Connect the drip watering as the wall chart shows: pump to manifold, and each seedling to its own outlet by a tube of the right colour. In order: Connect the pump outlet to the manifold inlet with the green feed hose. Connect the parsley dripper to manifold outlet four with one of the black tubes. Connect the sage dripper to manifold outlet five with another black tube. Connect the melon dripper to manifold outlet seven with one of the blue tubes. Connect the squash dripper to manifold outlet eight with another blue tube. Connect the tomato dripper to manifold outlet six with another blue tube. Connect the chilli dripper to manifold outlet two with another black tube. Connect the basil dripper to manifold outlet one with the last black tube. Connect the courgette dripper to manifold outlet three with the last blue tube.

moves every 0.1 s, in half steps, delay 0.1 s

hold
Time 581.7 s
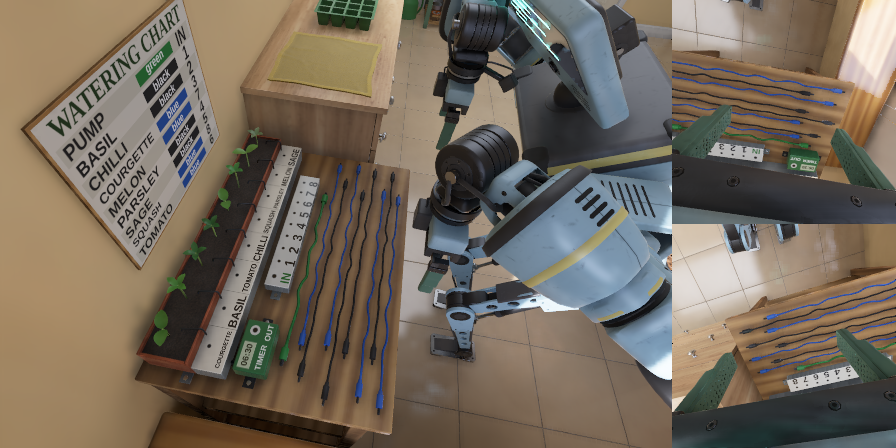C553 R571620408500600499477500403110e589578482 L550622328500600501476501403110e601582272

Re494510501
Re486524499
Re480534497
hold
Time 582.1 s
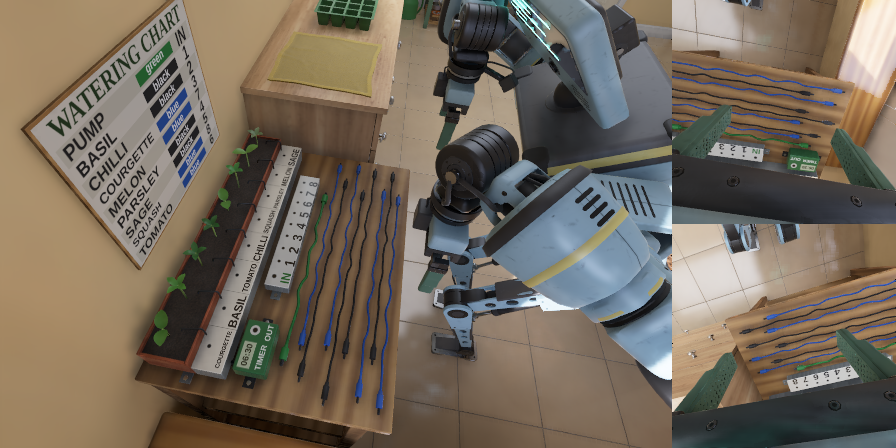C553 R571620408500600499477499403110e586582482 L550622328500600501476501403110e601582272

hold
hold
hold
B501504501
B502511502
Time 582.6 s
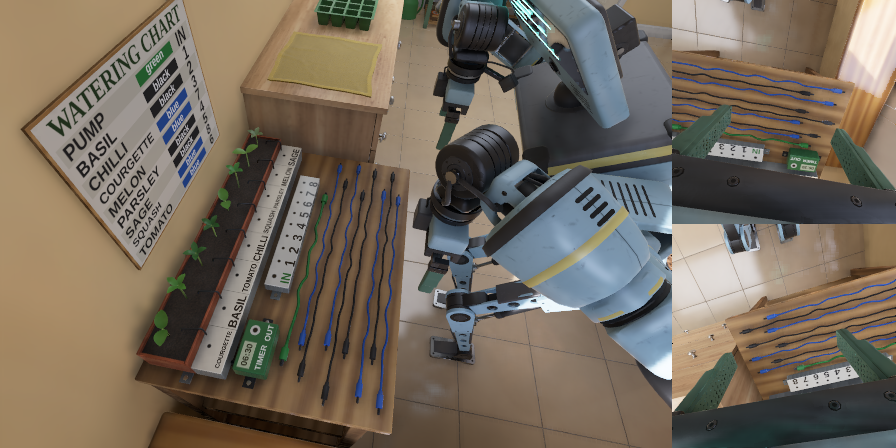C553 R571620408500600499477499403110e585583481 L550622328500600501476501403110e601582271

B502517503
B503523505
B504527506
B505531506
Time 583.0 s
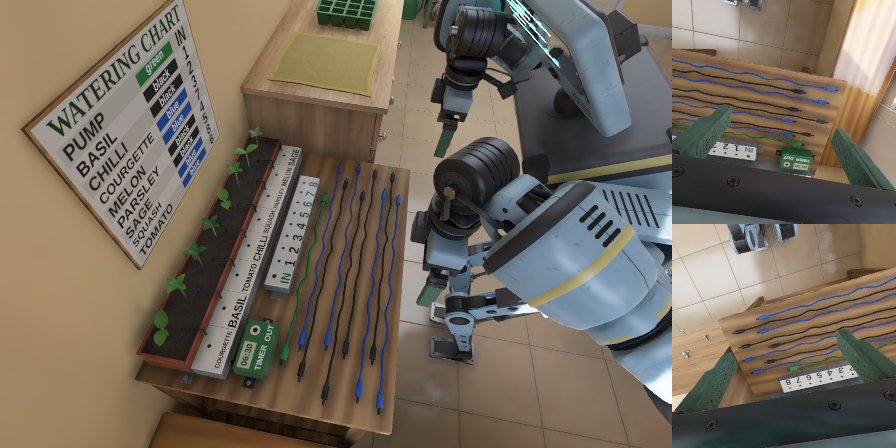C553 R568620400500600499478499403110e582583475 L548622321500600500477501403110e600582265

B505533506
B505534507
B504533507
B504532507
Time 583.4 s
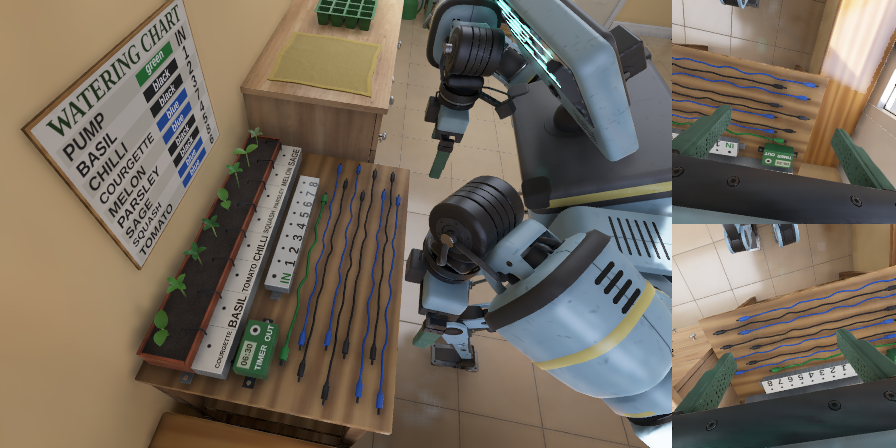C553 R563620385501600499480500402110e575583459 L544622305500600501479501402110e597582250

B504529506
B504525505
B503519504
B502513503
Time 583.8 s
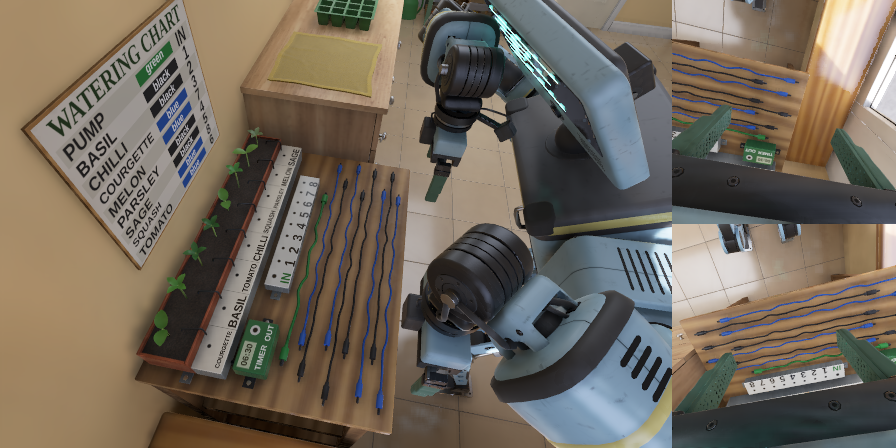C553 R558620369501600500482500402110e568583443 L541622289500600501481501402110e595582234

B501507501
hold
hold
hold
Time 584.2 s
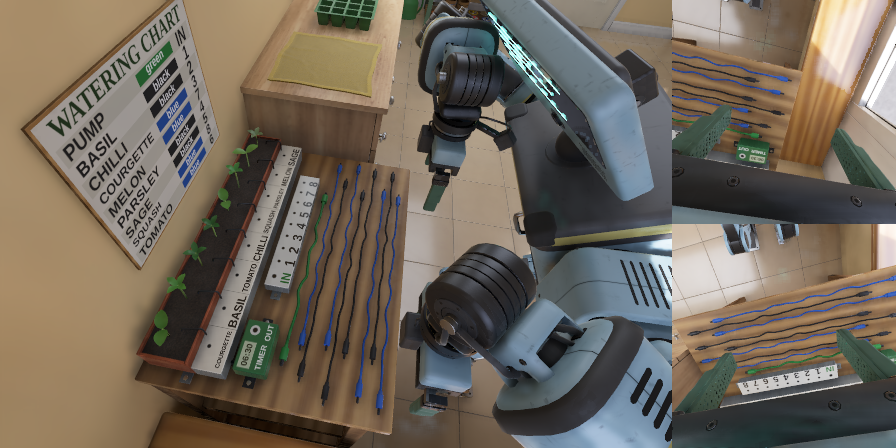C553 R557620367501600500482500402110e568583441 L540622286500600501482501402110e594582232

R500510500e488528496 L500510500e503502502
R498526499e476564492 L498528499e505512504
R497542500e472582491 L497542500e505524504
R500550500e475582490 L498546499e503532502
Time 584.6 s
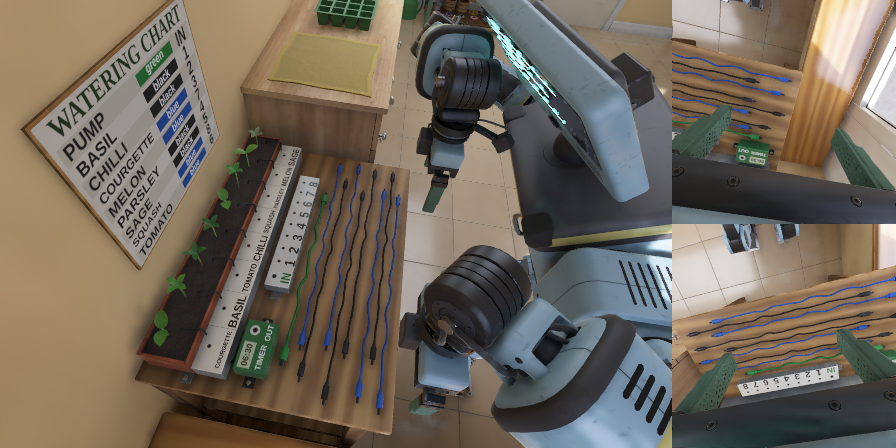C553 R557623367501600499482499402110e565590441 L540625286500600501482501402110e595583233

R500550500e479578491 L500548500500500500500e502536501
R500542500e482570491 L502542501e502536501
R501530498e486558489 L503530500e503534502
R503512500e491536488 Le506518502
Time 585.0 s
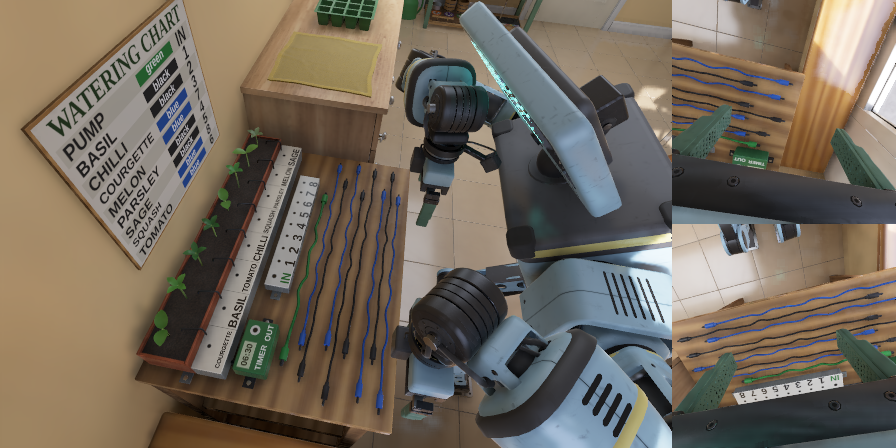C553 R557634367501600499482499402110e559610438 L540636286500600501482501402110e596593233

Re496512492
hold
hold
hold
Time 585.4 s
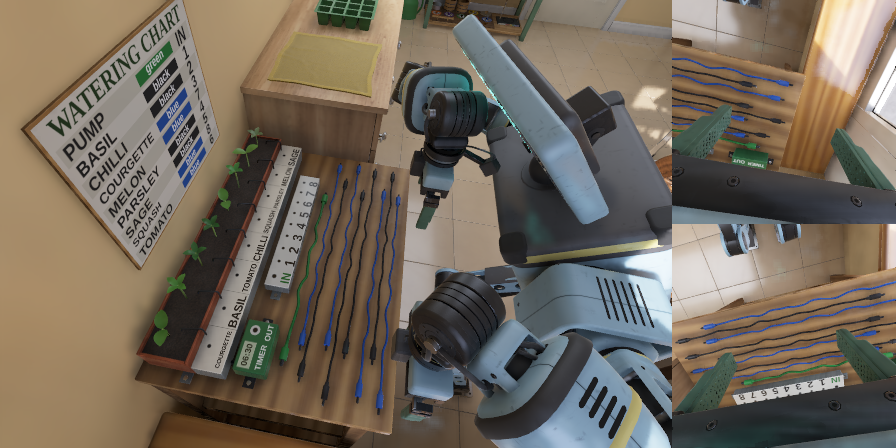C553 R557635367500600500482500402110e559612437 L540636286500600501482501402110e596593234

hold
L500502497
L497504490500502503500
L493508479500506503500e507516488
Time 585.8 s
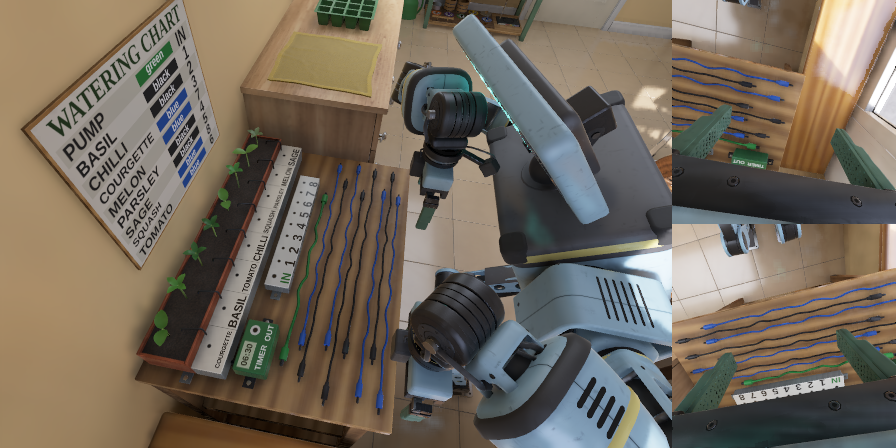C553 R557635367501600499482500402110e559612438 L540637286500600501481501402110e596594233

L492514468499510504500e511524483
L489522459498512506500e513534480
L487530455499516507500e513546477
L484536452498520506500e510554475
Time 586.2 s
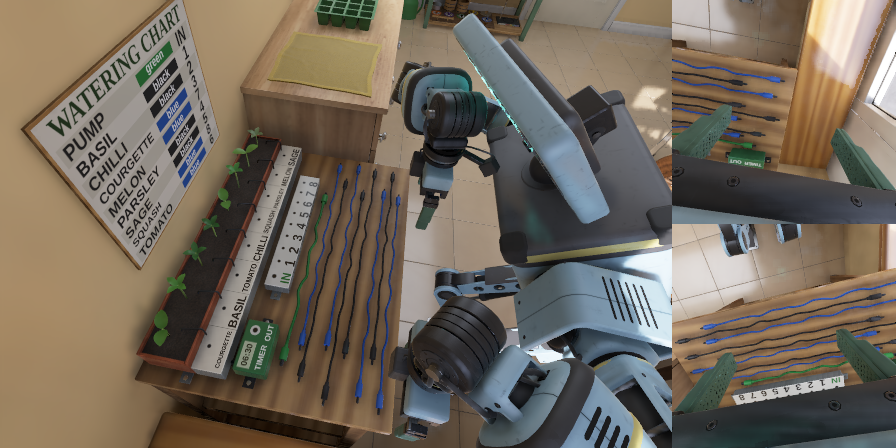C553 R557635367501600499482500402110e559612438 L539640279497600500475500403110e598599230

L482542451497524508500e505566474
L480550457495528506500e501570476
L477556464494534508500
L471560475492538507500e485578486
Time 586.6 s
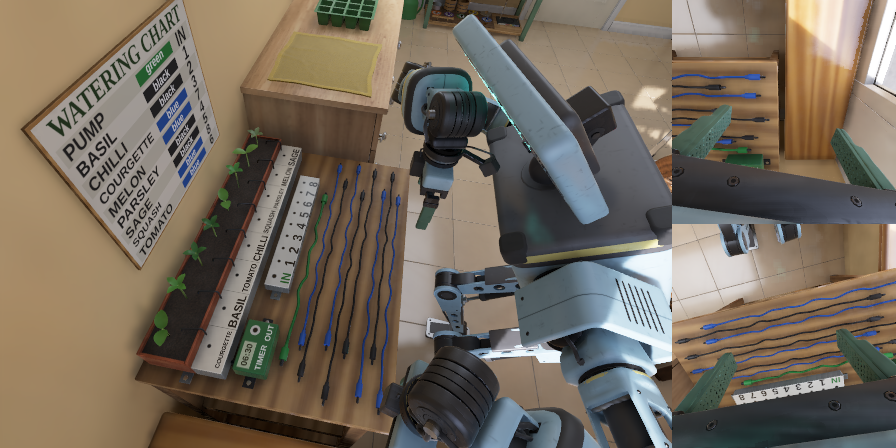C553 R557635367501600499482499402110e559612438 L535649269492600500458497409110e599613224

L467562490491542505500e475576493
L465560503488546506500e466576501
Re501500498 L461554515487548507500e458572508
L456550527484550508500e448568515
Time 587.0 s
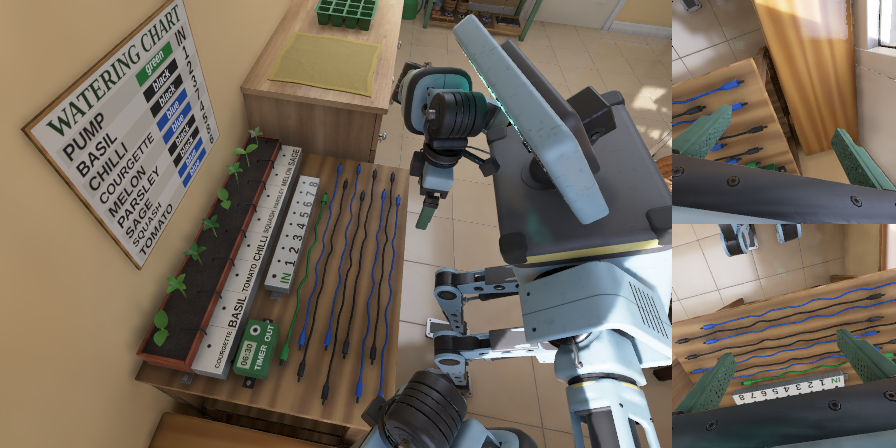C553 R557635367501600499482500402110e559612438 L527662266486599497432488428110e594630223

L453538537483550509500e442558523
L454530546481550508500e442548526
L458522548480548510500e445536528
L460512548481544511500e450526529
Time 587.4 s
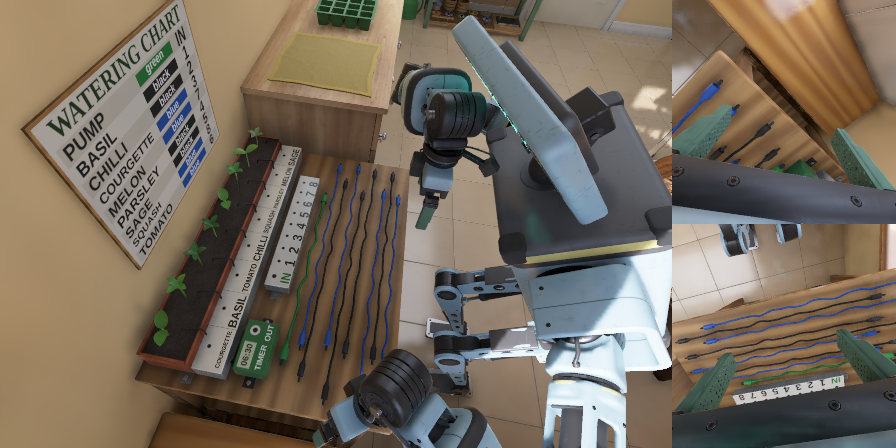C553 R557635367501600499482500402110e559612437 L516672275477597491409475466110e579645229

L464506546483538509500e452516529
L470502542483532509500e459512527
L476498534484526508500e467510523
L483498525489520504500e477504517
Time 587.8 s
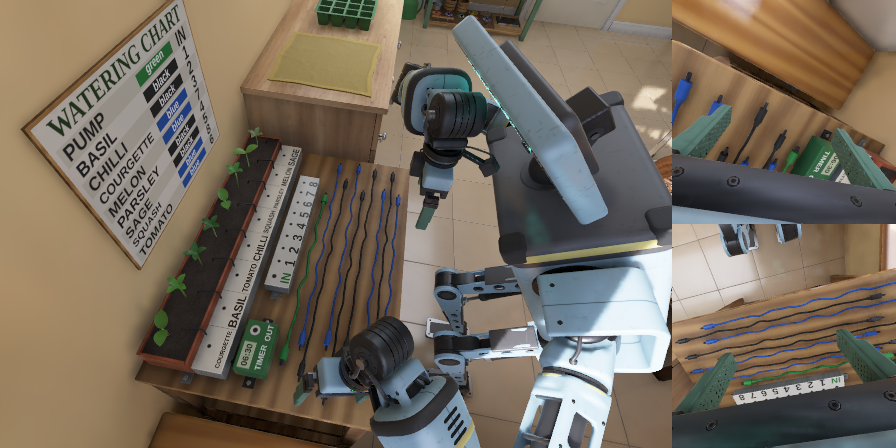C553 R557635367501600500482500402110e559612437 L509673285467593485406466497110e569649235

L489498517495512504500e485502509
L495500509498506503500e494500505
hold
L500500500
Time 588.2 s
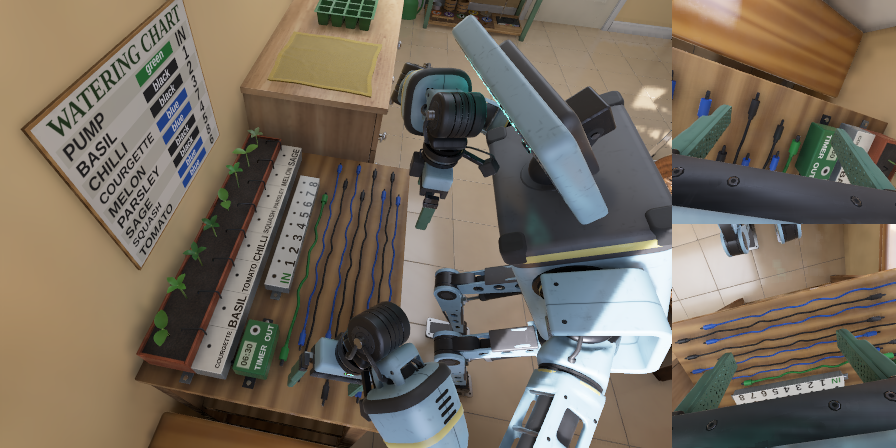C553 R557635367501600499482500402110e559612437 L507673288463592484407464506110e567649236

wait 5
L498500499
hold
hold
hold
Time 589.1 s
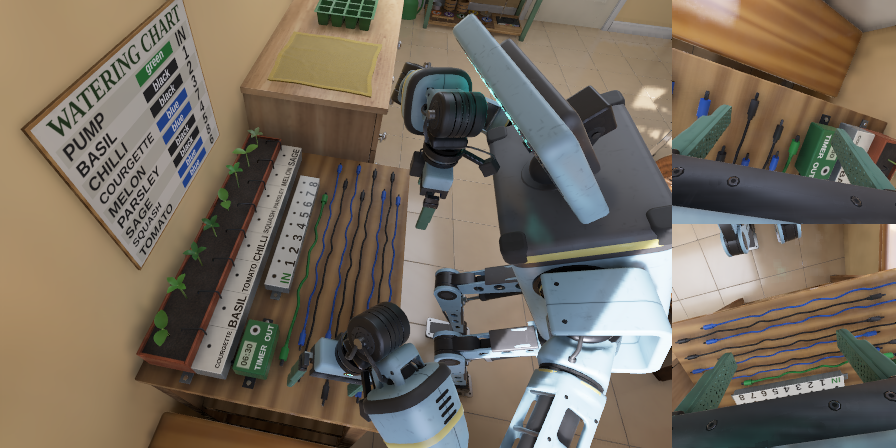C553 R557635367501600499482500402110e559612437 L507673288463592484407464506110e567649236

R493506509502492497495e504490508 L498500503497500498496
R484512518506484492486e507488518 L495500506494500498489
R475516529507478488500e507488518 L493500509492500497500
R470518535508472486491e505492519 L490500510491500495491e474498520
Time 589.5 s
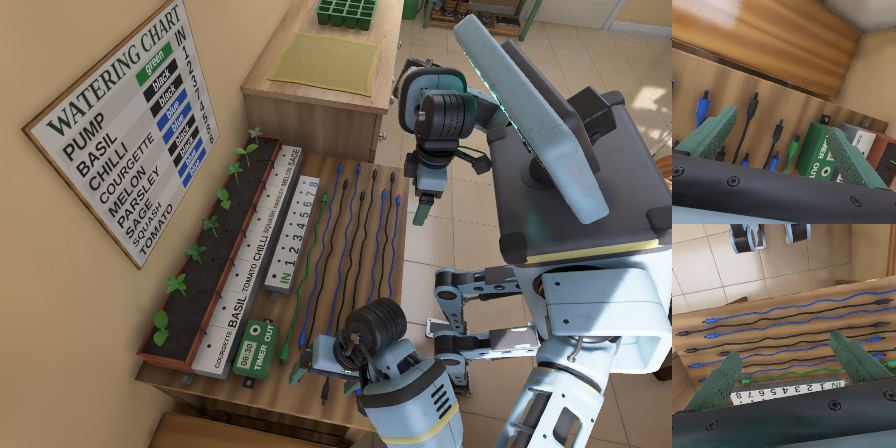C553 R554637371506600504493504400096e560610440 L506673289465592481406466507099e564650239

R469520539511470486500e507488513 L487502513488500496500e470496525
R467522540511468486490e509482512 L485502516486500495490e465494529
R465522541509468485500e508478509 L485500519485500493500e463488532
R465520541511468483491e509478505 L485500519485500493489e465480531
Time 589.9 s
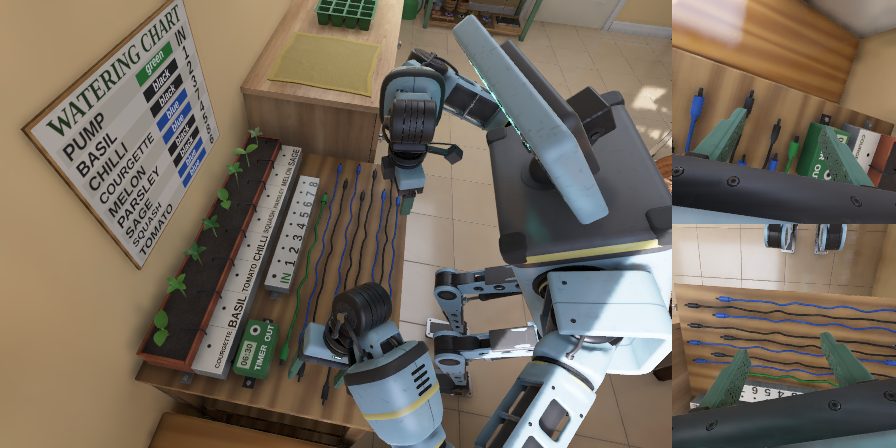C553 R546642380515598514518511402077e561607443 L503673292469591472405471511080e557648245

R465520541511468486500e508478496 L482500519485500493500e467470530
R465522541511468486491e508478493 L481500518485500493491e467462530
R465520541512468484500e506478489 L484500518485500493500e468460531
R467518540511468486490e505480484 L484502518485500493492e471464534
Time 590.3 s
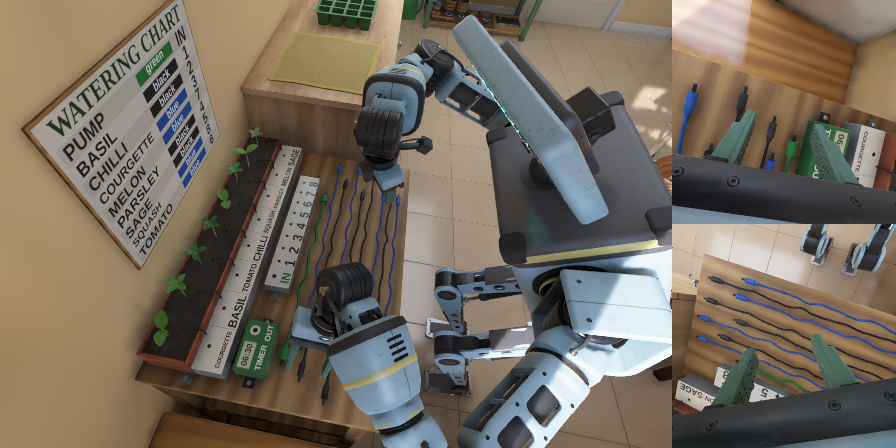C553 R539646388521594525540515409059e563603443 L499673296473589462404477513060e551643250

R465520539511468486500e505482484 L482504519485500493500e470468535
R464522540511466486492e504484478 L482504519485500493495e474470540
R462522542509466485500e503486477 L482504519484502495500e475472539
R462524542511468483497e499496479 L484506518485502493500e474476540
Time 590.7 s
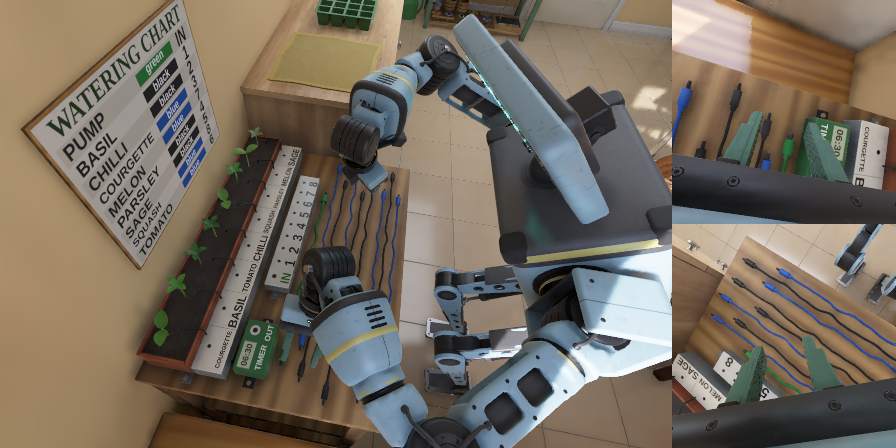C553 R530652398524589540566515426041e564599438 L495674300478584450403484516047e544634260

R462532542511468486500e496502476 L482508519485500493500e476480544
R462540542511468486500e492512481 L482512519485500493500e476484547
R460550542511468486500e485528486 L482516519485500493500e476490547
R460558542511466486509 L481514521485500493504e480492548
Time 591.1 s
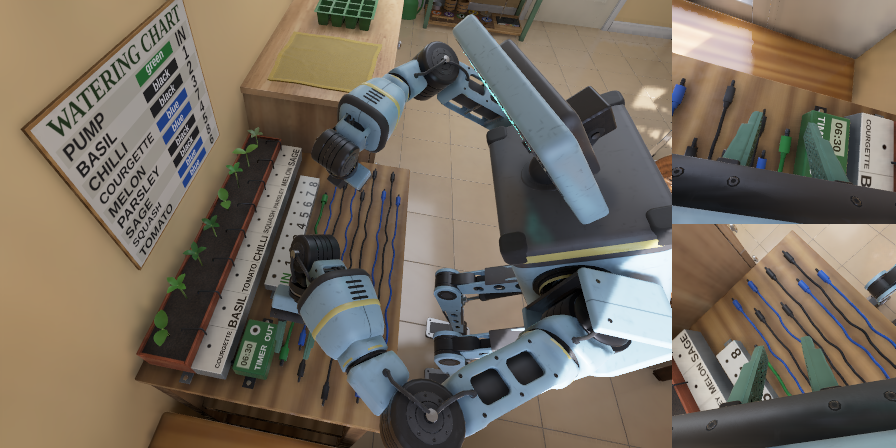C553 R522660407523582553583512445038e562602433 L491677304483579441402492518047e538630270

R458570544511466486500 L484518521485502493500e481492551
R458576544511468486508 L487518517486502495508e486486545
R458580541511468486500 L487516513490500497500e489488537
R461576538511470486503 L489512511492500497500e490492535
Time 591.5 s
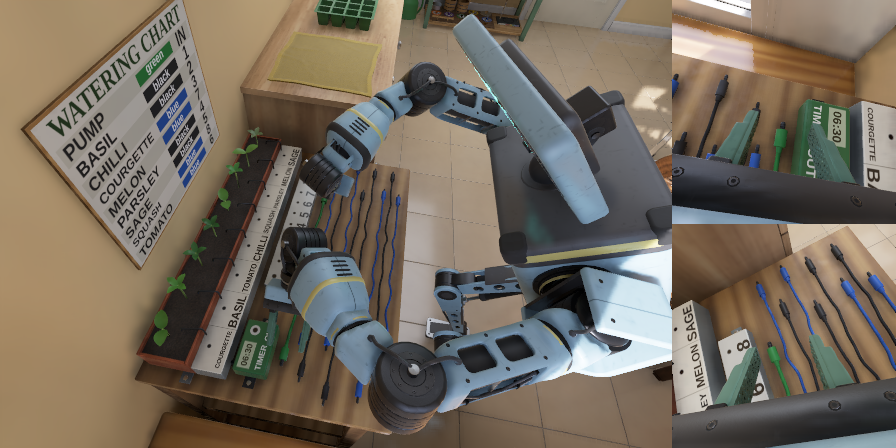C553 R514674416519575563594506465055e559610432 L488680308485573434402497519056e536628278

R468562531509476489500 L493512509492500497500e494496528
R478544521505484494500 L494508508e494492524
R490524510502492497500 L498506503498500499500e498498509
R496506502 L499500502500500500503
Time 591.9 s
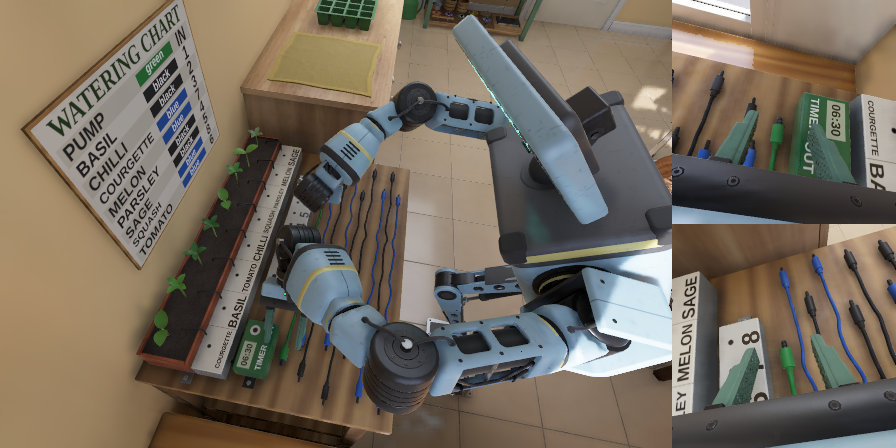C553 R507687422514570570598500481058e556620429 L486683310487571430402500518056e534627285

hold
hold
hold
hold
R502512501499500502482
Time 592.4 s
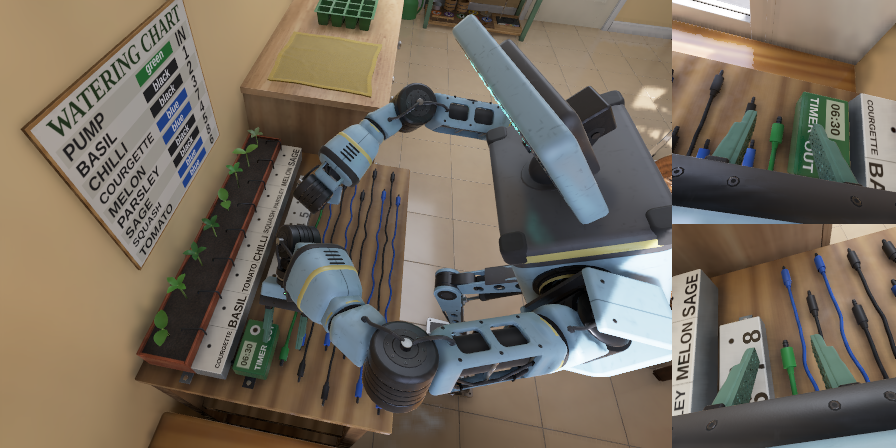C553 R507687422513570570598500481058e556621429 L486683310487571430402500518059e534627285

R503526502500498500468
R502532504
R500534503500500500487
R500530500
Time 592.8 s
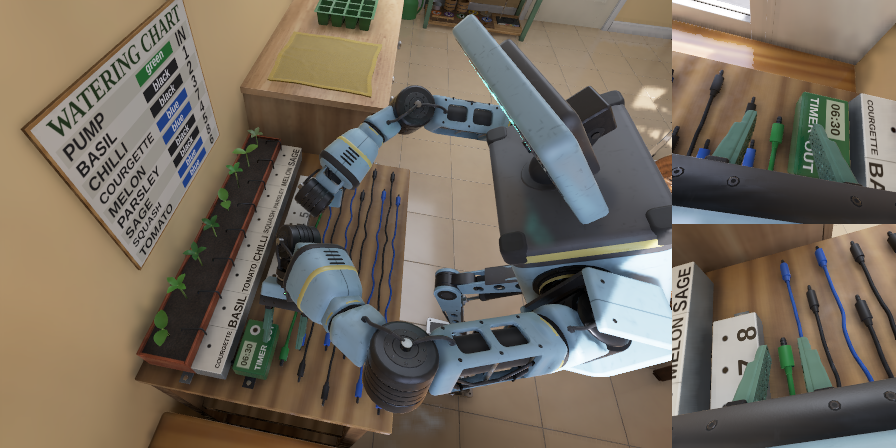C553 R508691423513570570598500482026e556623430 L486683310487571430402500518059e534627285

R500524500500500500494
R497514500
R494504501
hold
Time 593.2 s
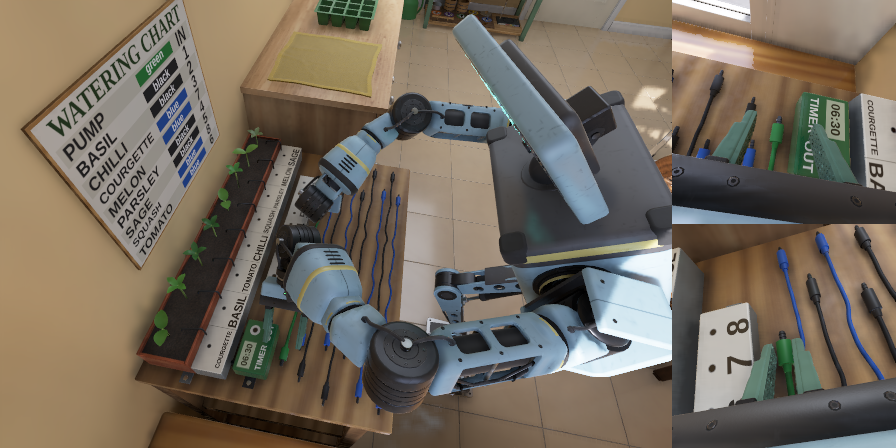C553 R507697423513570570598500482019e555627429 L486683310487571430402500518059e534627285

R500502500
R500510500
R500514500
R500510500
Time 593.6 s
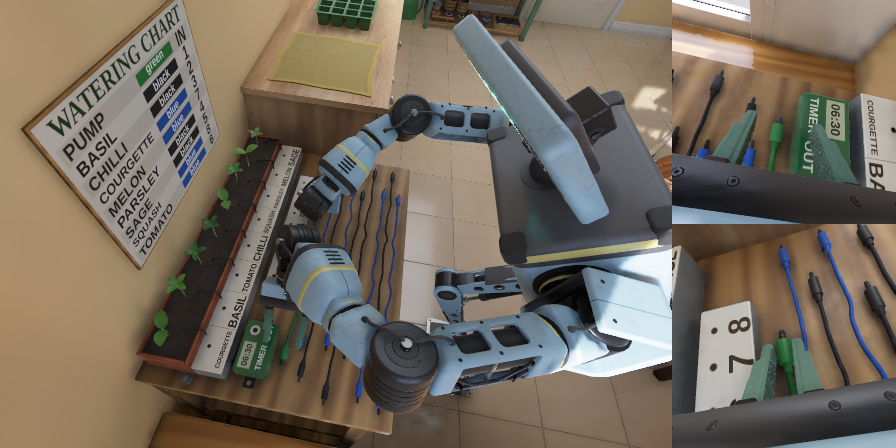C553 R507697423513570570598500482019e555628429 L486683310487571430402500518059e534627285

L500500500
R500508500497498500481
hold
hold
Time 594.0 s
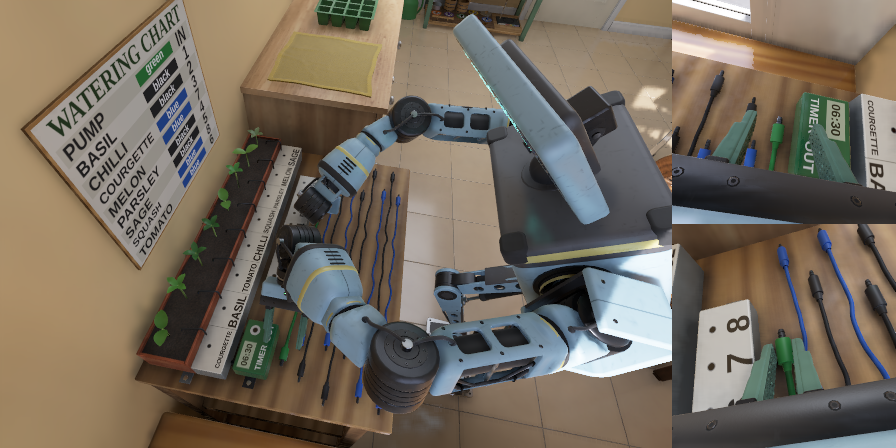C553 R507698423513571570598500482017e555628429 L486683310487571430402500518059e534627285

hold
hold
hold
R504500521 L503506522e497492520
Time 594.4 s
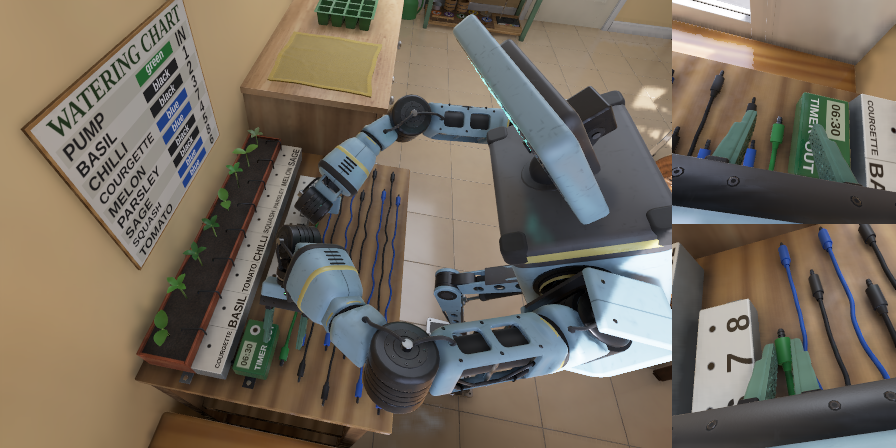C553 R507698423512570570598500482016e555628429 L486683310487571430402500518059e534627285

R508494545 L507512546e493486545
R513494568 L513516568e493480565
R514496574500502500500e510474556 L514518577e494480579
R513498565 L513516565e498488564
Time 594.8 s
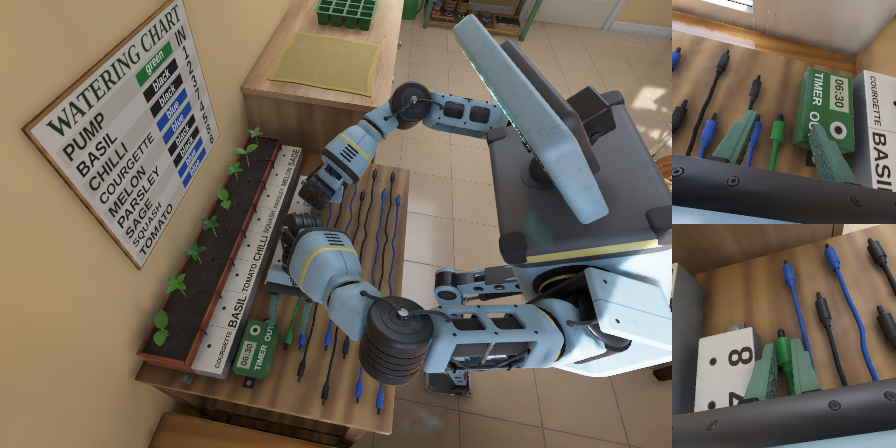C553 R509697434512571569598500482016e556625437 L488686321487570430402500518059e533624294

R509498547 L510512546e498500544
R506500525 L506508522
R501498508
hold
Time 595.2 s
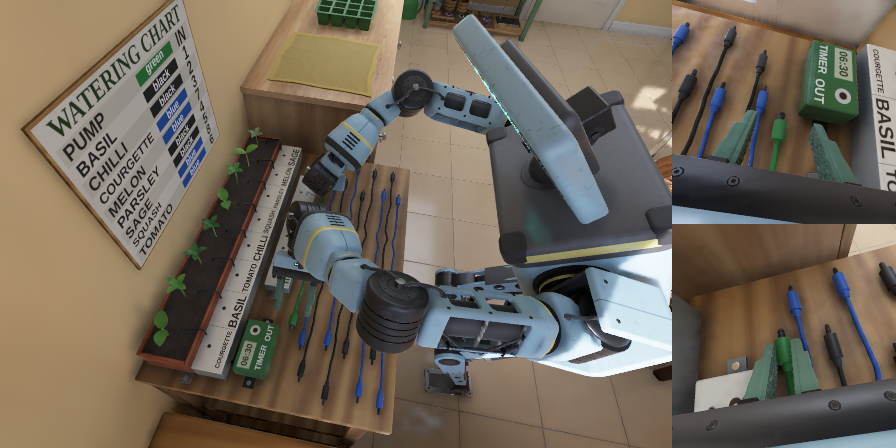C553 R511697442513571569598500482016e558621445 L490688329487570430402500518059e532623304

L500500500
L500502500500500500478
L500514497
R500500500 L499528494500500500475
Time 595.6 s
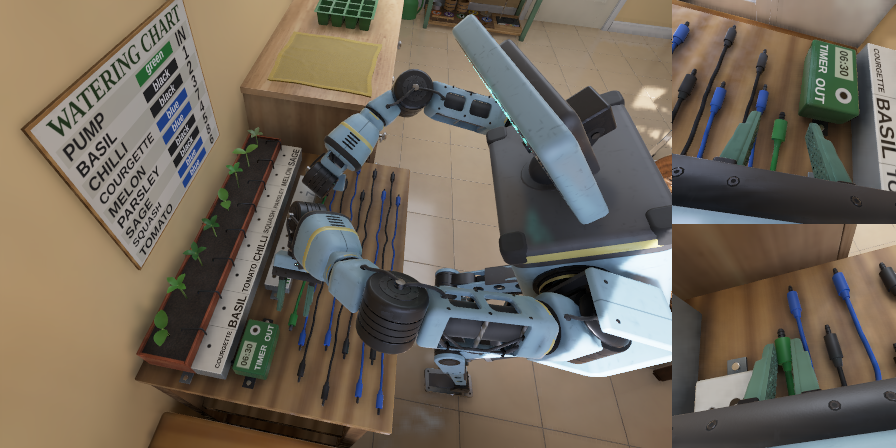C553 R511697442513571569598500482016e558621445 L490688329487571430402500518043e532623304

L499534494500498500500
L498536496
L500534497
L501526498
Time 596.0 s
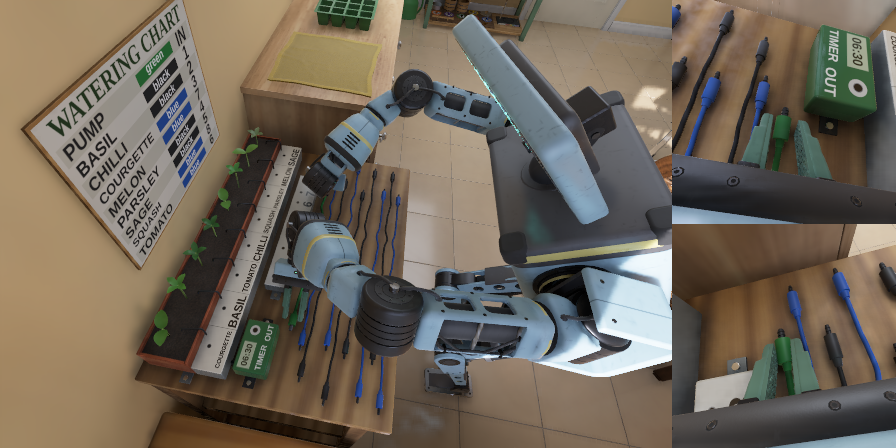C553 R511697442513571569598500482016e558621445 L490696328488571430401500517026e532628305

L500514500
hold
hold
L500504500501500498475
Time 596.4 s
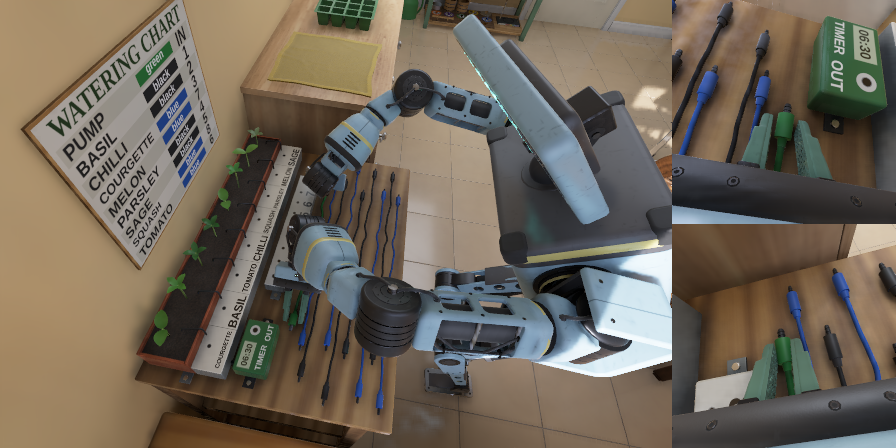C553 R511697442513571569598500482016e558621445 L490698328488570430401500517026e532630305

hold
hold
hold
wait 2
R500482497493500502500 L499488502507500501500
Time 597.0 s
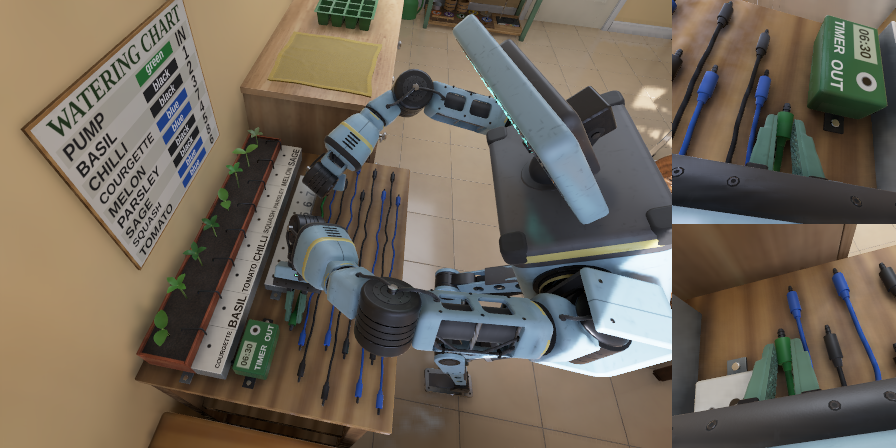C553 R511697442513571569598500482016e558621445 L490698328488570430401500517016e532630305

R498466496485502506500 L499472504514498501500
R497460490475506509500 L501460508523496500500
R497466488471506511500 L503464510528494499500
R495476486467506513500 L500474513531494499500e506474459
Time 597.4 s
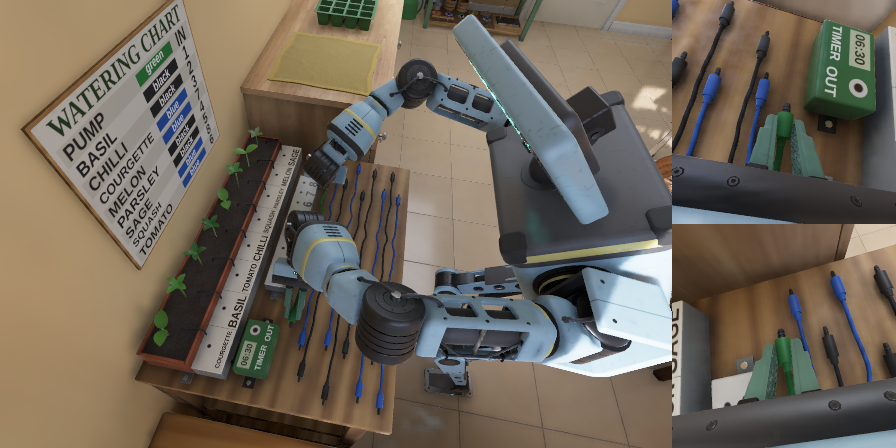C553 R510691441511578561598502480016e560617451 L490693329489577437401498516016e532626300

R494488485465508513500 L499488514531494499500
R494494485466508511500e523492546 L501492516533494500500
R494494485467508513500e519494540 L499494514533494500500
R493492482466506514500e524498547 L499494514533494500500
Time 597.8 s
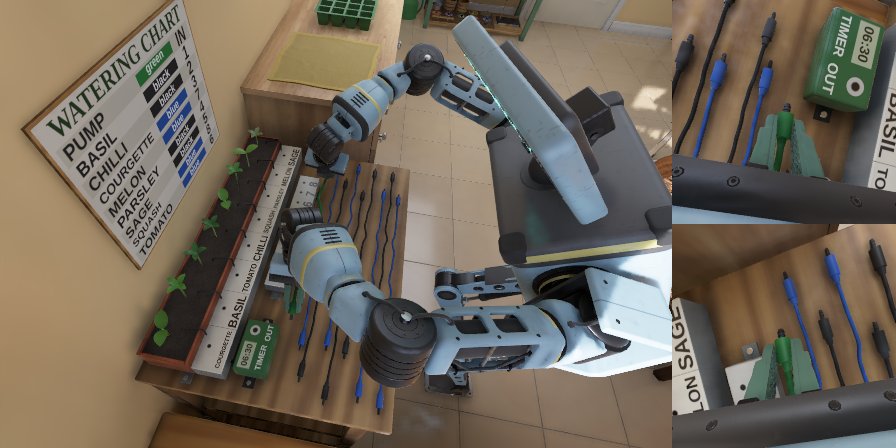C553 R509687438505593536596506472016e566613463 L490689333491591460401495509016e534623289

R493492482466506514500e522500543 L501494516533494500500
R492492481467506513500e522506540 L499492517533494500500
R490490474467506513500e519510535 L499492514533494500500
R484488455465508513500 L495490509533494500500
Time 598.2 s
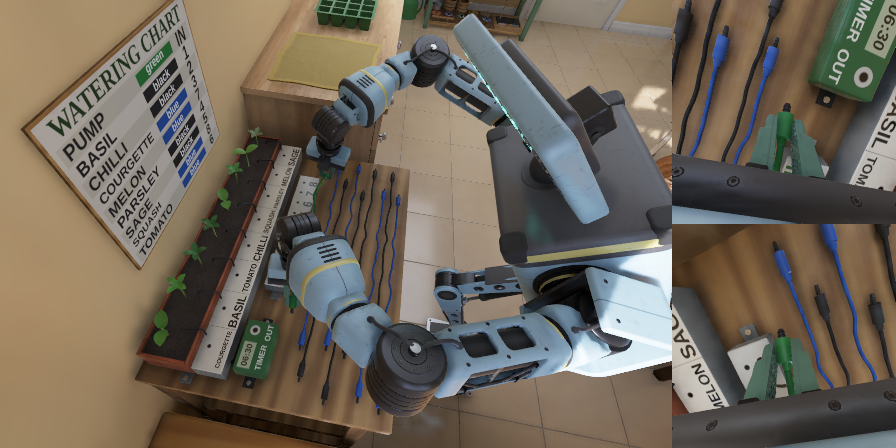C553 R508685434497599515594508467016e570613470 L490687336492598481400493504016e535624282

R476486433465508513500 L492488501533494500500
R468488414469506511500 L487486487533494500500
R463488401473504512500e474508465 L483482477533494500500
R463486395474506510500 L476478466533494500500
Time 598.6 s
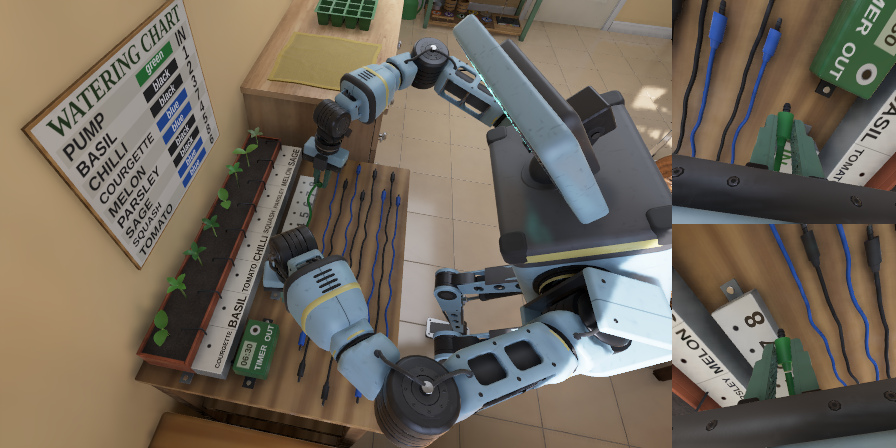C553 R501682418487598488591507459016e569617470 L487684335492599508400492496016e540627268

R463484395474506510500 L470474457533494500500
R463486398473504512500 L470472454533494500500
R463486398473504512500e474516455 L470474451533494500500
R463484398474506510500e475510448 L470474451531494499500
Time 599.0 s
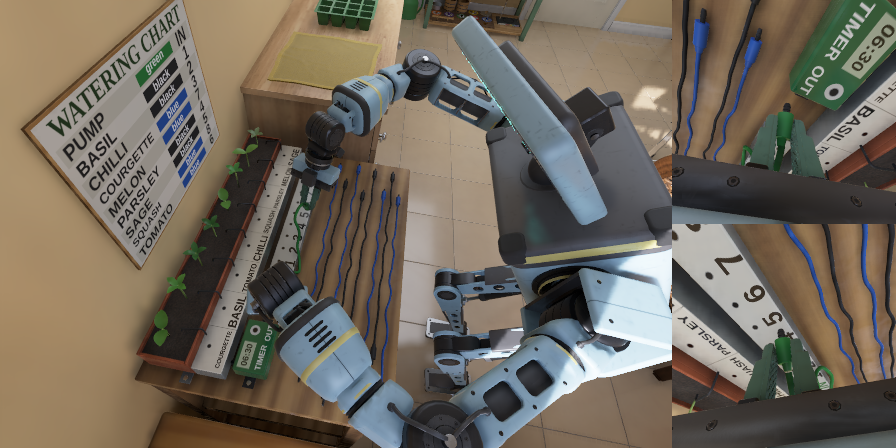C553 R493679395478593470589506454016e563621460 L481678326491594532401494490016e545631257

R463484398474506510500e475514445 L470474451531494499500
R461488397473506512500 L470478457533494500500
R463492401474506510500 L473484466533494500500
R462500409474506510500 L475494490530494501500
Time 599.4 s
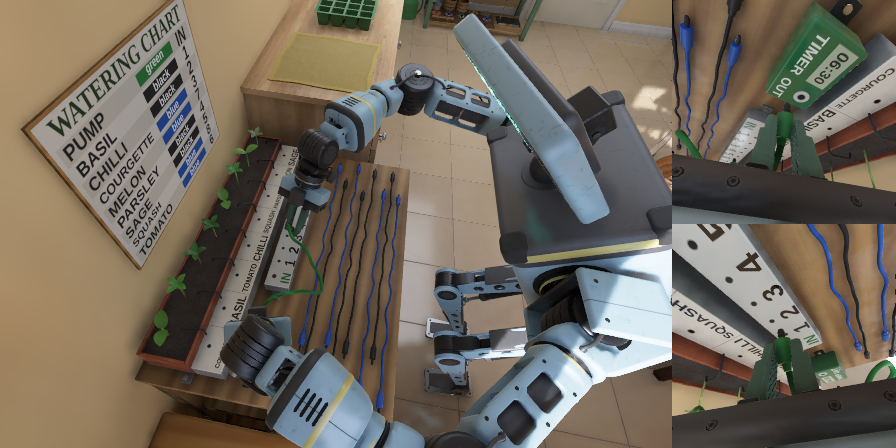C553 R486676374471585455587503450016e559624451 L475673316490585551401497485016e549633253

R460518421476506512500 L479512514524494501500
R467524441480504510500e491534460 L485520529519496502500
R478522463487502507500e495524474 L491520528514498501500
R491512483 L498512516
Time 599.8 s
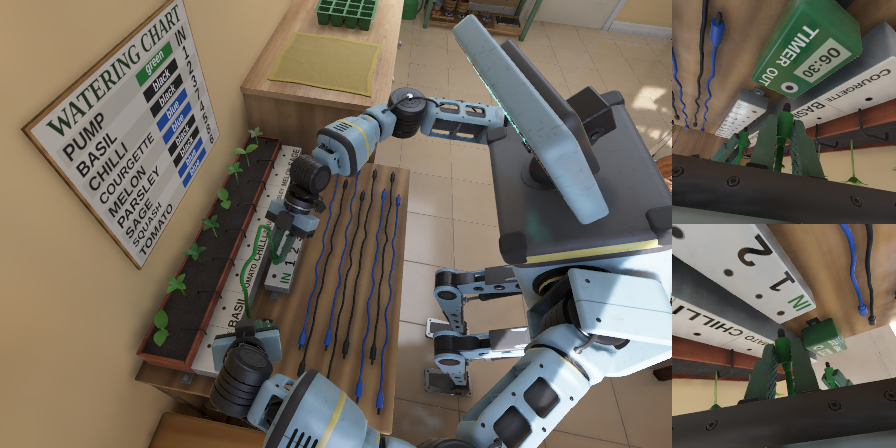C553 R478679357464573442584500446016e556632439 L470674318487574567402500481016e549638252

L501504506
R500500500500500500500
hold
hold
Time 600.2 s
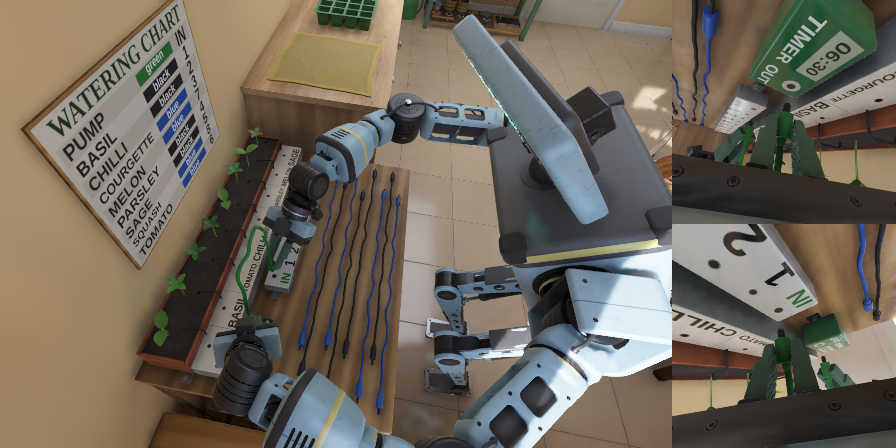C553 R476680354462571440584500446016e556634438 L470676320486571569402500481016e549640253

hold
hold
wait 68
R498514499 L500512500
R498528496501500498500 L498524499e499502502
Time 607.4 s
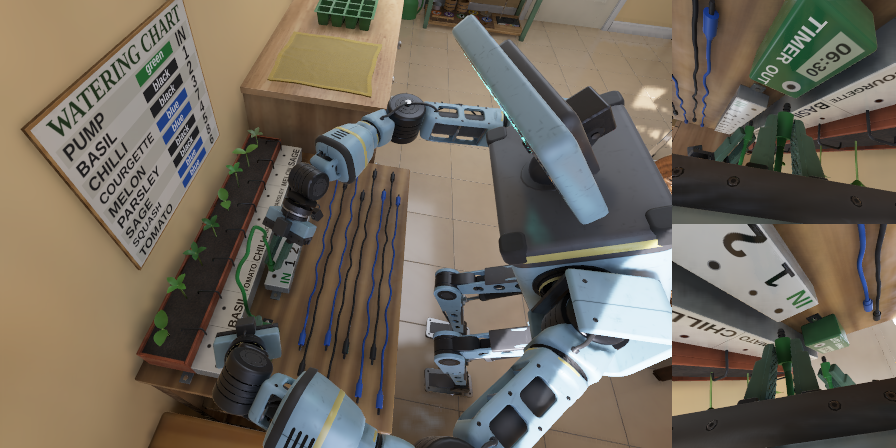C553 R476681354462571440584500446016e555635437 L470677320487571569402500481016e549640253

R501530496 L497528500
R501524498 L499522502
R500522500 L502522501
R498518499 L501518498
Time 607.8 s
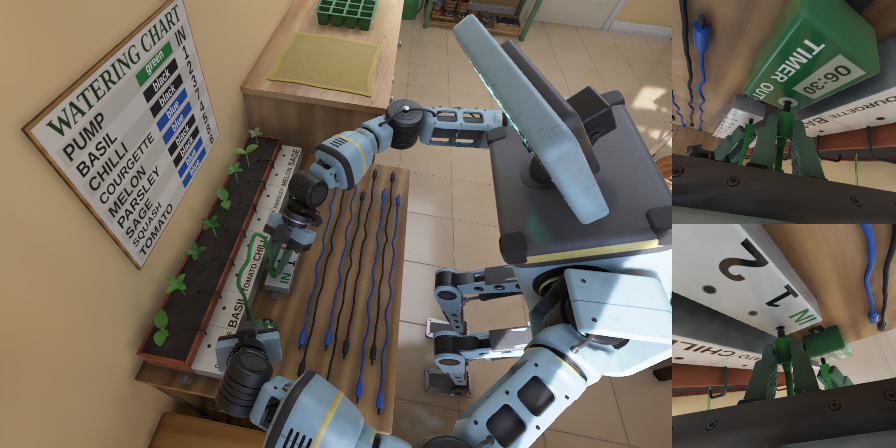C553 R476687354463571441584499446016e555638436 L470682320487571569402500481016e548641253

R500514500
L500510500
R498514499
hold
hold
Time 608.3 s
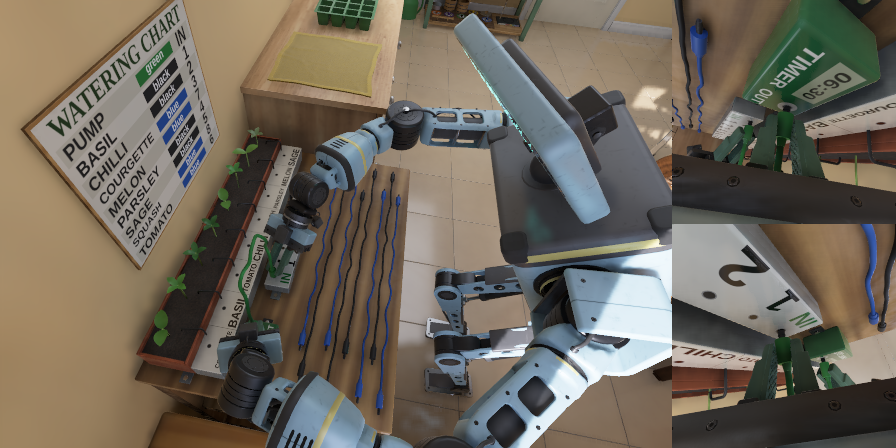C553 R477687354462570440584499446016e556639437 L470683320486571569402499480016e549642253

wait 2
R498496499 L500516500
R498480499 L500524500
R498466499 L500528500
R500464500 L500532500
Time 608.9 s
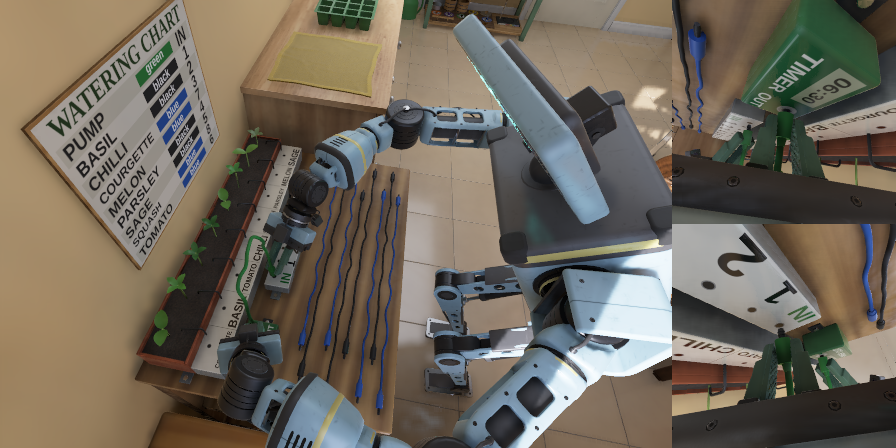C553 R477683354462571441584500446016e555636436 L470684320486570570402499481016e549643253

R497480500
hold
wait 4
R496504499
hold
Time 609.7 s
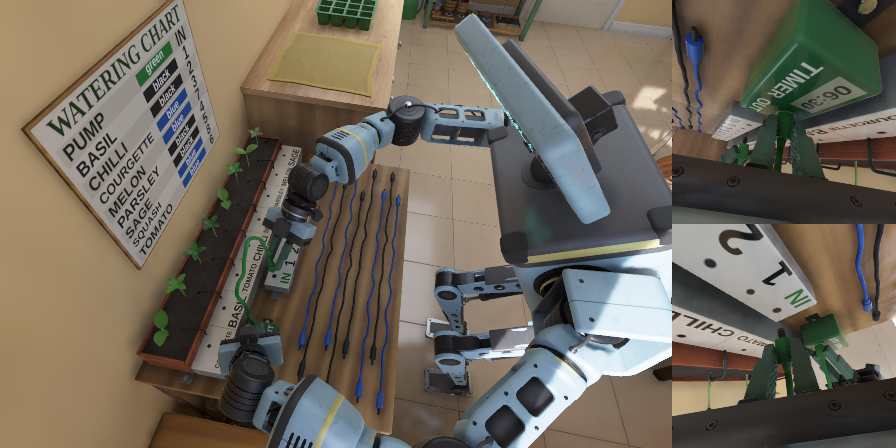C553 R477680354462571441584499446016e555635436 L470685320486570570402500480016e549644253

hold
hold
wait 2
R497514500499500502500 L500510500
R499528502 L500498500
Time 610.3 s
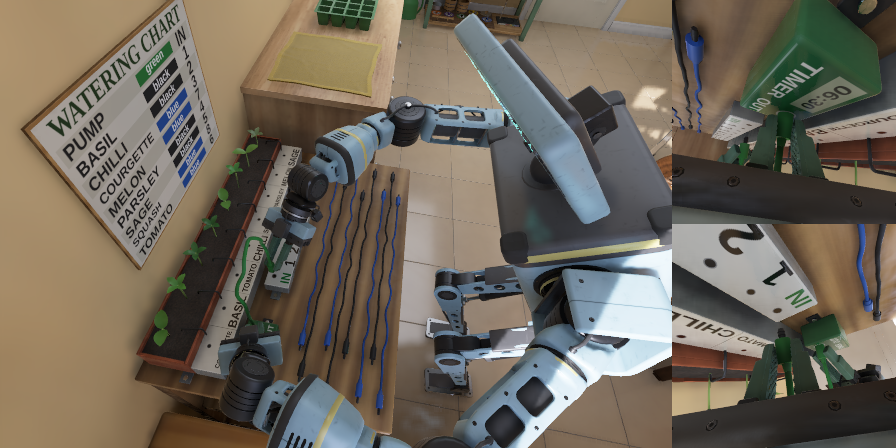C553 R476681354462571440584500446016e555636437 L470685320486570570402500481016e549644253

R502532501499500502500 L500496500
R503526500e500510500
R501520498e501506498
R500518500e500508497
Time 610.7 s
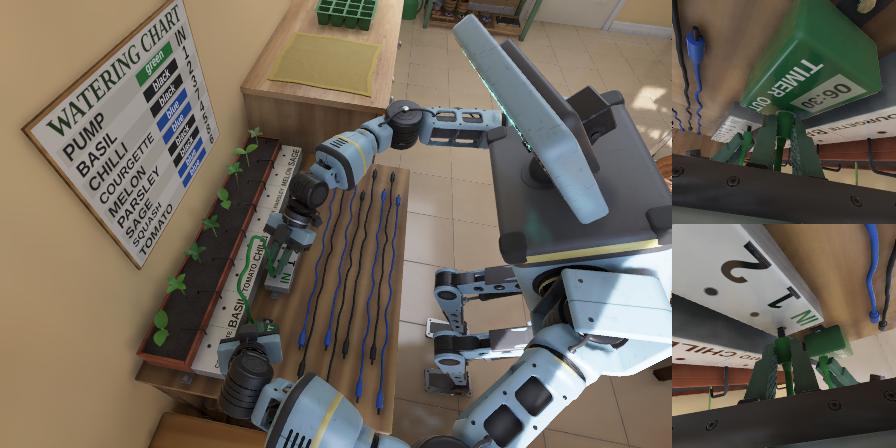C553 R476687354461570440584500446016e556639437 L470685320487572569402500481016e549643253

Re501508498
R500516500501500498500
hold
hold
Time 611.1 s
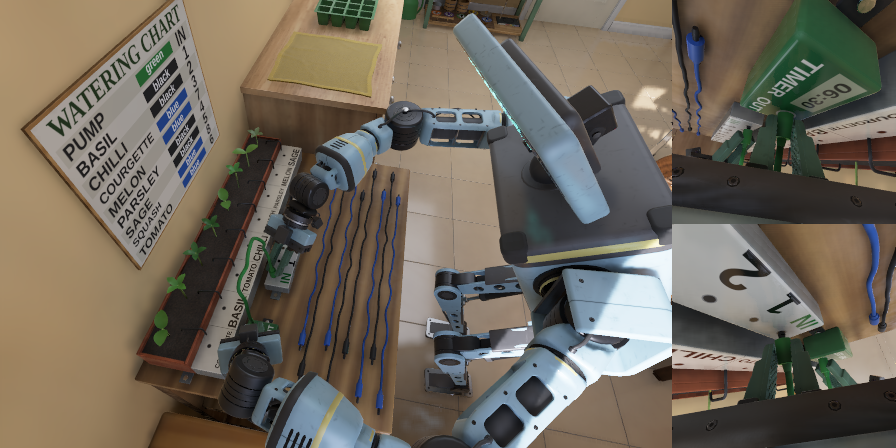C553 R476688354462570439584499446017e556639437 L470685320486572568402500481016e549643253

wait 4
R498518499 L500500500
R498528499 L500502500
R497530500
R499536502
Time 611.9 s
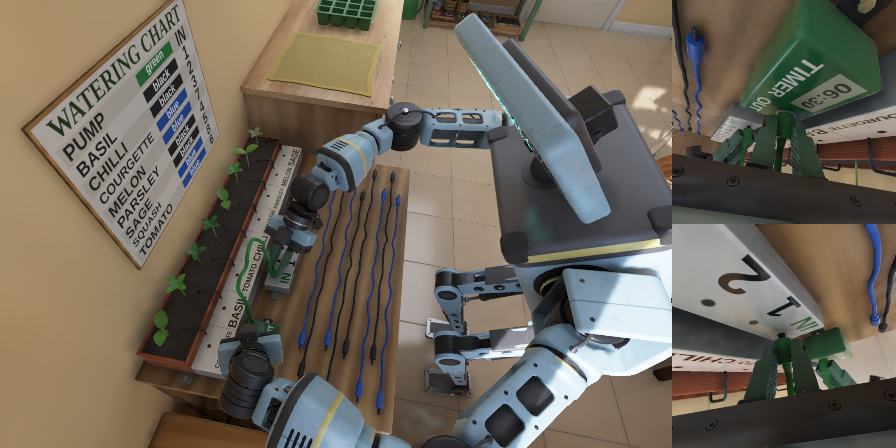C553 R476688354461569439584500446016e556640437 L470685320486571568402499480016e549643253

R499538502
L500502500500500497500
hold
hold
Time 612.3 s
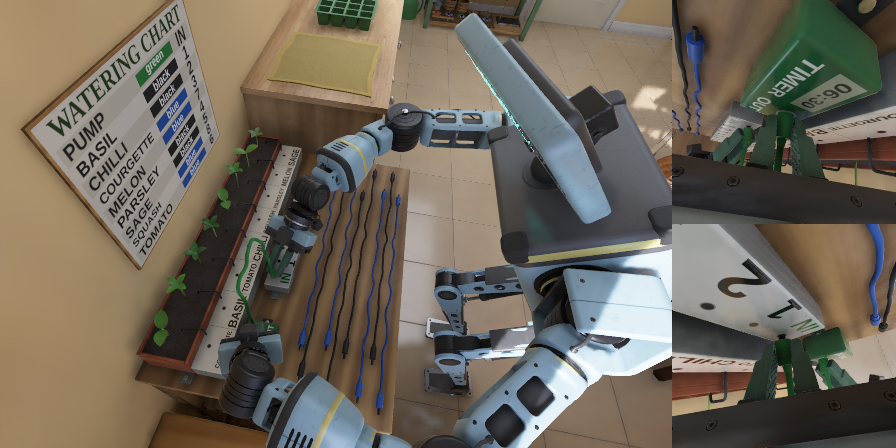C553 R476689354460568438584500446017e556641438 L470685320486572568402500480016e549643253

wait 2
R499518502
R499502502
R499484502
R499468502e498472499
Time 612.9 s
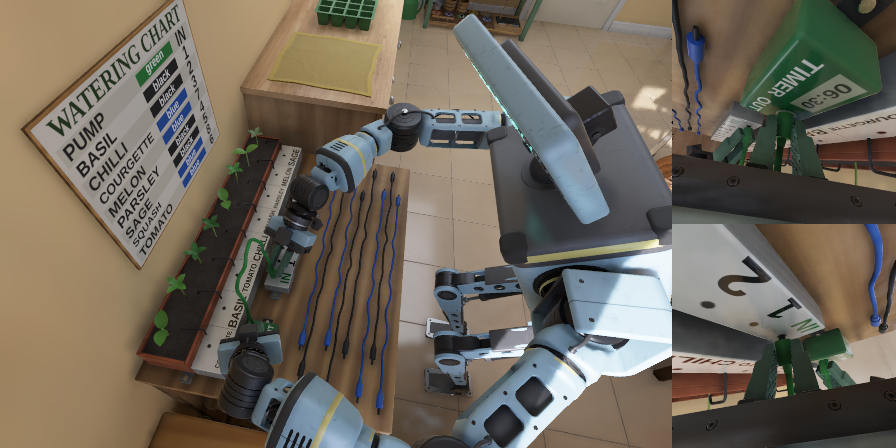C553 R476689354462570439584499446017e556641437 L470685320487571569402500480016e549643253

R498456499e500470503
R501466498e502480504
R500480500e500486500
hold
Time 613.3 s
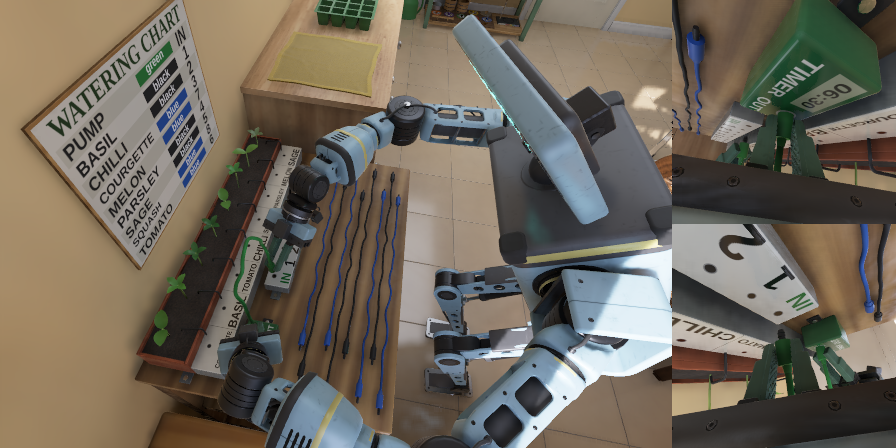C553 R476681354462570440584500446016e556635438 L470685320487572569402500480016e549643253

hold
hold
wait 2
R501500498
hold
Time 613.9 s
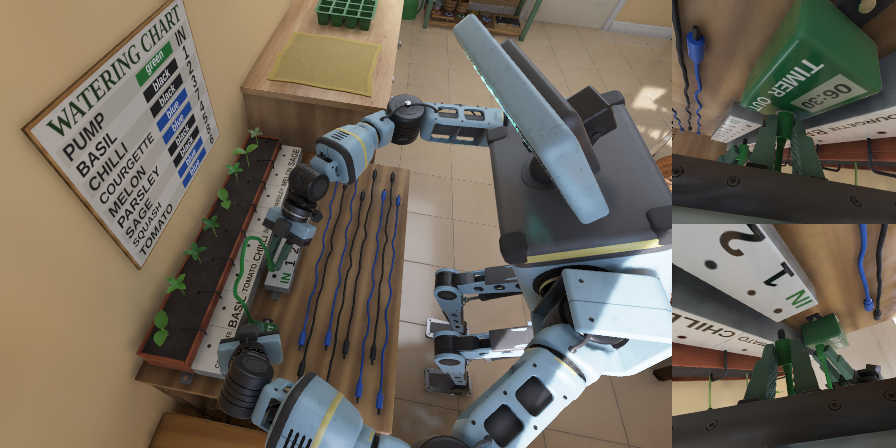C553 R476681354462570440584500446016e556635437 L470685320486572569402500480016e549643253

hold
hold
R500514503497500500500
R500526503495500504500
R502530501495500504500
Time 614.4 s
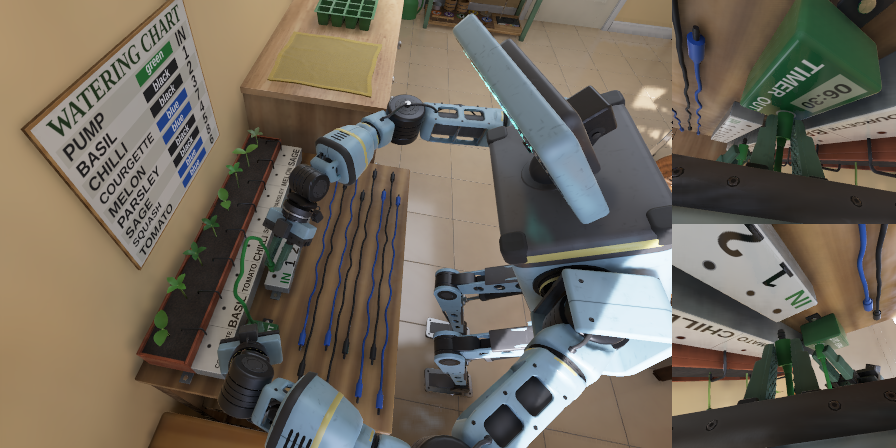C553 R477682354462570439584499446016e556636438 L470685320486571569402500480016e549643253

R500526500
R499524502
R500520500
R500514500500500500500
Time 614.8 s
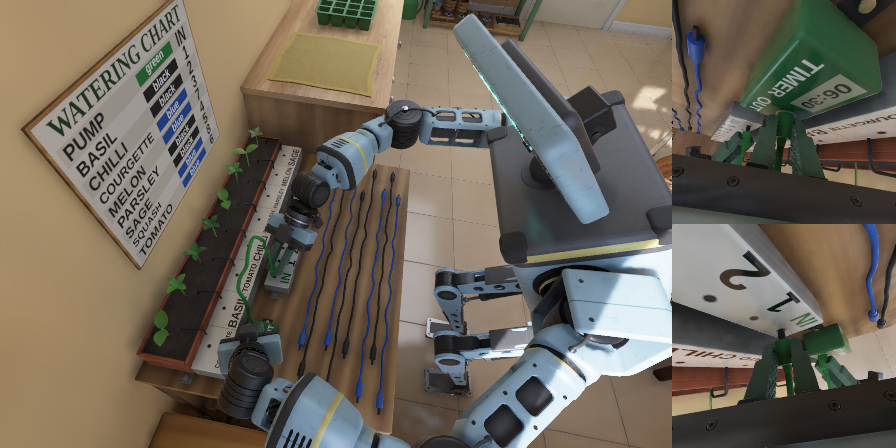C553 R477688354460567437584499446016e556641439 L470685320486571569402500480016e549643253

hold
hold
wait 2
R500510500
R500516500
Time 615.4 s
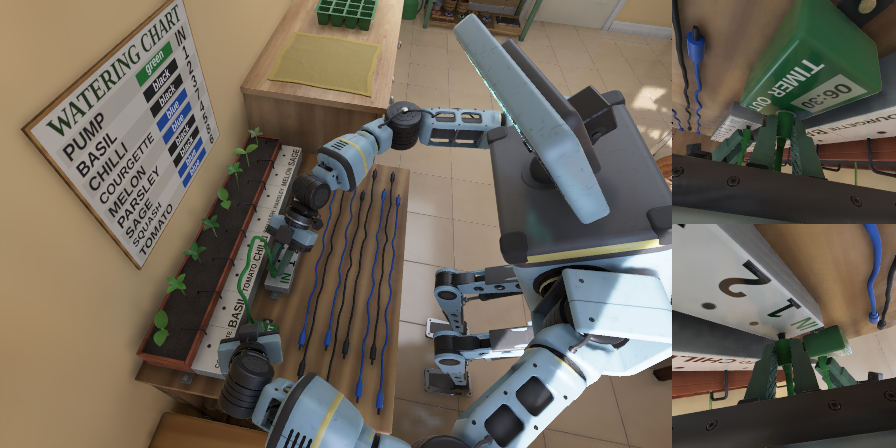C553 R477688354460567437584499446016e556641439 L470685320486572569402500480016e549643253

R500526500
R500528500
R500532500
R500532500
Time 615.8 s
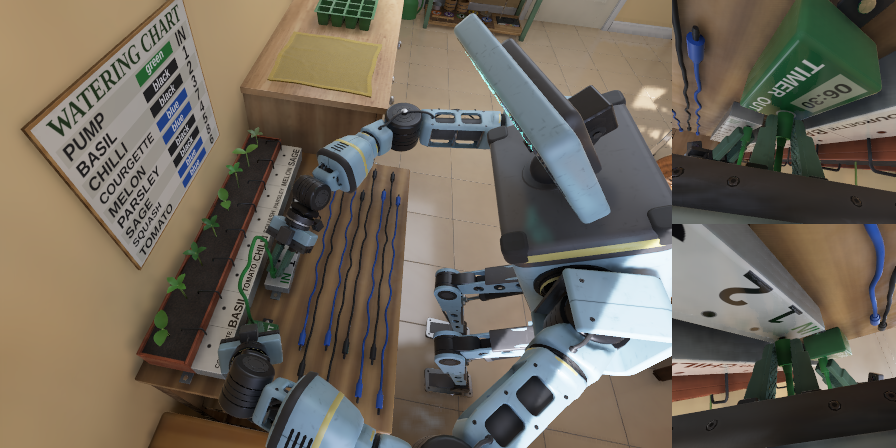C553 R477690354460566436584499446016e556642440 L470685320486572568402500480016e549643253

hold
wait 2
R500510500
R500500500
R500498500
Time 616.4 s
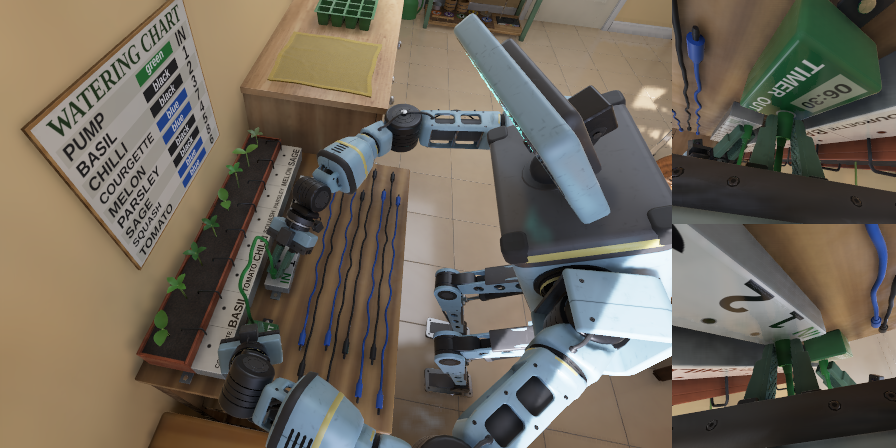C553 R477690354460566437584499446016e556642439 L470685320486571569402500480016e549643253

hold
R500496500
hold
R500496500500500500511 L500502500500500500511
R500498500
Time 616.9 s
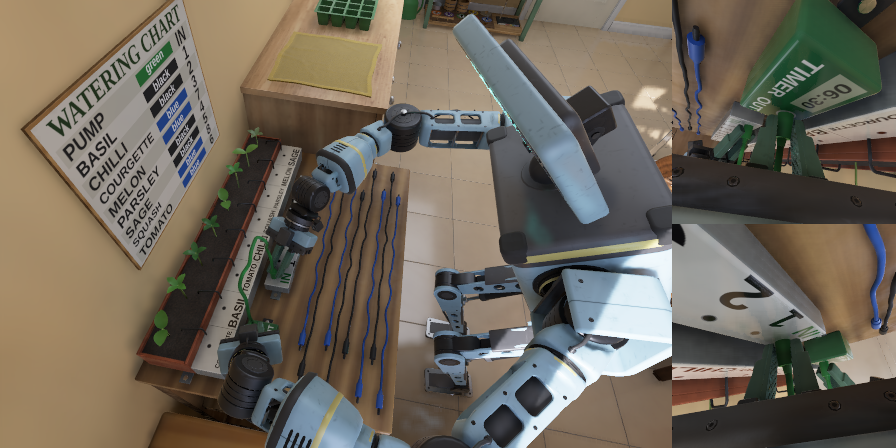C553 R477690354461567438584499446018e556642439 L470685320487571569402500480016e549643253

R502502501500500500506 L500498500500500500509
hold
R500500503 L498496499
R504486508e500482510 L501486493
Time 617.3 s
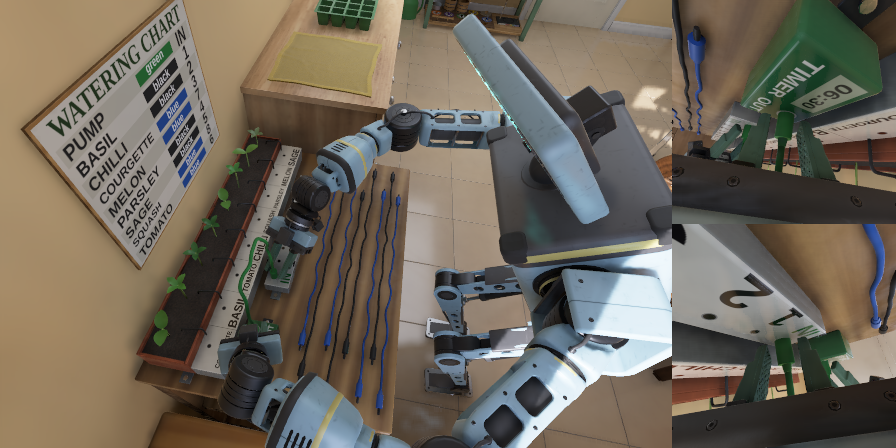C553 R477690354460567437584499446031e556642439 L470685320487571569402501480031e549643253

R511468516 L502470484
R519446530 L506450469
R528436542501500498500 L510438457497500500500
R534446554512498494500 L515446458487502500500e511464483
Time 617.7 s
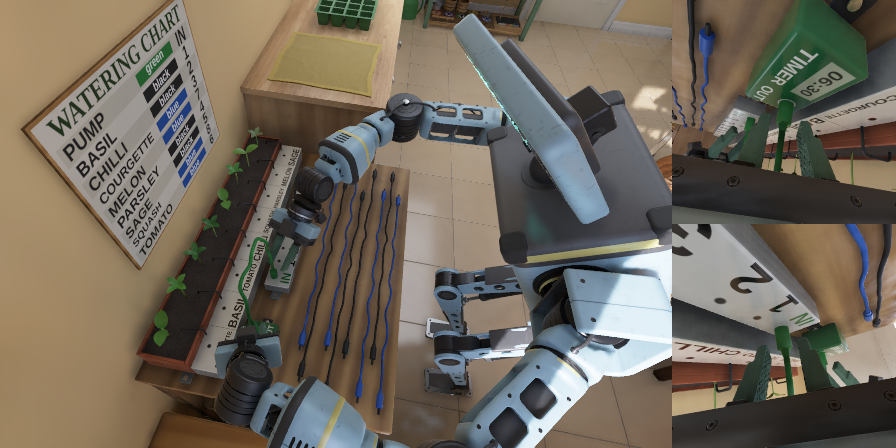C553 R480681359460567438584499446031e558634449 L471677314486572569402500480031e551639250

R539468561526494490500 L520464468476504499500e509458489
R536490561533494487500 L522486482467506500500
R533506556534494486500e508456506 L522506492464508500500
R531510555535492484500 L520512498464508500500
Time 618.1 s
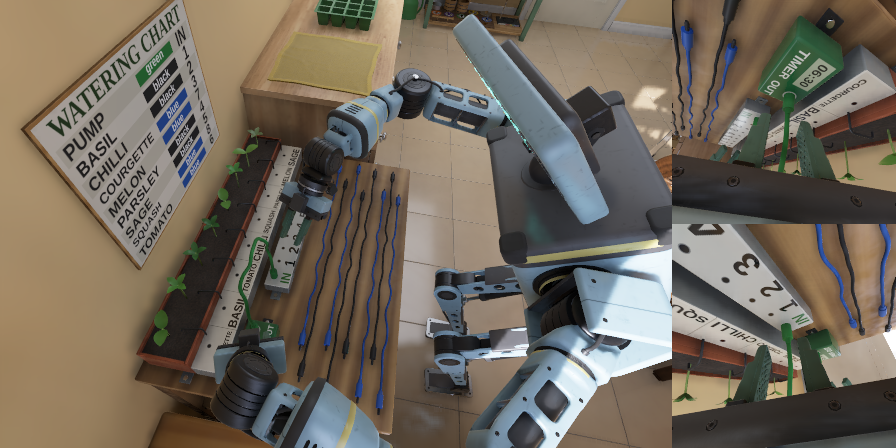C553 R488676372467580450586503449031e560623454 L475671309488583554401497484031e552632249

R532510553535492484500 L520512498463508499500
R531510552535494484500 L520512498463508499500
R531508555537494485500 L521512499464508500500
R531508552537492485500 L520512498464508500500
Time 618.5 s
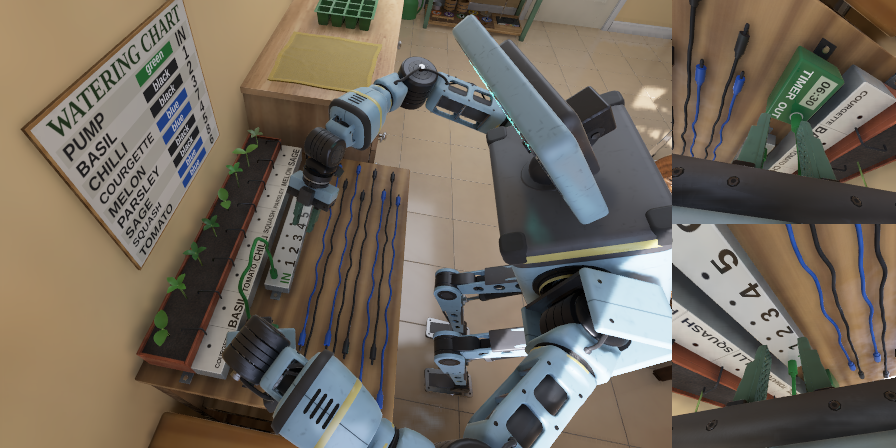C553 R495678384480594472589506455031e561617453 L480673308491595529401493492031e549628252

R531508552537492485500e504472485 L520510498463506499500
R531506555535494484500e501474483 L520508498463506499500
R531506555535494484500e501482486 L520508498463508502500
R531506555535494487500e500486487 L520508498463508502500
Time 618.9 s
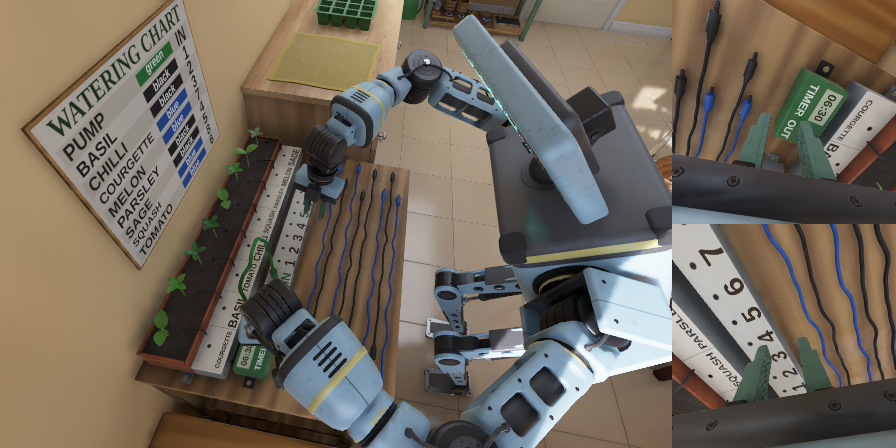C553 R502679396491600498592507462031e561612450 L484676307492600502400492499031e546625257

R531506555535494487503e499484484 L520510498463508499503
R531506555535494487500e501484486 L520510498463508499500
R531508555535494484505e498494486 L520512498464506500506
R531512555535494484500e500494487 L521516499464506500500
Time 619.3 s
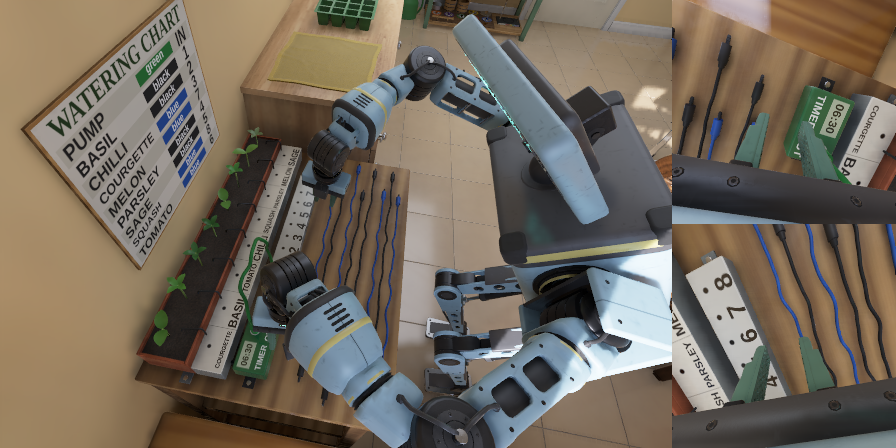C553 R509681408501597525595507468038e561609448 L489678307491596475401493507039e543623263

R530514556534492486508 L520520500464508500507
R531516557535492487500 L520524500464508500500e481496538
R533520556535494487508 L520526500464506500509e481492541
R531522555534494486500 L520524500466506499500e481494544
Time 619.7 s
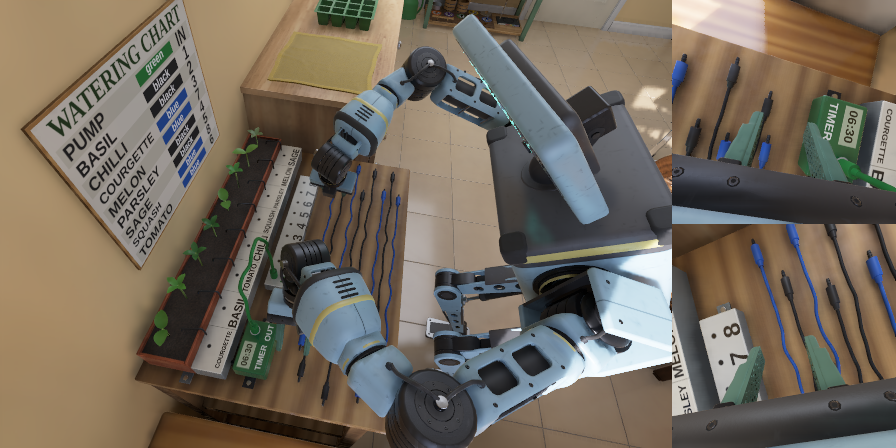C553 R516684421509586550597504475052e561609445 L493683307489586450401495515052e539622271

R529522550531494486504 L518524499467506500504e483496545
R522516540526496490500 L514520501474506500500e486496537
R516510528519498492500 L510512500483504499500
R509506515511498496500 L506506499490502500500
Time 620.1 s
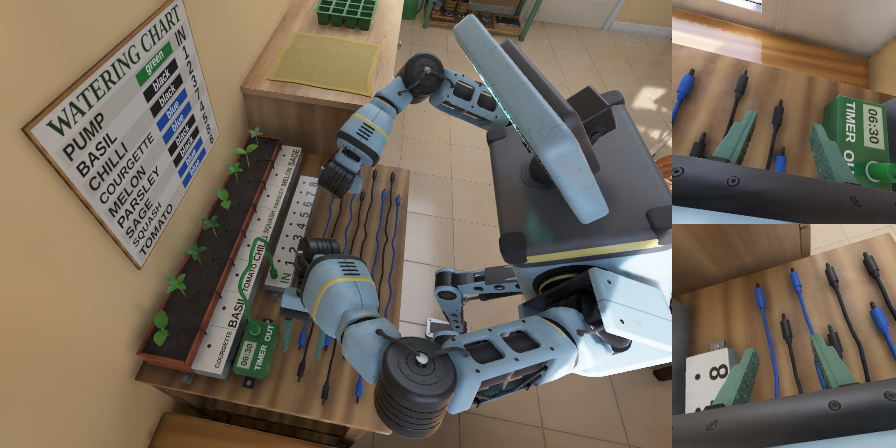C553 R521688430513574566598501479058e560611444 L497687307486574434402499519059e537621278

hold
hold
R503510515500500500478 L498512486501498498477
R505520529500500500464 L498524473501496498463
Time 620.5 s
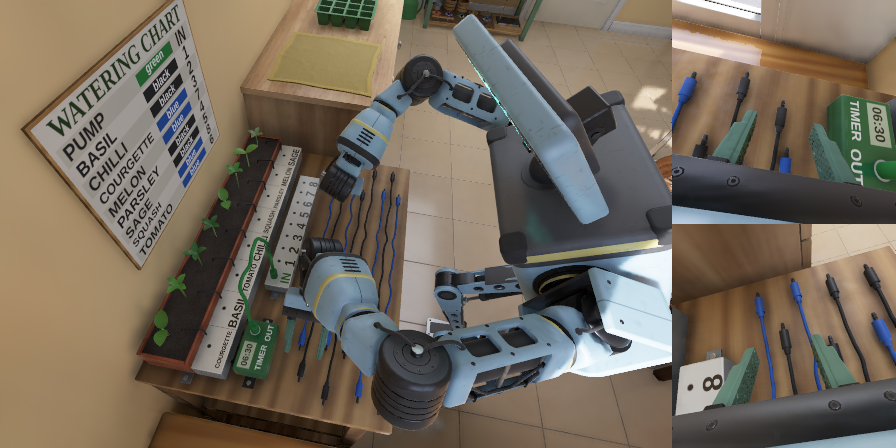C553 R522689432514570570598500480058e560611443 L497688306486570430402500520059e536622280

R504530531 L496534472
R504534524500498500500 L497536478
R505534514 L498534486
R501528506 L501528496
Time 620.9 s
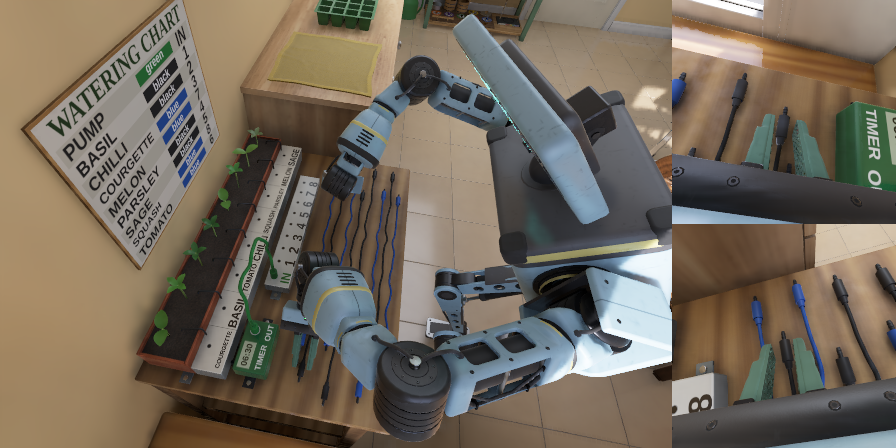C553 R523696438513570570598500481022e560615448 L497695301488571430402501518022e536626277

R499516502 L500516500
hold
hold
R500500500500500500478 L499504502500500500479
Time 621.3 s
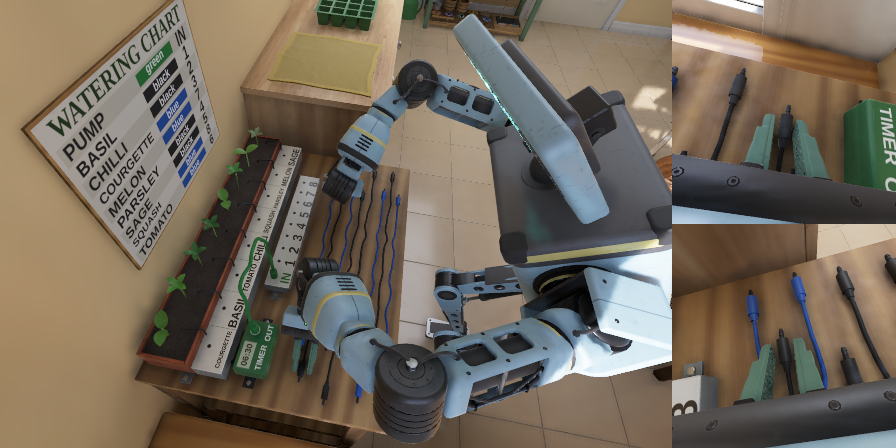C553 R523698439513570570598500481022e560617448 L497698300487571430402500518022e536627277

hold
hold
hold
hold
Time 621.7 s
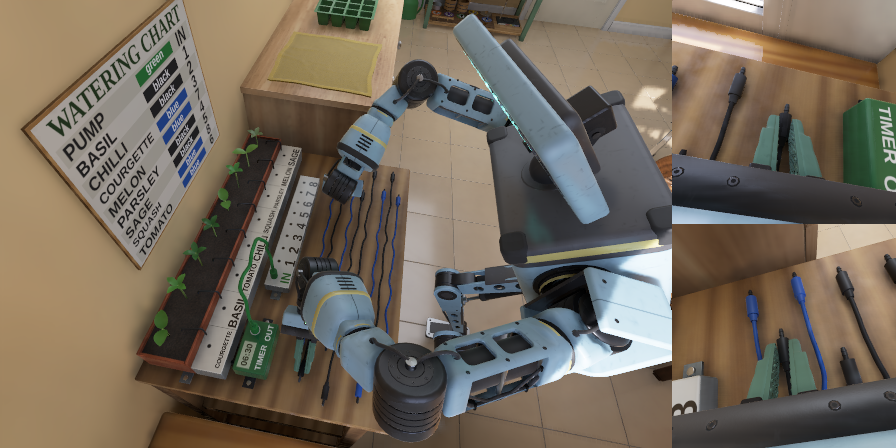C553 R523698439513570570598500481012e560617448 L497698301487570430402500518013e536627277

hold
R498484496494504505500e507482508 L500490500506496502500
R498468493487508510500e515464519 L500476503514492505500
R499460492481512515500 L499462507521490509500
R497464490477516520500e523478548 L501460511527486508500
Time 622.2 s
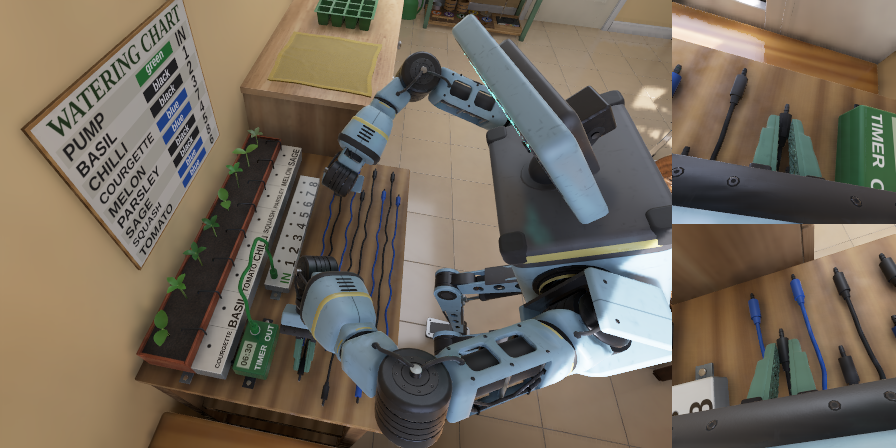C553 R523693438512577563597506475012e562611452 L497693301488576436401495513013e538625273

R494478488474516520500e521502557 L500474510528484509500
R491488488474516520500 L499488512528484509500e516490467
R491494488476518522500 L497494513528486509500
R490492487474518523500 L496492515528486509500
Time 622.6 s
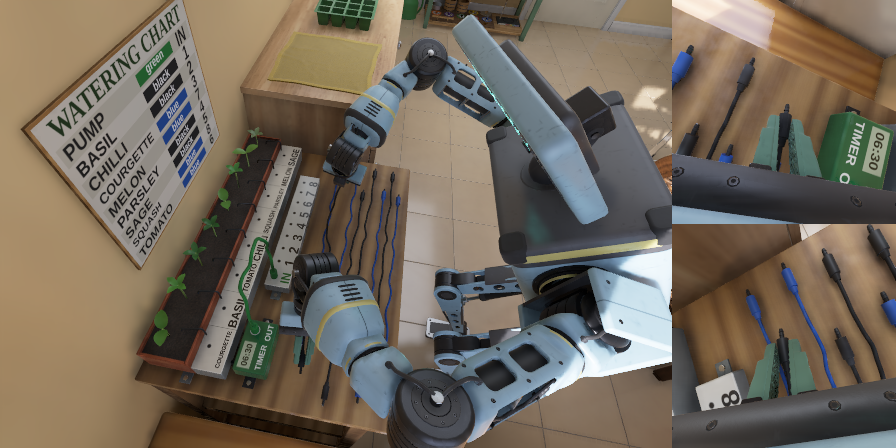C553 R521689435506588547592514463012e566611461 L496689304489586451401487501013e540623268

R491494488474516523500 L497494513528484509500
R491492488473516522500 L497494513530484511500
R493492487473516522500 L497494513530486511500
R490490487476516522500 L497492513530486511500
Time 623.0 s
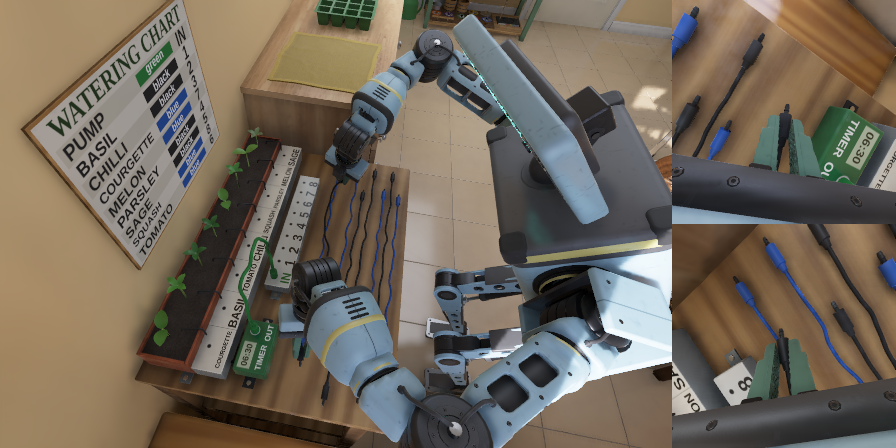C553 R519687433495596528583520448012e571610470 L496688307486594470403481485013e544623261

R487484487476516522500 L498492516528484509500
R483478489473518522500e527498534 L497492520528484509500
R476468489473518522500e526492528 L496490535530486511500
R470458489474516523500 L497488553530486511500
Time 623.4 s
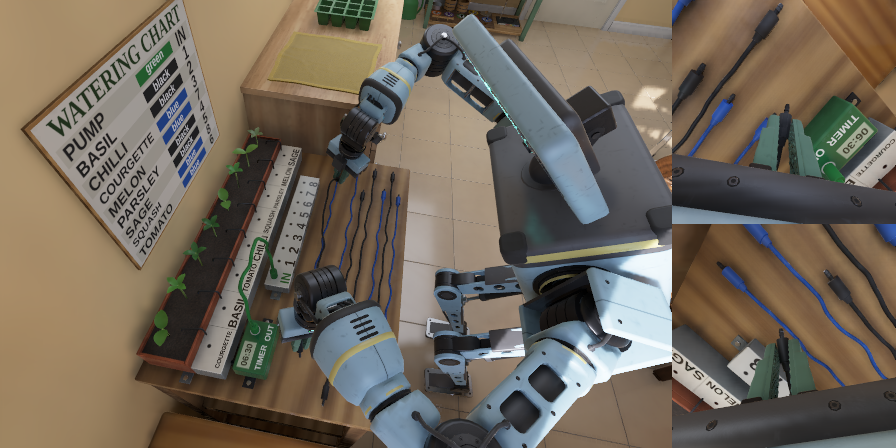C553 R515682430479597509570521431012e578610479 L495686312480598492408479468013e549625254

R466448489474516523500 L497486576528486509500e490498513
R465444490474516523500e511500511 L495486595525486510500e479494530
R462442493473518522500e519494518 L494484602525486510500e475496539
R462440493473516522500 L494482602525488510500
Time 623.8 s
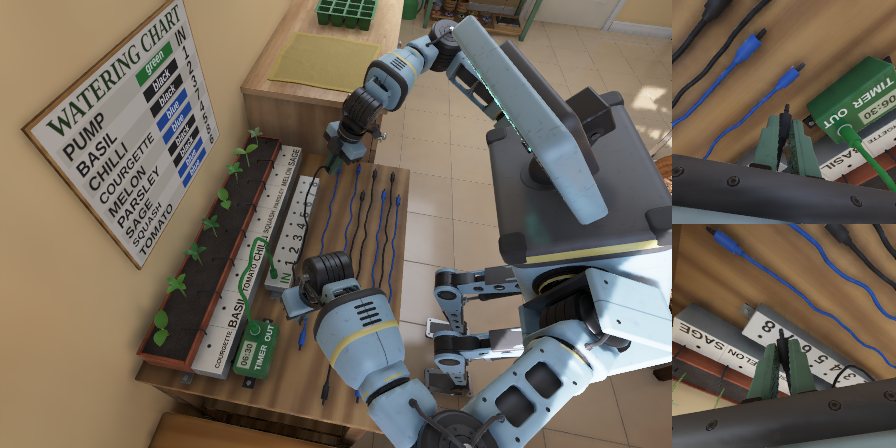C553 R507670428463593494556517419012e583609484 L494682332473596508414480453013e545625259

R462440491474516523500 L497484602524488508500
R459442491474518523500 L497484602524488508500
R453452489476516522500 L496484600524488508500e476498550
R445466485476516522500 L496484603524488508500
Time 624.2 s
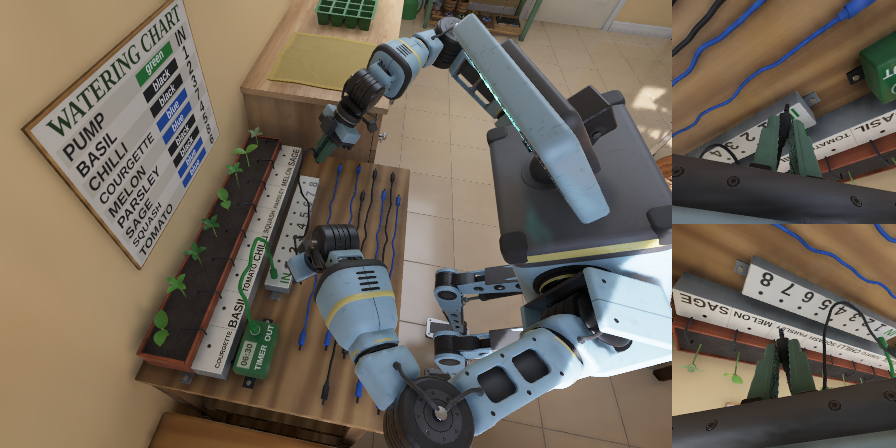C553 R498657425446583483543509410012e585609486 L493679354466591523420484442013e539625270

R436502481482512517500e475516483 L496482600525490510500
R430534476489508511500e461520469 L496484600525490510500
R430550473491504508500e456530466 L493484601525488510500
R433554478495504506500e457536464 L489488595524486508500
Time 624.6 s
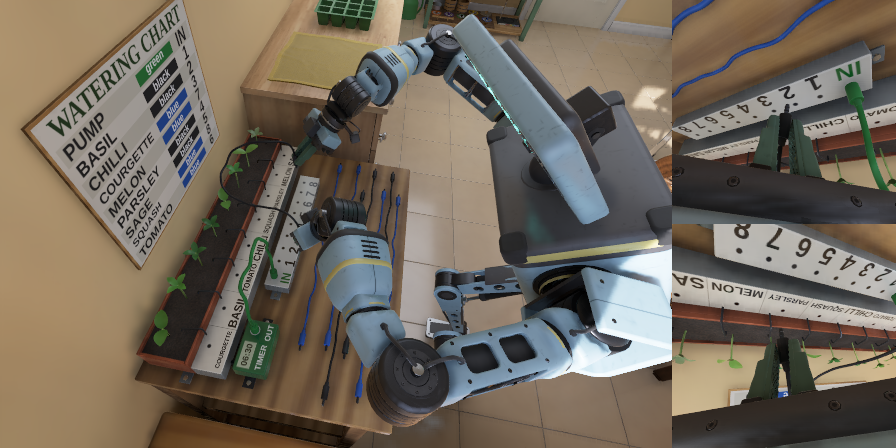C553 R483662420438575478536502407012e578614481 L492675377457583535427491433013e534627283

R433556478495504506500e455536457 L481502586524488508500
R437554477495504506500 L472516572524488508500
R449544481496502505500 L469522549521490509500
R463534486498502503500 L475522529515494507500
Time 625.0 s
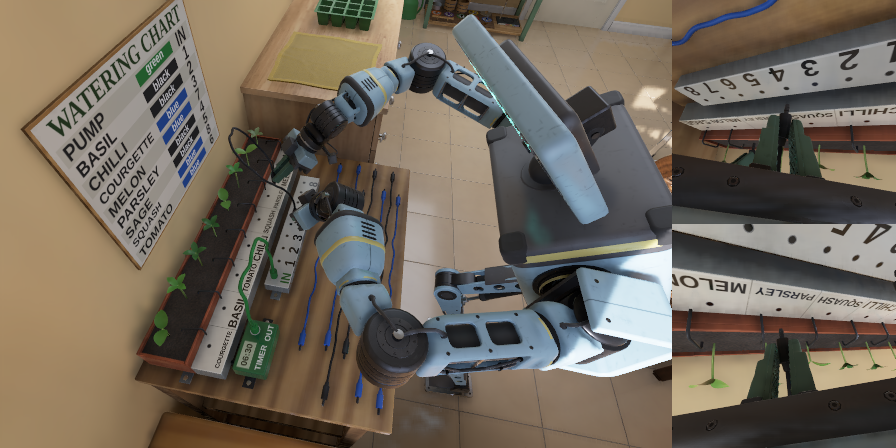C553 R471672416435572477533500406012e571620473 L487677392450575544433498426013e532631293

R481518492 L486512512
hold
R500500500 L500500500
hold
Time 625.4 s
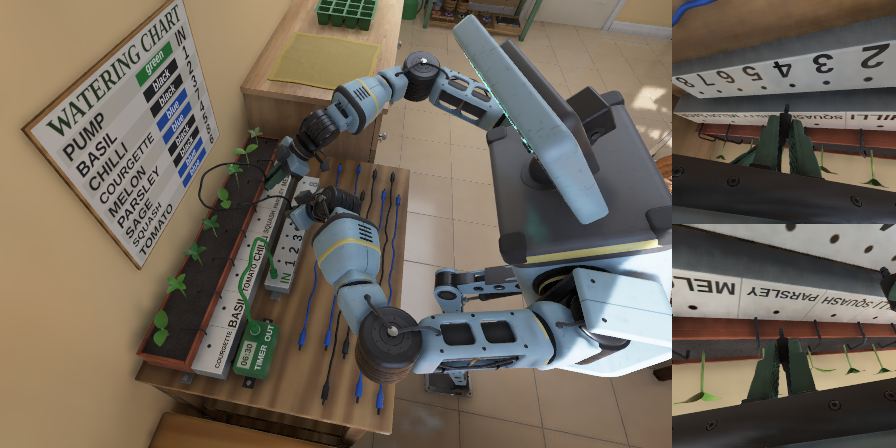C553 R467675415434571477533500405012e567624470 L484679395447572546434501424013e532635295

hold
hold
hold
hold
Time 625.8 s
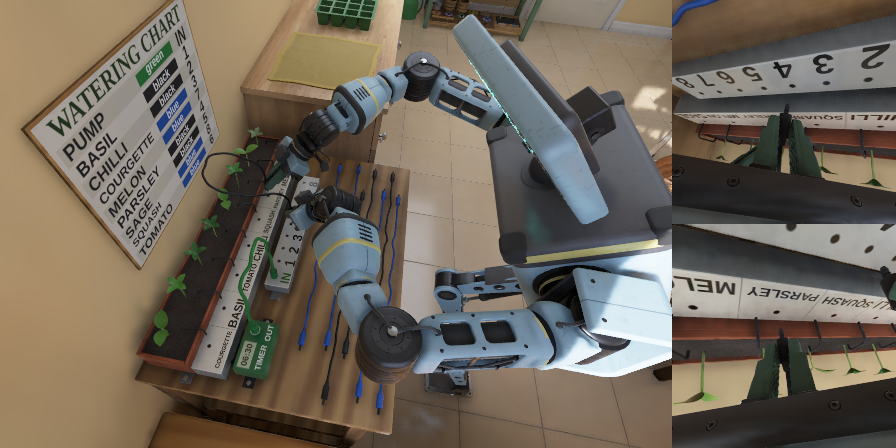C553 R467676415434571477533500405012e567624469 L484679395448572546434500424013e532635295

hold
hold
hold
hold
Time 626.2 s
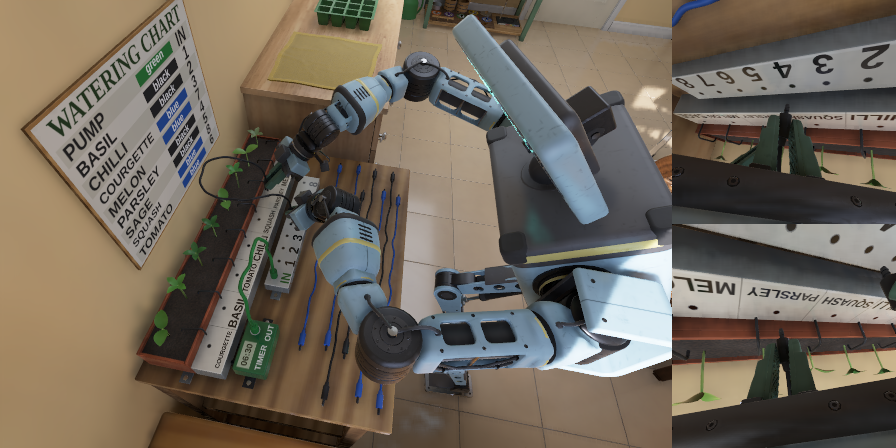C553 R467676415434571477533500405012e567624469 L484679395448572546434500424013e532635295

hold
hold
hold
hold
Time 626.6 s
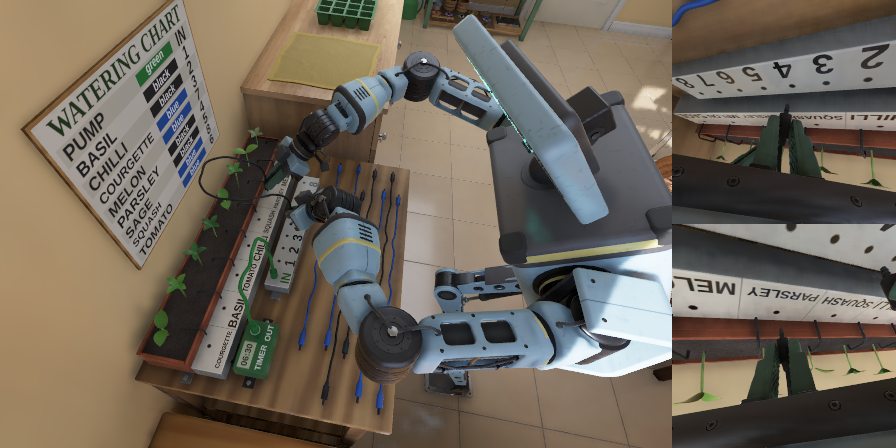C553 R467676415434571477533500405012e567624469 L484679395448572546434500424013e532635295

hold
hold
hold
hold
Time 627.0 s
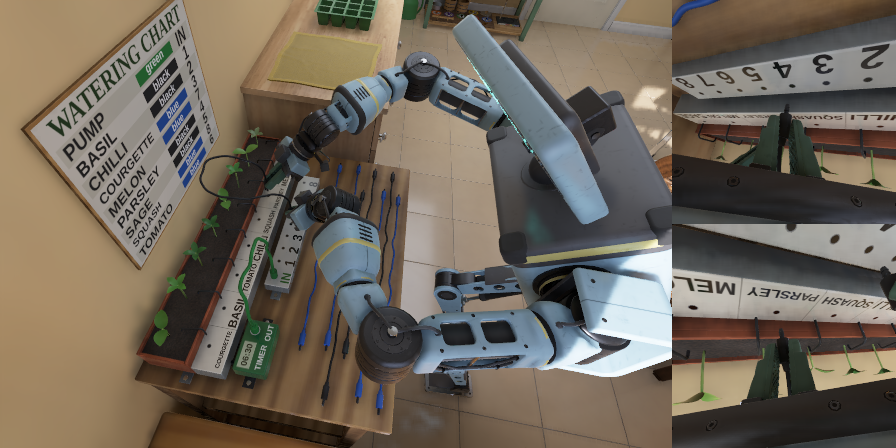C553 R467676415434571477533500405012e567624469 L484679395448572546434500424013e532635295

hold
hold
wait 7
R499512502 L498514499
R498524503 L496528499e499508504
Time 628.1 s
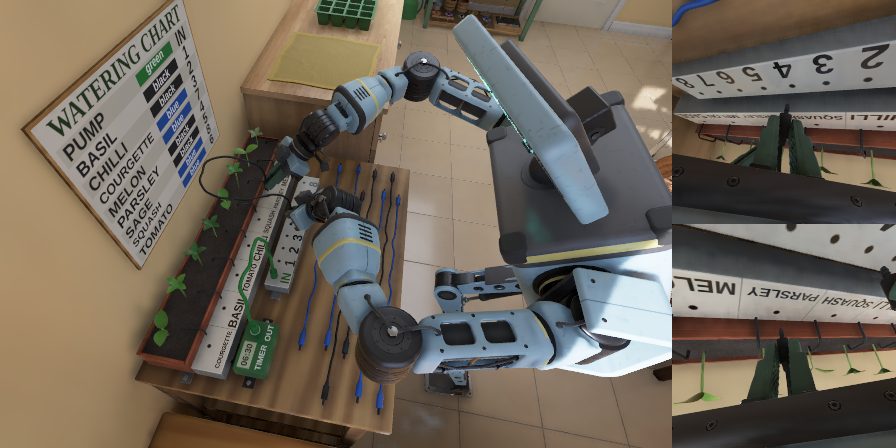C553 R467676415434571477533500405012e567624469 L484679395447572546434500424013e532636295

R498528503 L497530500
R499524502 L499524502
R500520500 L500524500
R500518497 L500520500
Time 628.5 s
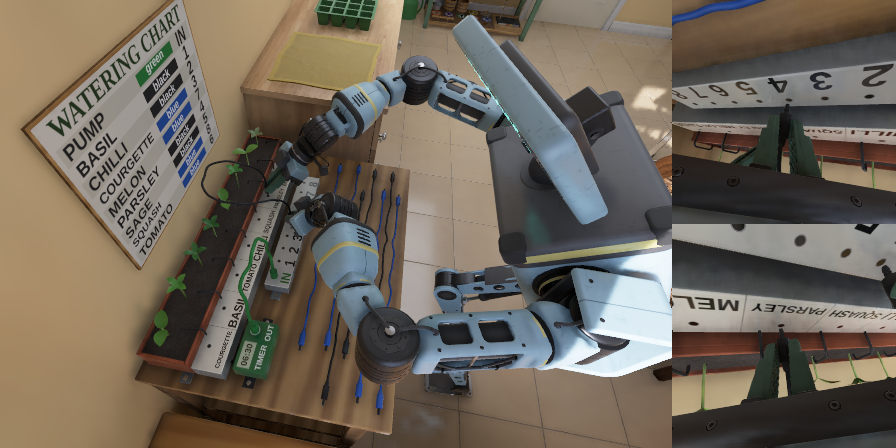C553 R467681415434571477533500405012e567627469 L484686395448572546434500424013e532639296

R500512500 L500512500
hold
hold
hold
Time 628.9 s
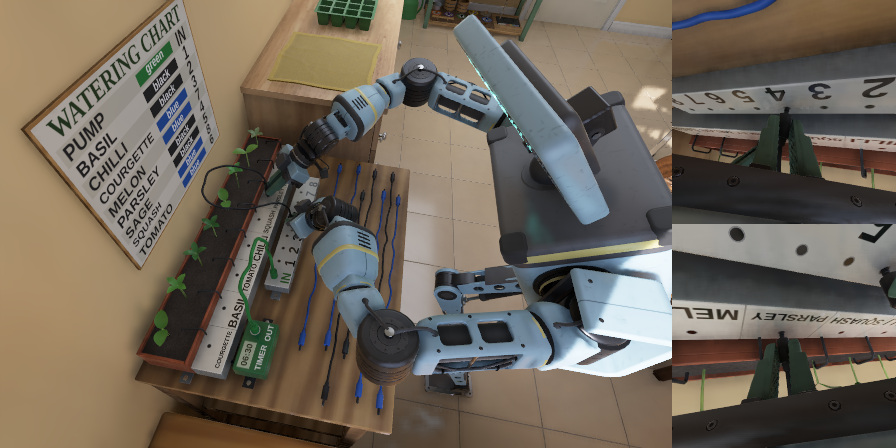C553 R467682415433571477533500405012e567628469 L484687395447571546435500424013e532639296

hold
hold
R500516500 L500516500
R500524500 L500524500
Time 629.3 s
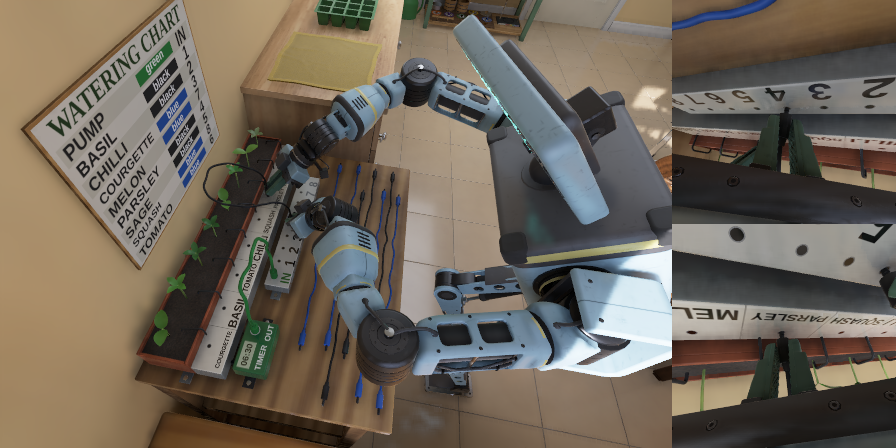C553 R467683415433571477533500405012e567628469 L484687395447571546435500424013e532640296

R500528500e496504495 L500526500
R500532500 L500530500
L500530500
hold
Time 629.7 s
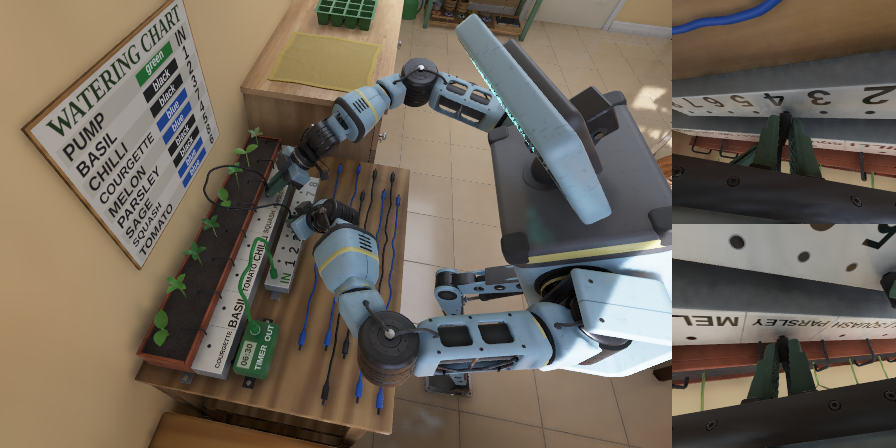C553 R467684415432570477533500405012e567628469 L484689395446570547435500424013e532641295

hold
hold
R500510500 L500510500
R500500500 L500500500
R500496500 L500496500
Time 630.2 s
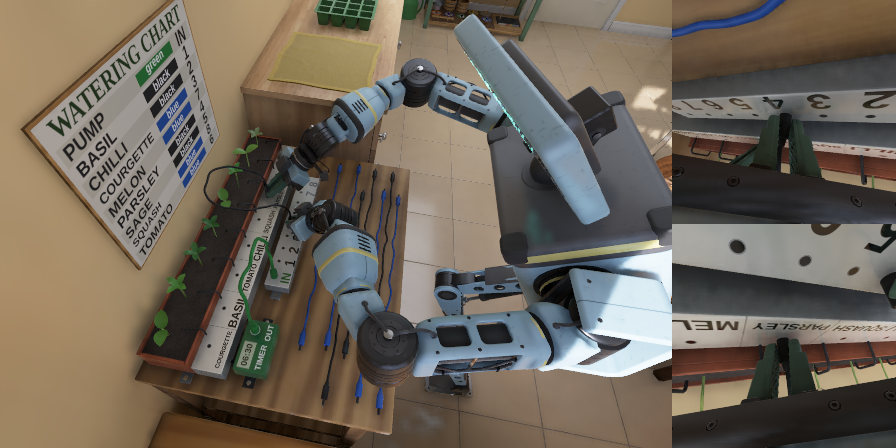C553 R467685415433571477533500406012e567628469 L484689395447571546434501424013e532641295

hold
hold
hold
hold
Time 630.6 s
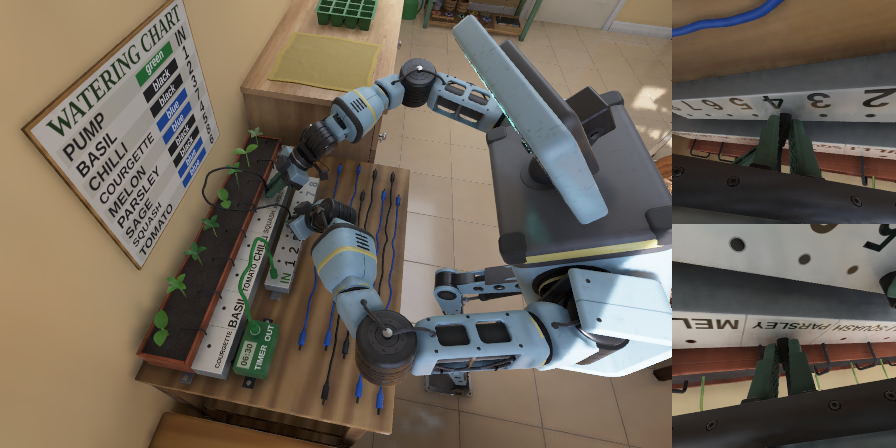C553 R467685415434571477533500405012e566628469 L484689395448572546434501424013e532641296

hold
R500498500500500500514 L500498500500498500513
hold
R502502501 L501502498
R503500502 L501502498
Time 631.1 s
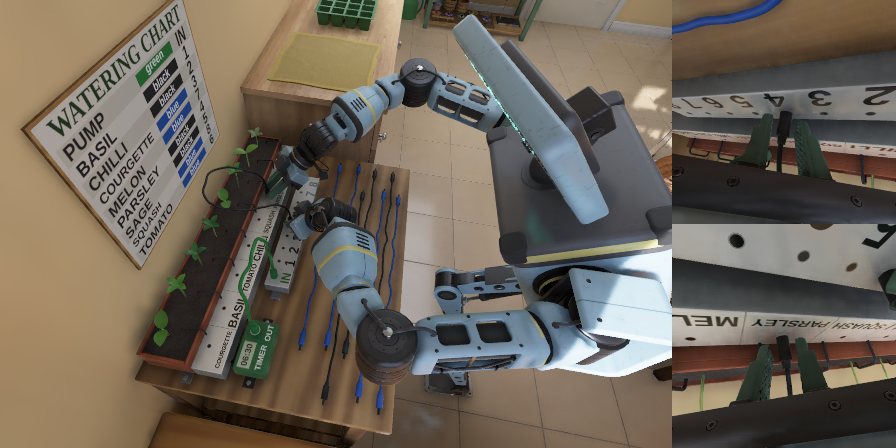C553 R467684415434571477533500406026e566628469 L484689395447572545435501424026e532640296

R512484504 L504492495
R524462508 L510478490
R540444513 L521458483e502472474
R555434520 L530444475500502500500e503462470
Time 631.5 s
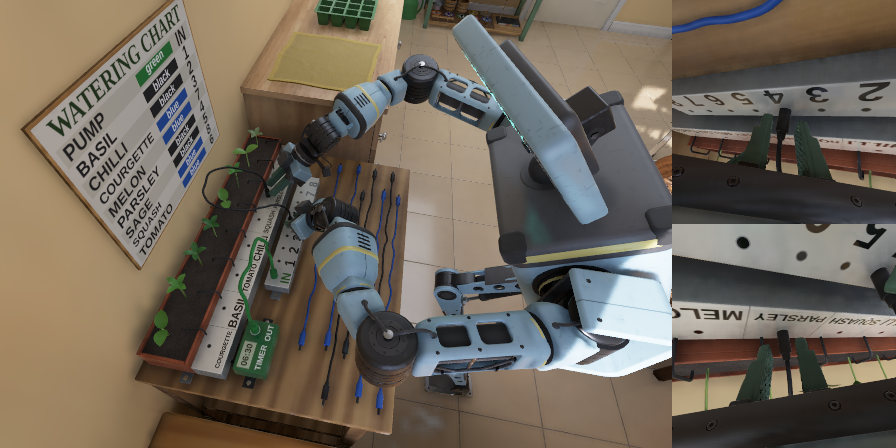C553 R469680416434571477533500405026e568626472 L485687394447572545435500424026e532639294

R567428524 L535444464494504498500e505458464
R574428525 L540454455486508495500e508454463
R577428525 L534474453478512493500e508460473
R577432525502498497500 L524496456472514491500
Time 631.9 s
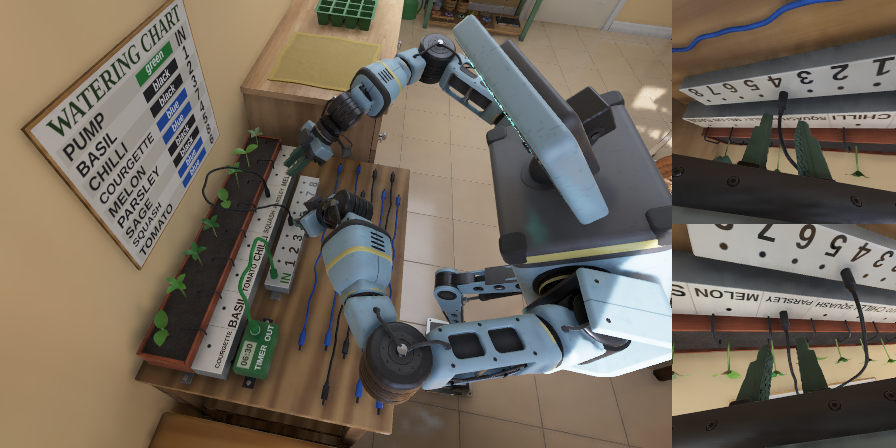C553 R484665421434571477533500405026e579616483 L492675386450575544433498426026e533630286

R574452525511492489500 L522510456470514489500
R568476523519486482500 L520508458470514489503
R555496517524484478500e516476502 L520510458470516489500
R543514513526482477500e500478490 L519508456470516489500
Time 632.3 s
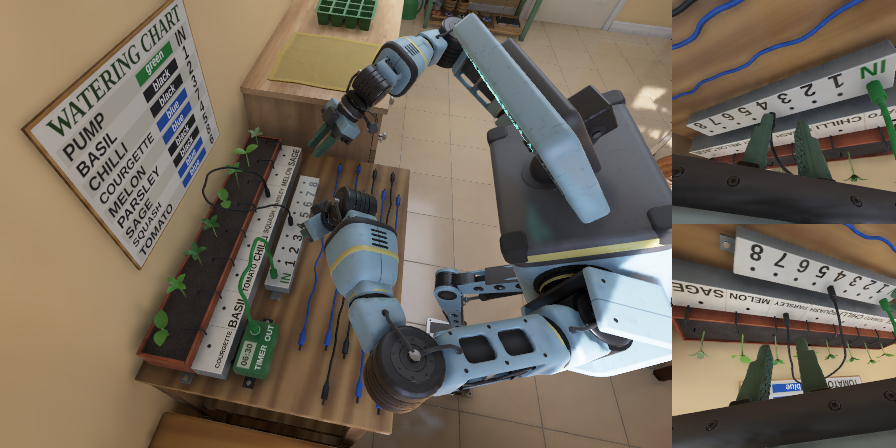C553 R501654427441579480539507408026e591608490 L498675375461587530423487437029e535624283

R535520510527482475500e493482487 L519510456470514489500
R536520513527484475500e489494489 L519506456470514489500
R536518513526484477500 L520508455470516489500
R536520513526482477500 L520508455470516489500
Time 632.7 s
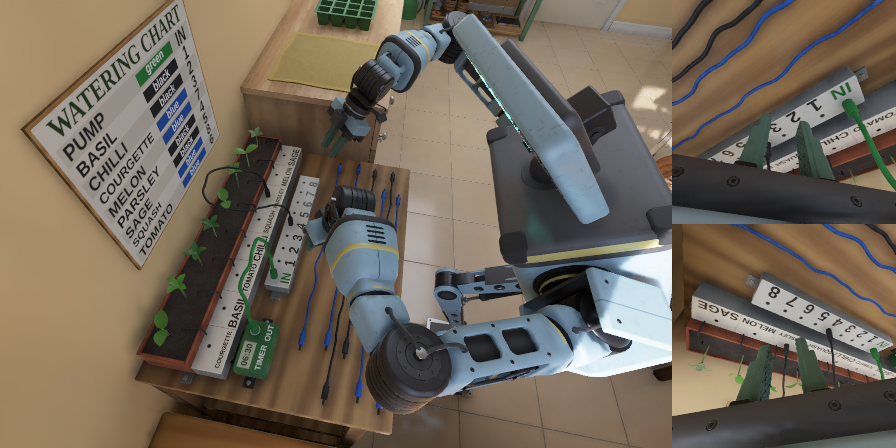C553 R510658430458590491553516417026e589606488 L503677365471595513415481451029e535620283

R536518513526484477500 L519506456470514489500
R536518513526484477503 L519506456472514491500
R533516513526484477500 L519506456472514491500
R533516513526484477500 L519504456470514489500e501486508
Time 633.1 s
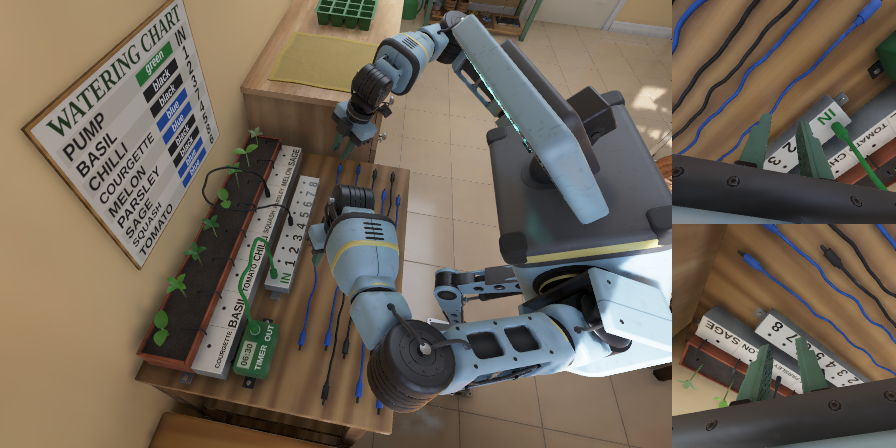C553 R518662433475597505567521428029e586604484 L507678355478598495409478466029e536618283

R535516514526484477500 L519504456470516489500e501486508
R535516514526482477500 L519506456472516491503e501488508
R536516513526482477500 L519506456472514491500
R536516513527484478504 L519506456470514489504
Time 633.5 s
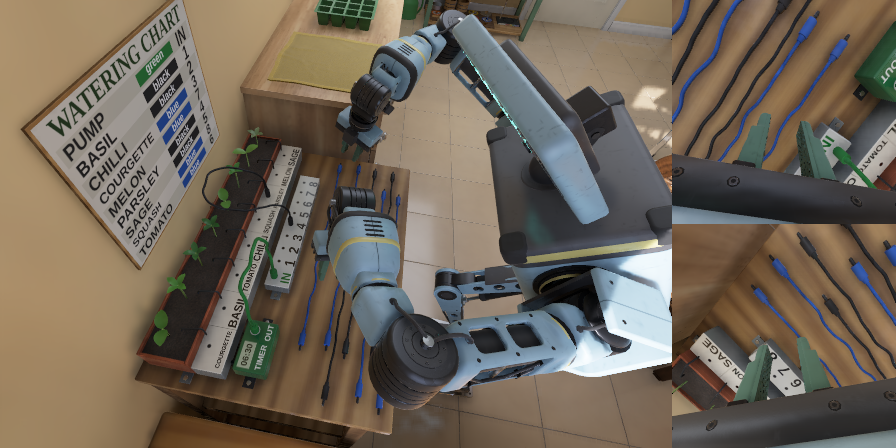C553 R525665436490597522579521442029e582603480 L511679346484596476404479482032e536616285

R535522514527484478500 L520510455470516489500
R535528514526484477506 L518512454472516491506
R535534514526484477500 L518514454472514491500
R535540514526484477508 L518514454470514489507e500488513
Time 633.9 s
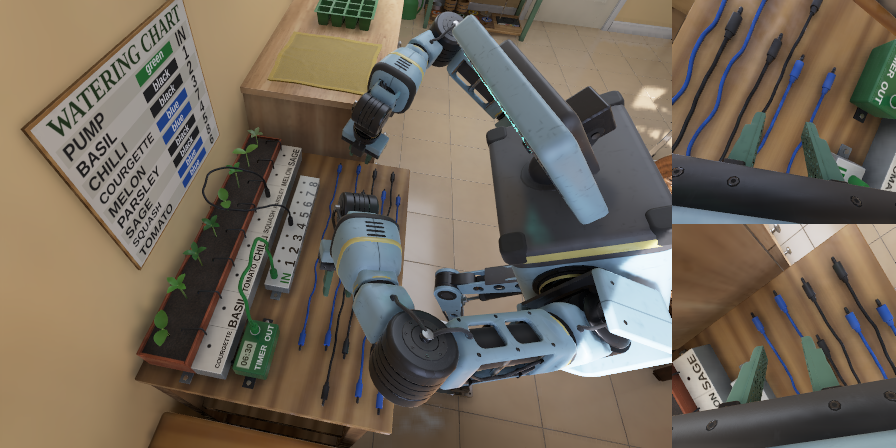C553 R533671439503591541589517457039e578603475 L516682335487589457401485498042e536616285

R535546514524482478500 L518516454470516489500e500488513
R536552515524482478507 L518518454472516491507e500490513
R535554514524484478500 L519520456473514489500e499494507
R530548513523486480504 L516514459476512492503e498502509
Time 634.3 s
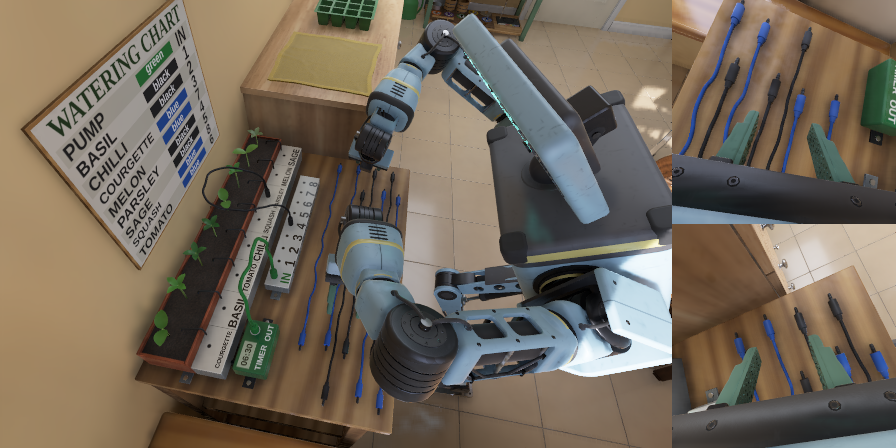C553 R541681442511581558596508472054e572607470 L520686325487579440401493512056e536614288

R525538510519488485500 L512512469479510494500e498504503
R518526506514492488500 L507508478485508496500
R508514503508496493500 L506504489492504497500
L502502497
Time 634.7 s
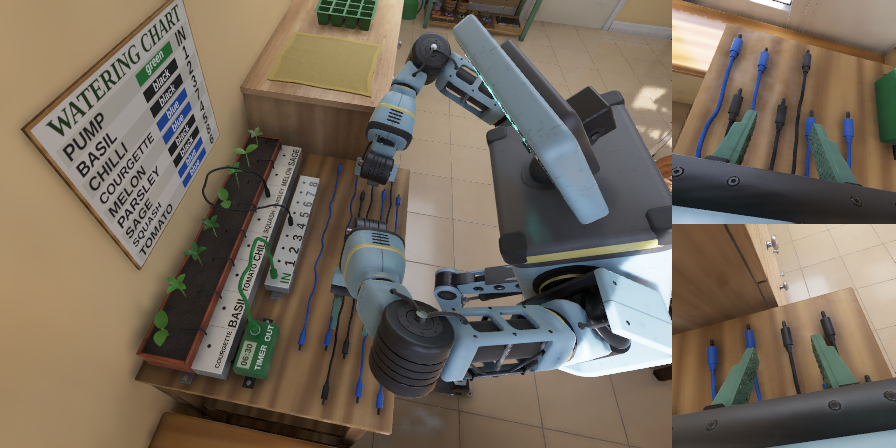C553 R546689444514571569598500480058e568611466 L522688319486571431402500520059e535615288

hold
hold
hold
R503510515499500502478 L497512488500498500478
R507520531500498500463 L494524472500498500463
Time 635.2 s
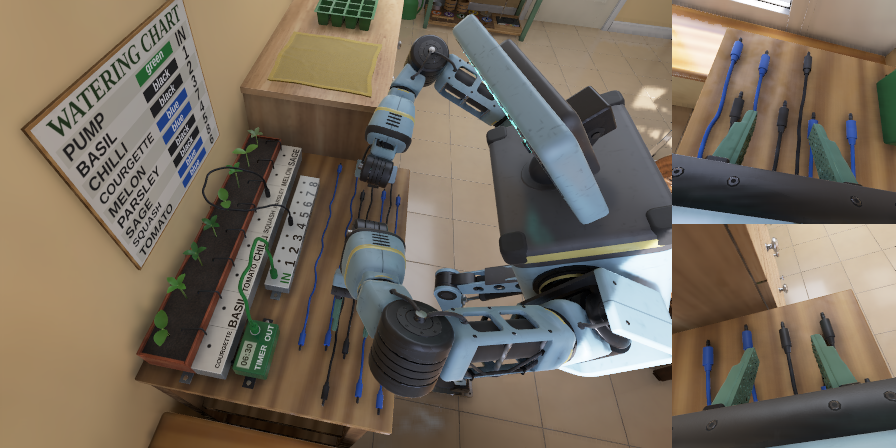C553 R546690446514571569598500480055e569612467 L522689317487571430402500519050e535615288

R507528531 L494532472500498500500
R506532525 L494534478
R503532515 L497532488500498500500
R501528506 L500528497
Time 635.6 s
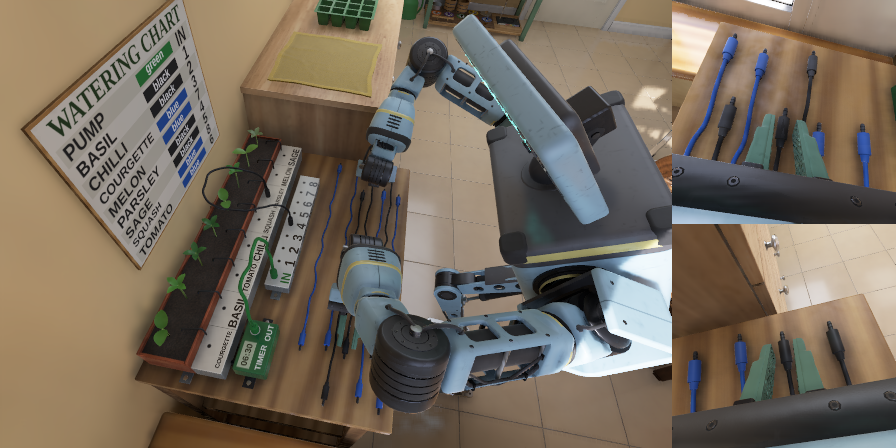C553 R547696451514570570598500481021e570615470 L521696313488570430402501517022e535619285

R500518500 L500518500
hold
hold
R498502499497500500479 L500504500500500500479
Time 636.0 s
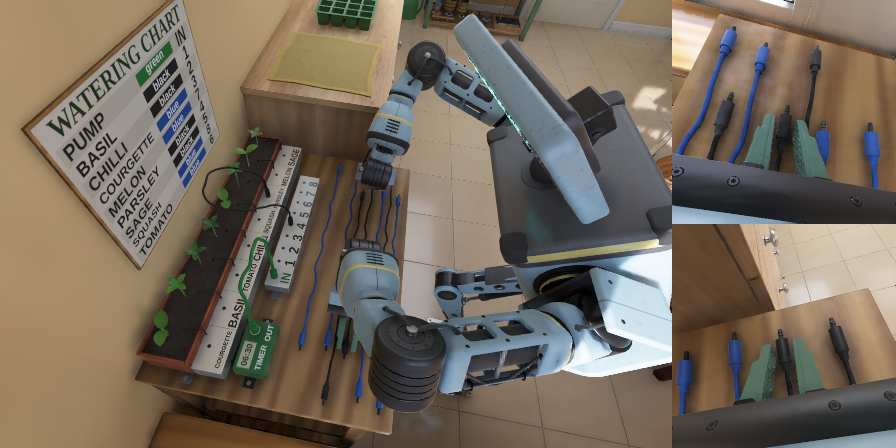C553 R547698451514570570598500481021e569617470 L521698313488570430402500517022e535621285

hold
hold
hold
hold
hold
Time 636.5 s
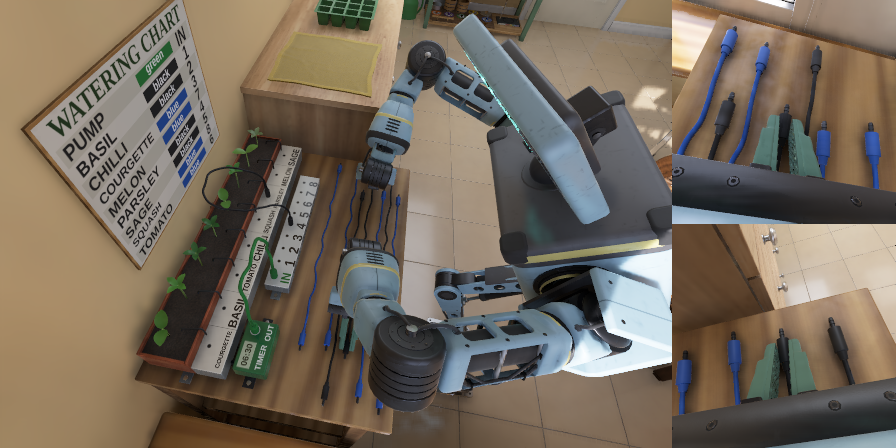C553 R548698451514571569598500481012e569617470 L521698313488570430401500517013e535621285

R498490499499506507500 L499494502506498502500
R497476498496512515500 L499482502512494504500
R498462496492516519500 L500468503515492507500e512472474
R499458494492522524500 L501462506517488508500
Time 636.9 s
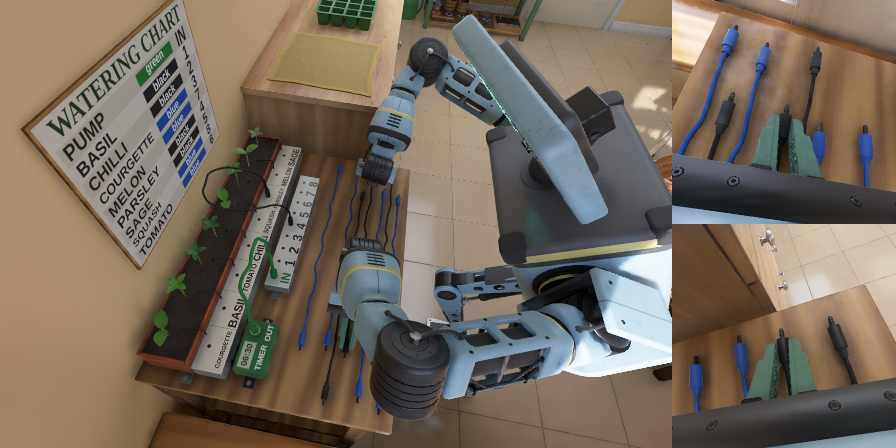C553 R547694451512574566596508473012e572614473 L521694313488575435401496513013e536617281

R496472492492524524500 L500472510521486509500
R492486494490524525500e516484512 L497484510523486510500
R489494494492524527500e515488514 L494490511523486510500
R492494494492524527500 L494494511523486510500
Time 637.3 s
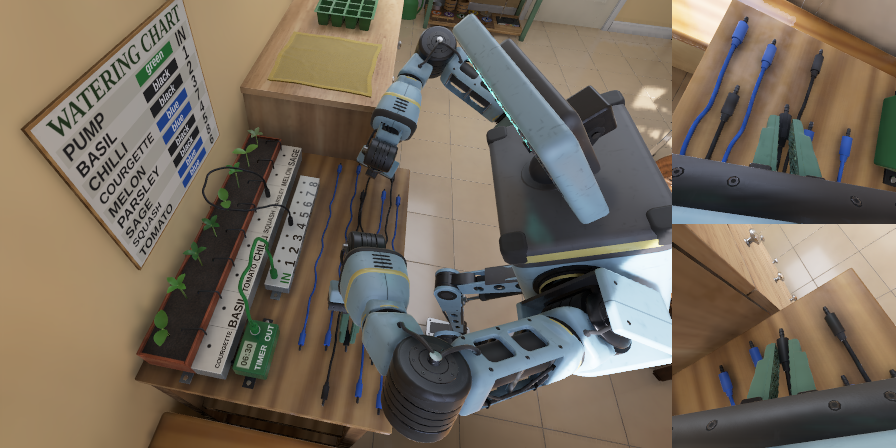C553 R546689449508580559586524455012e576610476 L520690315489584446401488501013e539615274

R492494494489524527500 L494494511523486510500
R491494493489524527500 L495496509523486510500
R491494493490524525500 L494496511523486510500
R489494494492524527500 L494494511523486510500
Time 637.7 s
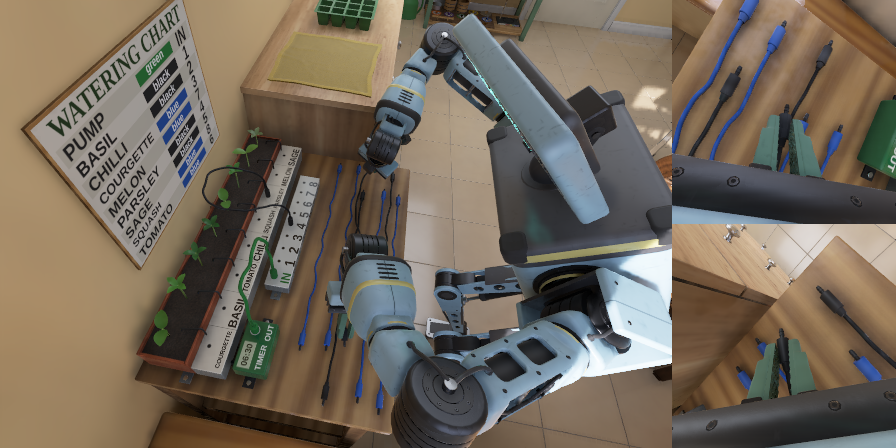C553 R544688448502586552569536438012e579610480 L519689318487591460403481488013e542615268

R489494494491524528500 L496494512523486510500
R489494494489524527500 L496494512523486510500
R489492494490524525500e513494510 L494494511523486510500
R489492494492524527500e511492509 L494494511523486510500e517498475
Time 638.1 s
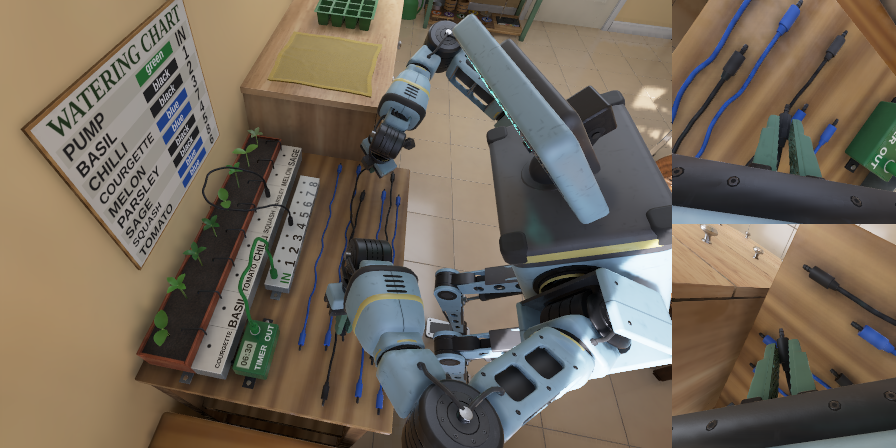C553 R542687447494588547551543425012e581610483 L518687320484595473406477475013e544616263

R486490495492526527500 L493494512523486510500
R481486492489526527500 L492492519523486510500
R472478491489524527500 L489492530523486510500
R463472492492522527500 L484490543523486510500
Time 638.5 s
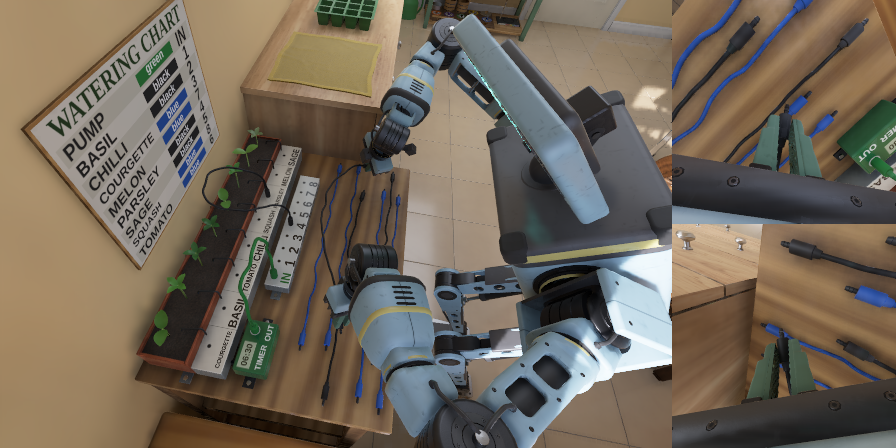C553 R537683445483589542522545413012e584609484 L516685325478597489412475459013e547617258

R453464492492524527500 L482490559523488510500
R447458490491524528500 L478490574520488510500
R446456488491524528500e494482485 L476488580520488510500e476494547
R443456489491524528500e492480481 L476488583521488509500
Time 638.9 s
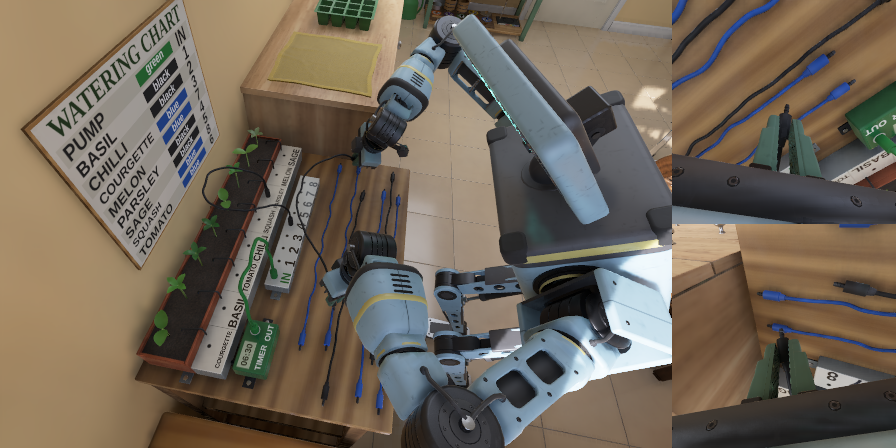C553 R527676443474588540500542409012e583607483 L512683338472596500418476448013e544618262

R446456488491524528500 L477488581519488508500
R446456488492524527500 L477488581518490509500
R445456490492524527500 L476486583520490510500
R445456490491524528500 L476488580520488510500e482498552
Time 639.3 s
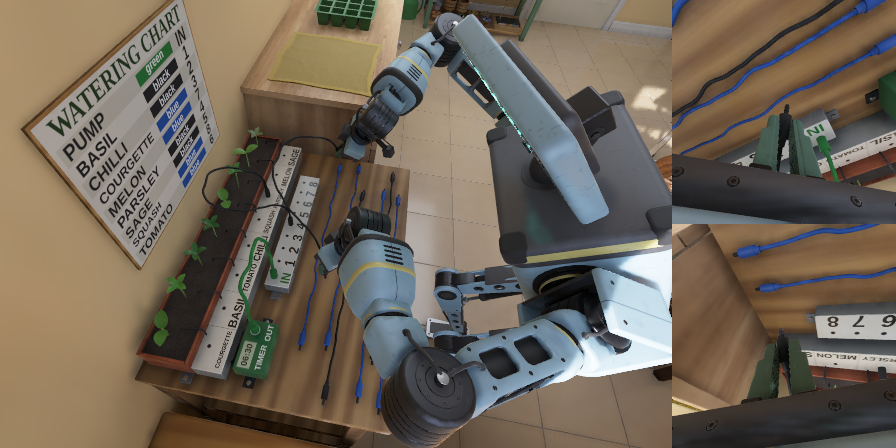C553 R515666440464584541474533409012e581604479 L507681356465593511425479438013e539617273

R446456491491524528500 L477488578518488509500
R446458491492524527500 L476486580518490509500
R441470497492524527500 L477488581521490509500
R435484508492522527500e485504481 L477486581521488509500
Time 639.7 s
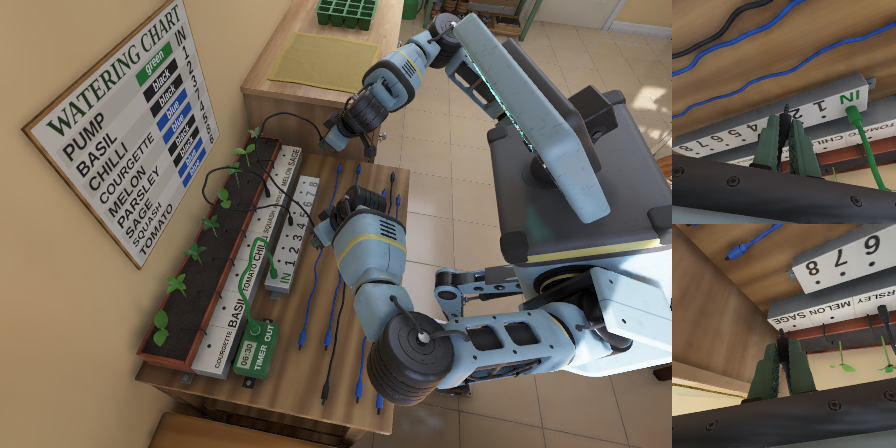C553 R501656438454577543449517415012e576602473 L501677376457587522433485428013e534619288

R438514525492516519500e486516489 L476486580518488509500e490504558
R441536540495510514500e484530498 L476486580518488509500e493504561
R443552547497508510500e483540502 L471492576520488510500e493512555
R446554547498506509500e484540501 L467502568520488510500e496522550
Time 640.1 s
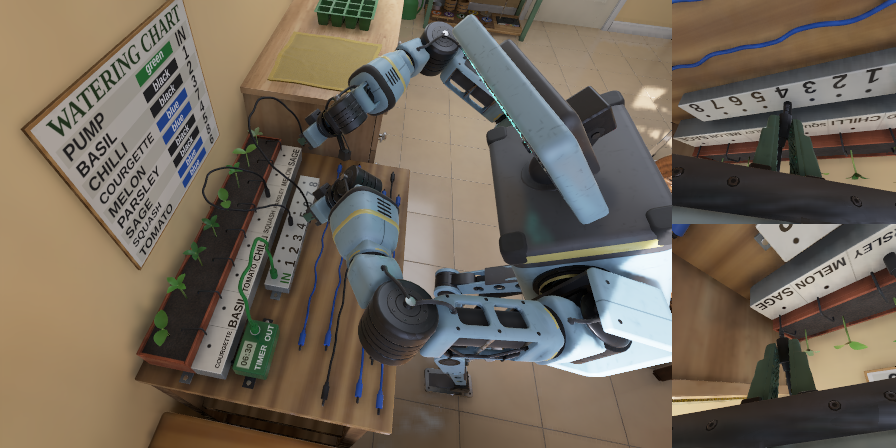C553 R487662446450574545439507421012e573608471 L495675394448580529441492420013e533621302

R448556544498506509500e484540498 L464514556520490510500e497526540
R451554543498506509500e485540496 L462520542518490509500e497532533
R461544538498504506500 L468520528515492507500e497530523
R471532528499504504500 L478518516509494505500
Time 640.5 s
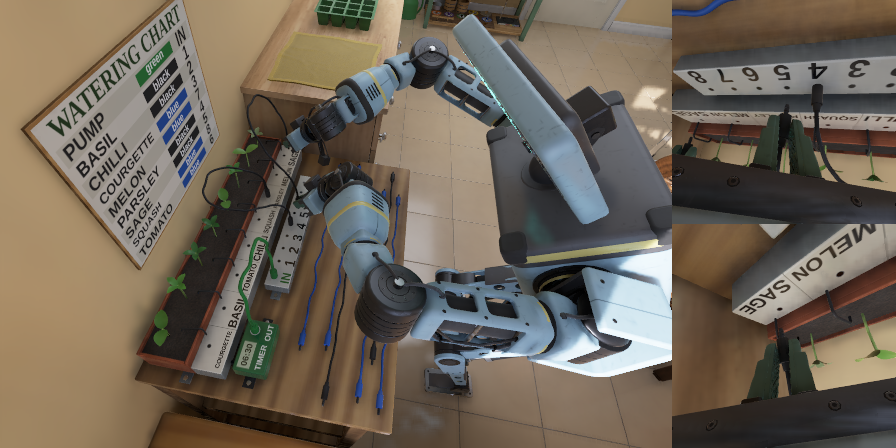C553 R477673455448572546435502424012e569617470 L487679404441573535448499415013e532627309

R485518513 L489510504505498504500
L497502500502500501500
L500500500
hold
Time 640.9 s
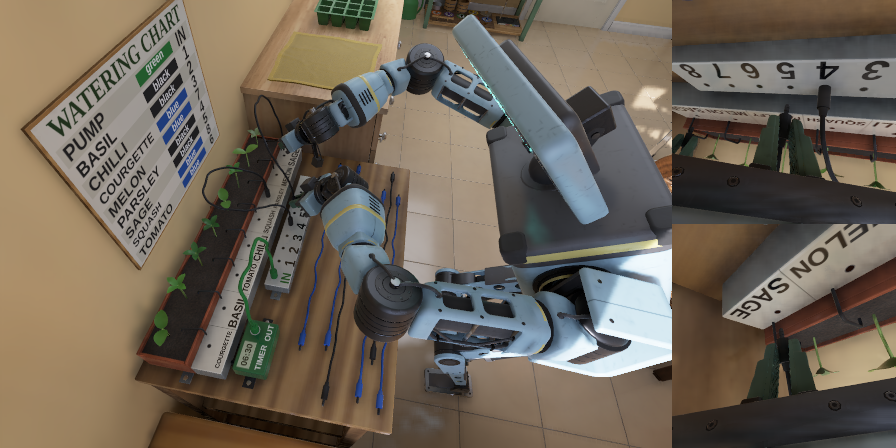C553 R475676457447571547434501424012e568619469 L486680404440571536449500414013e532628310

R500500503
hold
hold
R499500502
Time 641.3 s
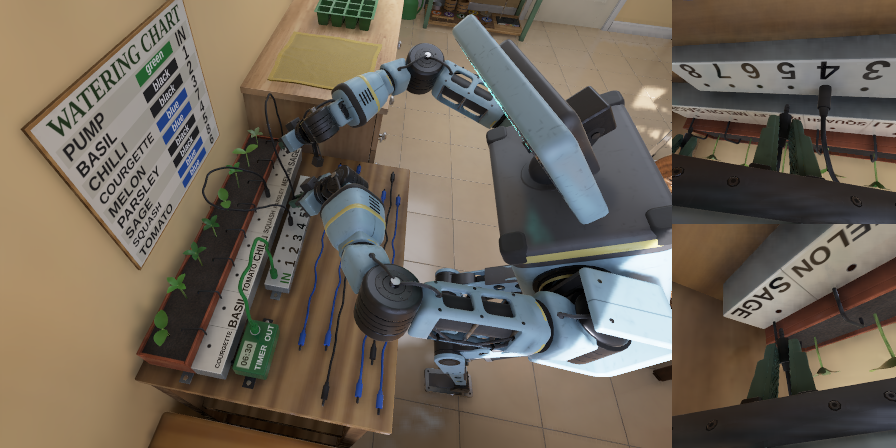C553 R475676457447571547435501424012e568619470 L486680405440571536449500414013e532628310

hold
R500500500
hold
hold
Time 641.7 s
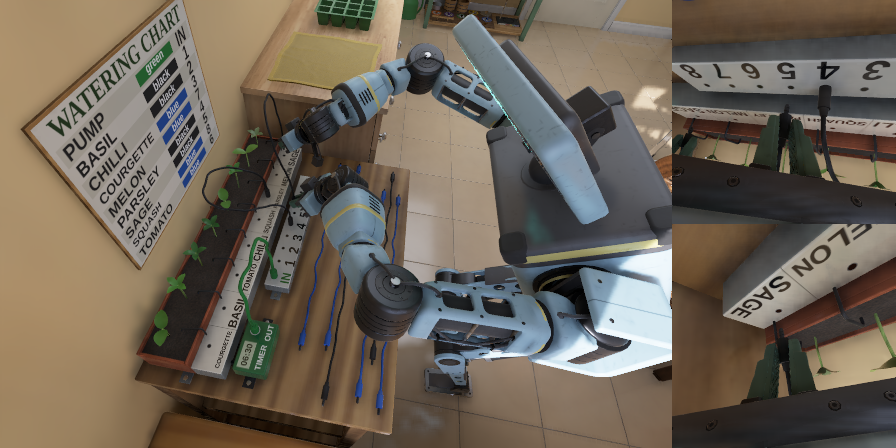C553 R475676457447571547435501424012e568619470 L486680405440571536449500414013e532628310

hold
hold
R500512500 L498512499
R498526499499500502500 L498526499
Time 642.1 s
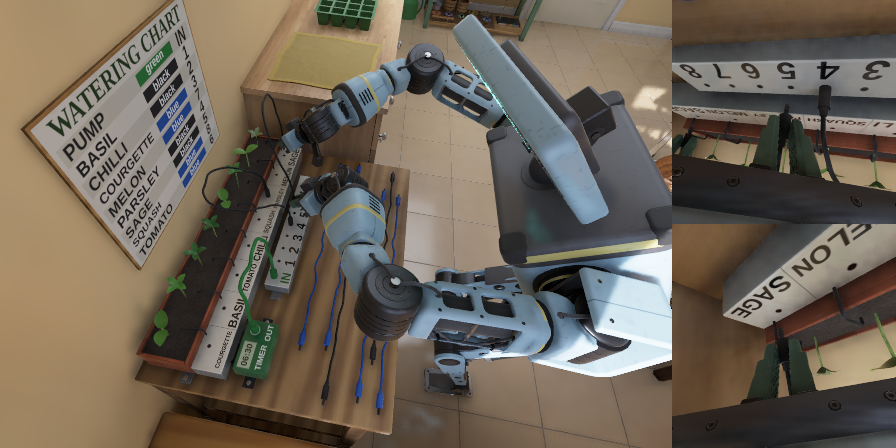C553 R475676457447571547435501424012e568619470 L486680405440571536449500414013e532628310

R497530500 L500530500502500501500
R500524500 L502524501
R500520500 L500520500
R500518500 L500518500
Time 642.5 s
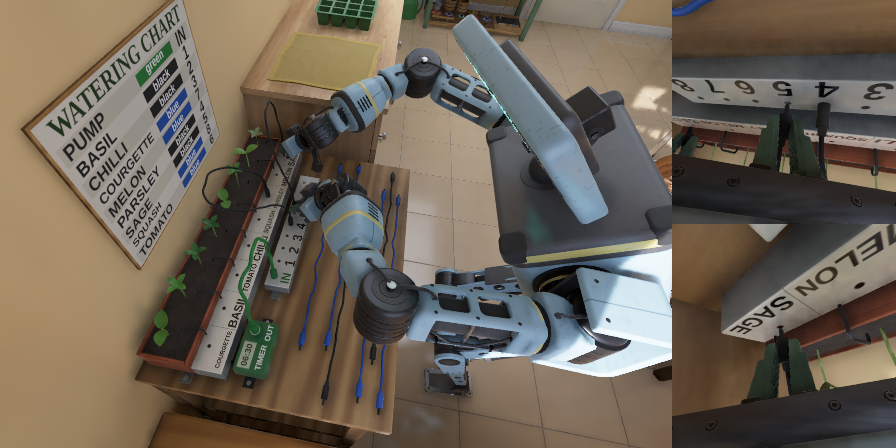C553 R474682457447571546434500424012e568622470 L486686404440571536449500414013e532633310

R500512500 L500512500
hold
hold
hold
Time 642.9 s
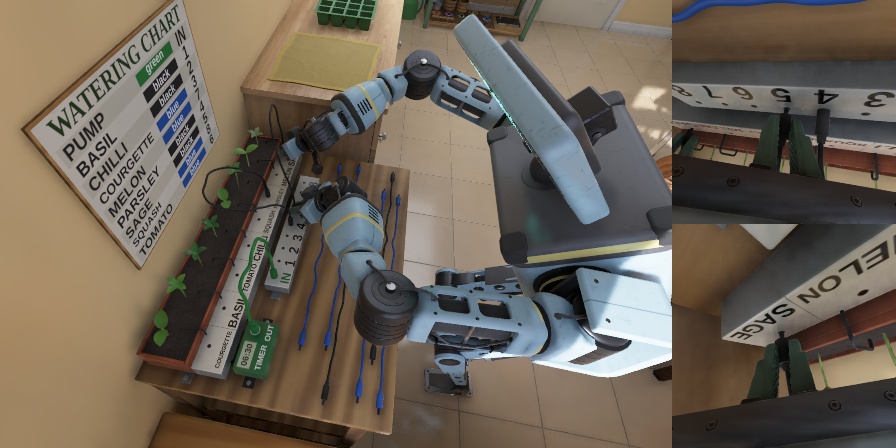C553 R474683457447570547434500425012e568623470 L486687404439570537449500414013e532633310

hold
hold
R500514500 L500514500
R500524500 L500524500
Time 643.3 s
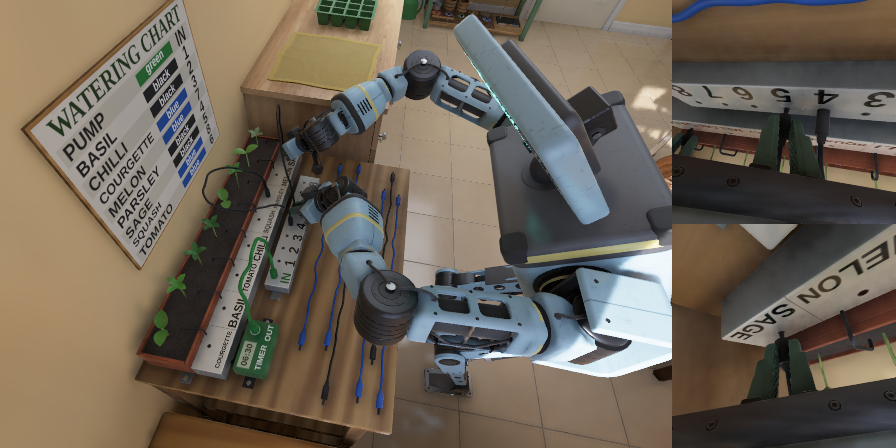C553 R474683457447570547434500425012e568623470 L486687404439570537449500414013e532633310

R500528500e495504494 L500528500
R500530500e496504495 L500530500
Re497508498 L500530500
R500524500
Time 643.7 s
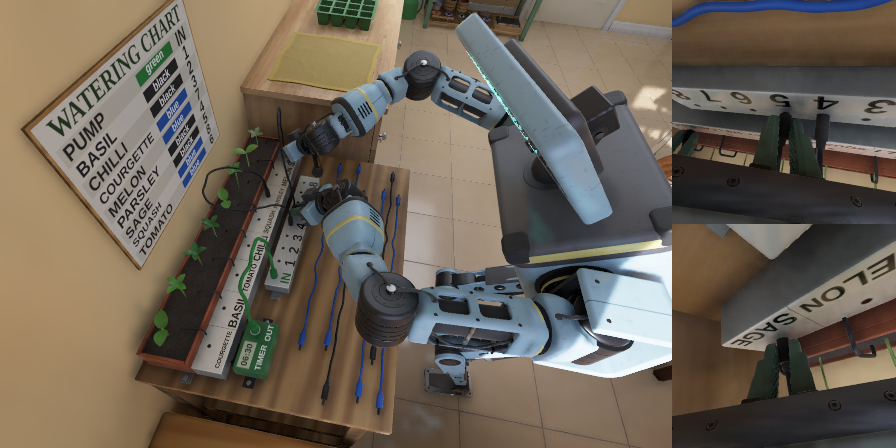C553 R474685457446569547434500425012e567623469 L486689404438569537449500414013e532635310

hold
hold
hold
hold
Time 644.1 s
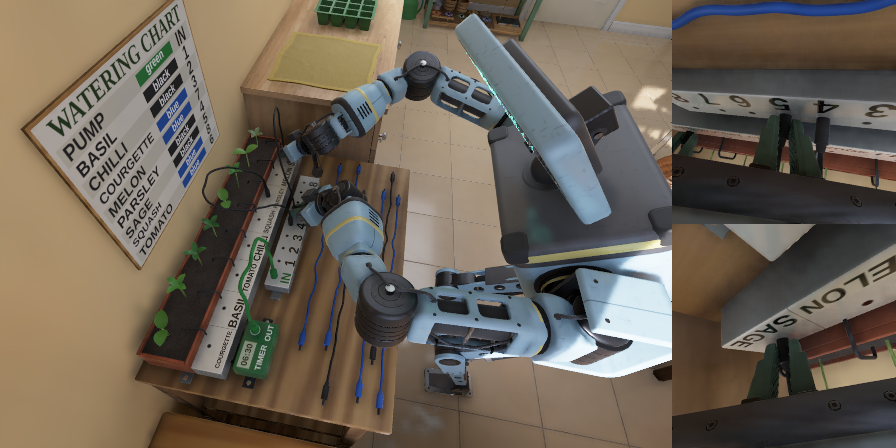C553 R474685457446569547434500425012e567623469 L485689404438569537449500414013e532635310

R500508500 L500510500
R500498500 L500500500e500486503
R500496500 L500496500
hold
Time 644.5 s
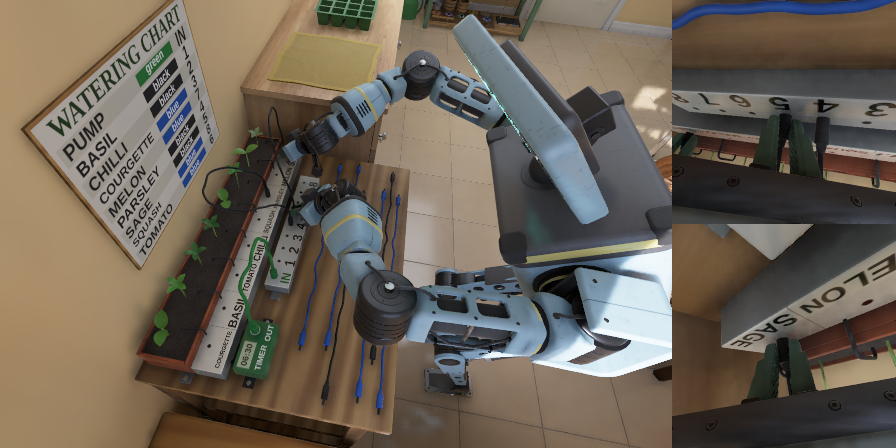C553 R474685457447571547435501424012e567623469 L485689404439571536449501414013e532634310

hold
hold
hold
hold
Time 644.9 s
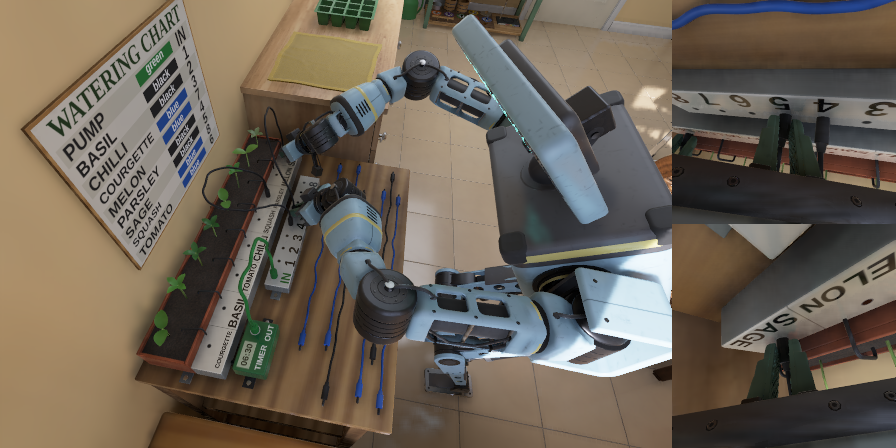C553 R474685457447571546435501424012e567623469 L485689405440571536449500414013e532634311

R500498500502500501514 L500498500500500500510
L500498500500500500514
hold
hold
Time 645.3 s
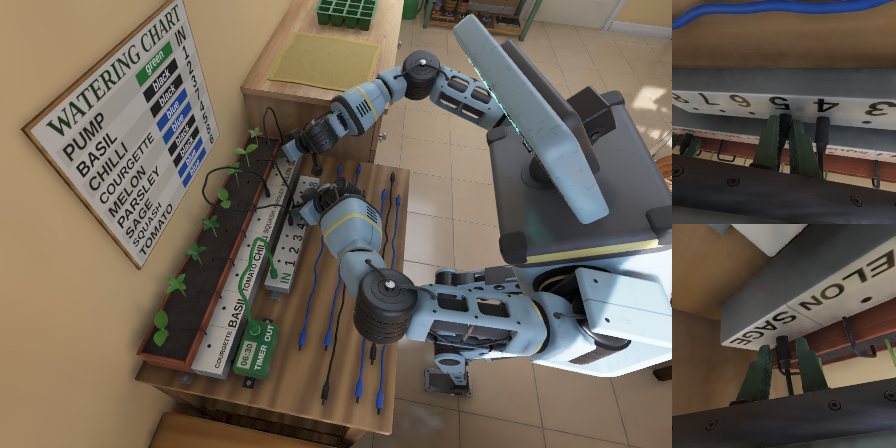C553 R474684457447570547435501424026e567623469 L485689405440571536449501414013e532634311

L498500499
hold
hold
R501498498 L503502500
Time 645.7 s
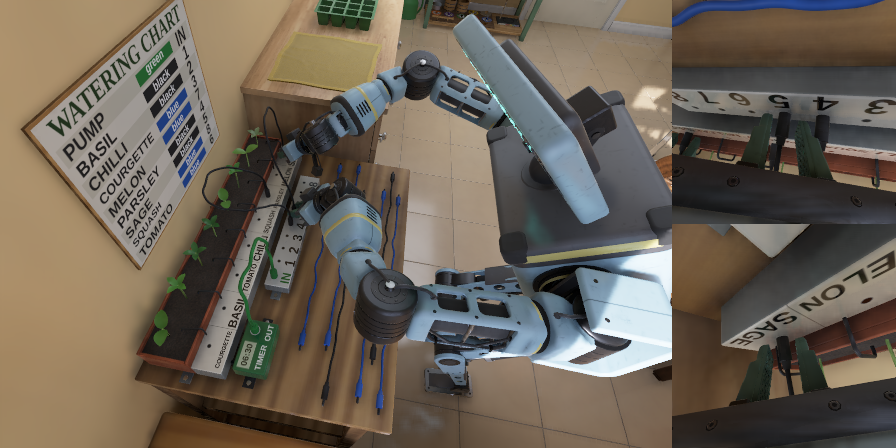C553 R474685457447570547435501424026e567623469 L485689404440571536449500414027e532634311

R509482492 L503498500
R521460483 L505492496
R535444471 L512478491
R543432460 L519464489
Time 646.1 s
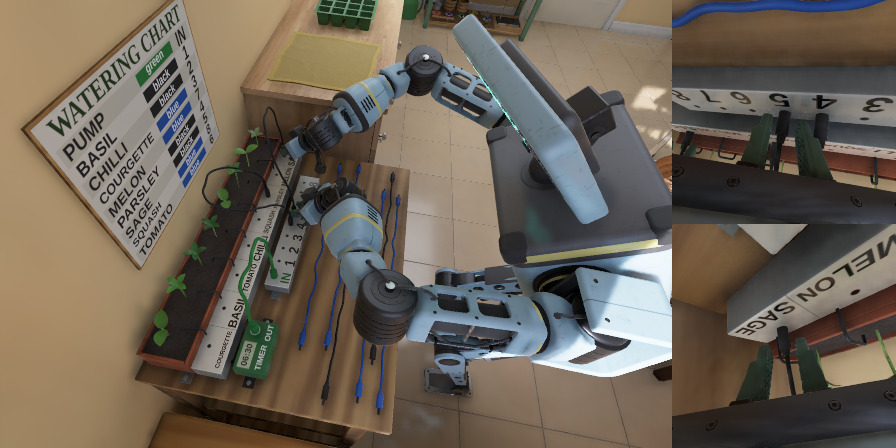C553 R479677454447571547435501424026e569618471 L487687404440571536449500414027e532632309

R554428453e519446505 L527452485
R560426448 L532446479
R560426448500500497500 L532452469492504497500
R559430450501496496500 L526466460484510495500e505458471
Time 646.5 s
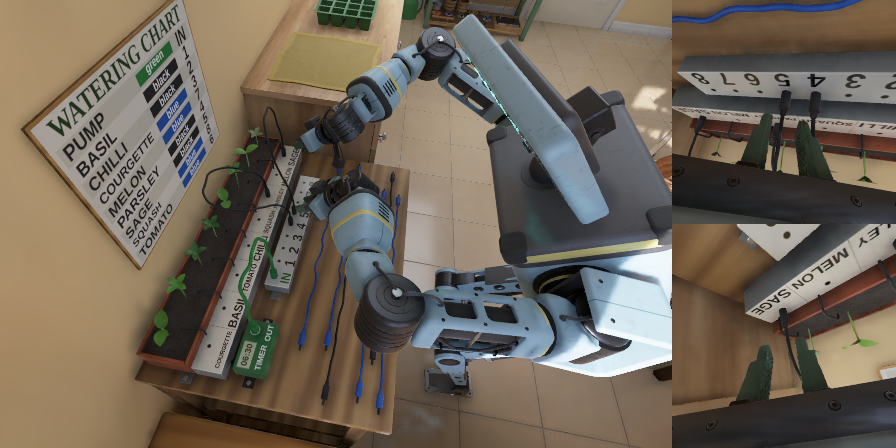C553 R491661443447571546435501424026e574607472 L493676399441572535448499415027e532625303

R551448461505488486500 L516484459479512491500e505464474
R540472475507482478500 L508500461477514487500e503476482
R525496491508478473500 L501508463476514489500
R514508501509476472500 L499508462476514489500
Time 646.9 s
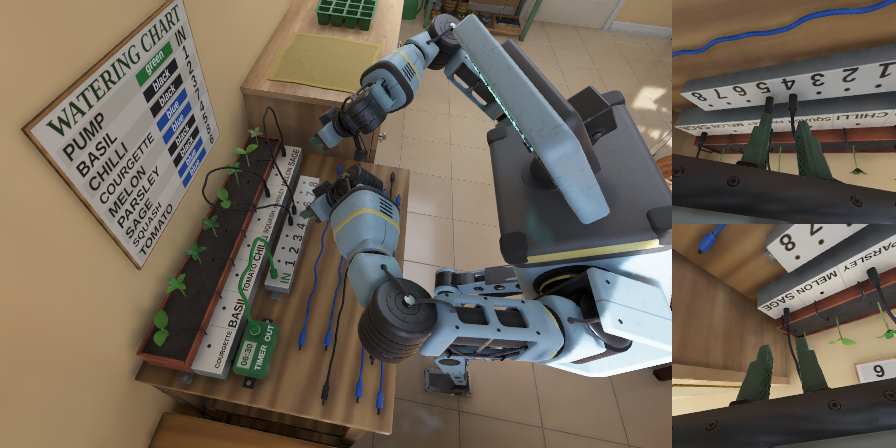C553 R500653437451576544446513417026e576601472 L496674390450582528439490422027e533619299

R511514506511474470500 L502510461476514489500
R511514506509474472500 L502508461477514490500
R511514506509476472500 L502506461477514490500
R509514507511476473500 L501506463476514489500
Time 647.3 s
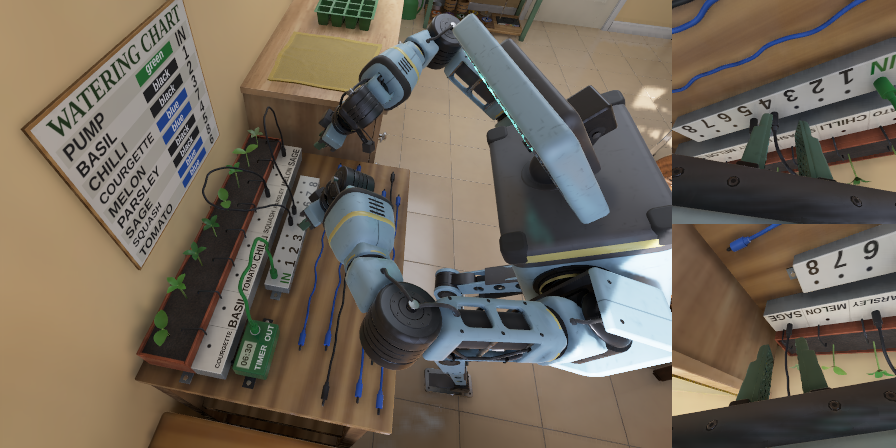C553 R503656438460582541468529410026e576602473 L496676381459589518429482432027e534618296

R511514506511476473500e500498497 L502506461476514489500
R511514506508476473500e500498497 L502506461477514490500
R511512506508476473500e496500495 L501504460477514490500
R509512507511476473500 L501506460476514489503
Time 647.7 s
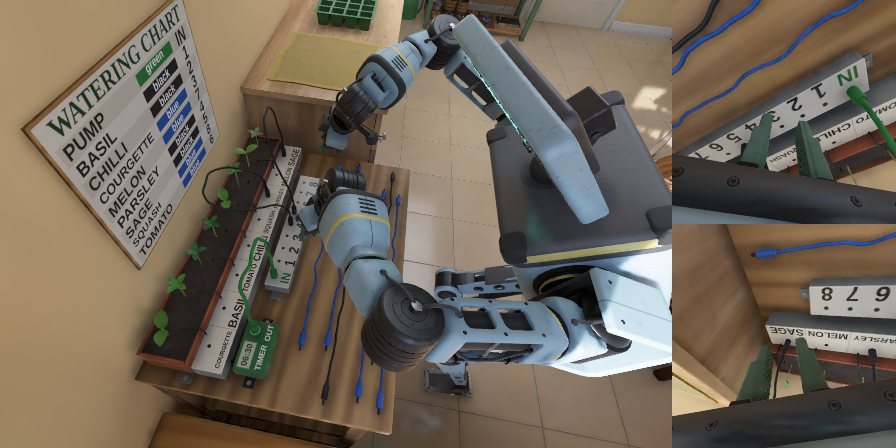C553 R505659439470587540493540409026e576602472 L497677373468595506420477444027e534617295

R509512507511474473500 L501506460476512489500
R512512507509474472503 L502504461477512490500e502490504
R512512507509476472500 L502504461477514490500e502490504
R511512509511476473500 L501504460477514490500e499496507
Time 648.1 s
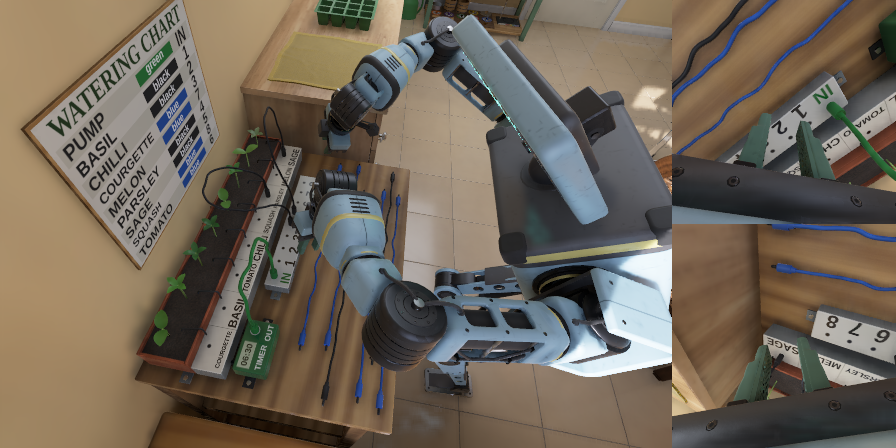C553 R508662441480589542519545413029e574603471 L497678364476597492413475457030e534615296

R509512507511476473500 L501504460476514489500e499498507
R509512507508476473500 L501504460476514489500e501496506
R511510509508476473500 L501504460477514490500
R511510509511476473500 L501504463477514490503
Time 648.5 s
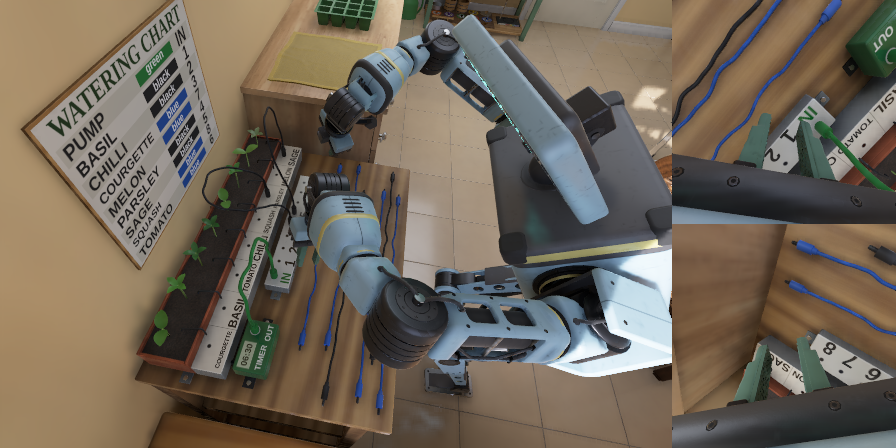C553 R510665443490589546545545423029e573604469 L497679355482596477407476472030e534614297

R509512507511474473500 L501504460476514489500
R511514509511476473504 L501506460477514490503
R511518509509476472500 L499508459477514490500
R509522507508476473504 L499510459477514490504
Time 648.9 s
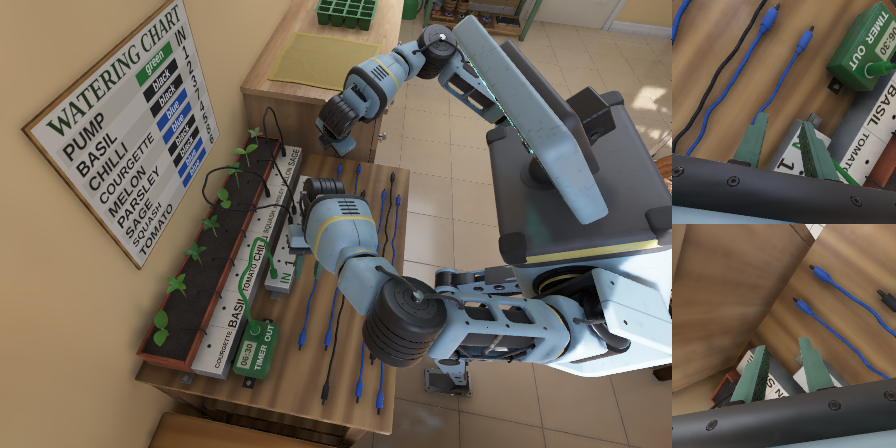C553 R512668445500586551568538437033e570606466 L497680346486592463403480486036e534615297

R511528509510476475500 L499510459476514489500
R510532510511476473506e488510486 L500512457476514489506e499498507
R510538510511476473500 L500514457476514492500
R509540507510474475506 L499514459476514492506
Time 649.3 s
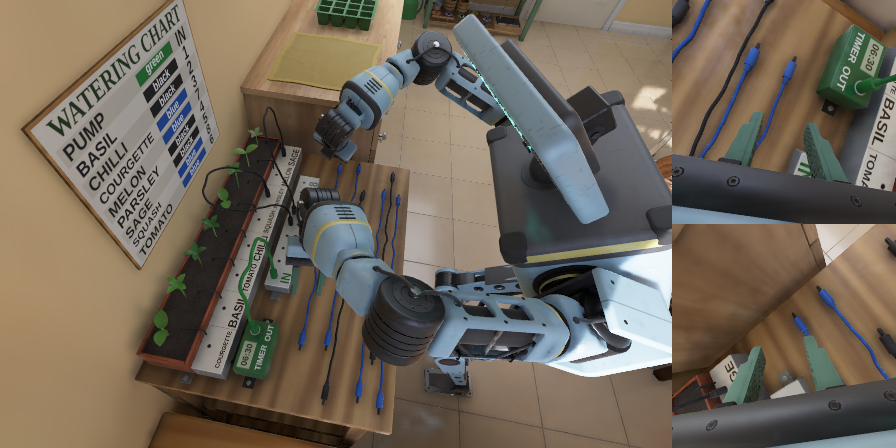C553 R515675447506581559585526454044e568609463 L497683337488585448401487500046e534615298

R511542509508474473500 L499516459477514490500
R510540510509476472506 L501514460479514488504
R508540509510478475500 L499514462479512491500
R507536508508478476503 L499512466481510492503
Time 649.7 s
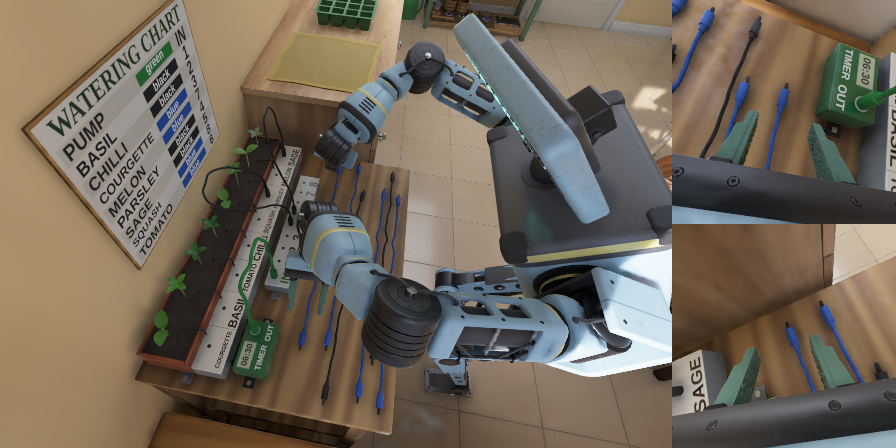C553 R517684449511575566596510473056e565615461 L497687327489576436401495512056e534617298

R507530508508482481500 L500508474485508493500
R504520505505488486500 L501506483491506495500
R503510502502494494500 L499504492
L500502497498502499500
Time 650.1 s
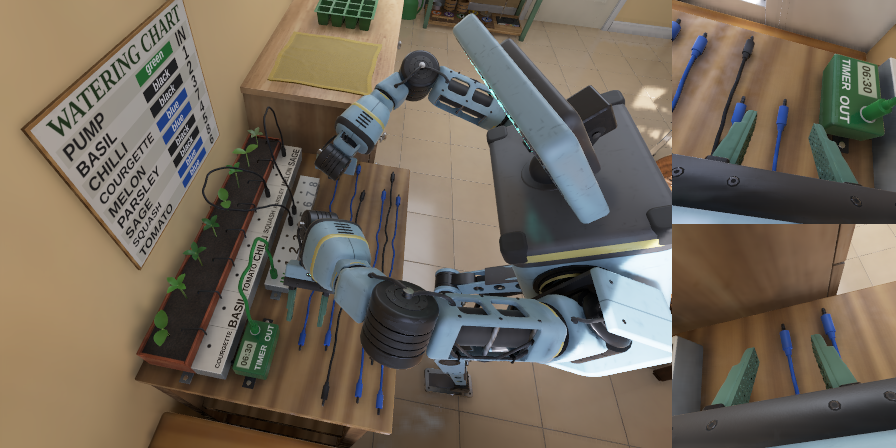C553 R518689450512571570598500483058e563618459 L497688323488571431401500517059e533618298

R500500500500500500500
hold
R500502503500500500477 L500502497500500500478
R502510514e502498504 L498510486500498500500
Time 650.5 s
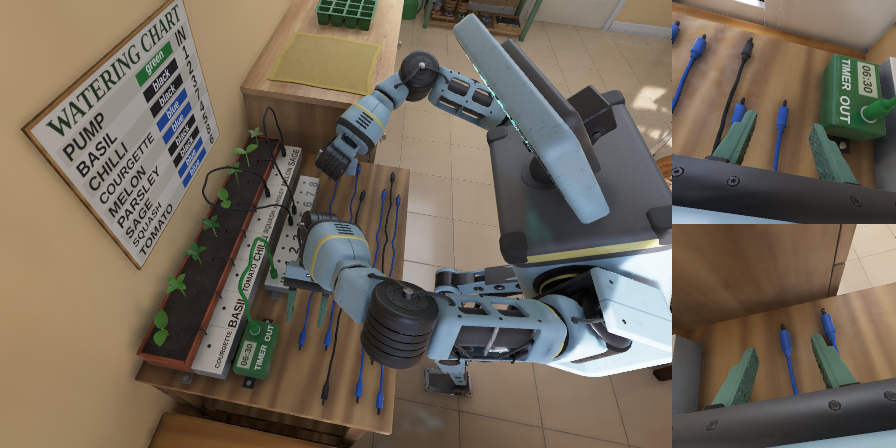C553 R518689450512571570599500483058e563618459 L497688323488571430402501517059e533618298

R503520525500498500470 L495522474500496500467
R504528528 L494530472
R503534522 L496534479e499512492
R503534512 L499534489
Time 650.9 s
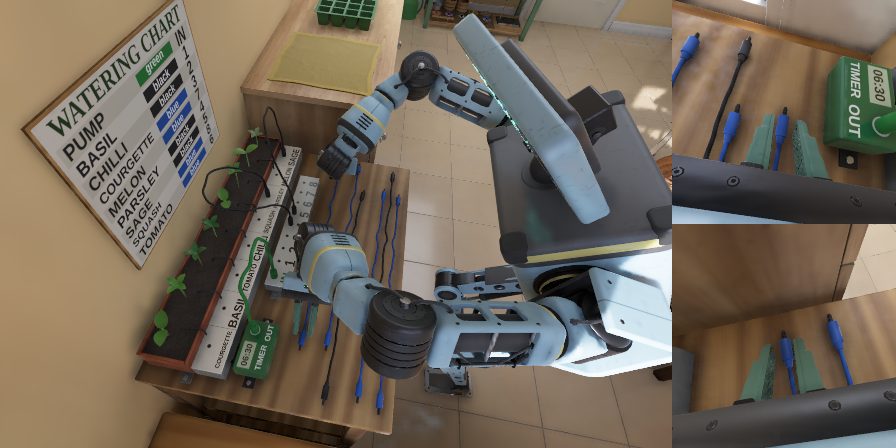C553 R519695456511571570599500484022e564620462 L496694318489571430401501516022e533621295

R501528506 L501528496
R499516502 L500516500
hold
hold
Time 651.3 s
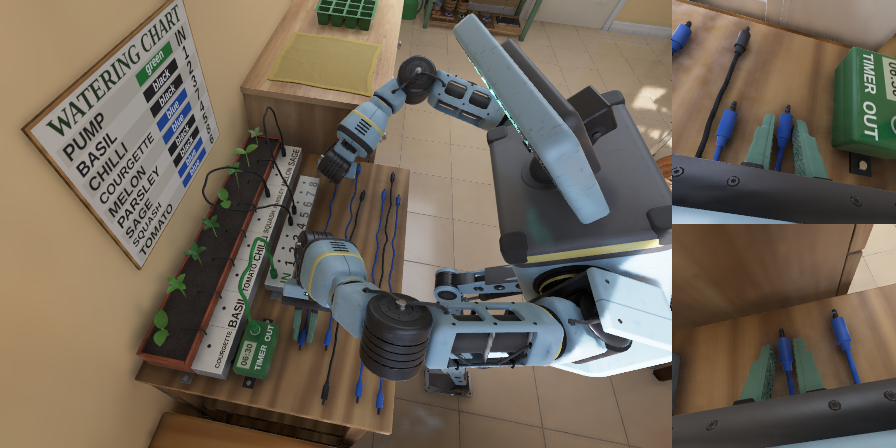C553 R519698456511571570599500484022e564622462 L496698317489570430401500516022e533623295

R501502498500500500479 L499504502500500500479
hold
R497502500
hold
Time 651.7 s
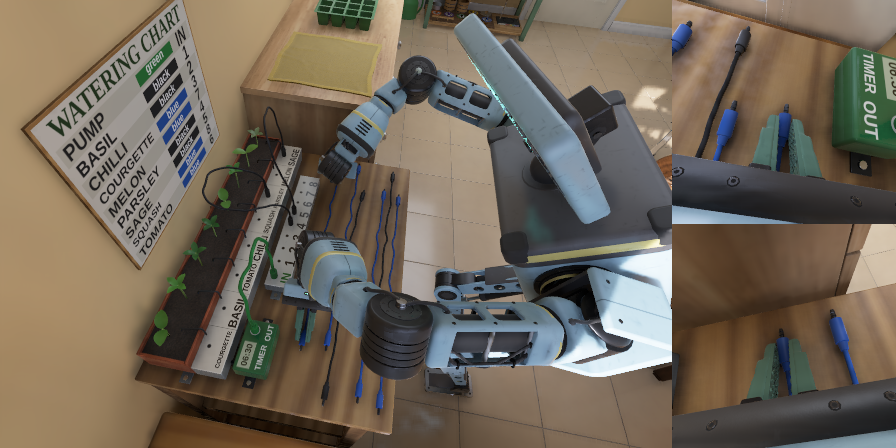C553 R519698456511570570599500484012e564622462 L496698317489570429401500515013e533623296

hold
hold
R498488499495504506500 L499492502506498502500
R498474496491510511500 L498478503512494504500
R499462494487516517500 L501464506518490506500
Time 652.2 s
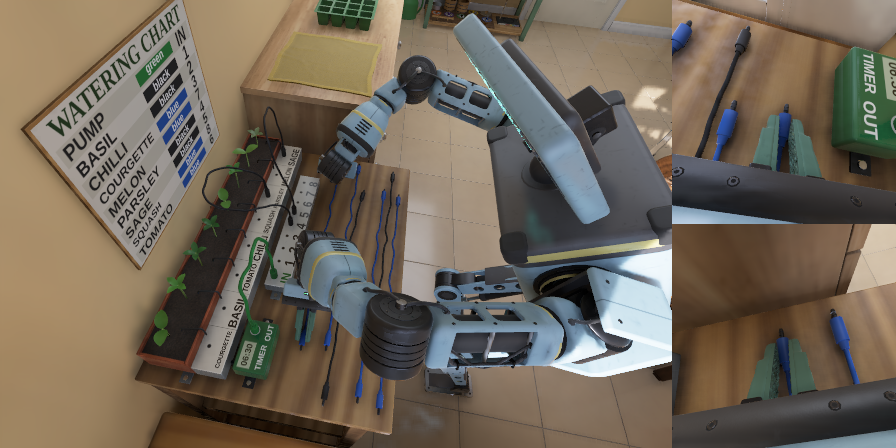C553 R519698456511572569598502483012e564622463 L496697317489571431401500515013e533623295

R499460492486518522500 L502462507522488507500
R497472490484520523500 L501470508525488510500
R495486491482522524500e516488522 L500484510525486510500
R495494491482522524500e516490522 L499494512527486508500e510492467
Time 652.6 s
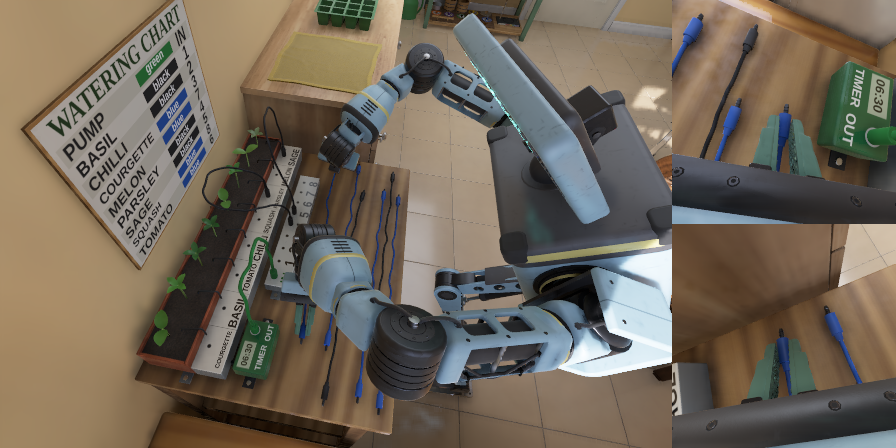C553 R518690454507581558593516466012e569617470 L496690319490582444401491504013e535618285

R495494491483522525500e517492523 L501496511527488508500e510492467
R495494491483520525500 L501494511525488510500
R495494491482520524500 L500492513525486510500
R495494491482522524500 L500494513525486510500
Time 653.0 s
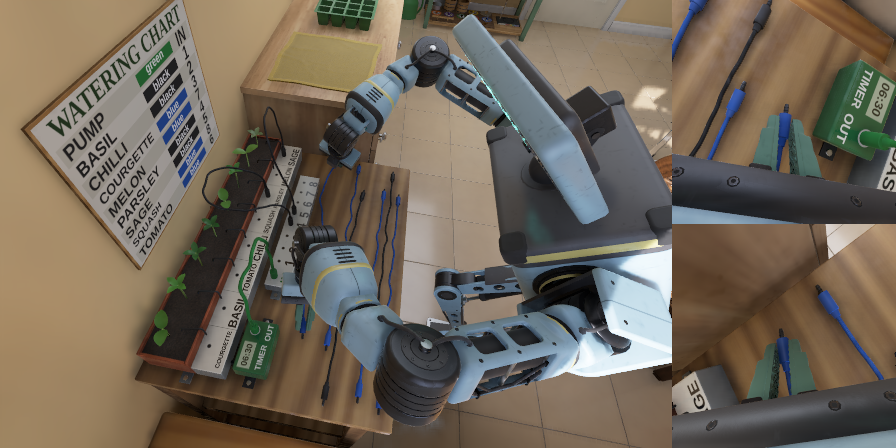C553 R517689452501588548583526451012e572615474 L496689322489590458401485494013e537617280

R493494489483522525500 L499494512528486509500
R493494489483520525500 L500494510528486509500
R492490491483520525500 L501494511525486510500
R492488491482522524500 L501492516525488510500
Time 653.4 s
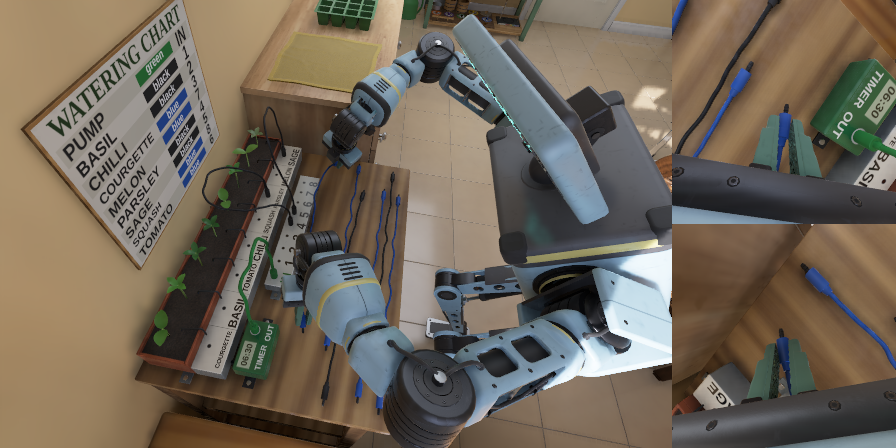C553 R516687450490593536568532435012e577616480 L496687324486596476404480479013e540618271

R491486488482522524500 L500490523525488510500
R487480485484520523500 L503488538527486508500e507496488
R482472481483522525500 L507486553527486508500
R480464477483522525500e511486506 L510484571525488510500
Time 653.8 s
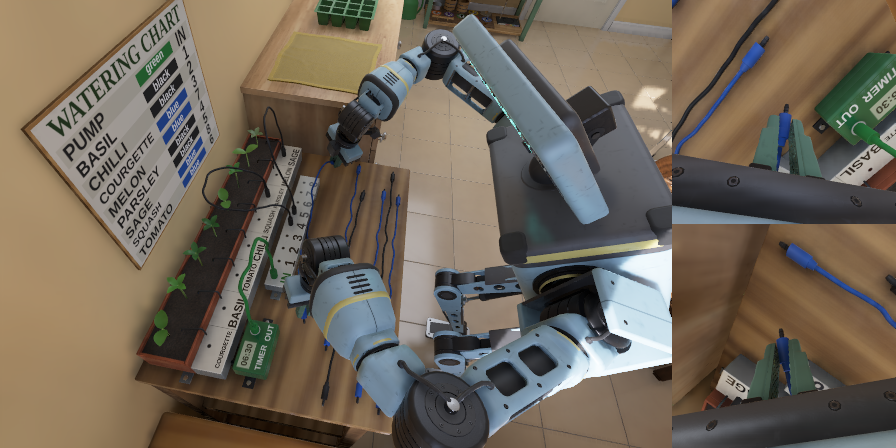C553 R513683447477594525547534419012e581616485 L497684331480598496409479463013e542618266

R477458477483520525500e507482501 L513484584523490510500
R476456476482520524500 L514482587521490509500
R475454473482522524500 L516480591522490507500
R475456473483520525500 L515482588522490507500e485494542
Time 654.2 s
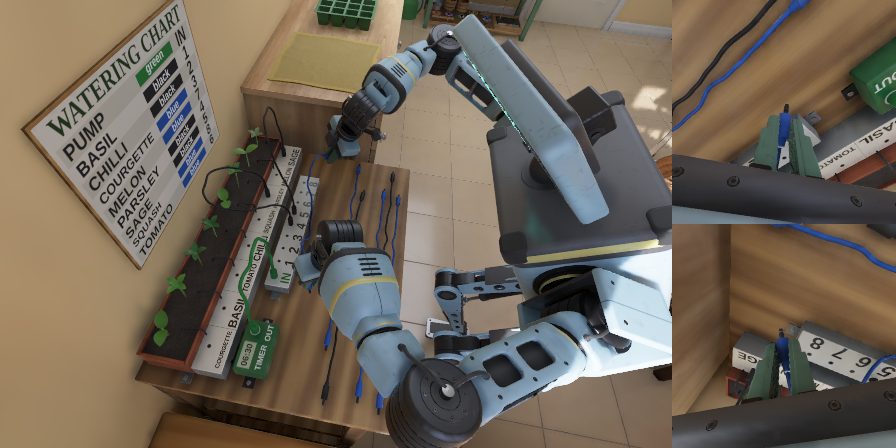C553 R508675442465592518529530409012e583613485 L499681347473596508414480454013e540618271

R475454473483520525500 L515482588521490506500
R476454476483522525500 L514480589519490508500
R474454475483520525500 L513480588521490509500
R472458478483520525500 L514480587521490509500e489496550
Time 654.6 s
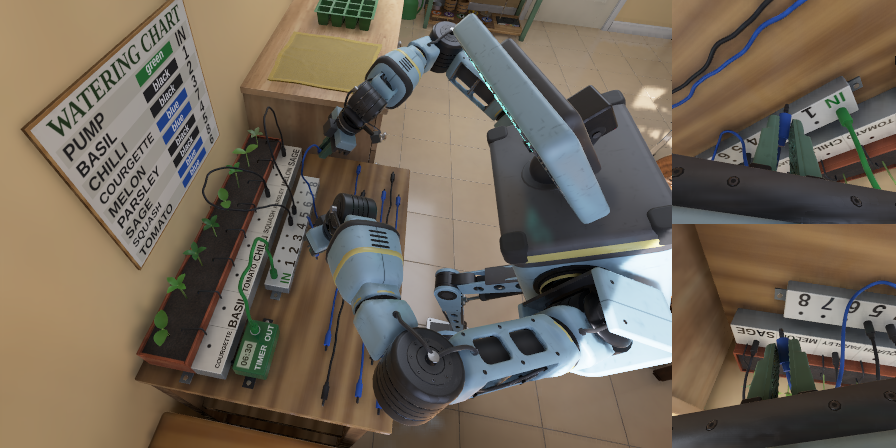C553 R503664436450586514509521403012e583611485 L503677367467592520419484444013e537617281

R466466481484520523500 L515480588522490507500e491492554
R450492489487518520500 L514478589522490507500
R433520498488514519500e475516480 L513478588521490509500
R428544508492510514500 L509484586521490509500
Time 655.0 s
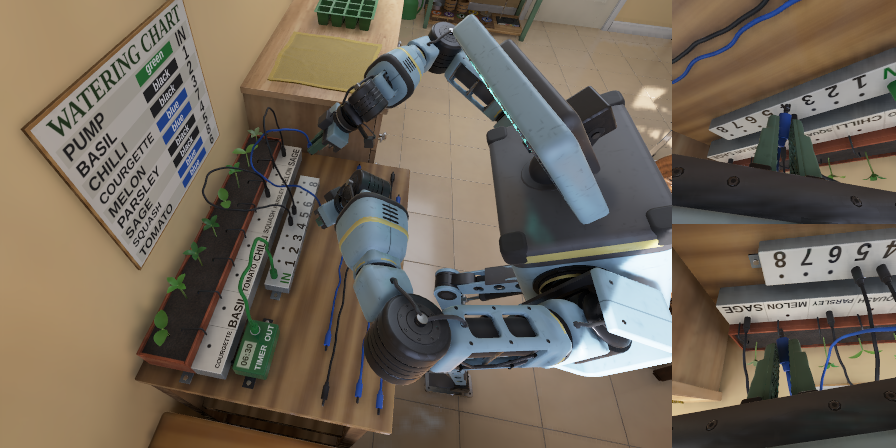C553 R493659432438577513490508401012e579612481 L506672389459585533426489434013e534616296

R432550513494508508500 L505486582524490508500
R433554514495506506500 L494498564524490508500
R436550514495504509500 L481508541521490509500
R449542511497504508500 L477514523517492508500e497518513
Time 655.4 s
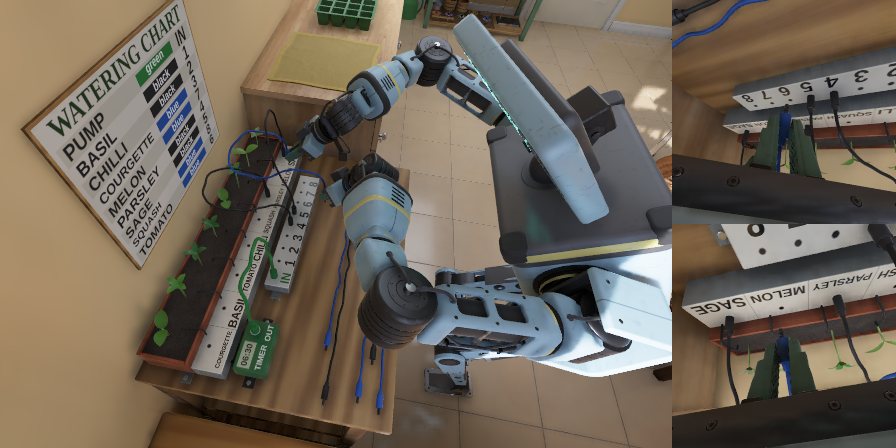C553 R477670435433573513483502401012e572621476 L505670405450576543432497427013e533621305

R464532507 L481512511512494504500
R479518504499502502500 L490508503
L496502499
hold
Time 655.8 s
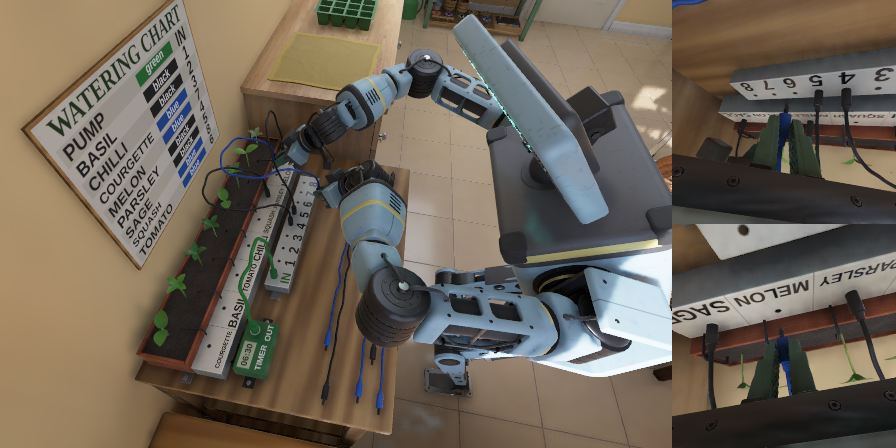C553 R470676436432572513481500402012e570625474 L502673407447571546435500424013e532623306

hold
hold
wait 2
R502512501e500500500
R503526500e498504499
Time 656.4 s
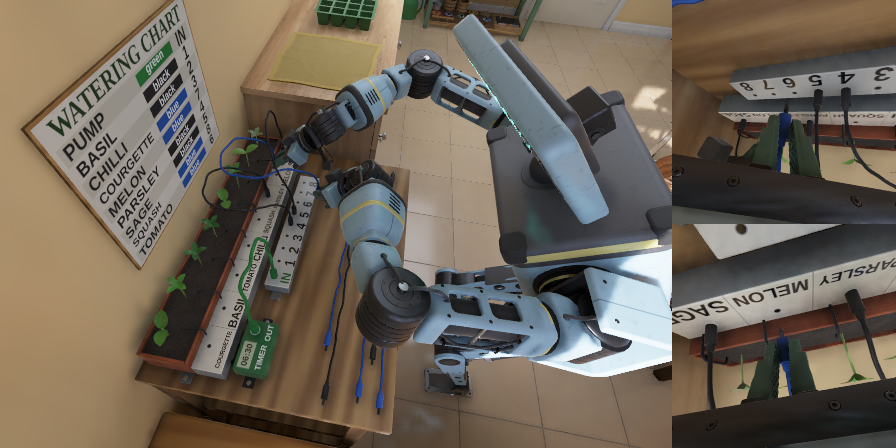C553 R470676436432572513481500402012e570624474 L502672407447571546435500424013e532622306

R501528498
R501524498
R500520500
R500520500
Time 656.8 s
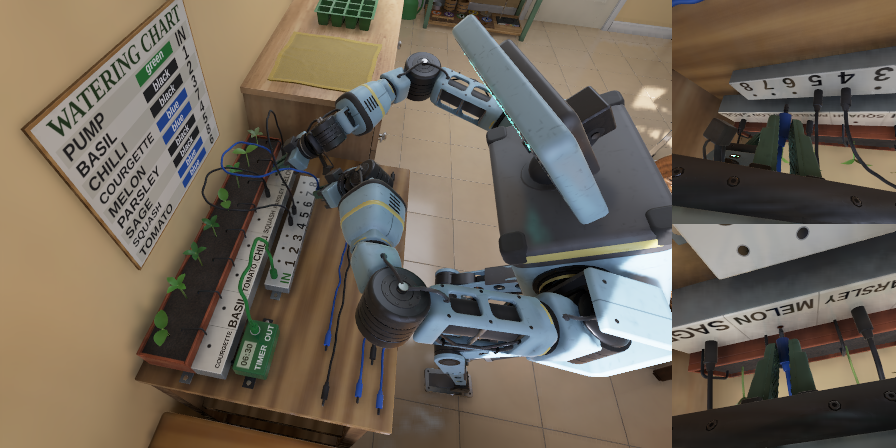C553 R471682436432572513481500402012e570627474 L502672407447571546435500424013e532623306

R500512500
hold
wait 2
R500514500
R500524500
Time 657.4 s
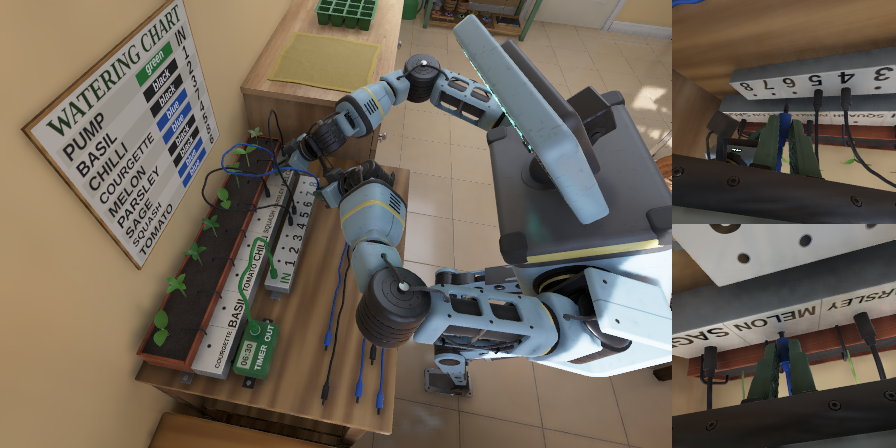C553 R471683436431571513481500402012e569627474 L502672407447571546435500424013e532623306

R500526500
R500530500
R500530500
hold
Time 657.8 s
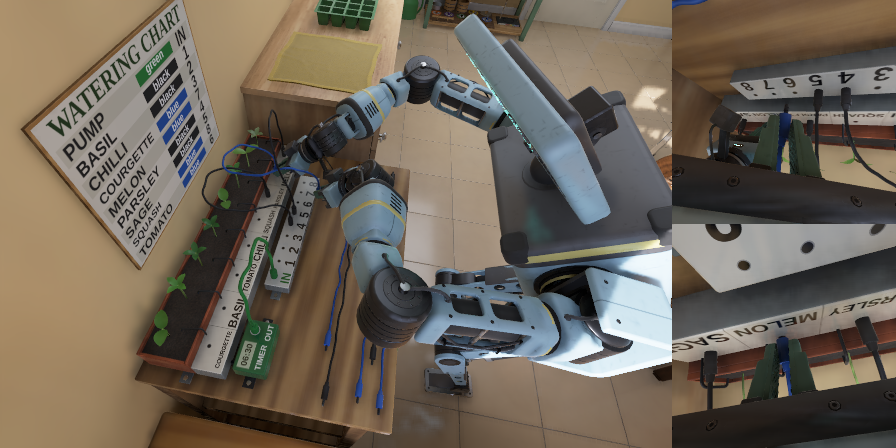C553 R471685436430570513481500402012e569629474 L502672407447571546435500424013e532623306

hold
R500508500
R500498500
R500496500
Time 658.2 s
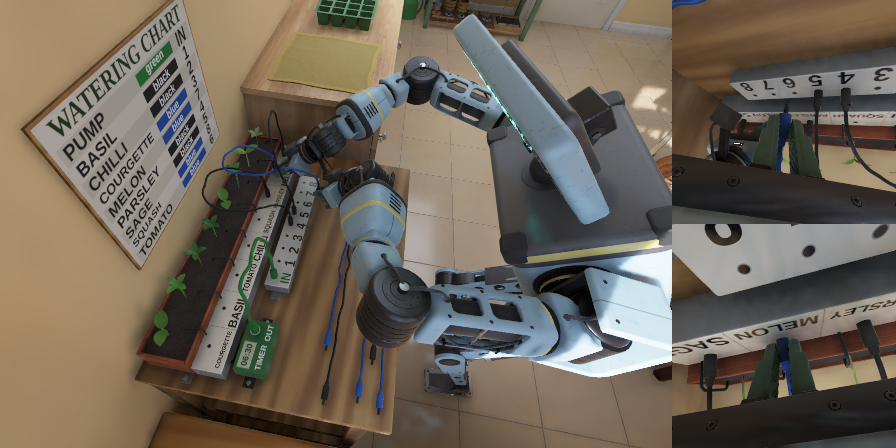C553 R471685436431571513481500402012e569629474 L502672407447571546435500424013e532623306

hold
hold
hold
R500498500502500501514
hold
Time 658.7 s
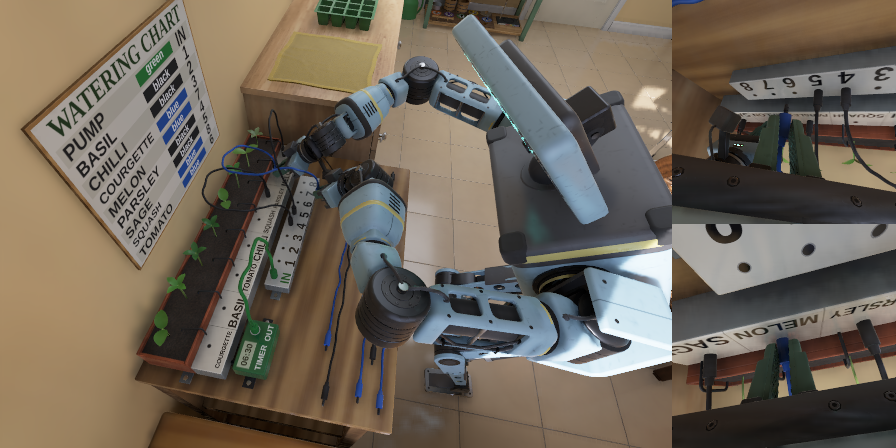C553 R470685436432572513481500402012e569629474 L502672407447571546435500424013e532623306

hold
R503500500
R510488500
R521468496e510474510
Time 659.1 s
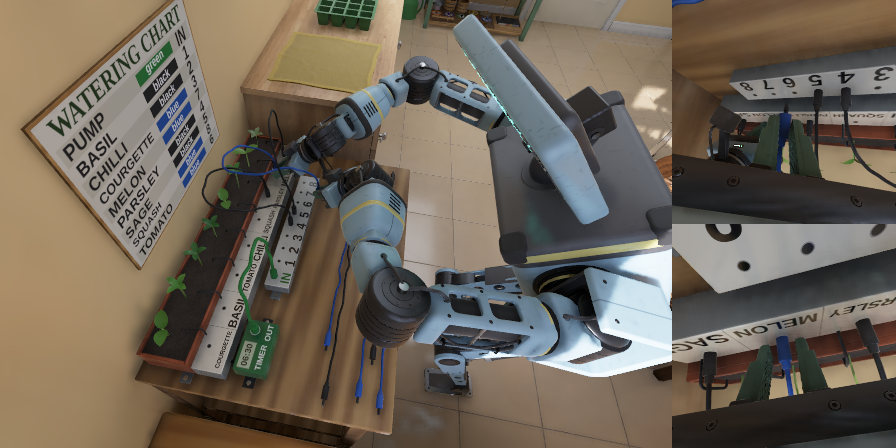C553 R471684436431571514481500402026e569629474 L502672407447571546435500424013e532623306

R537450491
R551436489
R564432489
R573430488e535458530 L500500503
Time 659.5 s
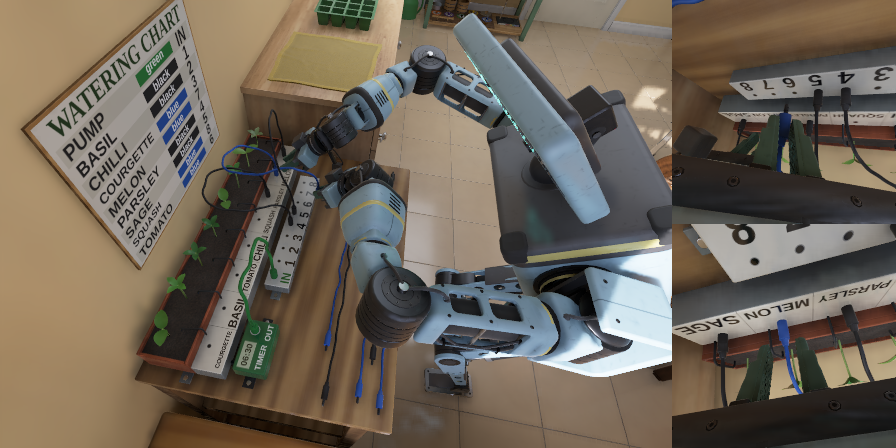C553 R478674435431571513481500402026e573622478 L502672407447571546435500424013e533622306

R577430489e539452528 L493500515
R578436495 L484500531
R579448516 L472506546497500500500
R577464532 L464512556
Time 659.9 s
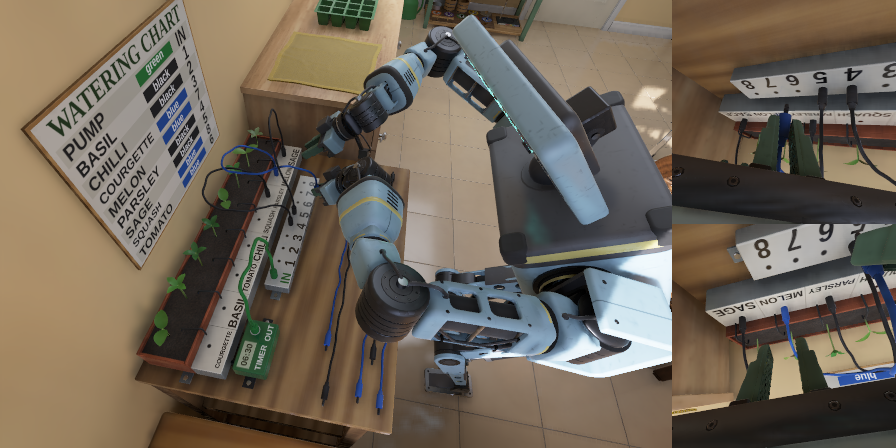C553 R495659432431571514481500402026e582613485 L500672410447571546435500424013e533623309

R560482537498500499500 L464522553
R539494531 L464528543499500502500
R519500518 L470526529
L478522518500500500500e505510529
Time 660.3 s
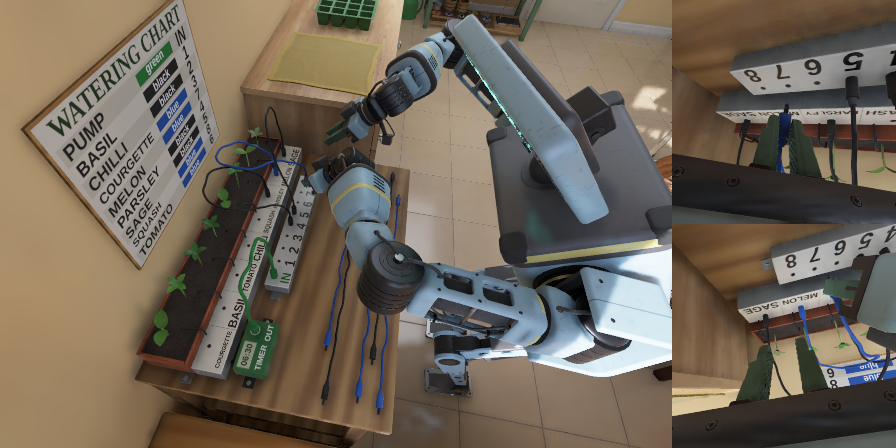C553 R508654439431571513481500402026e593613494 L492677422447572545435499424013e534628322

R500500500 L490512510
L498504503
hold
hold
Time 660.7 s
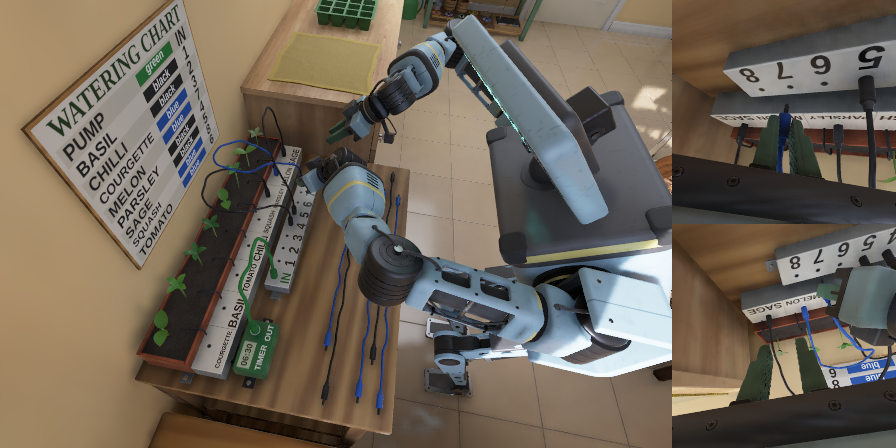C553 R509654440431571513481500402026e594613494 L490680424447572545435499424013e535629325

hold
hold
hold
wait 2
R501500498 L497512500
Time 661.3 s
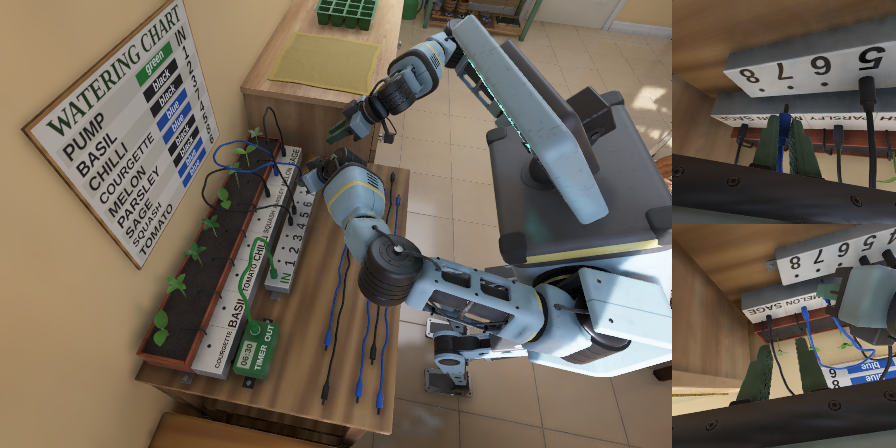C553 R509654440431572513481500402026e594613494 L490680424447572545435499424013e535629325

L497526500
L500528500
L500524500
L500520500
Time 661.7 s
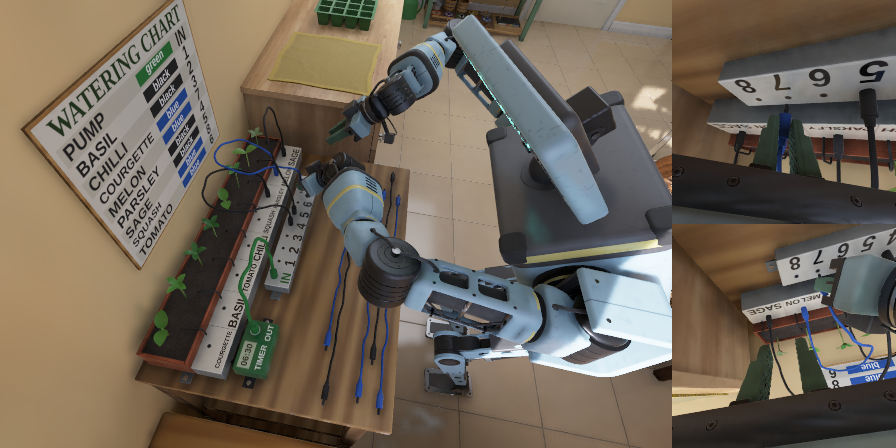C553 R509654440431572513481500402026e594613494 L489685424447572545435499424013e535633326

L500518500
L500512500
hold
hold
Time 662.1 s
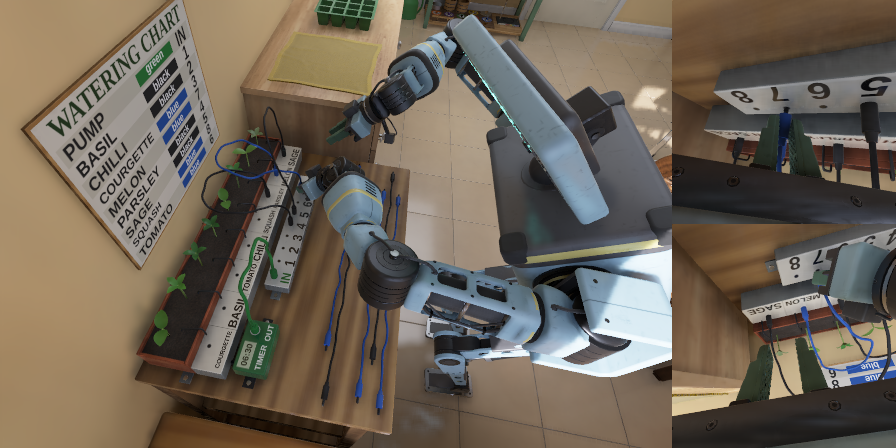C553 R509654440431571513481500402026e594613494 L489687424447572545435499424013e535634326

L500514500
L500522500
L500526500
L500530500
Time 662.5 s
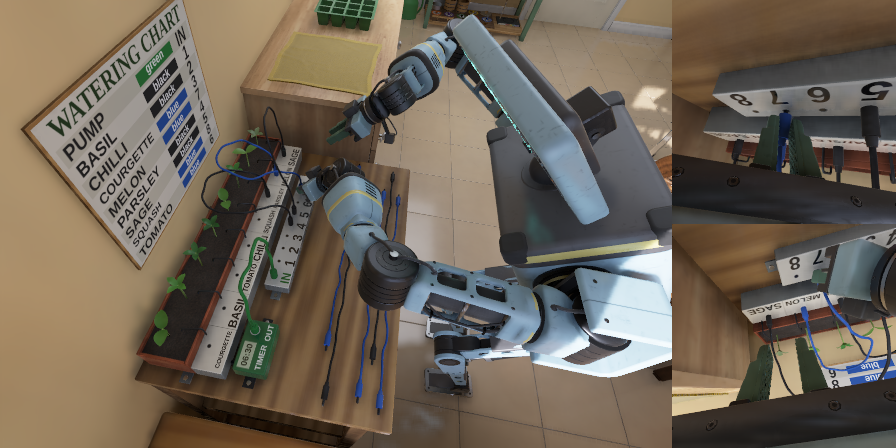C553 R509654440431571513481500402026e594613494 L489688424446571545435499424013e535635326

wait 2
L500522500
L500520500
L500508500
L500498500e502488501
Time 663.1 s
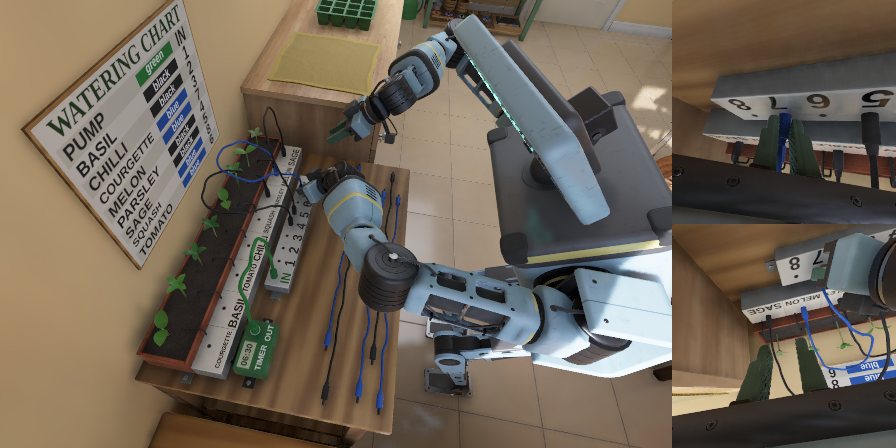C553 R509654440431571513481500402026e594613494 L489689424446571545435499424013e535636326

R497500500 L500496500
hold
hold
R504504501504496495500 L500498500500500500514
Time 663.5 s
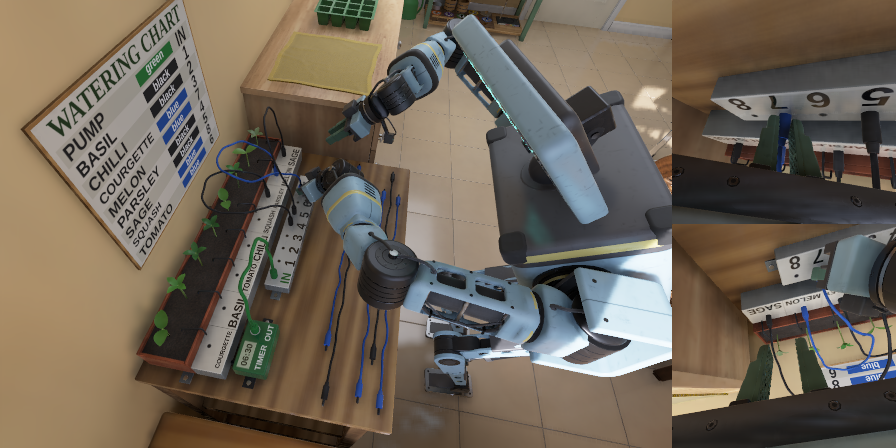C553 R509654440431572513481500402026e594613494 L489689424447572545435499424013e535635326

R507506501509490489500e501486496
R510510500511486483500
R512512501513484480500 L500498497
R514514505514482478500 L507484491
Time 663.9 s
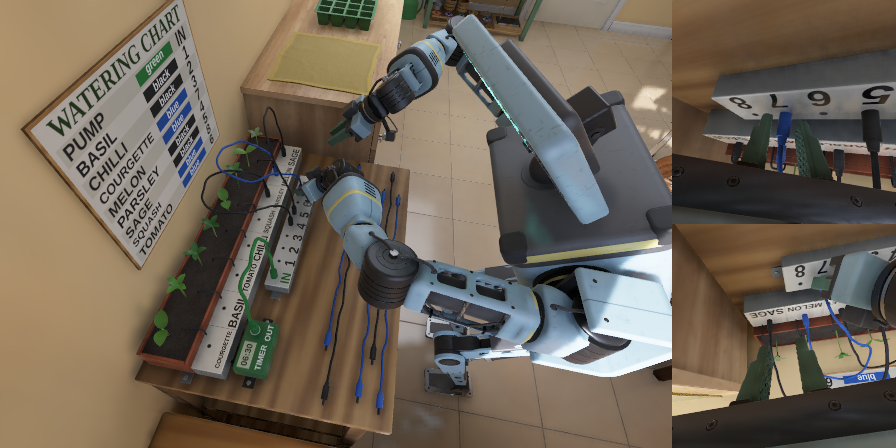C553 R511655440437577513490508401026e594610493 L489689424447572545435499424027e535634326

R515514504516480477500 L518464483
R515514504516480477500 L530442475
R515514504516480477500 L535432464498500499500e495450458
R515514504516480477500 L533448447486506495500e497448455
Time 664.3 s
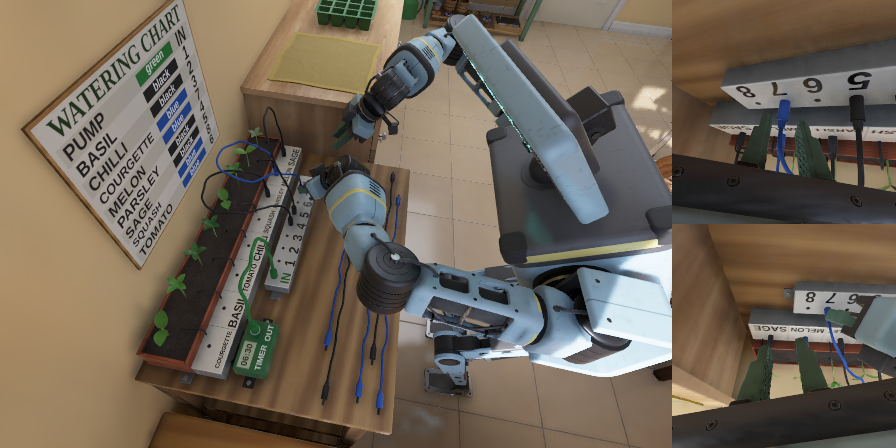C553 R514659441450585514507520402026e592609492 L494679420447572545435499424027e533627319

R515514504516480477500 L527474432475514490500e499454456
R515514504516480477500 L520496429469516488500
R515514504517480475500 L516508431467516487500
R514512505517480478500 L512510433467518487500
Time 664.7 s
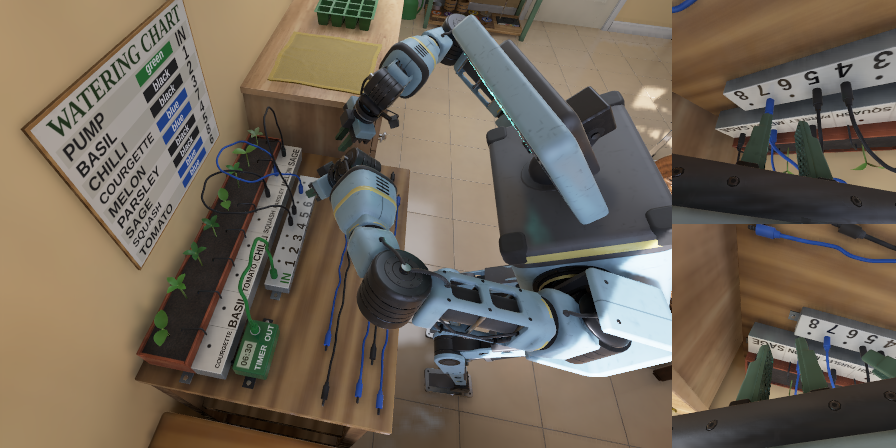C553 R517662442463591517527528408026e589608489 L500674406456583535427490432027e533619310

R514512505516480477503 L512510433467518487500
R514512505516482477500 L512510433466516489500
R514512505516482477500 L510510435466516489503
R515512507516480477500e485490481 L512510433467516487500e500484487
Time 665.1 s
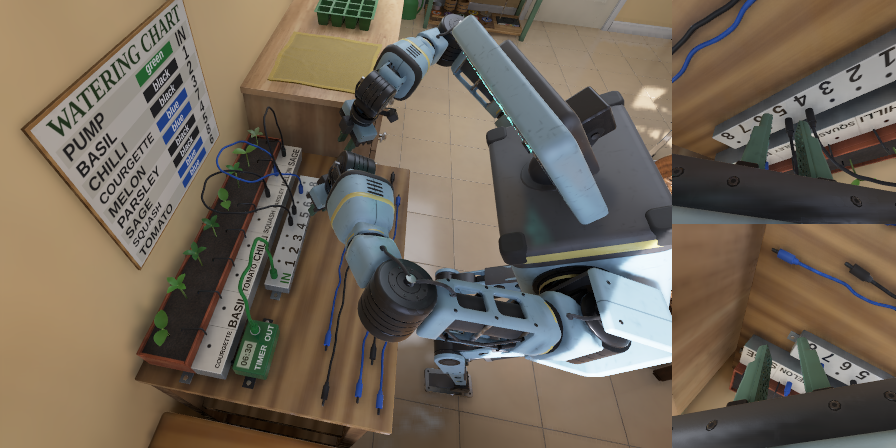C553 R520664443475594523543533416029e587607487 L502676393466592521419483444027e533618306

R515512507517480478500 L512508433469516488500e503484490
R514510505517480478500 L512506433469516488500e502490491
R514510505516480477500 L510508432467516487500e503490490
R514512505516480477500 L509506433467516487500
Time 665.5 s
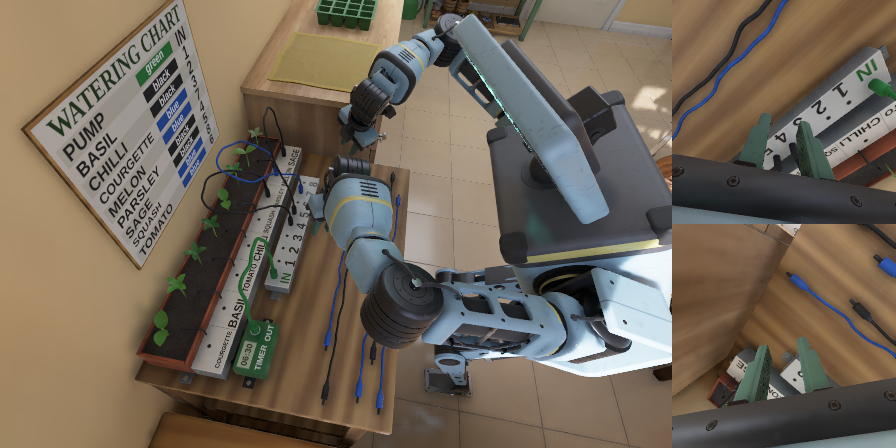C553 R523666444487594532561533429029e583606482 L505678378476597501411478460030e534615303

R514514505516480477504 L510504435467516490500
R515516507516482477500 L510506432467516490500
R515522507516480477505 L511508430467516487504
R512526507516480477500 L510508432467516487500
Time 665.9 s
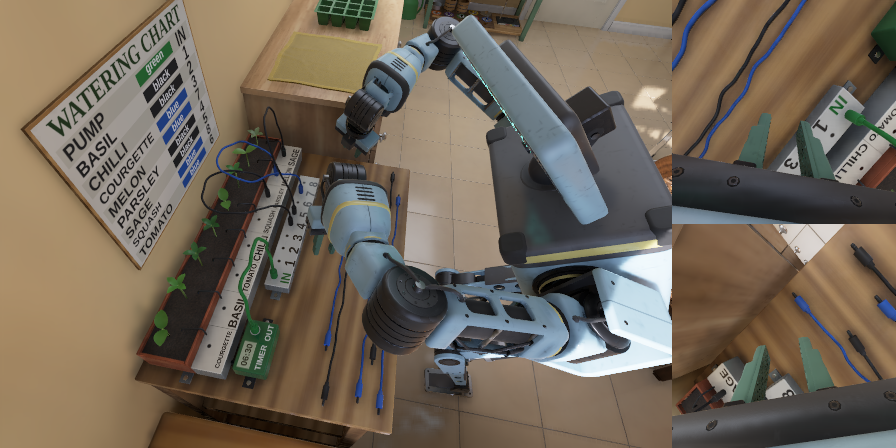C553 R526669446498591542577528443033e579606479 L507679363483596480405479478030e534613300

R512528507517480478506 L510510432467516490509e501496496
R512534507517480478500 L508514431467516490500e503492490
R514536505516480477506 L508514431469516488508
R512538507516482477500 L510518429469518488500
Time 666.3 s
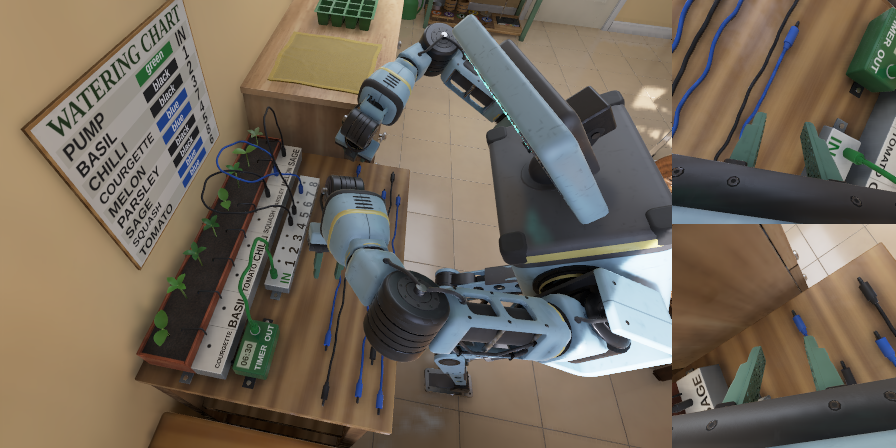C553 R529677447507583555590518461050e573610473 L509682345488589456401485497046e535613298

R512538507514482478506 L510520429469518488507
R512538507514480478500 L508520431469516488500
R511534506515482481500e480514474 L507518435470514489504
R508528503512486484500 L508516448476512492500
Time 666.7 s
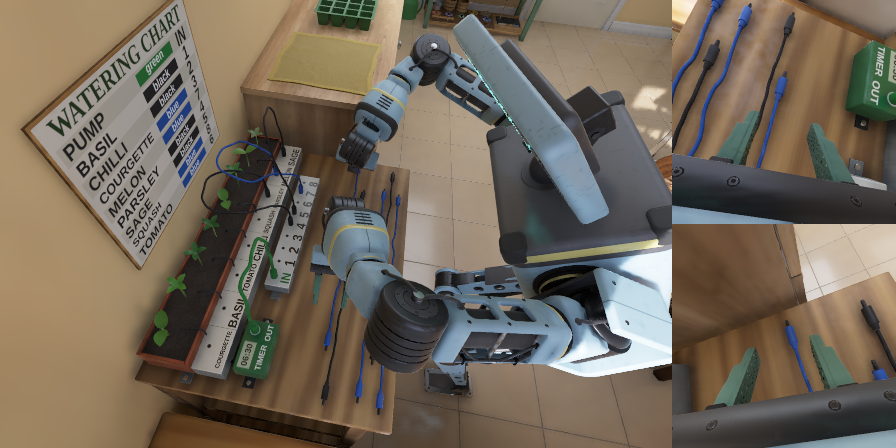C553 R532684449511576564596507475056e570613470 L511686332488579440401494511054e534614295

R506518502509490489500 L505510464484508495500
R503510502 L502504481491504498500
R502504501500500500503 Le501494506
hold
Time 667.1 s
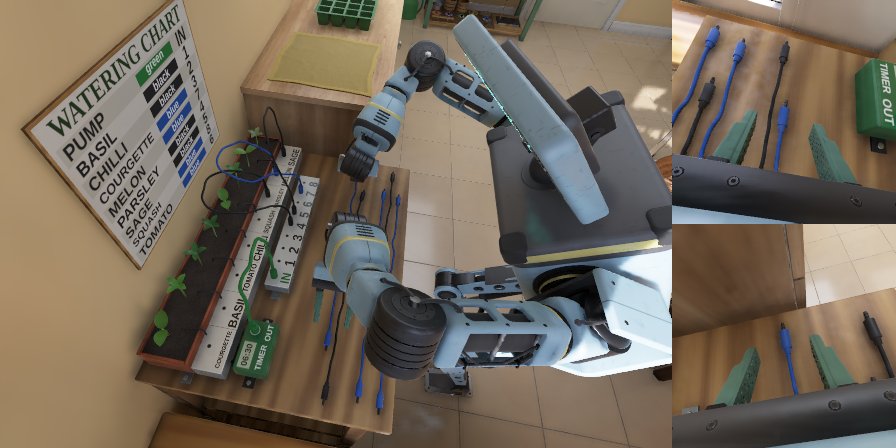C553 R533689450512570570598500483056e567615467 L512688323487571431402500518058e534616294

R500500500498500499500
hold
R500500500500500500500
hold
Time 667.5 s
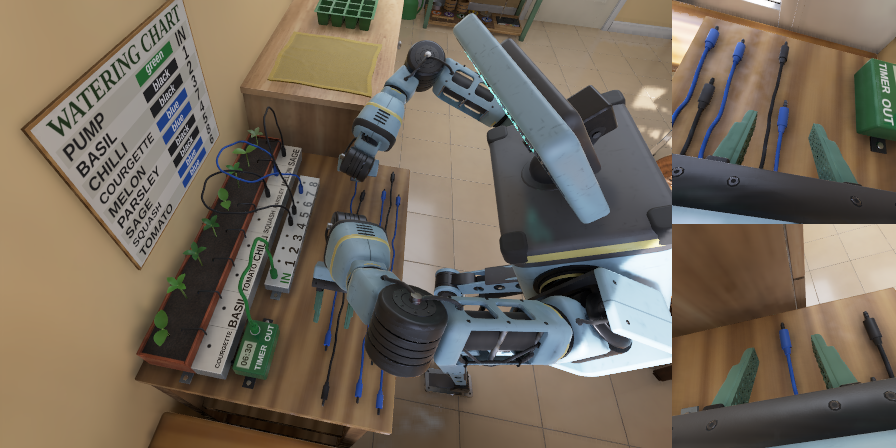C553 R533689450513571570598500482059e568615467 L512688323487571430402500518058e534615294

hold
R502510514500500500477 L496508489500498500481
R505520529500498500462 L492518478500498500463
R505530532 L491526473500498500500
R503532525 L493526477500498500500
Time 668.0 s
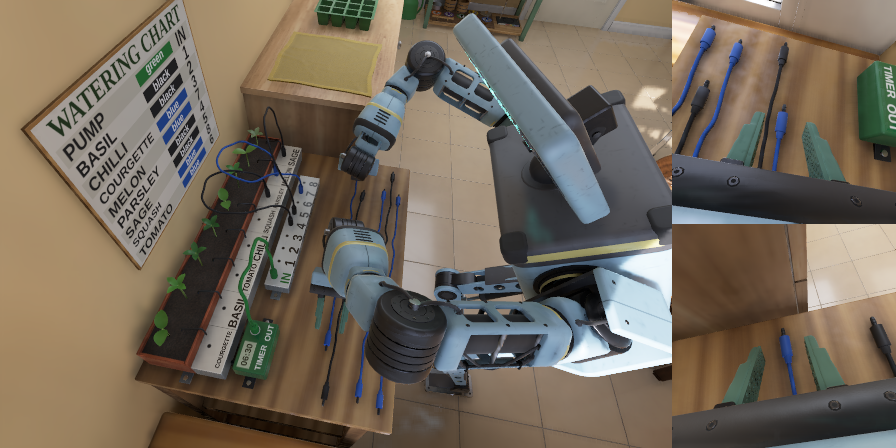C553 R534692454512571570599500483038e569616469 L511691320488571430401500517036e534616293

R502532514 L494526485500498500500
R500528503 L496524495500498500494
R500516500 L498514499
L497504500
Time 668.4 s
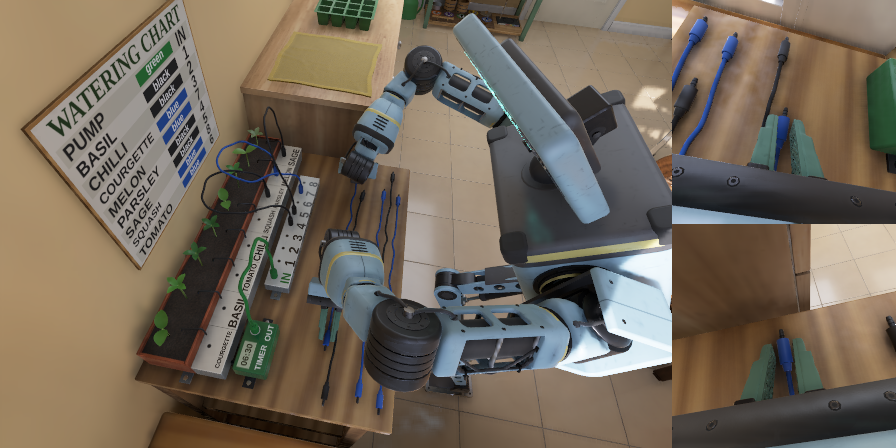C553 R534698456512571570599500483021e569620471 L510696317489571430401500515015e534619291

L499502502
L499504502
L499508502
L500512500
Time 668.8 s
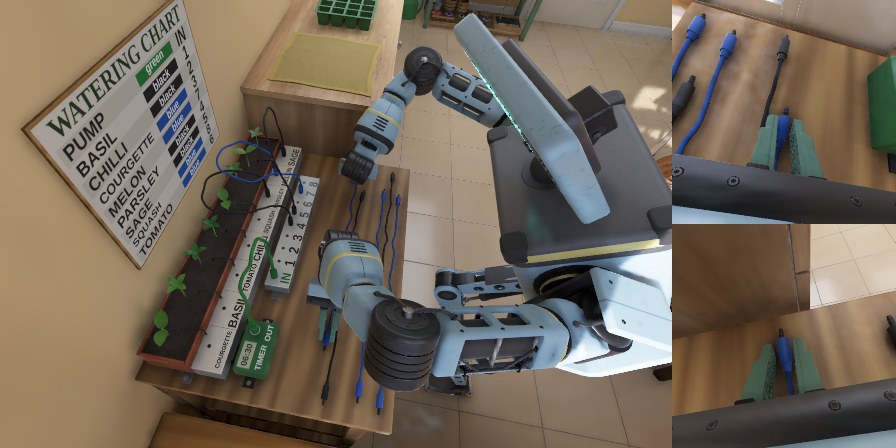C553 R534698456512571570599500483021e569620471 L509697317489571430401500515015e534620291

L500510500
L500504500
hold
R500504500500500500479 L500504500500500500485
hold
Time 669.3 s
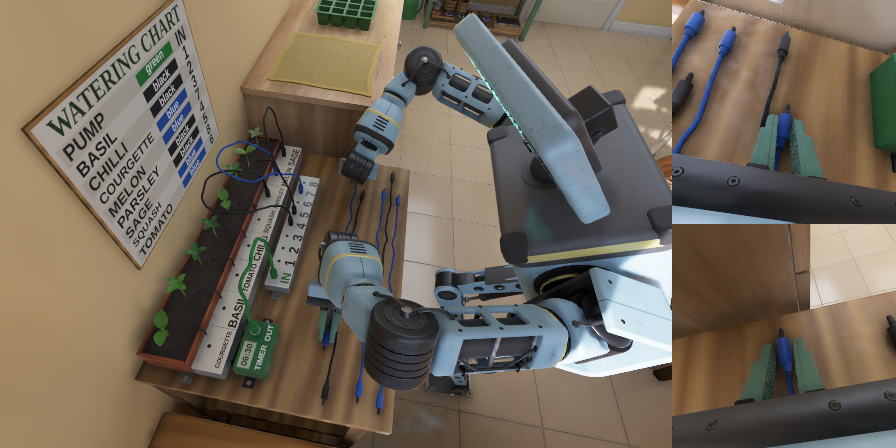C553 R534698456512571570599500483021e569621471 L510698317489570430401500515015e533621292

hold
hold
hold
hold
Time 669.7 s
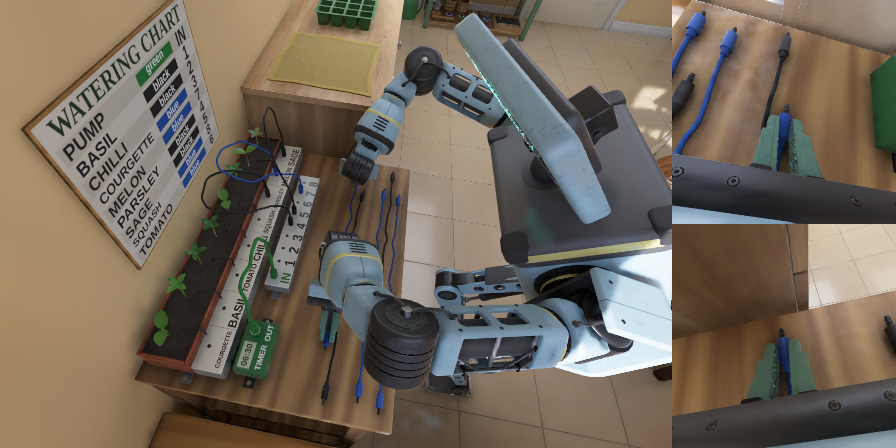C553 R535698456512570570599500483012e568621470 L510698317489570430401500515013e534621292

R497490500497504508500 L498488503509498502500
R497476498495510514500 L498472506516494502500
R498462496491516518500 L499462507524490506500
R498460493487522523500e522470520 L501464508527488508500e516468457
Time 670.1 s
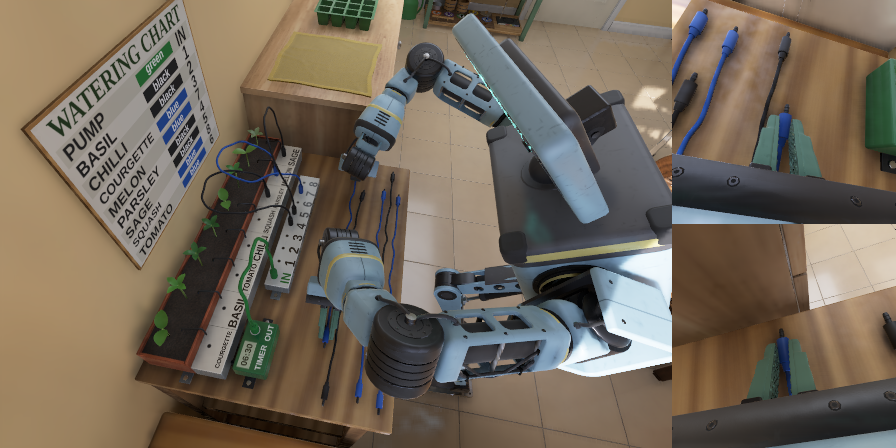C553 R534694456511574566597508476012e571618473 L509693318490577437401496511013e535618286

R496472492486522525500 L499474512529488508500
R493486492486522525500 L493486515531486509500
R493492492488524526500 L493492515531486509500
R493494492488524526500 L493494515531488509500
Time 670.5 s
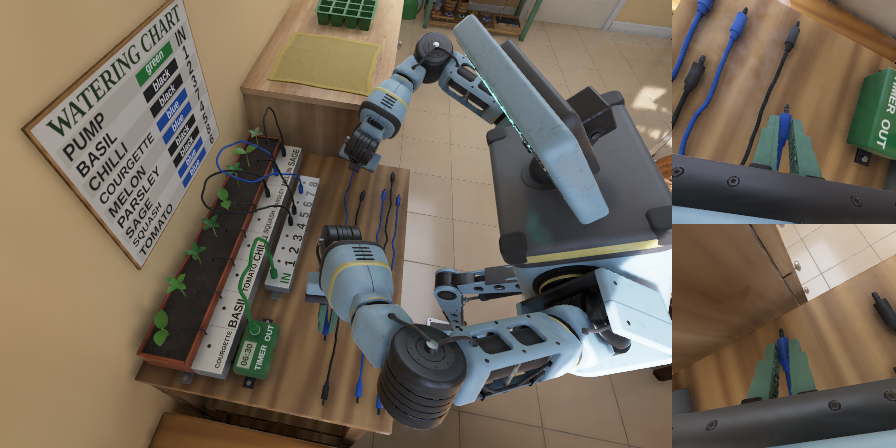C553 R533690454506582557588522458012e575615478 L509689321490589456401488499013e538615277

R493494492488522526500 L496494515532488507500
R492494491486522525500 L496492515532486507500
R492494491486522525500 L493492515531486509500
R493494492488524526500 L492492517531488509500
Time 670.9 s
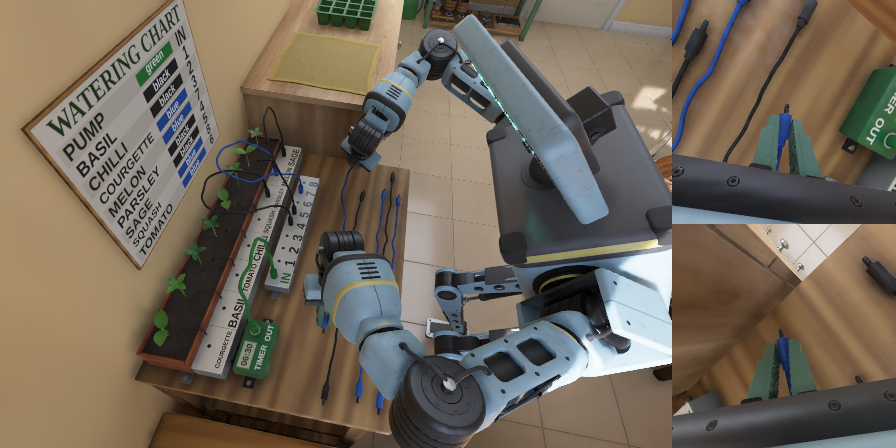C553 R531688452499588547573533441012e579615482 L507687325487596477402483485013e542616268

R492494494488524526500 L491488521529488508500
R491492493486522527500 L486482527532486507500e514498475
R491492493485522526500 L481472538532486507500e509498485
R491492493486522525500 L475462549531488509500e504498495
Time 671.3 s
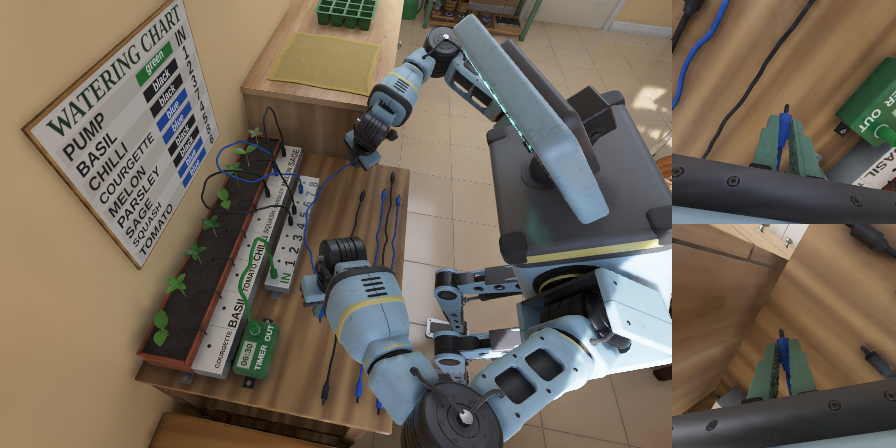C553 R529686450488591539554539425012e583615486 L504683331482598499406483471013e545617262

R486492489488522526500e509498507 L469454559531488509500
R479490484488522526500e506496505 L463444567531486509500
R473488479488524526500e498500499 L460442571531486509500
R466488476488524526500e494500495 L461442573531488509500
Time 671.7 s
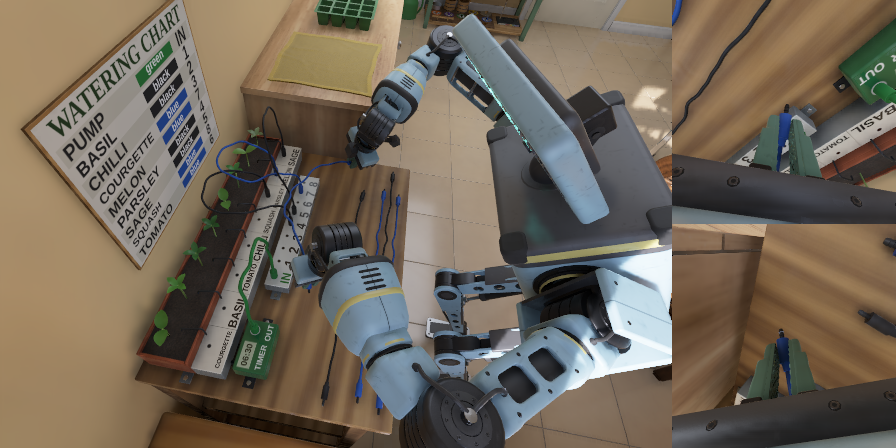C553 R525684447477591533531540414013e584615487 L497671345475595520411485458013e543615265

R462486473488522526500 L459440572533488510500
R461484472486522527500 L459440572533486510500
R461484472485522526500 L459442572531486509500
R458484472486522525500 L458448574531488509500
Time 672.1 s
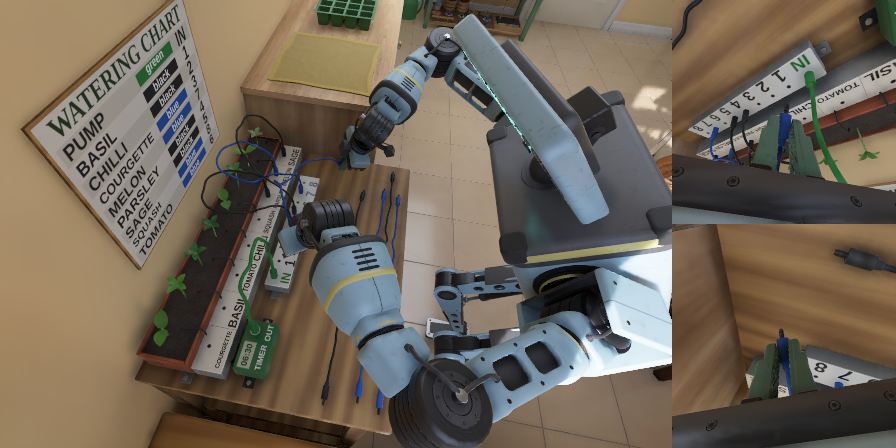C553 R518681442466589530510535407013e582615486 L489659359467587536416490447013e541614270

R460484474488522526500 L456476572527490508500
R459484471488522526500 L452504572521492506500e480514548
R461484472488522526500 L454528563514494505500e480518552
R460486474488522526500 L458544554509496505500
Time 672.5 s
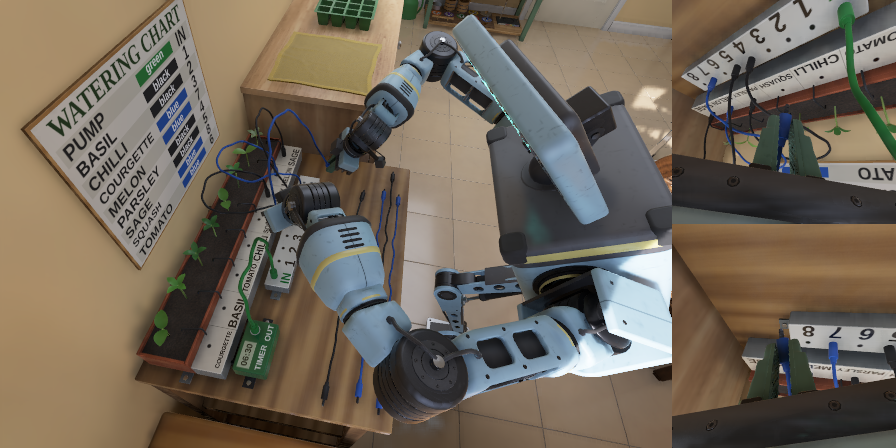C553 R507677435453584528485524404012e577616481 L477657377459577549421496439013e536617282

R459488478488522526500 L459552549508498503500
R458494482488522526500e480506477 L459556549506498502500
R455506493488522526500 L460552548506498502500
R454516504489520524500 L462550546506498502500
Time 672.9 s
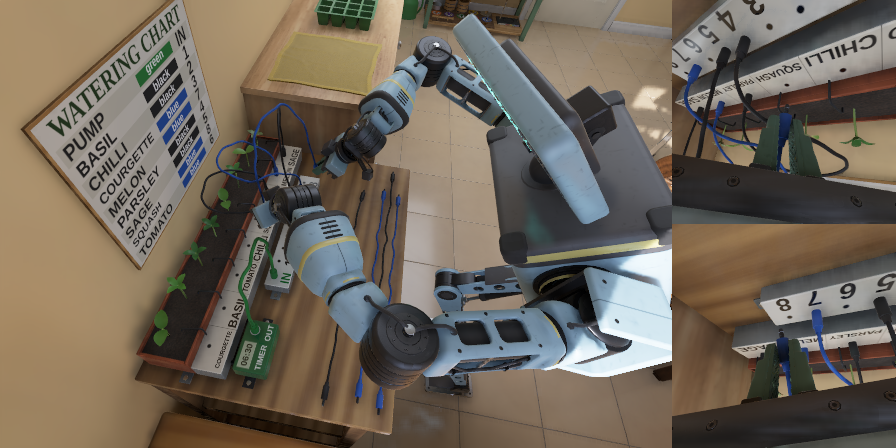C553 R498676431442576530465510407012e573619477 L468668388457574552422499438013e533625294

R460522512491514518500 L468542538503498502500
R470522512493510512500 L478532528503498502500
R484512508 L489516514
hold
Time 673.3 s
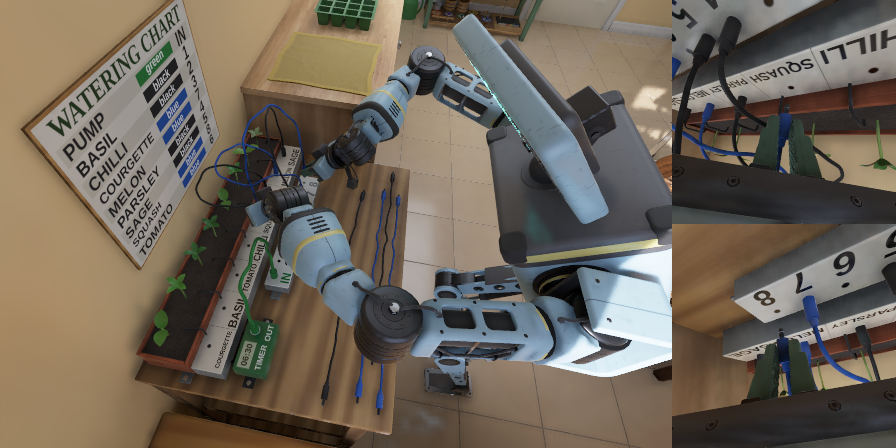C553 R491681433438572531457501410012e572623476 L463675394456572554423500437013e532631302

hold
L500502500
R500502500
hold
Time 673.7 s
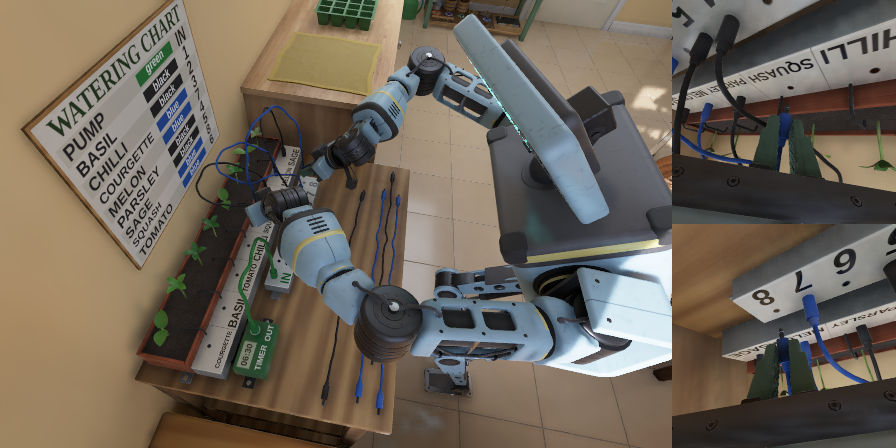C553 R491680433438572531457501410012e572623476 L463675394456572554422500437013e532631302

hold
hold
hold
hold
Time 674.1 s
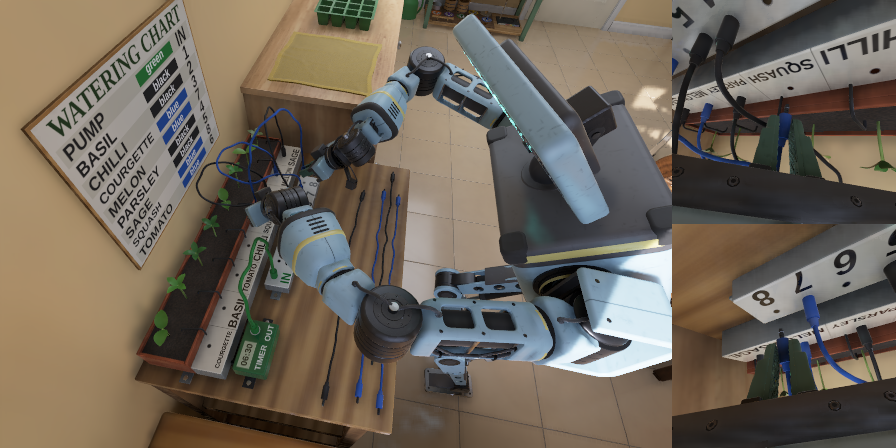C553 R491681433438572531457501410012e572624476 L463675394456572554422500437013e532631302

hold
hold
hold
hold
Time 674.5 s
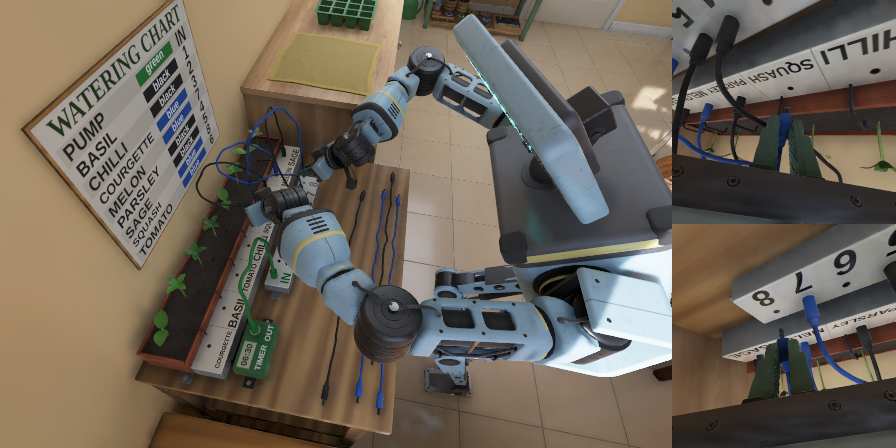C553 R491681433438572531457501410012e572624476 L463675394456572554422500437013e532631302

hold
hold
hold
hold
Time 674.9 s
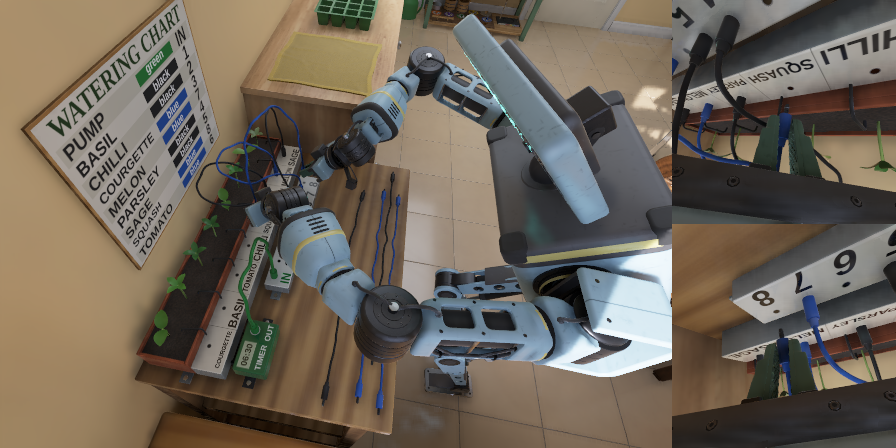C553 R491681433438572531457501410012e572624476 L463675394456572554422500437013e532631302

hold
hold
hold
hold
hold
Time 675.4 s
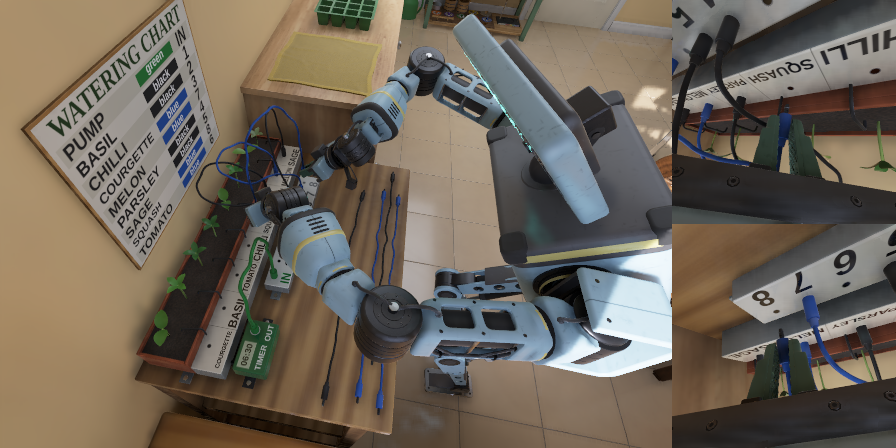C553 R491681433438572531457501410012e572624476 L463675394456572554422500437013e532631302

hold
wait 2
R500512500500500503500 L497512500e499498504
R500526503 L497524500
R500530503500500503500e497510498 L499528502
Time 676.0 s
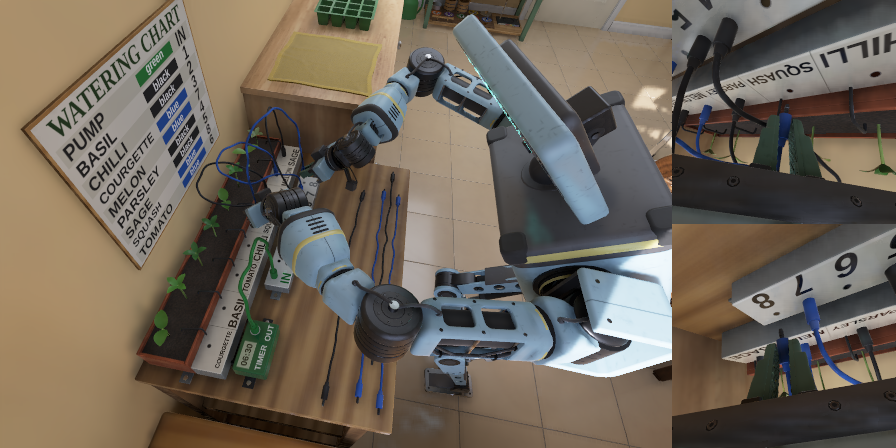C553 R491683433437571531457501410012e571625476 L463677394456572554422500437013e532631303

R499524502 L499524502
R500520500 L500520500
R502520501 L498518499
L498512499
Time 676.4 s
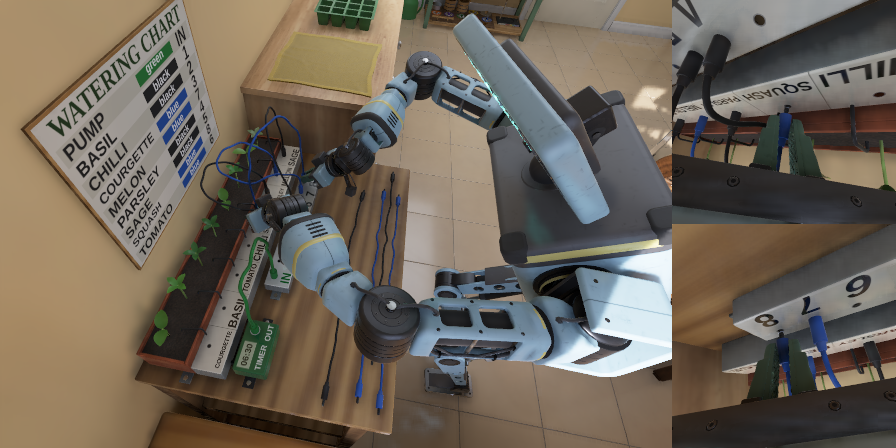C553 R491688434436570531457501410012e571627476 L463681394456572554423500437013e532634303

R500508500500500500500
L500508500
hold
hold
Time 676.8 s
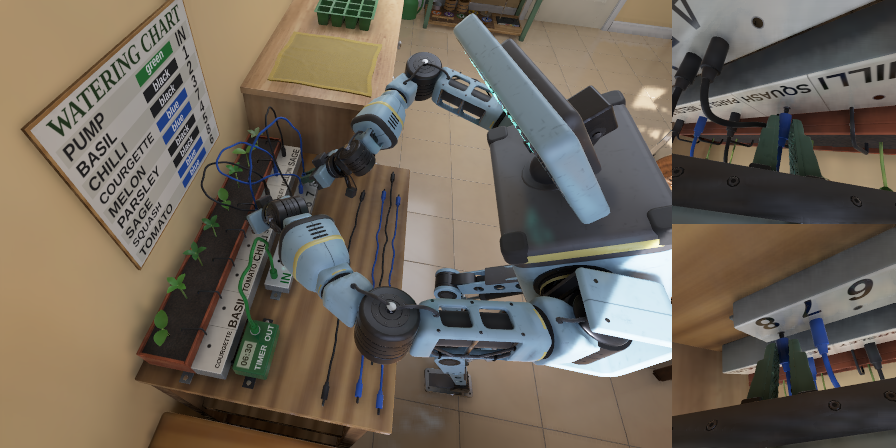C553 R491688434435570531457501410012e571627476 L463682394455571554423499437013e532634303

hold
hold
R500516500 L500516500
R500524500 L500524500
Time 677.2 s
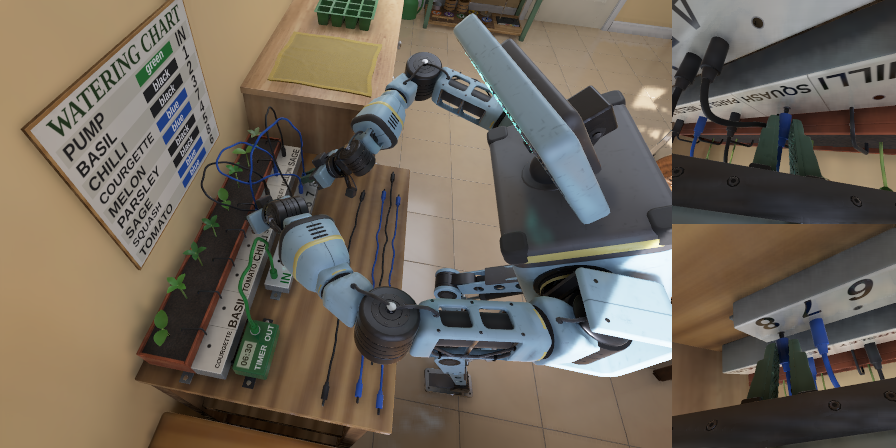C553 R491688434435569532457500410012e571628476 L463682394455571554423499437013e532634303

R500526500 L500528500
R500530500 L500530500
R500530500 L500530500
hold
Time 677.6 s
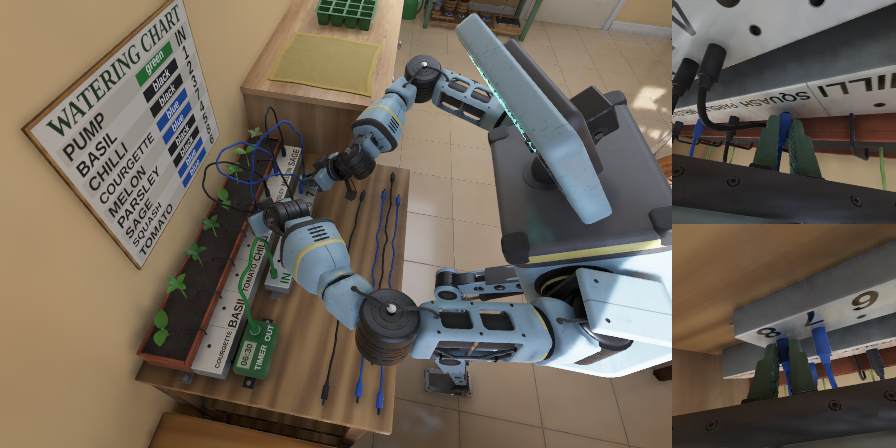C553 R491690434434568532456500410012e571629476 L463684394455570555423499437013e532635302

L500522500495500496500
hold
R500520500 L499520502
R500510500 L499510502
R500500500 L500498500
R500498500 L500496500
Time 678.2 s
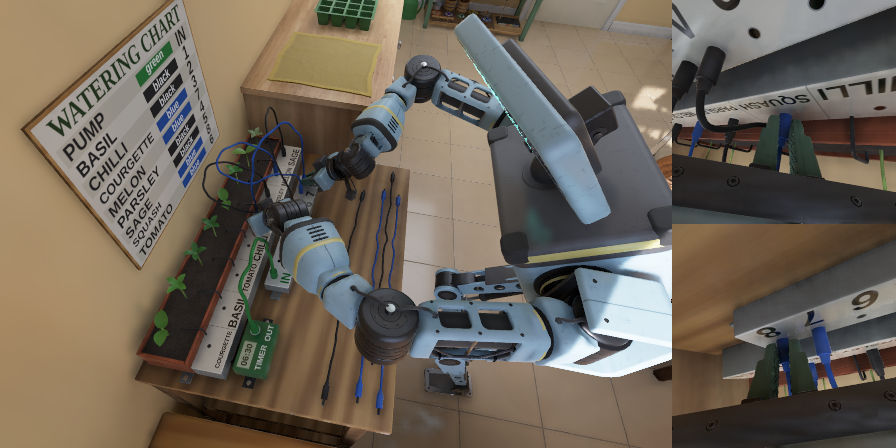C553 R491690434435569532457500410012e571629476 L463684394455571554423499437013e532635303

R500496500
hold
hold
hold
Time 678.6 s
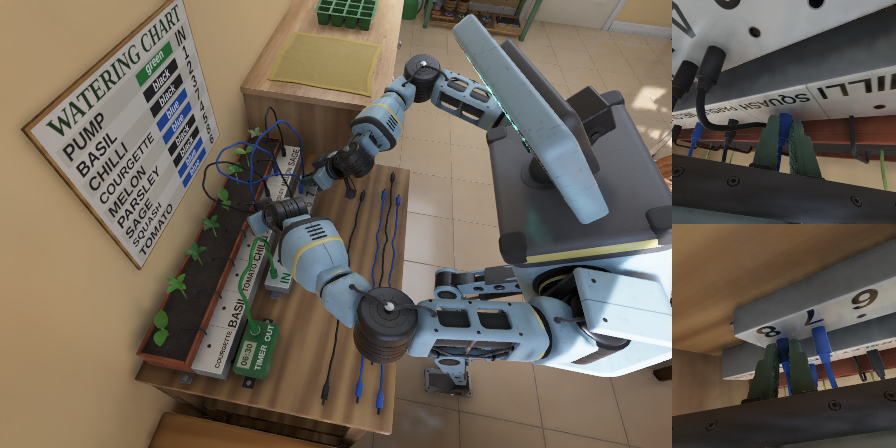C553 R491690434436570531457501410012e571629476 L463684394456572553423499437013e532635303

hold
hold
hold
R500498500500500500514 L500498500502500501514
R500500500
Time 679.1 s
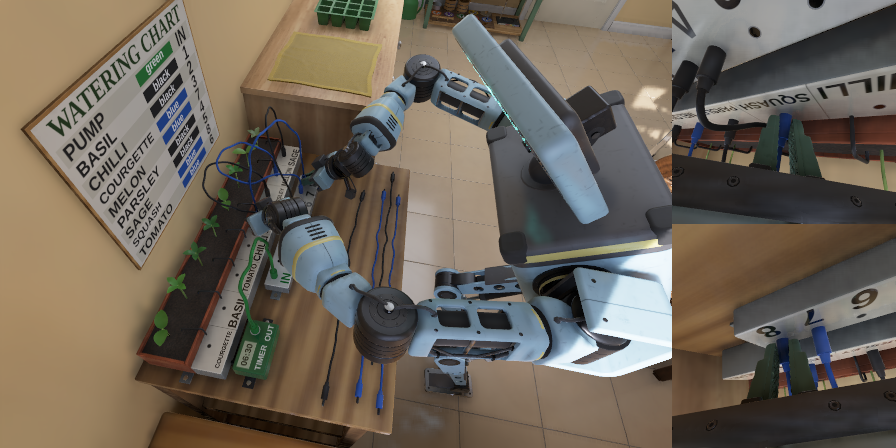C553 R491690434436571531457501410012e571629476 L463684394456572553423499437013e532635303

hold
R503500500
R511482496e503484502 L505490494
R521462489e504470501 L511474486
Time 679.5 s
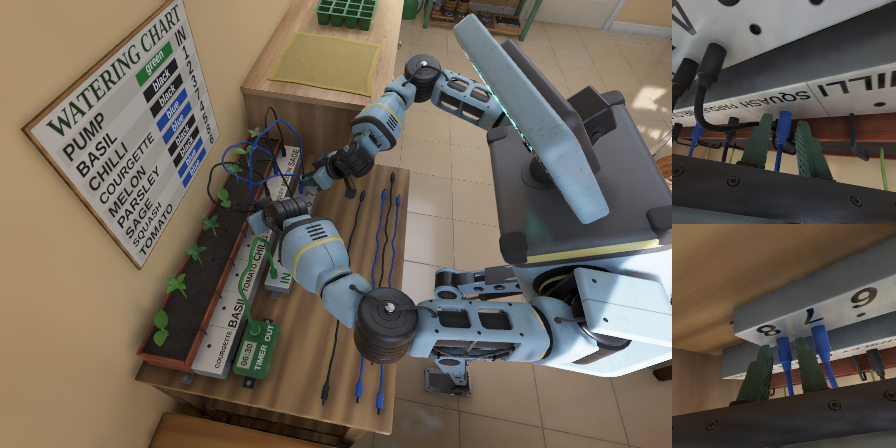C553 R491690434436570531457501410026e571629476 L462683394456572554423499437027e532635303

R535442481 L521454473
R546434477501498498500 L529442462
R548450481507490488500 L538434454e511452437
R545474484512482479500 L545432446
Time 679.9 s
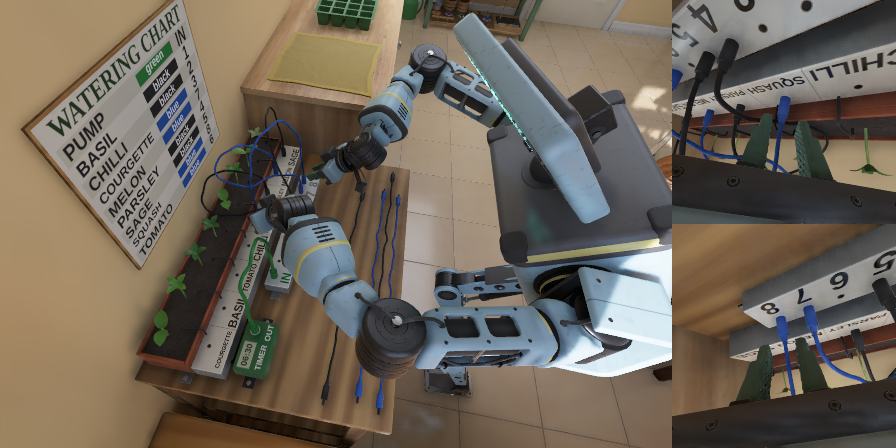C553 R500677429437571531459502409026e574619478 L468672388455572554423499437027e533626291

R537492488512478474500 L547432443
R531504493514478473500 L545436442498500499500
R529508495514478473500 L548436438494502498500
R529508495514476473500 L552446434488504496500
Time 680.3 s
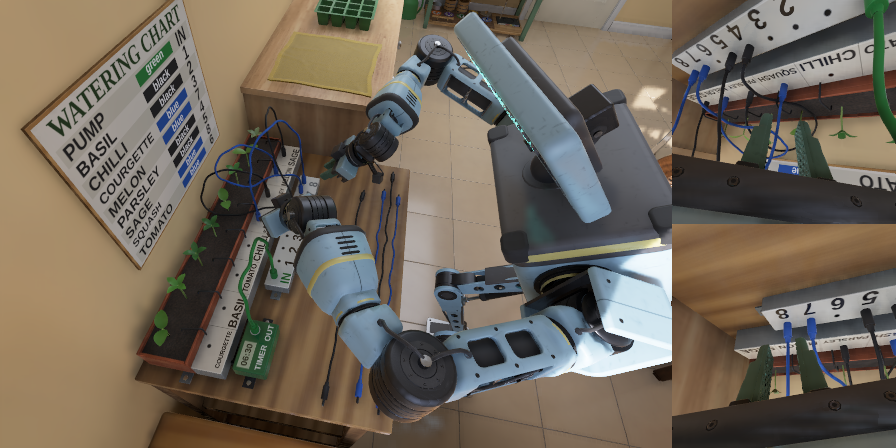C553 R508675427446579528476518405026e575616478 L478657375455572553423499437027e538618275

R529508495514476473500e501484493 L550472435479508494500e526466457
R529508495514478473500 L544496440473512492500
R526506495514478473500 L536510444469514491500
R528504496514478473503 L533518447467516490500
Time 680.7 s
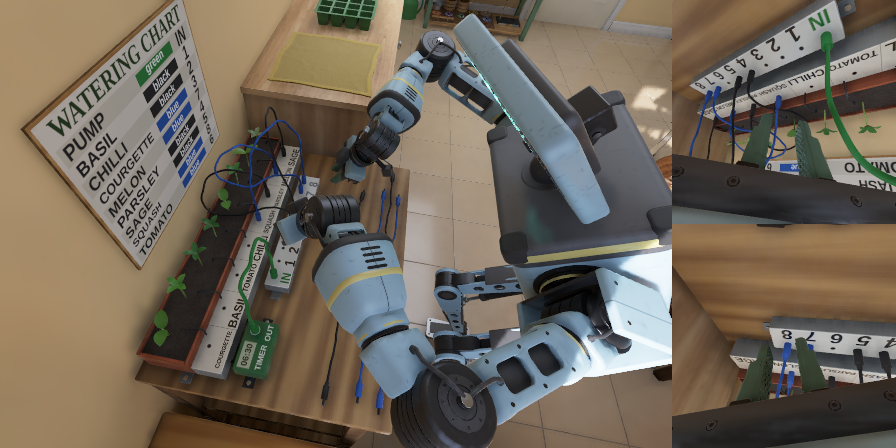C553 R514677426457586528496530405026e575614477 L488652362461580545419493442027e542613268

R529506495514478473500 L534522450466514489500
R529506495514476473500 L532518452466514491500
R528506496514476473500 L531518451466514491500
R530506498514478473500 L532520449467514490503
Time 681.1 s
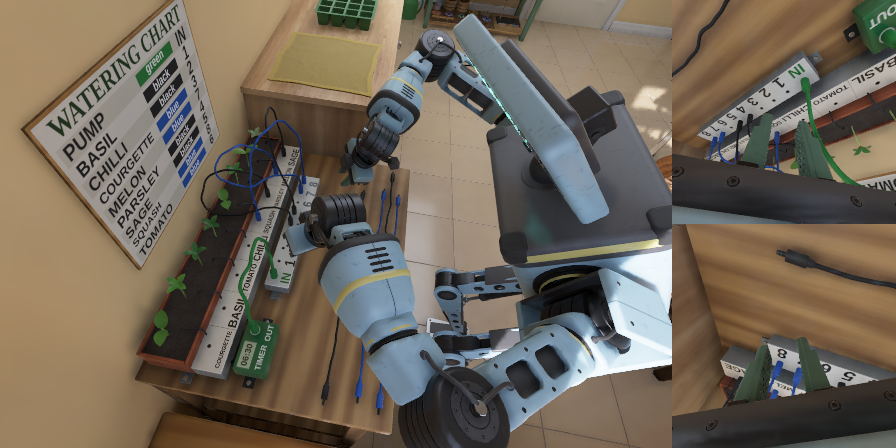C553 R520678425470590531520538410029e573612474 L495656351471591528412486454027e544611266

R530506498512478474500 L532518449469514491500e507484498
R528504496512478474500 L531516451468514493500
R528504496514478473500 L531514451466514491500
R528506496514478473500 L531516451467512490500
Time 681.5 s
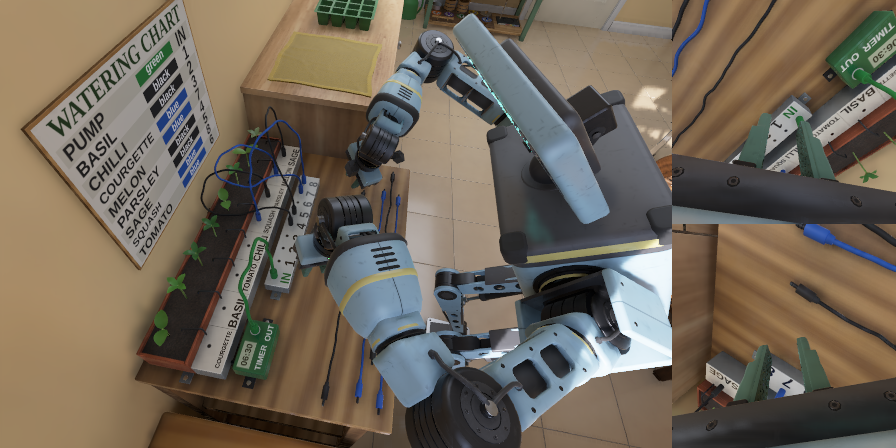C553 R527679425482592536543540419029e572611472 L502660340478597507407482468030e545608266

R530506498514476473500e489496479 L532516449469512491500
R530504498514476473503e490494480 L532516449469514491500
R530504498514478473500e487500477 L530516448468514493500
R530508498514478473504e487500477 L530518448468514493505
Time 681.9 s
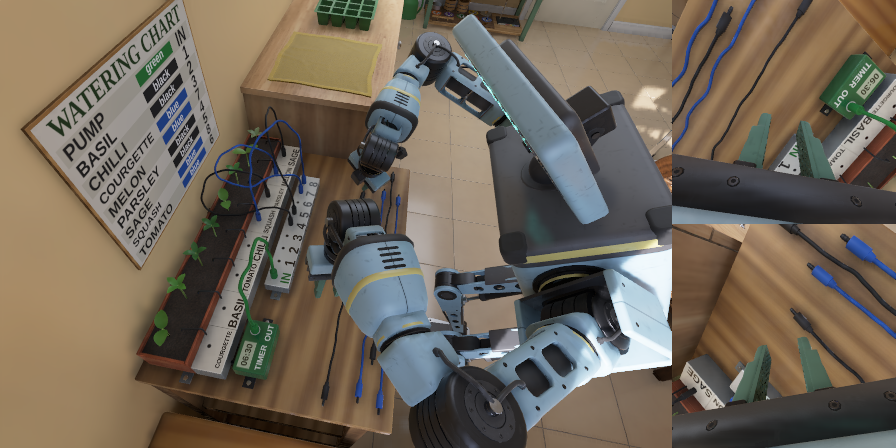C553 R533680424494590543565536433032e569611467 L510663329485598486403482482030e546607265

R528512496512478474500 L531524451469514491500
R530514498512478474506 L530530448467512490506
R530514498514476473500e487492467 L530536448466512491500
R530516498514476473507e488486463 L532542449468514493507e496506502
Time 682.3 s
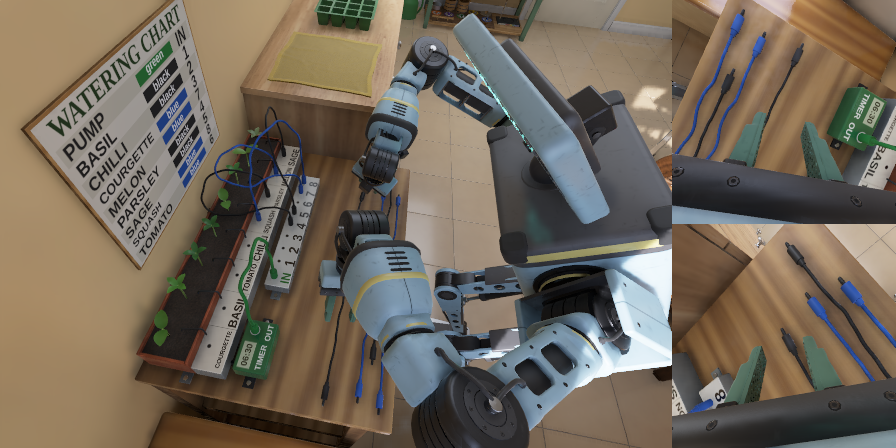C553 R541683423505584553584526452042e566611460 L517670315488591461401487498040e546608265

R528516496512478474500e487500467 L533546447469514491500e495508504
R528516496512478474506e485512471 L532550446469514491508
R527518498512478474500e487500465 L531552451471514492500
R527516498511480476503e489492461 L528548454472512494503
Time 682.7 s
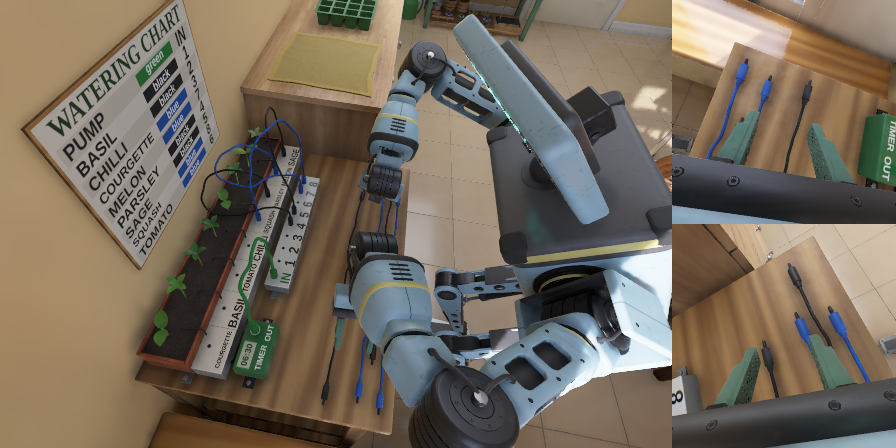C553 R547687423511577563595511470055e563611453 L524681304488580441401494512055e545611265

R521512499510484480500e492494468 L524538463476510494500
R514508498507488488500e493504482 L514524475485506496500
R506504499503494492500 L507512488
L502504497498500499500
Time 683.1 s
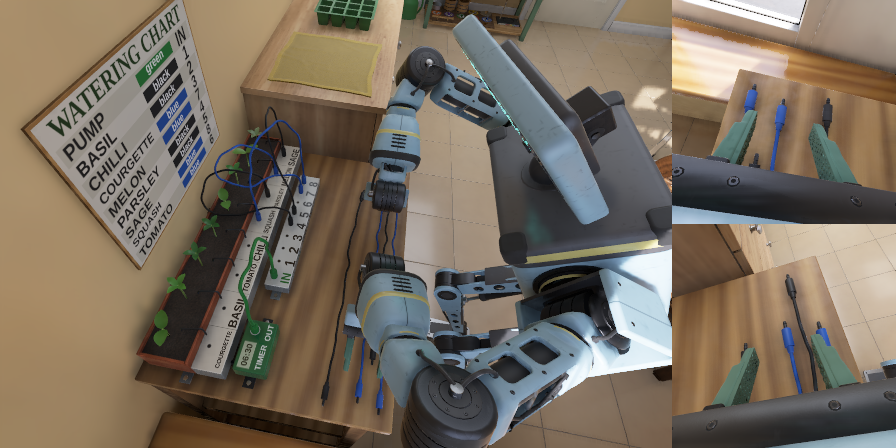C553 R551689423513571569598501481058e562610449 L528688297487571431402500518058e543614267

R500500500500500500500
hold
R500502503500500500478 L500500497500500500478
R503510515 L498510486
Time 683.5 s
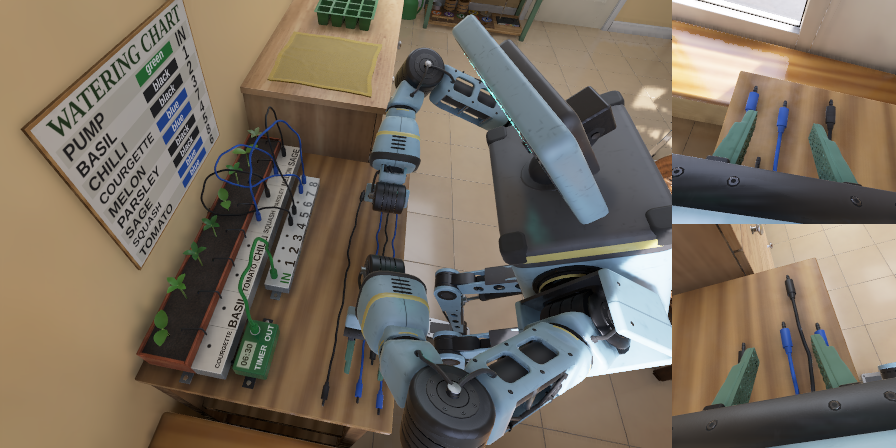C553 R551689423513571569598500481058e561611449 L529688296487571430402500518058e543614267

R505520529500500500471 L494522475500498500471
R504528531 L492532474
R503534525500498500500 L496536479500498500500
R502534514 L497534488
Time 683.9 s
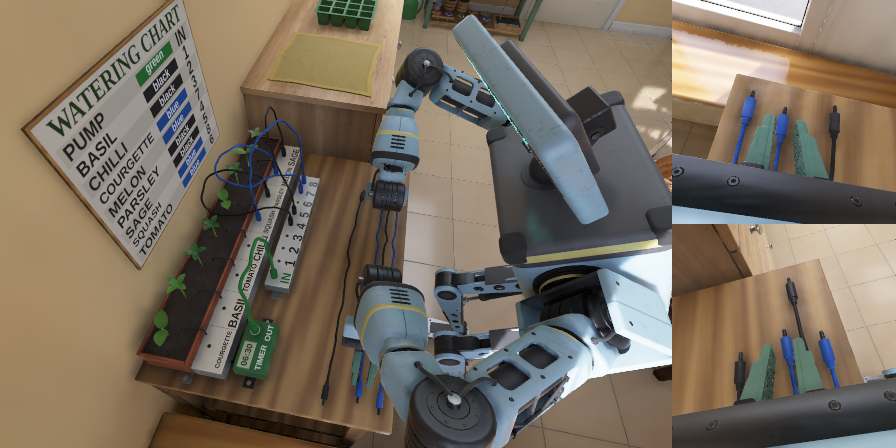C553 R552693427513571569598500481021e562613452 L528692292488571430402500518021e544617264

R502528504 L498528496
R500516500 L500516500
hold
hold
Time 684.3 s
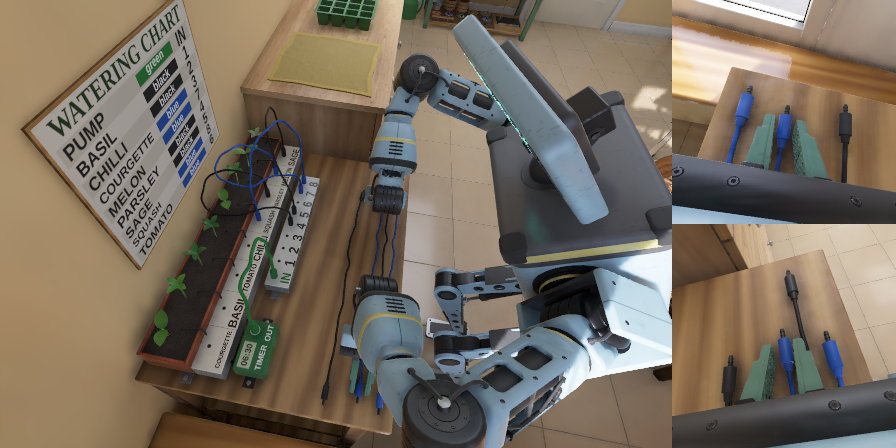C553 R552698429513570570598500482021e561616453 L527698290488570430401500517021e543620263

R500504500499500502479 L502502501500500500479
hold
hold
R494504501
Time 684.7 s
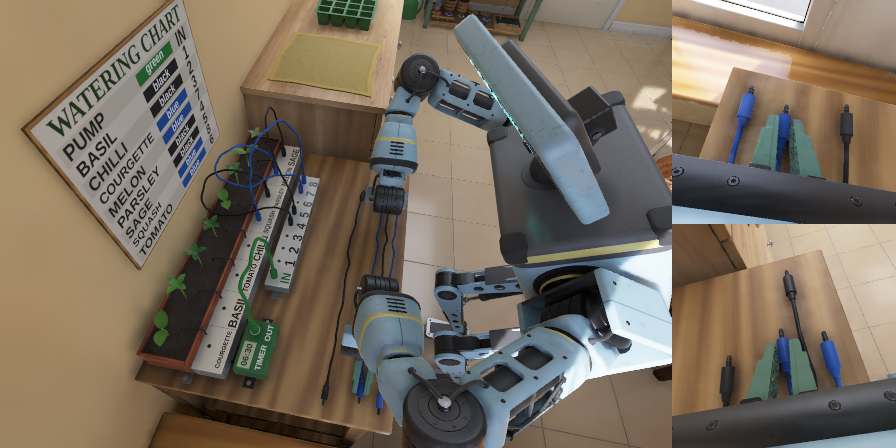C553 R553698429513571570598500482013e561616453 L528698290488570430401500517013e543620264

hold
hold
R496494499498502503500 L496492502504494505500
R496486499494506508500e508480509 L498478503507488513500
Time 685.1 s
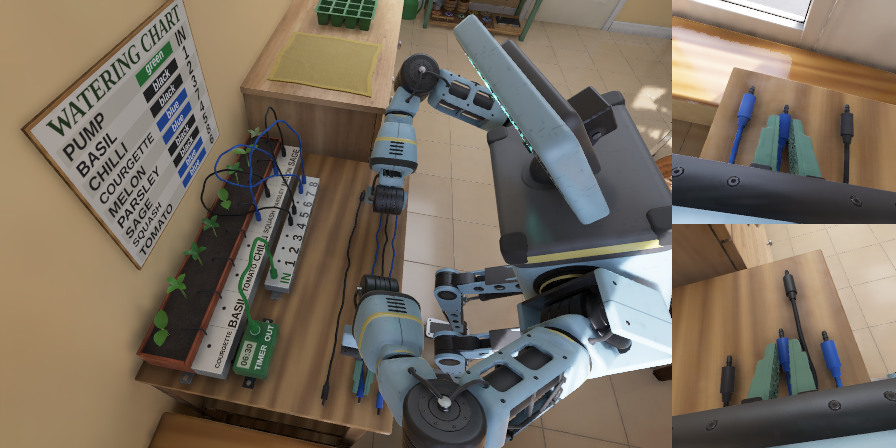C553 R553698429513570570598500482012e561616453 L528698290488570430401500517013e543620264

R500474497491508511500 L499464504509482517500
R501466496490510513500 L499458504511476521500
R496470495489512514500 L498470506512472524500
R495478494486514515500 L495484506509474525500e506492492
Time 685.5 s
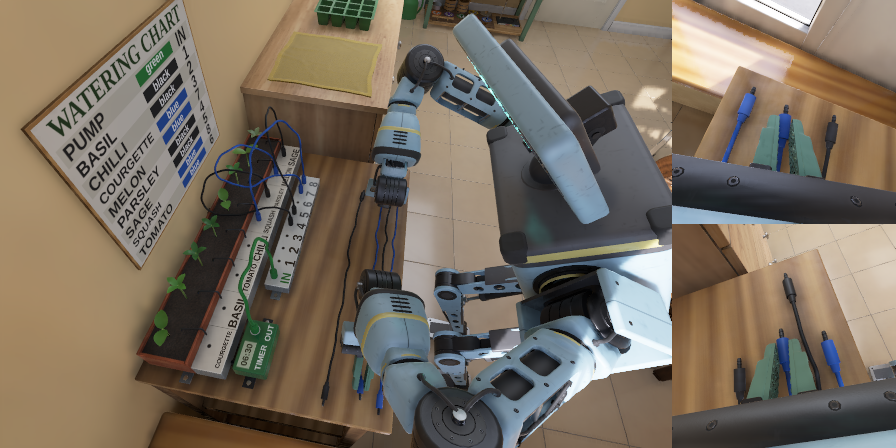C553 R552693429511575565597506476012e564611457 L527691291488573433401487503012e546617260

R492486494485514516500 L495492506510474523500e504494498
R492492494487514517500 L494494508512474524500e505496494
R492496494487514517500 L492494507512474524500e505498494
R491496493485514516500 L492494507512474524500
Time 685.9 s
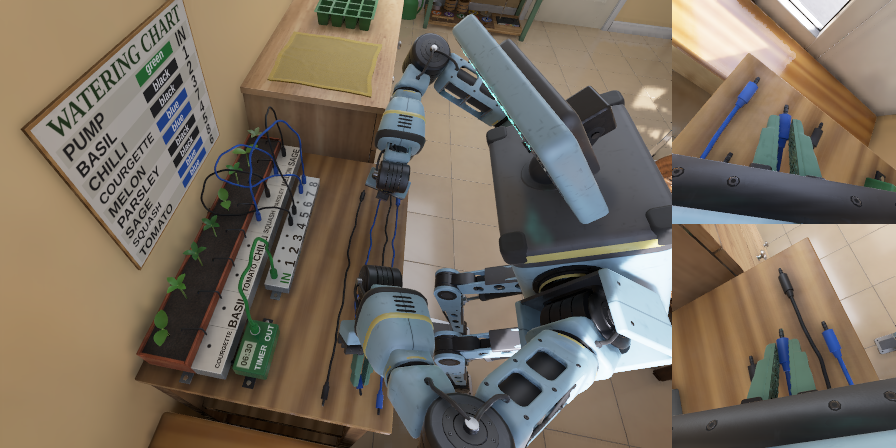C553 R551690427507584554592516464012e568608463 L526688293487577437408467478012e547616258

R492496494486514515500 L491494508512474524500
R492496494488514516500 L494494508512474524500
R492496494487514517500 L494494508512474524500
R492494494487514517500 L492494507512474527500
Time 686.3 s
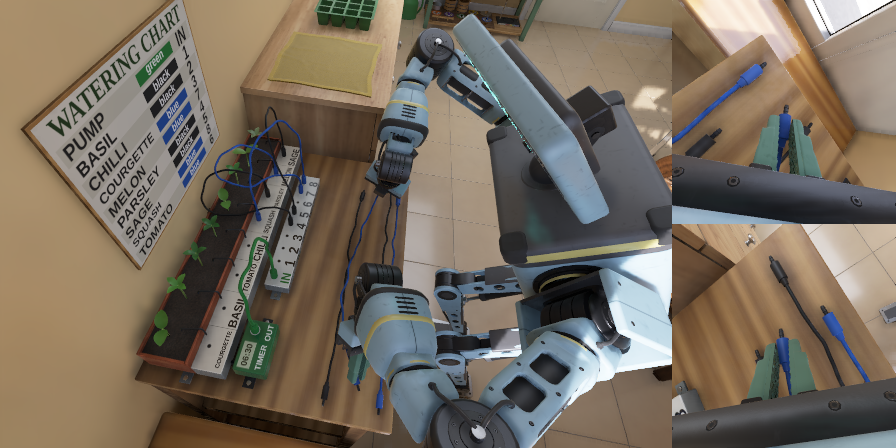C553 R549689426502589545585523452012e571607468 L525687295485579441422454457012e548616257

R491494493487514517500 L492494507510474526500
R491496493487514517500 L492494507512474524500
R492496494485512516500 L492494507512474524500
R491494493485512516500 L493492509512474524500e502494501
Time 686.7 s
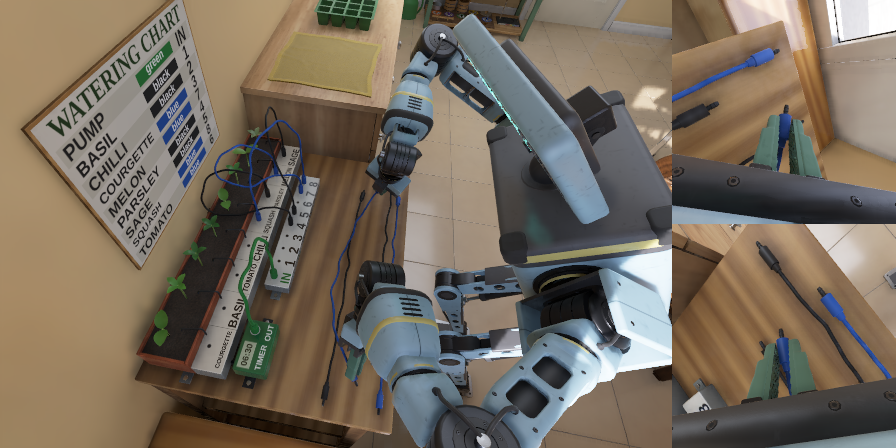C553 R547688424494593535576527441012e574607473 L523686296481581445443445439012e549617255

R491494493487514517500e515494517 L490490513512474524500
R489494494487514517500e515494514 L487488517512474524500
R486494495486514515500 L480484532512474524500
R482492494486514515500 L472476549512474524500
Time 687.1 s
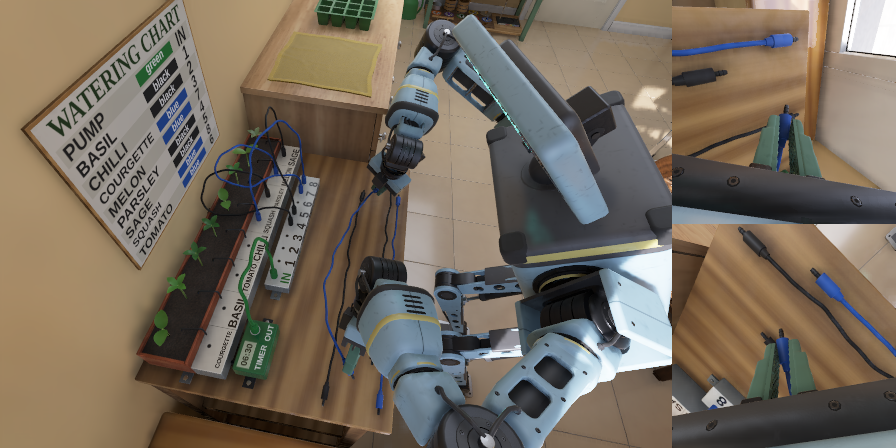C553 R544686423485595526565530430012e578607477 L520683299477582447468443425012e548615258

R475492493487514517500 L464468563512474524500
R468492493487514517500 L459462572512476524500
R462490491487512517500 L458462577510476526500e473474570
R456490491487512517500 L456460580512474527500
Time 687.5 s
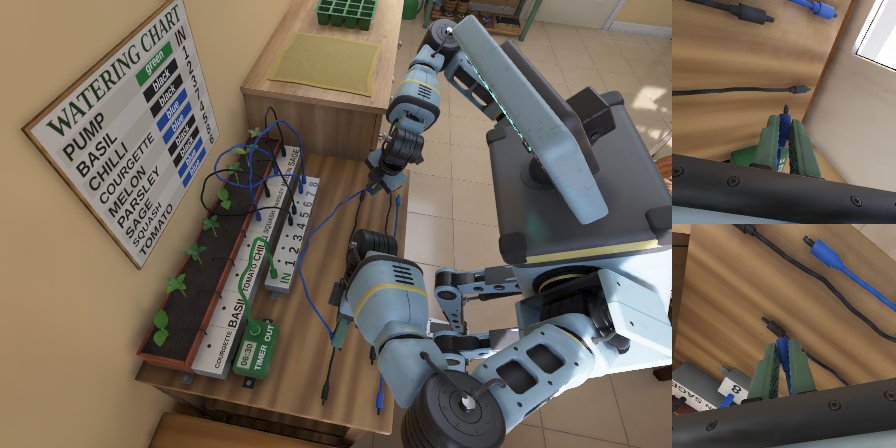C553 R539685421477595519555529422012e579607479 L513677312473582449491445417012e543613267

R452488490487514517500 L456460580513474525500
R449488491485514516500 L457462578512474524500
R449488491485514516500e498502499 L456462577512474524500
R449488491487514517500 L456460580510476526500
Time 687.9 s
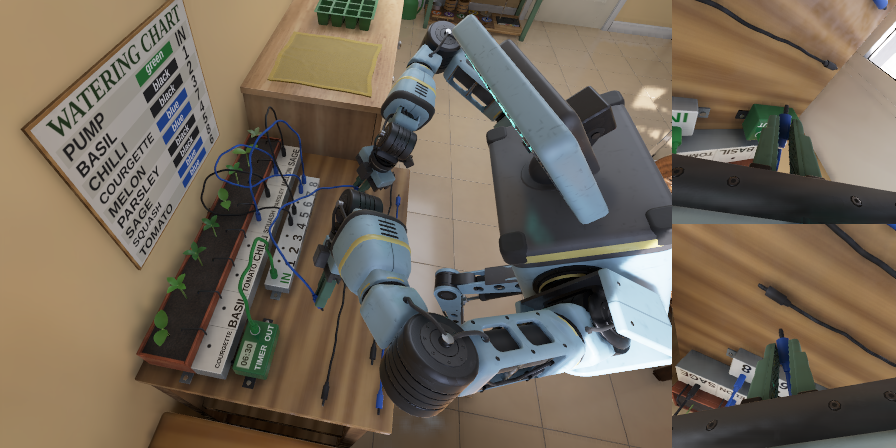C553 R527682419465593512541526412012e579609479 L502667332467580450522455414012e537608288

R450486489487512517500 L457458578510476526500
R451488492487512517500 L457460578512474527500e499486583
R451488492487514517500 L457460578513474525500
R449486491487514517500 L456460577510476526500
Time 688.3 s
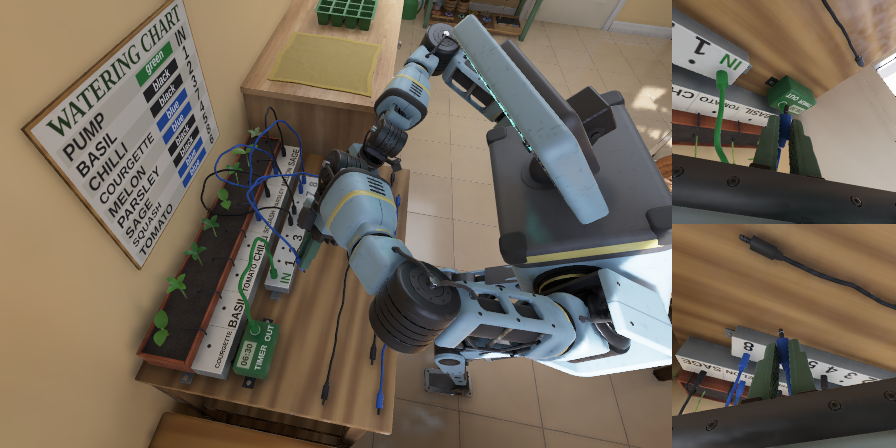C553 R516679417454589506528521406012e577611479 L493658349462577449547469417012e537606307

R451486492487514517500 L450472568510476526500
R451486492487514517500 L439486559510476526500
R451488492487512517500e490506490 L425516535510478523500
R451494492487512517500 L416542511508480522500
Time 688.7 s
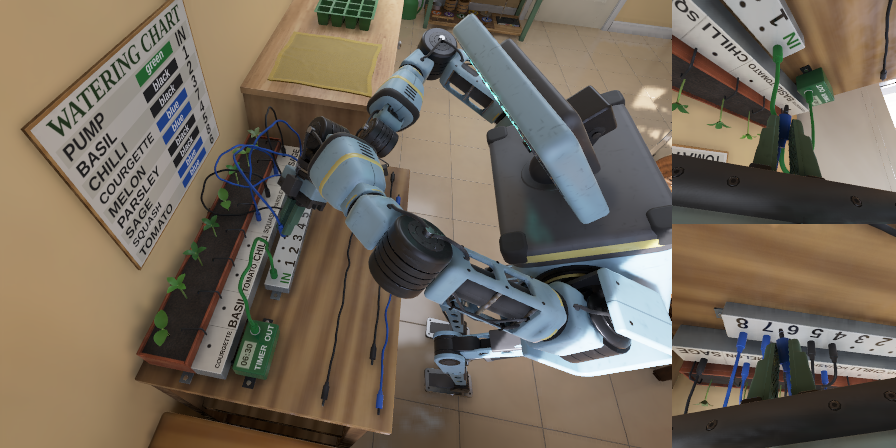C553 R505676415444583503515514402012e575613477 L480653364458574448567486427012e538611326

R449500494487514517500 L416556488507484518500
R450508496488514516500 L421562474506490512500
R454514497489510514500 L434560461504496508500
R458518498490508513500 L448556452
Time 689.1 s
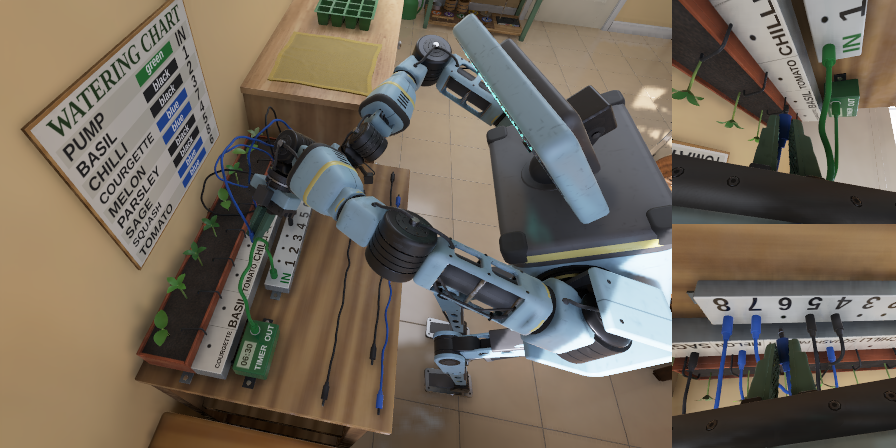C553 R495677414436577502505506400012e573617475 L465664362457573446575496434012e538621332

R468518498491508511500e489518491 L460548454
R478514498494506508500 L471534465e495516494
R490506500 L485516483e498504503
Le499500502
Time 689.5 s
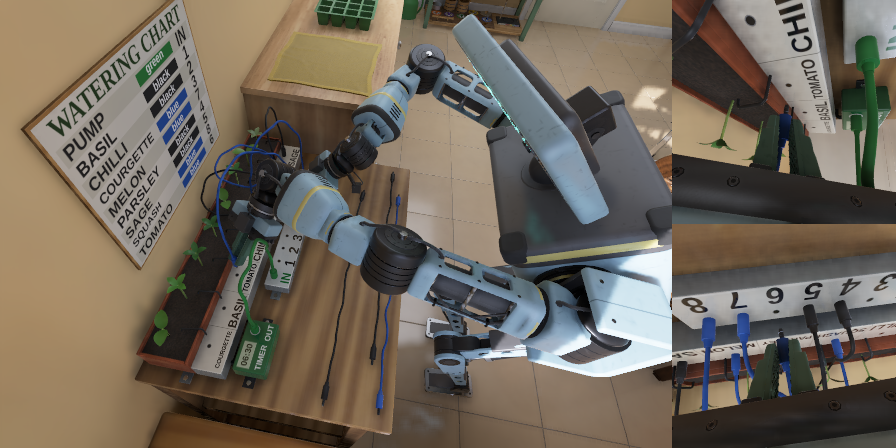C553 R487680413430571501499500400012e570621473 L455674352456572446576498435012e537627330

L502504501
hold
R500500500
hold
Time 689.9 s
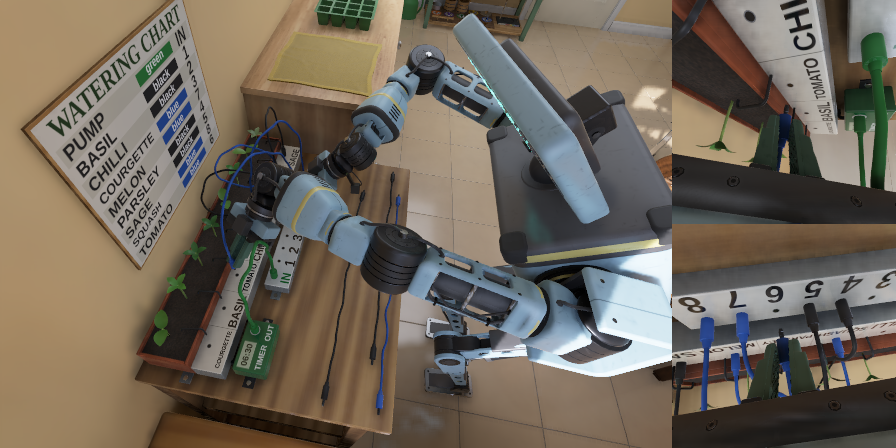C553 R487680414430571501499500400012e570621474 L455675352456572447576498435012e536627330

hold
R500514500 L500514500
R500526503 L500528500
R500530503 L500532500
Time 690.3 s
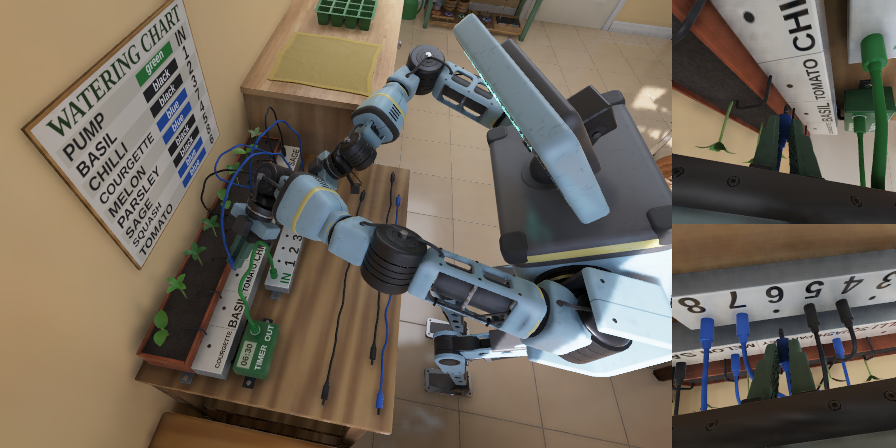C553 R487681414430571501499500400012e570622474 L455676352456572447576498435012e536628330

R500524503 L500526500
R502522501 L500522500
R500518500 L500520500
R500512500 L500512500
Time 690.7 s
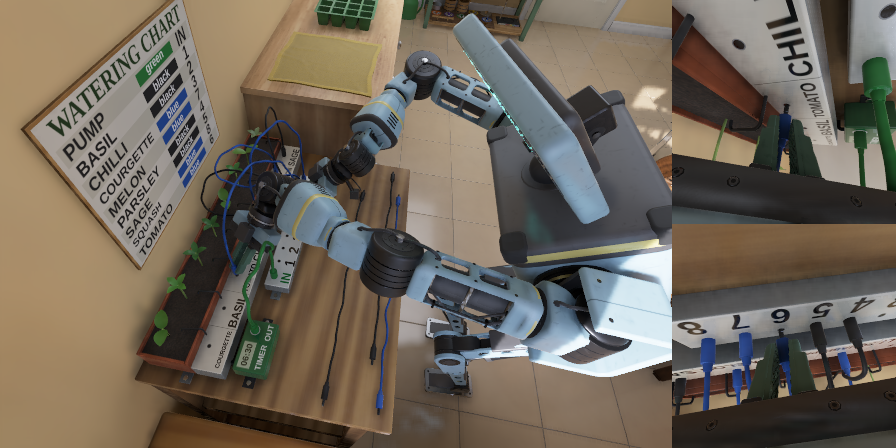C553 R488687414430571501499500400012e570626474 L455682352455572447576498435012e536632331

hold
L500508500
hold
hold
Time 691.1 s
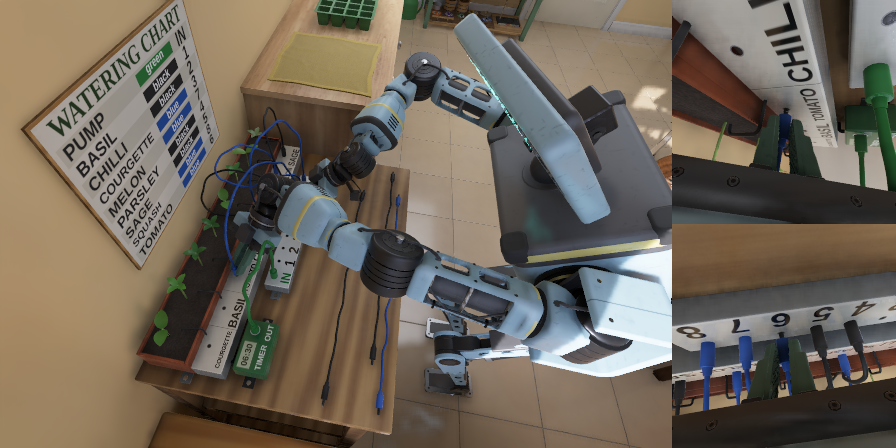C553 R488688414429571501499500400012e570626474 L455682352455571446576498435012e536632331

hold
L500504500
R500512500 L500512500
R500520500 L500520500
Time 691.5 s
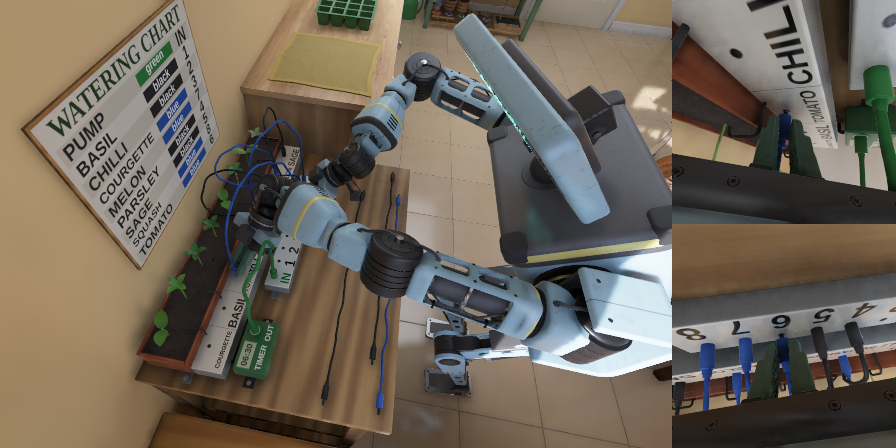C553 R488688414429571501499500400012e570626474 L455683352455572446576498435012e536632331

R500526500 L500526500
R499532502 L500530500
L500530500
hold
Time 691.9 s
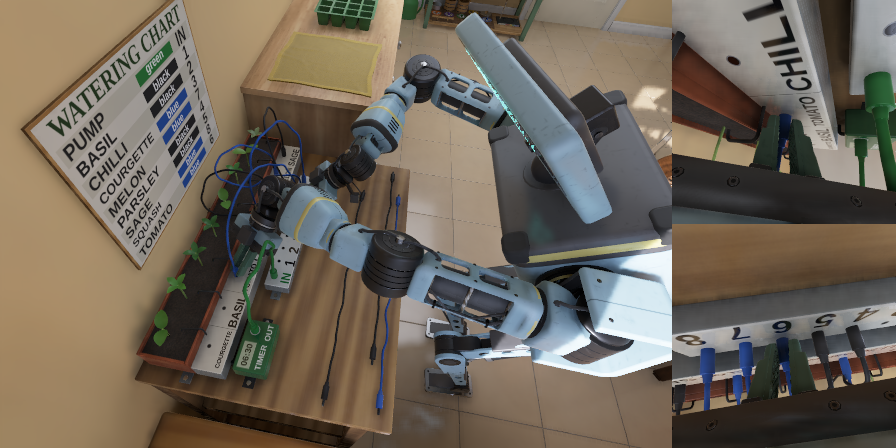C553 R488690414428569501499500400012e569628474 L455685352454571446576499435013e536634331

hold
R500510500 L500510500
R500500500e498490496 L500500500
R500498500e498490496 L500498500
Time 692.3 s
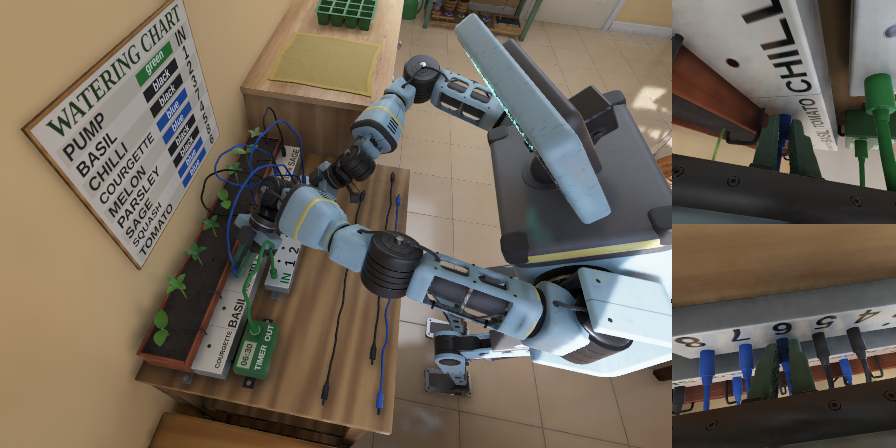C553 R488690414429571501499500400012e569628474 L455685352455571446576498435012e536633331

Re498494496
hold
hold
hold
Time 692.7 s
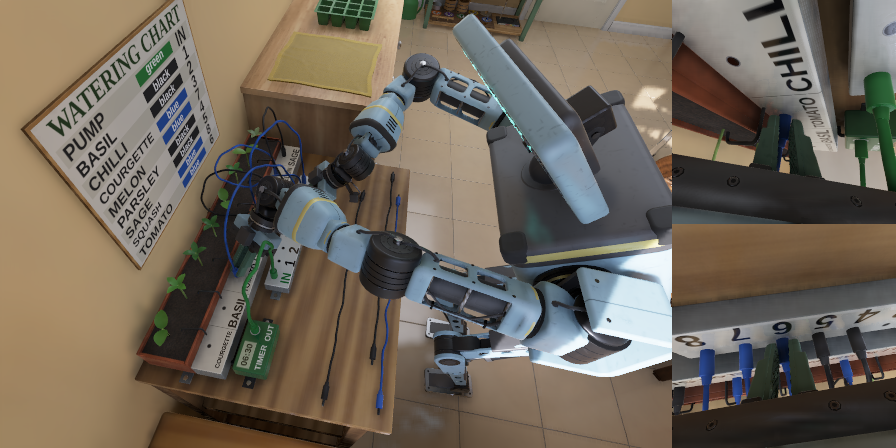C553 R488690414430571501499500400012e569627473 L455685352456572447576498435012e536633331

hold
hold
R500500500500500500510 L500498500500500500514
R500500500500500500514 L501500498
hold
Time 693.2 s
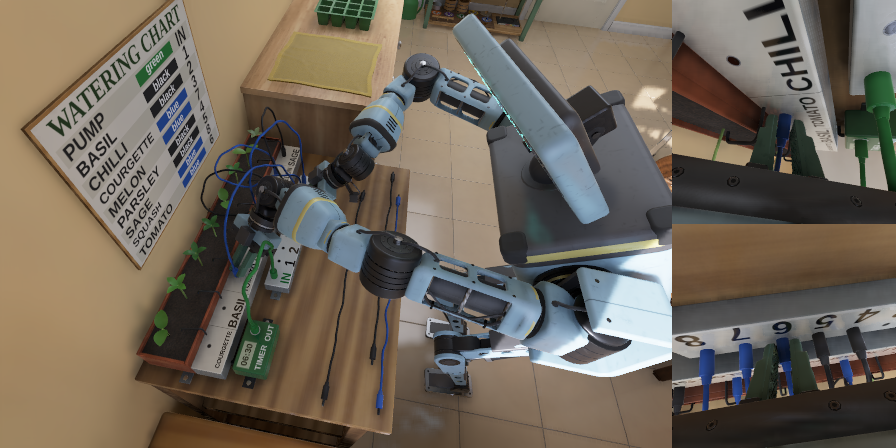C553 R488690414430571501499500400027e569627473 L456684352456572446576498435025e536633330

L498498503
L504482511
R503498500 L512462520
R510486500 L525442532
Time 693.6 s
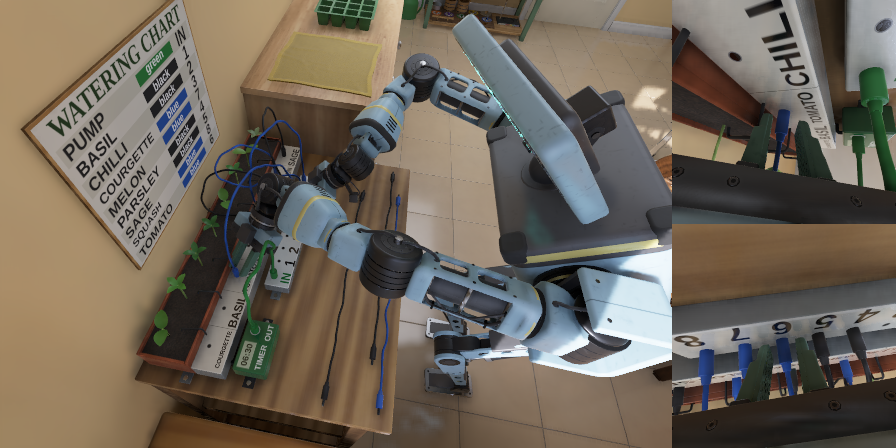C553 R488690414430571501499500400026e569627473 L457680354456572446576498435026e536631330

R516474499 L537430541
R523464500 L549426541e506442505
R530454501 L561426535
R538450499502498497500 L573430524
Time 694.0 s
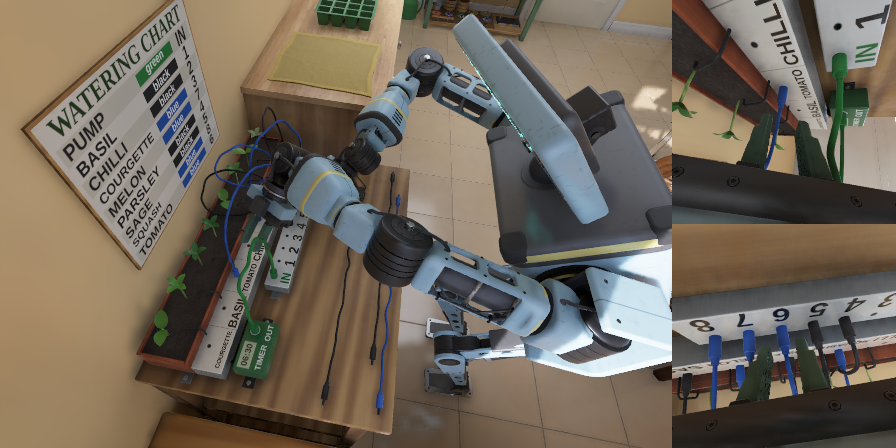C553 R493682414430571501499500400026e572623476 L467664363455572447575498434026e538619330

R542450498505496494500e519460512 L581436513
R537468498509492489500e515460507 L582446498498506493500
R529488502512488484500 L575458488494514485500e506446456
R522500502513486483500 L548482477490518480500e505462461
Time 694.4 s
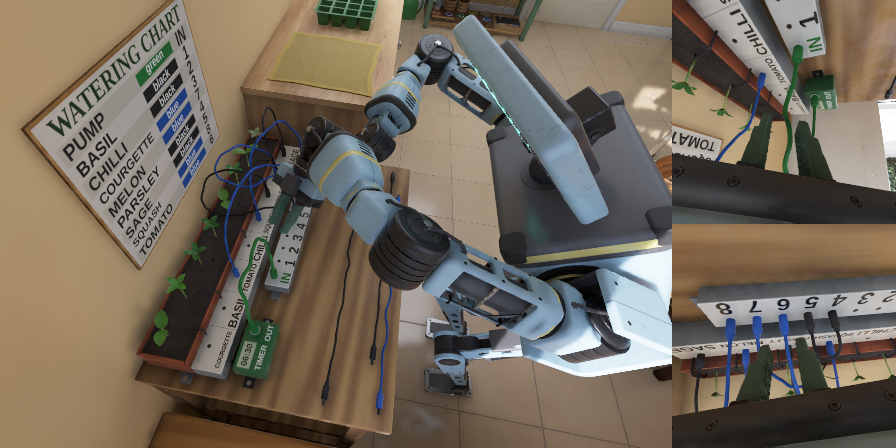C553 R501675414435576501505506400026e575615478 L485652363456573448571493430026e539606321

R517506501513486483500 L526502470488522476500
R514508501513486483500 L515512468488526473500
R516506502515486484500 L512512469488526473500
R518506503516486482500 L512512469487526475500
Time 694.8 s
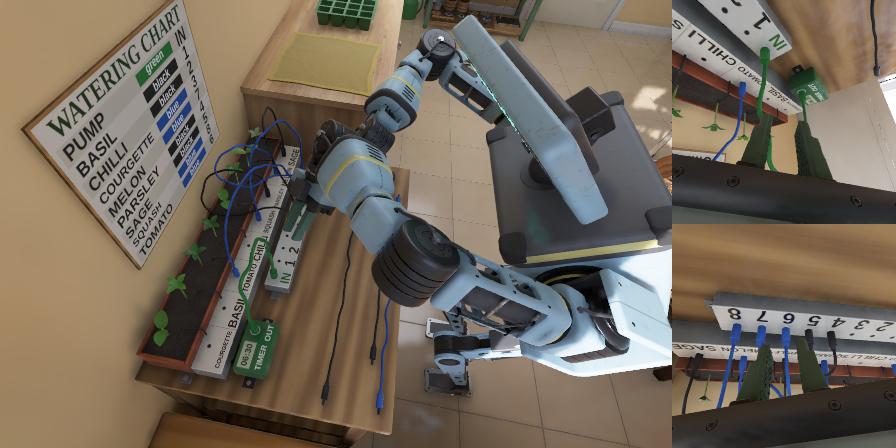C553 R505676414445584503518515403026e575612476 L490653356460576449553475419026e538604312

R516506502515486481500 L512512469488524476500
R516506502513486483500 L512512469488524476500
R519504502513486483500 L512510469488526476500
R518504503513486483500 L512510469488526476500
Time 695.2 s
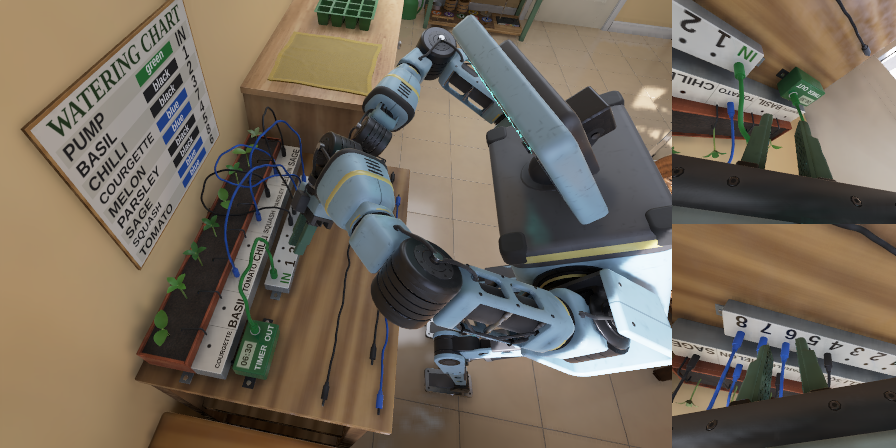C553 R509677415457590507531523408026e574610474 L492656349464579450530459414026e537604305

R516504502513486483500 L512510469488526476500e502494471
R516506502515486481500 L512512469487526475500
R518506503515488481503 L510510467487524475503
R518506503513486483500 L510510467488524476500
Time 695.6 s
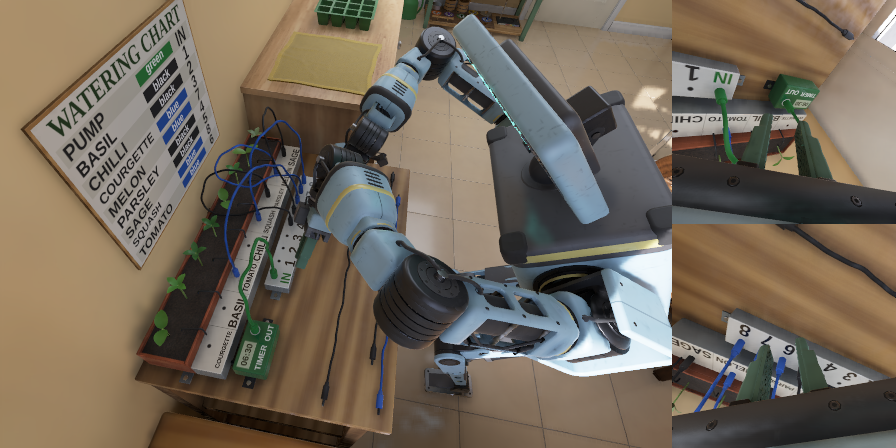C553 R512678416469594513544527414030e572609471 L495658342469580449504448415026e538604298

R516504502515486484500 L512510469488526476500
R518502503515486484500e492488478 L513510470488526476500
R518502503513486483500 L513510467488526476500
R516504505513486483500 L511510466488524476500
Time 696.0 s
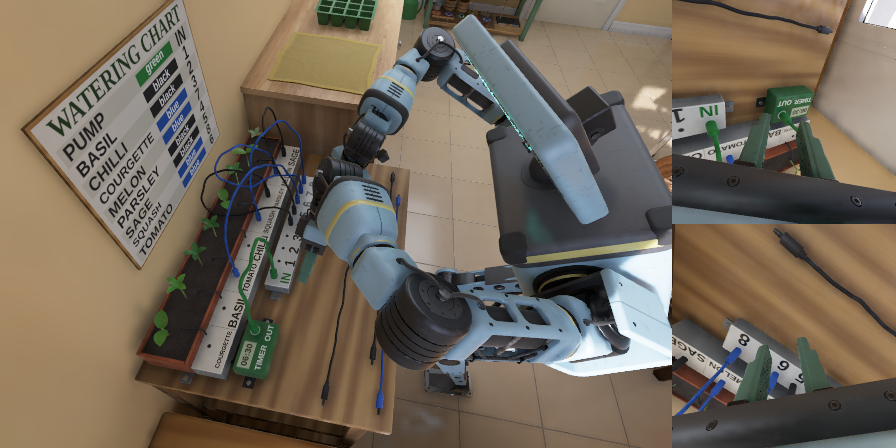C553 R516679416479595521557529423029e570607467 L498660335473581448477442422029e538605292

R518506503513486483500 L512510469488524476500
R518504503513488483500 L512510469488526476500
R515502504516486482500 L512508469488526476500
R515502504516486482500 L512510469488526476500
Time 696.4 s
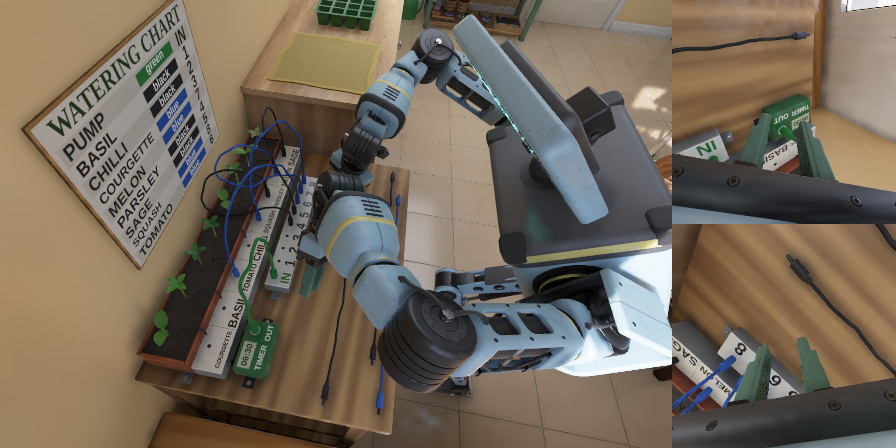C553 R520680417489595530569529433029e568607463 L500662328478581446451443434029e538606286

R516504505513486483503 L510510467488524476500e505498481
R518504503513486483500 L512510469488524476500
R518506503513486483500 L512510469488526476503
R516508502513486483500 L511516466488526476500
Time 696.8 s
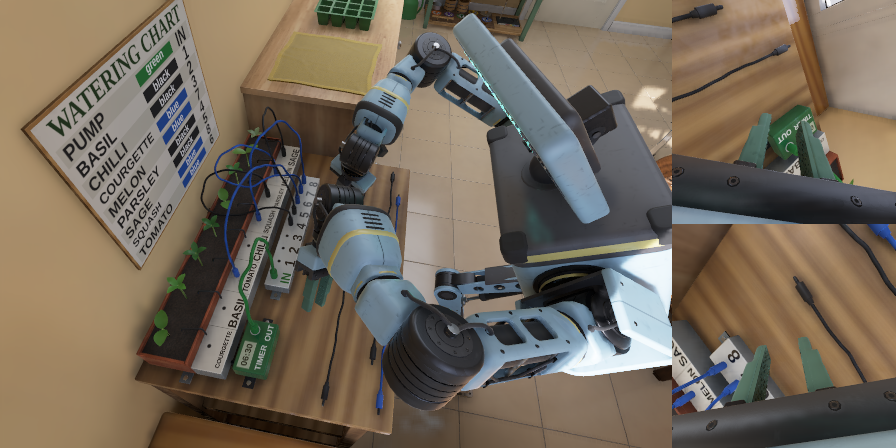C553 R524681418498592539579525445032e566608458 L503665321482580443429449451029e540606282

R515508504513486483505 L511518466488526476506
R516508505515486484500 L511522466487526477500
R516510505515486484505 L513526464486526476511
R516512505513486483500 L513530464488526476500
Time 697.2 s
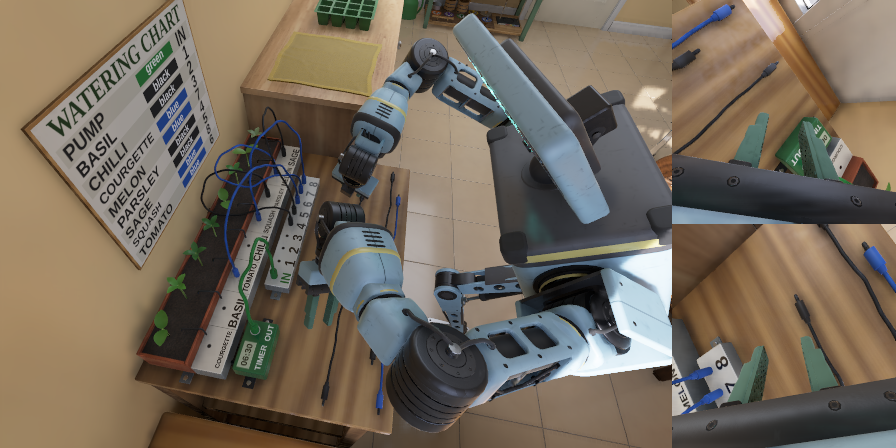C553 R527683419504587549588520456042e564609454 L505669313484578439413460472040e540609277

R516512505515486481505 L513534464488526476505
R516512502513486483500 L511536466488524476500
R516514502513486483505e491506475 L511536466488524476506
R516514505515488484500e491506475 L513536464488526476500e504510485
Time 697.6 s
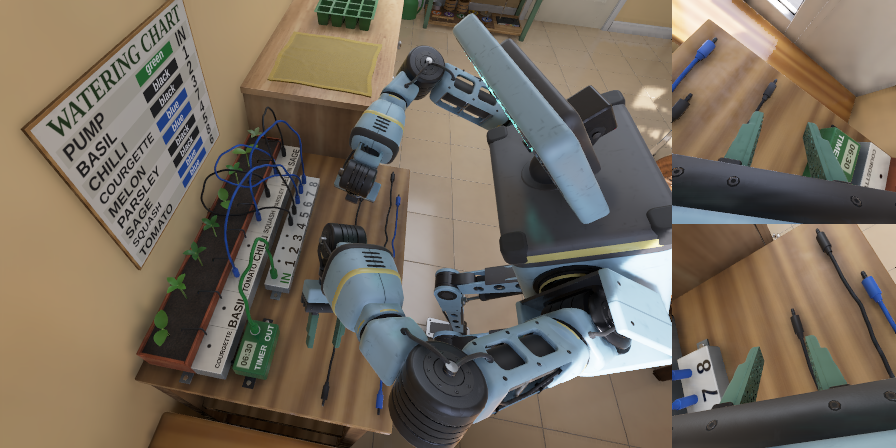C553 R531686420510580558594511468052e561611449 L508677305486575435403476493051e541613272

R516512505515488484504e491508475 L513538464488526476504
R515512504512488484500 L511536466488526476500
R510510503511488486500 L510534467489524479503
R508508503507490491500 L507526475492518484500
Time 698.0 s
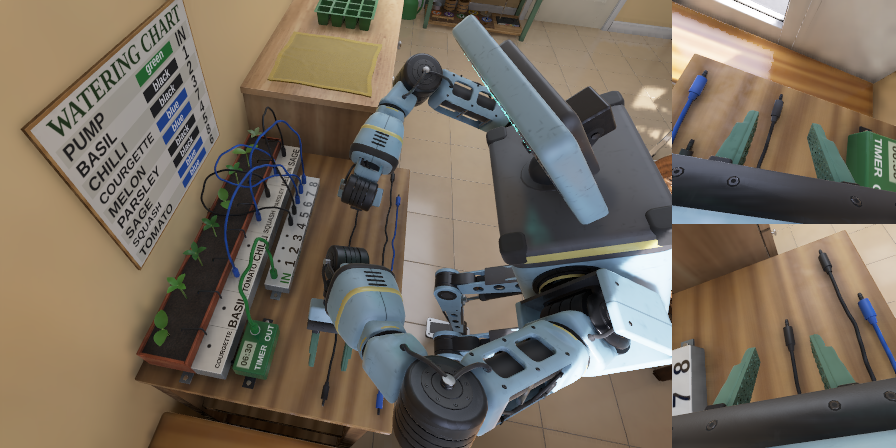C553 R534688421513573567598503478056e560613444 L511685297486571431401494514058e542616269

R506506502505494494500 L505518484494512488500
L503510492
R500500500501500498500 L501502498498502499500
R500500500 L500500500
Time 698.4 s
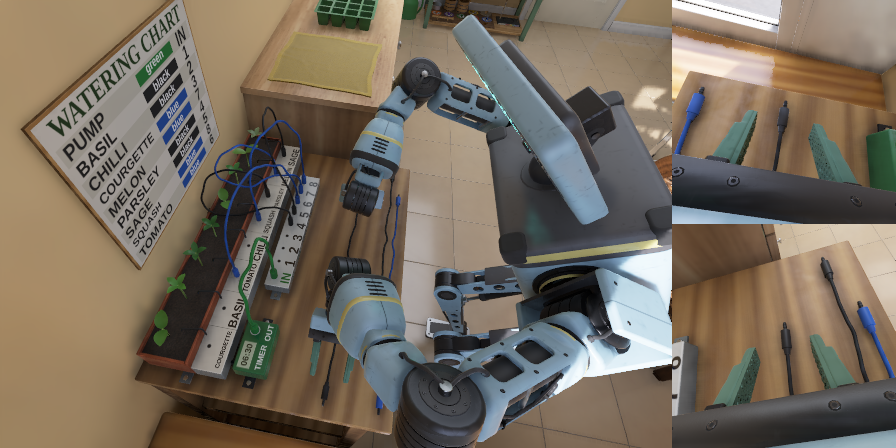C553 R535689421514571569598500481056e559614443 L511688295486570430402500520058e542617268

hold
R502502501500500500480 L500502497500500500478
R505510514500506500500 L495512486500498500500
R506520528500510500470 L492522474500498500470
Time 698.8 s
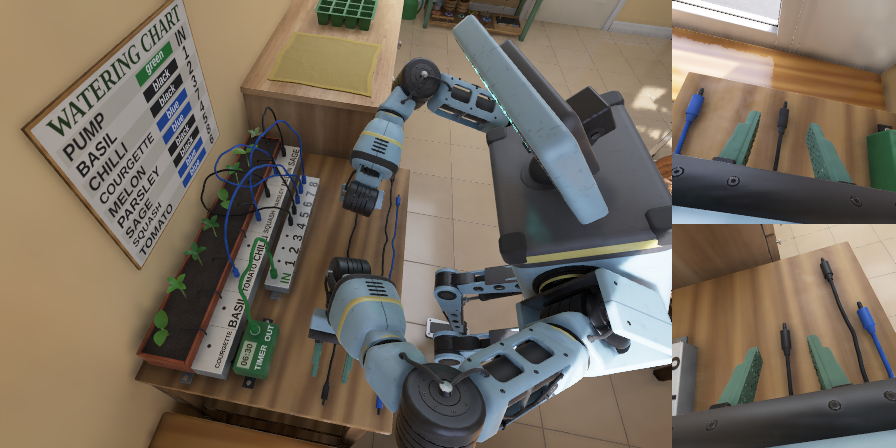C553 R535689422514571569598500480044e559614443 L511688295486570430402500520045e542617268

R507530531500510500500 L492532471500498500500
R506534525500508500500 L494536478
R503532512 L497534488500498500500e497510500
R501530506500502500500 L499528494
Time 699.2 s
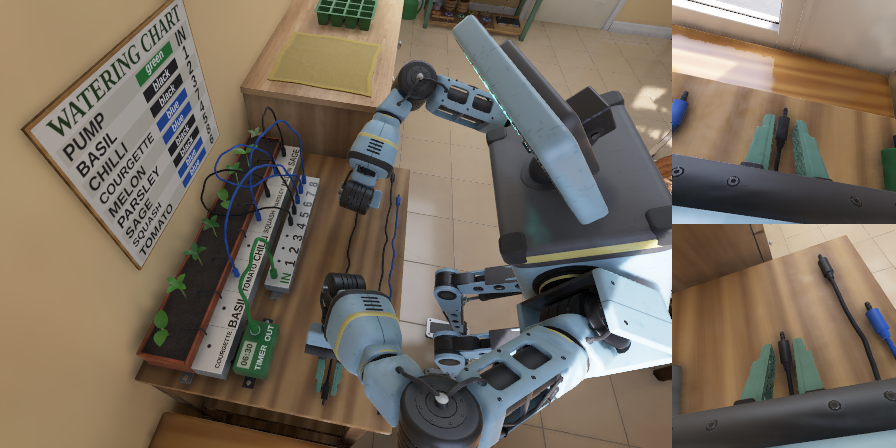C553 R536697427519570568596500473021e559619448 L510696289488570430402500518022e542621265

R500516500 L500516500
R500506500
hold
R500504500499500502479 L499504502503500500479
hold
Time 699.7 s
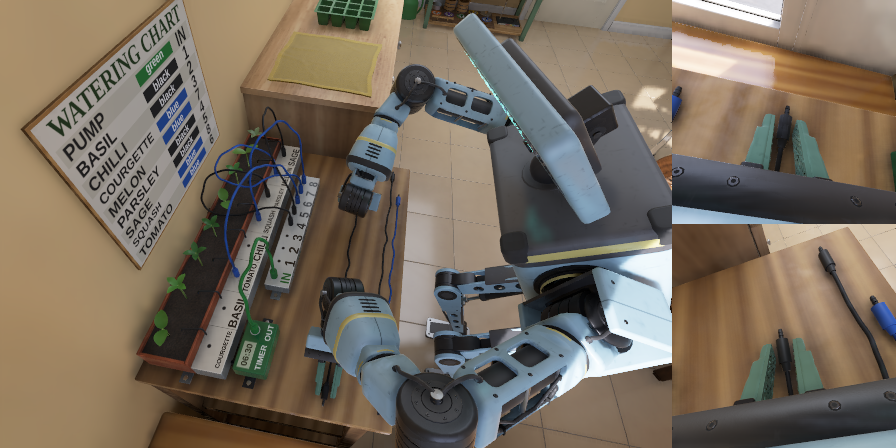C553 R536698428519570569596500473021e559620447 L510698289488570430402500518021e542621266

L500504500
R496504502500500500500
hold
hold
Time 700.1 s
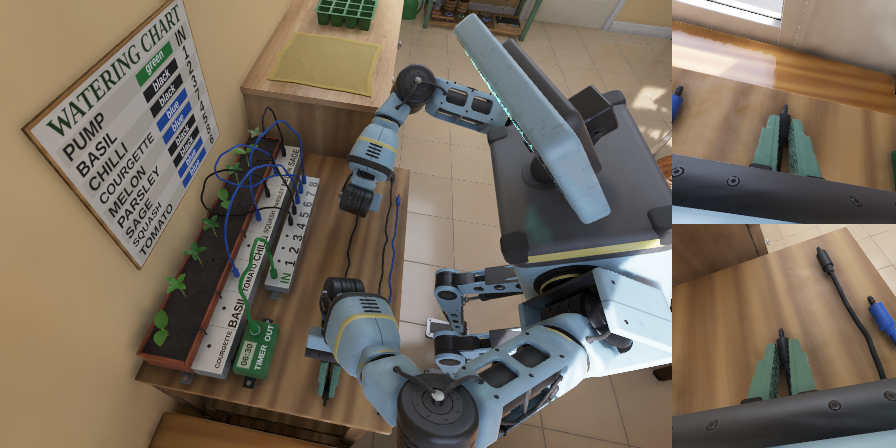C553 R537698427520570568596500473012e559620447 L510698289488570430402500517013e542621266

R496492499496502505500 L499490502505496504500
R494480498491504508500 L498474503511490509500
R498468496487508513500 L498462506519486512500
R501464493486510515500 L501460508523482516500
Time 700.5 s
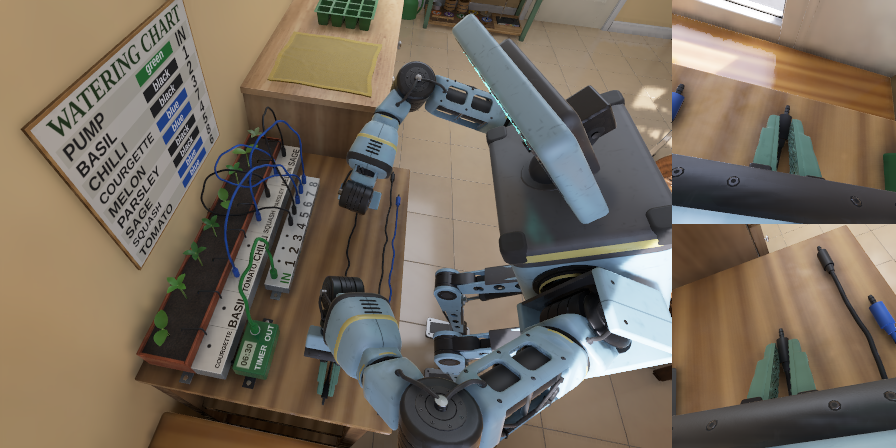C553 R536696427518574565595503470012e560617451 L509694290488574434401495512013e544619262

R496470492483510515500e518470529 L498472509525478517500
R495482491481512515500e518474529 L496486512525478517500
R495492491481512518500e517484531 L495494514524480518500
R492494491481512518500e515492532 L493494512524480518500
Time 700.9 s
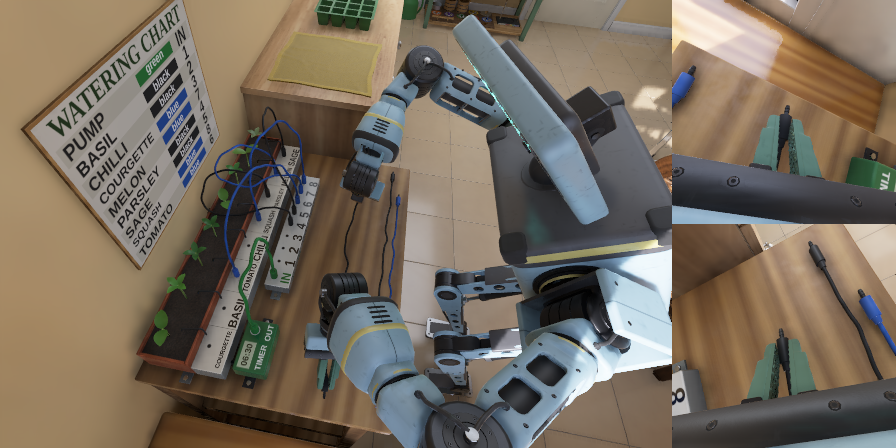C553 R535690425513584553592510461012e564611458 L509689292487584447402481494013e549619255

R495496491482510517500 L494494511525478517500
R493496489481510518500 L493494512525478517500
R493494489481512518500 L493494512525480517500
R493494492482512517500 L493492512525480517500
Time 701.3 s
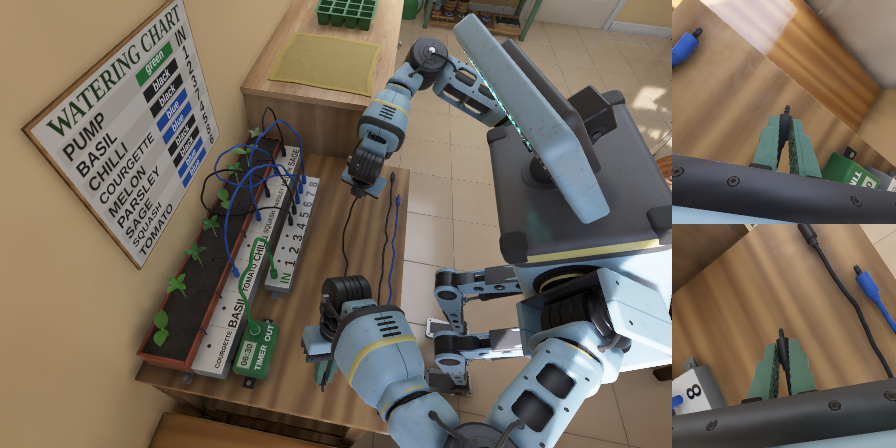C553 R534689423505592540586516452012e568611465 L507688295483590461408471474013e553620250

R492494491482512517500 L493492512525480517500
R492494491481512518500 L493492515525480520500
R493494489481512518500 L490488523525480520500e515500484
R491492488481510518500 L487482536525478517500e504492498
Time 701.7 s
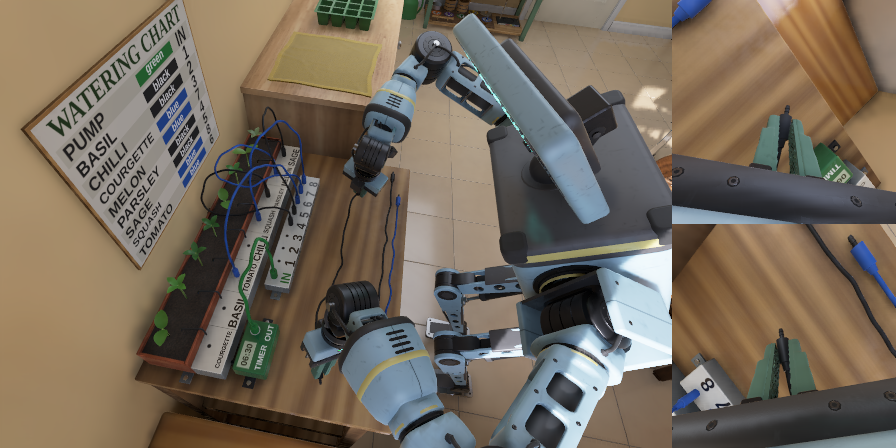C553 R532688421496596526579520441012e572610471 L506686298475594475418466454013e557621245

R489492489481510518500 L483474558525478517500
R487492485479512517500 L480468575525480517500
R482486478479512517500 L474460589525480517500
R478484476481512518500e507498508 L474458596524480518500e466478550
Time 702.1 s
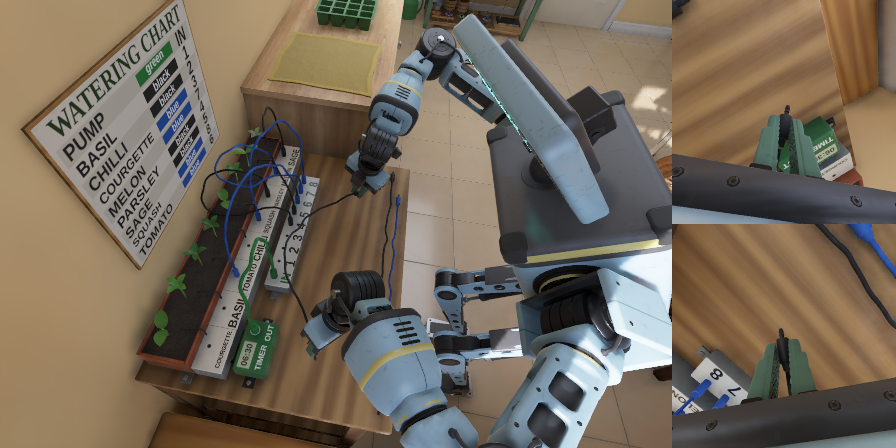C553 R530686418485598514571520433012e575611475 L502680309467593486430466437012e554619248

R473482469481512518500e504494501 L474456599522482517500e463474557
R470478464481510518500 L471454599523482516500e465478561
R468478460481510518500 L471456599525482517500e468484561
R467478461481512518500 L472456598524482518500e471482564
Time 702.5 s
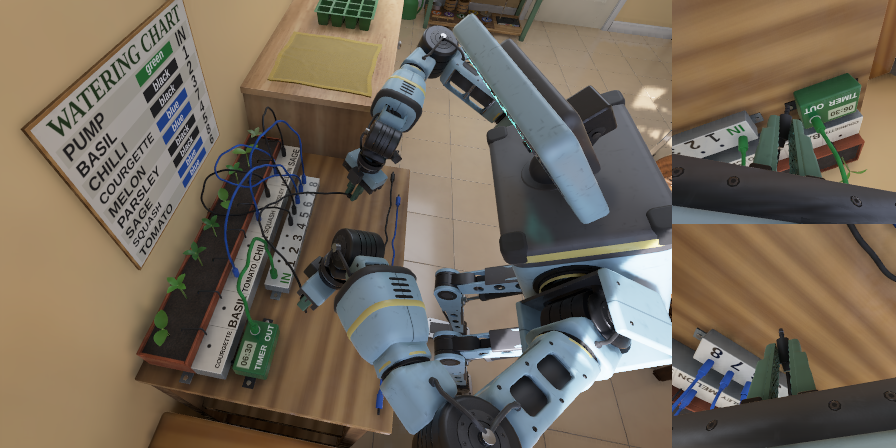C553 R523681410471596500561519423011e575611476 L495670333456590498447472420012e544613264

R467476461481512518500 L474454599524480518500
R468476463481512518500 L474456596522480517500
R468478463481512518500 L470460594523482516500
R467476461481510518500 L463466590523482516500e481492574
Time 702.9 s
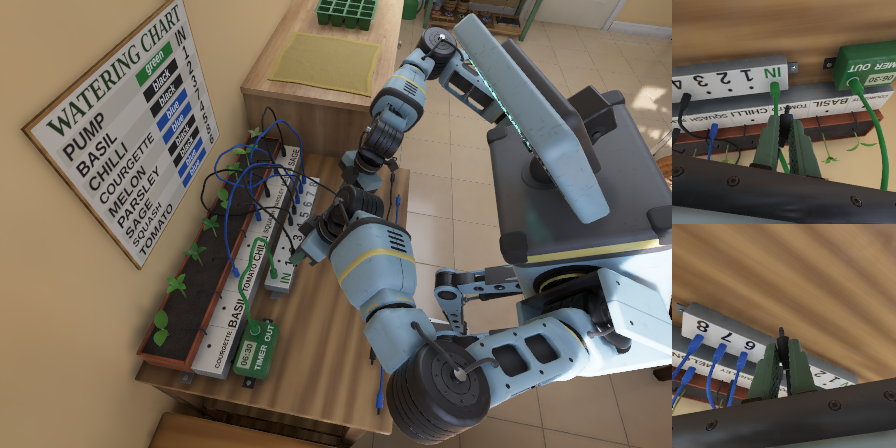C553 R516676402458590490551514415012e574611474 L489660355444583505464481409012e539611280

R467476461482510517500 L450494570519484515500e484502563
R467476461481512518500 L437522552516488512500
R466482466482512519500 L431544530511492509500
R464490475484510518500e490510490 L429552516509494507500
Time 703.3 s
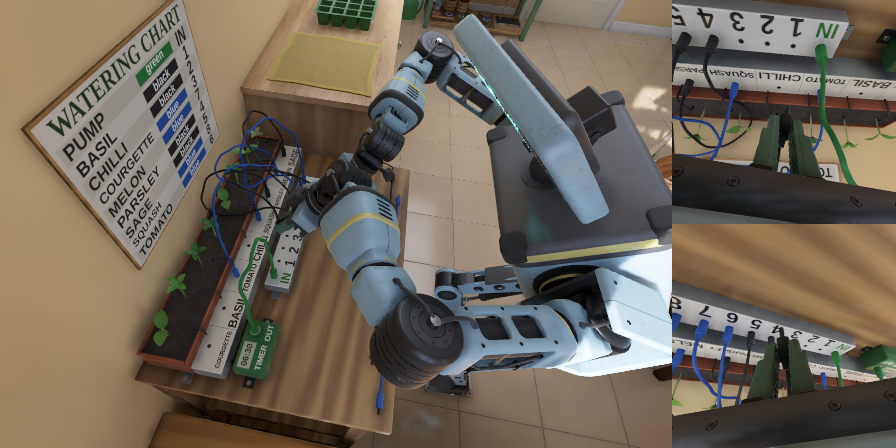C553 R510671394447583483543509410012e572612472 L479659369436577509475490404012e536612290

R464500485483510515500e492516497 L431554510508496506500
R466510494485510513500e493524499 L434552510505496506500
R473514499489506511500 L445544508504496505500
R480512502493504509500 L461534505503498502500
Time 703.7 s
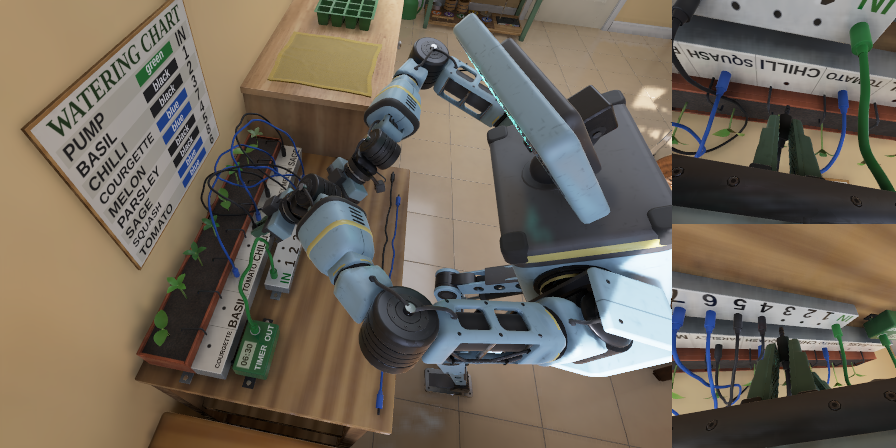C553 R502671390437574478535502406012e570616471 L464670372433573510480495402012e533621297

R489504501 L480518500503498502500
hold
R501500498
hold
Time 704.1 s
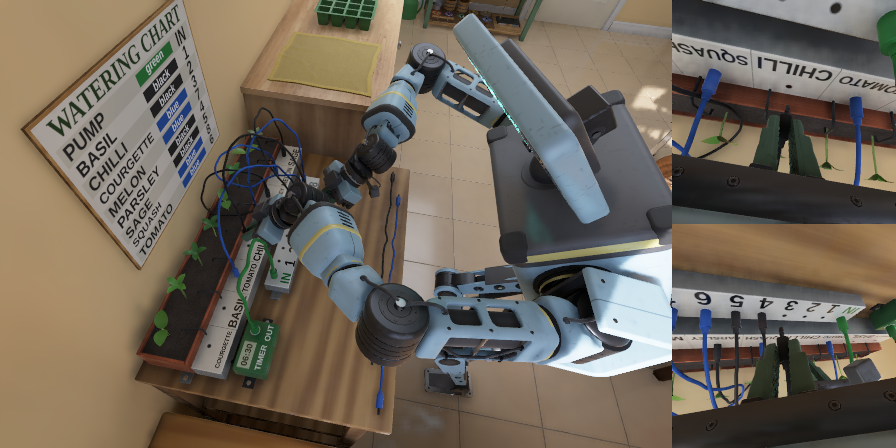C553 R499673391433571477533501406012e569619471 L459675373431572510482497402012e532625300

hold
hold
hold
hold
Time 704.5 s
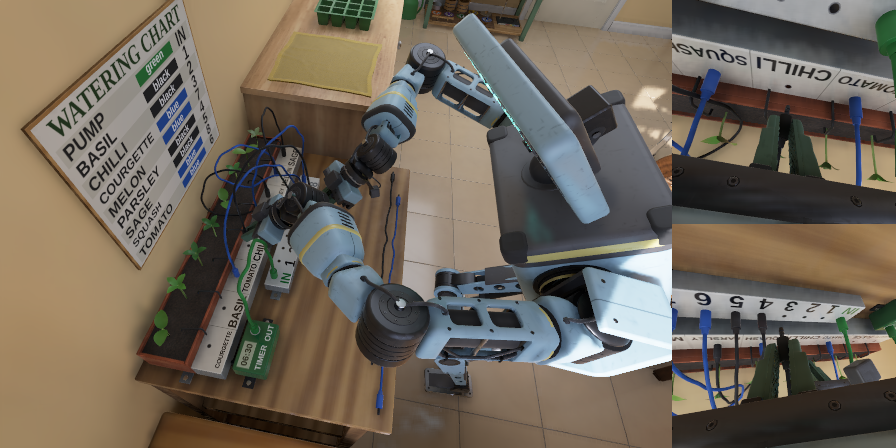C553 R499673391433571477533501406012e569619471 L459675373431572510482497402012e532625300

hold
hold
hold
hold
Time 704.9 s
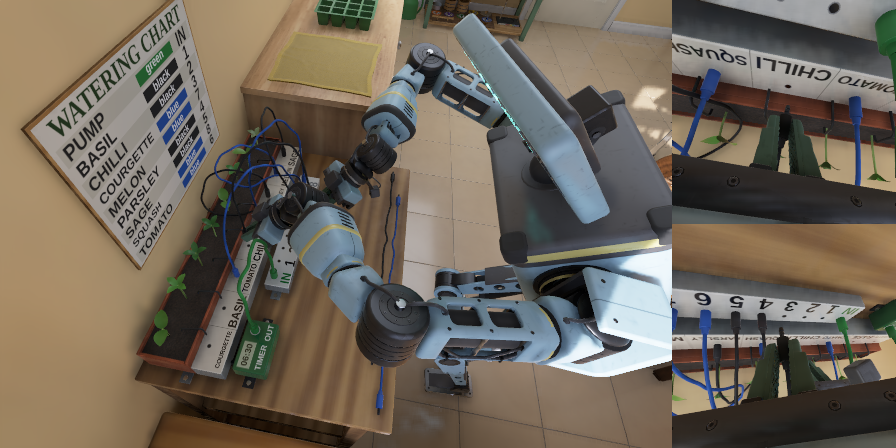C553 R499673391433571477533501406012e569619471 L459675373431572510482497402012e532625300

hold
hold
hold
hold
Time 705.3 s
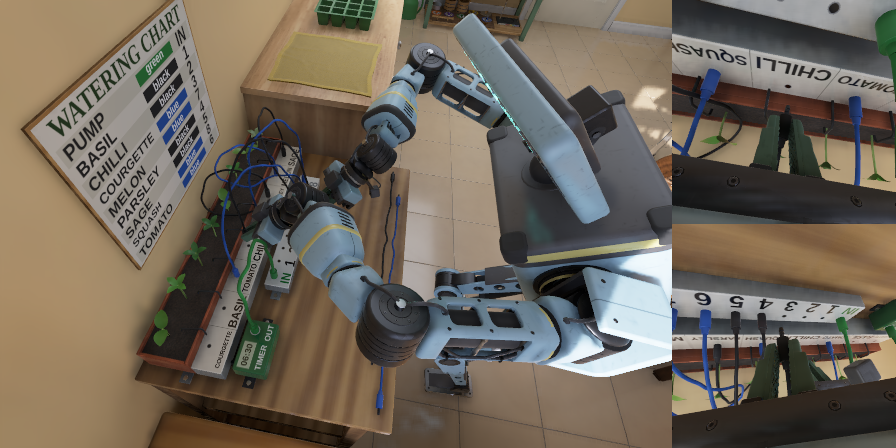C553 R499673391433571477533501406012e569619471 L459675373431572510482497402012e532625300

hold
hold
hold
L500512503504500501500
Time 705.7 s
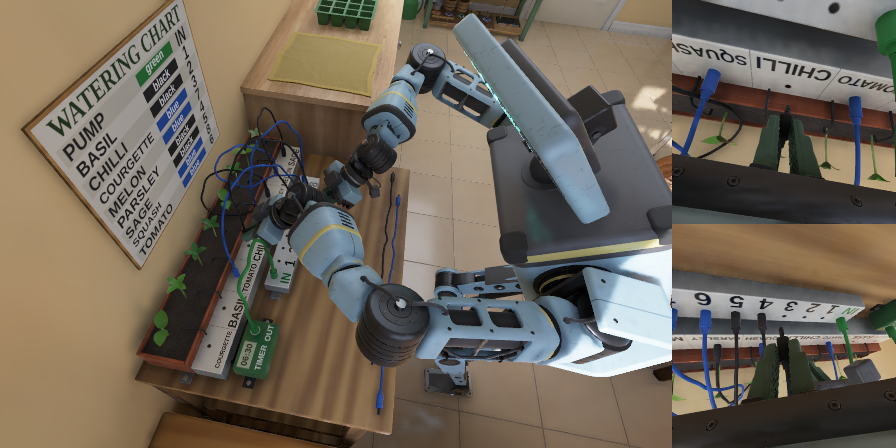C553 R499673391433571477533501406012e569619471 L459675373431572510482497402012e532625300

L500524503508500503500
L502530501508500503500
L502528501506502502500
L500522500
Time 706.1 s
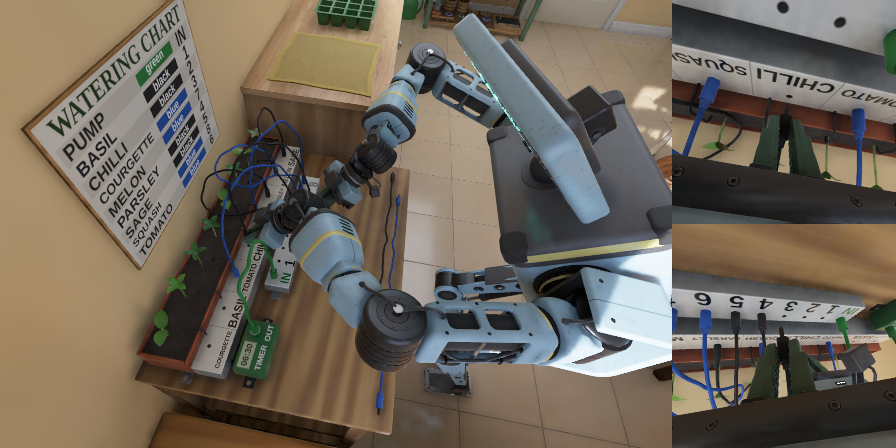C553 R499673391433571477533501406012e569619471 L459679373430570513482500402012e532628298

L500520500e500504500
L500512500
hold
hold
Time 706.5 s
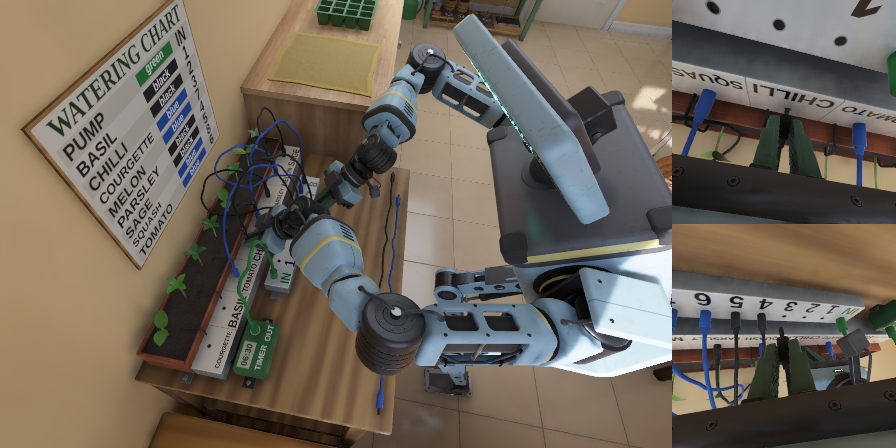C553 R499673391433571477533501406012e569619471 L459682373429569514481501402012e532630298

hold
hold
L502508501
L502516501
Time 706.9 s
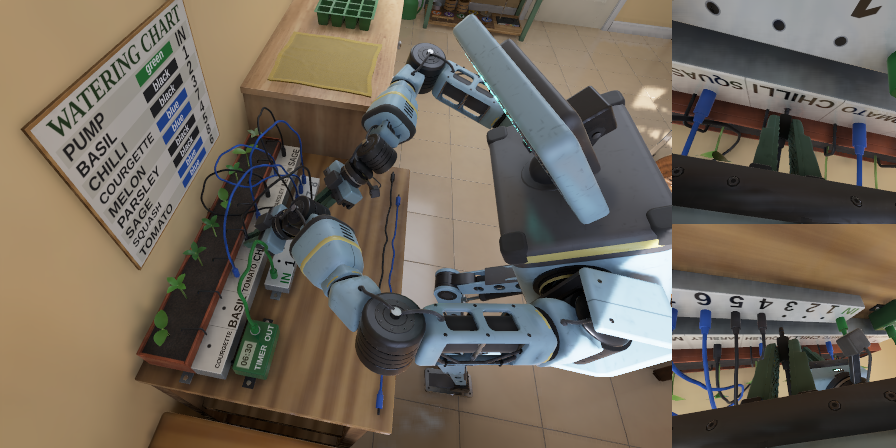C553 R499673391433571477533501406012e569619471 L459682373429569514481501402012e532630298

L502524501
L502526501
L502530501501500496500
L502530501
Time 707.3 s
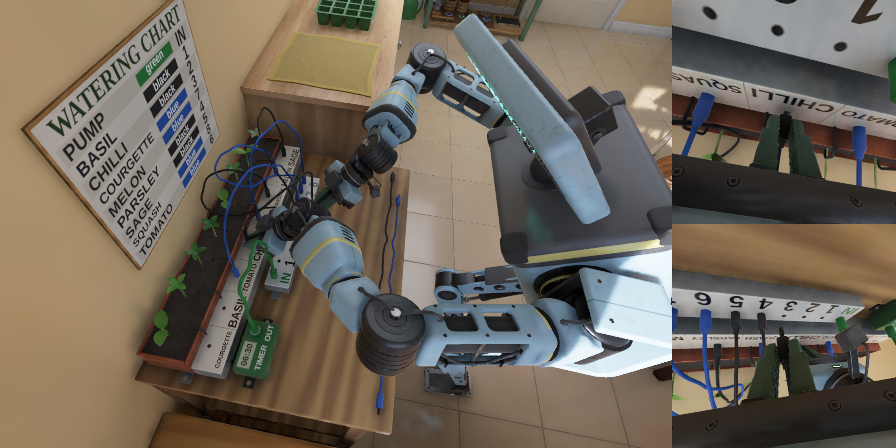C553 R499672391433571477533501406012e569619471 L459683373428568514482501402012e532631298

hold
hold
hold
L500520503
L500512503
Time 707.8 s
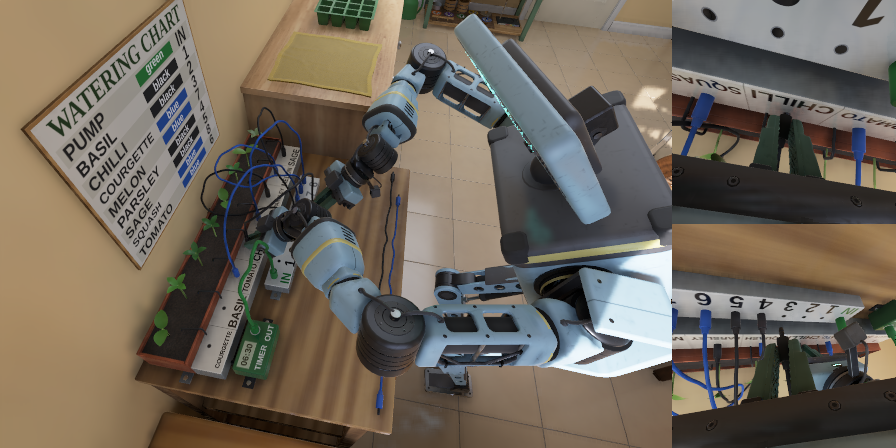C553 R499673391433571477533501406012e569619471 L459684373428568514482502402012e532631298

L500504503
L500498503
L500496503
hold
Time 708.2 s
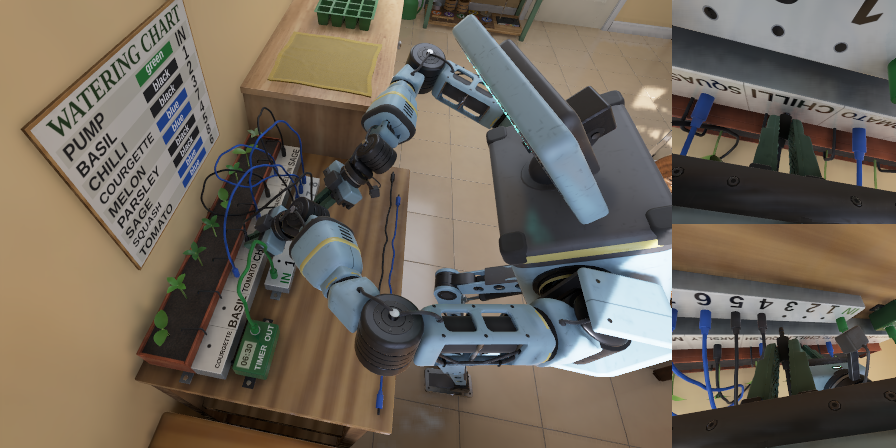C553 R499673391433571477533501406012e569619471 L459684373430570514482502402012e532631298

hold
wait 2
L502496501
L502492501
L502478501
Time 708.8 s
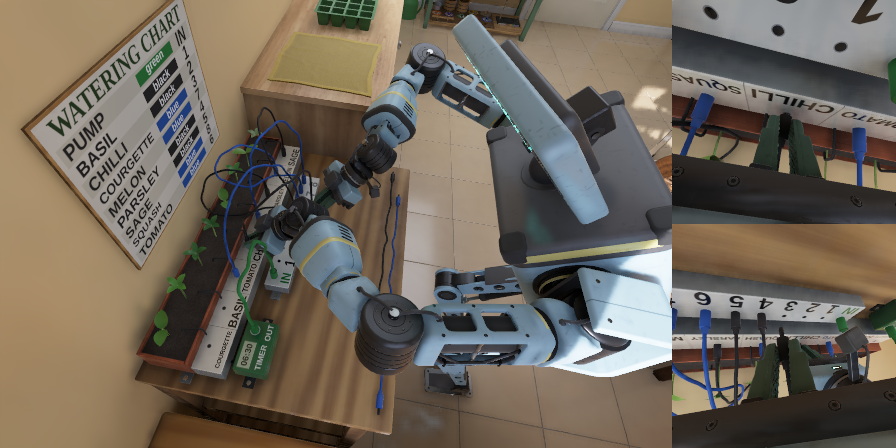C553 R499673391433571477533501406012e569619471 L459684373430570514482502402012e532631298

L502462501
L502452501e501474498
L500468500e503474500
L498482499e500486503
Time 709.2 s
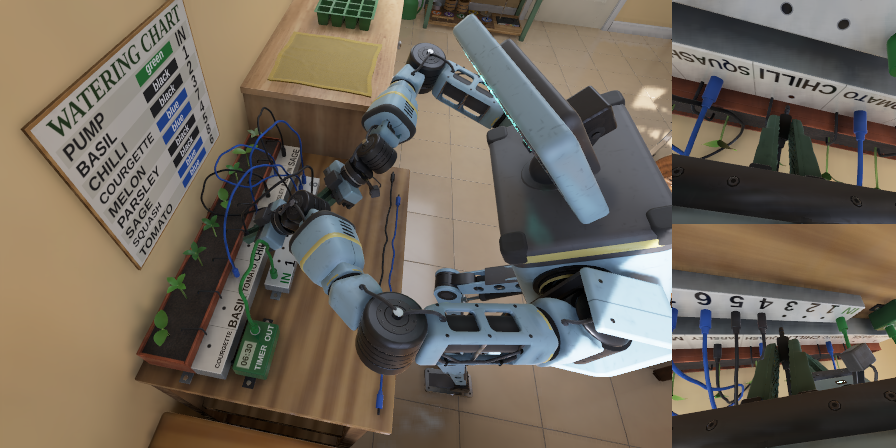C553 R499673391433571477533501406012e569619472 L459677374430570515481502402012e532627298

hold
hold
hold
hold
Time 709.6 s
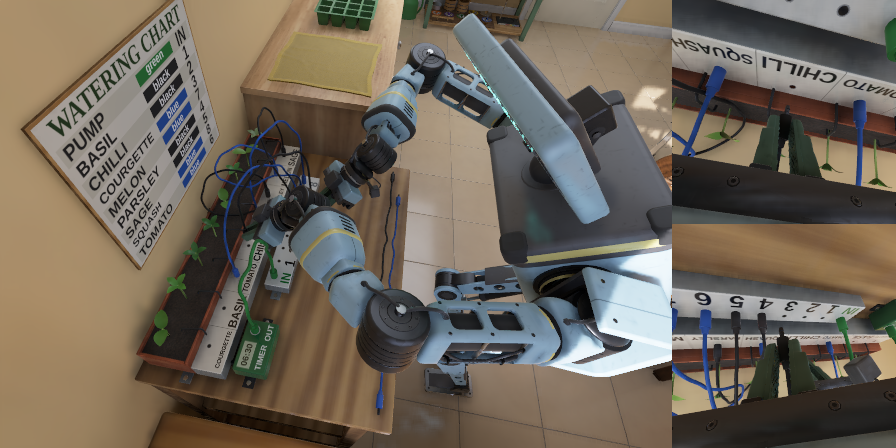C553 R499673391433571477533501406012e569619471 L459675373430570515481502402012e532626298

hold
hold
hold
hold
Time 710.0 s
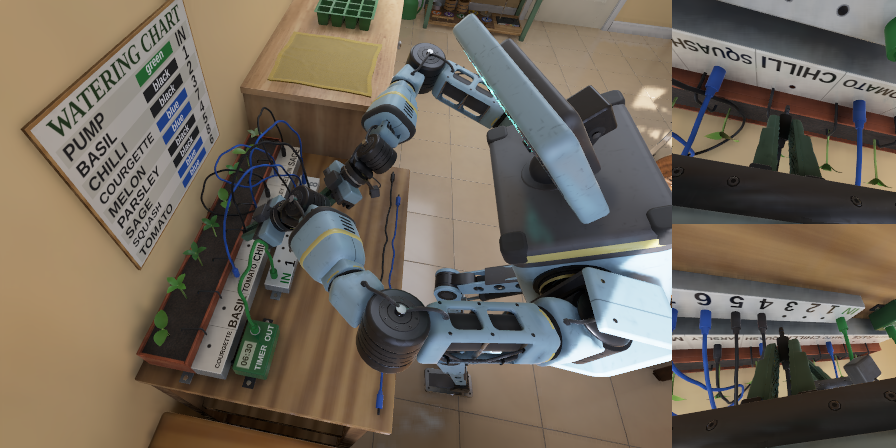C553 R499673391433571477533501406012e569619471 L459675373430570514481502402012e532626298

hold
hold
L500514500
L501526498
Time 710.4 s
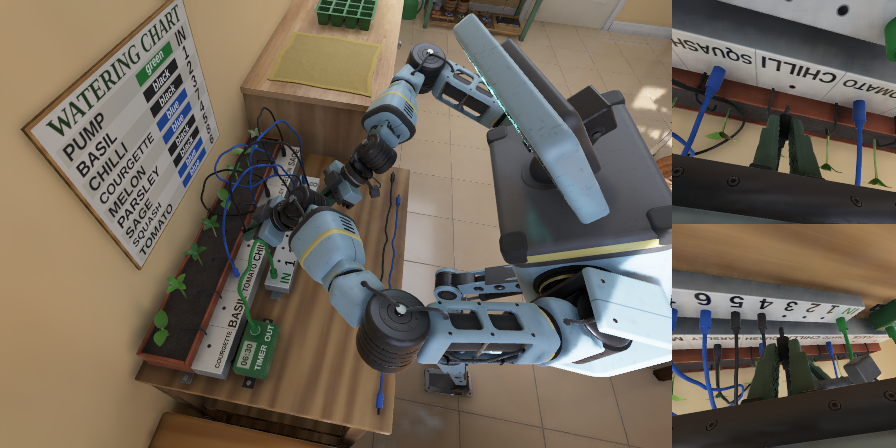C553 R499673391433571477533501406012e569619471 L459675373430570515481502402012e532626298

L501530498
L500526500
L500522500
L500518500
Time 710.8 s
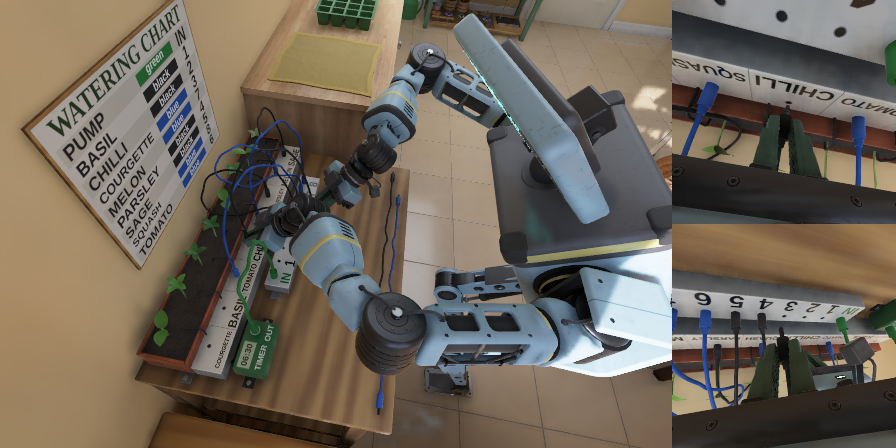C553 R499673391433571477533501406012e569619471 L459681373430570514481502402012e532630298

L500510500
hold
hold
hold
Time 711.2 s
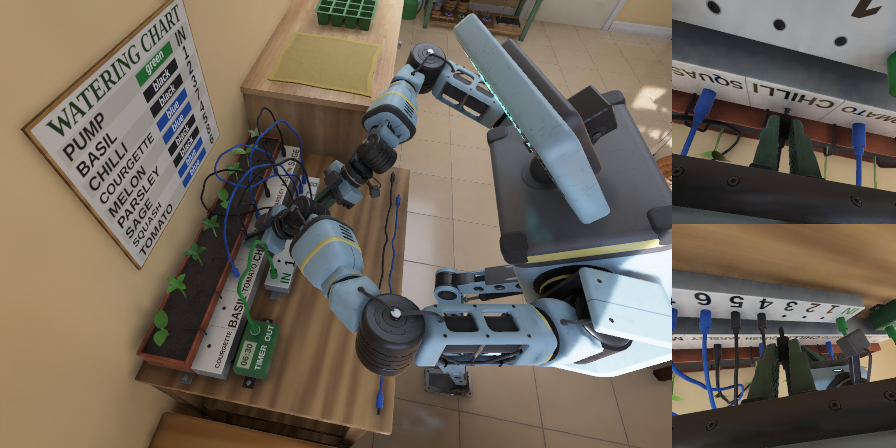C553 R499673391433571477533501406012e569619471 L459682373430569514482502402012e532630298

hold
hold
L502508501
L502516501
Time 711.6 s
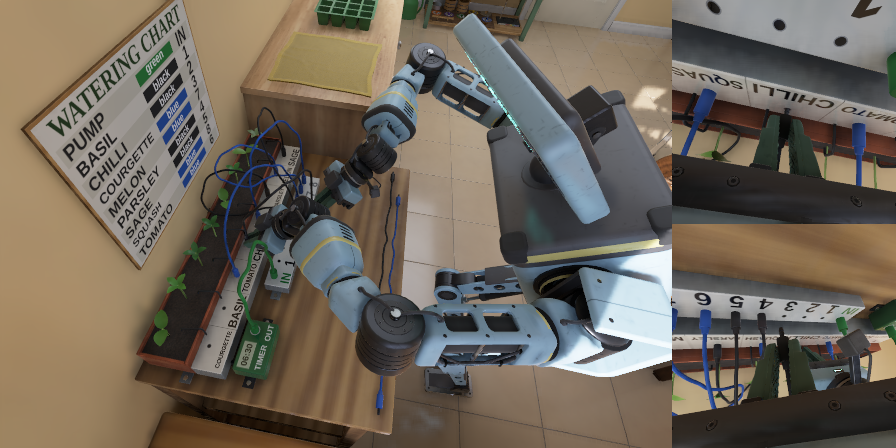C553 R499673391433571477533501406012e569619471 L459682373429569514482502402012e532630298

L502524501
L502526501
L502530501
L502530501
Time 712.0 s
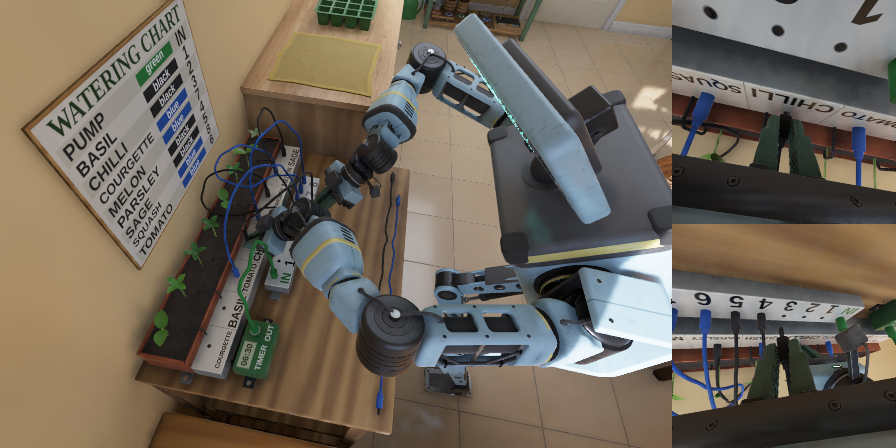C553 R499672391433571477533501406012e569619471 L459683373429569514482502402012e532631298

hold
hold
hold
hold
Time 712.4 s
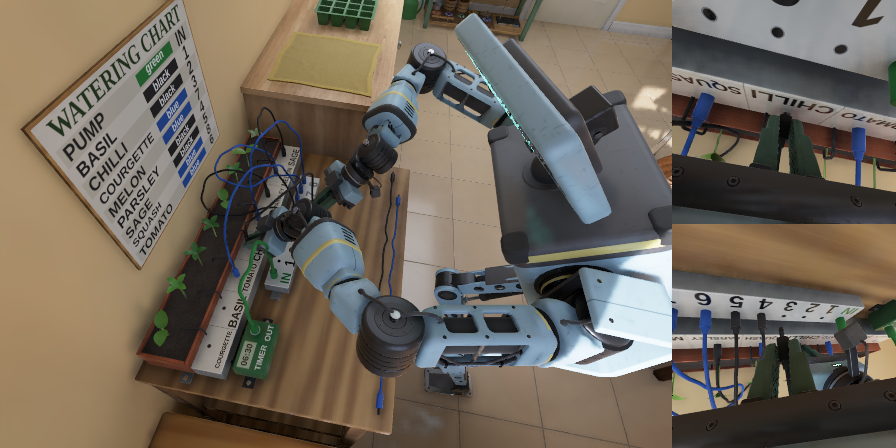C553 R499673391433571477533501406012e569619471 L459683373428568514482502402012e532632298

L502514501e499498504
L502500501e499490504
L502498501e501492498
Le501496498
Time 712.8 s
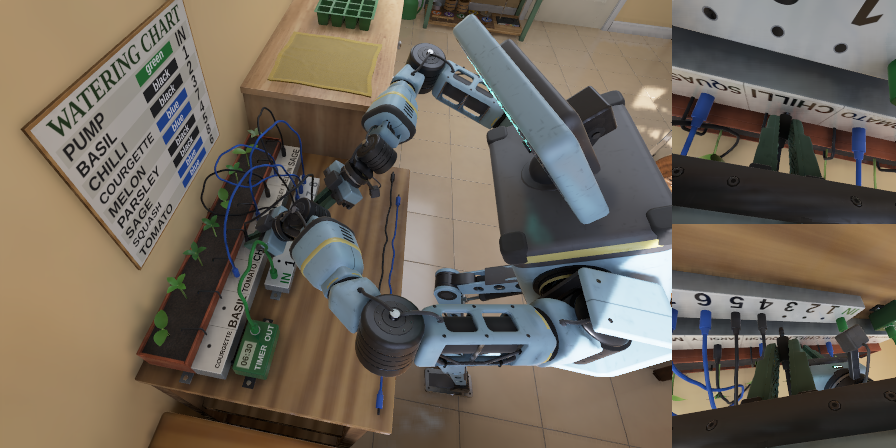C553 R499673391433571477533501406012e569619472 L459683373430570514482502402012e532630298

hold
hold
hold
hold
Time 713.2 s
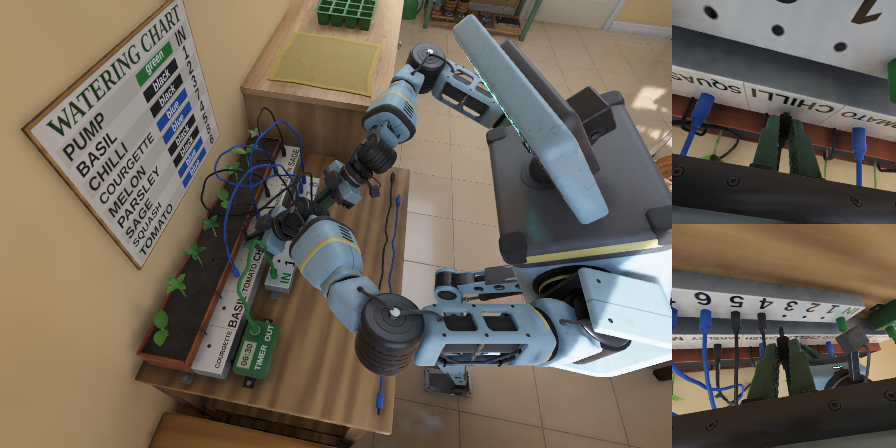C553 R499673391433571477533501406012e569619471 L459683373430570514482502402012e532630298

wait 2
L502480501
L502464501
L502454501
L501464498
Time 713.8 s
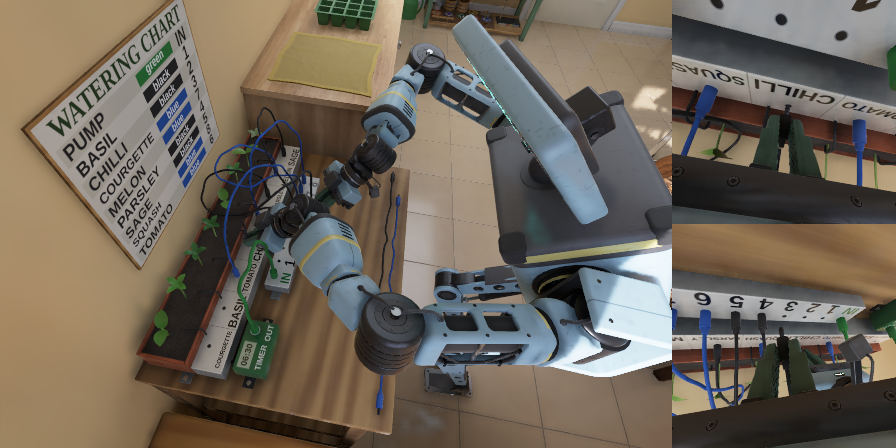C553 R499673391433571477533501406012e569619471 L459678373430570515481502402012e532628297

L498480499
hold
L500500500
hold
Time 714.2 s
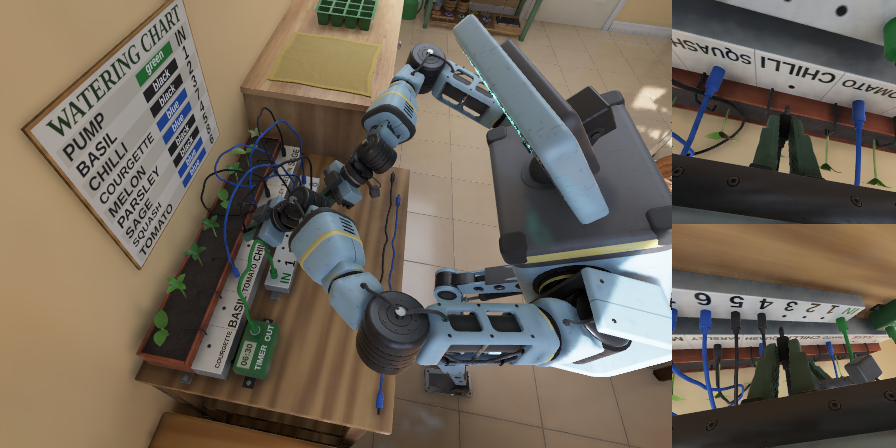C553 R499673391433571477533501406012e569619471 L459675373430570515481502402012e532626297

hold
hold
hold
hold
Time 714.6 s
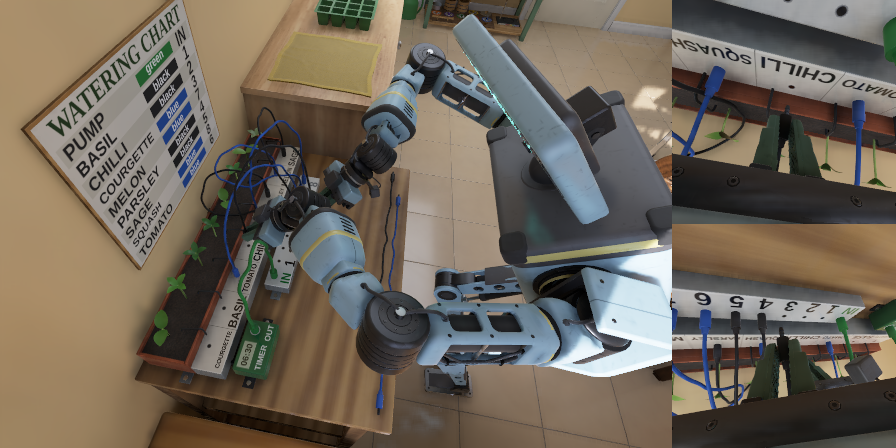C553 R499673391433571477533501406012e569619471 L459675373430570515481502402012e532626297

hold
hold
hold
L500514500
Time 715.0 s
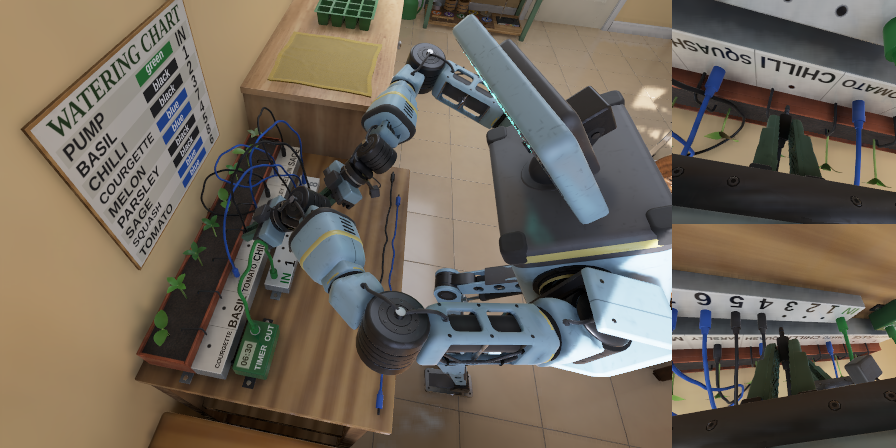C553 R499673391433571477533501406012e569619471 L459675373430570515481502402012e532626297

L502526501
L502530501e500510500
L500524500e500508500
L500520500e500508500
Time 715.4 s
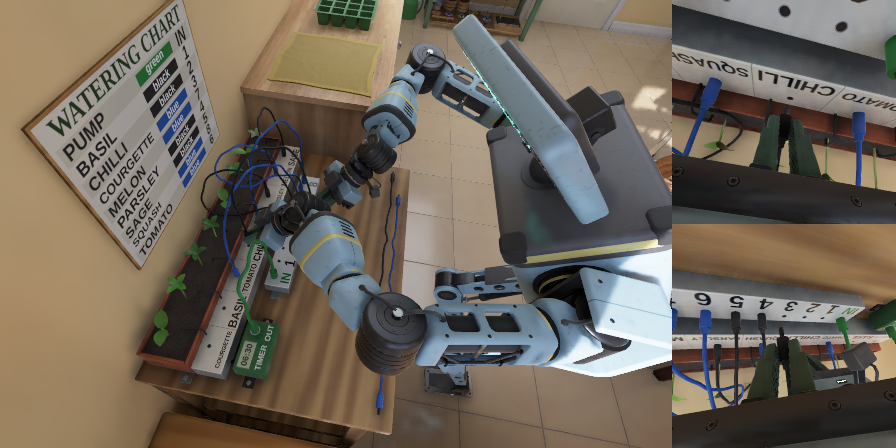C553 R499673391433571477533501406012e569619471 L459680373430570514481502402012e532629298

L500518500e500508500
L500512500e500506500
Le500506500
hold
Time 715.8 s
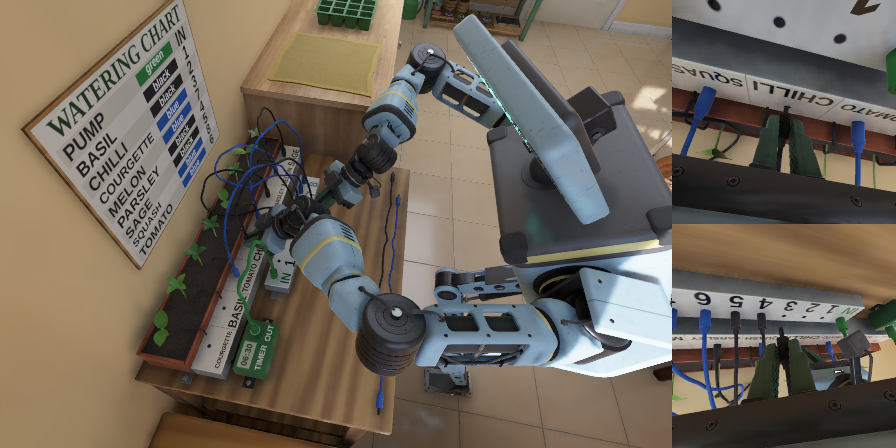C553 R499673391433571477533501406012e569619471 L459682373429569514482501402013e532630298

hold
hold
hold
hold
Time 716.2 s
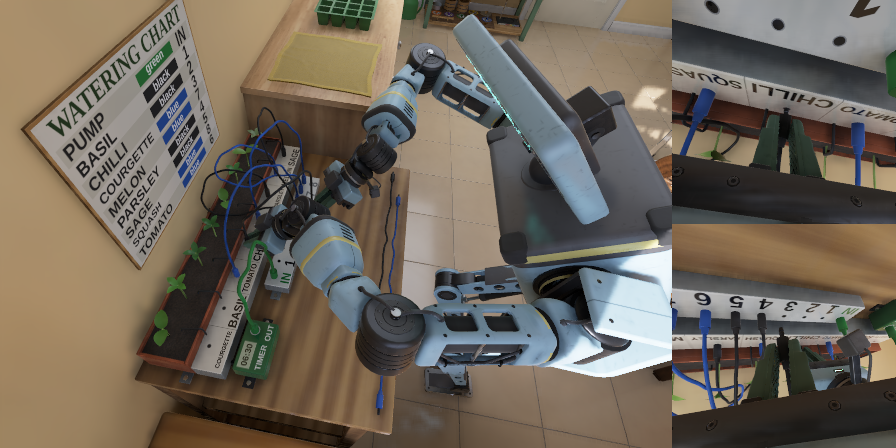C553 R499673391433571477533501406012e569619471 L459682373429569514482501402013e532630298

L503516502
L503524502
L503528502
L503530502
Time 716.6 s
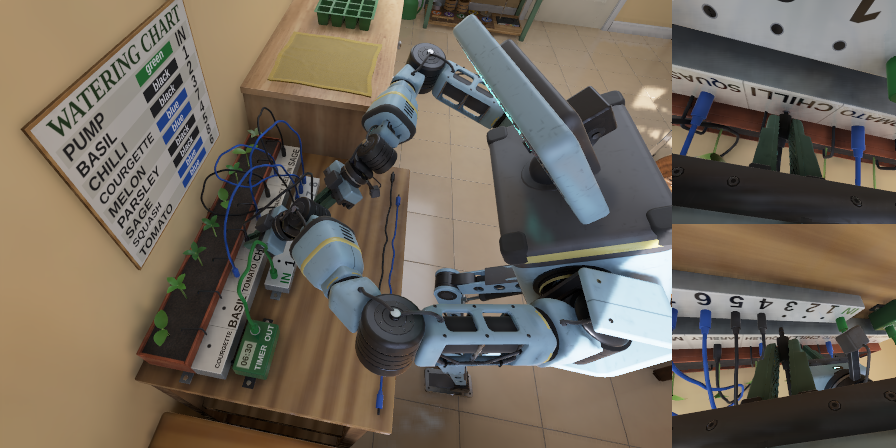C553 R499673391433571477533501406012e569619471 L459683373429569514482501402013e532631298

L503530502
hold
hold
hold
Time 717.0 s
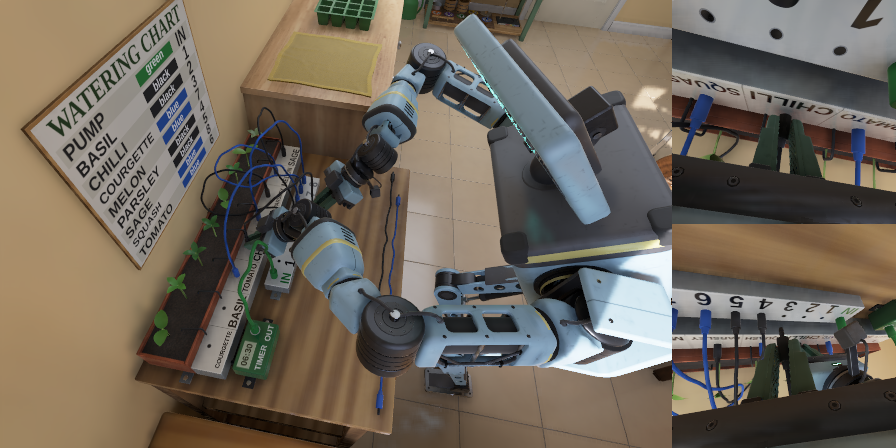C553 R499673391433571477533501406012e569619471 L459684373428568514482502402013e532632298

hold
L503510502
L503500502
L504498501
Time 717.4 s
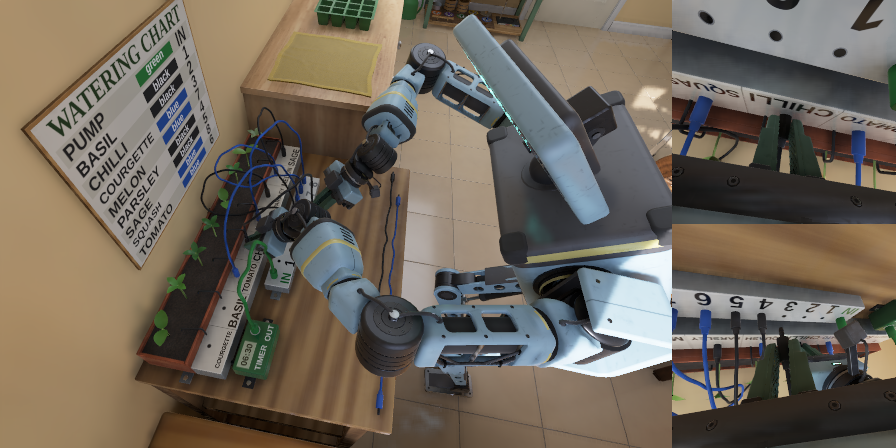C553 R499673391433571477533501406012e569619471 L459684373429569514482501402013e532632298

hold
hold
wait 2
L502498501501500498513
L500500500
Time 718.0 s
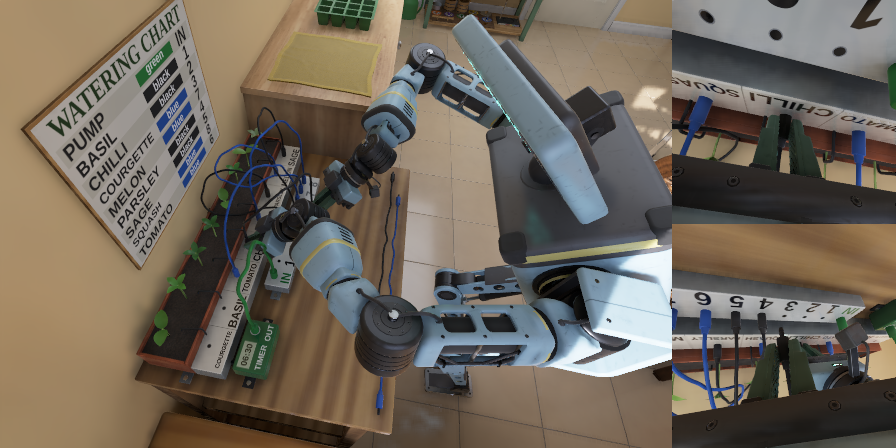C553 R499673391433571477533501406012e569619471 L459684373430570514482502402014e532632298

hold
L501498498
L510482497e501480496
L524462496
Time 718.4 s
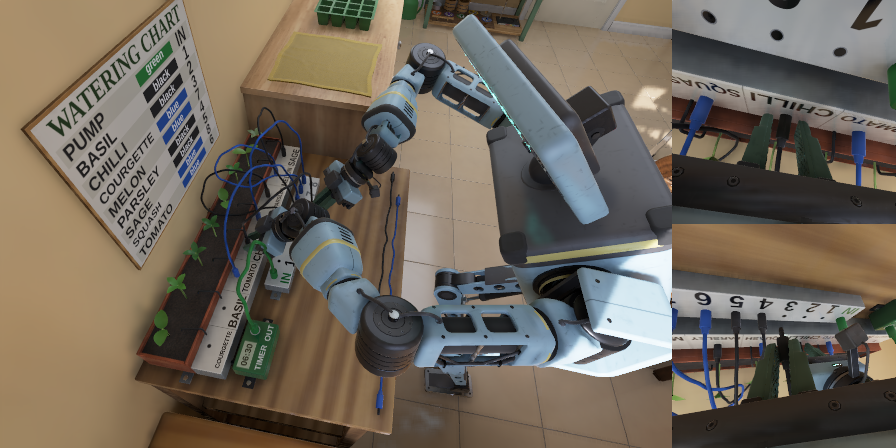C553 R499673391433571477533501406012e569619471 L459684373430570515482502402026e532632298

L542444492
L557434489
L568428487
R498500499 L575426485e515448464
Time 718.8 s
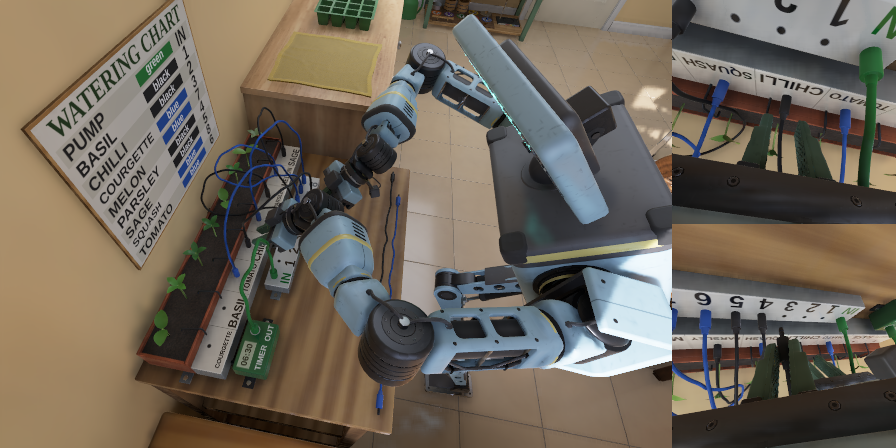C553 R499673391433571477533501406012e569619471 L470671371430570515482502402026e534622290

R487500485 L576428478e519446459
R475502468 L574434466
R462506451 L561454444
R451510442 L549470427
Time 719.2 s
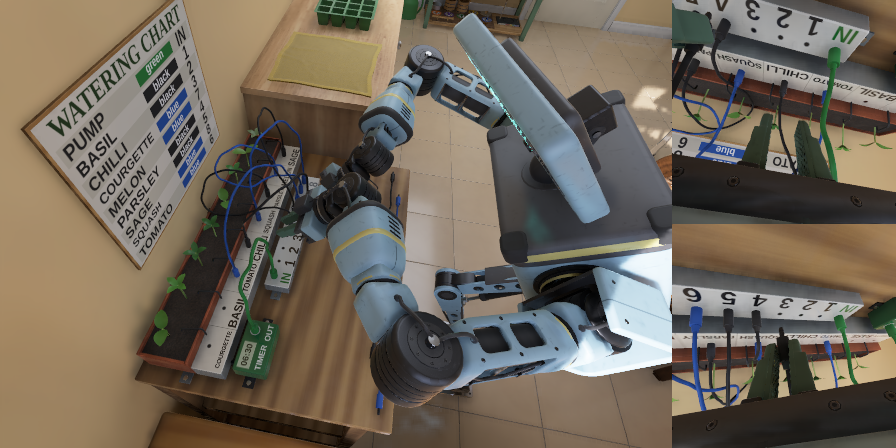C553 R495673386433571477533501406012e565620464 L486656365430570515481502402026e538613279

R446518445500500500500e469514435 L532486433
R446528458e474520442 L518496451
R456530476e482524458 L508502473
R467526490e490516474
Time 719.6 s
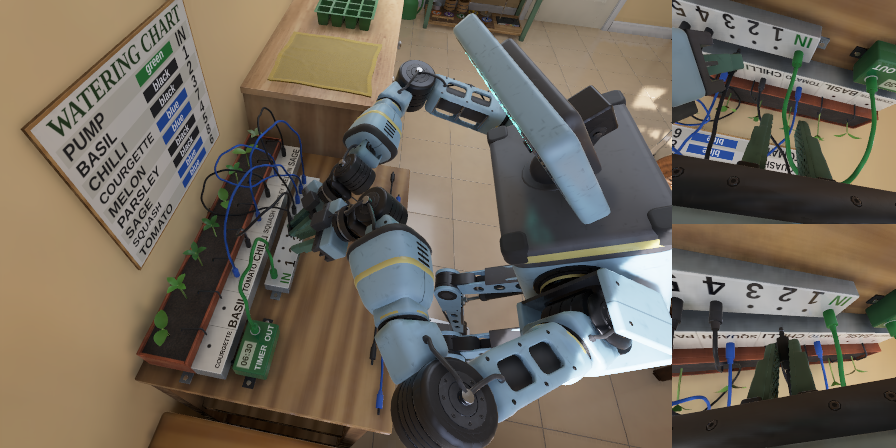C553 R485677376434571477533501406012e560623454 L492653353430570515481502402026e542613269

R484512498e496508489
R497506500
R500500500
hold
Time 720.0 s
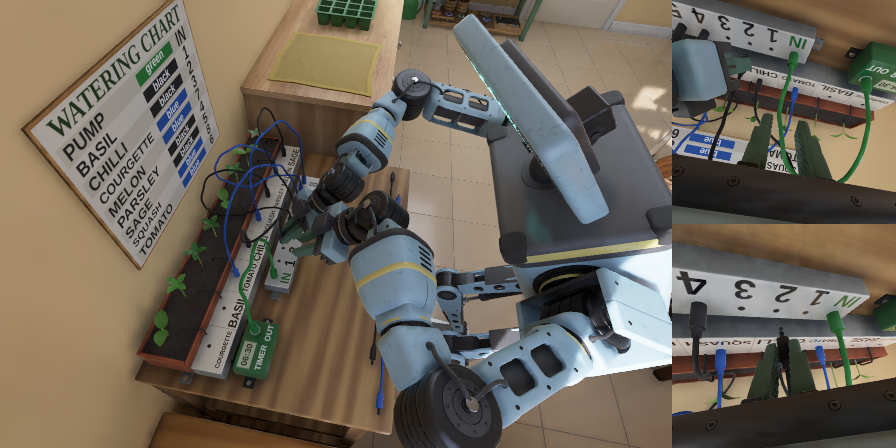C553 R481680374433571477533500406012e559626450 L493653352430570515482502402026e543613268

hold
hold
hold
hold
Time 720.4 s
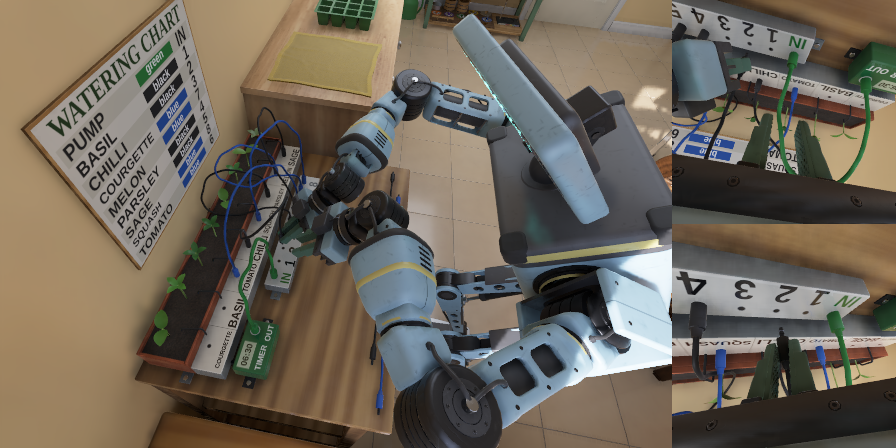C553 R481680374433571477533500406012e559626450 L493653352430570515482502402026e543613268

hold
R499512502
R500526503
R500528503 L500500500
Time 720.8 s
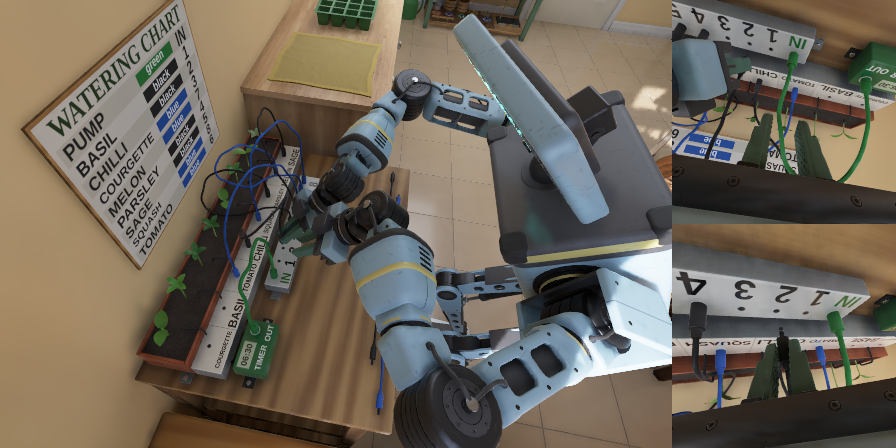C553 R481682374433571477533501406012e559627450 L493653352430570515482502402026e543613268

R499524502
R500520500
R501518498
R500512500
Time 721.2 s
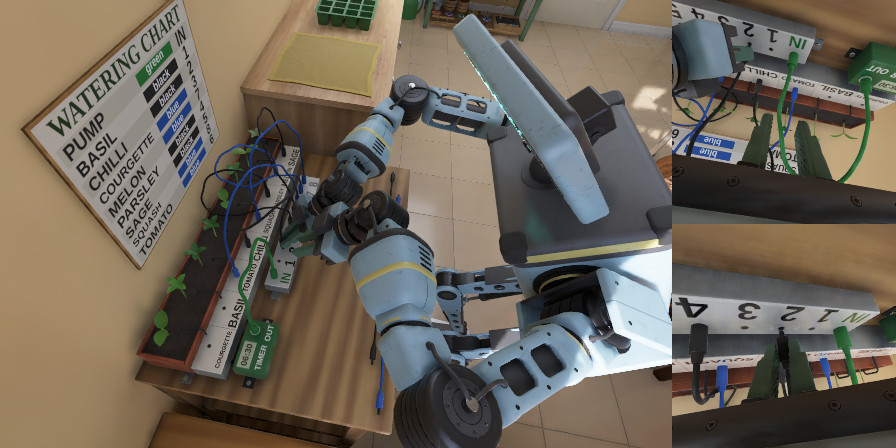C553 R481687375433571477533501406012e558630450 L493653352430570515482502402026e543613268

hold
hold
hold
hold
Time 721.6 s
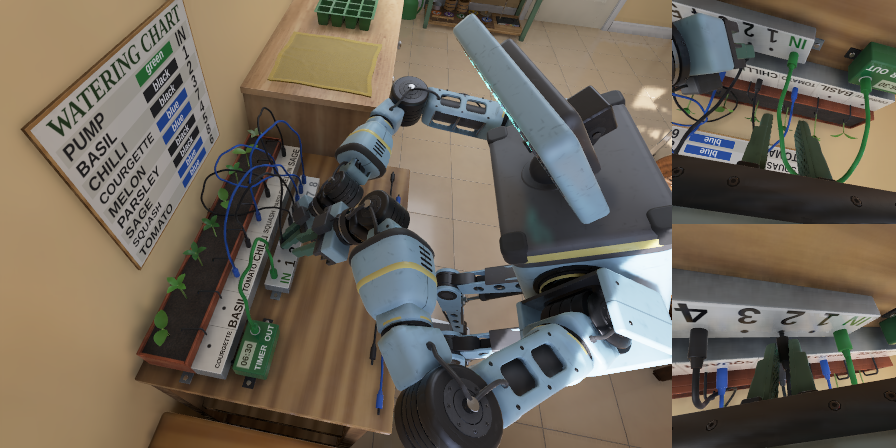C553 R481687375433570477533501406012e558630451 L493653352430570515482502402026e543613268

R500516500
R500524500
R500526500e498510496
R500530500e498508493
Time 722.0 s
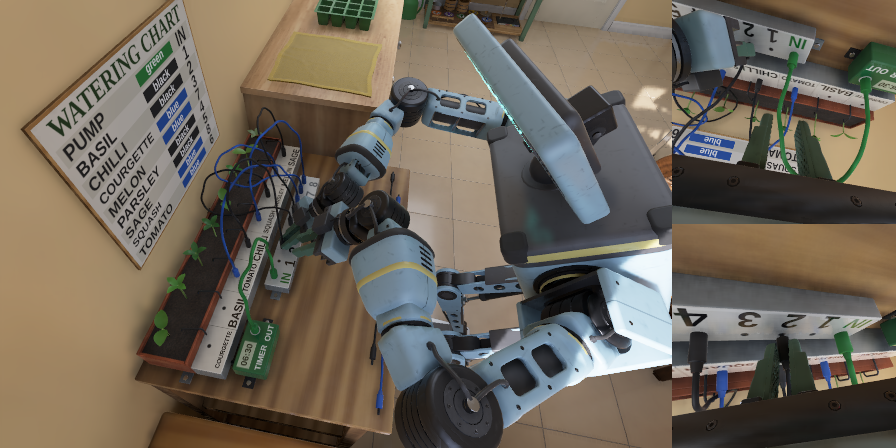C553 R481688375432570477533501406012e558631451 L493653352430570515482502402026e543613268

R498528499501500496500
hold
hold
hold
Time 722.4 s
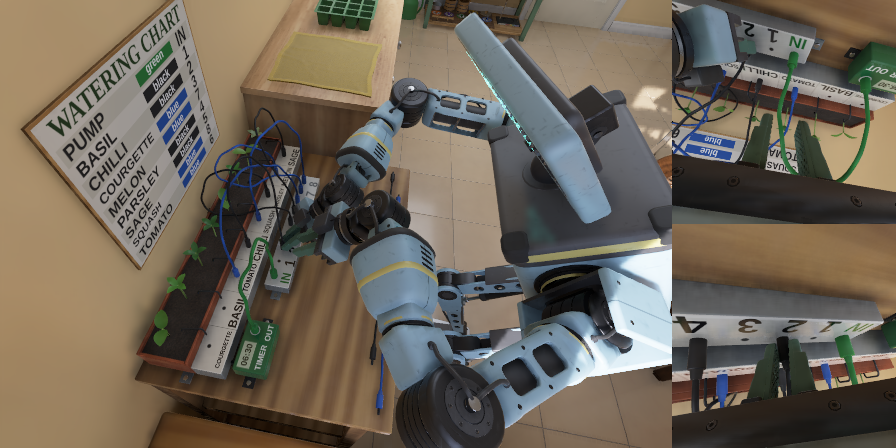C553 R481690375432570477533501406012e558631450 L493653352430570515482502402026e543613268

R500510500
R500498500
R500496500
hold
hold
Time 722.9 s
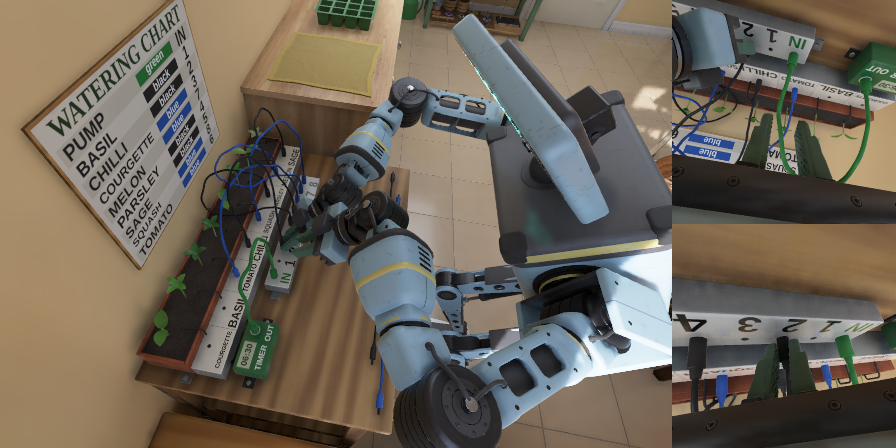C553 R481689375434571477533500406012e558631450 L492653352430570515482502402026e543613268

R500496500
R500496500500500500514 L501500498
R500498500 L506502495494504498500
R500502500 L512506491488510493500
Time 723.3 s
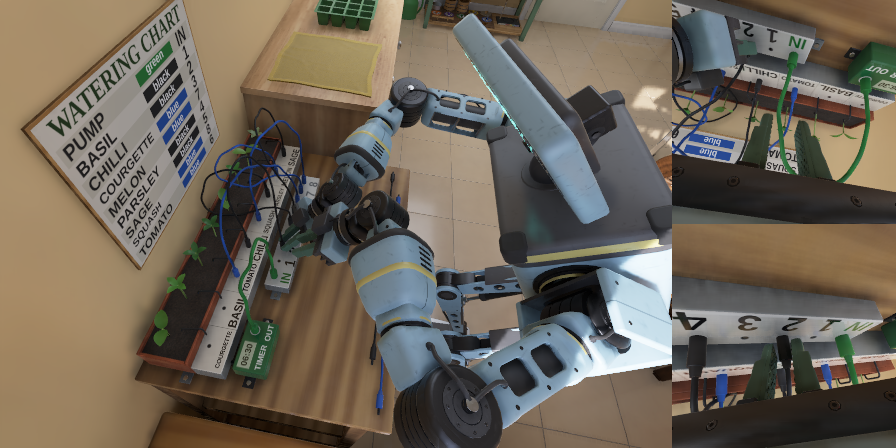C553 R480689375433571477533500406025e558631450 L493653351430570514481502402026e543613268

L517510488484514488500
R502498501 L522514484480516487500e508486493
R512480504 L525514484478518486500
R524460508 L526514482477520484500
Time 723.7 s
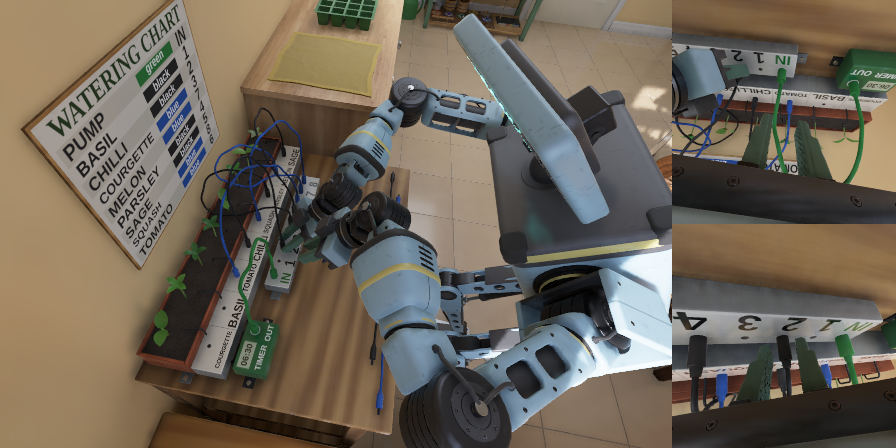C553 R481689375434571477533500406026e558631450 L497656348438578512470490405026e544611266

R537442514e514458531 L526514482475520483500
R548434520502498497500e521446539 L528514481475520483500
R559454531511492489500e523448536 L526514482477520484500e502494501
R562476541521488483500e523452533 L526512480477518484503e502490504
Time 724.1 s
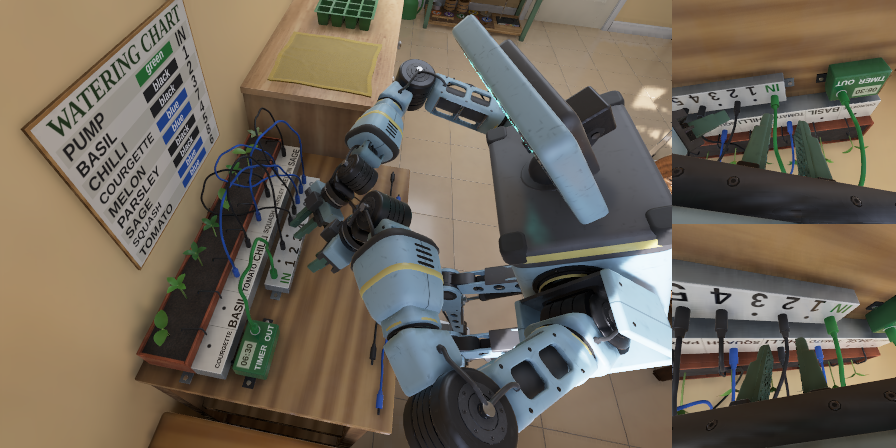C553 R492675380436574478536503407026e563619459 L504659344451587505451477416026e545609266

R558498545524484478500 L526514480477518484500
R554508545527482475500 L525512481477520484500
R550512544527482475500 L525514481475520483500
R550512544527484475500 L526512480475518483500
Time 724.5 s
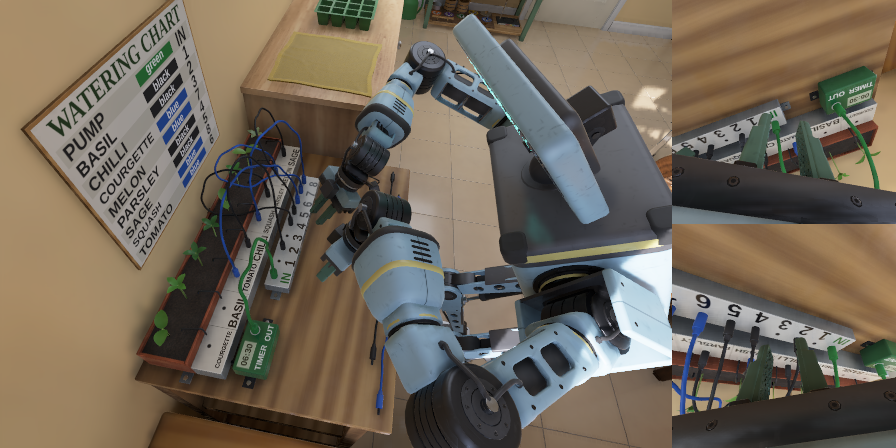C553 R503675388450585485547512412026e566614463 L509662340461592497438471427029e545608266

R551510545527484475500 L526512480477518484500
R552510543526482477500e511478506 L526512480477520484500
R551510545527482478500 L526512480475520483500
R550510546527484478503 L524510478477518484500
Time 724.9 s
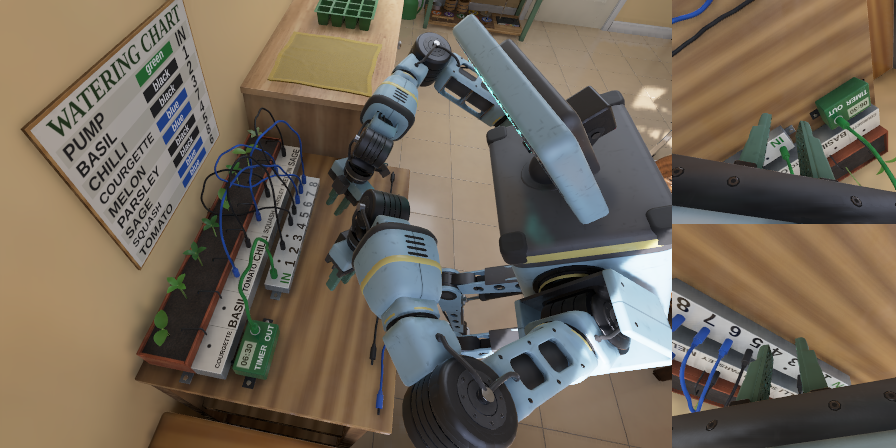C553 R514677398466594497560519423026e569610466 L515664335471594485424467443029e545607268

R550508546527484475500 L524510478477520484500
R548508545527484475500 L526510480477520484500
R550508544526484477500 L526512480475520483500
R551506545526484477500 L524514478475518483504
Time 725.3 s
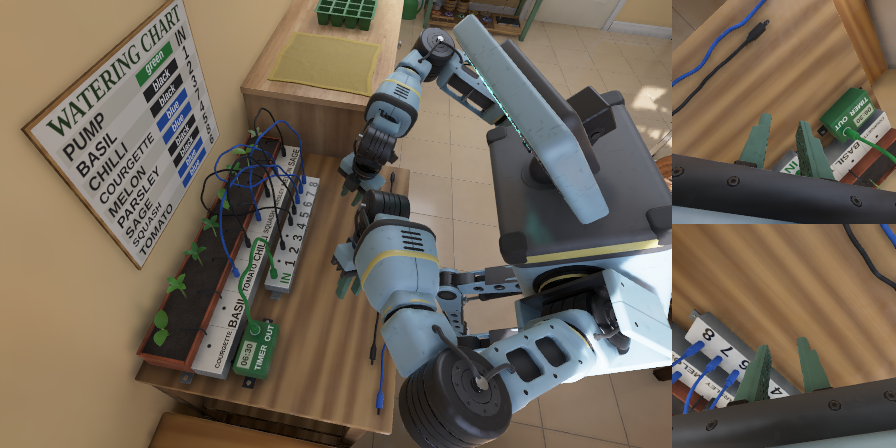C553 R527679409485598516575522437029e571607467 L521667330480593469412469465029e543607272

R548506545527484478500e504486498 L524518478477518484500e495496516
R548506545527482478504e504484495 L526522477477520484505
R550508546526482477500 L524524478477520484500
R549512548526484477510 L524528478477520484506
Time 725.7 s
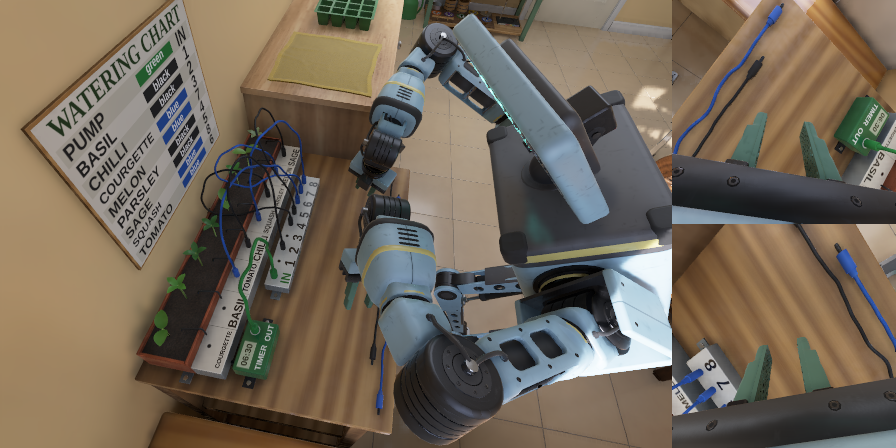C553 R538681420497594534586519453029e572605467 L527672325485588455404476484038e542607275

R549514548527484478500 L526532480477520484500
R552516548527484478511 L526536477477520484506
R552518548526484477500 L526538477477518484500e490502525
R549520548526484477507 L524538478477518484506e492494537
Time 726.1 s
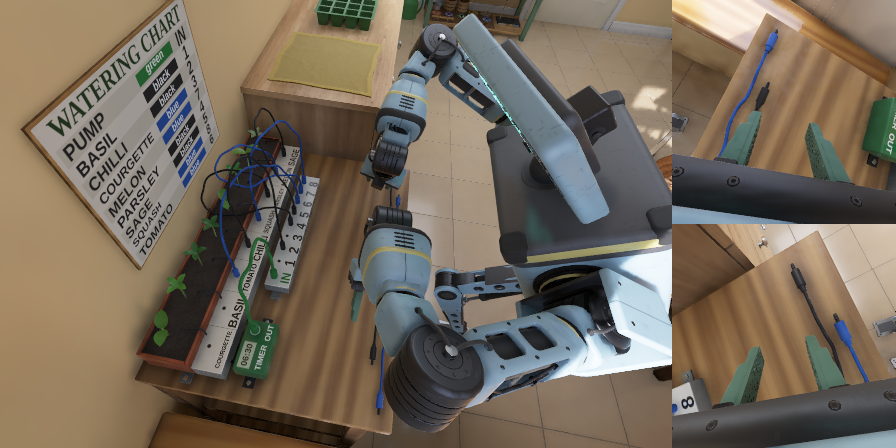C553 R549684431507585552594512467047e571606468 L532680320488581442401486502050e539609280

R549520548524484478500e495504494 L523536480477520484500e490502533
R547518544523484480504 L523534480478518486500
R536512535519488485500 L518526486483514489500
R524510524514492488500 L512518491489510494500
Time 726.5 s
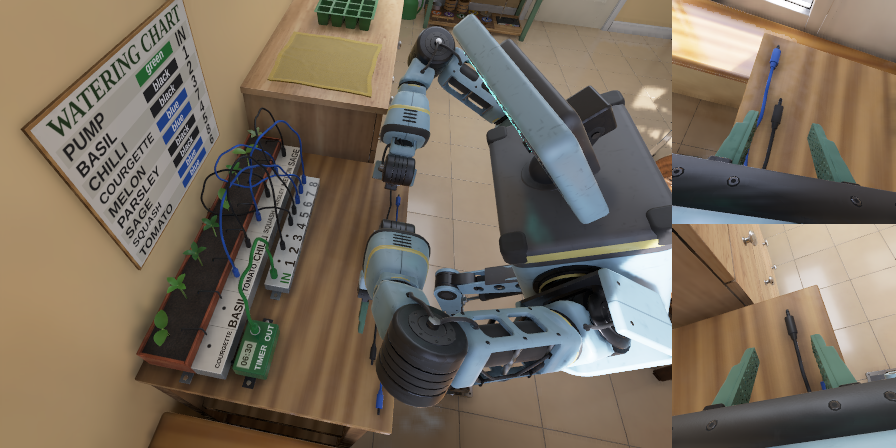C553 R559688440512573567598502480058e570607467 L537687316487572432401498516056e537611286

R513506513508496493500 L506510495495504496500
L502504497498500499503
hold
hold
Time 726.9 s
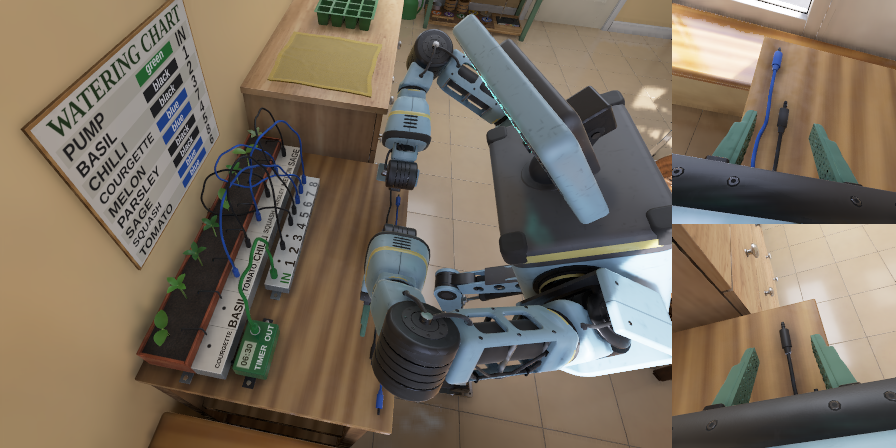C553 R560689442513571570598500482058e570608466 L538688315487570430402500518059e536612287

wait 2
R503510515500500500478 L494510488500498500477
R507522531500498500463 L490522474500498500463
R507530533 L491532473
R505532526 L492536478500498500500
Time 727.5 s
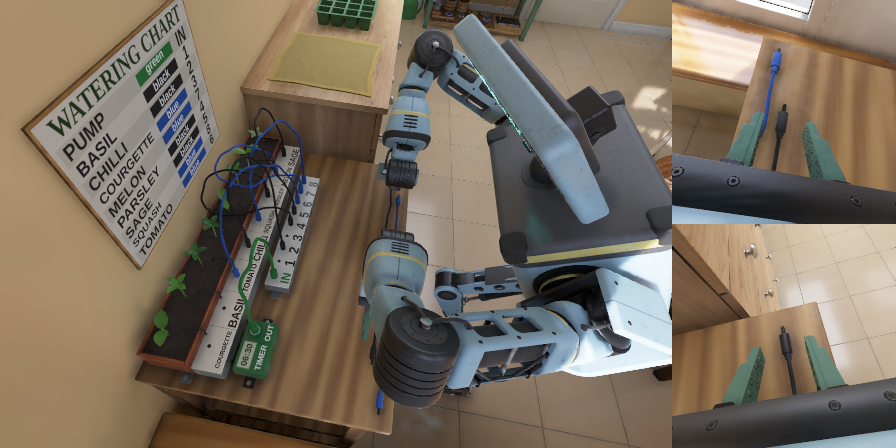C553 R561692446512571570598500482031e571610470 L536691312488570430401500517029e536615284

R502532514 L494534488
R500528503 L498528496
R500516500 L500516500
hold
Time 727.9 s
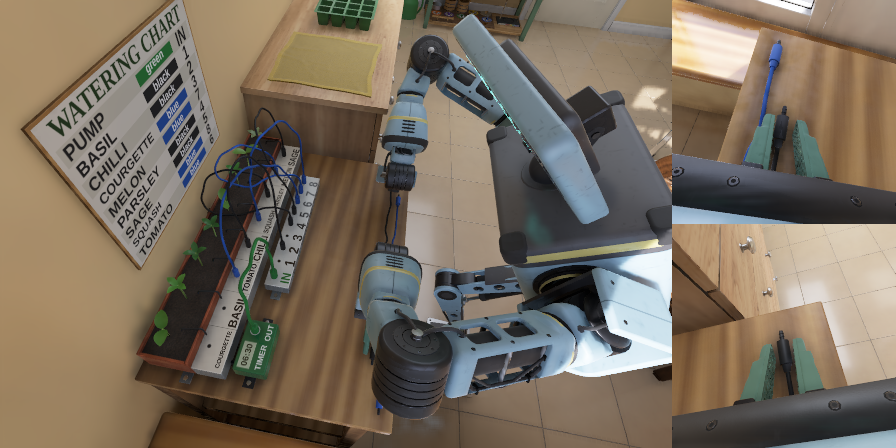C553 R562698449512570570598500482021e570614471 L536698310488570430401500516022e536619283

R500504500
R500504500500500500479 L502504501501500498479
hold
hold
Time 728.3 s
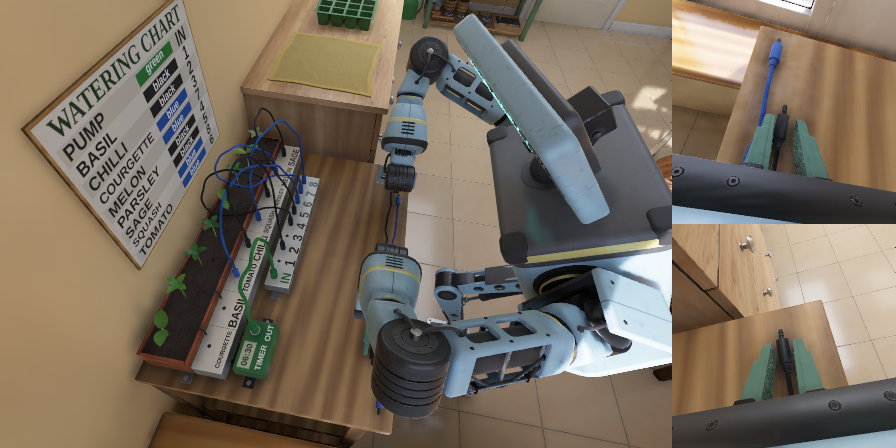C553 R562698449513570570598500482013e570614471 L536698310489570430401500516015e536619283

L497504500
hold
hold
R496490499495504506500e509484507 L498484503510500500500
R495474496489508511500 L497466508519498502500
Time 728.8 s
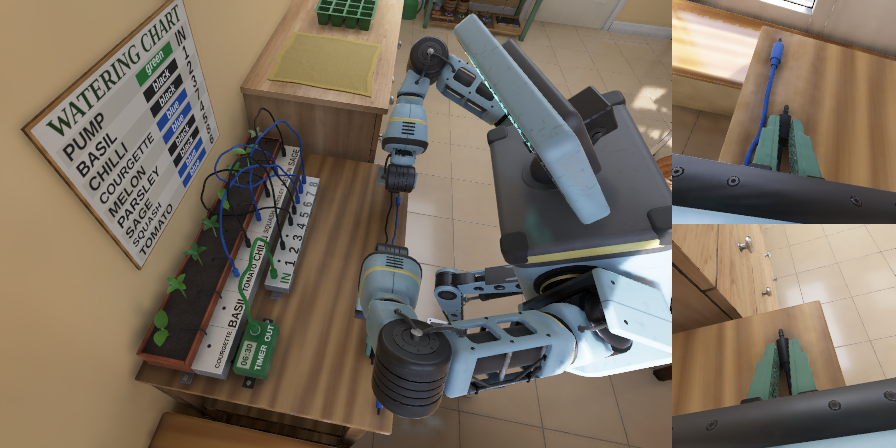C553 R562698449512571569598501481013e571613471 L536697310489572432401500516012e536618282

R496460492482512517500 L497460510526496502500
R496460492480516520500 L495466514533494500500
R492474491478518521500 L489478517536494500500e529484444
R487488490478520521500e534508541 L485488519536494500500
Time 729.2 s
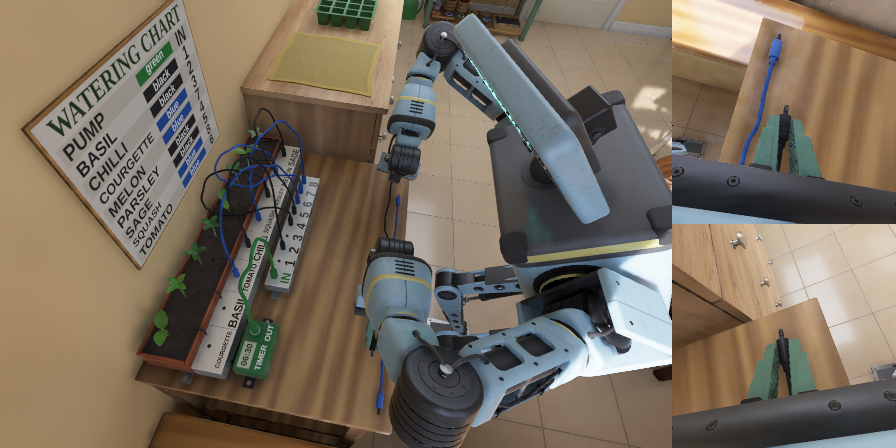C553 R561690447508582556594512469013e579608479 L534690313490586450401496512012e542613269

R486494489477520523500e532522543 L487492520536494500500
R487496490479518524500e532518537 L487492520537492501500
R487494490477518523500 L485492519537492501500
R486492489477518523500 L485490519537494501500
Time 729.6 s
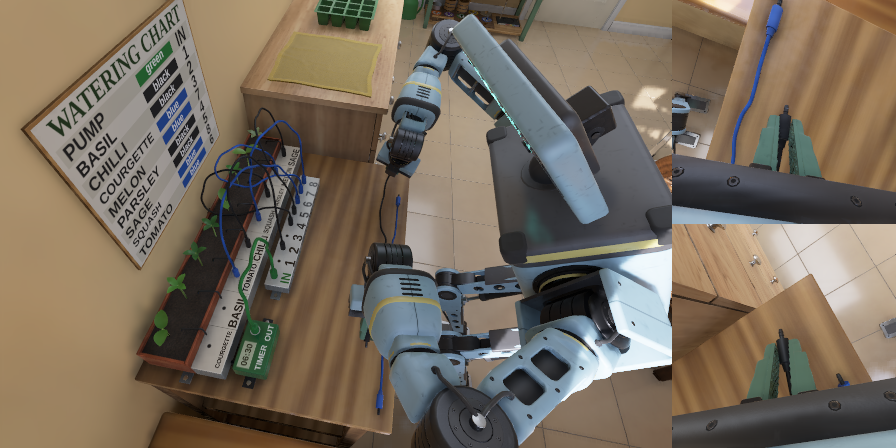C553 R557689444500591541586521453013e587611488 L531688317492597475400493505012e548615258

R485492491477518523500 L479488517537494501500
R485492491478518521500 L470484512537494501500
R484492488478518521500 L449474501534494501500
R479492481477518523500 L429464488533494500500
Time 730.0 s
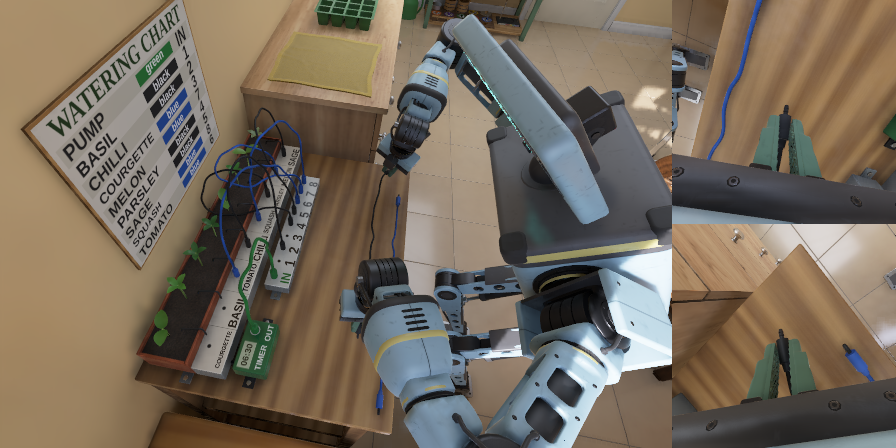C553 R554687442491596527576525439013e592612493 L526684320492600500400492499012e554618249

R466490466477518523500 L415458479530496501500e525504474
R452488448480516522500 L411458474524496501500
R439488432482514519500e456492466 L408456472524494501500
R432488422482514517500e444488451 L409456470524496501500
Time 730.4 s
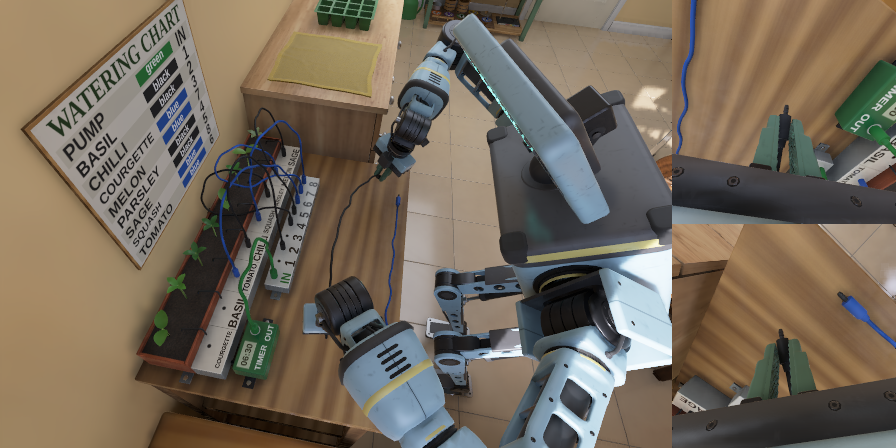C553 R544684431476596513561525425013e590613492 L504674314491597524401492492012e559620243

R430488418484512518500 L409456470523496500500
R430488418485512516500 L410456473522496502500
R430488418485512516500 L408456474523496503500
R430488418485512516500e450500441 L408456472524494501500
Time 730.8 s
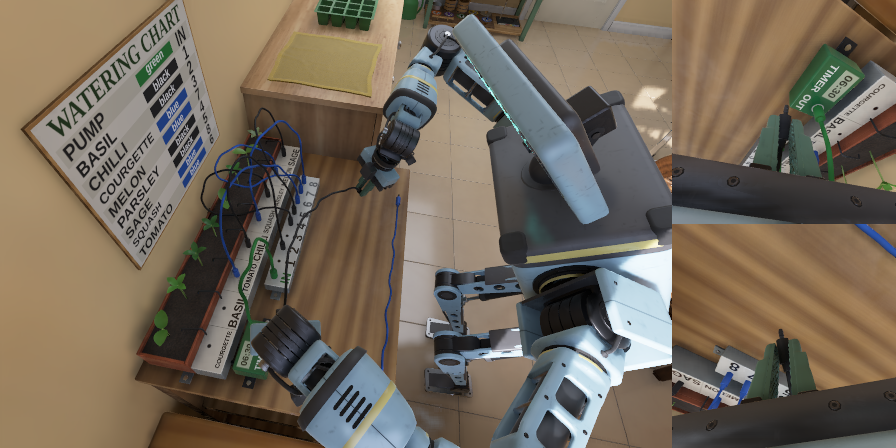C553 R528682413465594505550523416013e577613479 L484664308490591540401494489012e555621247

R430488420485510516500e454502439 L411456471523494500500
R435488424486510515500e459508442 L417458473522496502500
R442488432486510515500e465506445 L424470487519496502500
R447490438487510513500 L430486502517496501500
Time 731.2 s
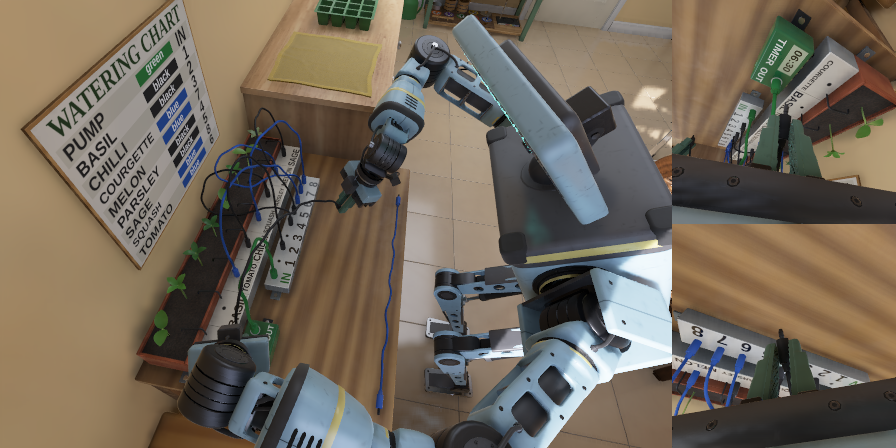C553 R514679396455590498540518410013e568613467 L465655303488583555401496485012e547621257

R447490441489508511500 L439496513517496501500
R440490433487508513500 L456522537513496500500
R433486423485512516500e470512431 L473542558509496502500
R429486419485512516500e472510425 L483554568509498502500e487524520
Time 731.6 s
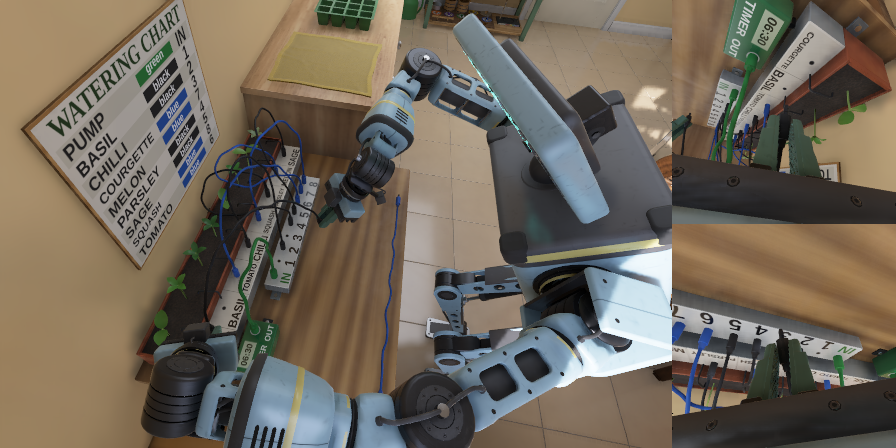C553 R501677381447584493531512406013e561616454 L455659311486577563402497482012e539626270

R428490424487512517500e475518425 L486552567507498501500
R426504435482514519500 L487552569507498501500
R428518452482514519500 L490554565507498501500
R439522471485510516500 L488540554
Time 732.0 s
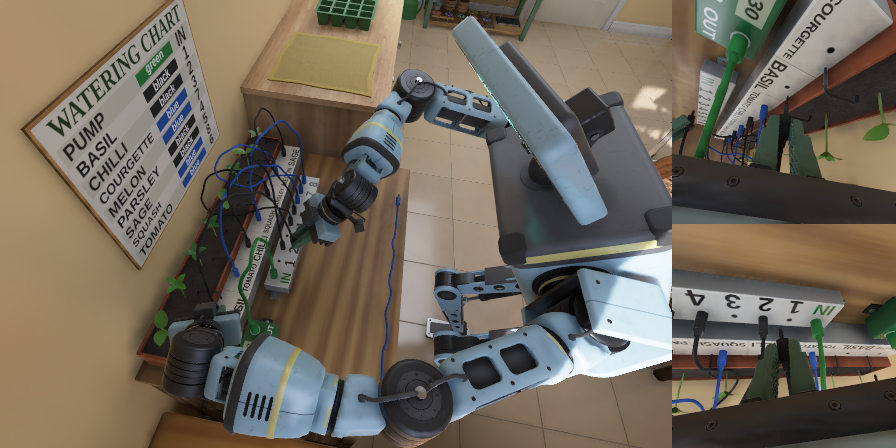C553 R485677366436576490520504402013e557623439 L452670325485573567402498481012e536632275

R458524485490508513500 L492530539503500500500
R478514498e497512488 L497516520503500500500
R493504502498502503500e500498497
hold
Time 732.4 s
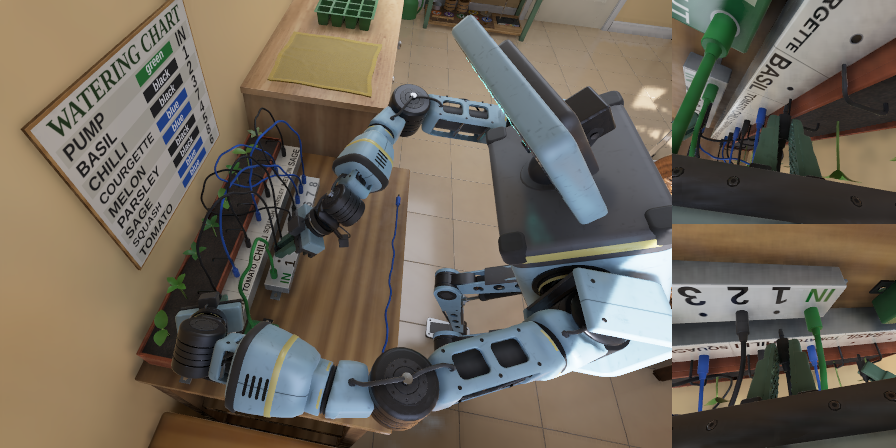C553 R479681364431572489516500401013e556627436 L451675331485572568402498480012e535635279

L500500500
hold
R500500500
hold
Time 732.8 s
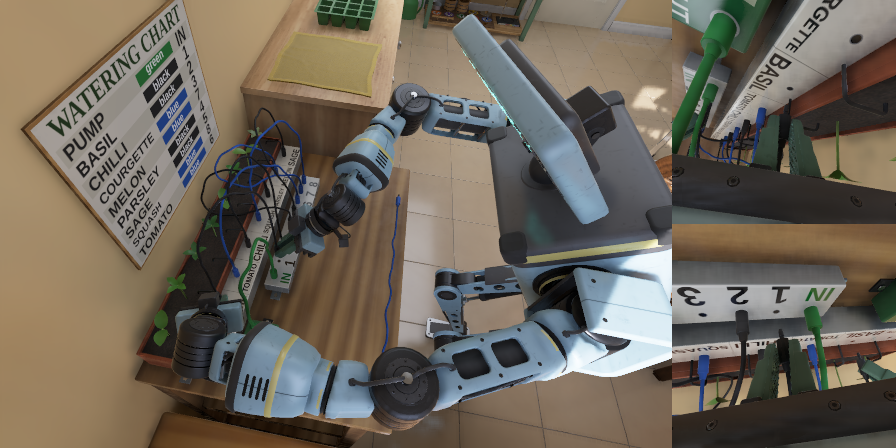C553 R479681364431571489516500401013e556626436 L451675331485572568402498480012e535635279

hold
hold
hold
hold
R500514500 L499514502
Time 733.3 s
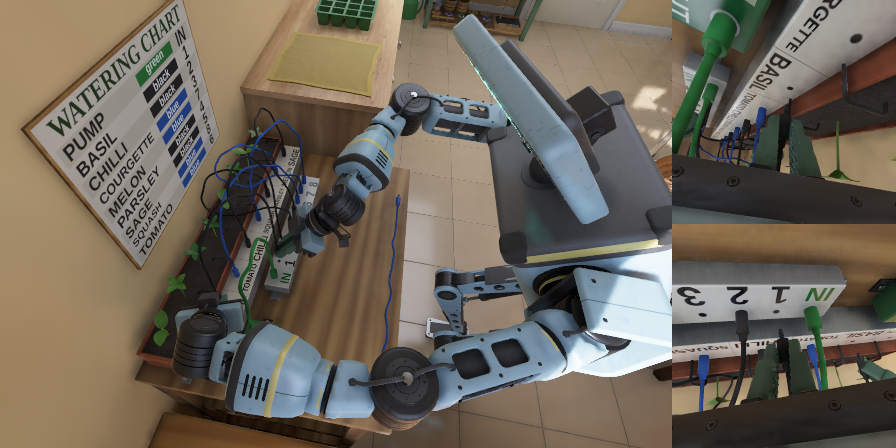C553 R479681364431571489516500401013e556626436 L451675331485572568402498481012e535635279

R499526502 L499526502
R499530502 L499528502
R500524500 L500524500
R500520500 L500520500
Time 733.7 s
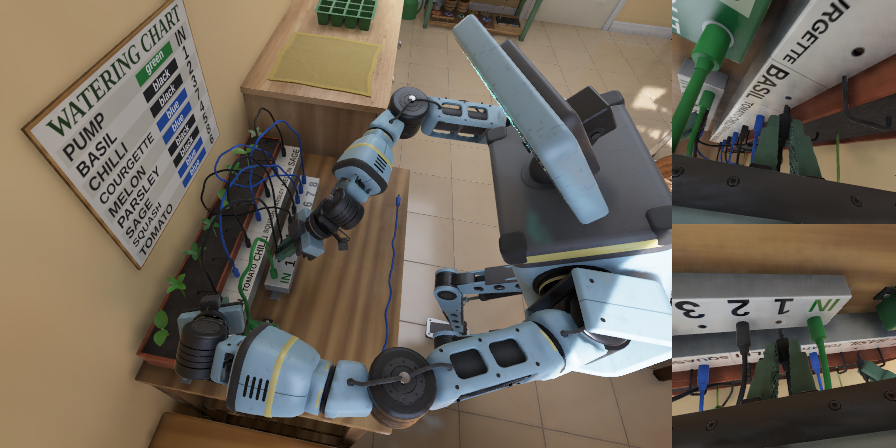C553 R479686365431571489516500401013e555630436 L451679331485572568402498481012e535637280

R502518501 L500518500
R500512500 L500512500
R500510500501500498500
hold
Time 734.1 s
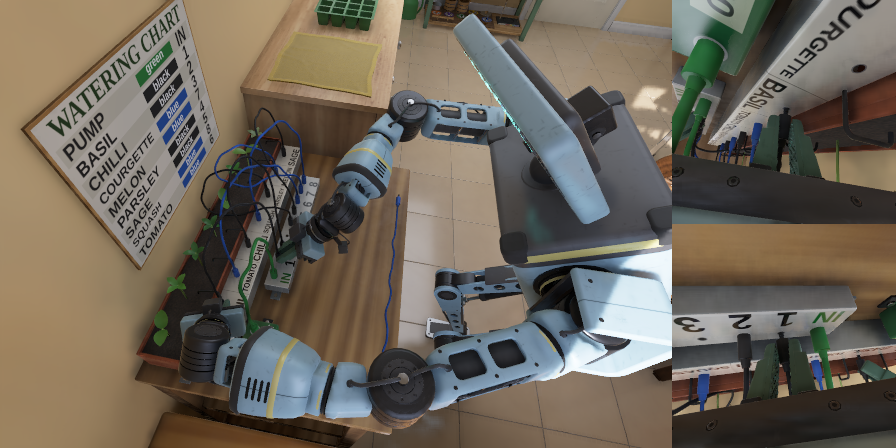C553 R479688365430571489516500401013e555631436 L451682331485571568402498480012e535639280

hold
R500512500 L500516500
R500520500 L500524500
R500526500 L500526500
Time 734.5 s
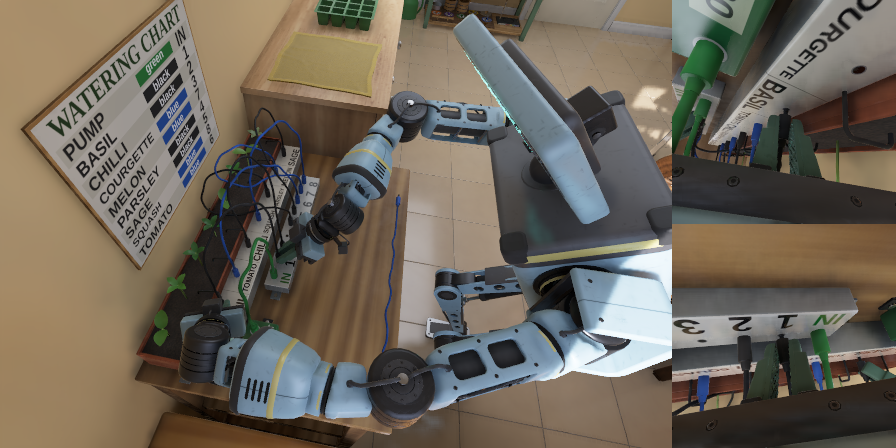C553 R479689365430571489516500401013e555631435 L451682331485571569402498480012e535639280

R500530500 L500530500
R498530499 L500530500
hold
hold
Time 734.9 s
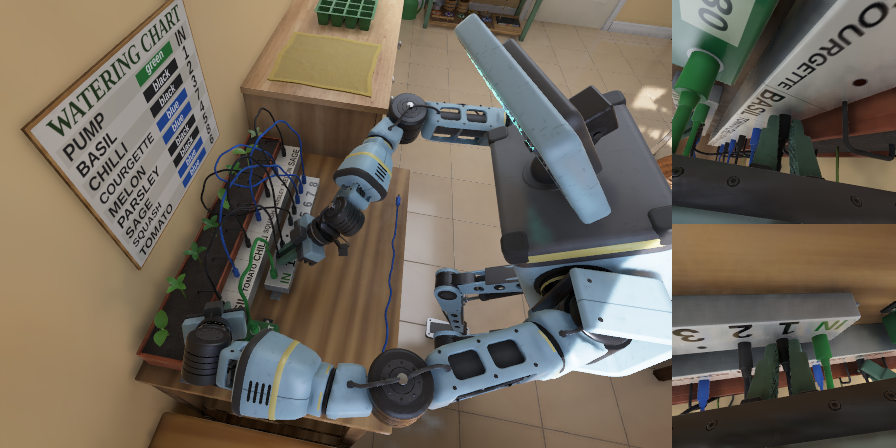C553 R479690365429570489516500401013e555633435 L451684331484570569402497480012e535640281

hold
hold
R500510500e500494497 L500510500
R500500500 L500500500
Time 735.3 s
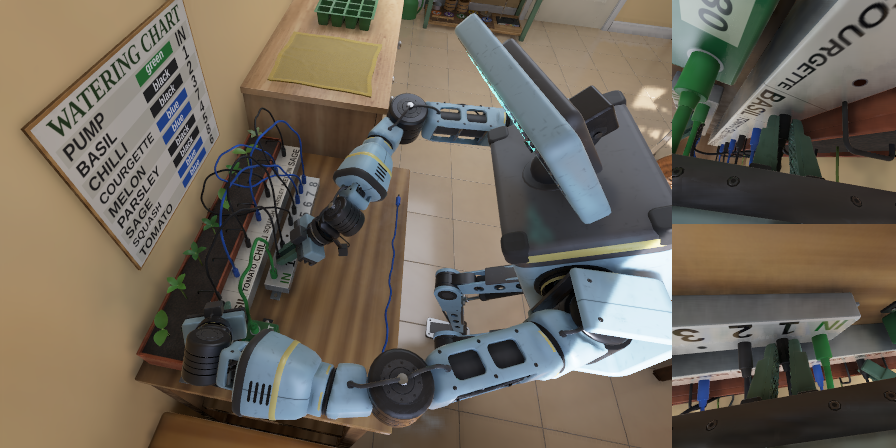C553 R479690365430570489516500401013e555632435 L451684331484570569402498480012e535640280

R500498500 L500496500
R500496500
hold
hold
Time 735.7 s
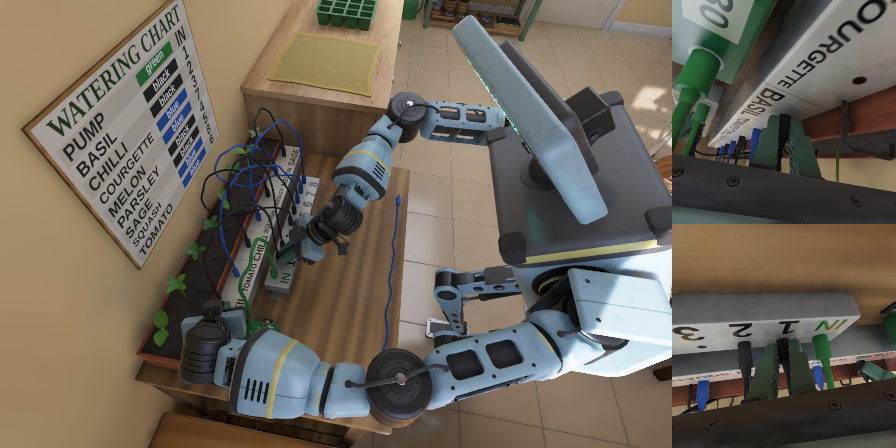C553 R479690365431572489516500401013e555632435 L451684331485572568402498480012e535640281

hold
hold
hold
hold
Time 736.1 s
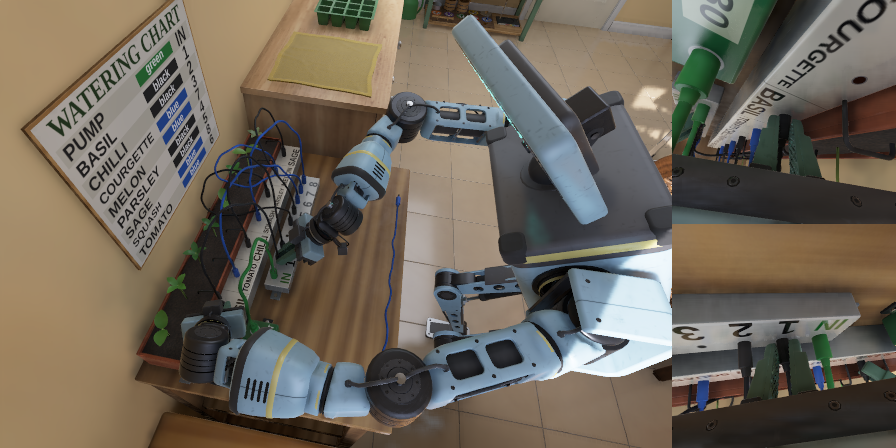C553 R479690365431572489516500401013e555632435 L451684331485572568402499481012e535640281

R500498500500500500513 L500498500500500500514
R498500499 L500500500
L500502500
R502502501 L495500496
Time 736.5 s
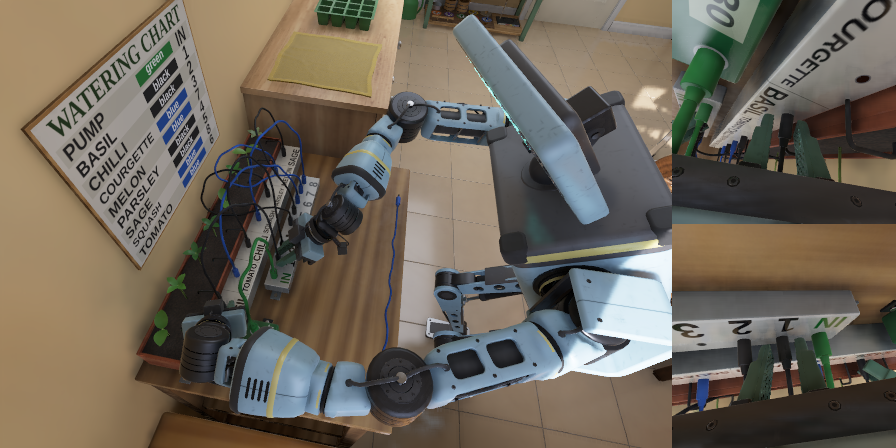C553 R479689364431572489516500401026e555632435 L452684331486572568402499481025e535640281

R510486503 L497484488
R520466503 L498466476e508476481
R536446505 L503444457500498503500
R549434508501498498500e510452533 L511436443
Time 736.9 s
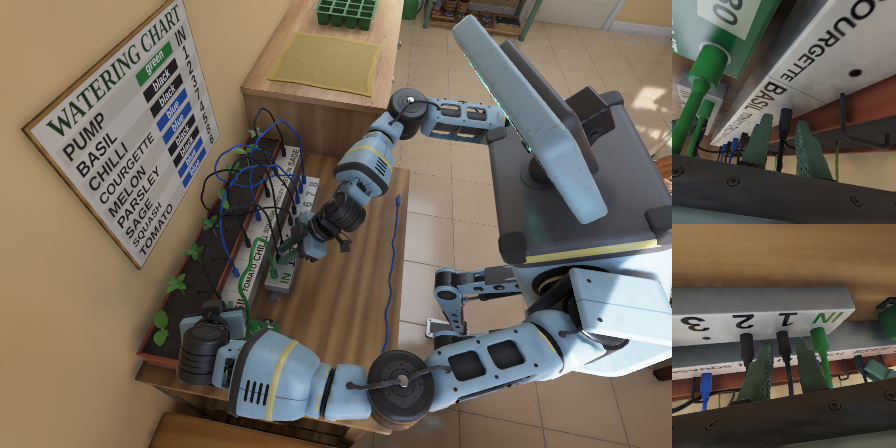C553 R481686365431572489516500401026e556629437 L451680329486572568402499481026e535637279

R559448518509492492500e513446535 L514430433
R562470528516488482500 L515428428
R558492533520484478500 L515430423
R554506532523482477500 L519432424498500499500
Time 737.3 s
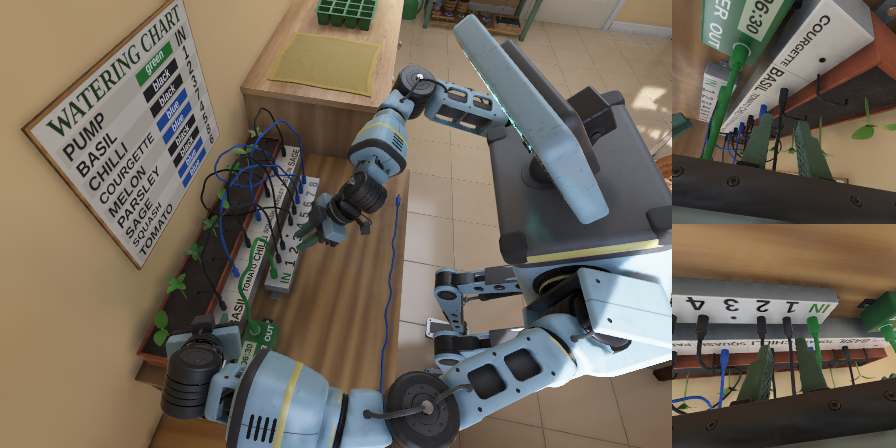C553 R495675370438578490523506403026e559617446 L455663313485572568402498481026e540628268

R551510532524482476500 L534444430488502499500
R548510532524482476503 L551460441477504500500e537462445
R548510532522480474500 L561488464470506499500e543466442
R550510534522482474500 L565510482466506499500
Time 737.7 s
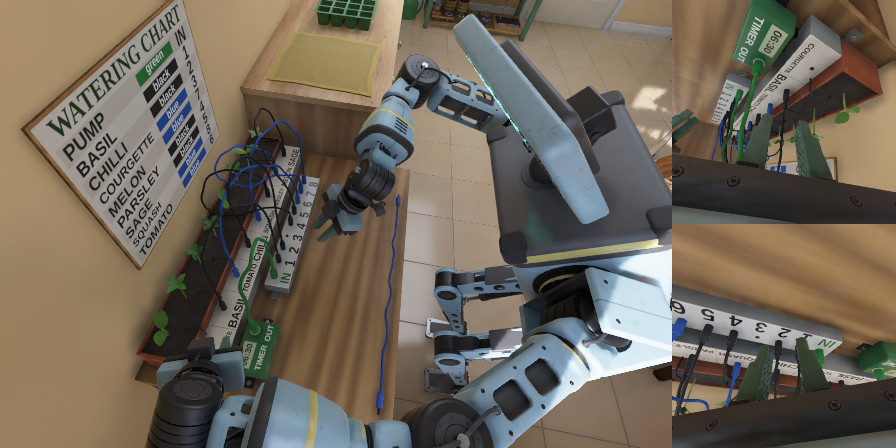C553 R506676377453588497539518410029e561614449 L463652298486579560402496483026e548621256

R550510534524482476500 L565522492463506499500
R550506534524482476500e506482502 L565518495463508499500
R550508534523482477500 L566520493464508497500
R549508535523482477500 L566520493463508499503
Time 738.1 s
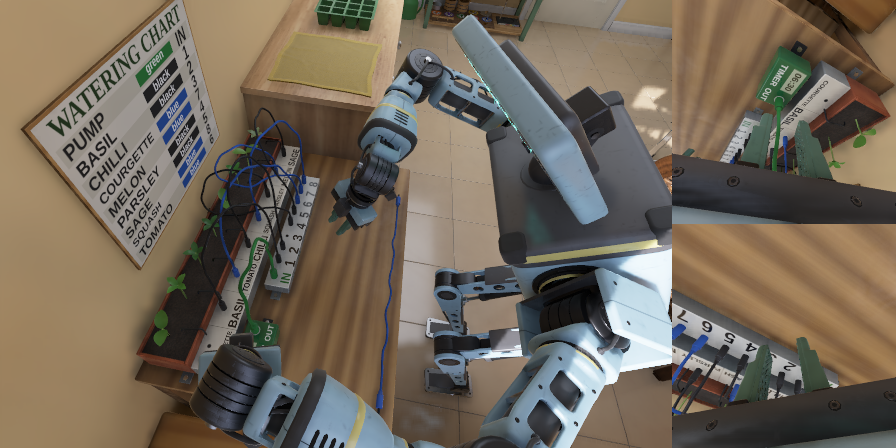C553 R516678383468595506553523419029e562612450 L476656297489591539401493488026e554618249

R547506534524482476500 L563520493463506499500e521486483
R547504534524482476500 L563518493466506499500e518486486
R548506532523482477500 L565516495464508497500e516486489
R550506534523482477503 L565518495463508499500
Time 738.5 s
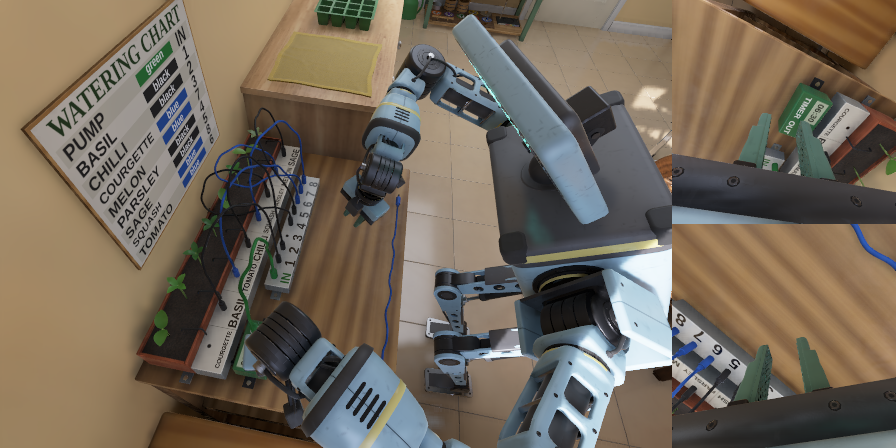C553 R528679392485596522570526434029e562610451 L493661295491599510400491497029e559615244

R549506535521482476500 L563518493463506499500
R549506535521482476504 L565518492464506497503
R547508537524482476500 L565520495464508497500
R549512535524482476506 L565526495463508499506e494488511
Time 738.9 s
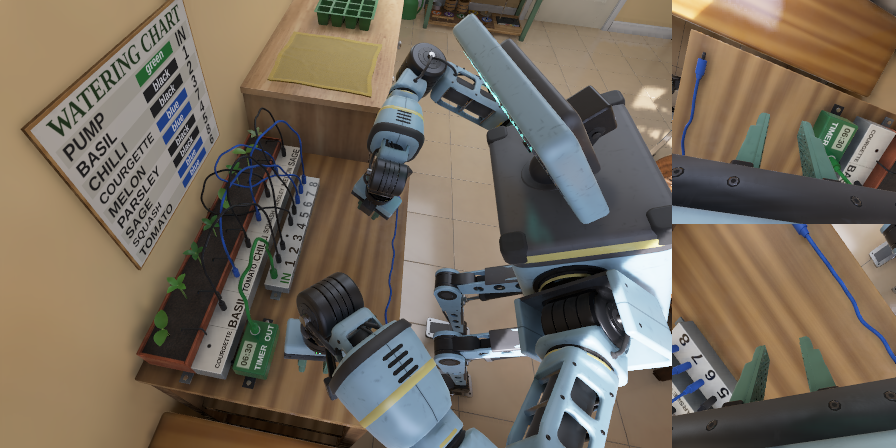C553 R539681400497593536583522449035e562610451 L507665293491598482400492505032e560614244

R549514535523484477500 L565534495464506500500
R550516536523482477507e498500493 L568540494466506499507
R550518536523482477500e498492486 L569548496464506497500
R549518535523482477507e499484479 L568554497464506497509
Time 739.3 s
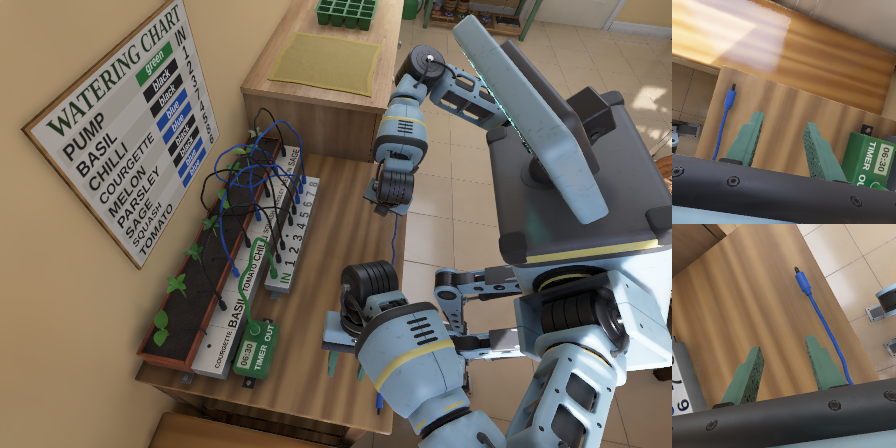C553 R550684408507585553593514465048e562610449 L522673292489589456401494512045e557613248

R546518536522482479500e497492478 L566556496466506499500
R544518534522484479503 L564556496468506498504
R535514527516488482500 L551544496476504499500
R524510518511492489500 L535530497481504498500
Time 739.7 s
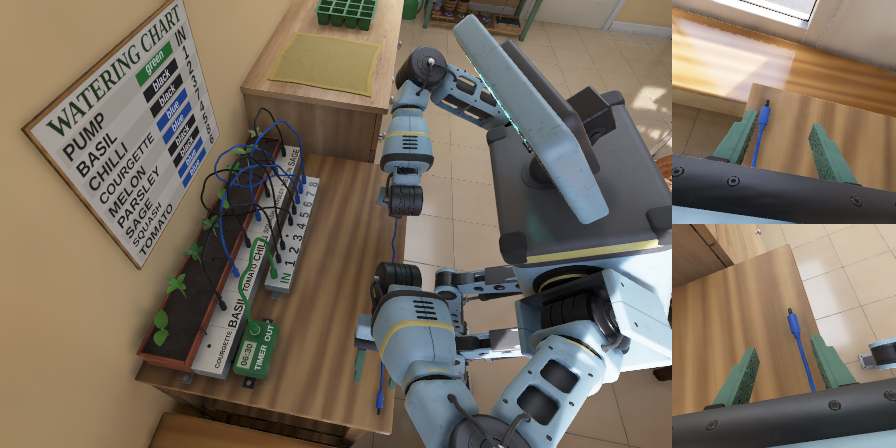C553 R559688415512575566597505477058e561609446 L535684291488576437401498517059e550615254

R514504508506496495500 L518516499
L504504501497500500500
R500500500 L500500500
hold
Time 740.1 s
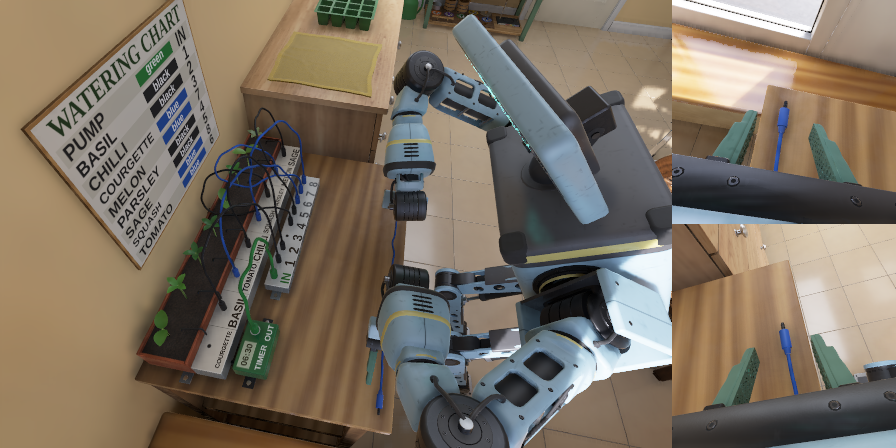C553 R562689417513570570598501481058e560611445 L540688291486570430402500519059e546618259

R500502503500500500478 L500502497501500498478
R502510514 L497512488501498498500
R504520528500498500469 L494524475500498500464
R504528531 L492532474500498500500
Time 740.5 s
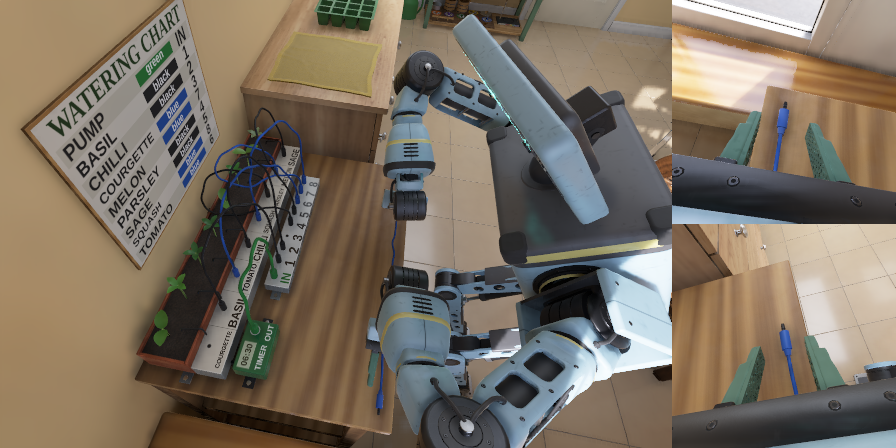C553 R562690419513570570598501481038e561611446 L539689290487571430402500518043e547618258

R504532524 L494536478
R502532514 L497534488e498510499
R501530506 L498528496
R502518501 L500516500
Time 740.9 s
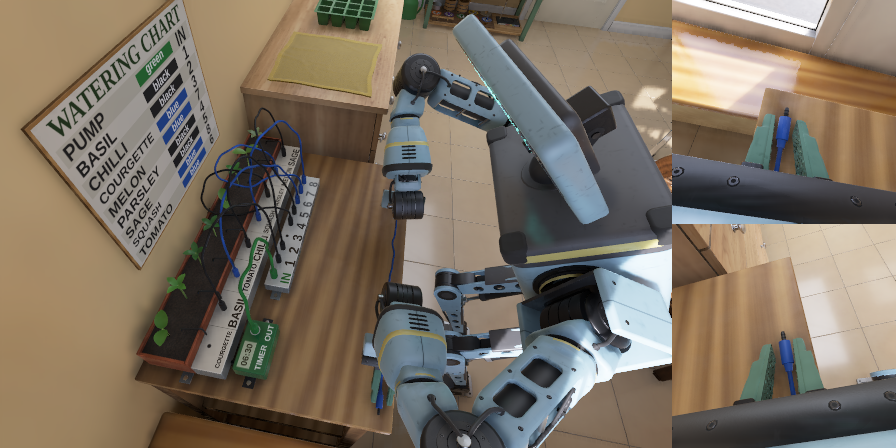C553 R563697424512570570598500482021e560616449 L538697285488571430401500517022e547622256

hold
R500504500 L500504500
R500504500498500499479 L500504500500500500479
hold
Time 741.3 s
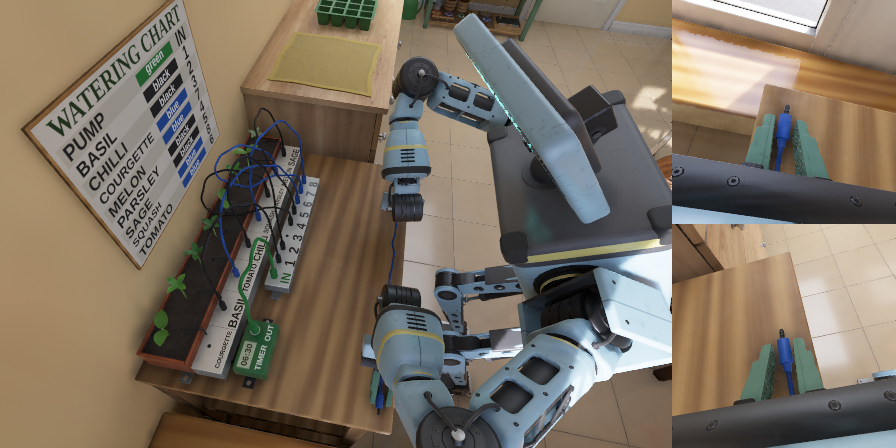C553 R563698424512570570598500482021e560616449 L538698285488570430401500517021e547622256

hold
hold
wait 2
R496492499495504506500 L498488503508496503500
R495478496491508511500 L496472505516492505500
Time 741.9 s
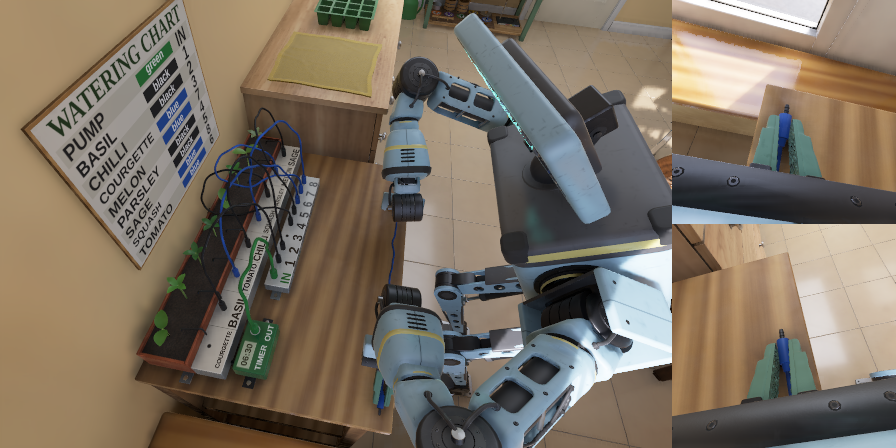C553 R564698424513570570598499482012e560617449 L539698285488570430401500517013e547623256

R496464495486510515500e519464525 L499462507522488507500
R498460493484512518500 L497462510527486511500
R493470492481516518500 L492474514530484511500
R489486491481516518500 L491488515530484511500
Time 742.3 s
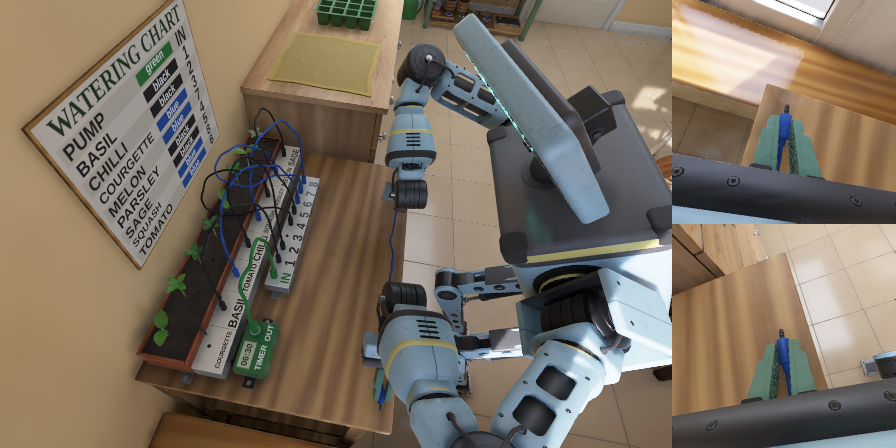C553 R563691423509579561596510473012e565609457 L538690287489582443401491506013e556619246

R489494491481516518500 L488494516531484512500
R487494490480516520500 L488494516531484512500
R487494490481516521500 L489492514531484512500
R488494493482516519500 L489492517531484512500
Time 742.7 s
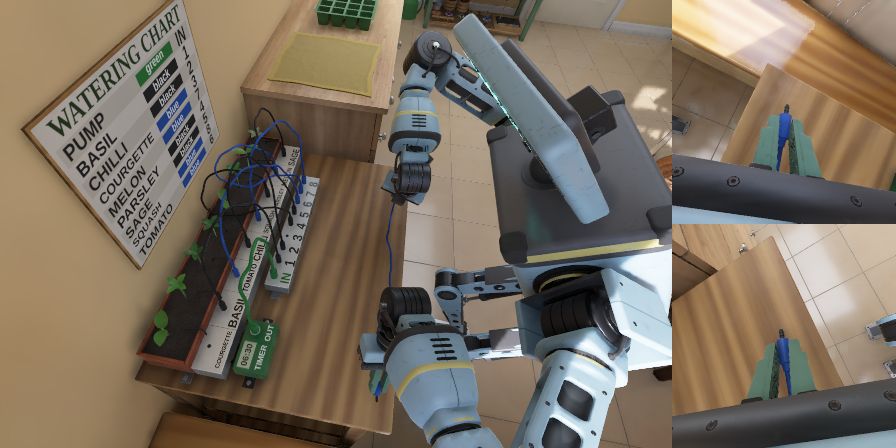C553 R560689421504588547589518459012e569607465 L535688291487592463402483490013e564622238

R486494492481514518500 L488492519531484512500e535522471
R486494492480514520500 L485492516530484511500
R486494492480516520500e522492527 L480488512531484509500
R487494490480516520500e522492524 L469480511531484512500
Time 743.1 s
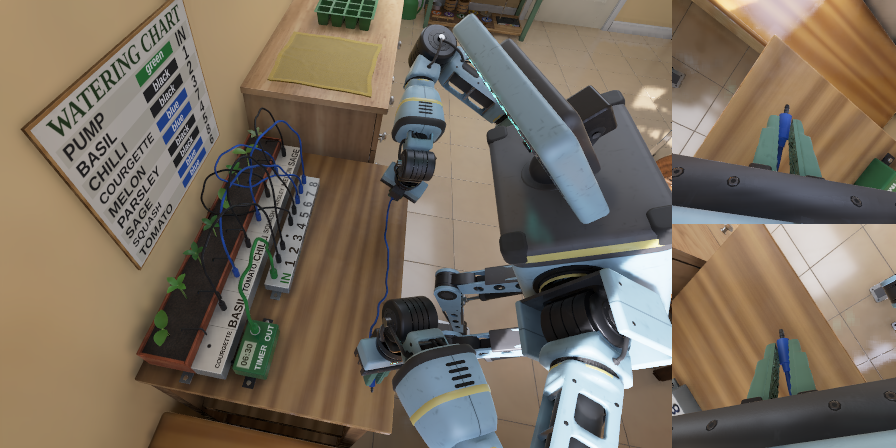C553 R557688419495594534581524446012e574606471 L532687294483597483406479474013e572626232

R485492491481516521500e519500525 L449470504531484512500
R480492490482516519500 L432460500530484511500
R469492484481514518500 L417454496530484511500
R457490477480514520500 L411450491529484512500
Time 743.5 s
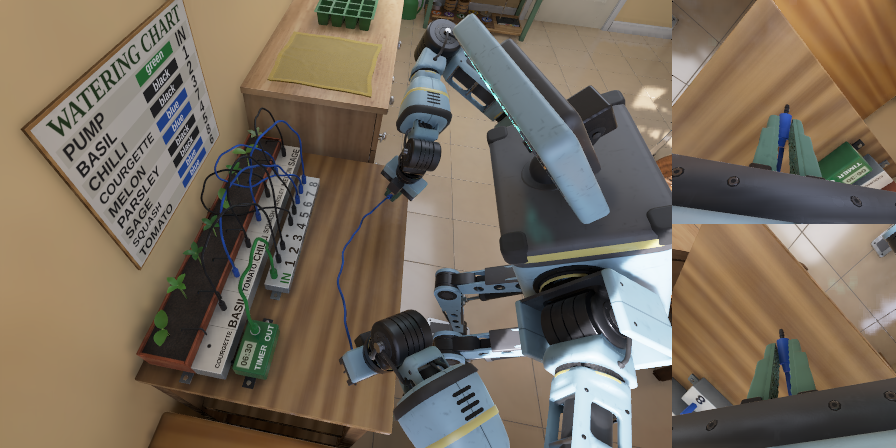C553 R553686416484596521569526433012e577607476 L519679295476597504412480457013e576627230

R442488470481516521500 L409448490527486511500
R429486465481516521500 L408446492527486511500
R421486459481514518500e485502481 L406446490527486511500
R418486459481514518500 L407448489527486511500e478484516
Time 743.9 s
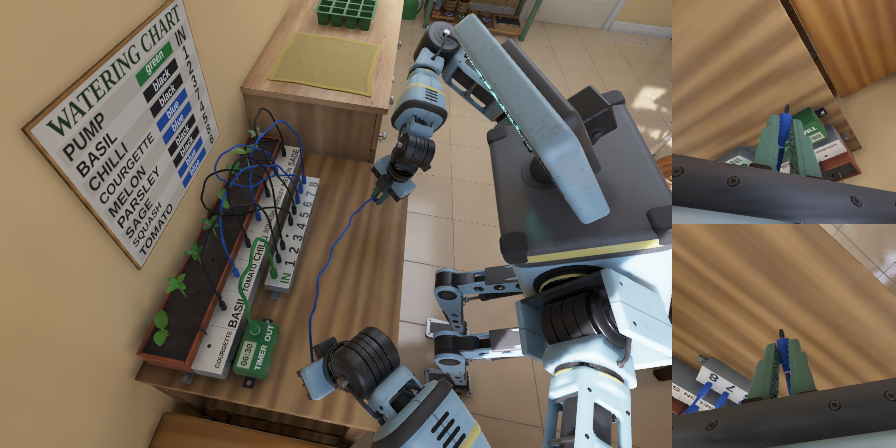C553 R539683409471595510556525421012e575608474 L499667293467592521419484443013e574625231

R416484458481516521500 L407446489527484511500e477480517
R415484457481516521500 L407446493527484511500
R413484458481514521500 L408464502525486510500
R413484458481514521500 L407486512523488510500
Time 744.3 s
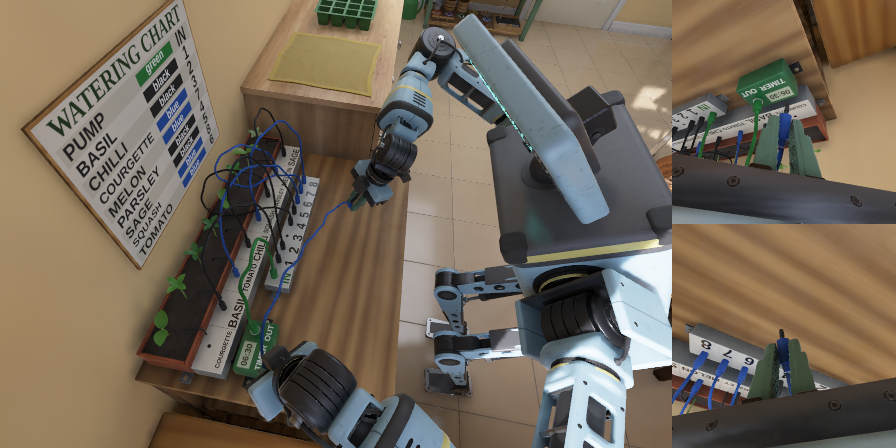C553 R520680400458591501543520412012e570611468 L478655291457583535427491432013e567622236

R415484457481516521500 L421516527517490508500
R415484457481516521500e477514464 L435538541511494506500
R417488461481514521500e479516466 L444552545509496505500e459508537
R420496466481514521500e481522470 L450556545508496503500
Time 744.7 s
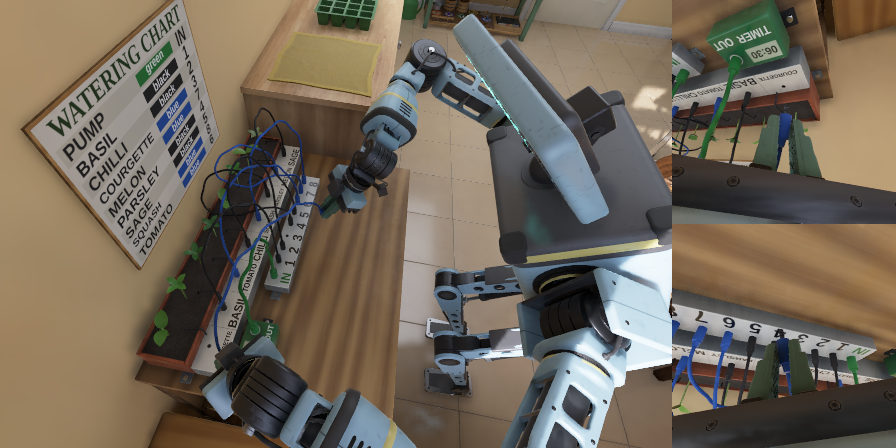C553 R501676390445583494529513405012e565614460 L461659298451576542432496427013e557624244

R425506472482514519500 L452554546506496502500
R433518478484512518500 L453554547506496502500
R450522486486510515500 L461544538505498504500
R466520494490508510500 L472534526503498502500
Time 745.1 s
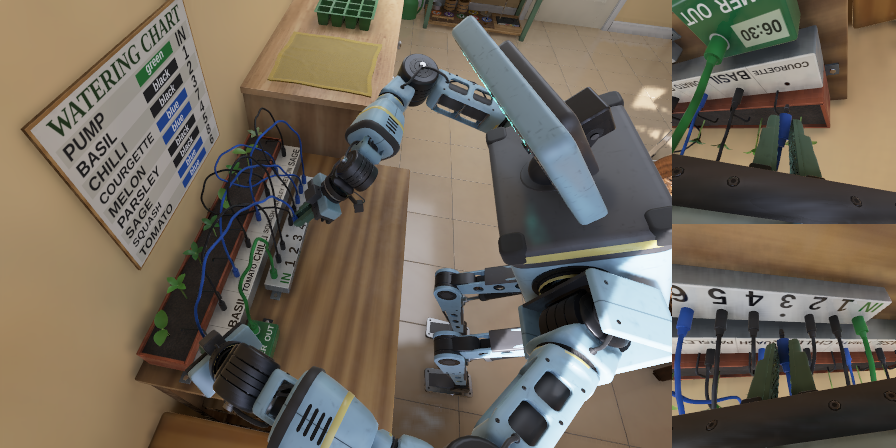C553 R487678385435575490520504402012e561620456 L451669306449574544434499425013e550627251

R482512497 L486516515
L496506505
L500500500
hold
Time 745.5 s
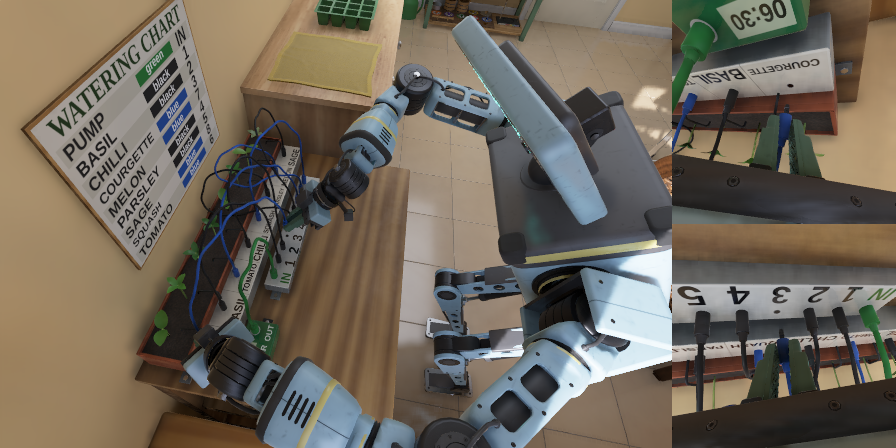C553 R482681384431572489516501401012e560624454 L447674310447572544435499424013e547630255

R502502501 L500502500
R502512501 L500514500
R500524503 L502526501502500501500
R499528502 L500528503
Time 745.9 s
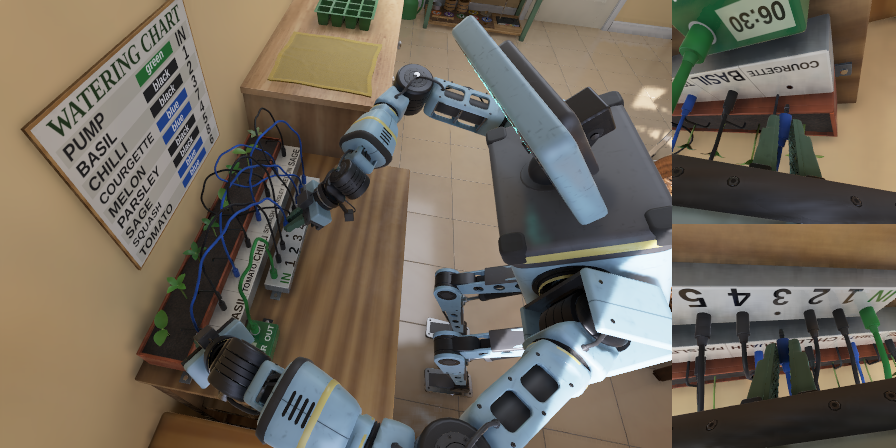C553 R483682384431572489516501401012e560625454 L447675310447572544435499424013e547630255

R500526500e498508496 L500526500
R500520500 L500522500
R500516500 L500518500
R500512500 L500510500
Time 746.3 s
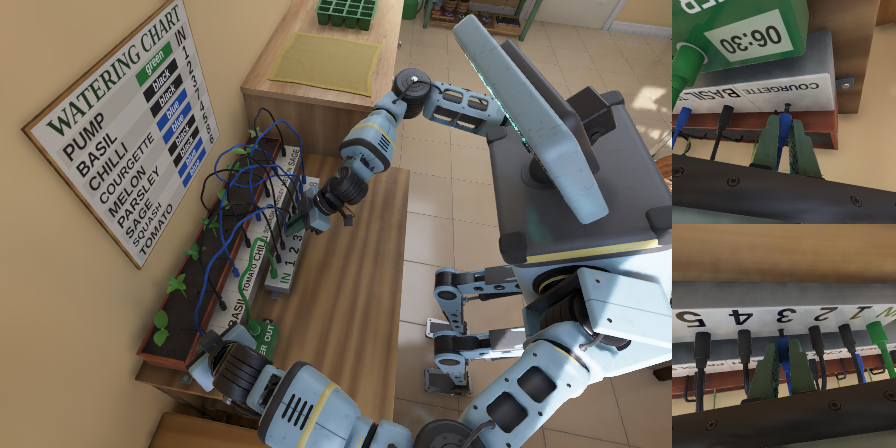C553 R482687384431572489516501401012e560627454 L447681310447572545435499424013e547633255

hold
hold
R500516500 L500516500
R500524500 L502524501
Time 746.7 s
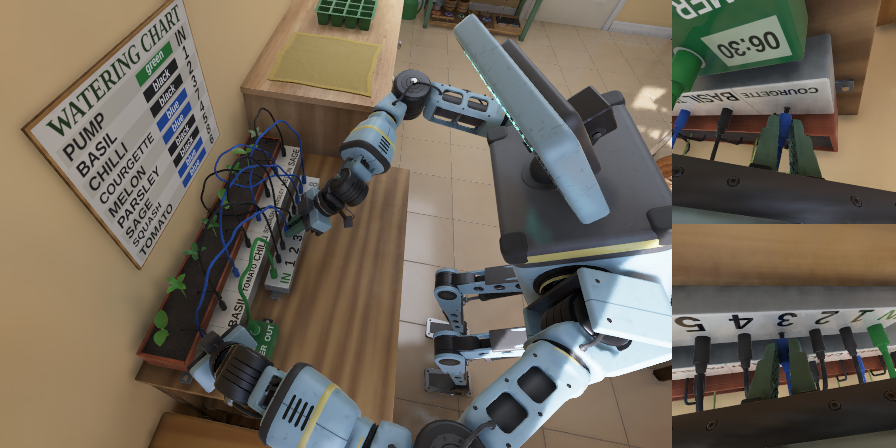C553 R482688384430571489516501401012e560628454 L447682310446571545435499424013e547633255

R500528500 L500528500500500497500
R500530500 L502530501
R500530500 L500530503
hold
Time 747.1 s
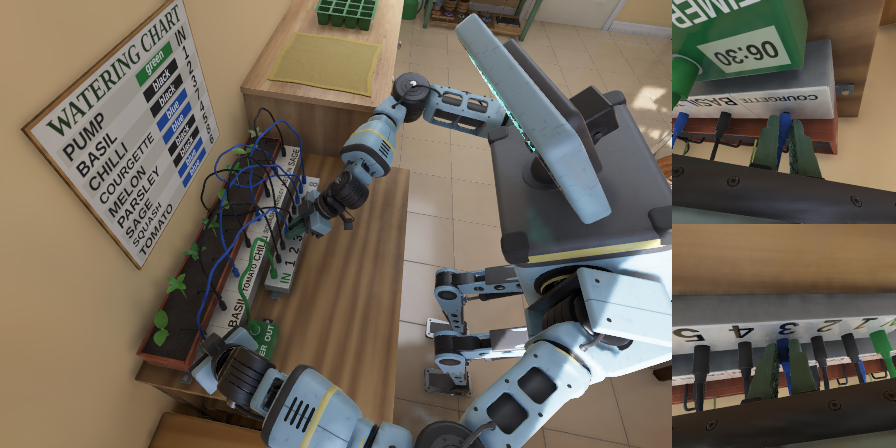C553 R482690384430570489516501401012e559630454 L447684310445571545435499424013e547635255

hold
R500510500 L502508501
R500498500 L502498501
R500496500 L502496501e498488503
hold
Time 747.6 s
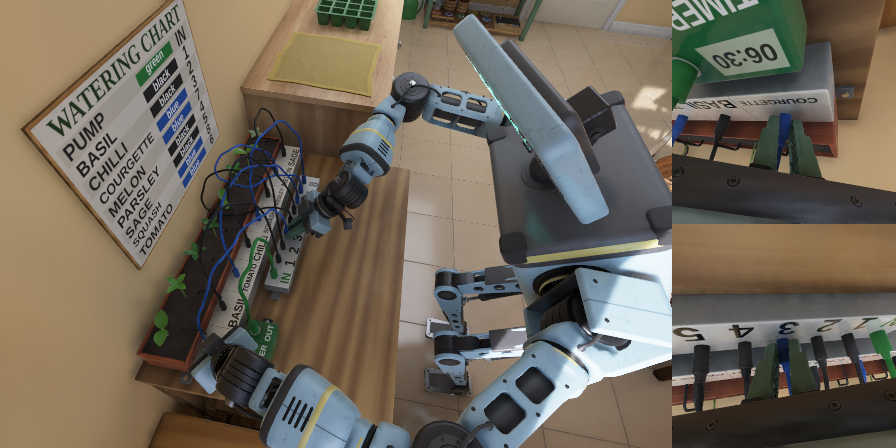C553 R482690384431572489516501401012e559629454 L447684310447572545435500424013e547634255

hold
R500498500502500501510 L500498500500500500514
R500498500502500501514
R502500501500500500500
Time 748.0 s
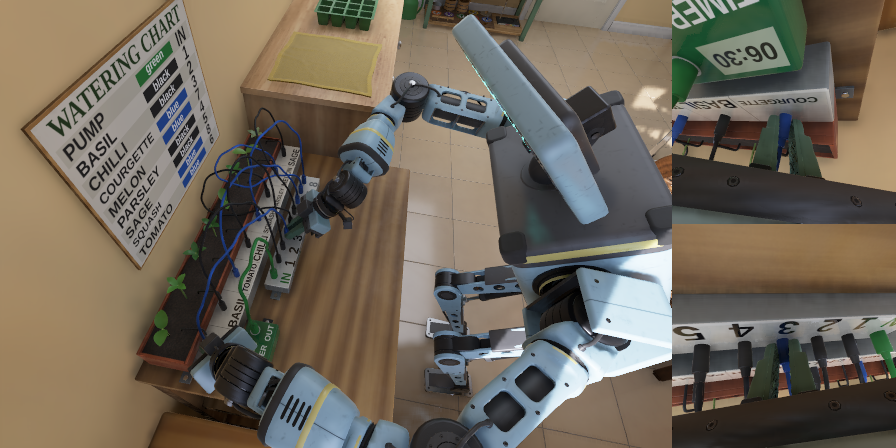C553 R482690384431572490516501401024e559629454 L447683310447572545435500424024e546633256

L501500498
L508488493
R501500498 L515470487
R506492499 L527450475
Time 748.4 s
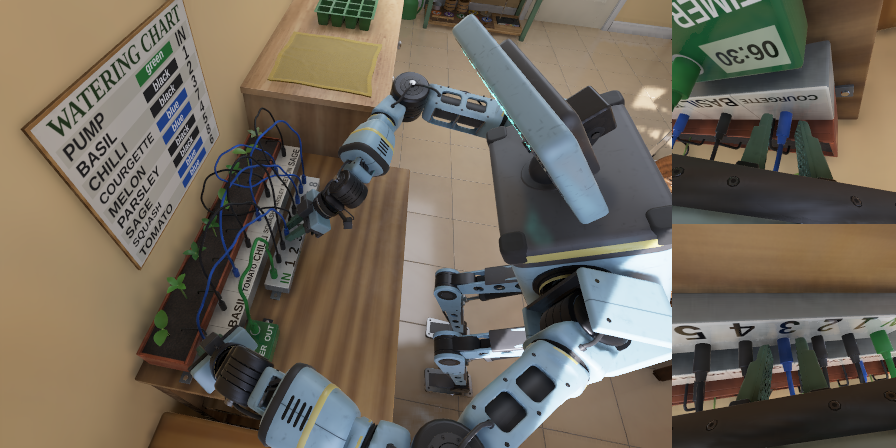C553 R482690385431572490516501401026e559629454 L448682309447572545435500424027e547633255

R512480501e504480505 L539438467
R519468505 L549432457
R525462504 L554430453
R529456505 L558430451
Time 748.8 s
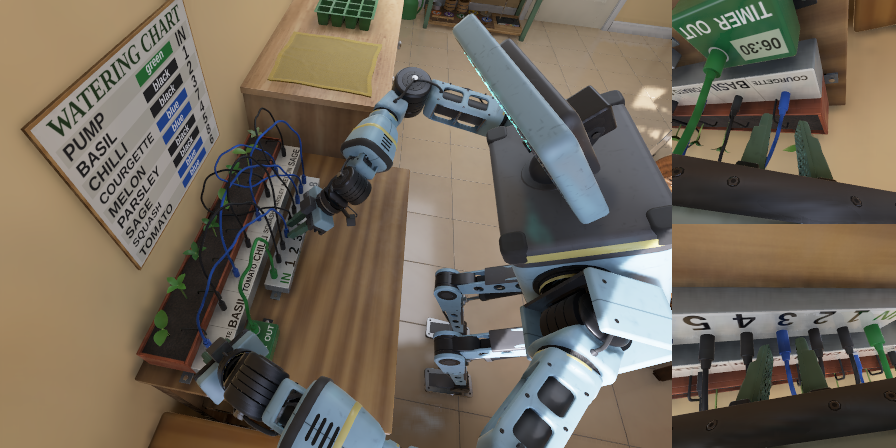C553 R486685385431572490516501401026e561624456 L458668301447572545435499424027e558627243

R535450507500500500504 L560432455500500500504e557482456
R542450518500502500500 L566440477500496500500
R544454529500506500507e525464537 L571450510501490498508
R542462538500508500500e526468538 L567476547501486498500
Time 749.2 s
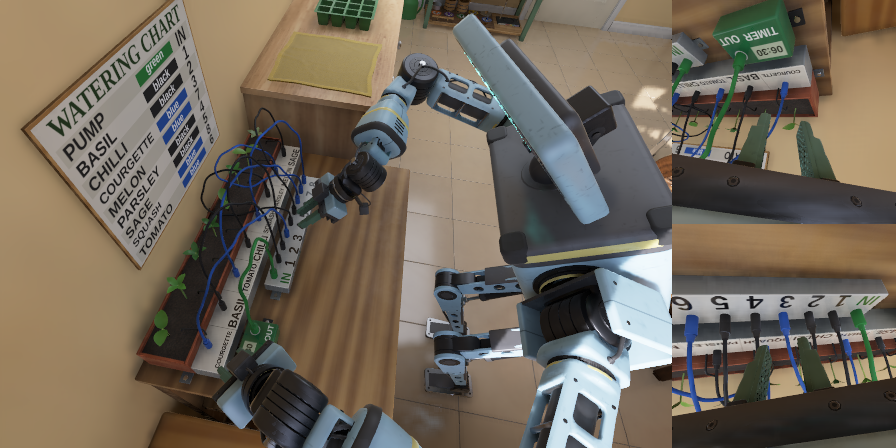C553 R494674388431571490515501401037e565617463 L472654294445572544437499422037e570624234

R541466545500508500507e528476539 L559498574500484500506
R542468548500510500500e531476542 L551510585502484501500
R540470549500510500508e534478544 L551514588502482501507
R540470549499510502500e535480540 L551512585502482501500
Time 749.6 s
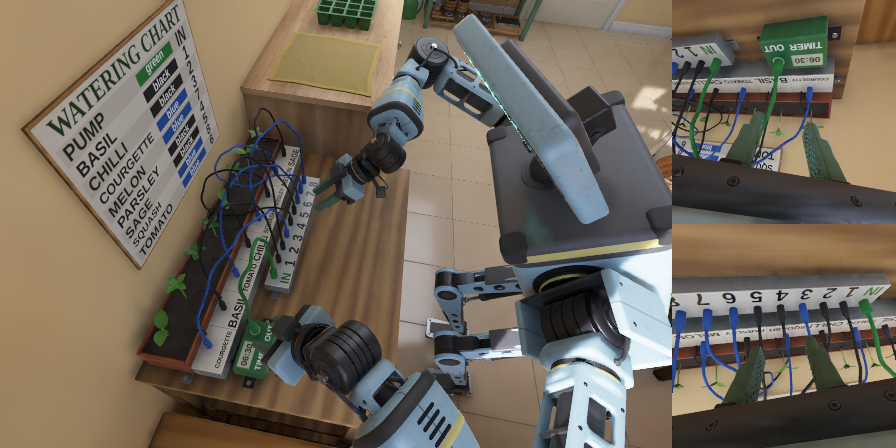C553 R502667397430571495509501400045e570613470 L483653308441572538446500416044e570623234

R539470548500510500505 L551512585500482500506
R535474543500508500500 L549512584500482500500
R530480536500508500500 L545512576503484500503e454476546
R524482528500506500500 L536508561503488500500
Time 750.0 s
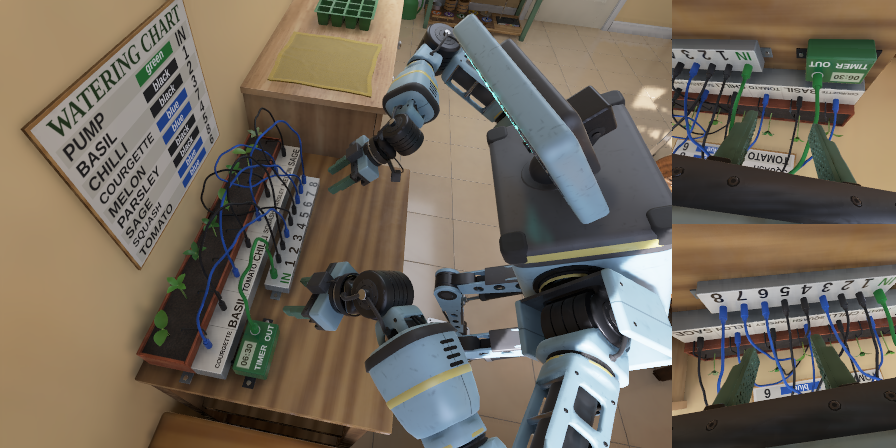C553 R511661407429571499502501400058e578609479 L495656326436571529458499409057e562619241

R517486518500504500500 L525506542502492501500
R508496509 L514504521500496500500
R502500501500500500503
hold
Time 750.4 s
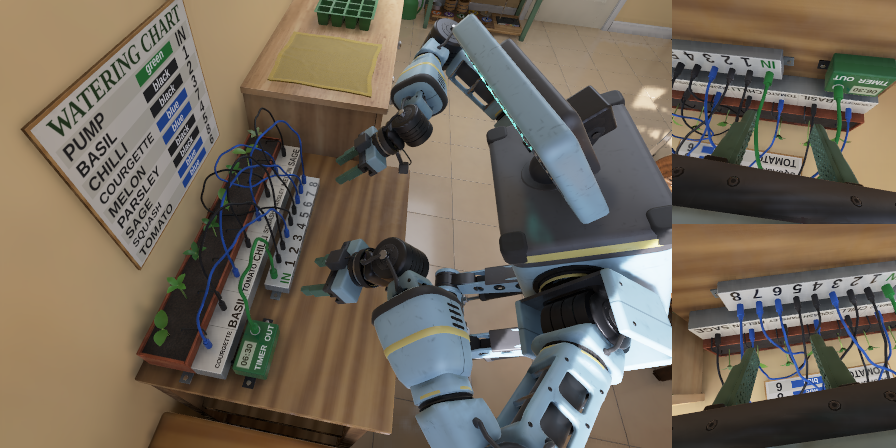C553 R515658412429570501499500400058e582608482 L501657336434571525465499406060e555616248

hold
hold
hold
hold
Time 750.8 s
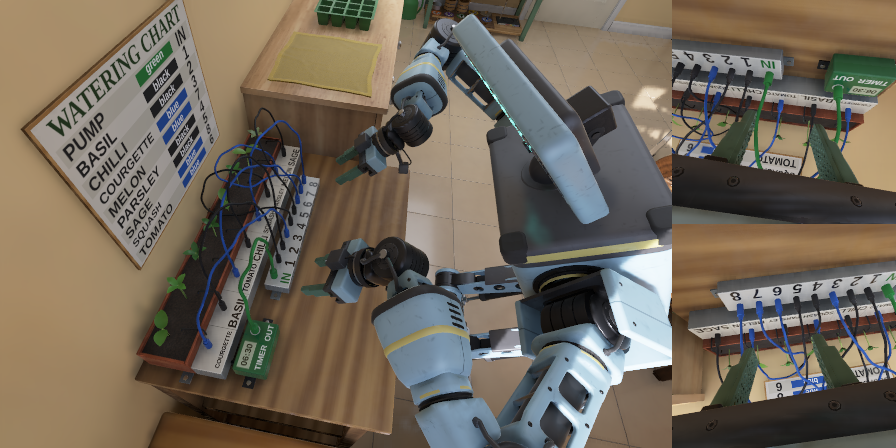C553 R515658411429570501499500400061e582608482 L501657336434571525465499406060e555616248

hold
hold
hold
hold
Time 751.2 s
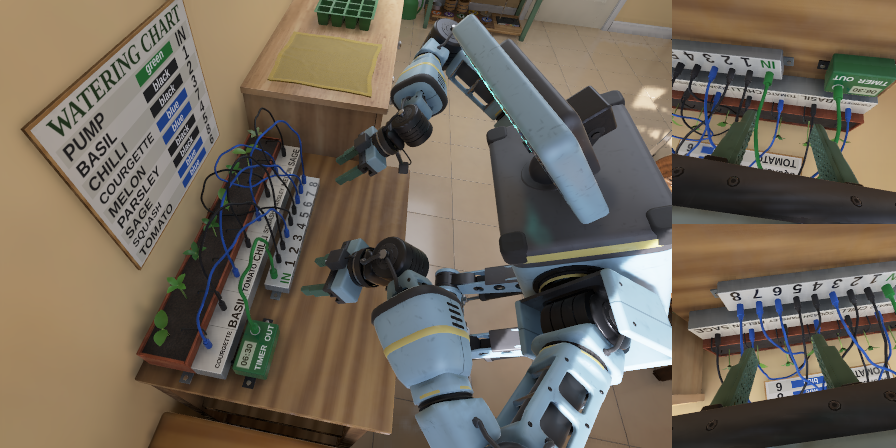C553 R515658411429570501499500400061e582608482 L500657336434571525465500406060e555616248

done
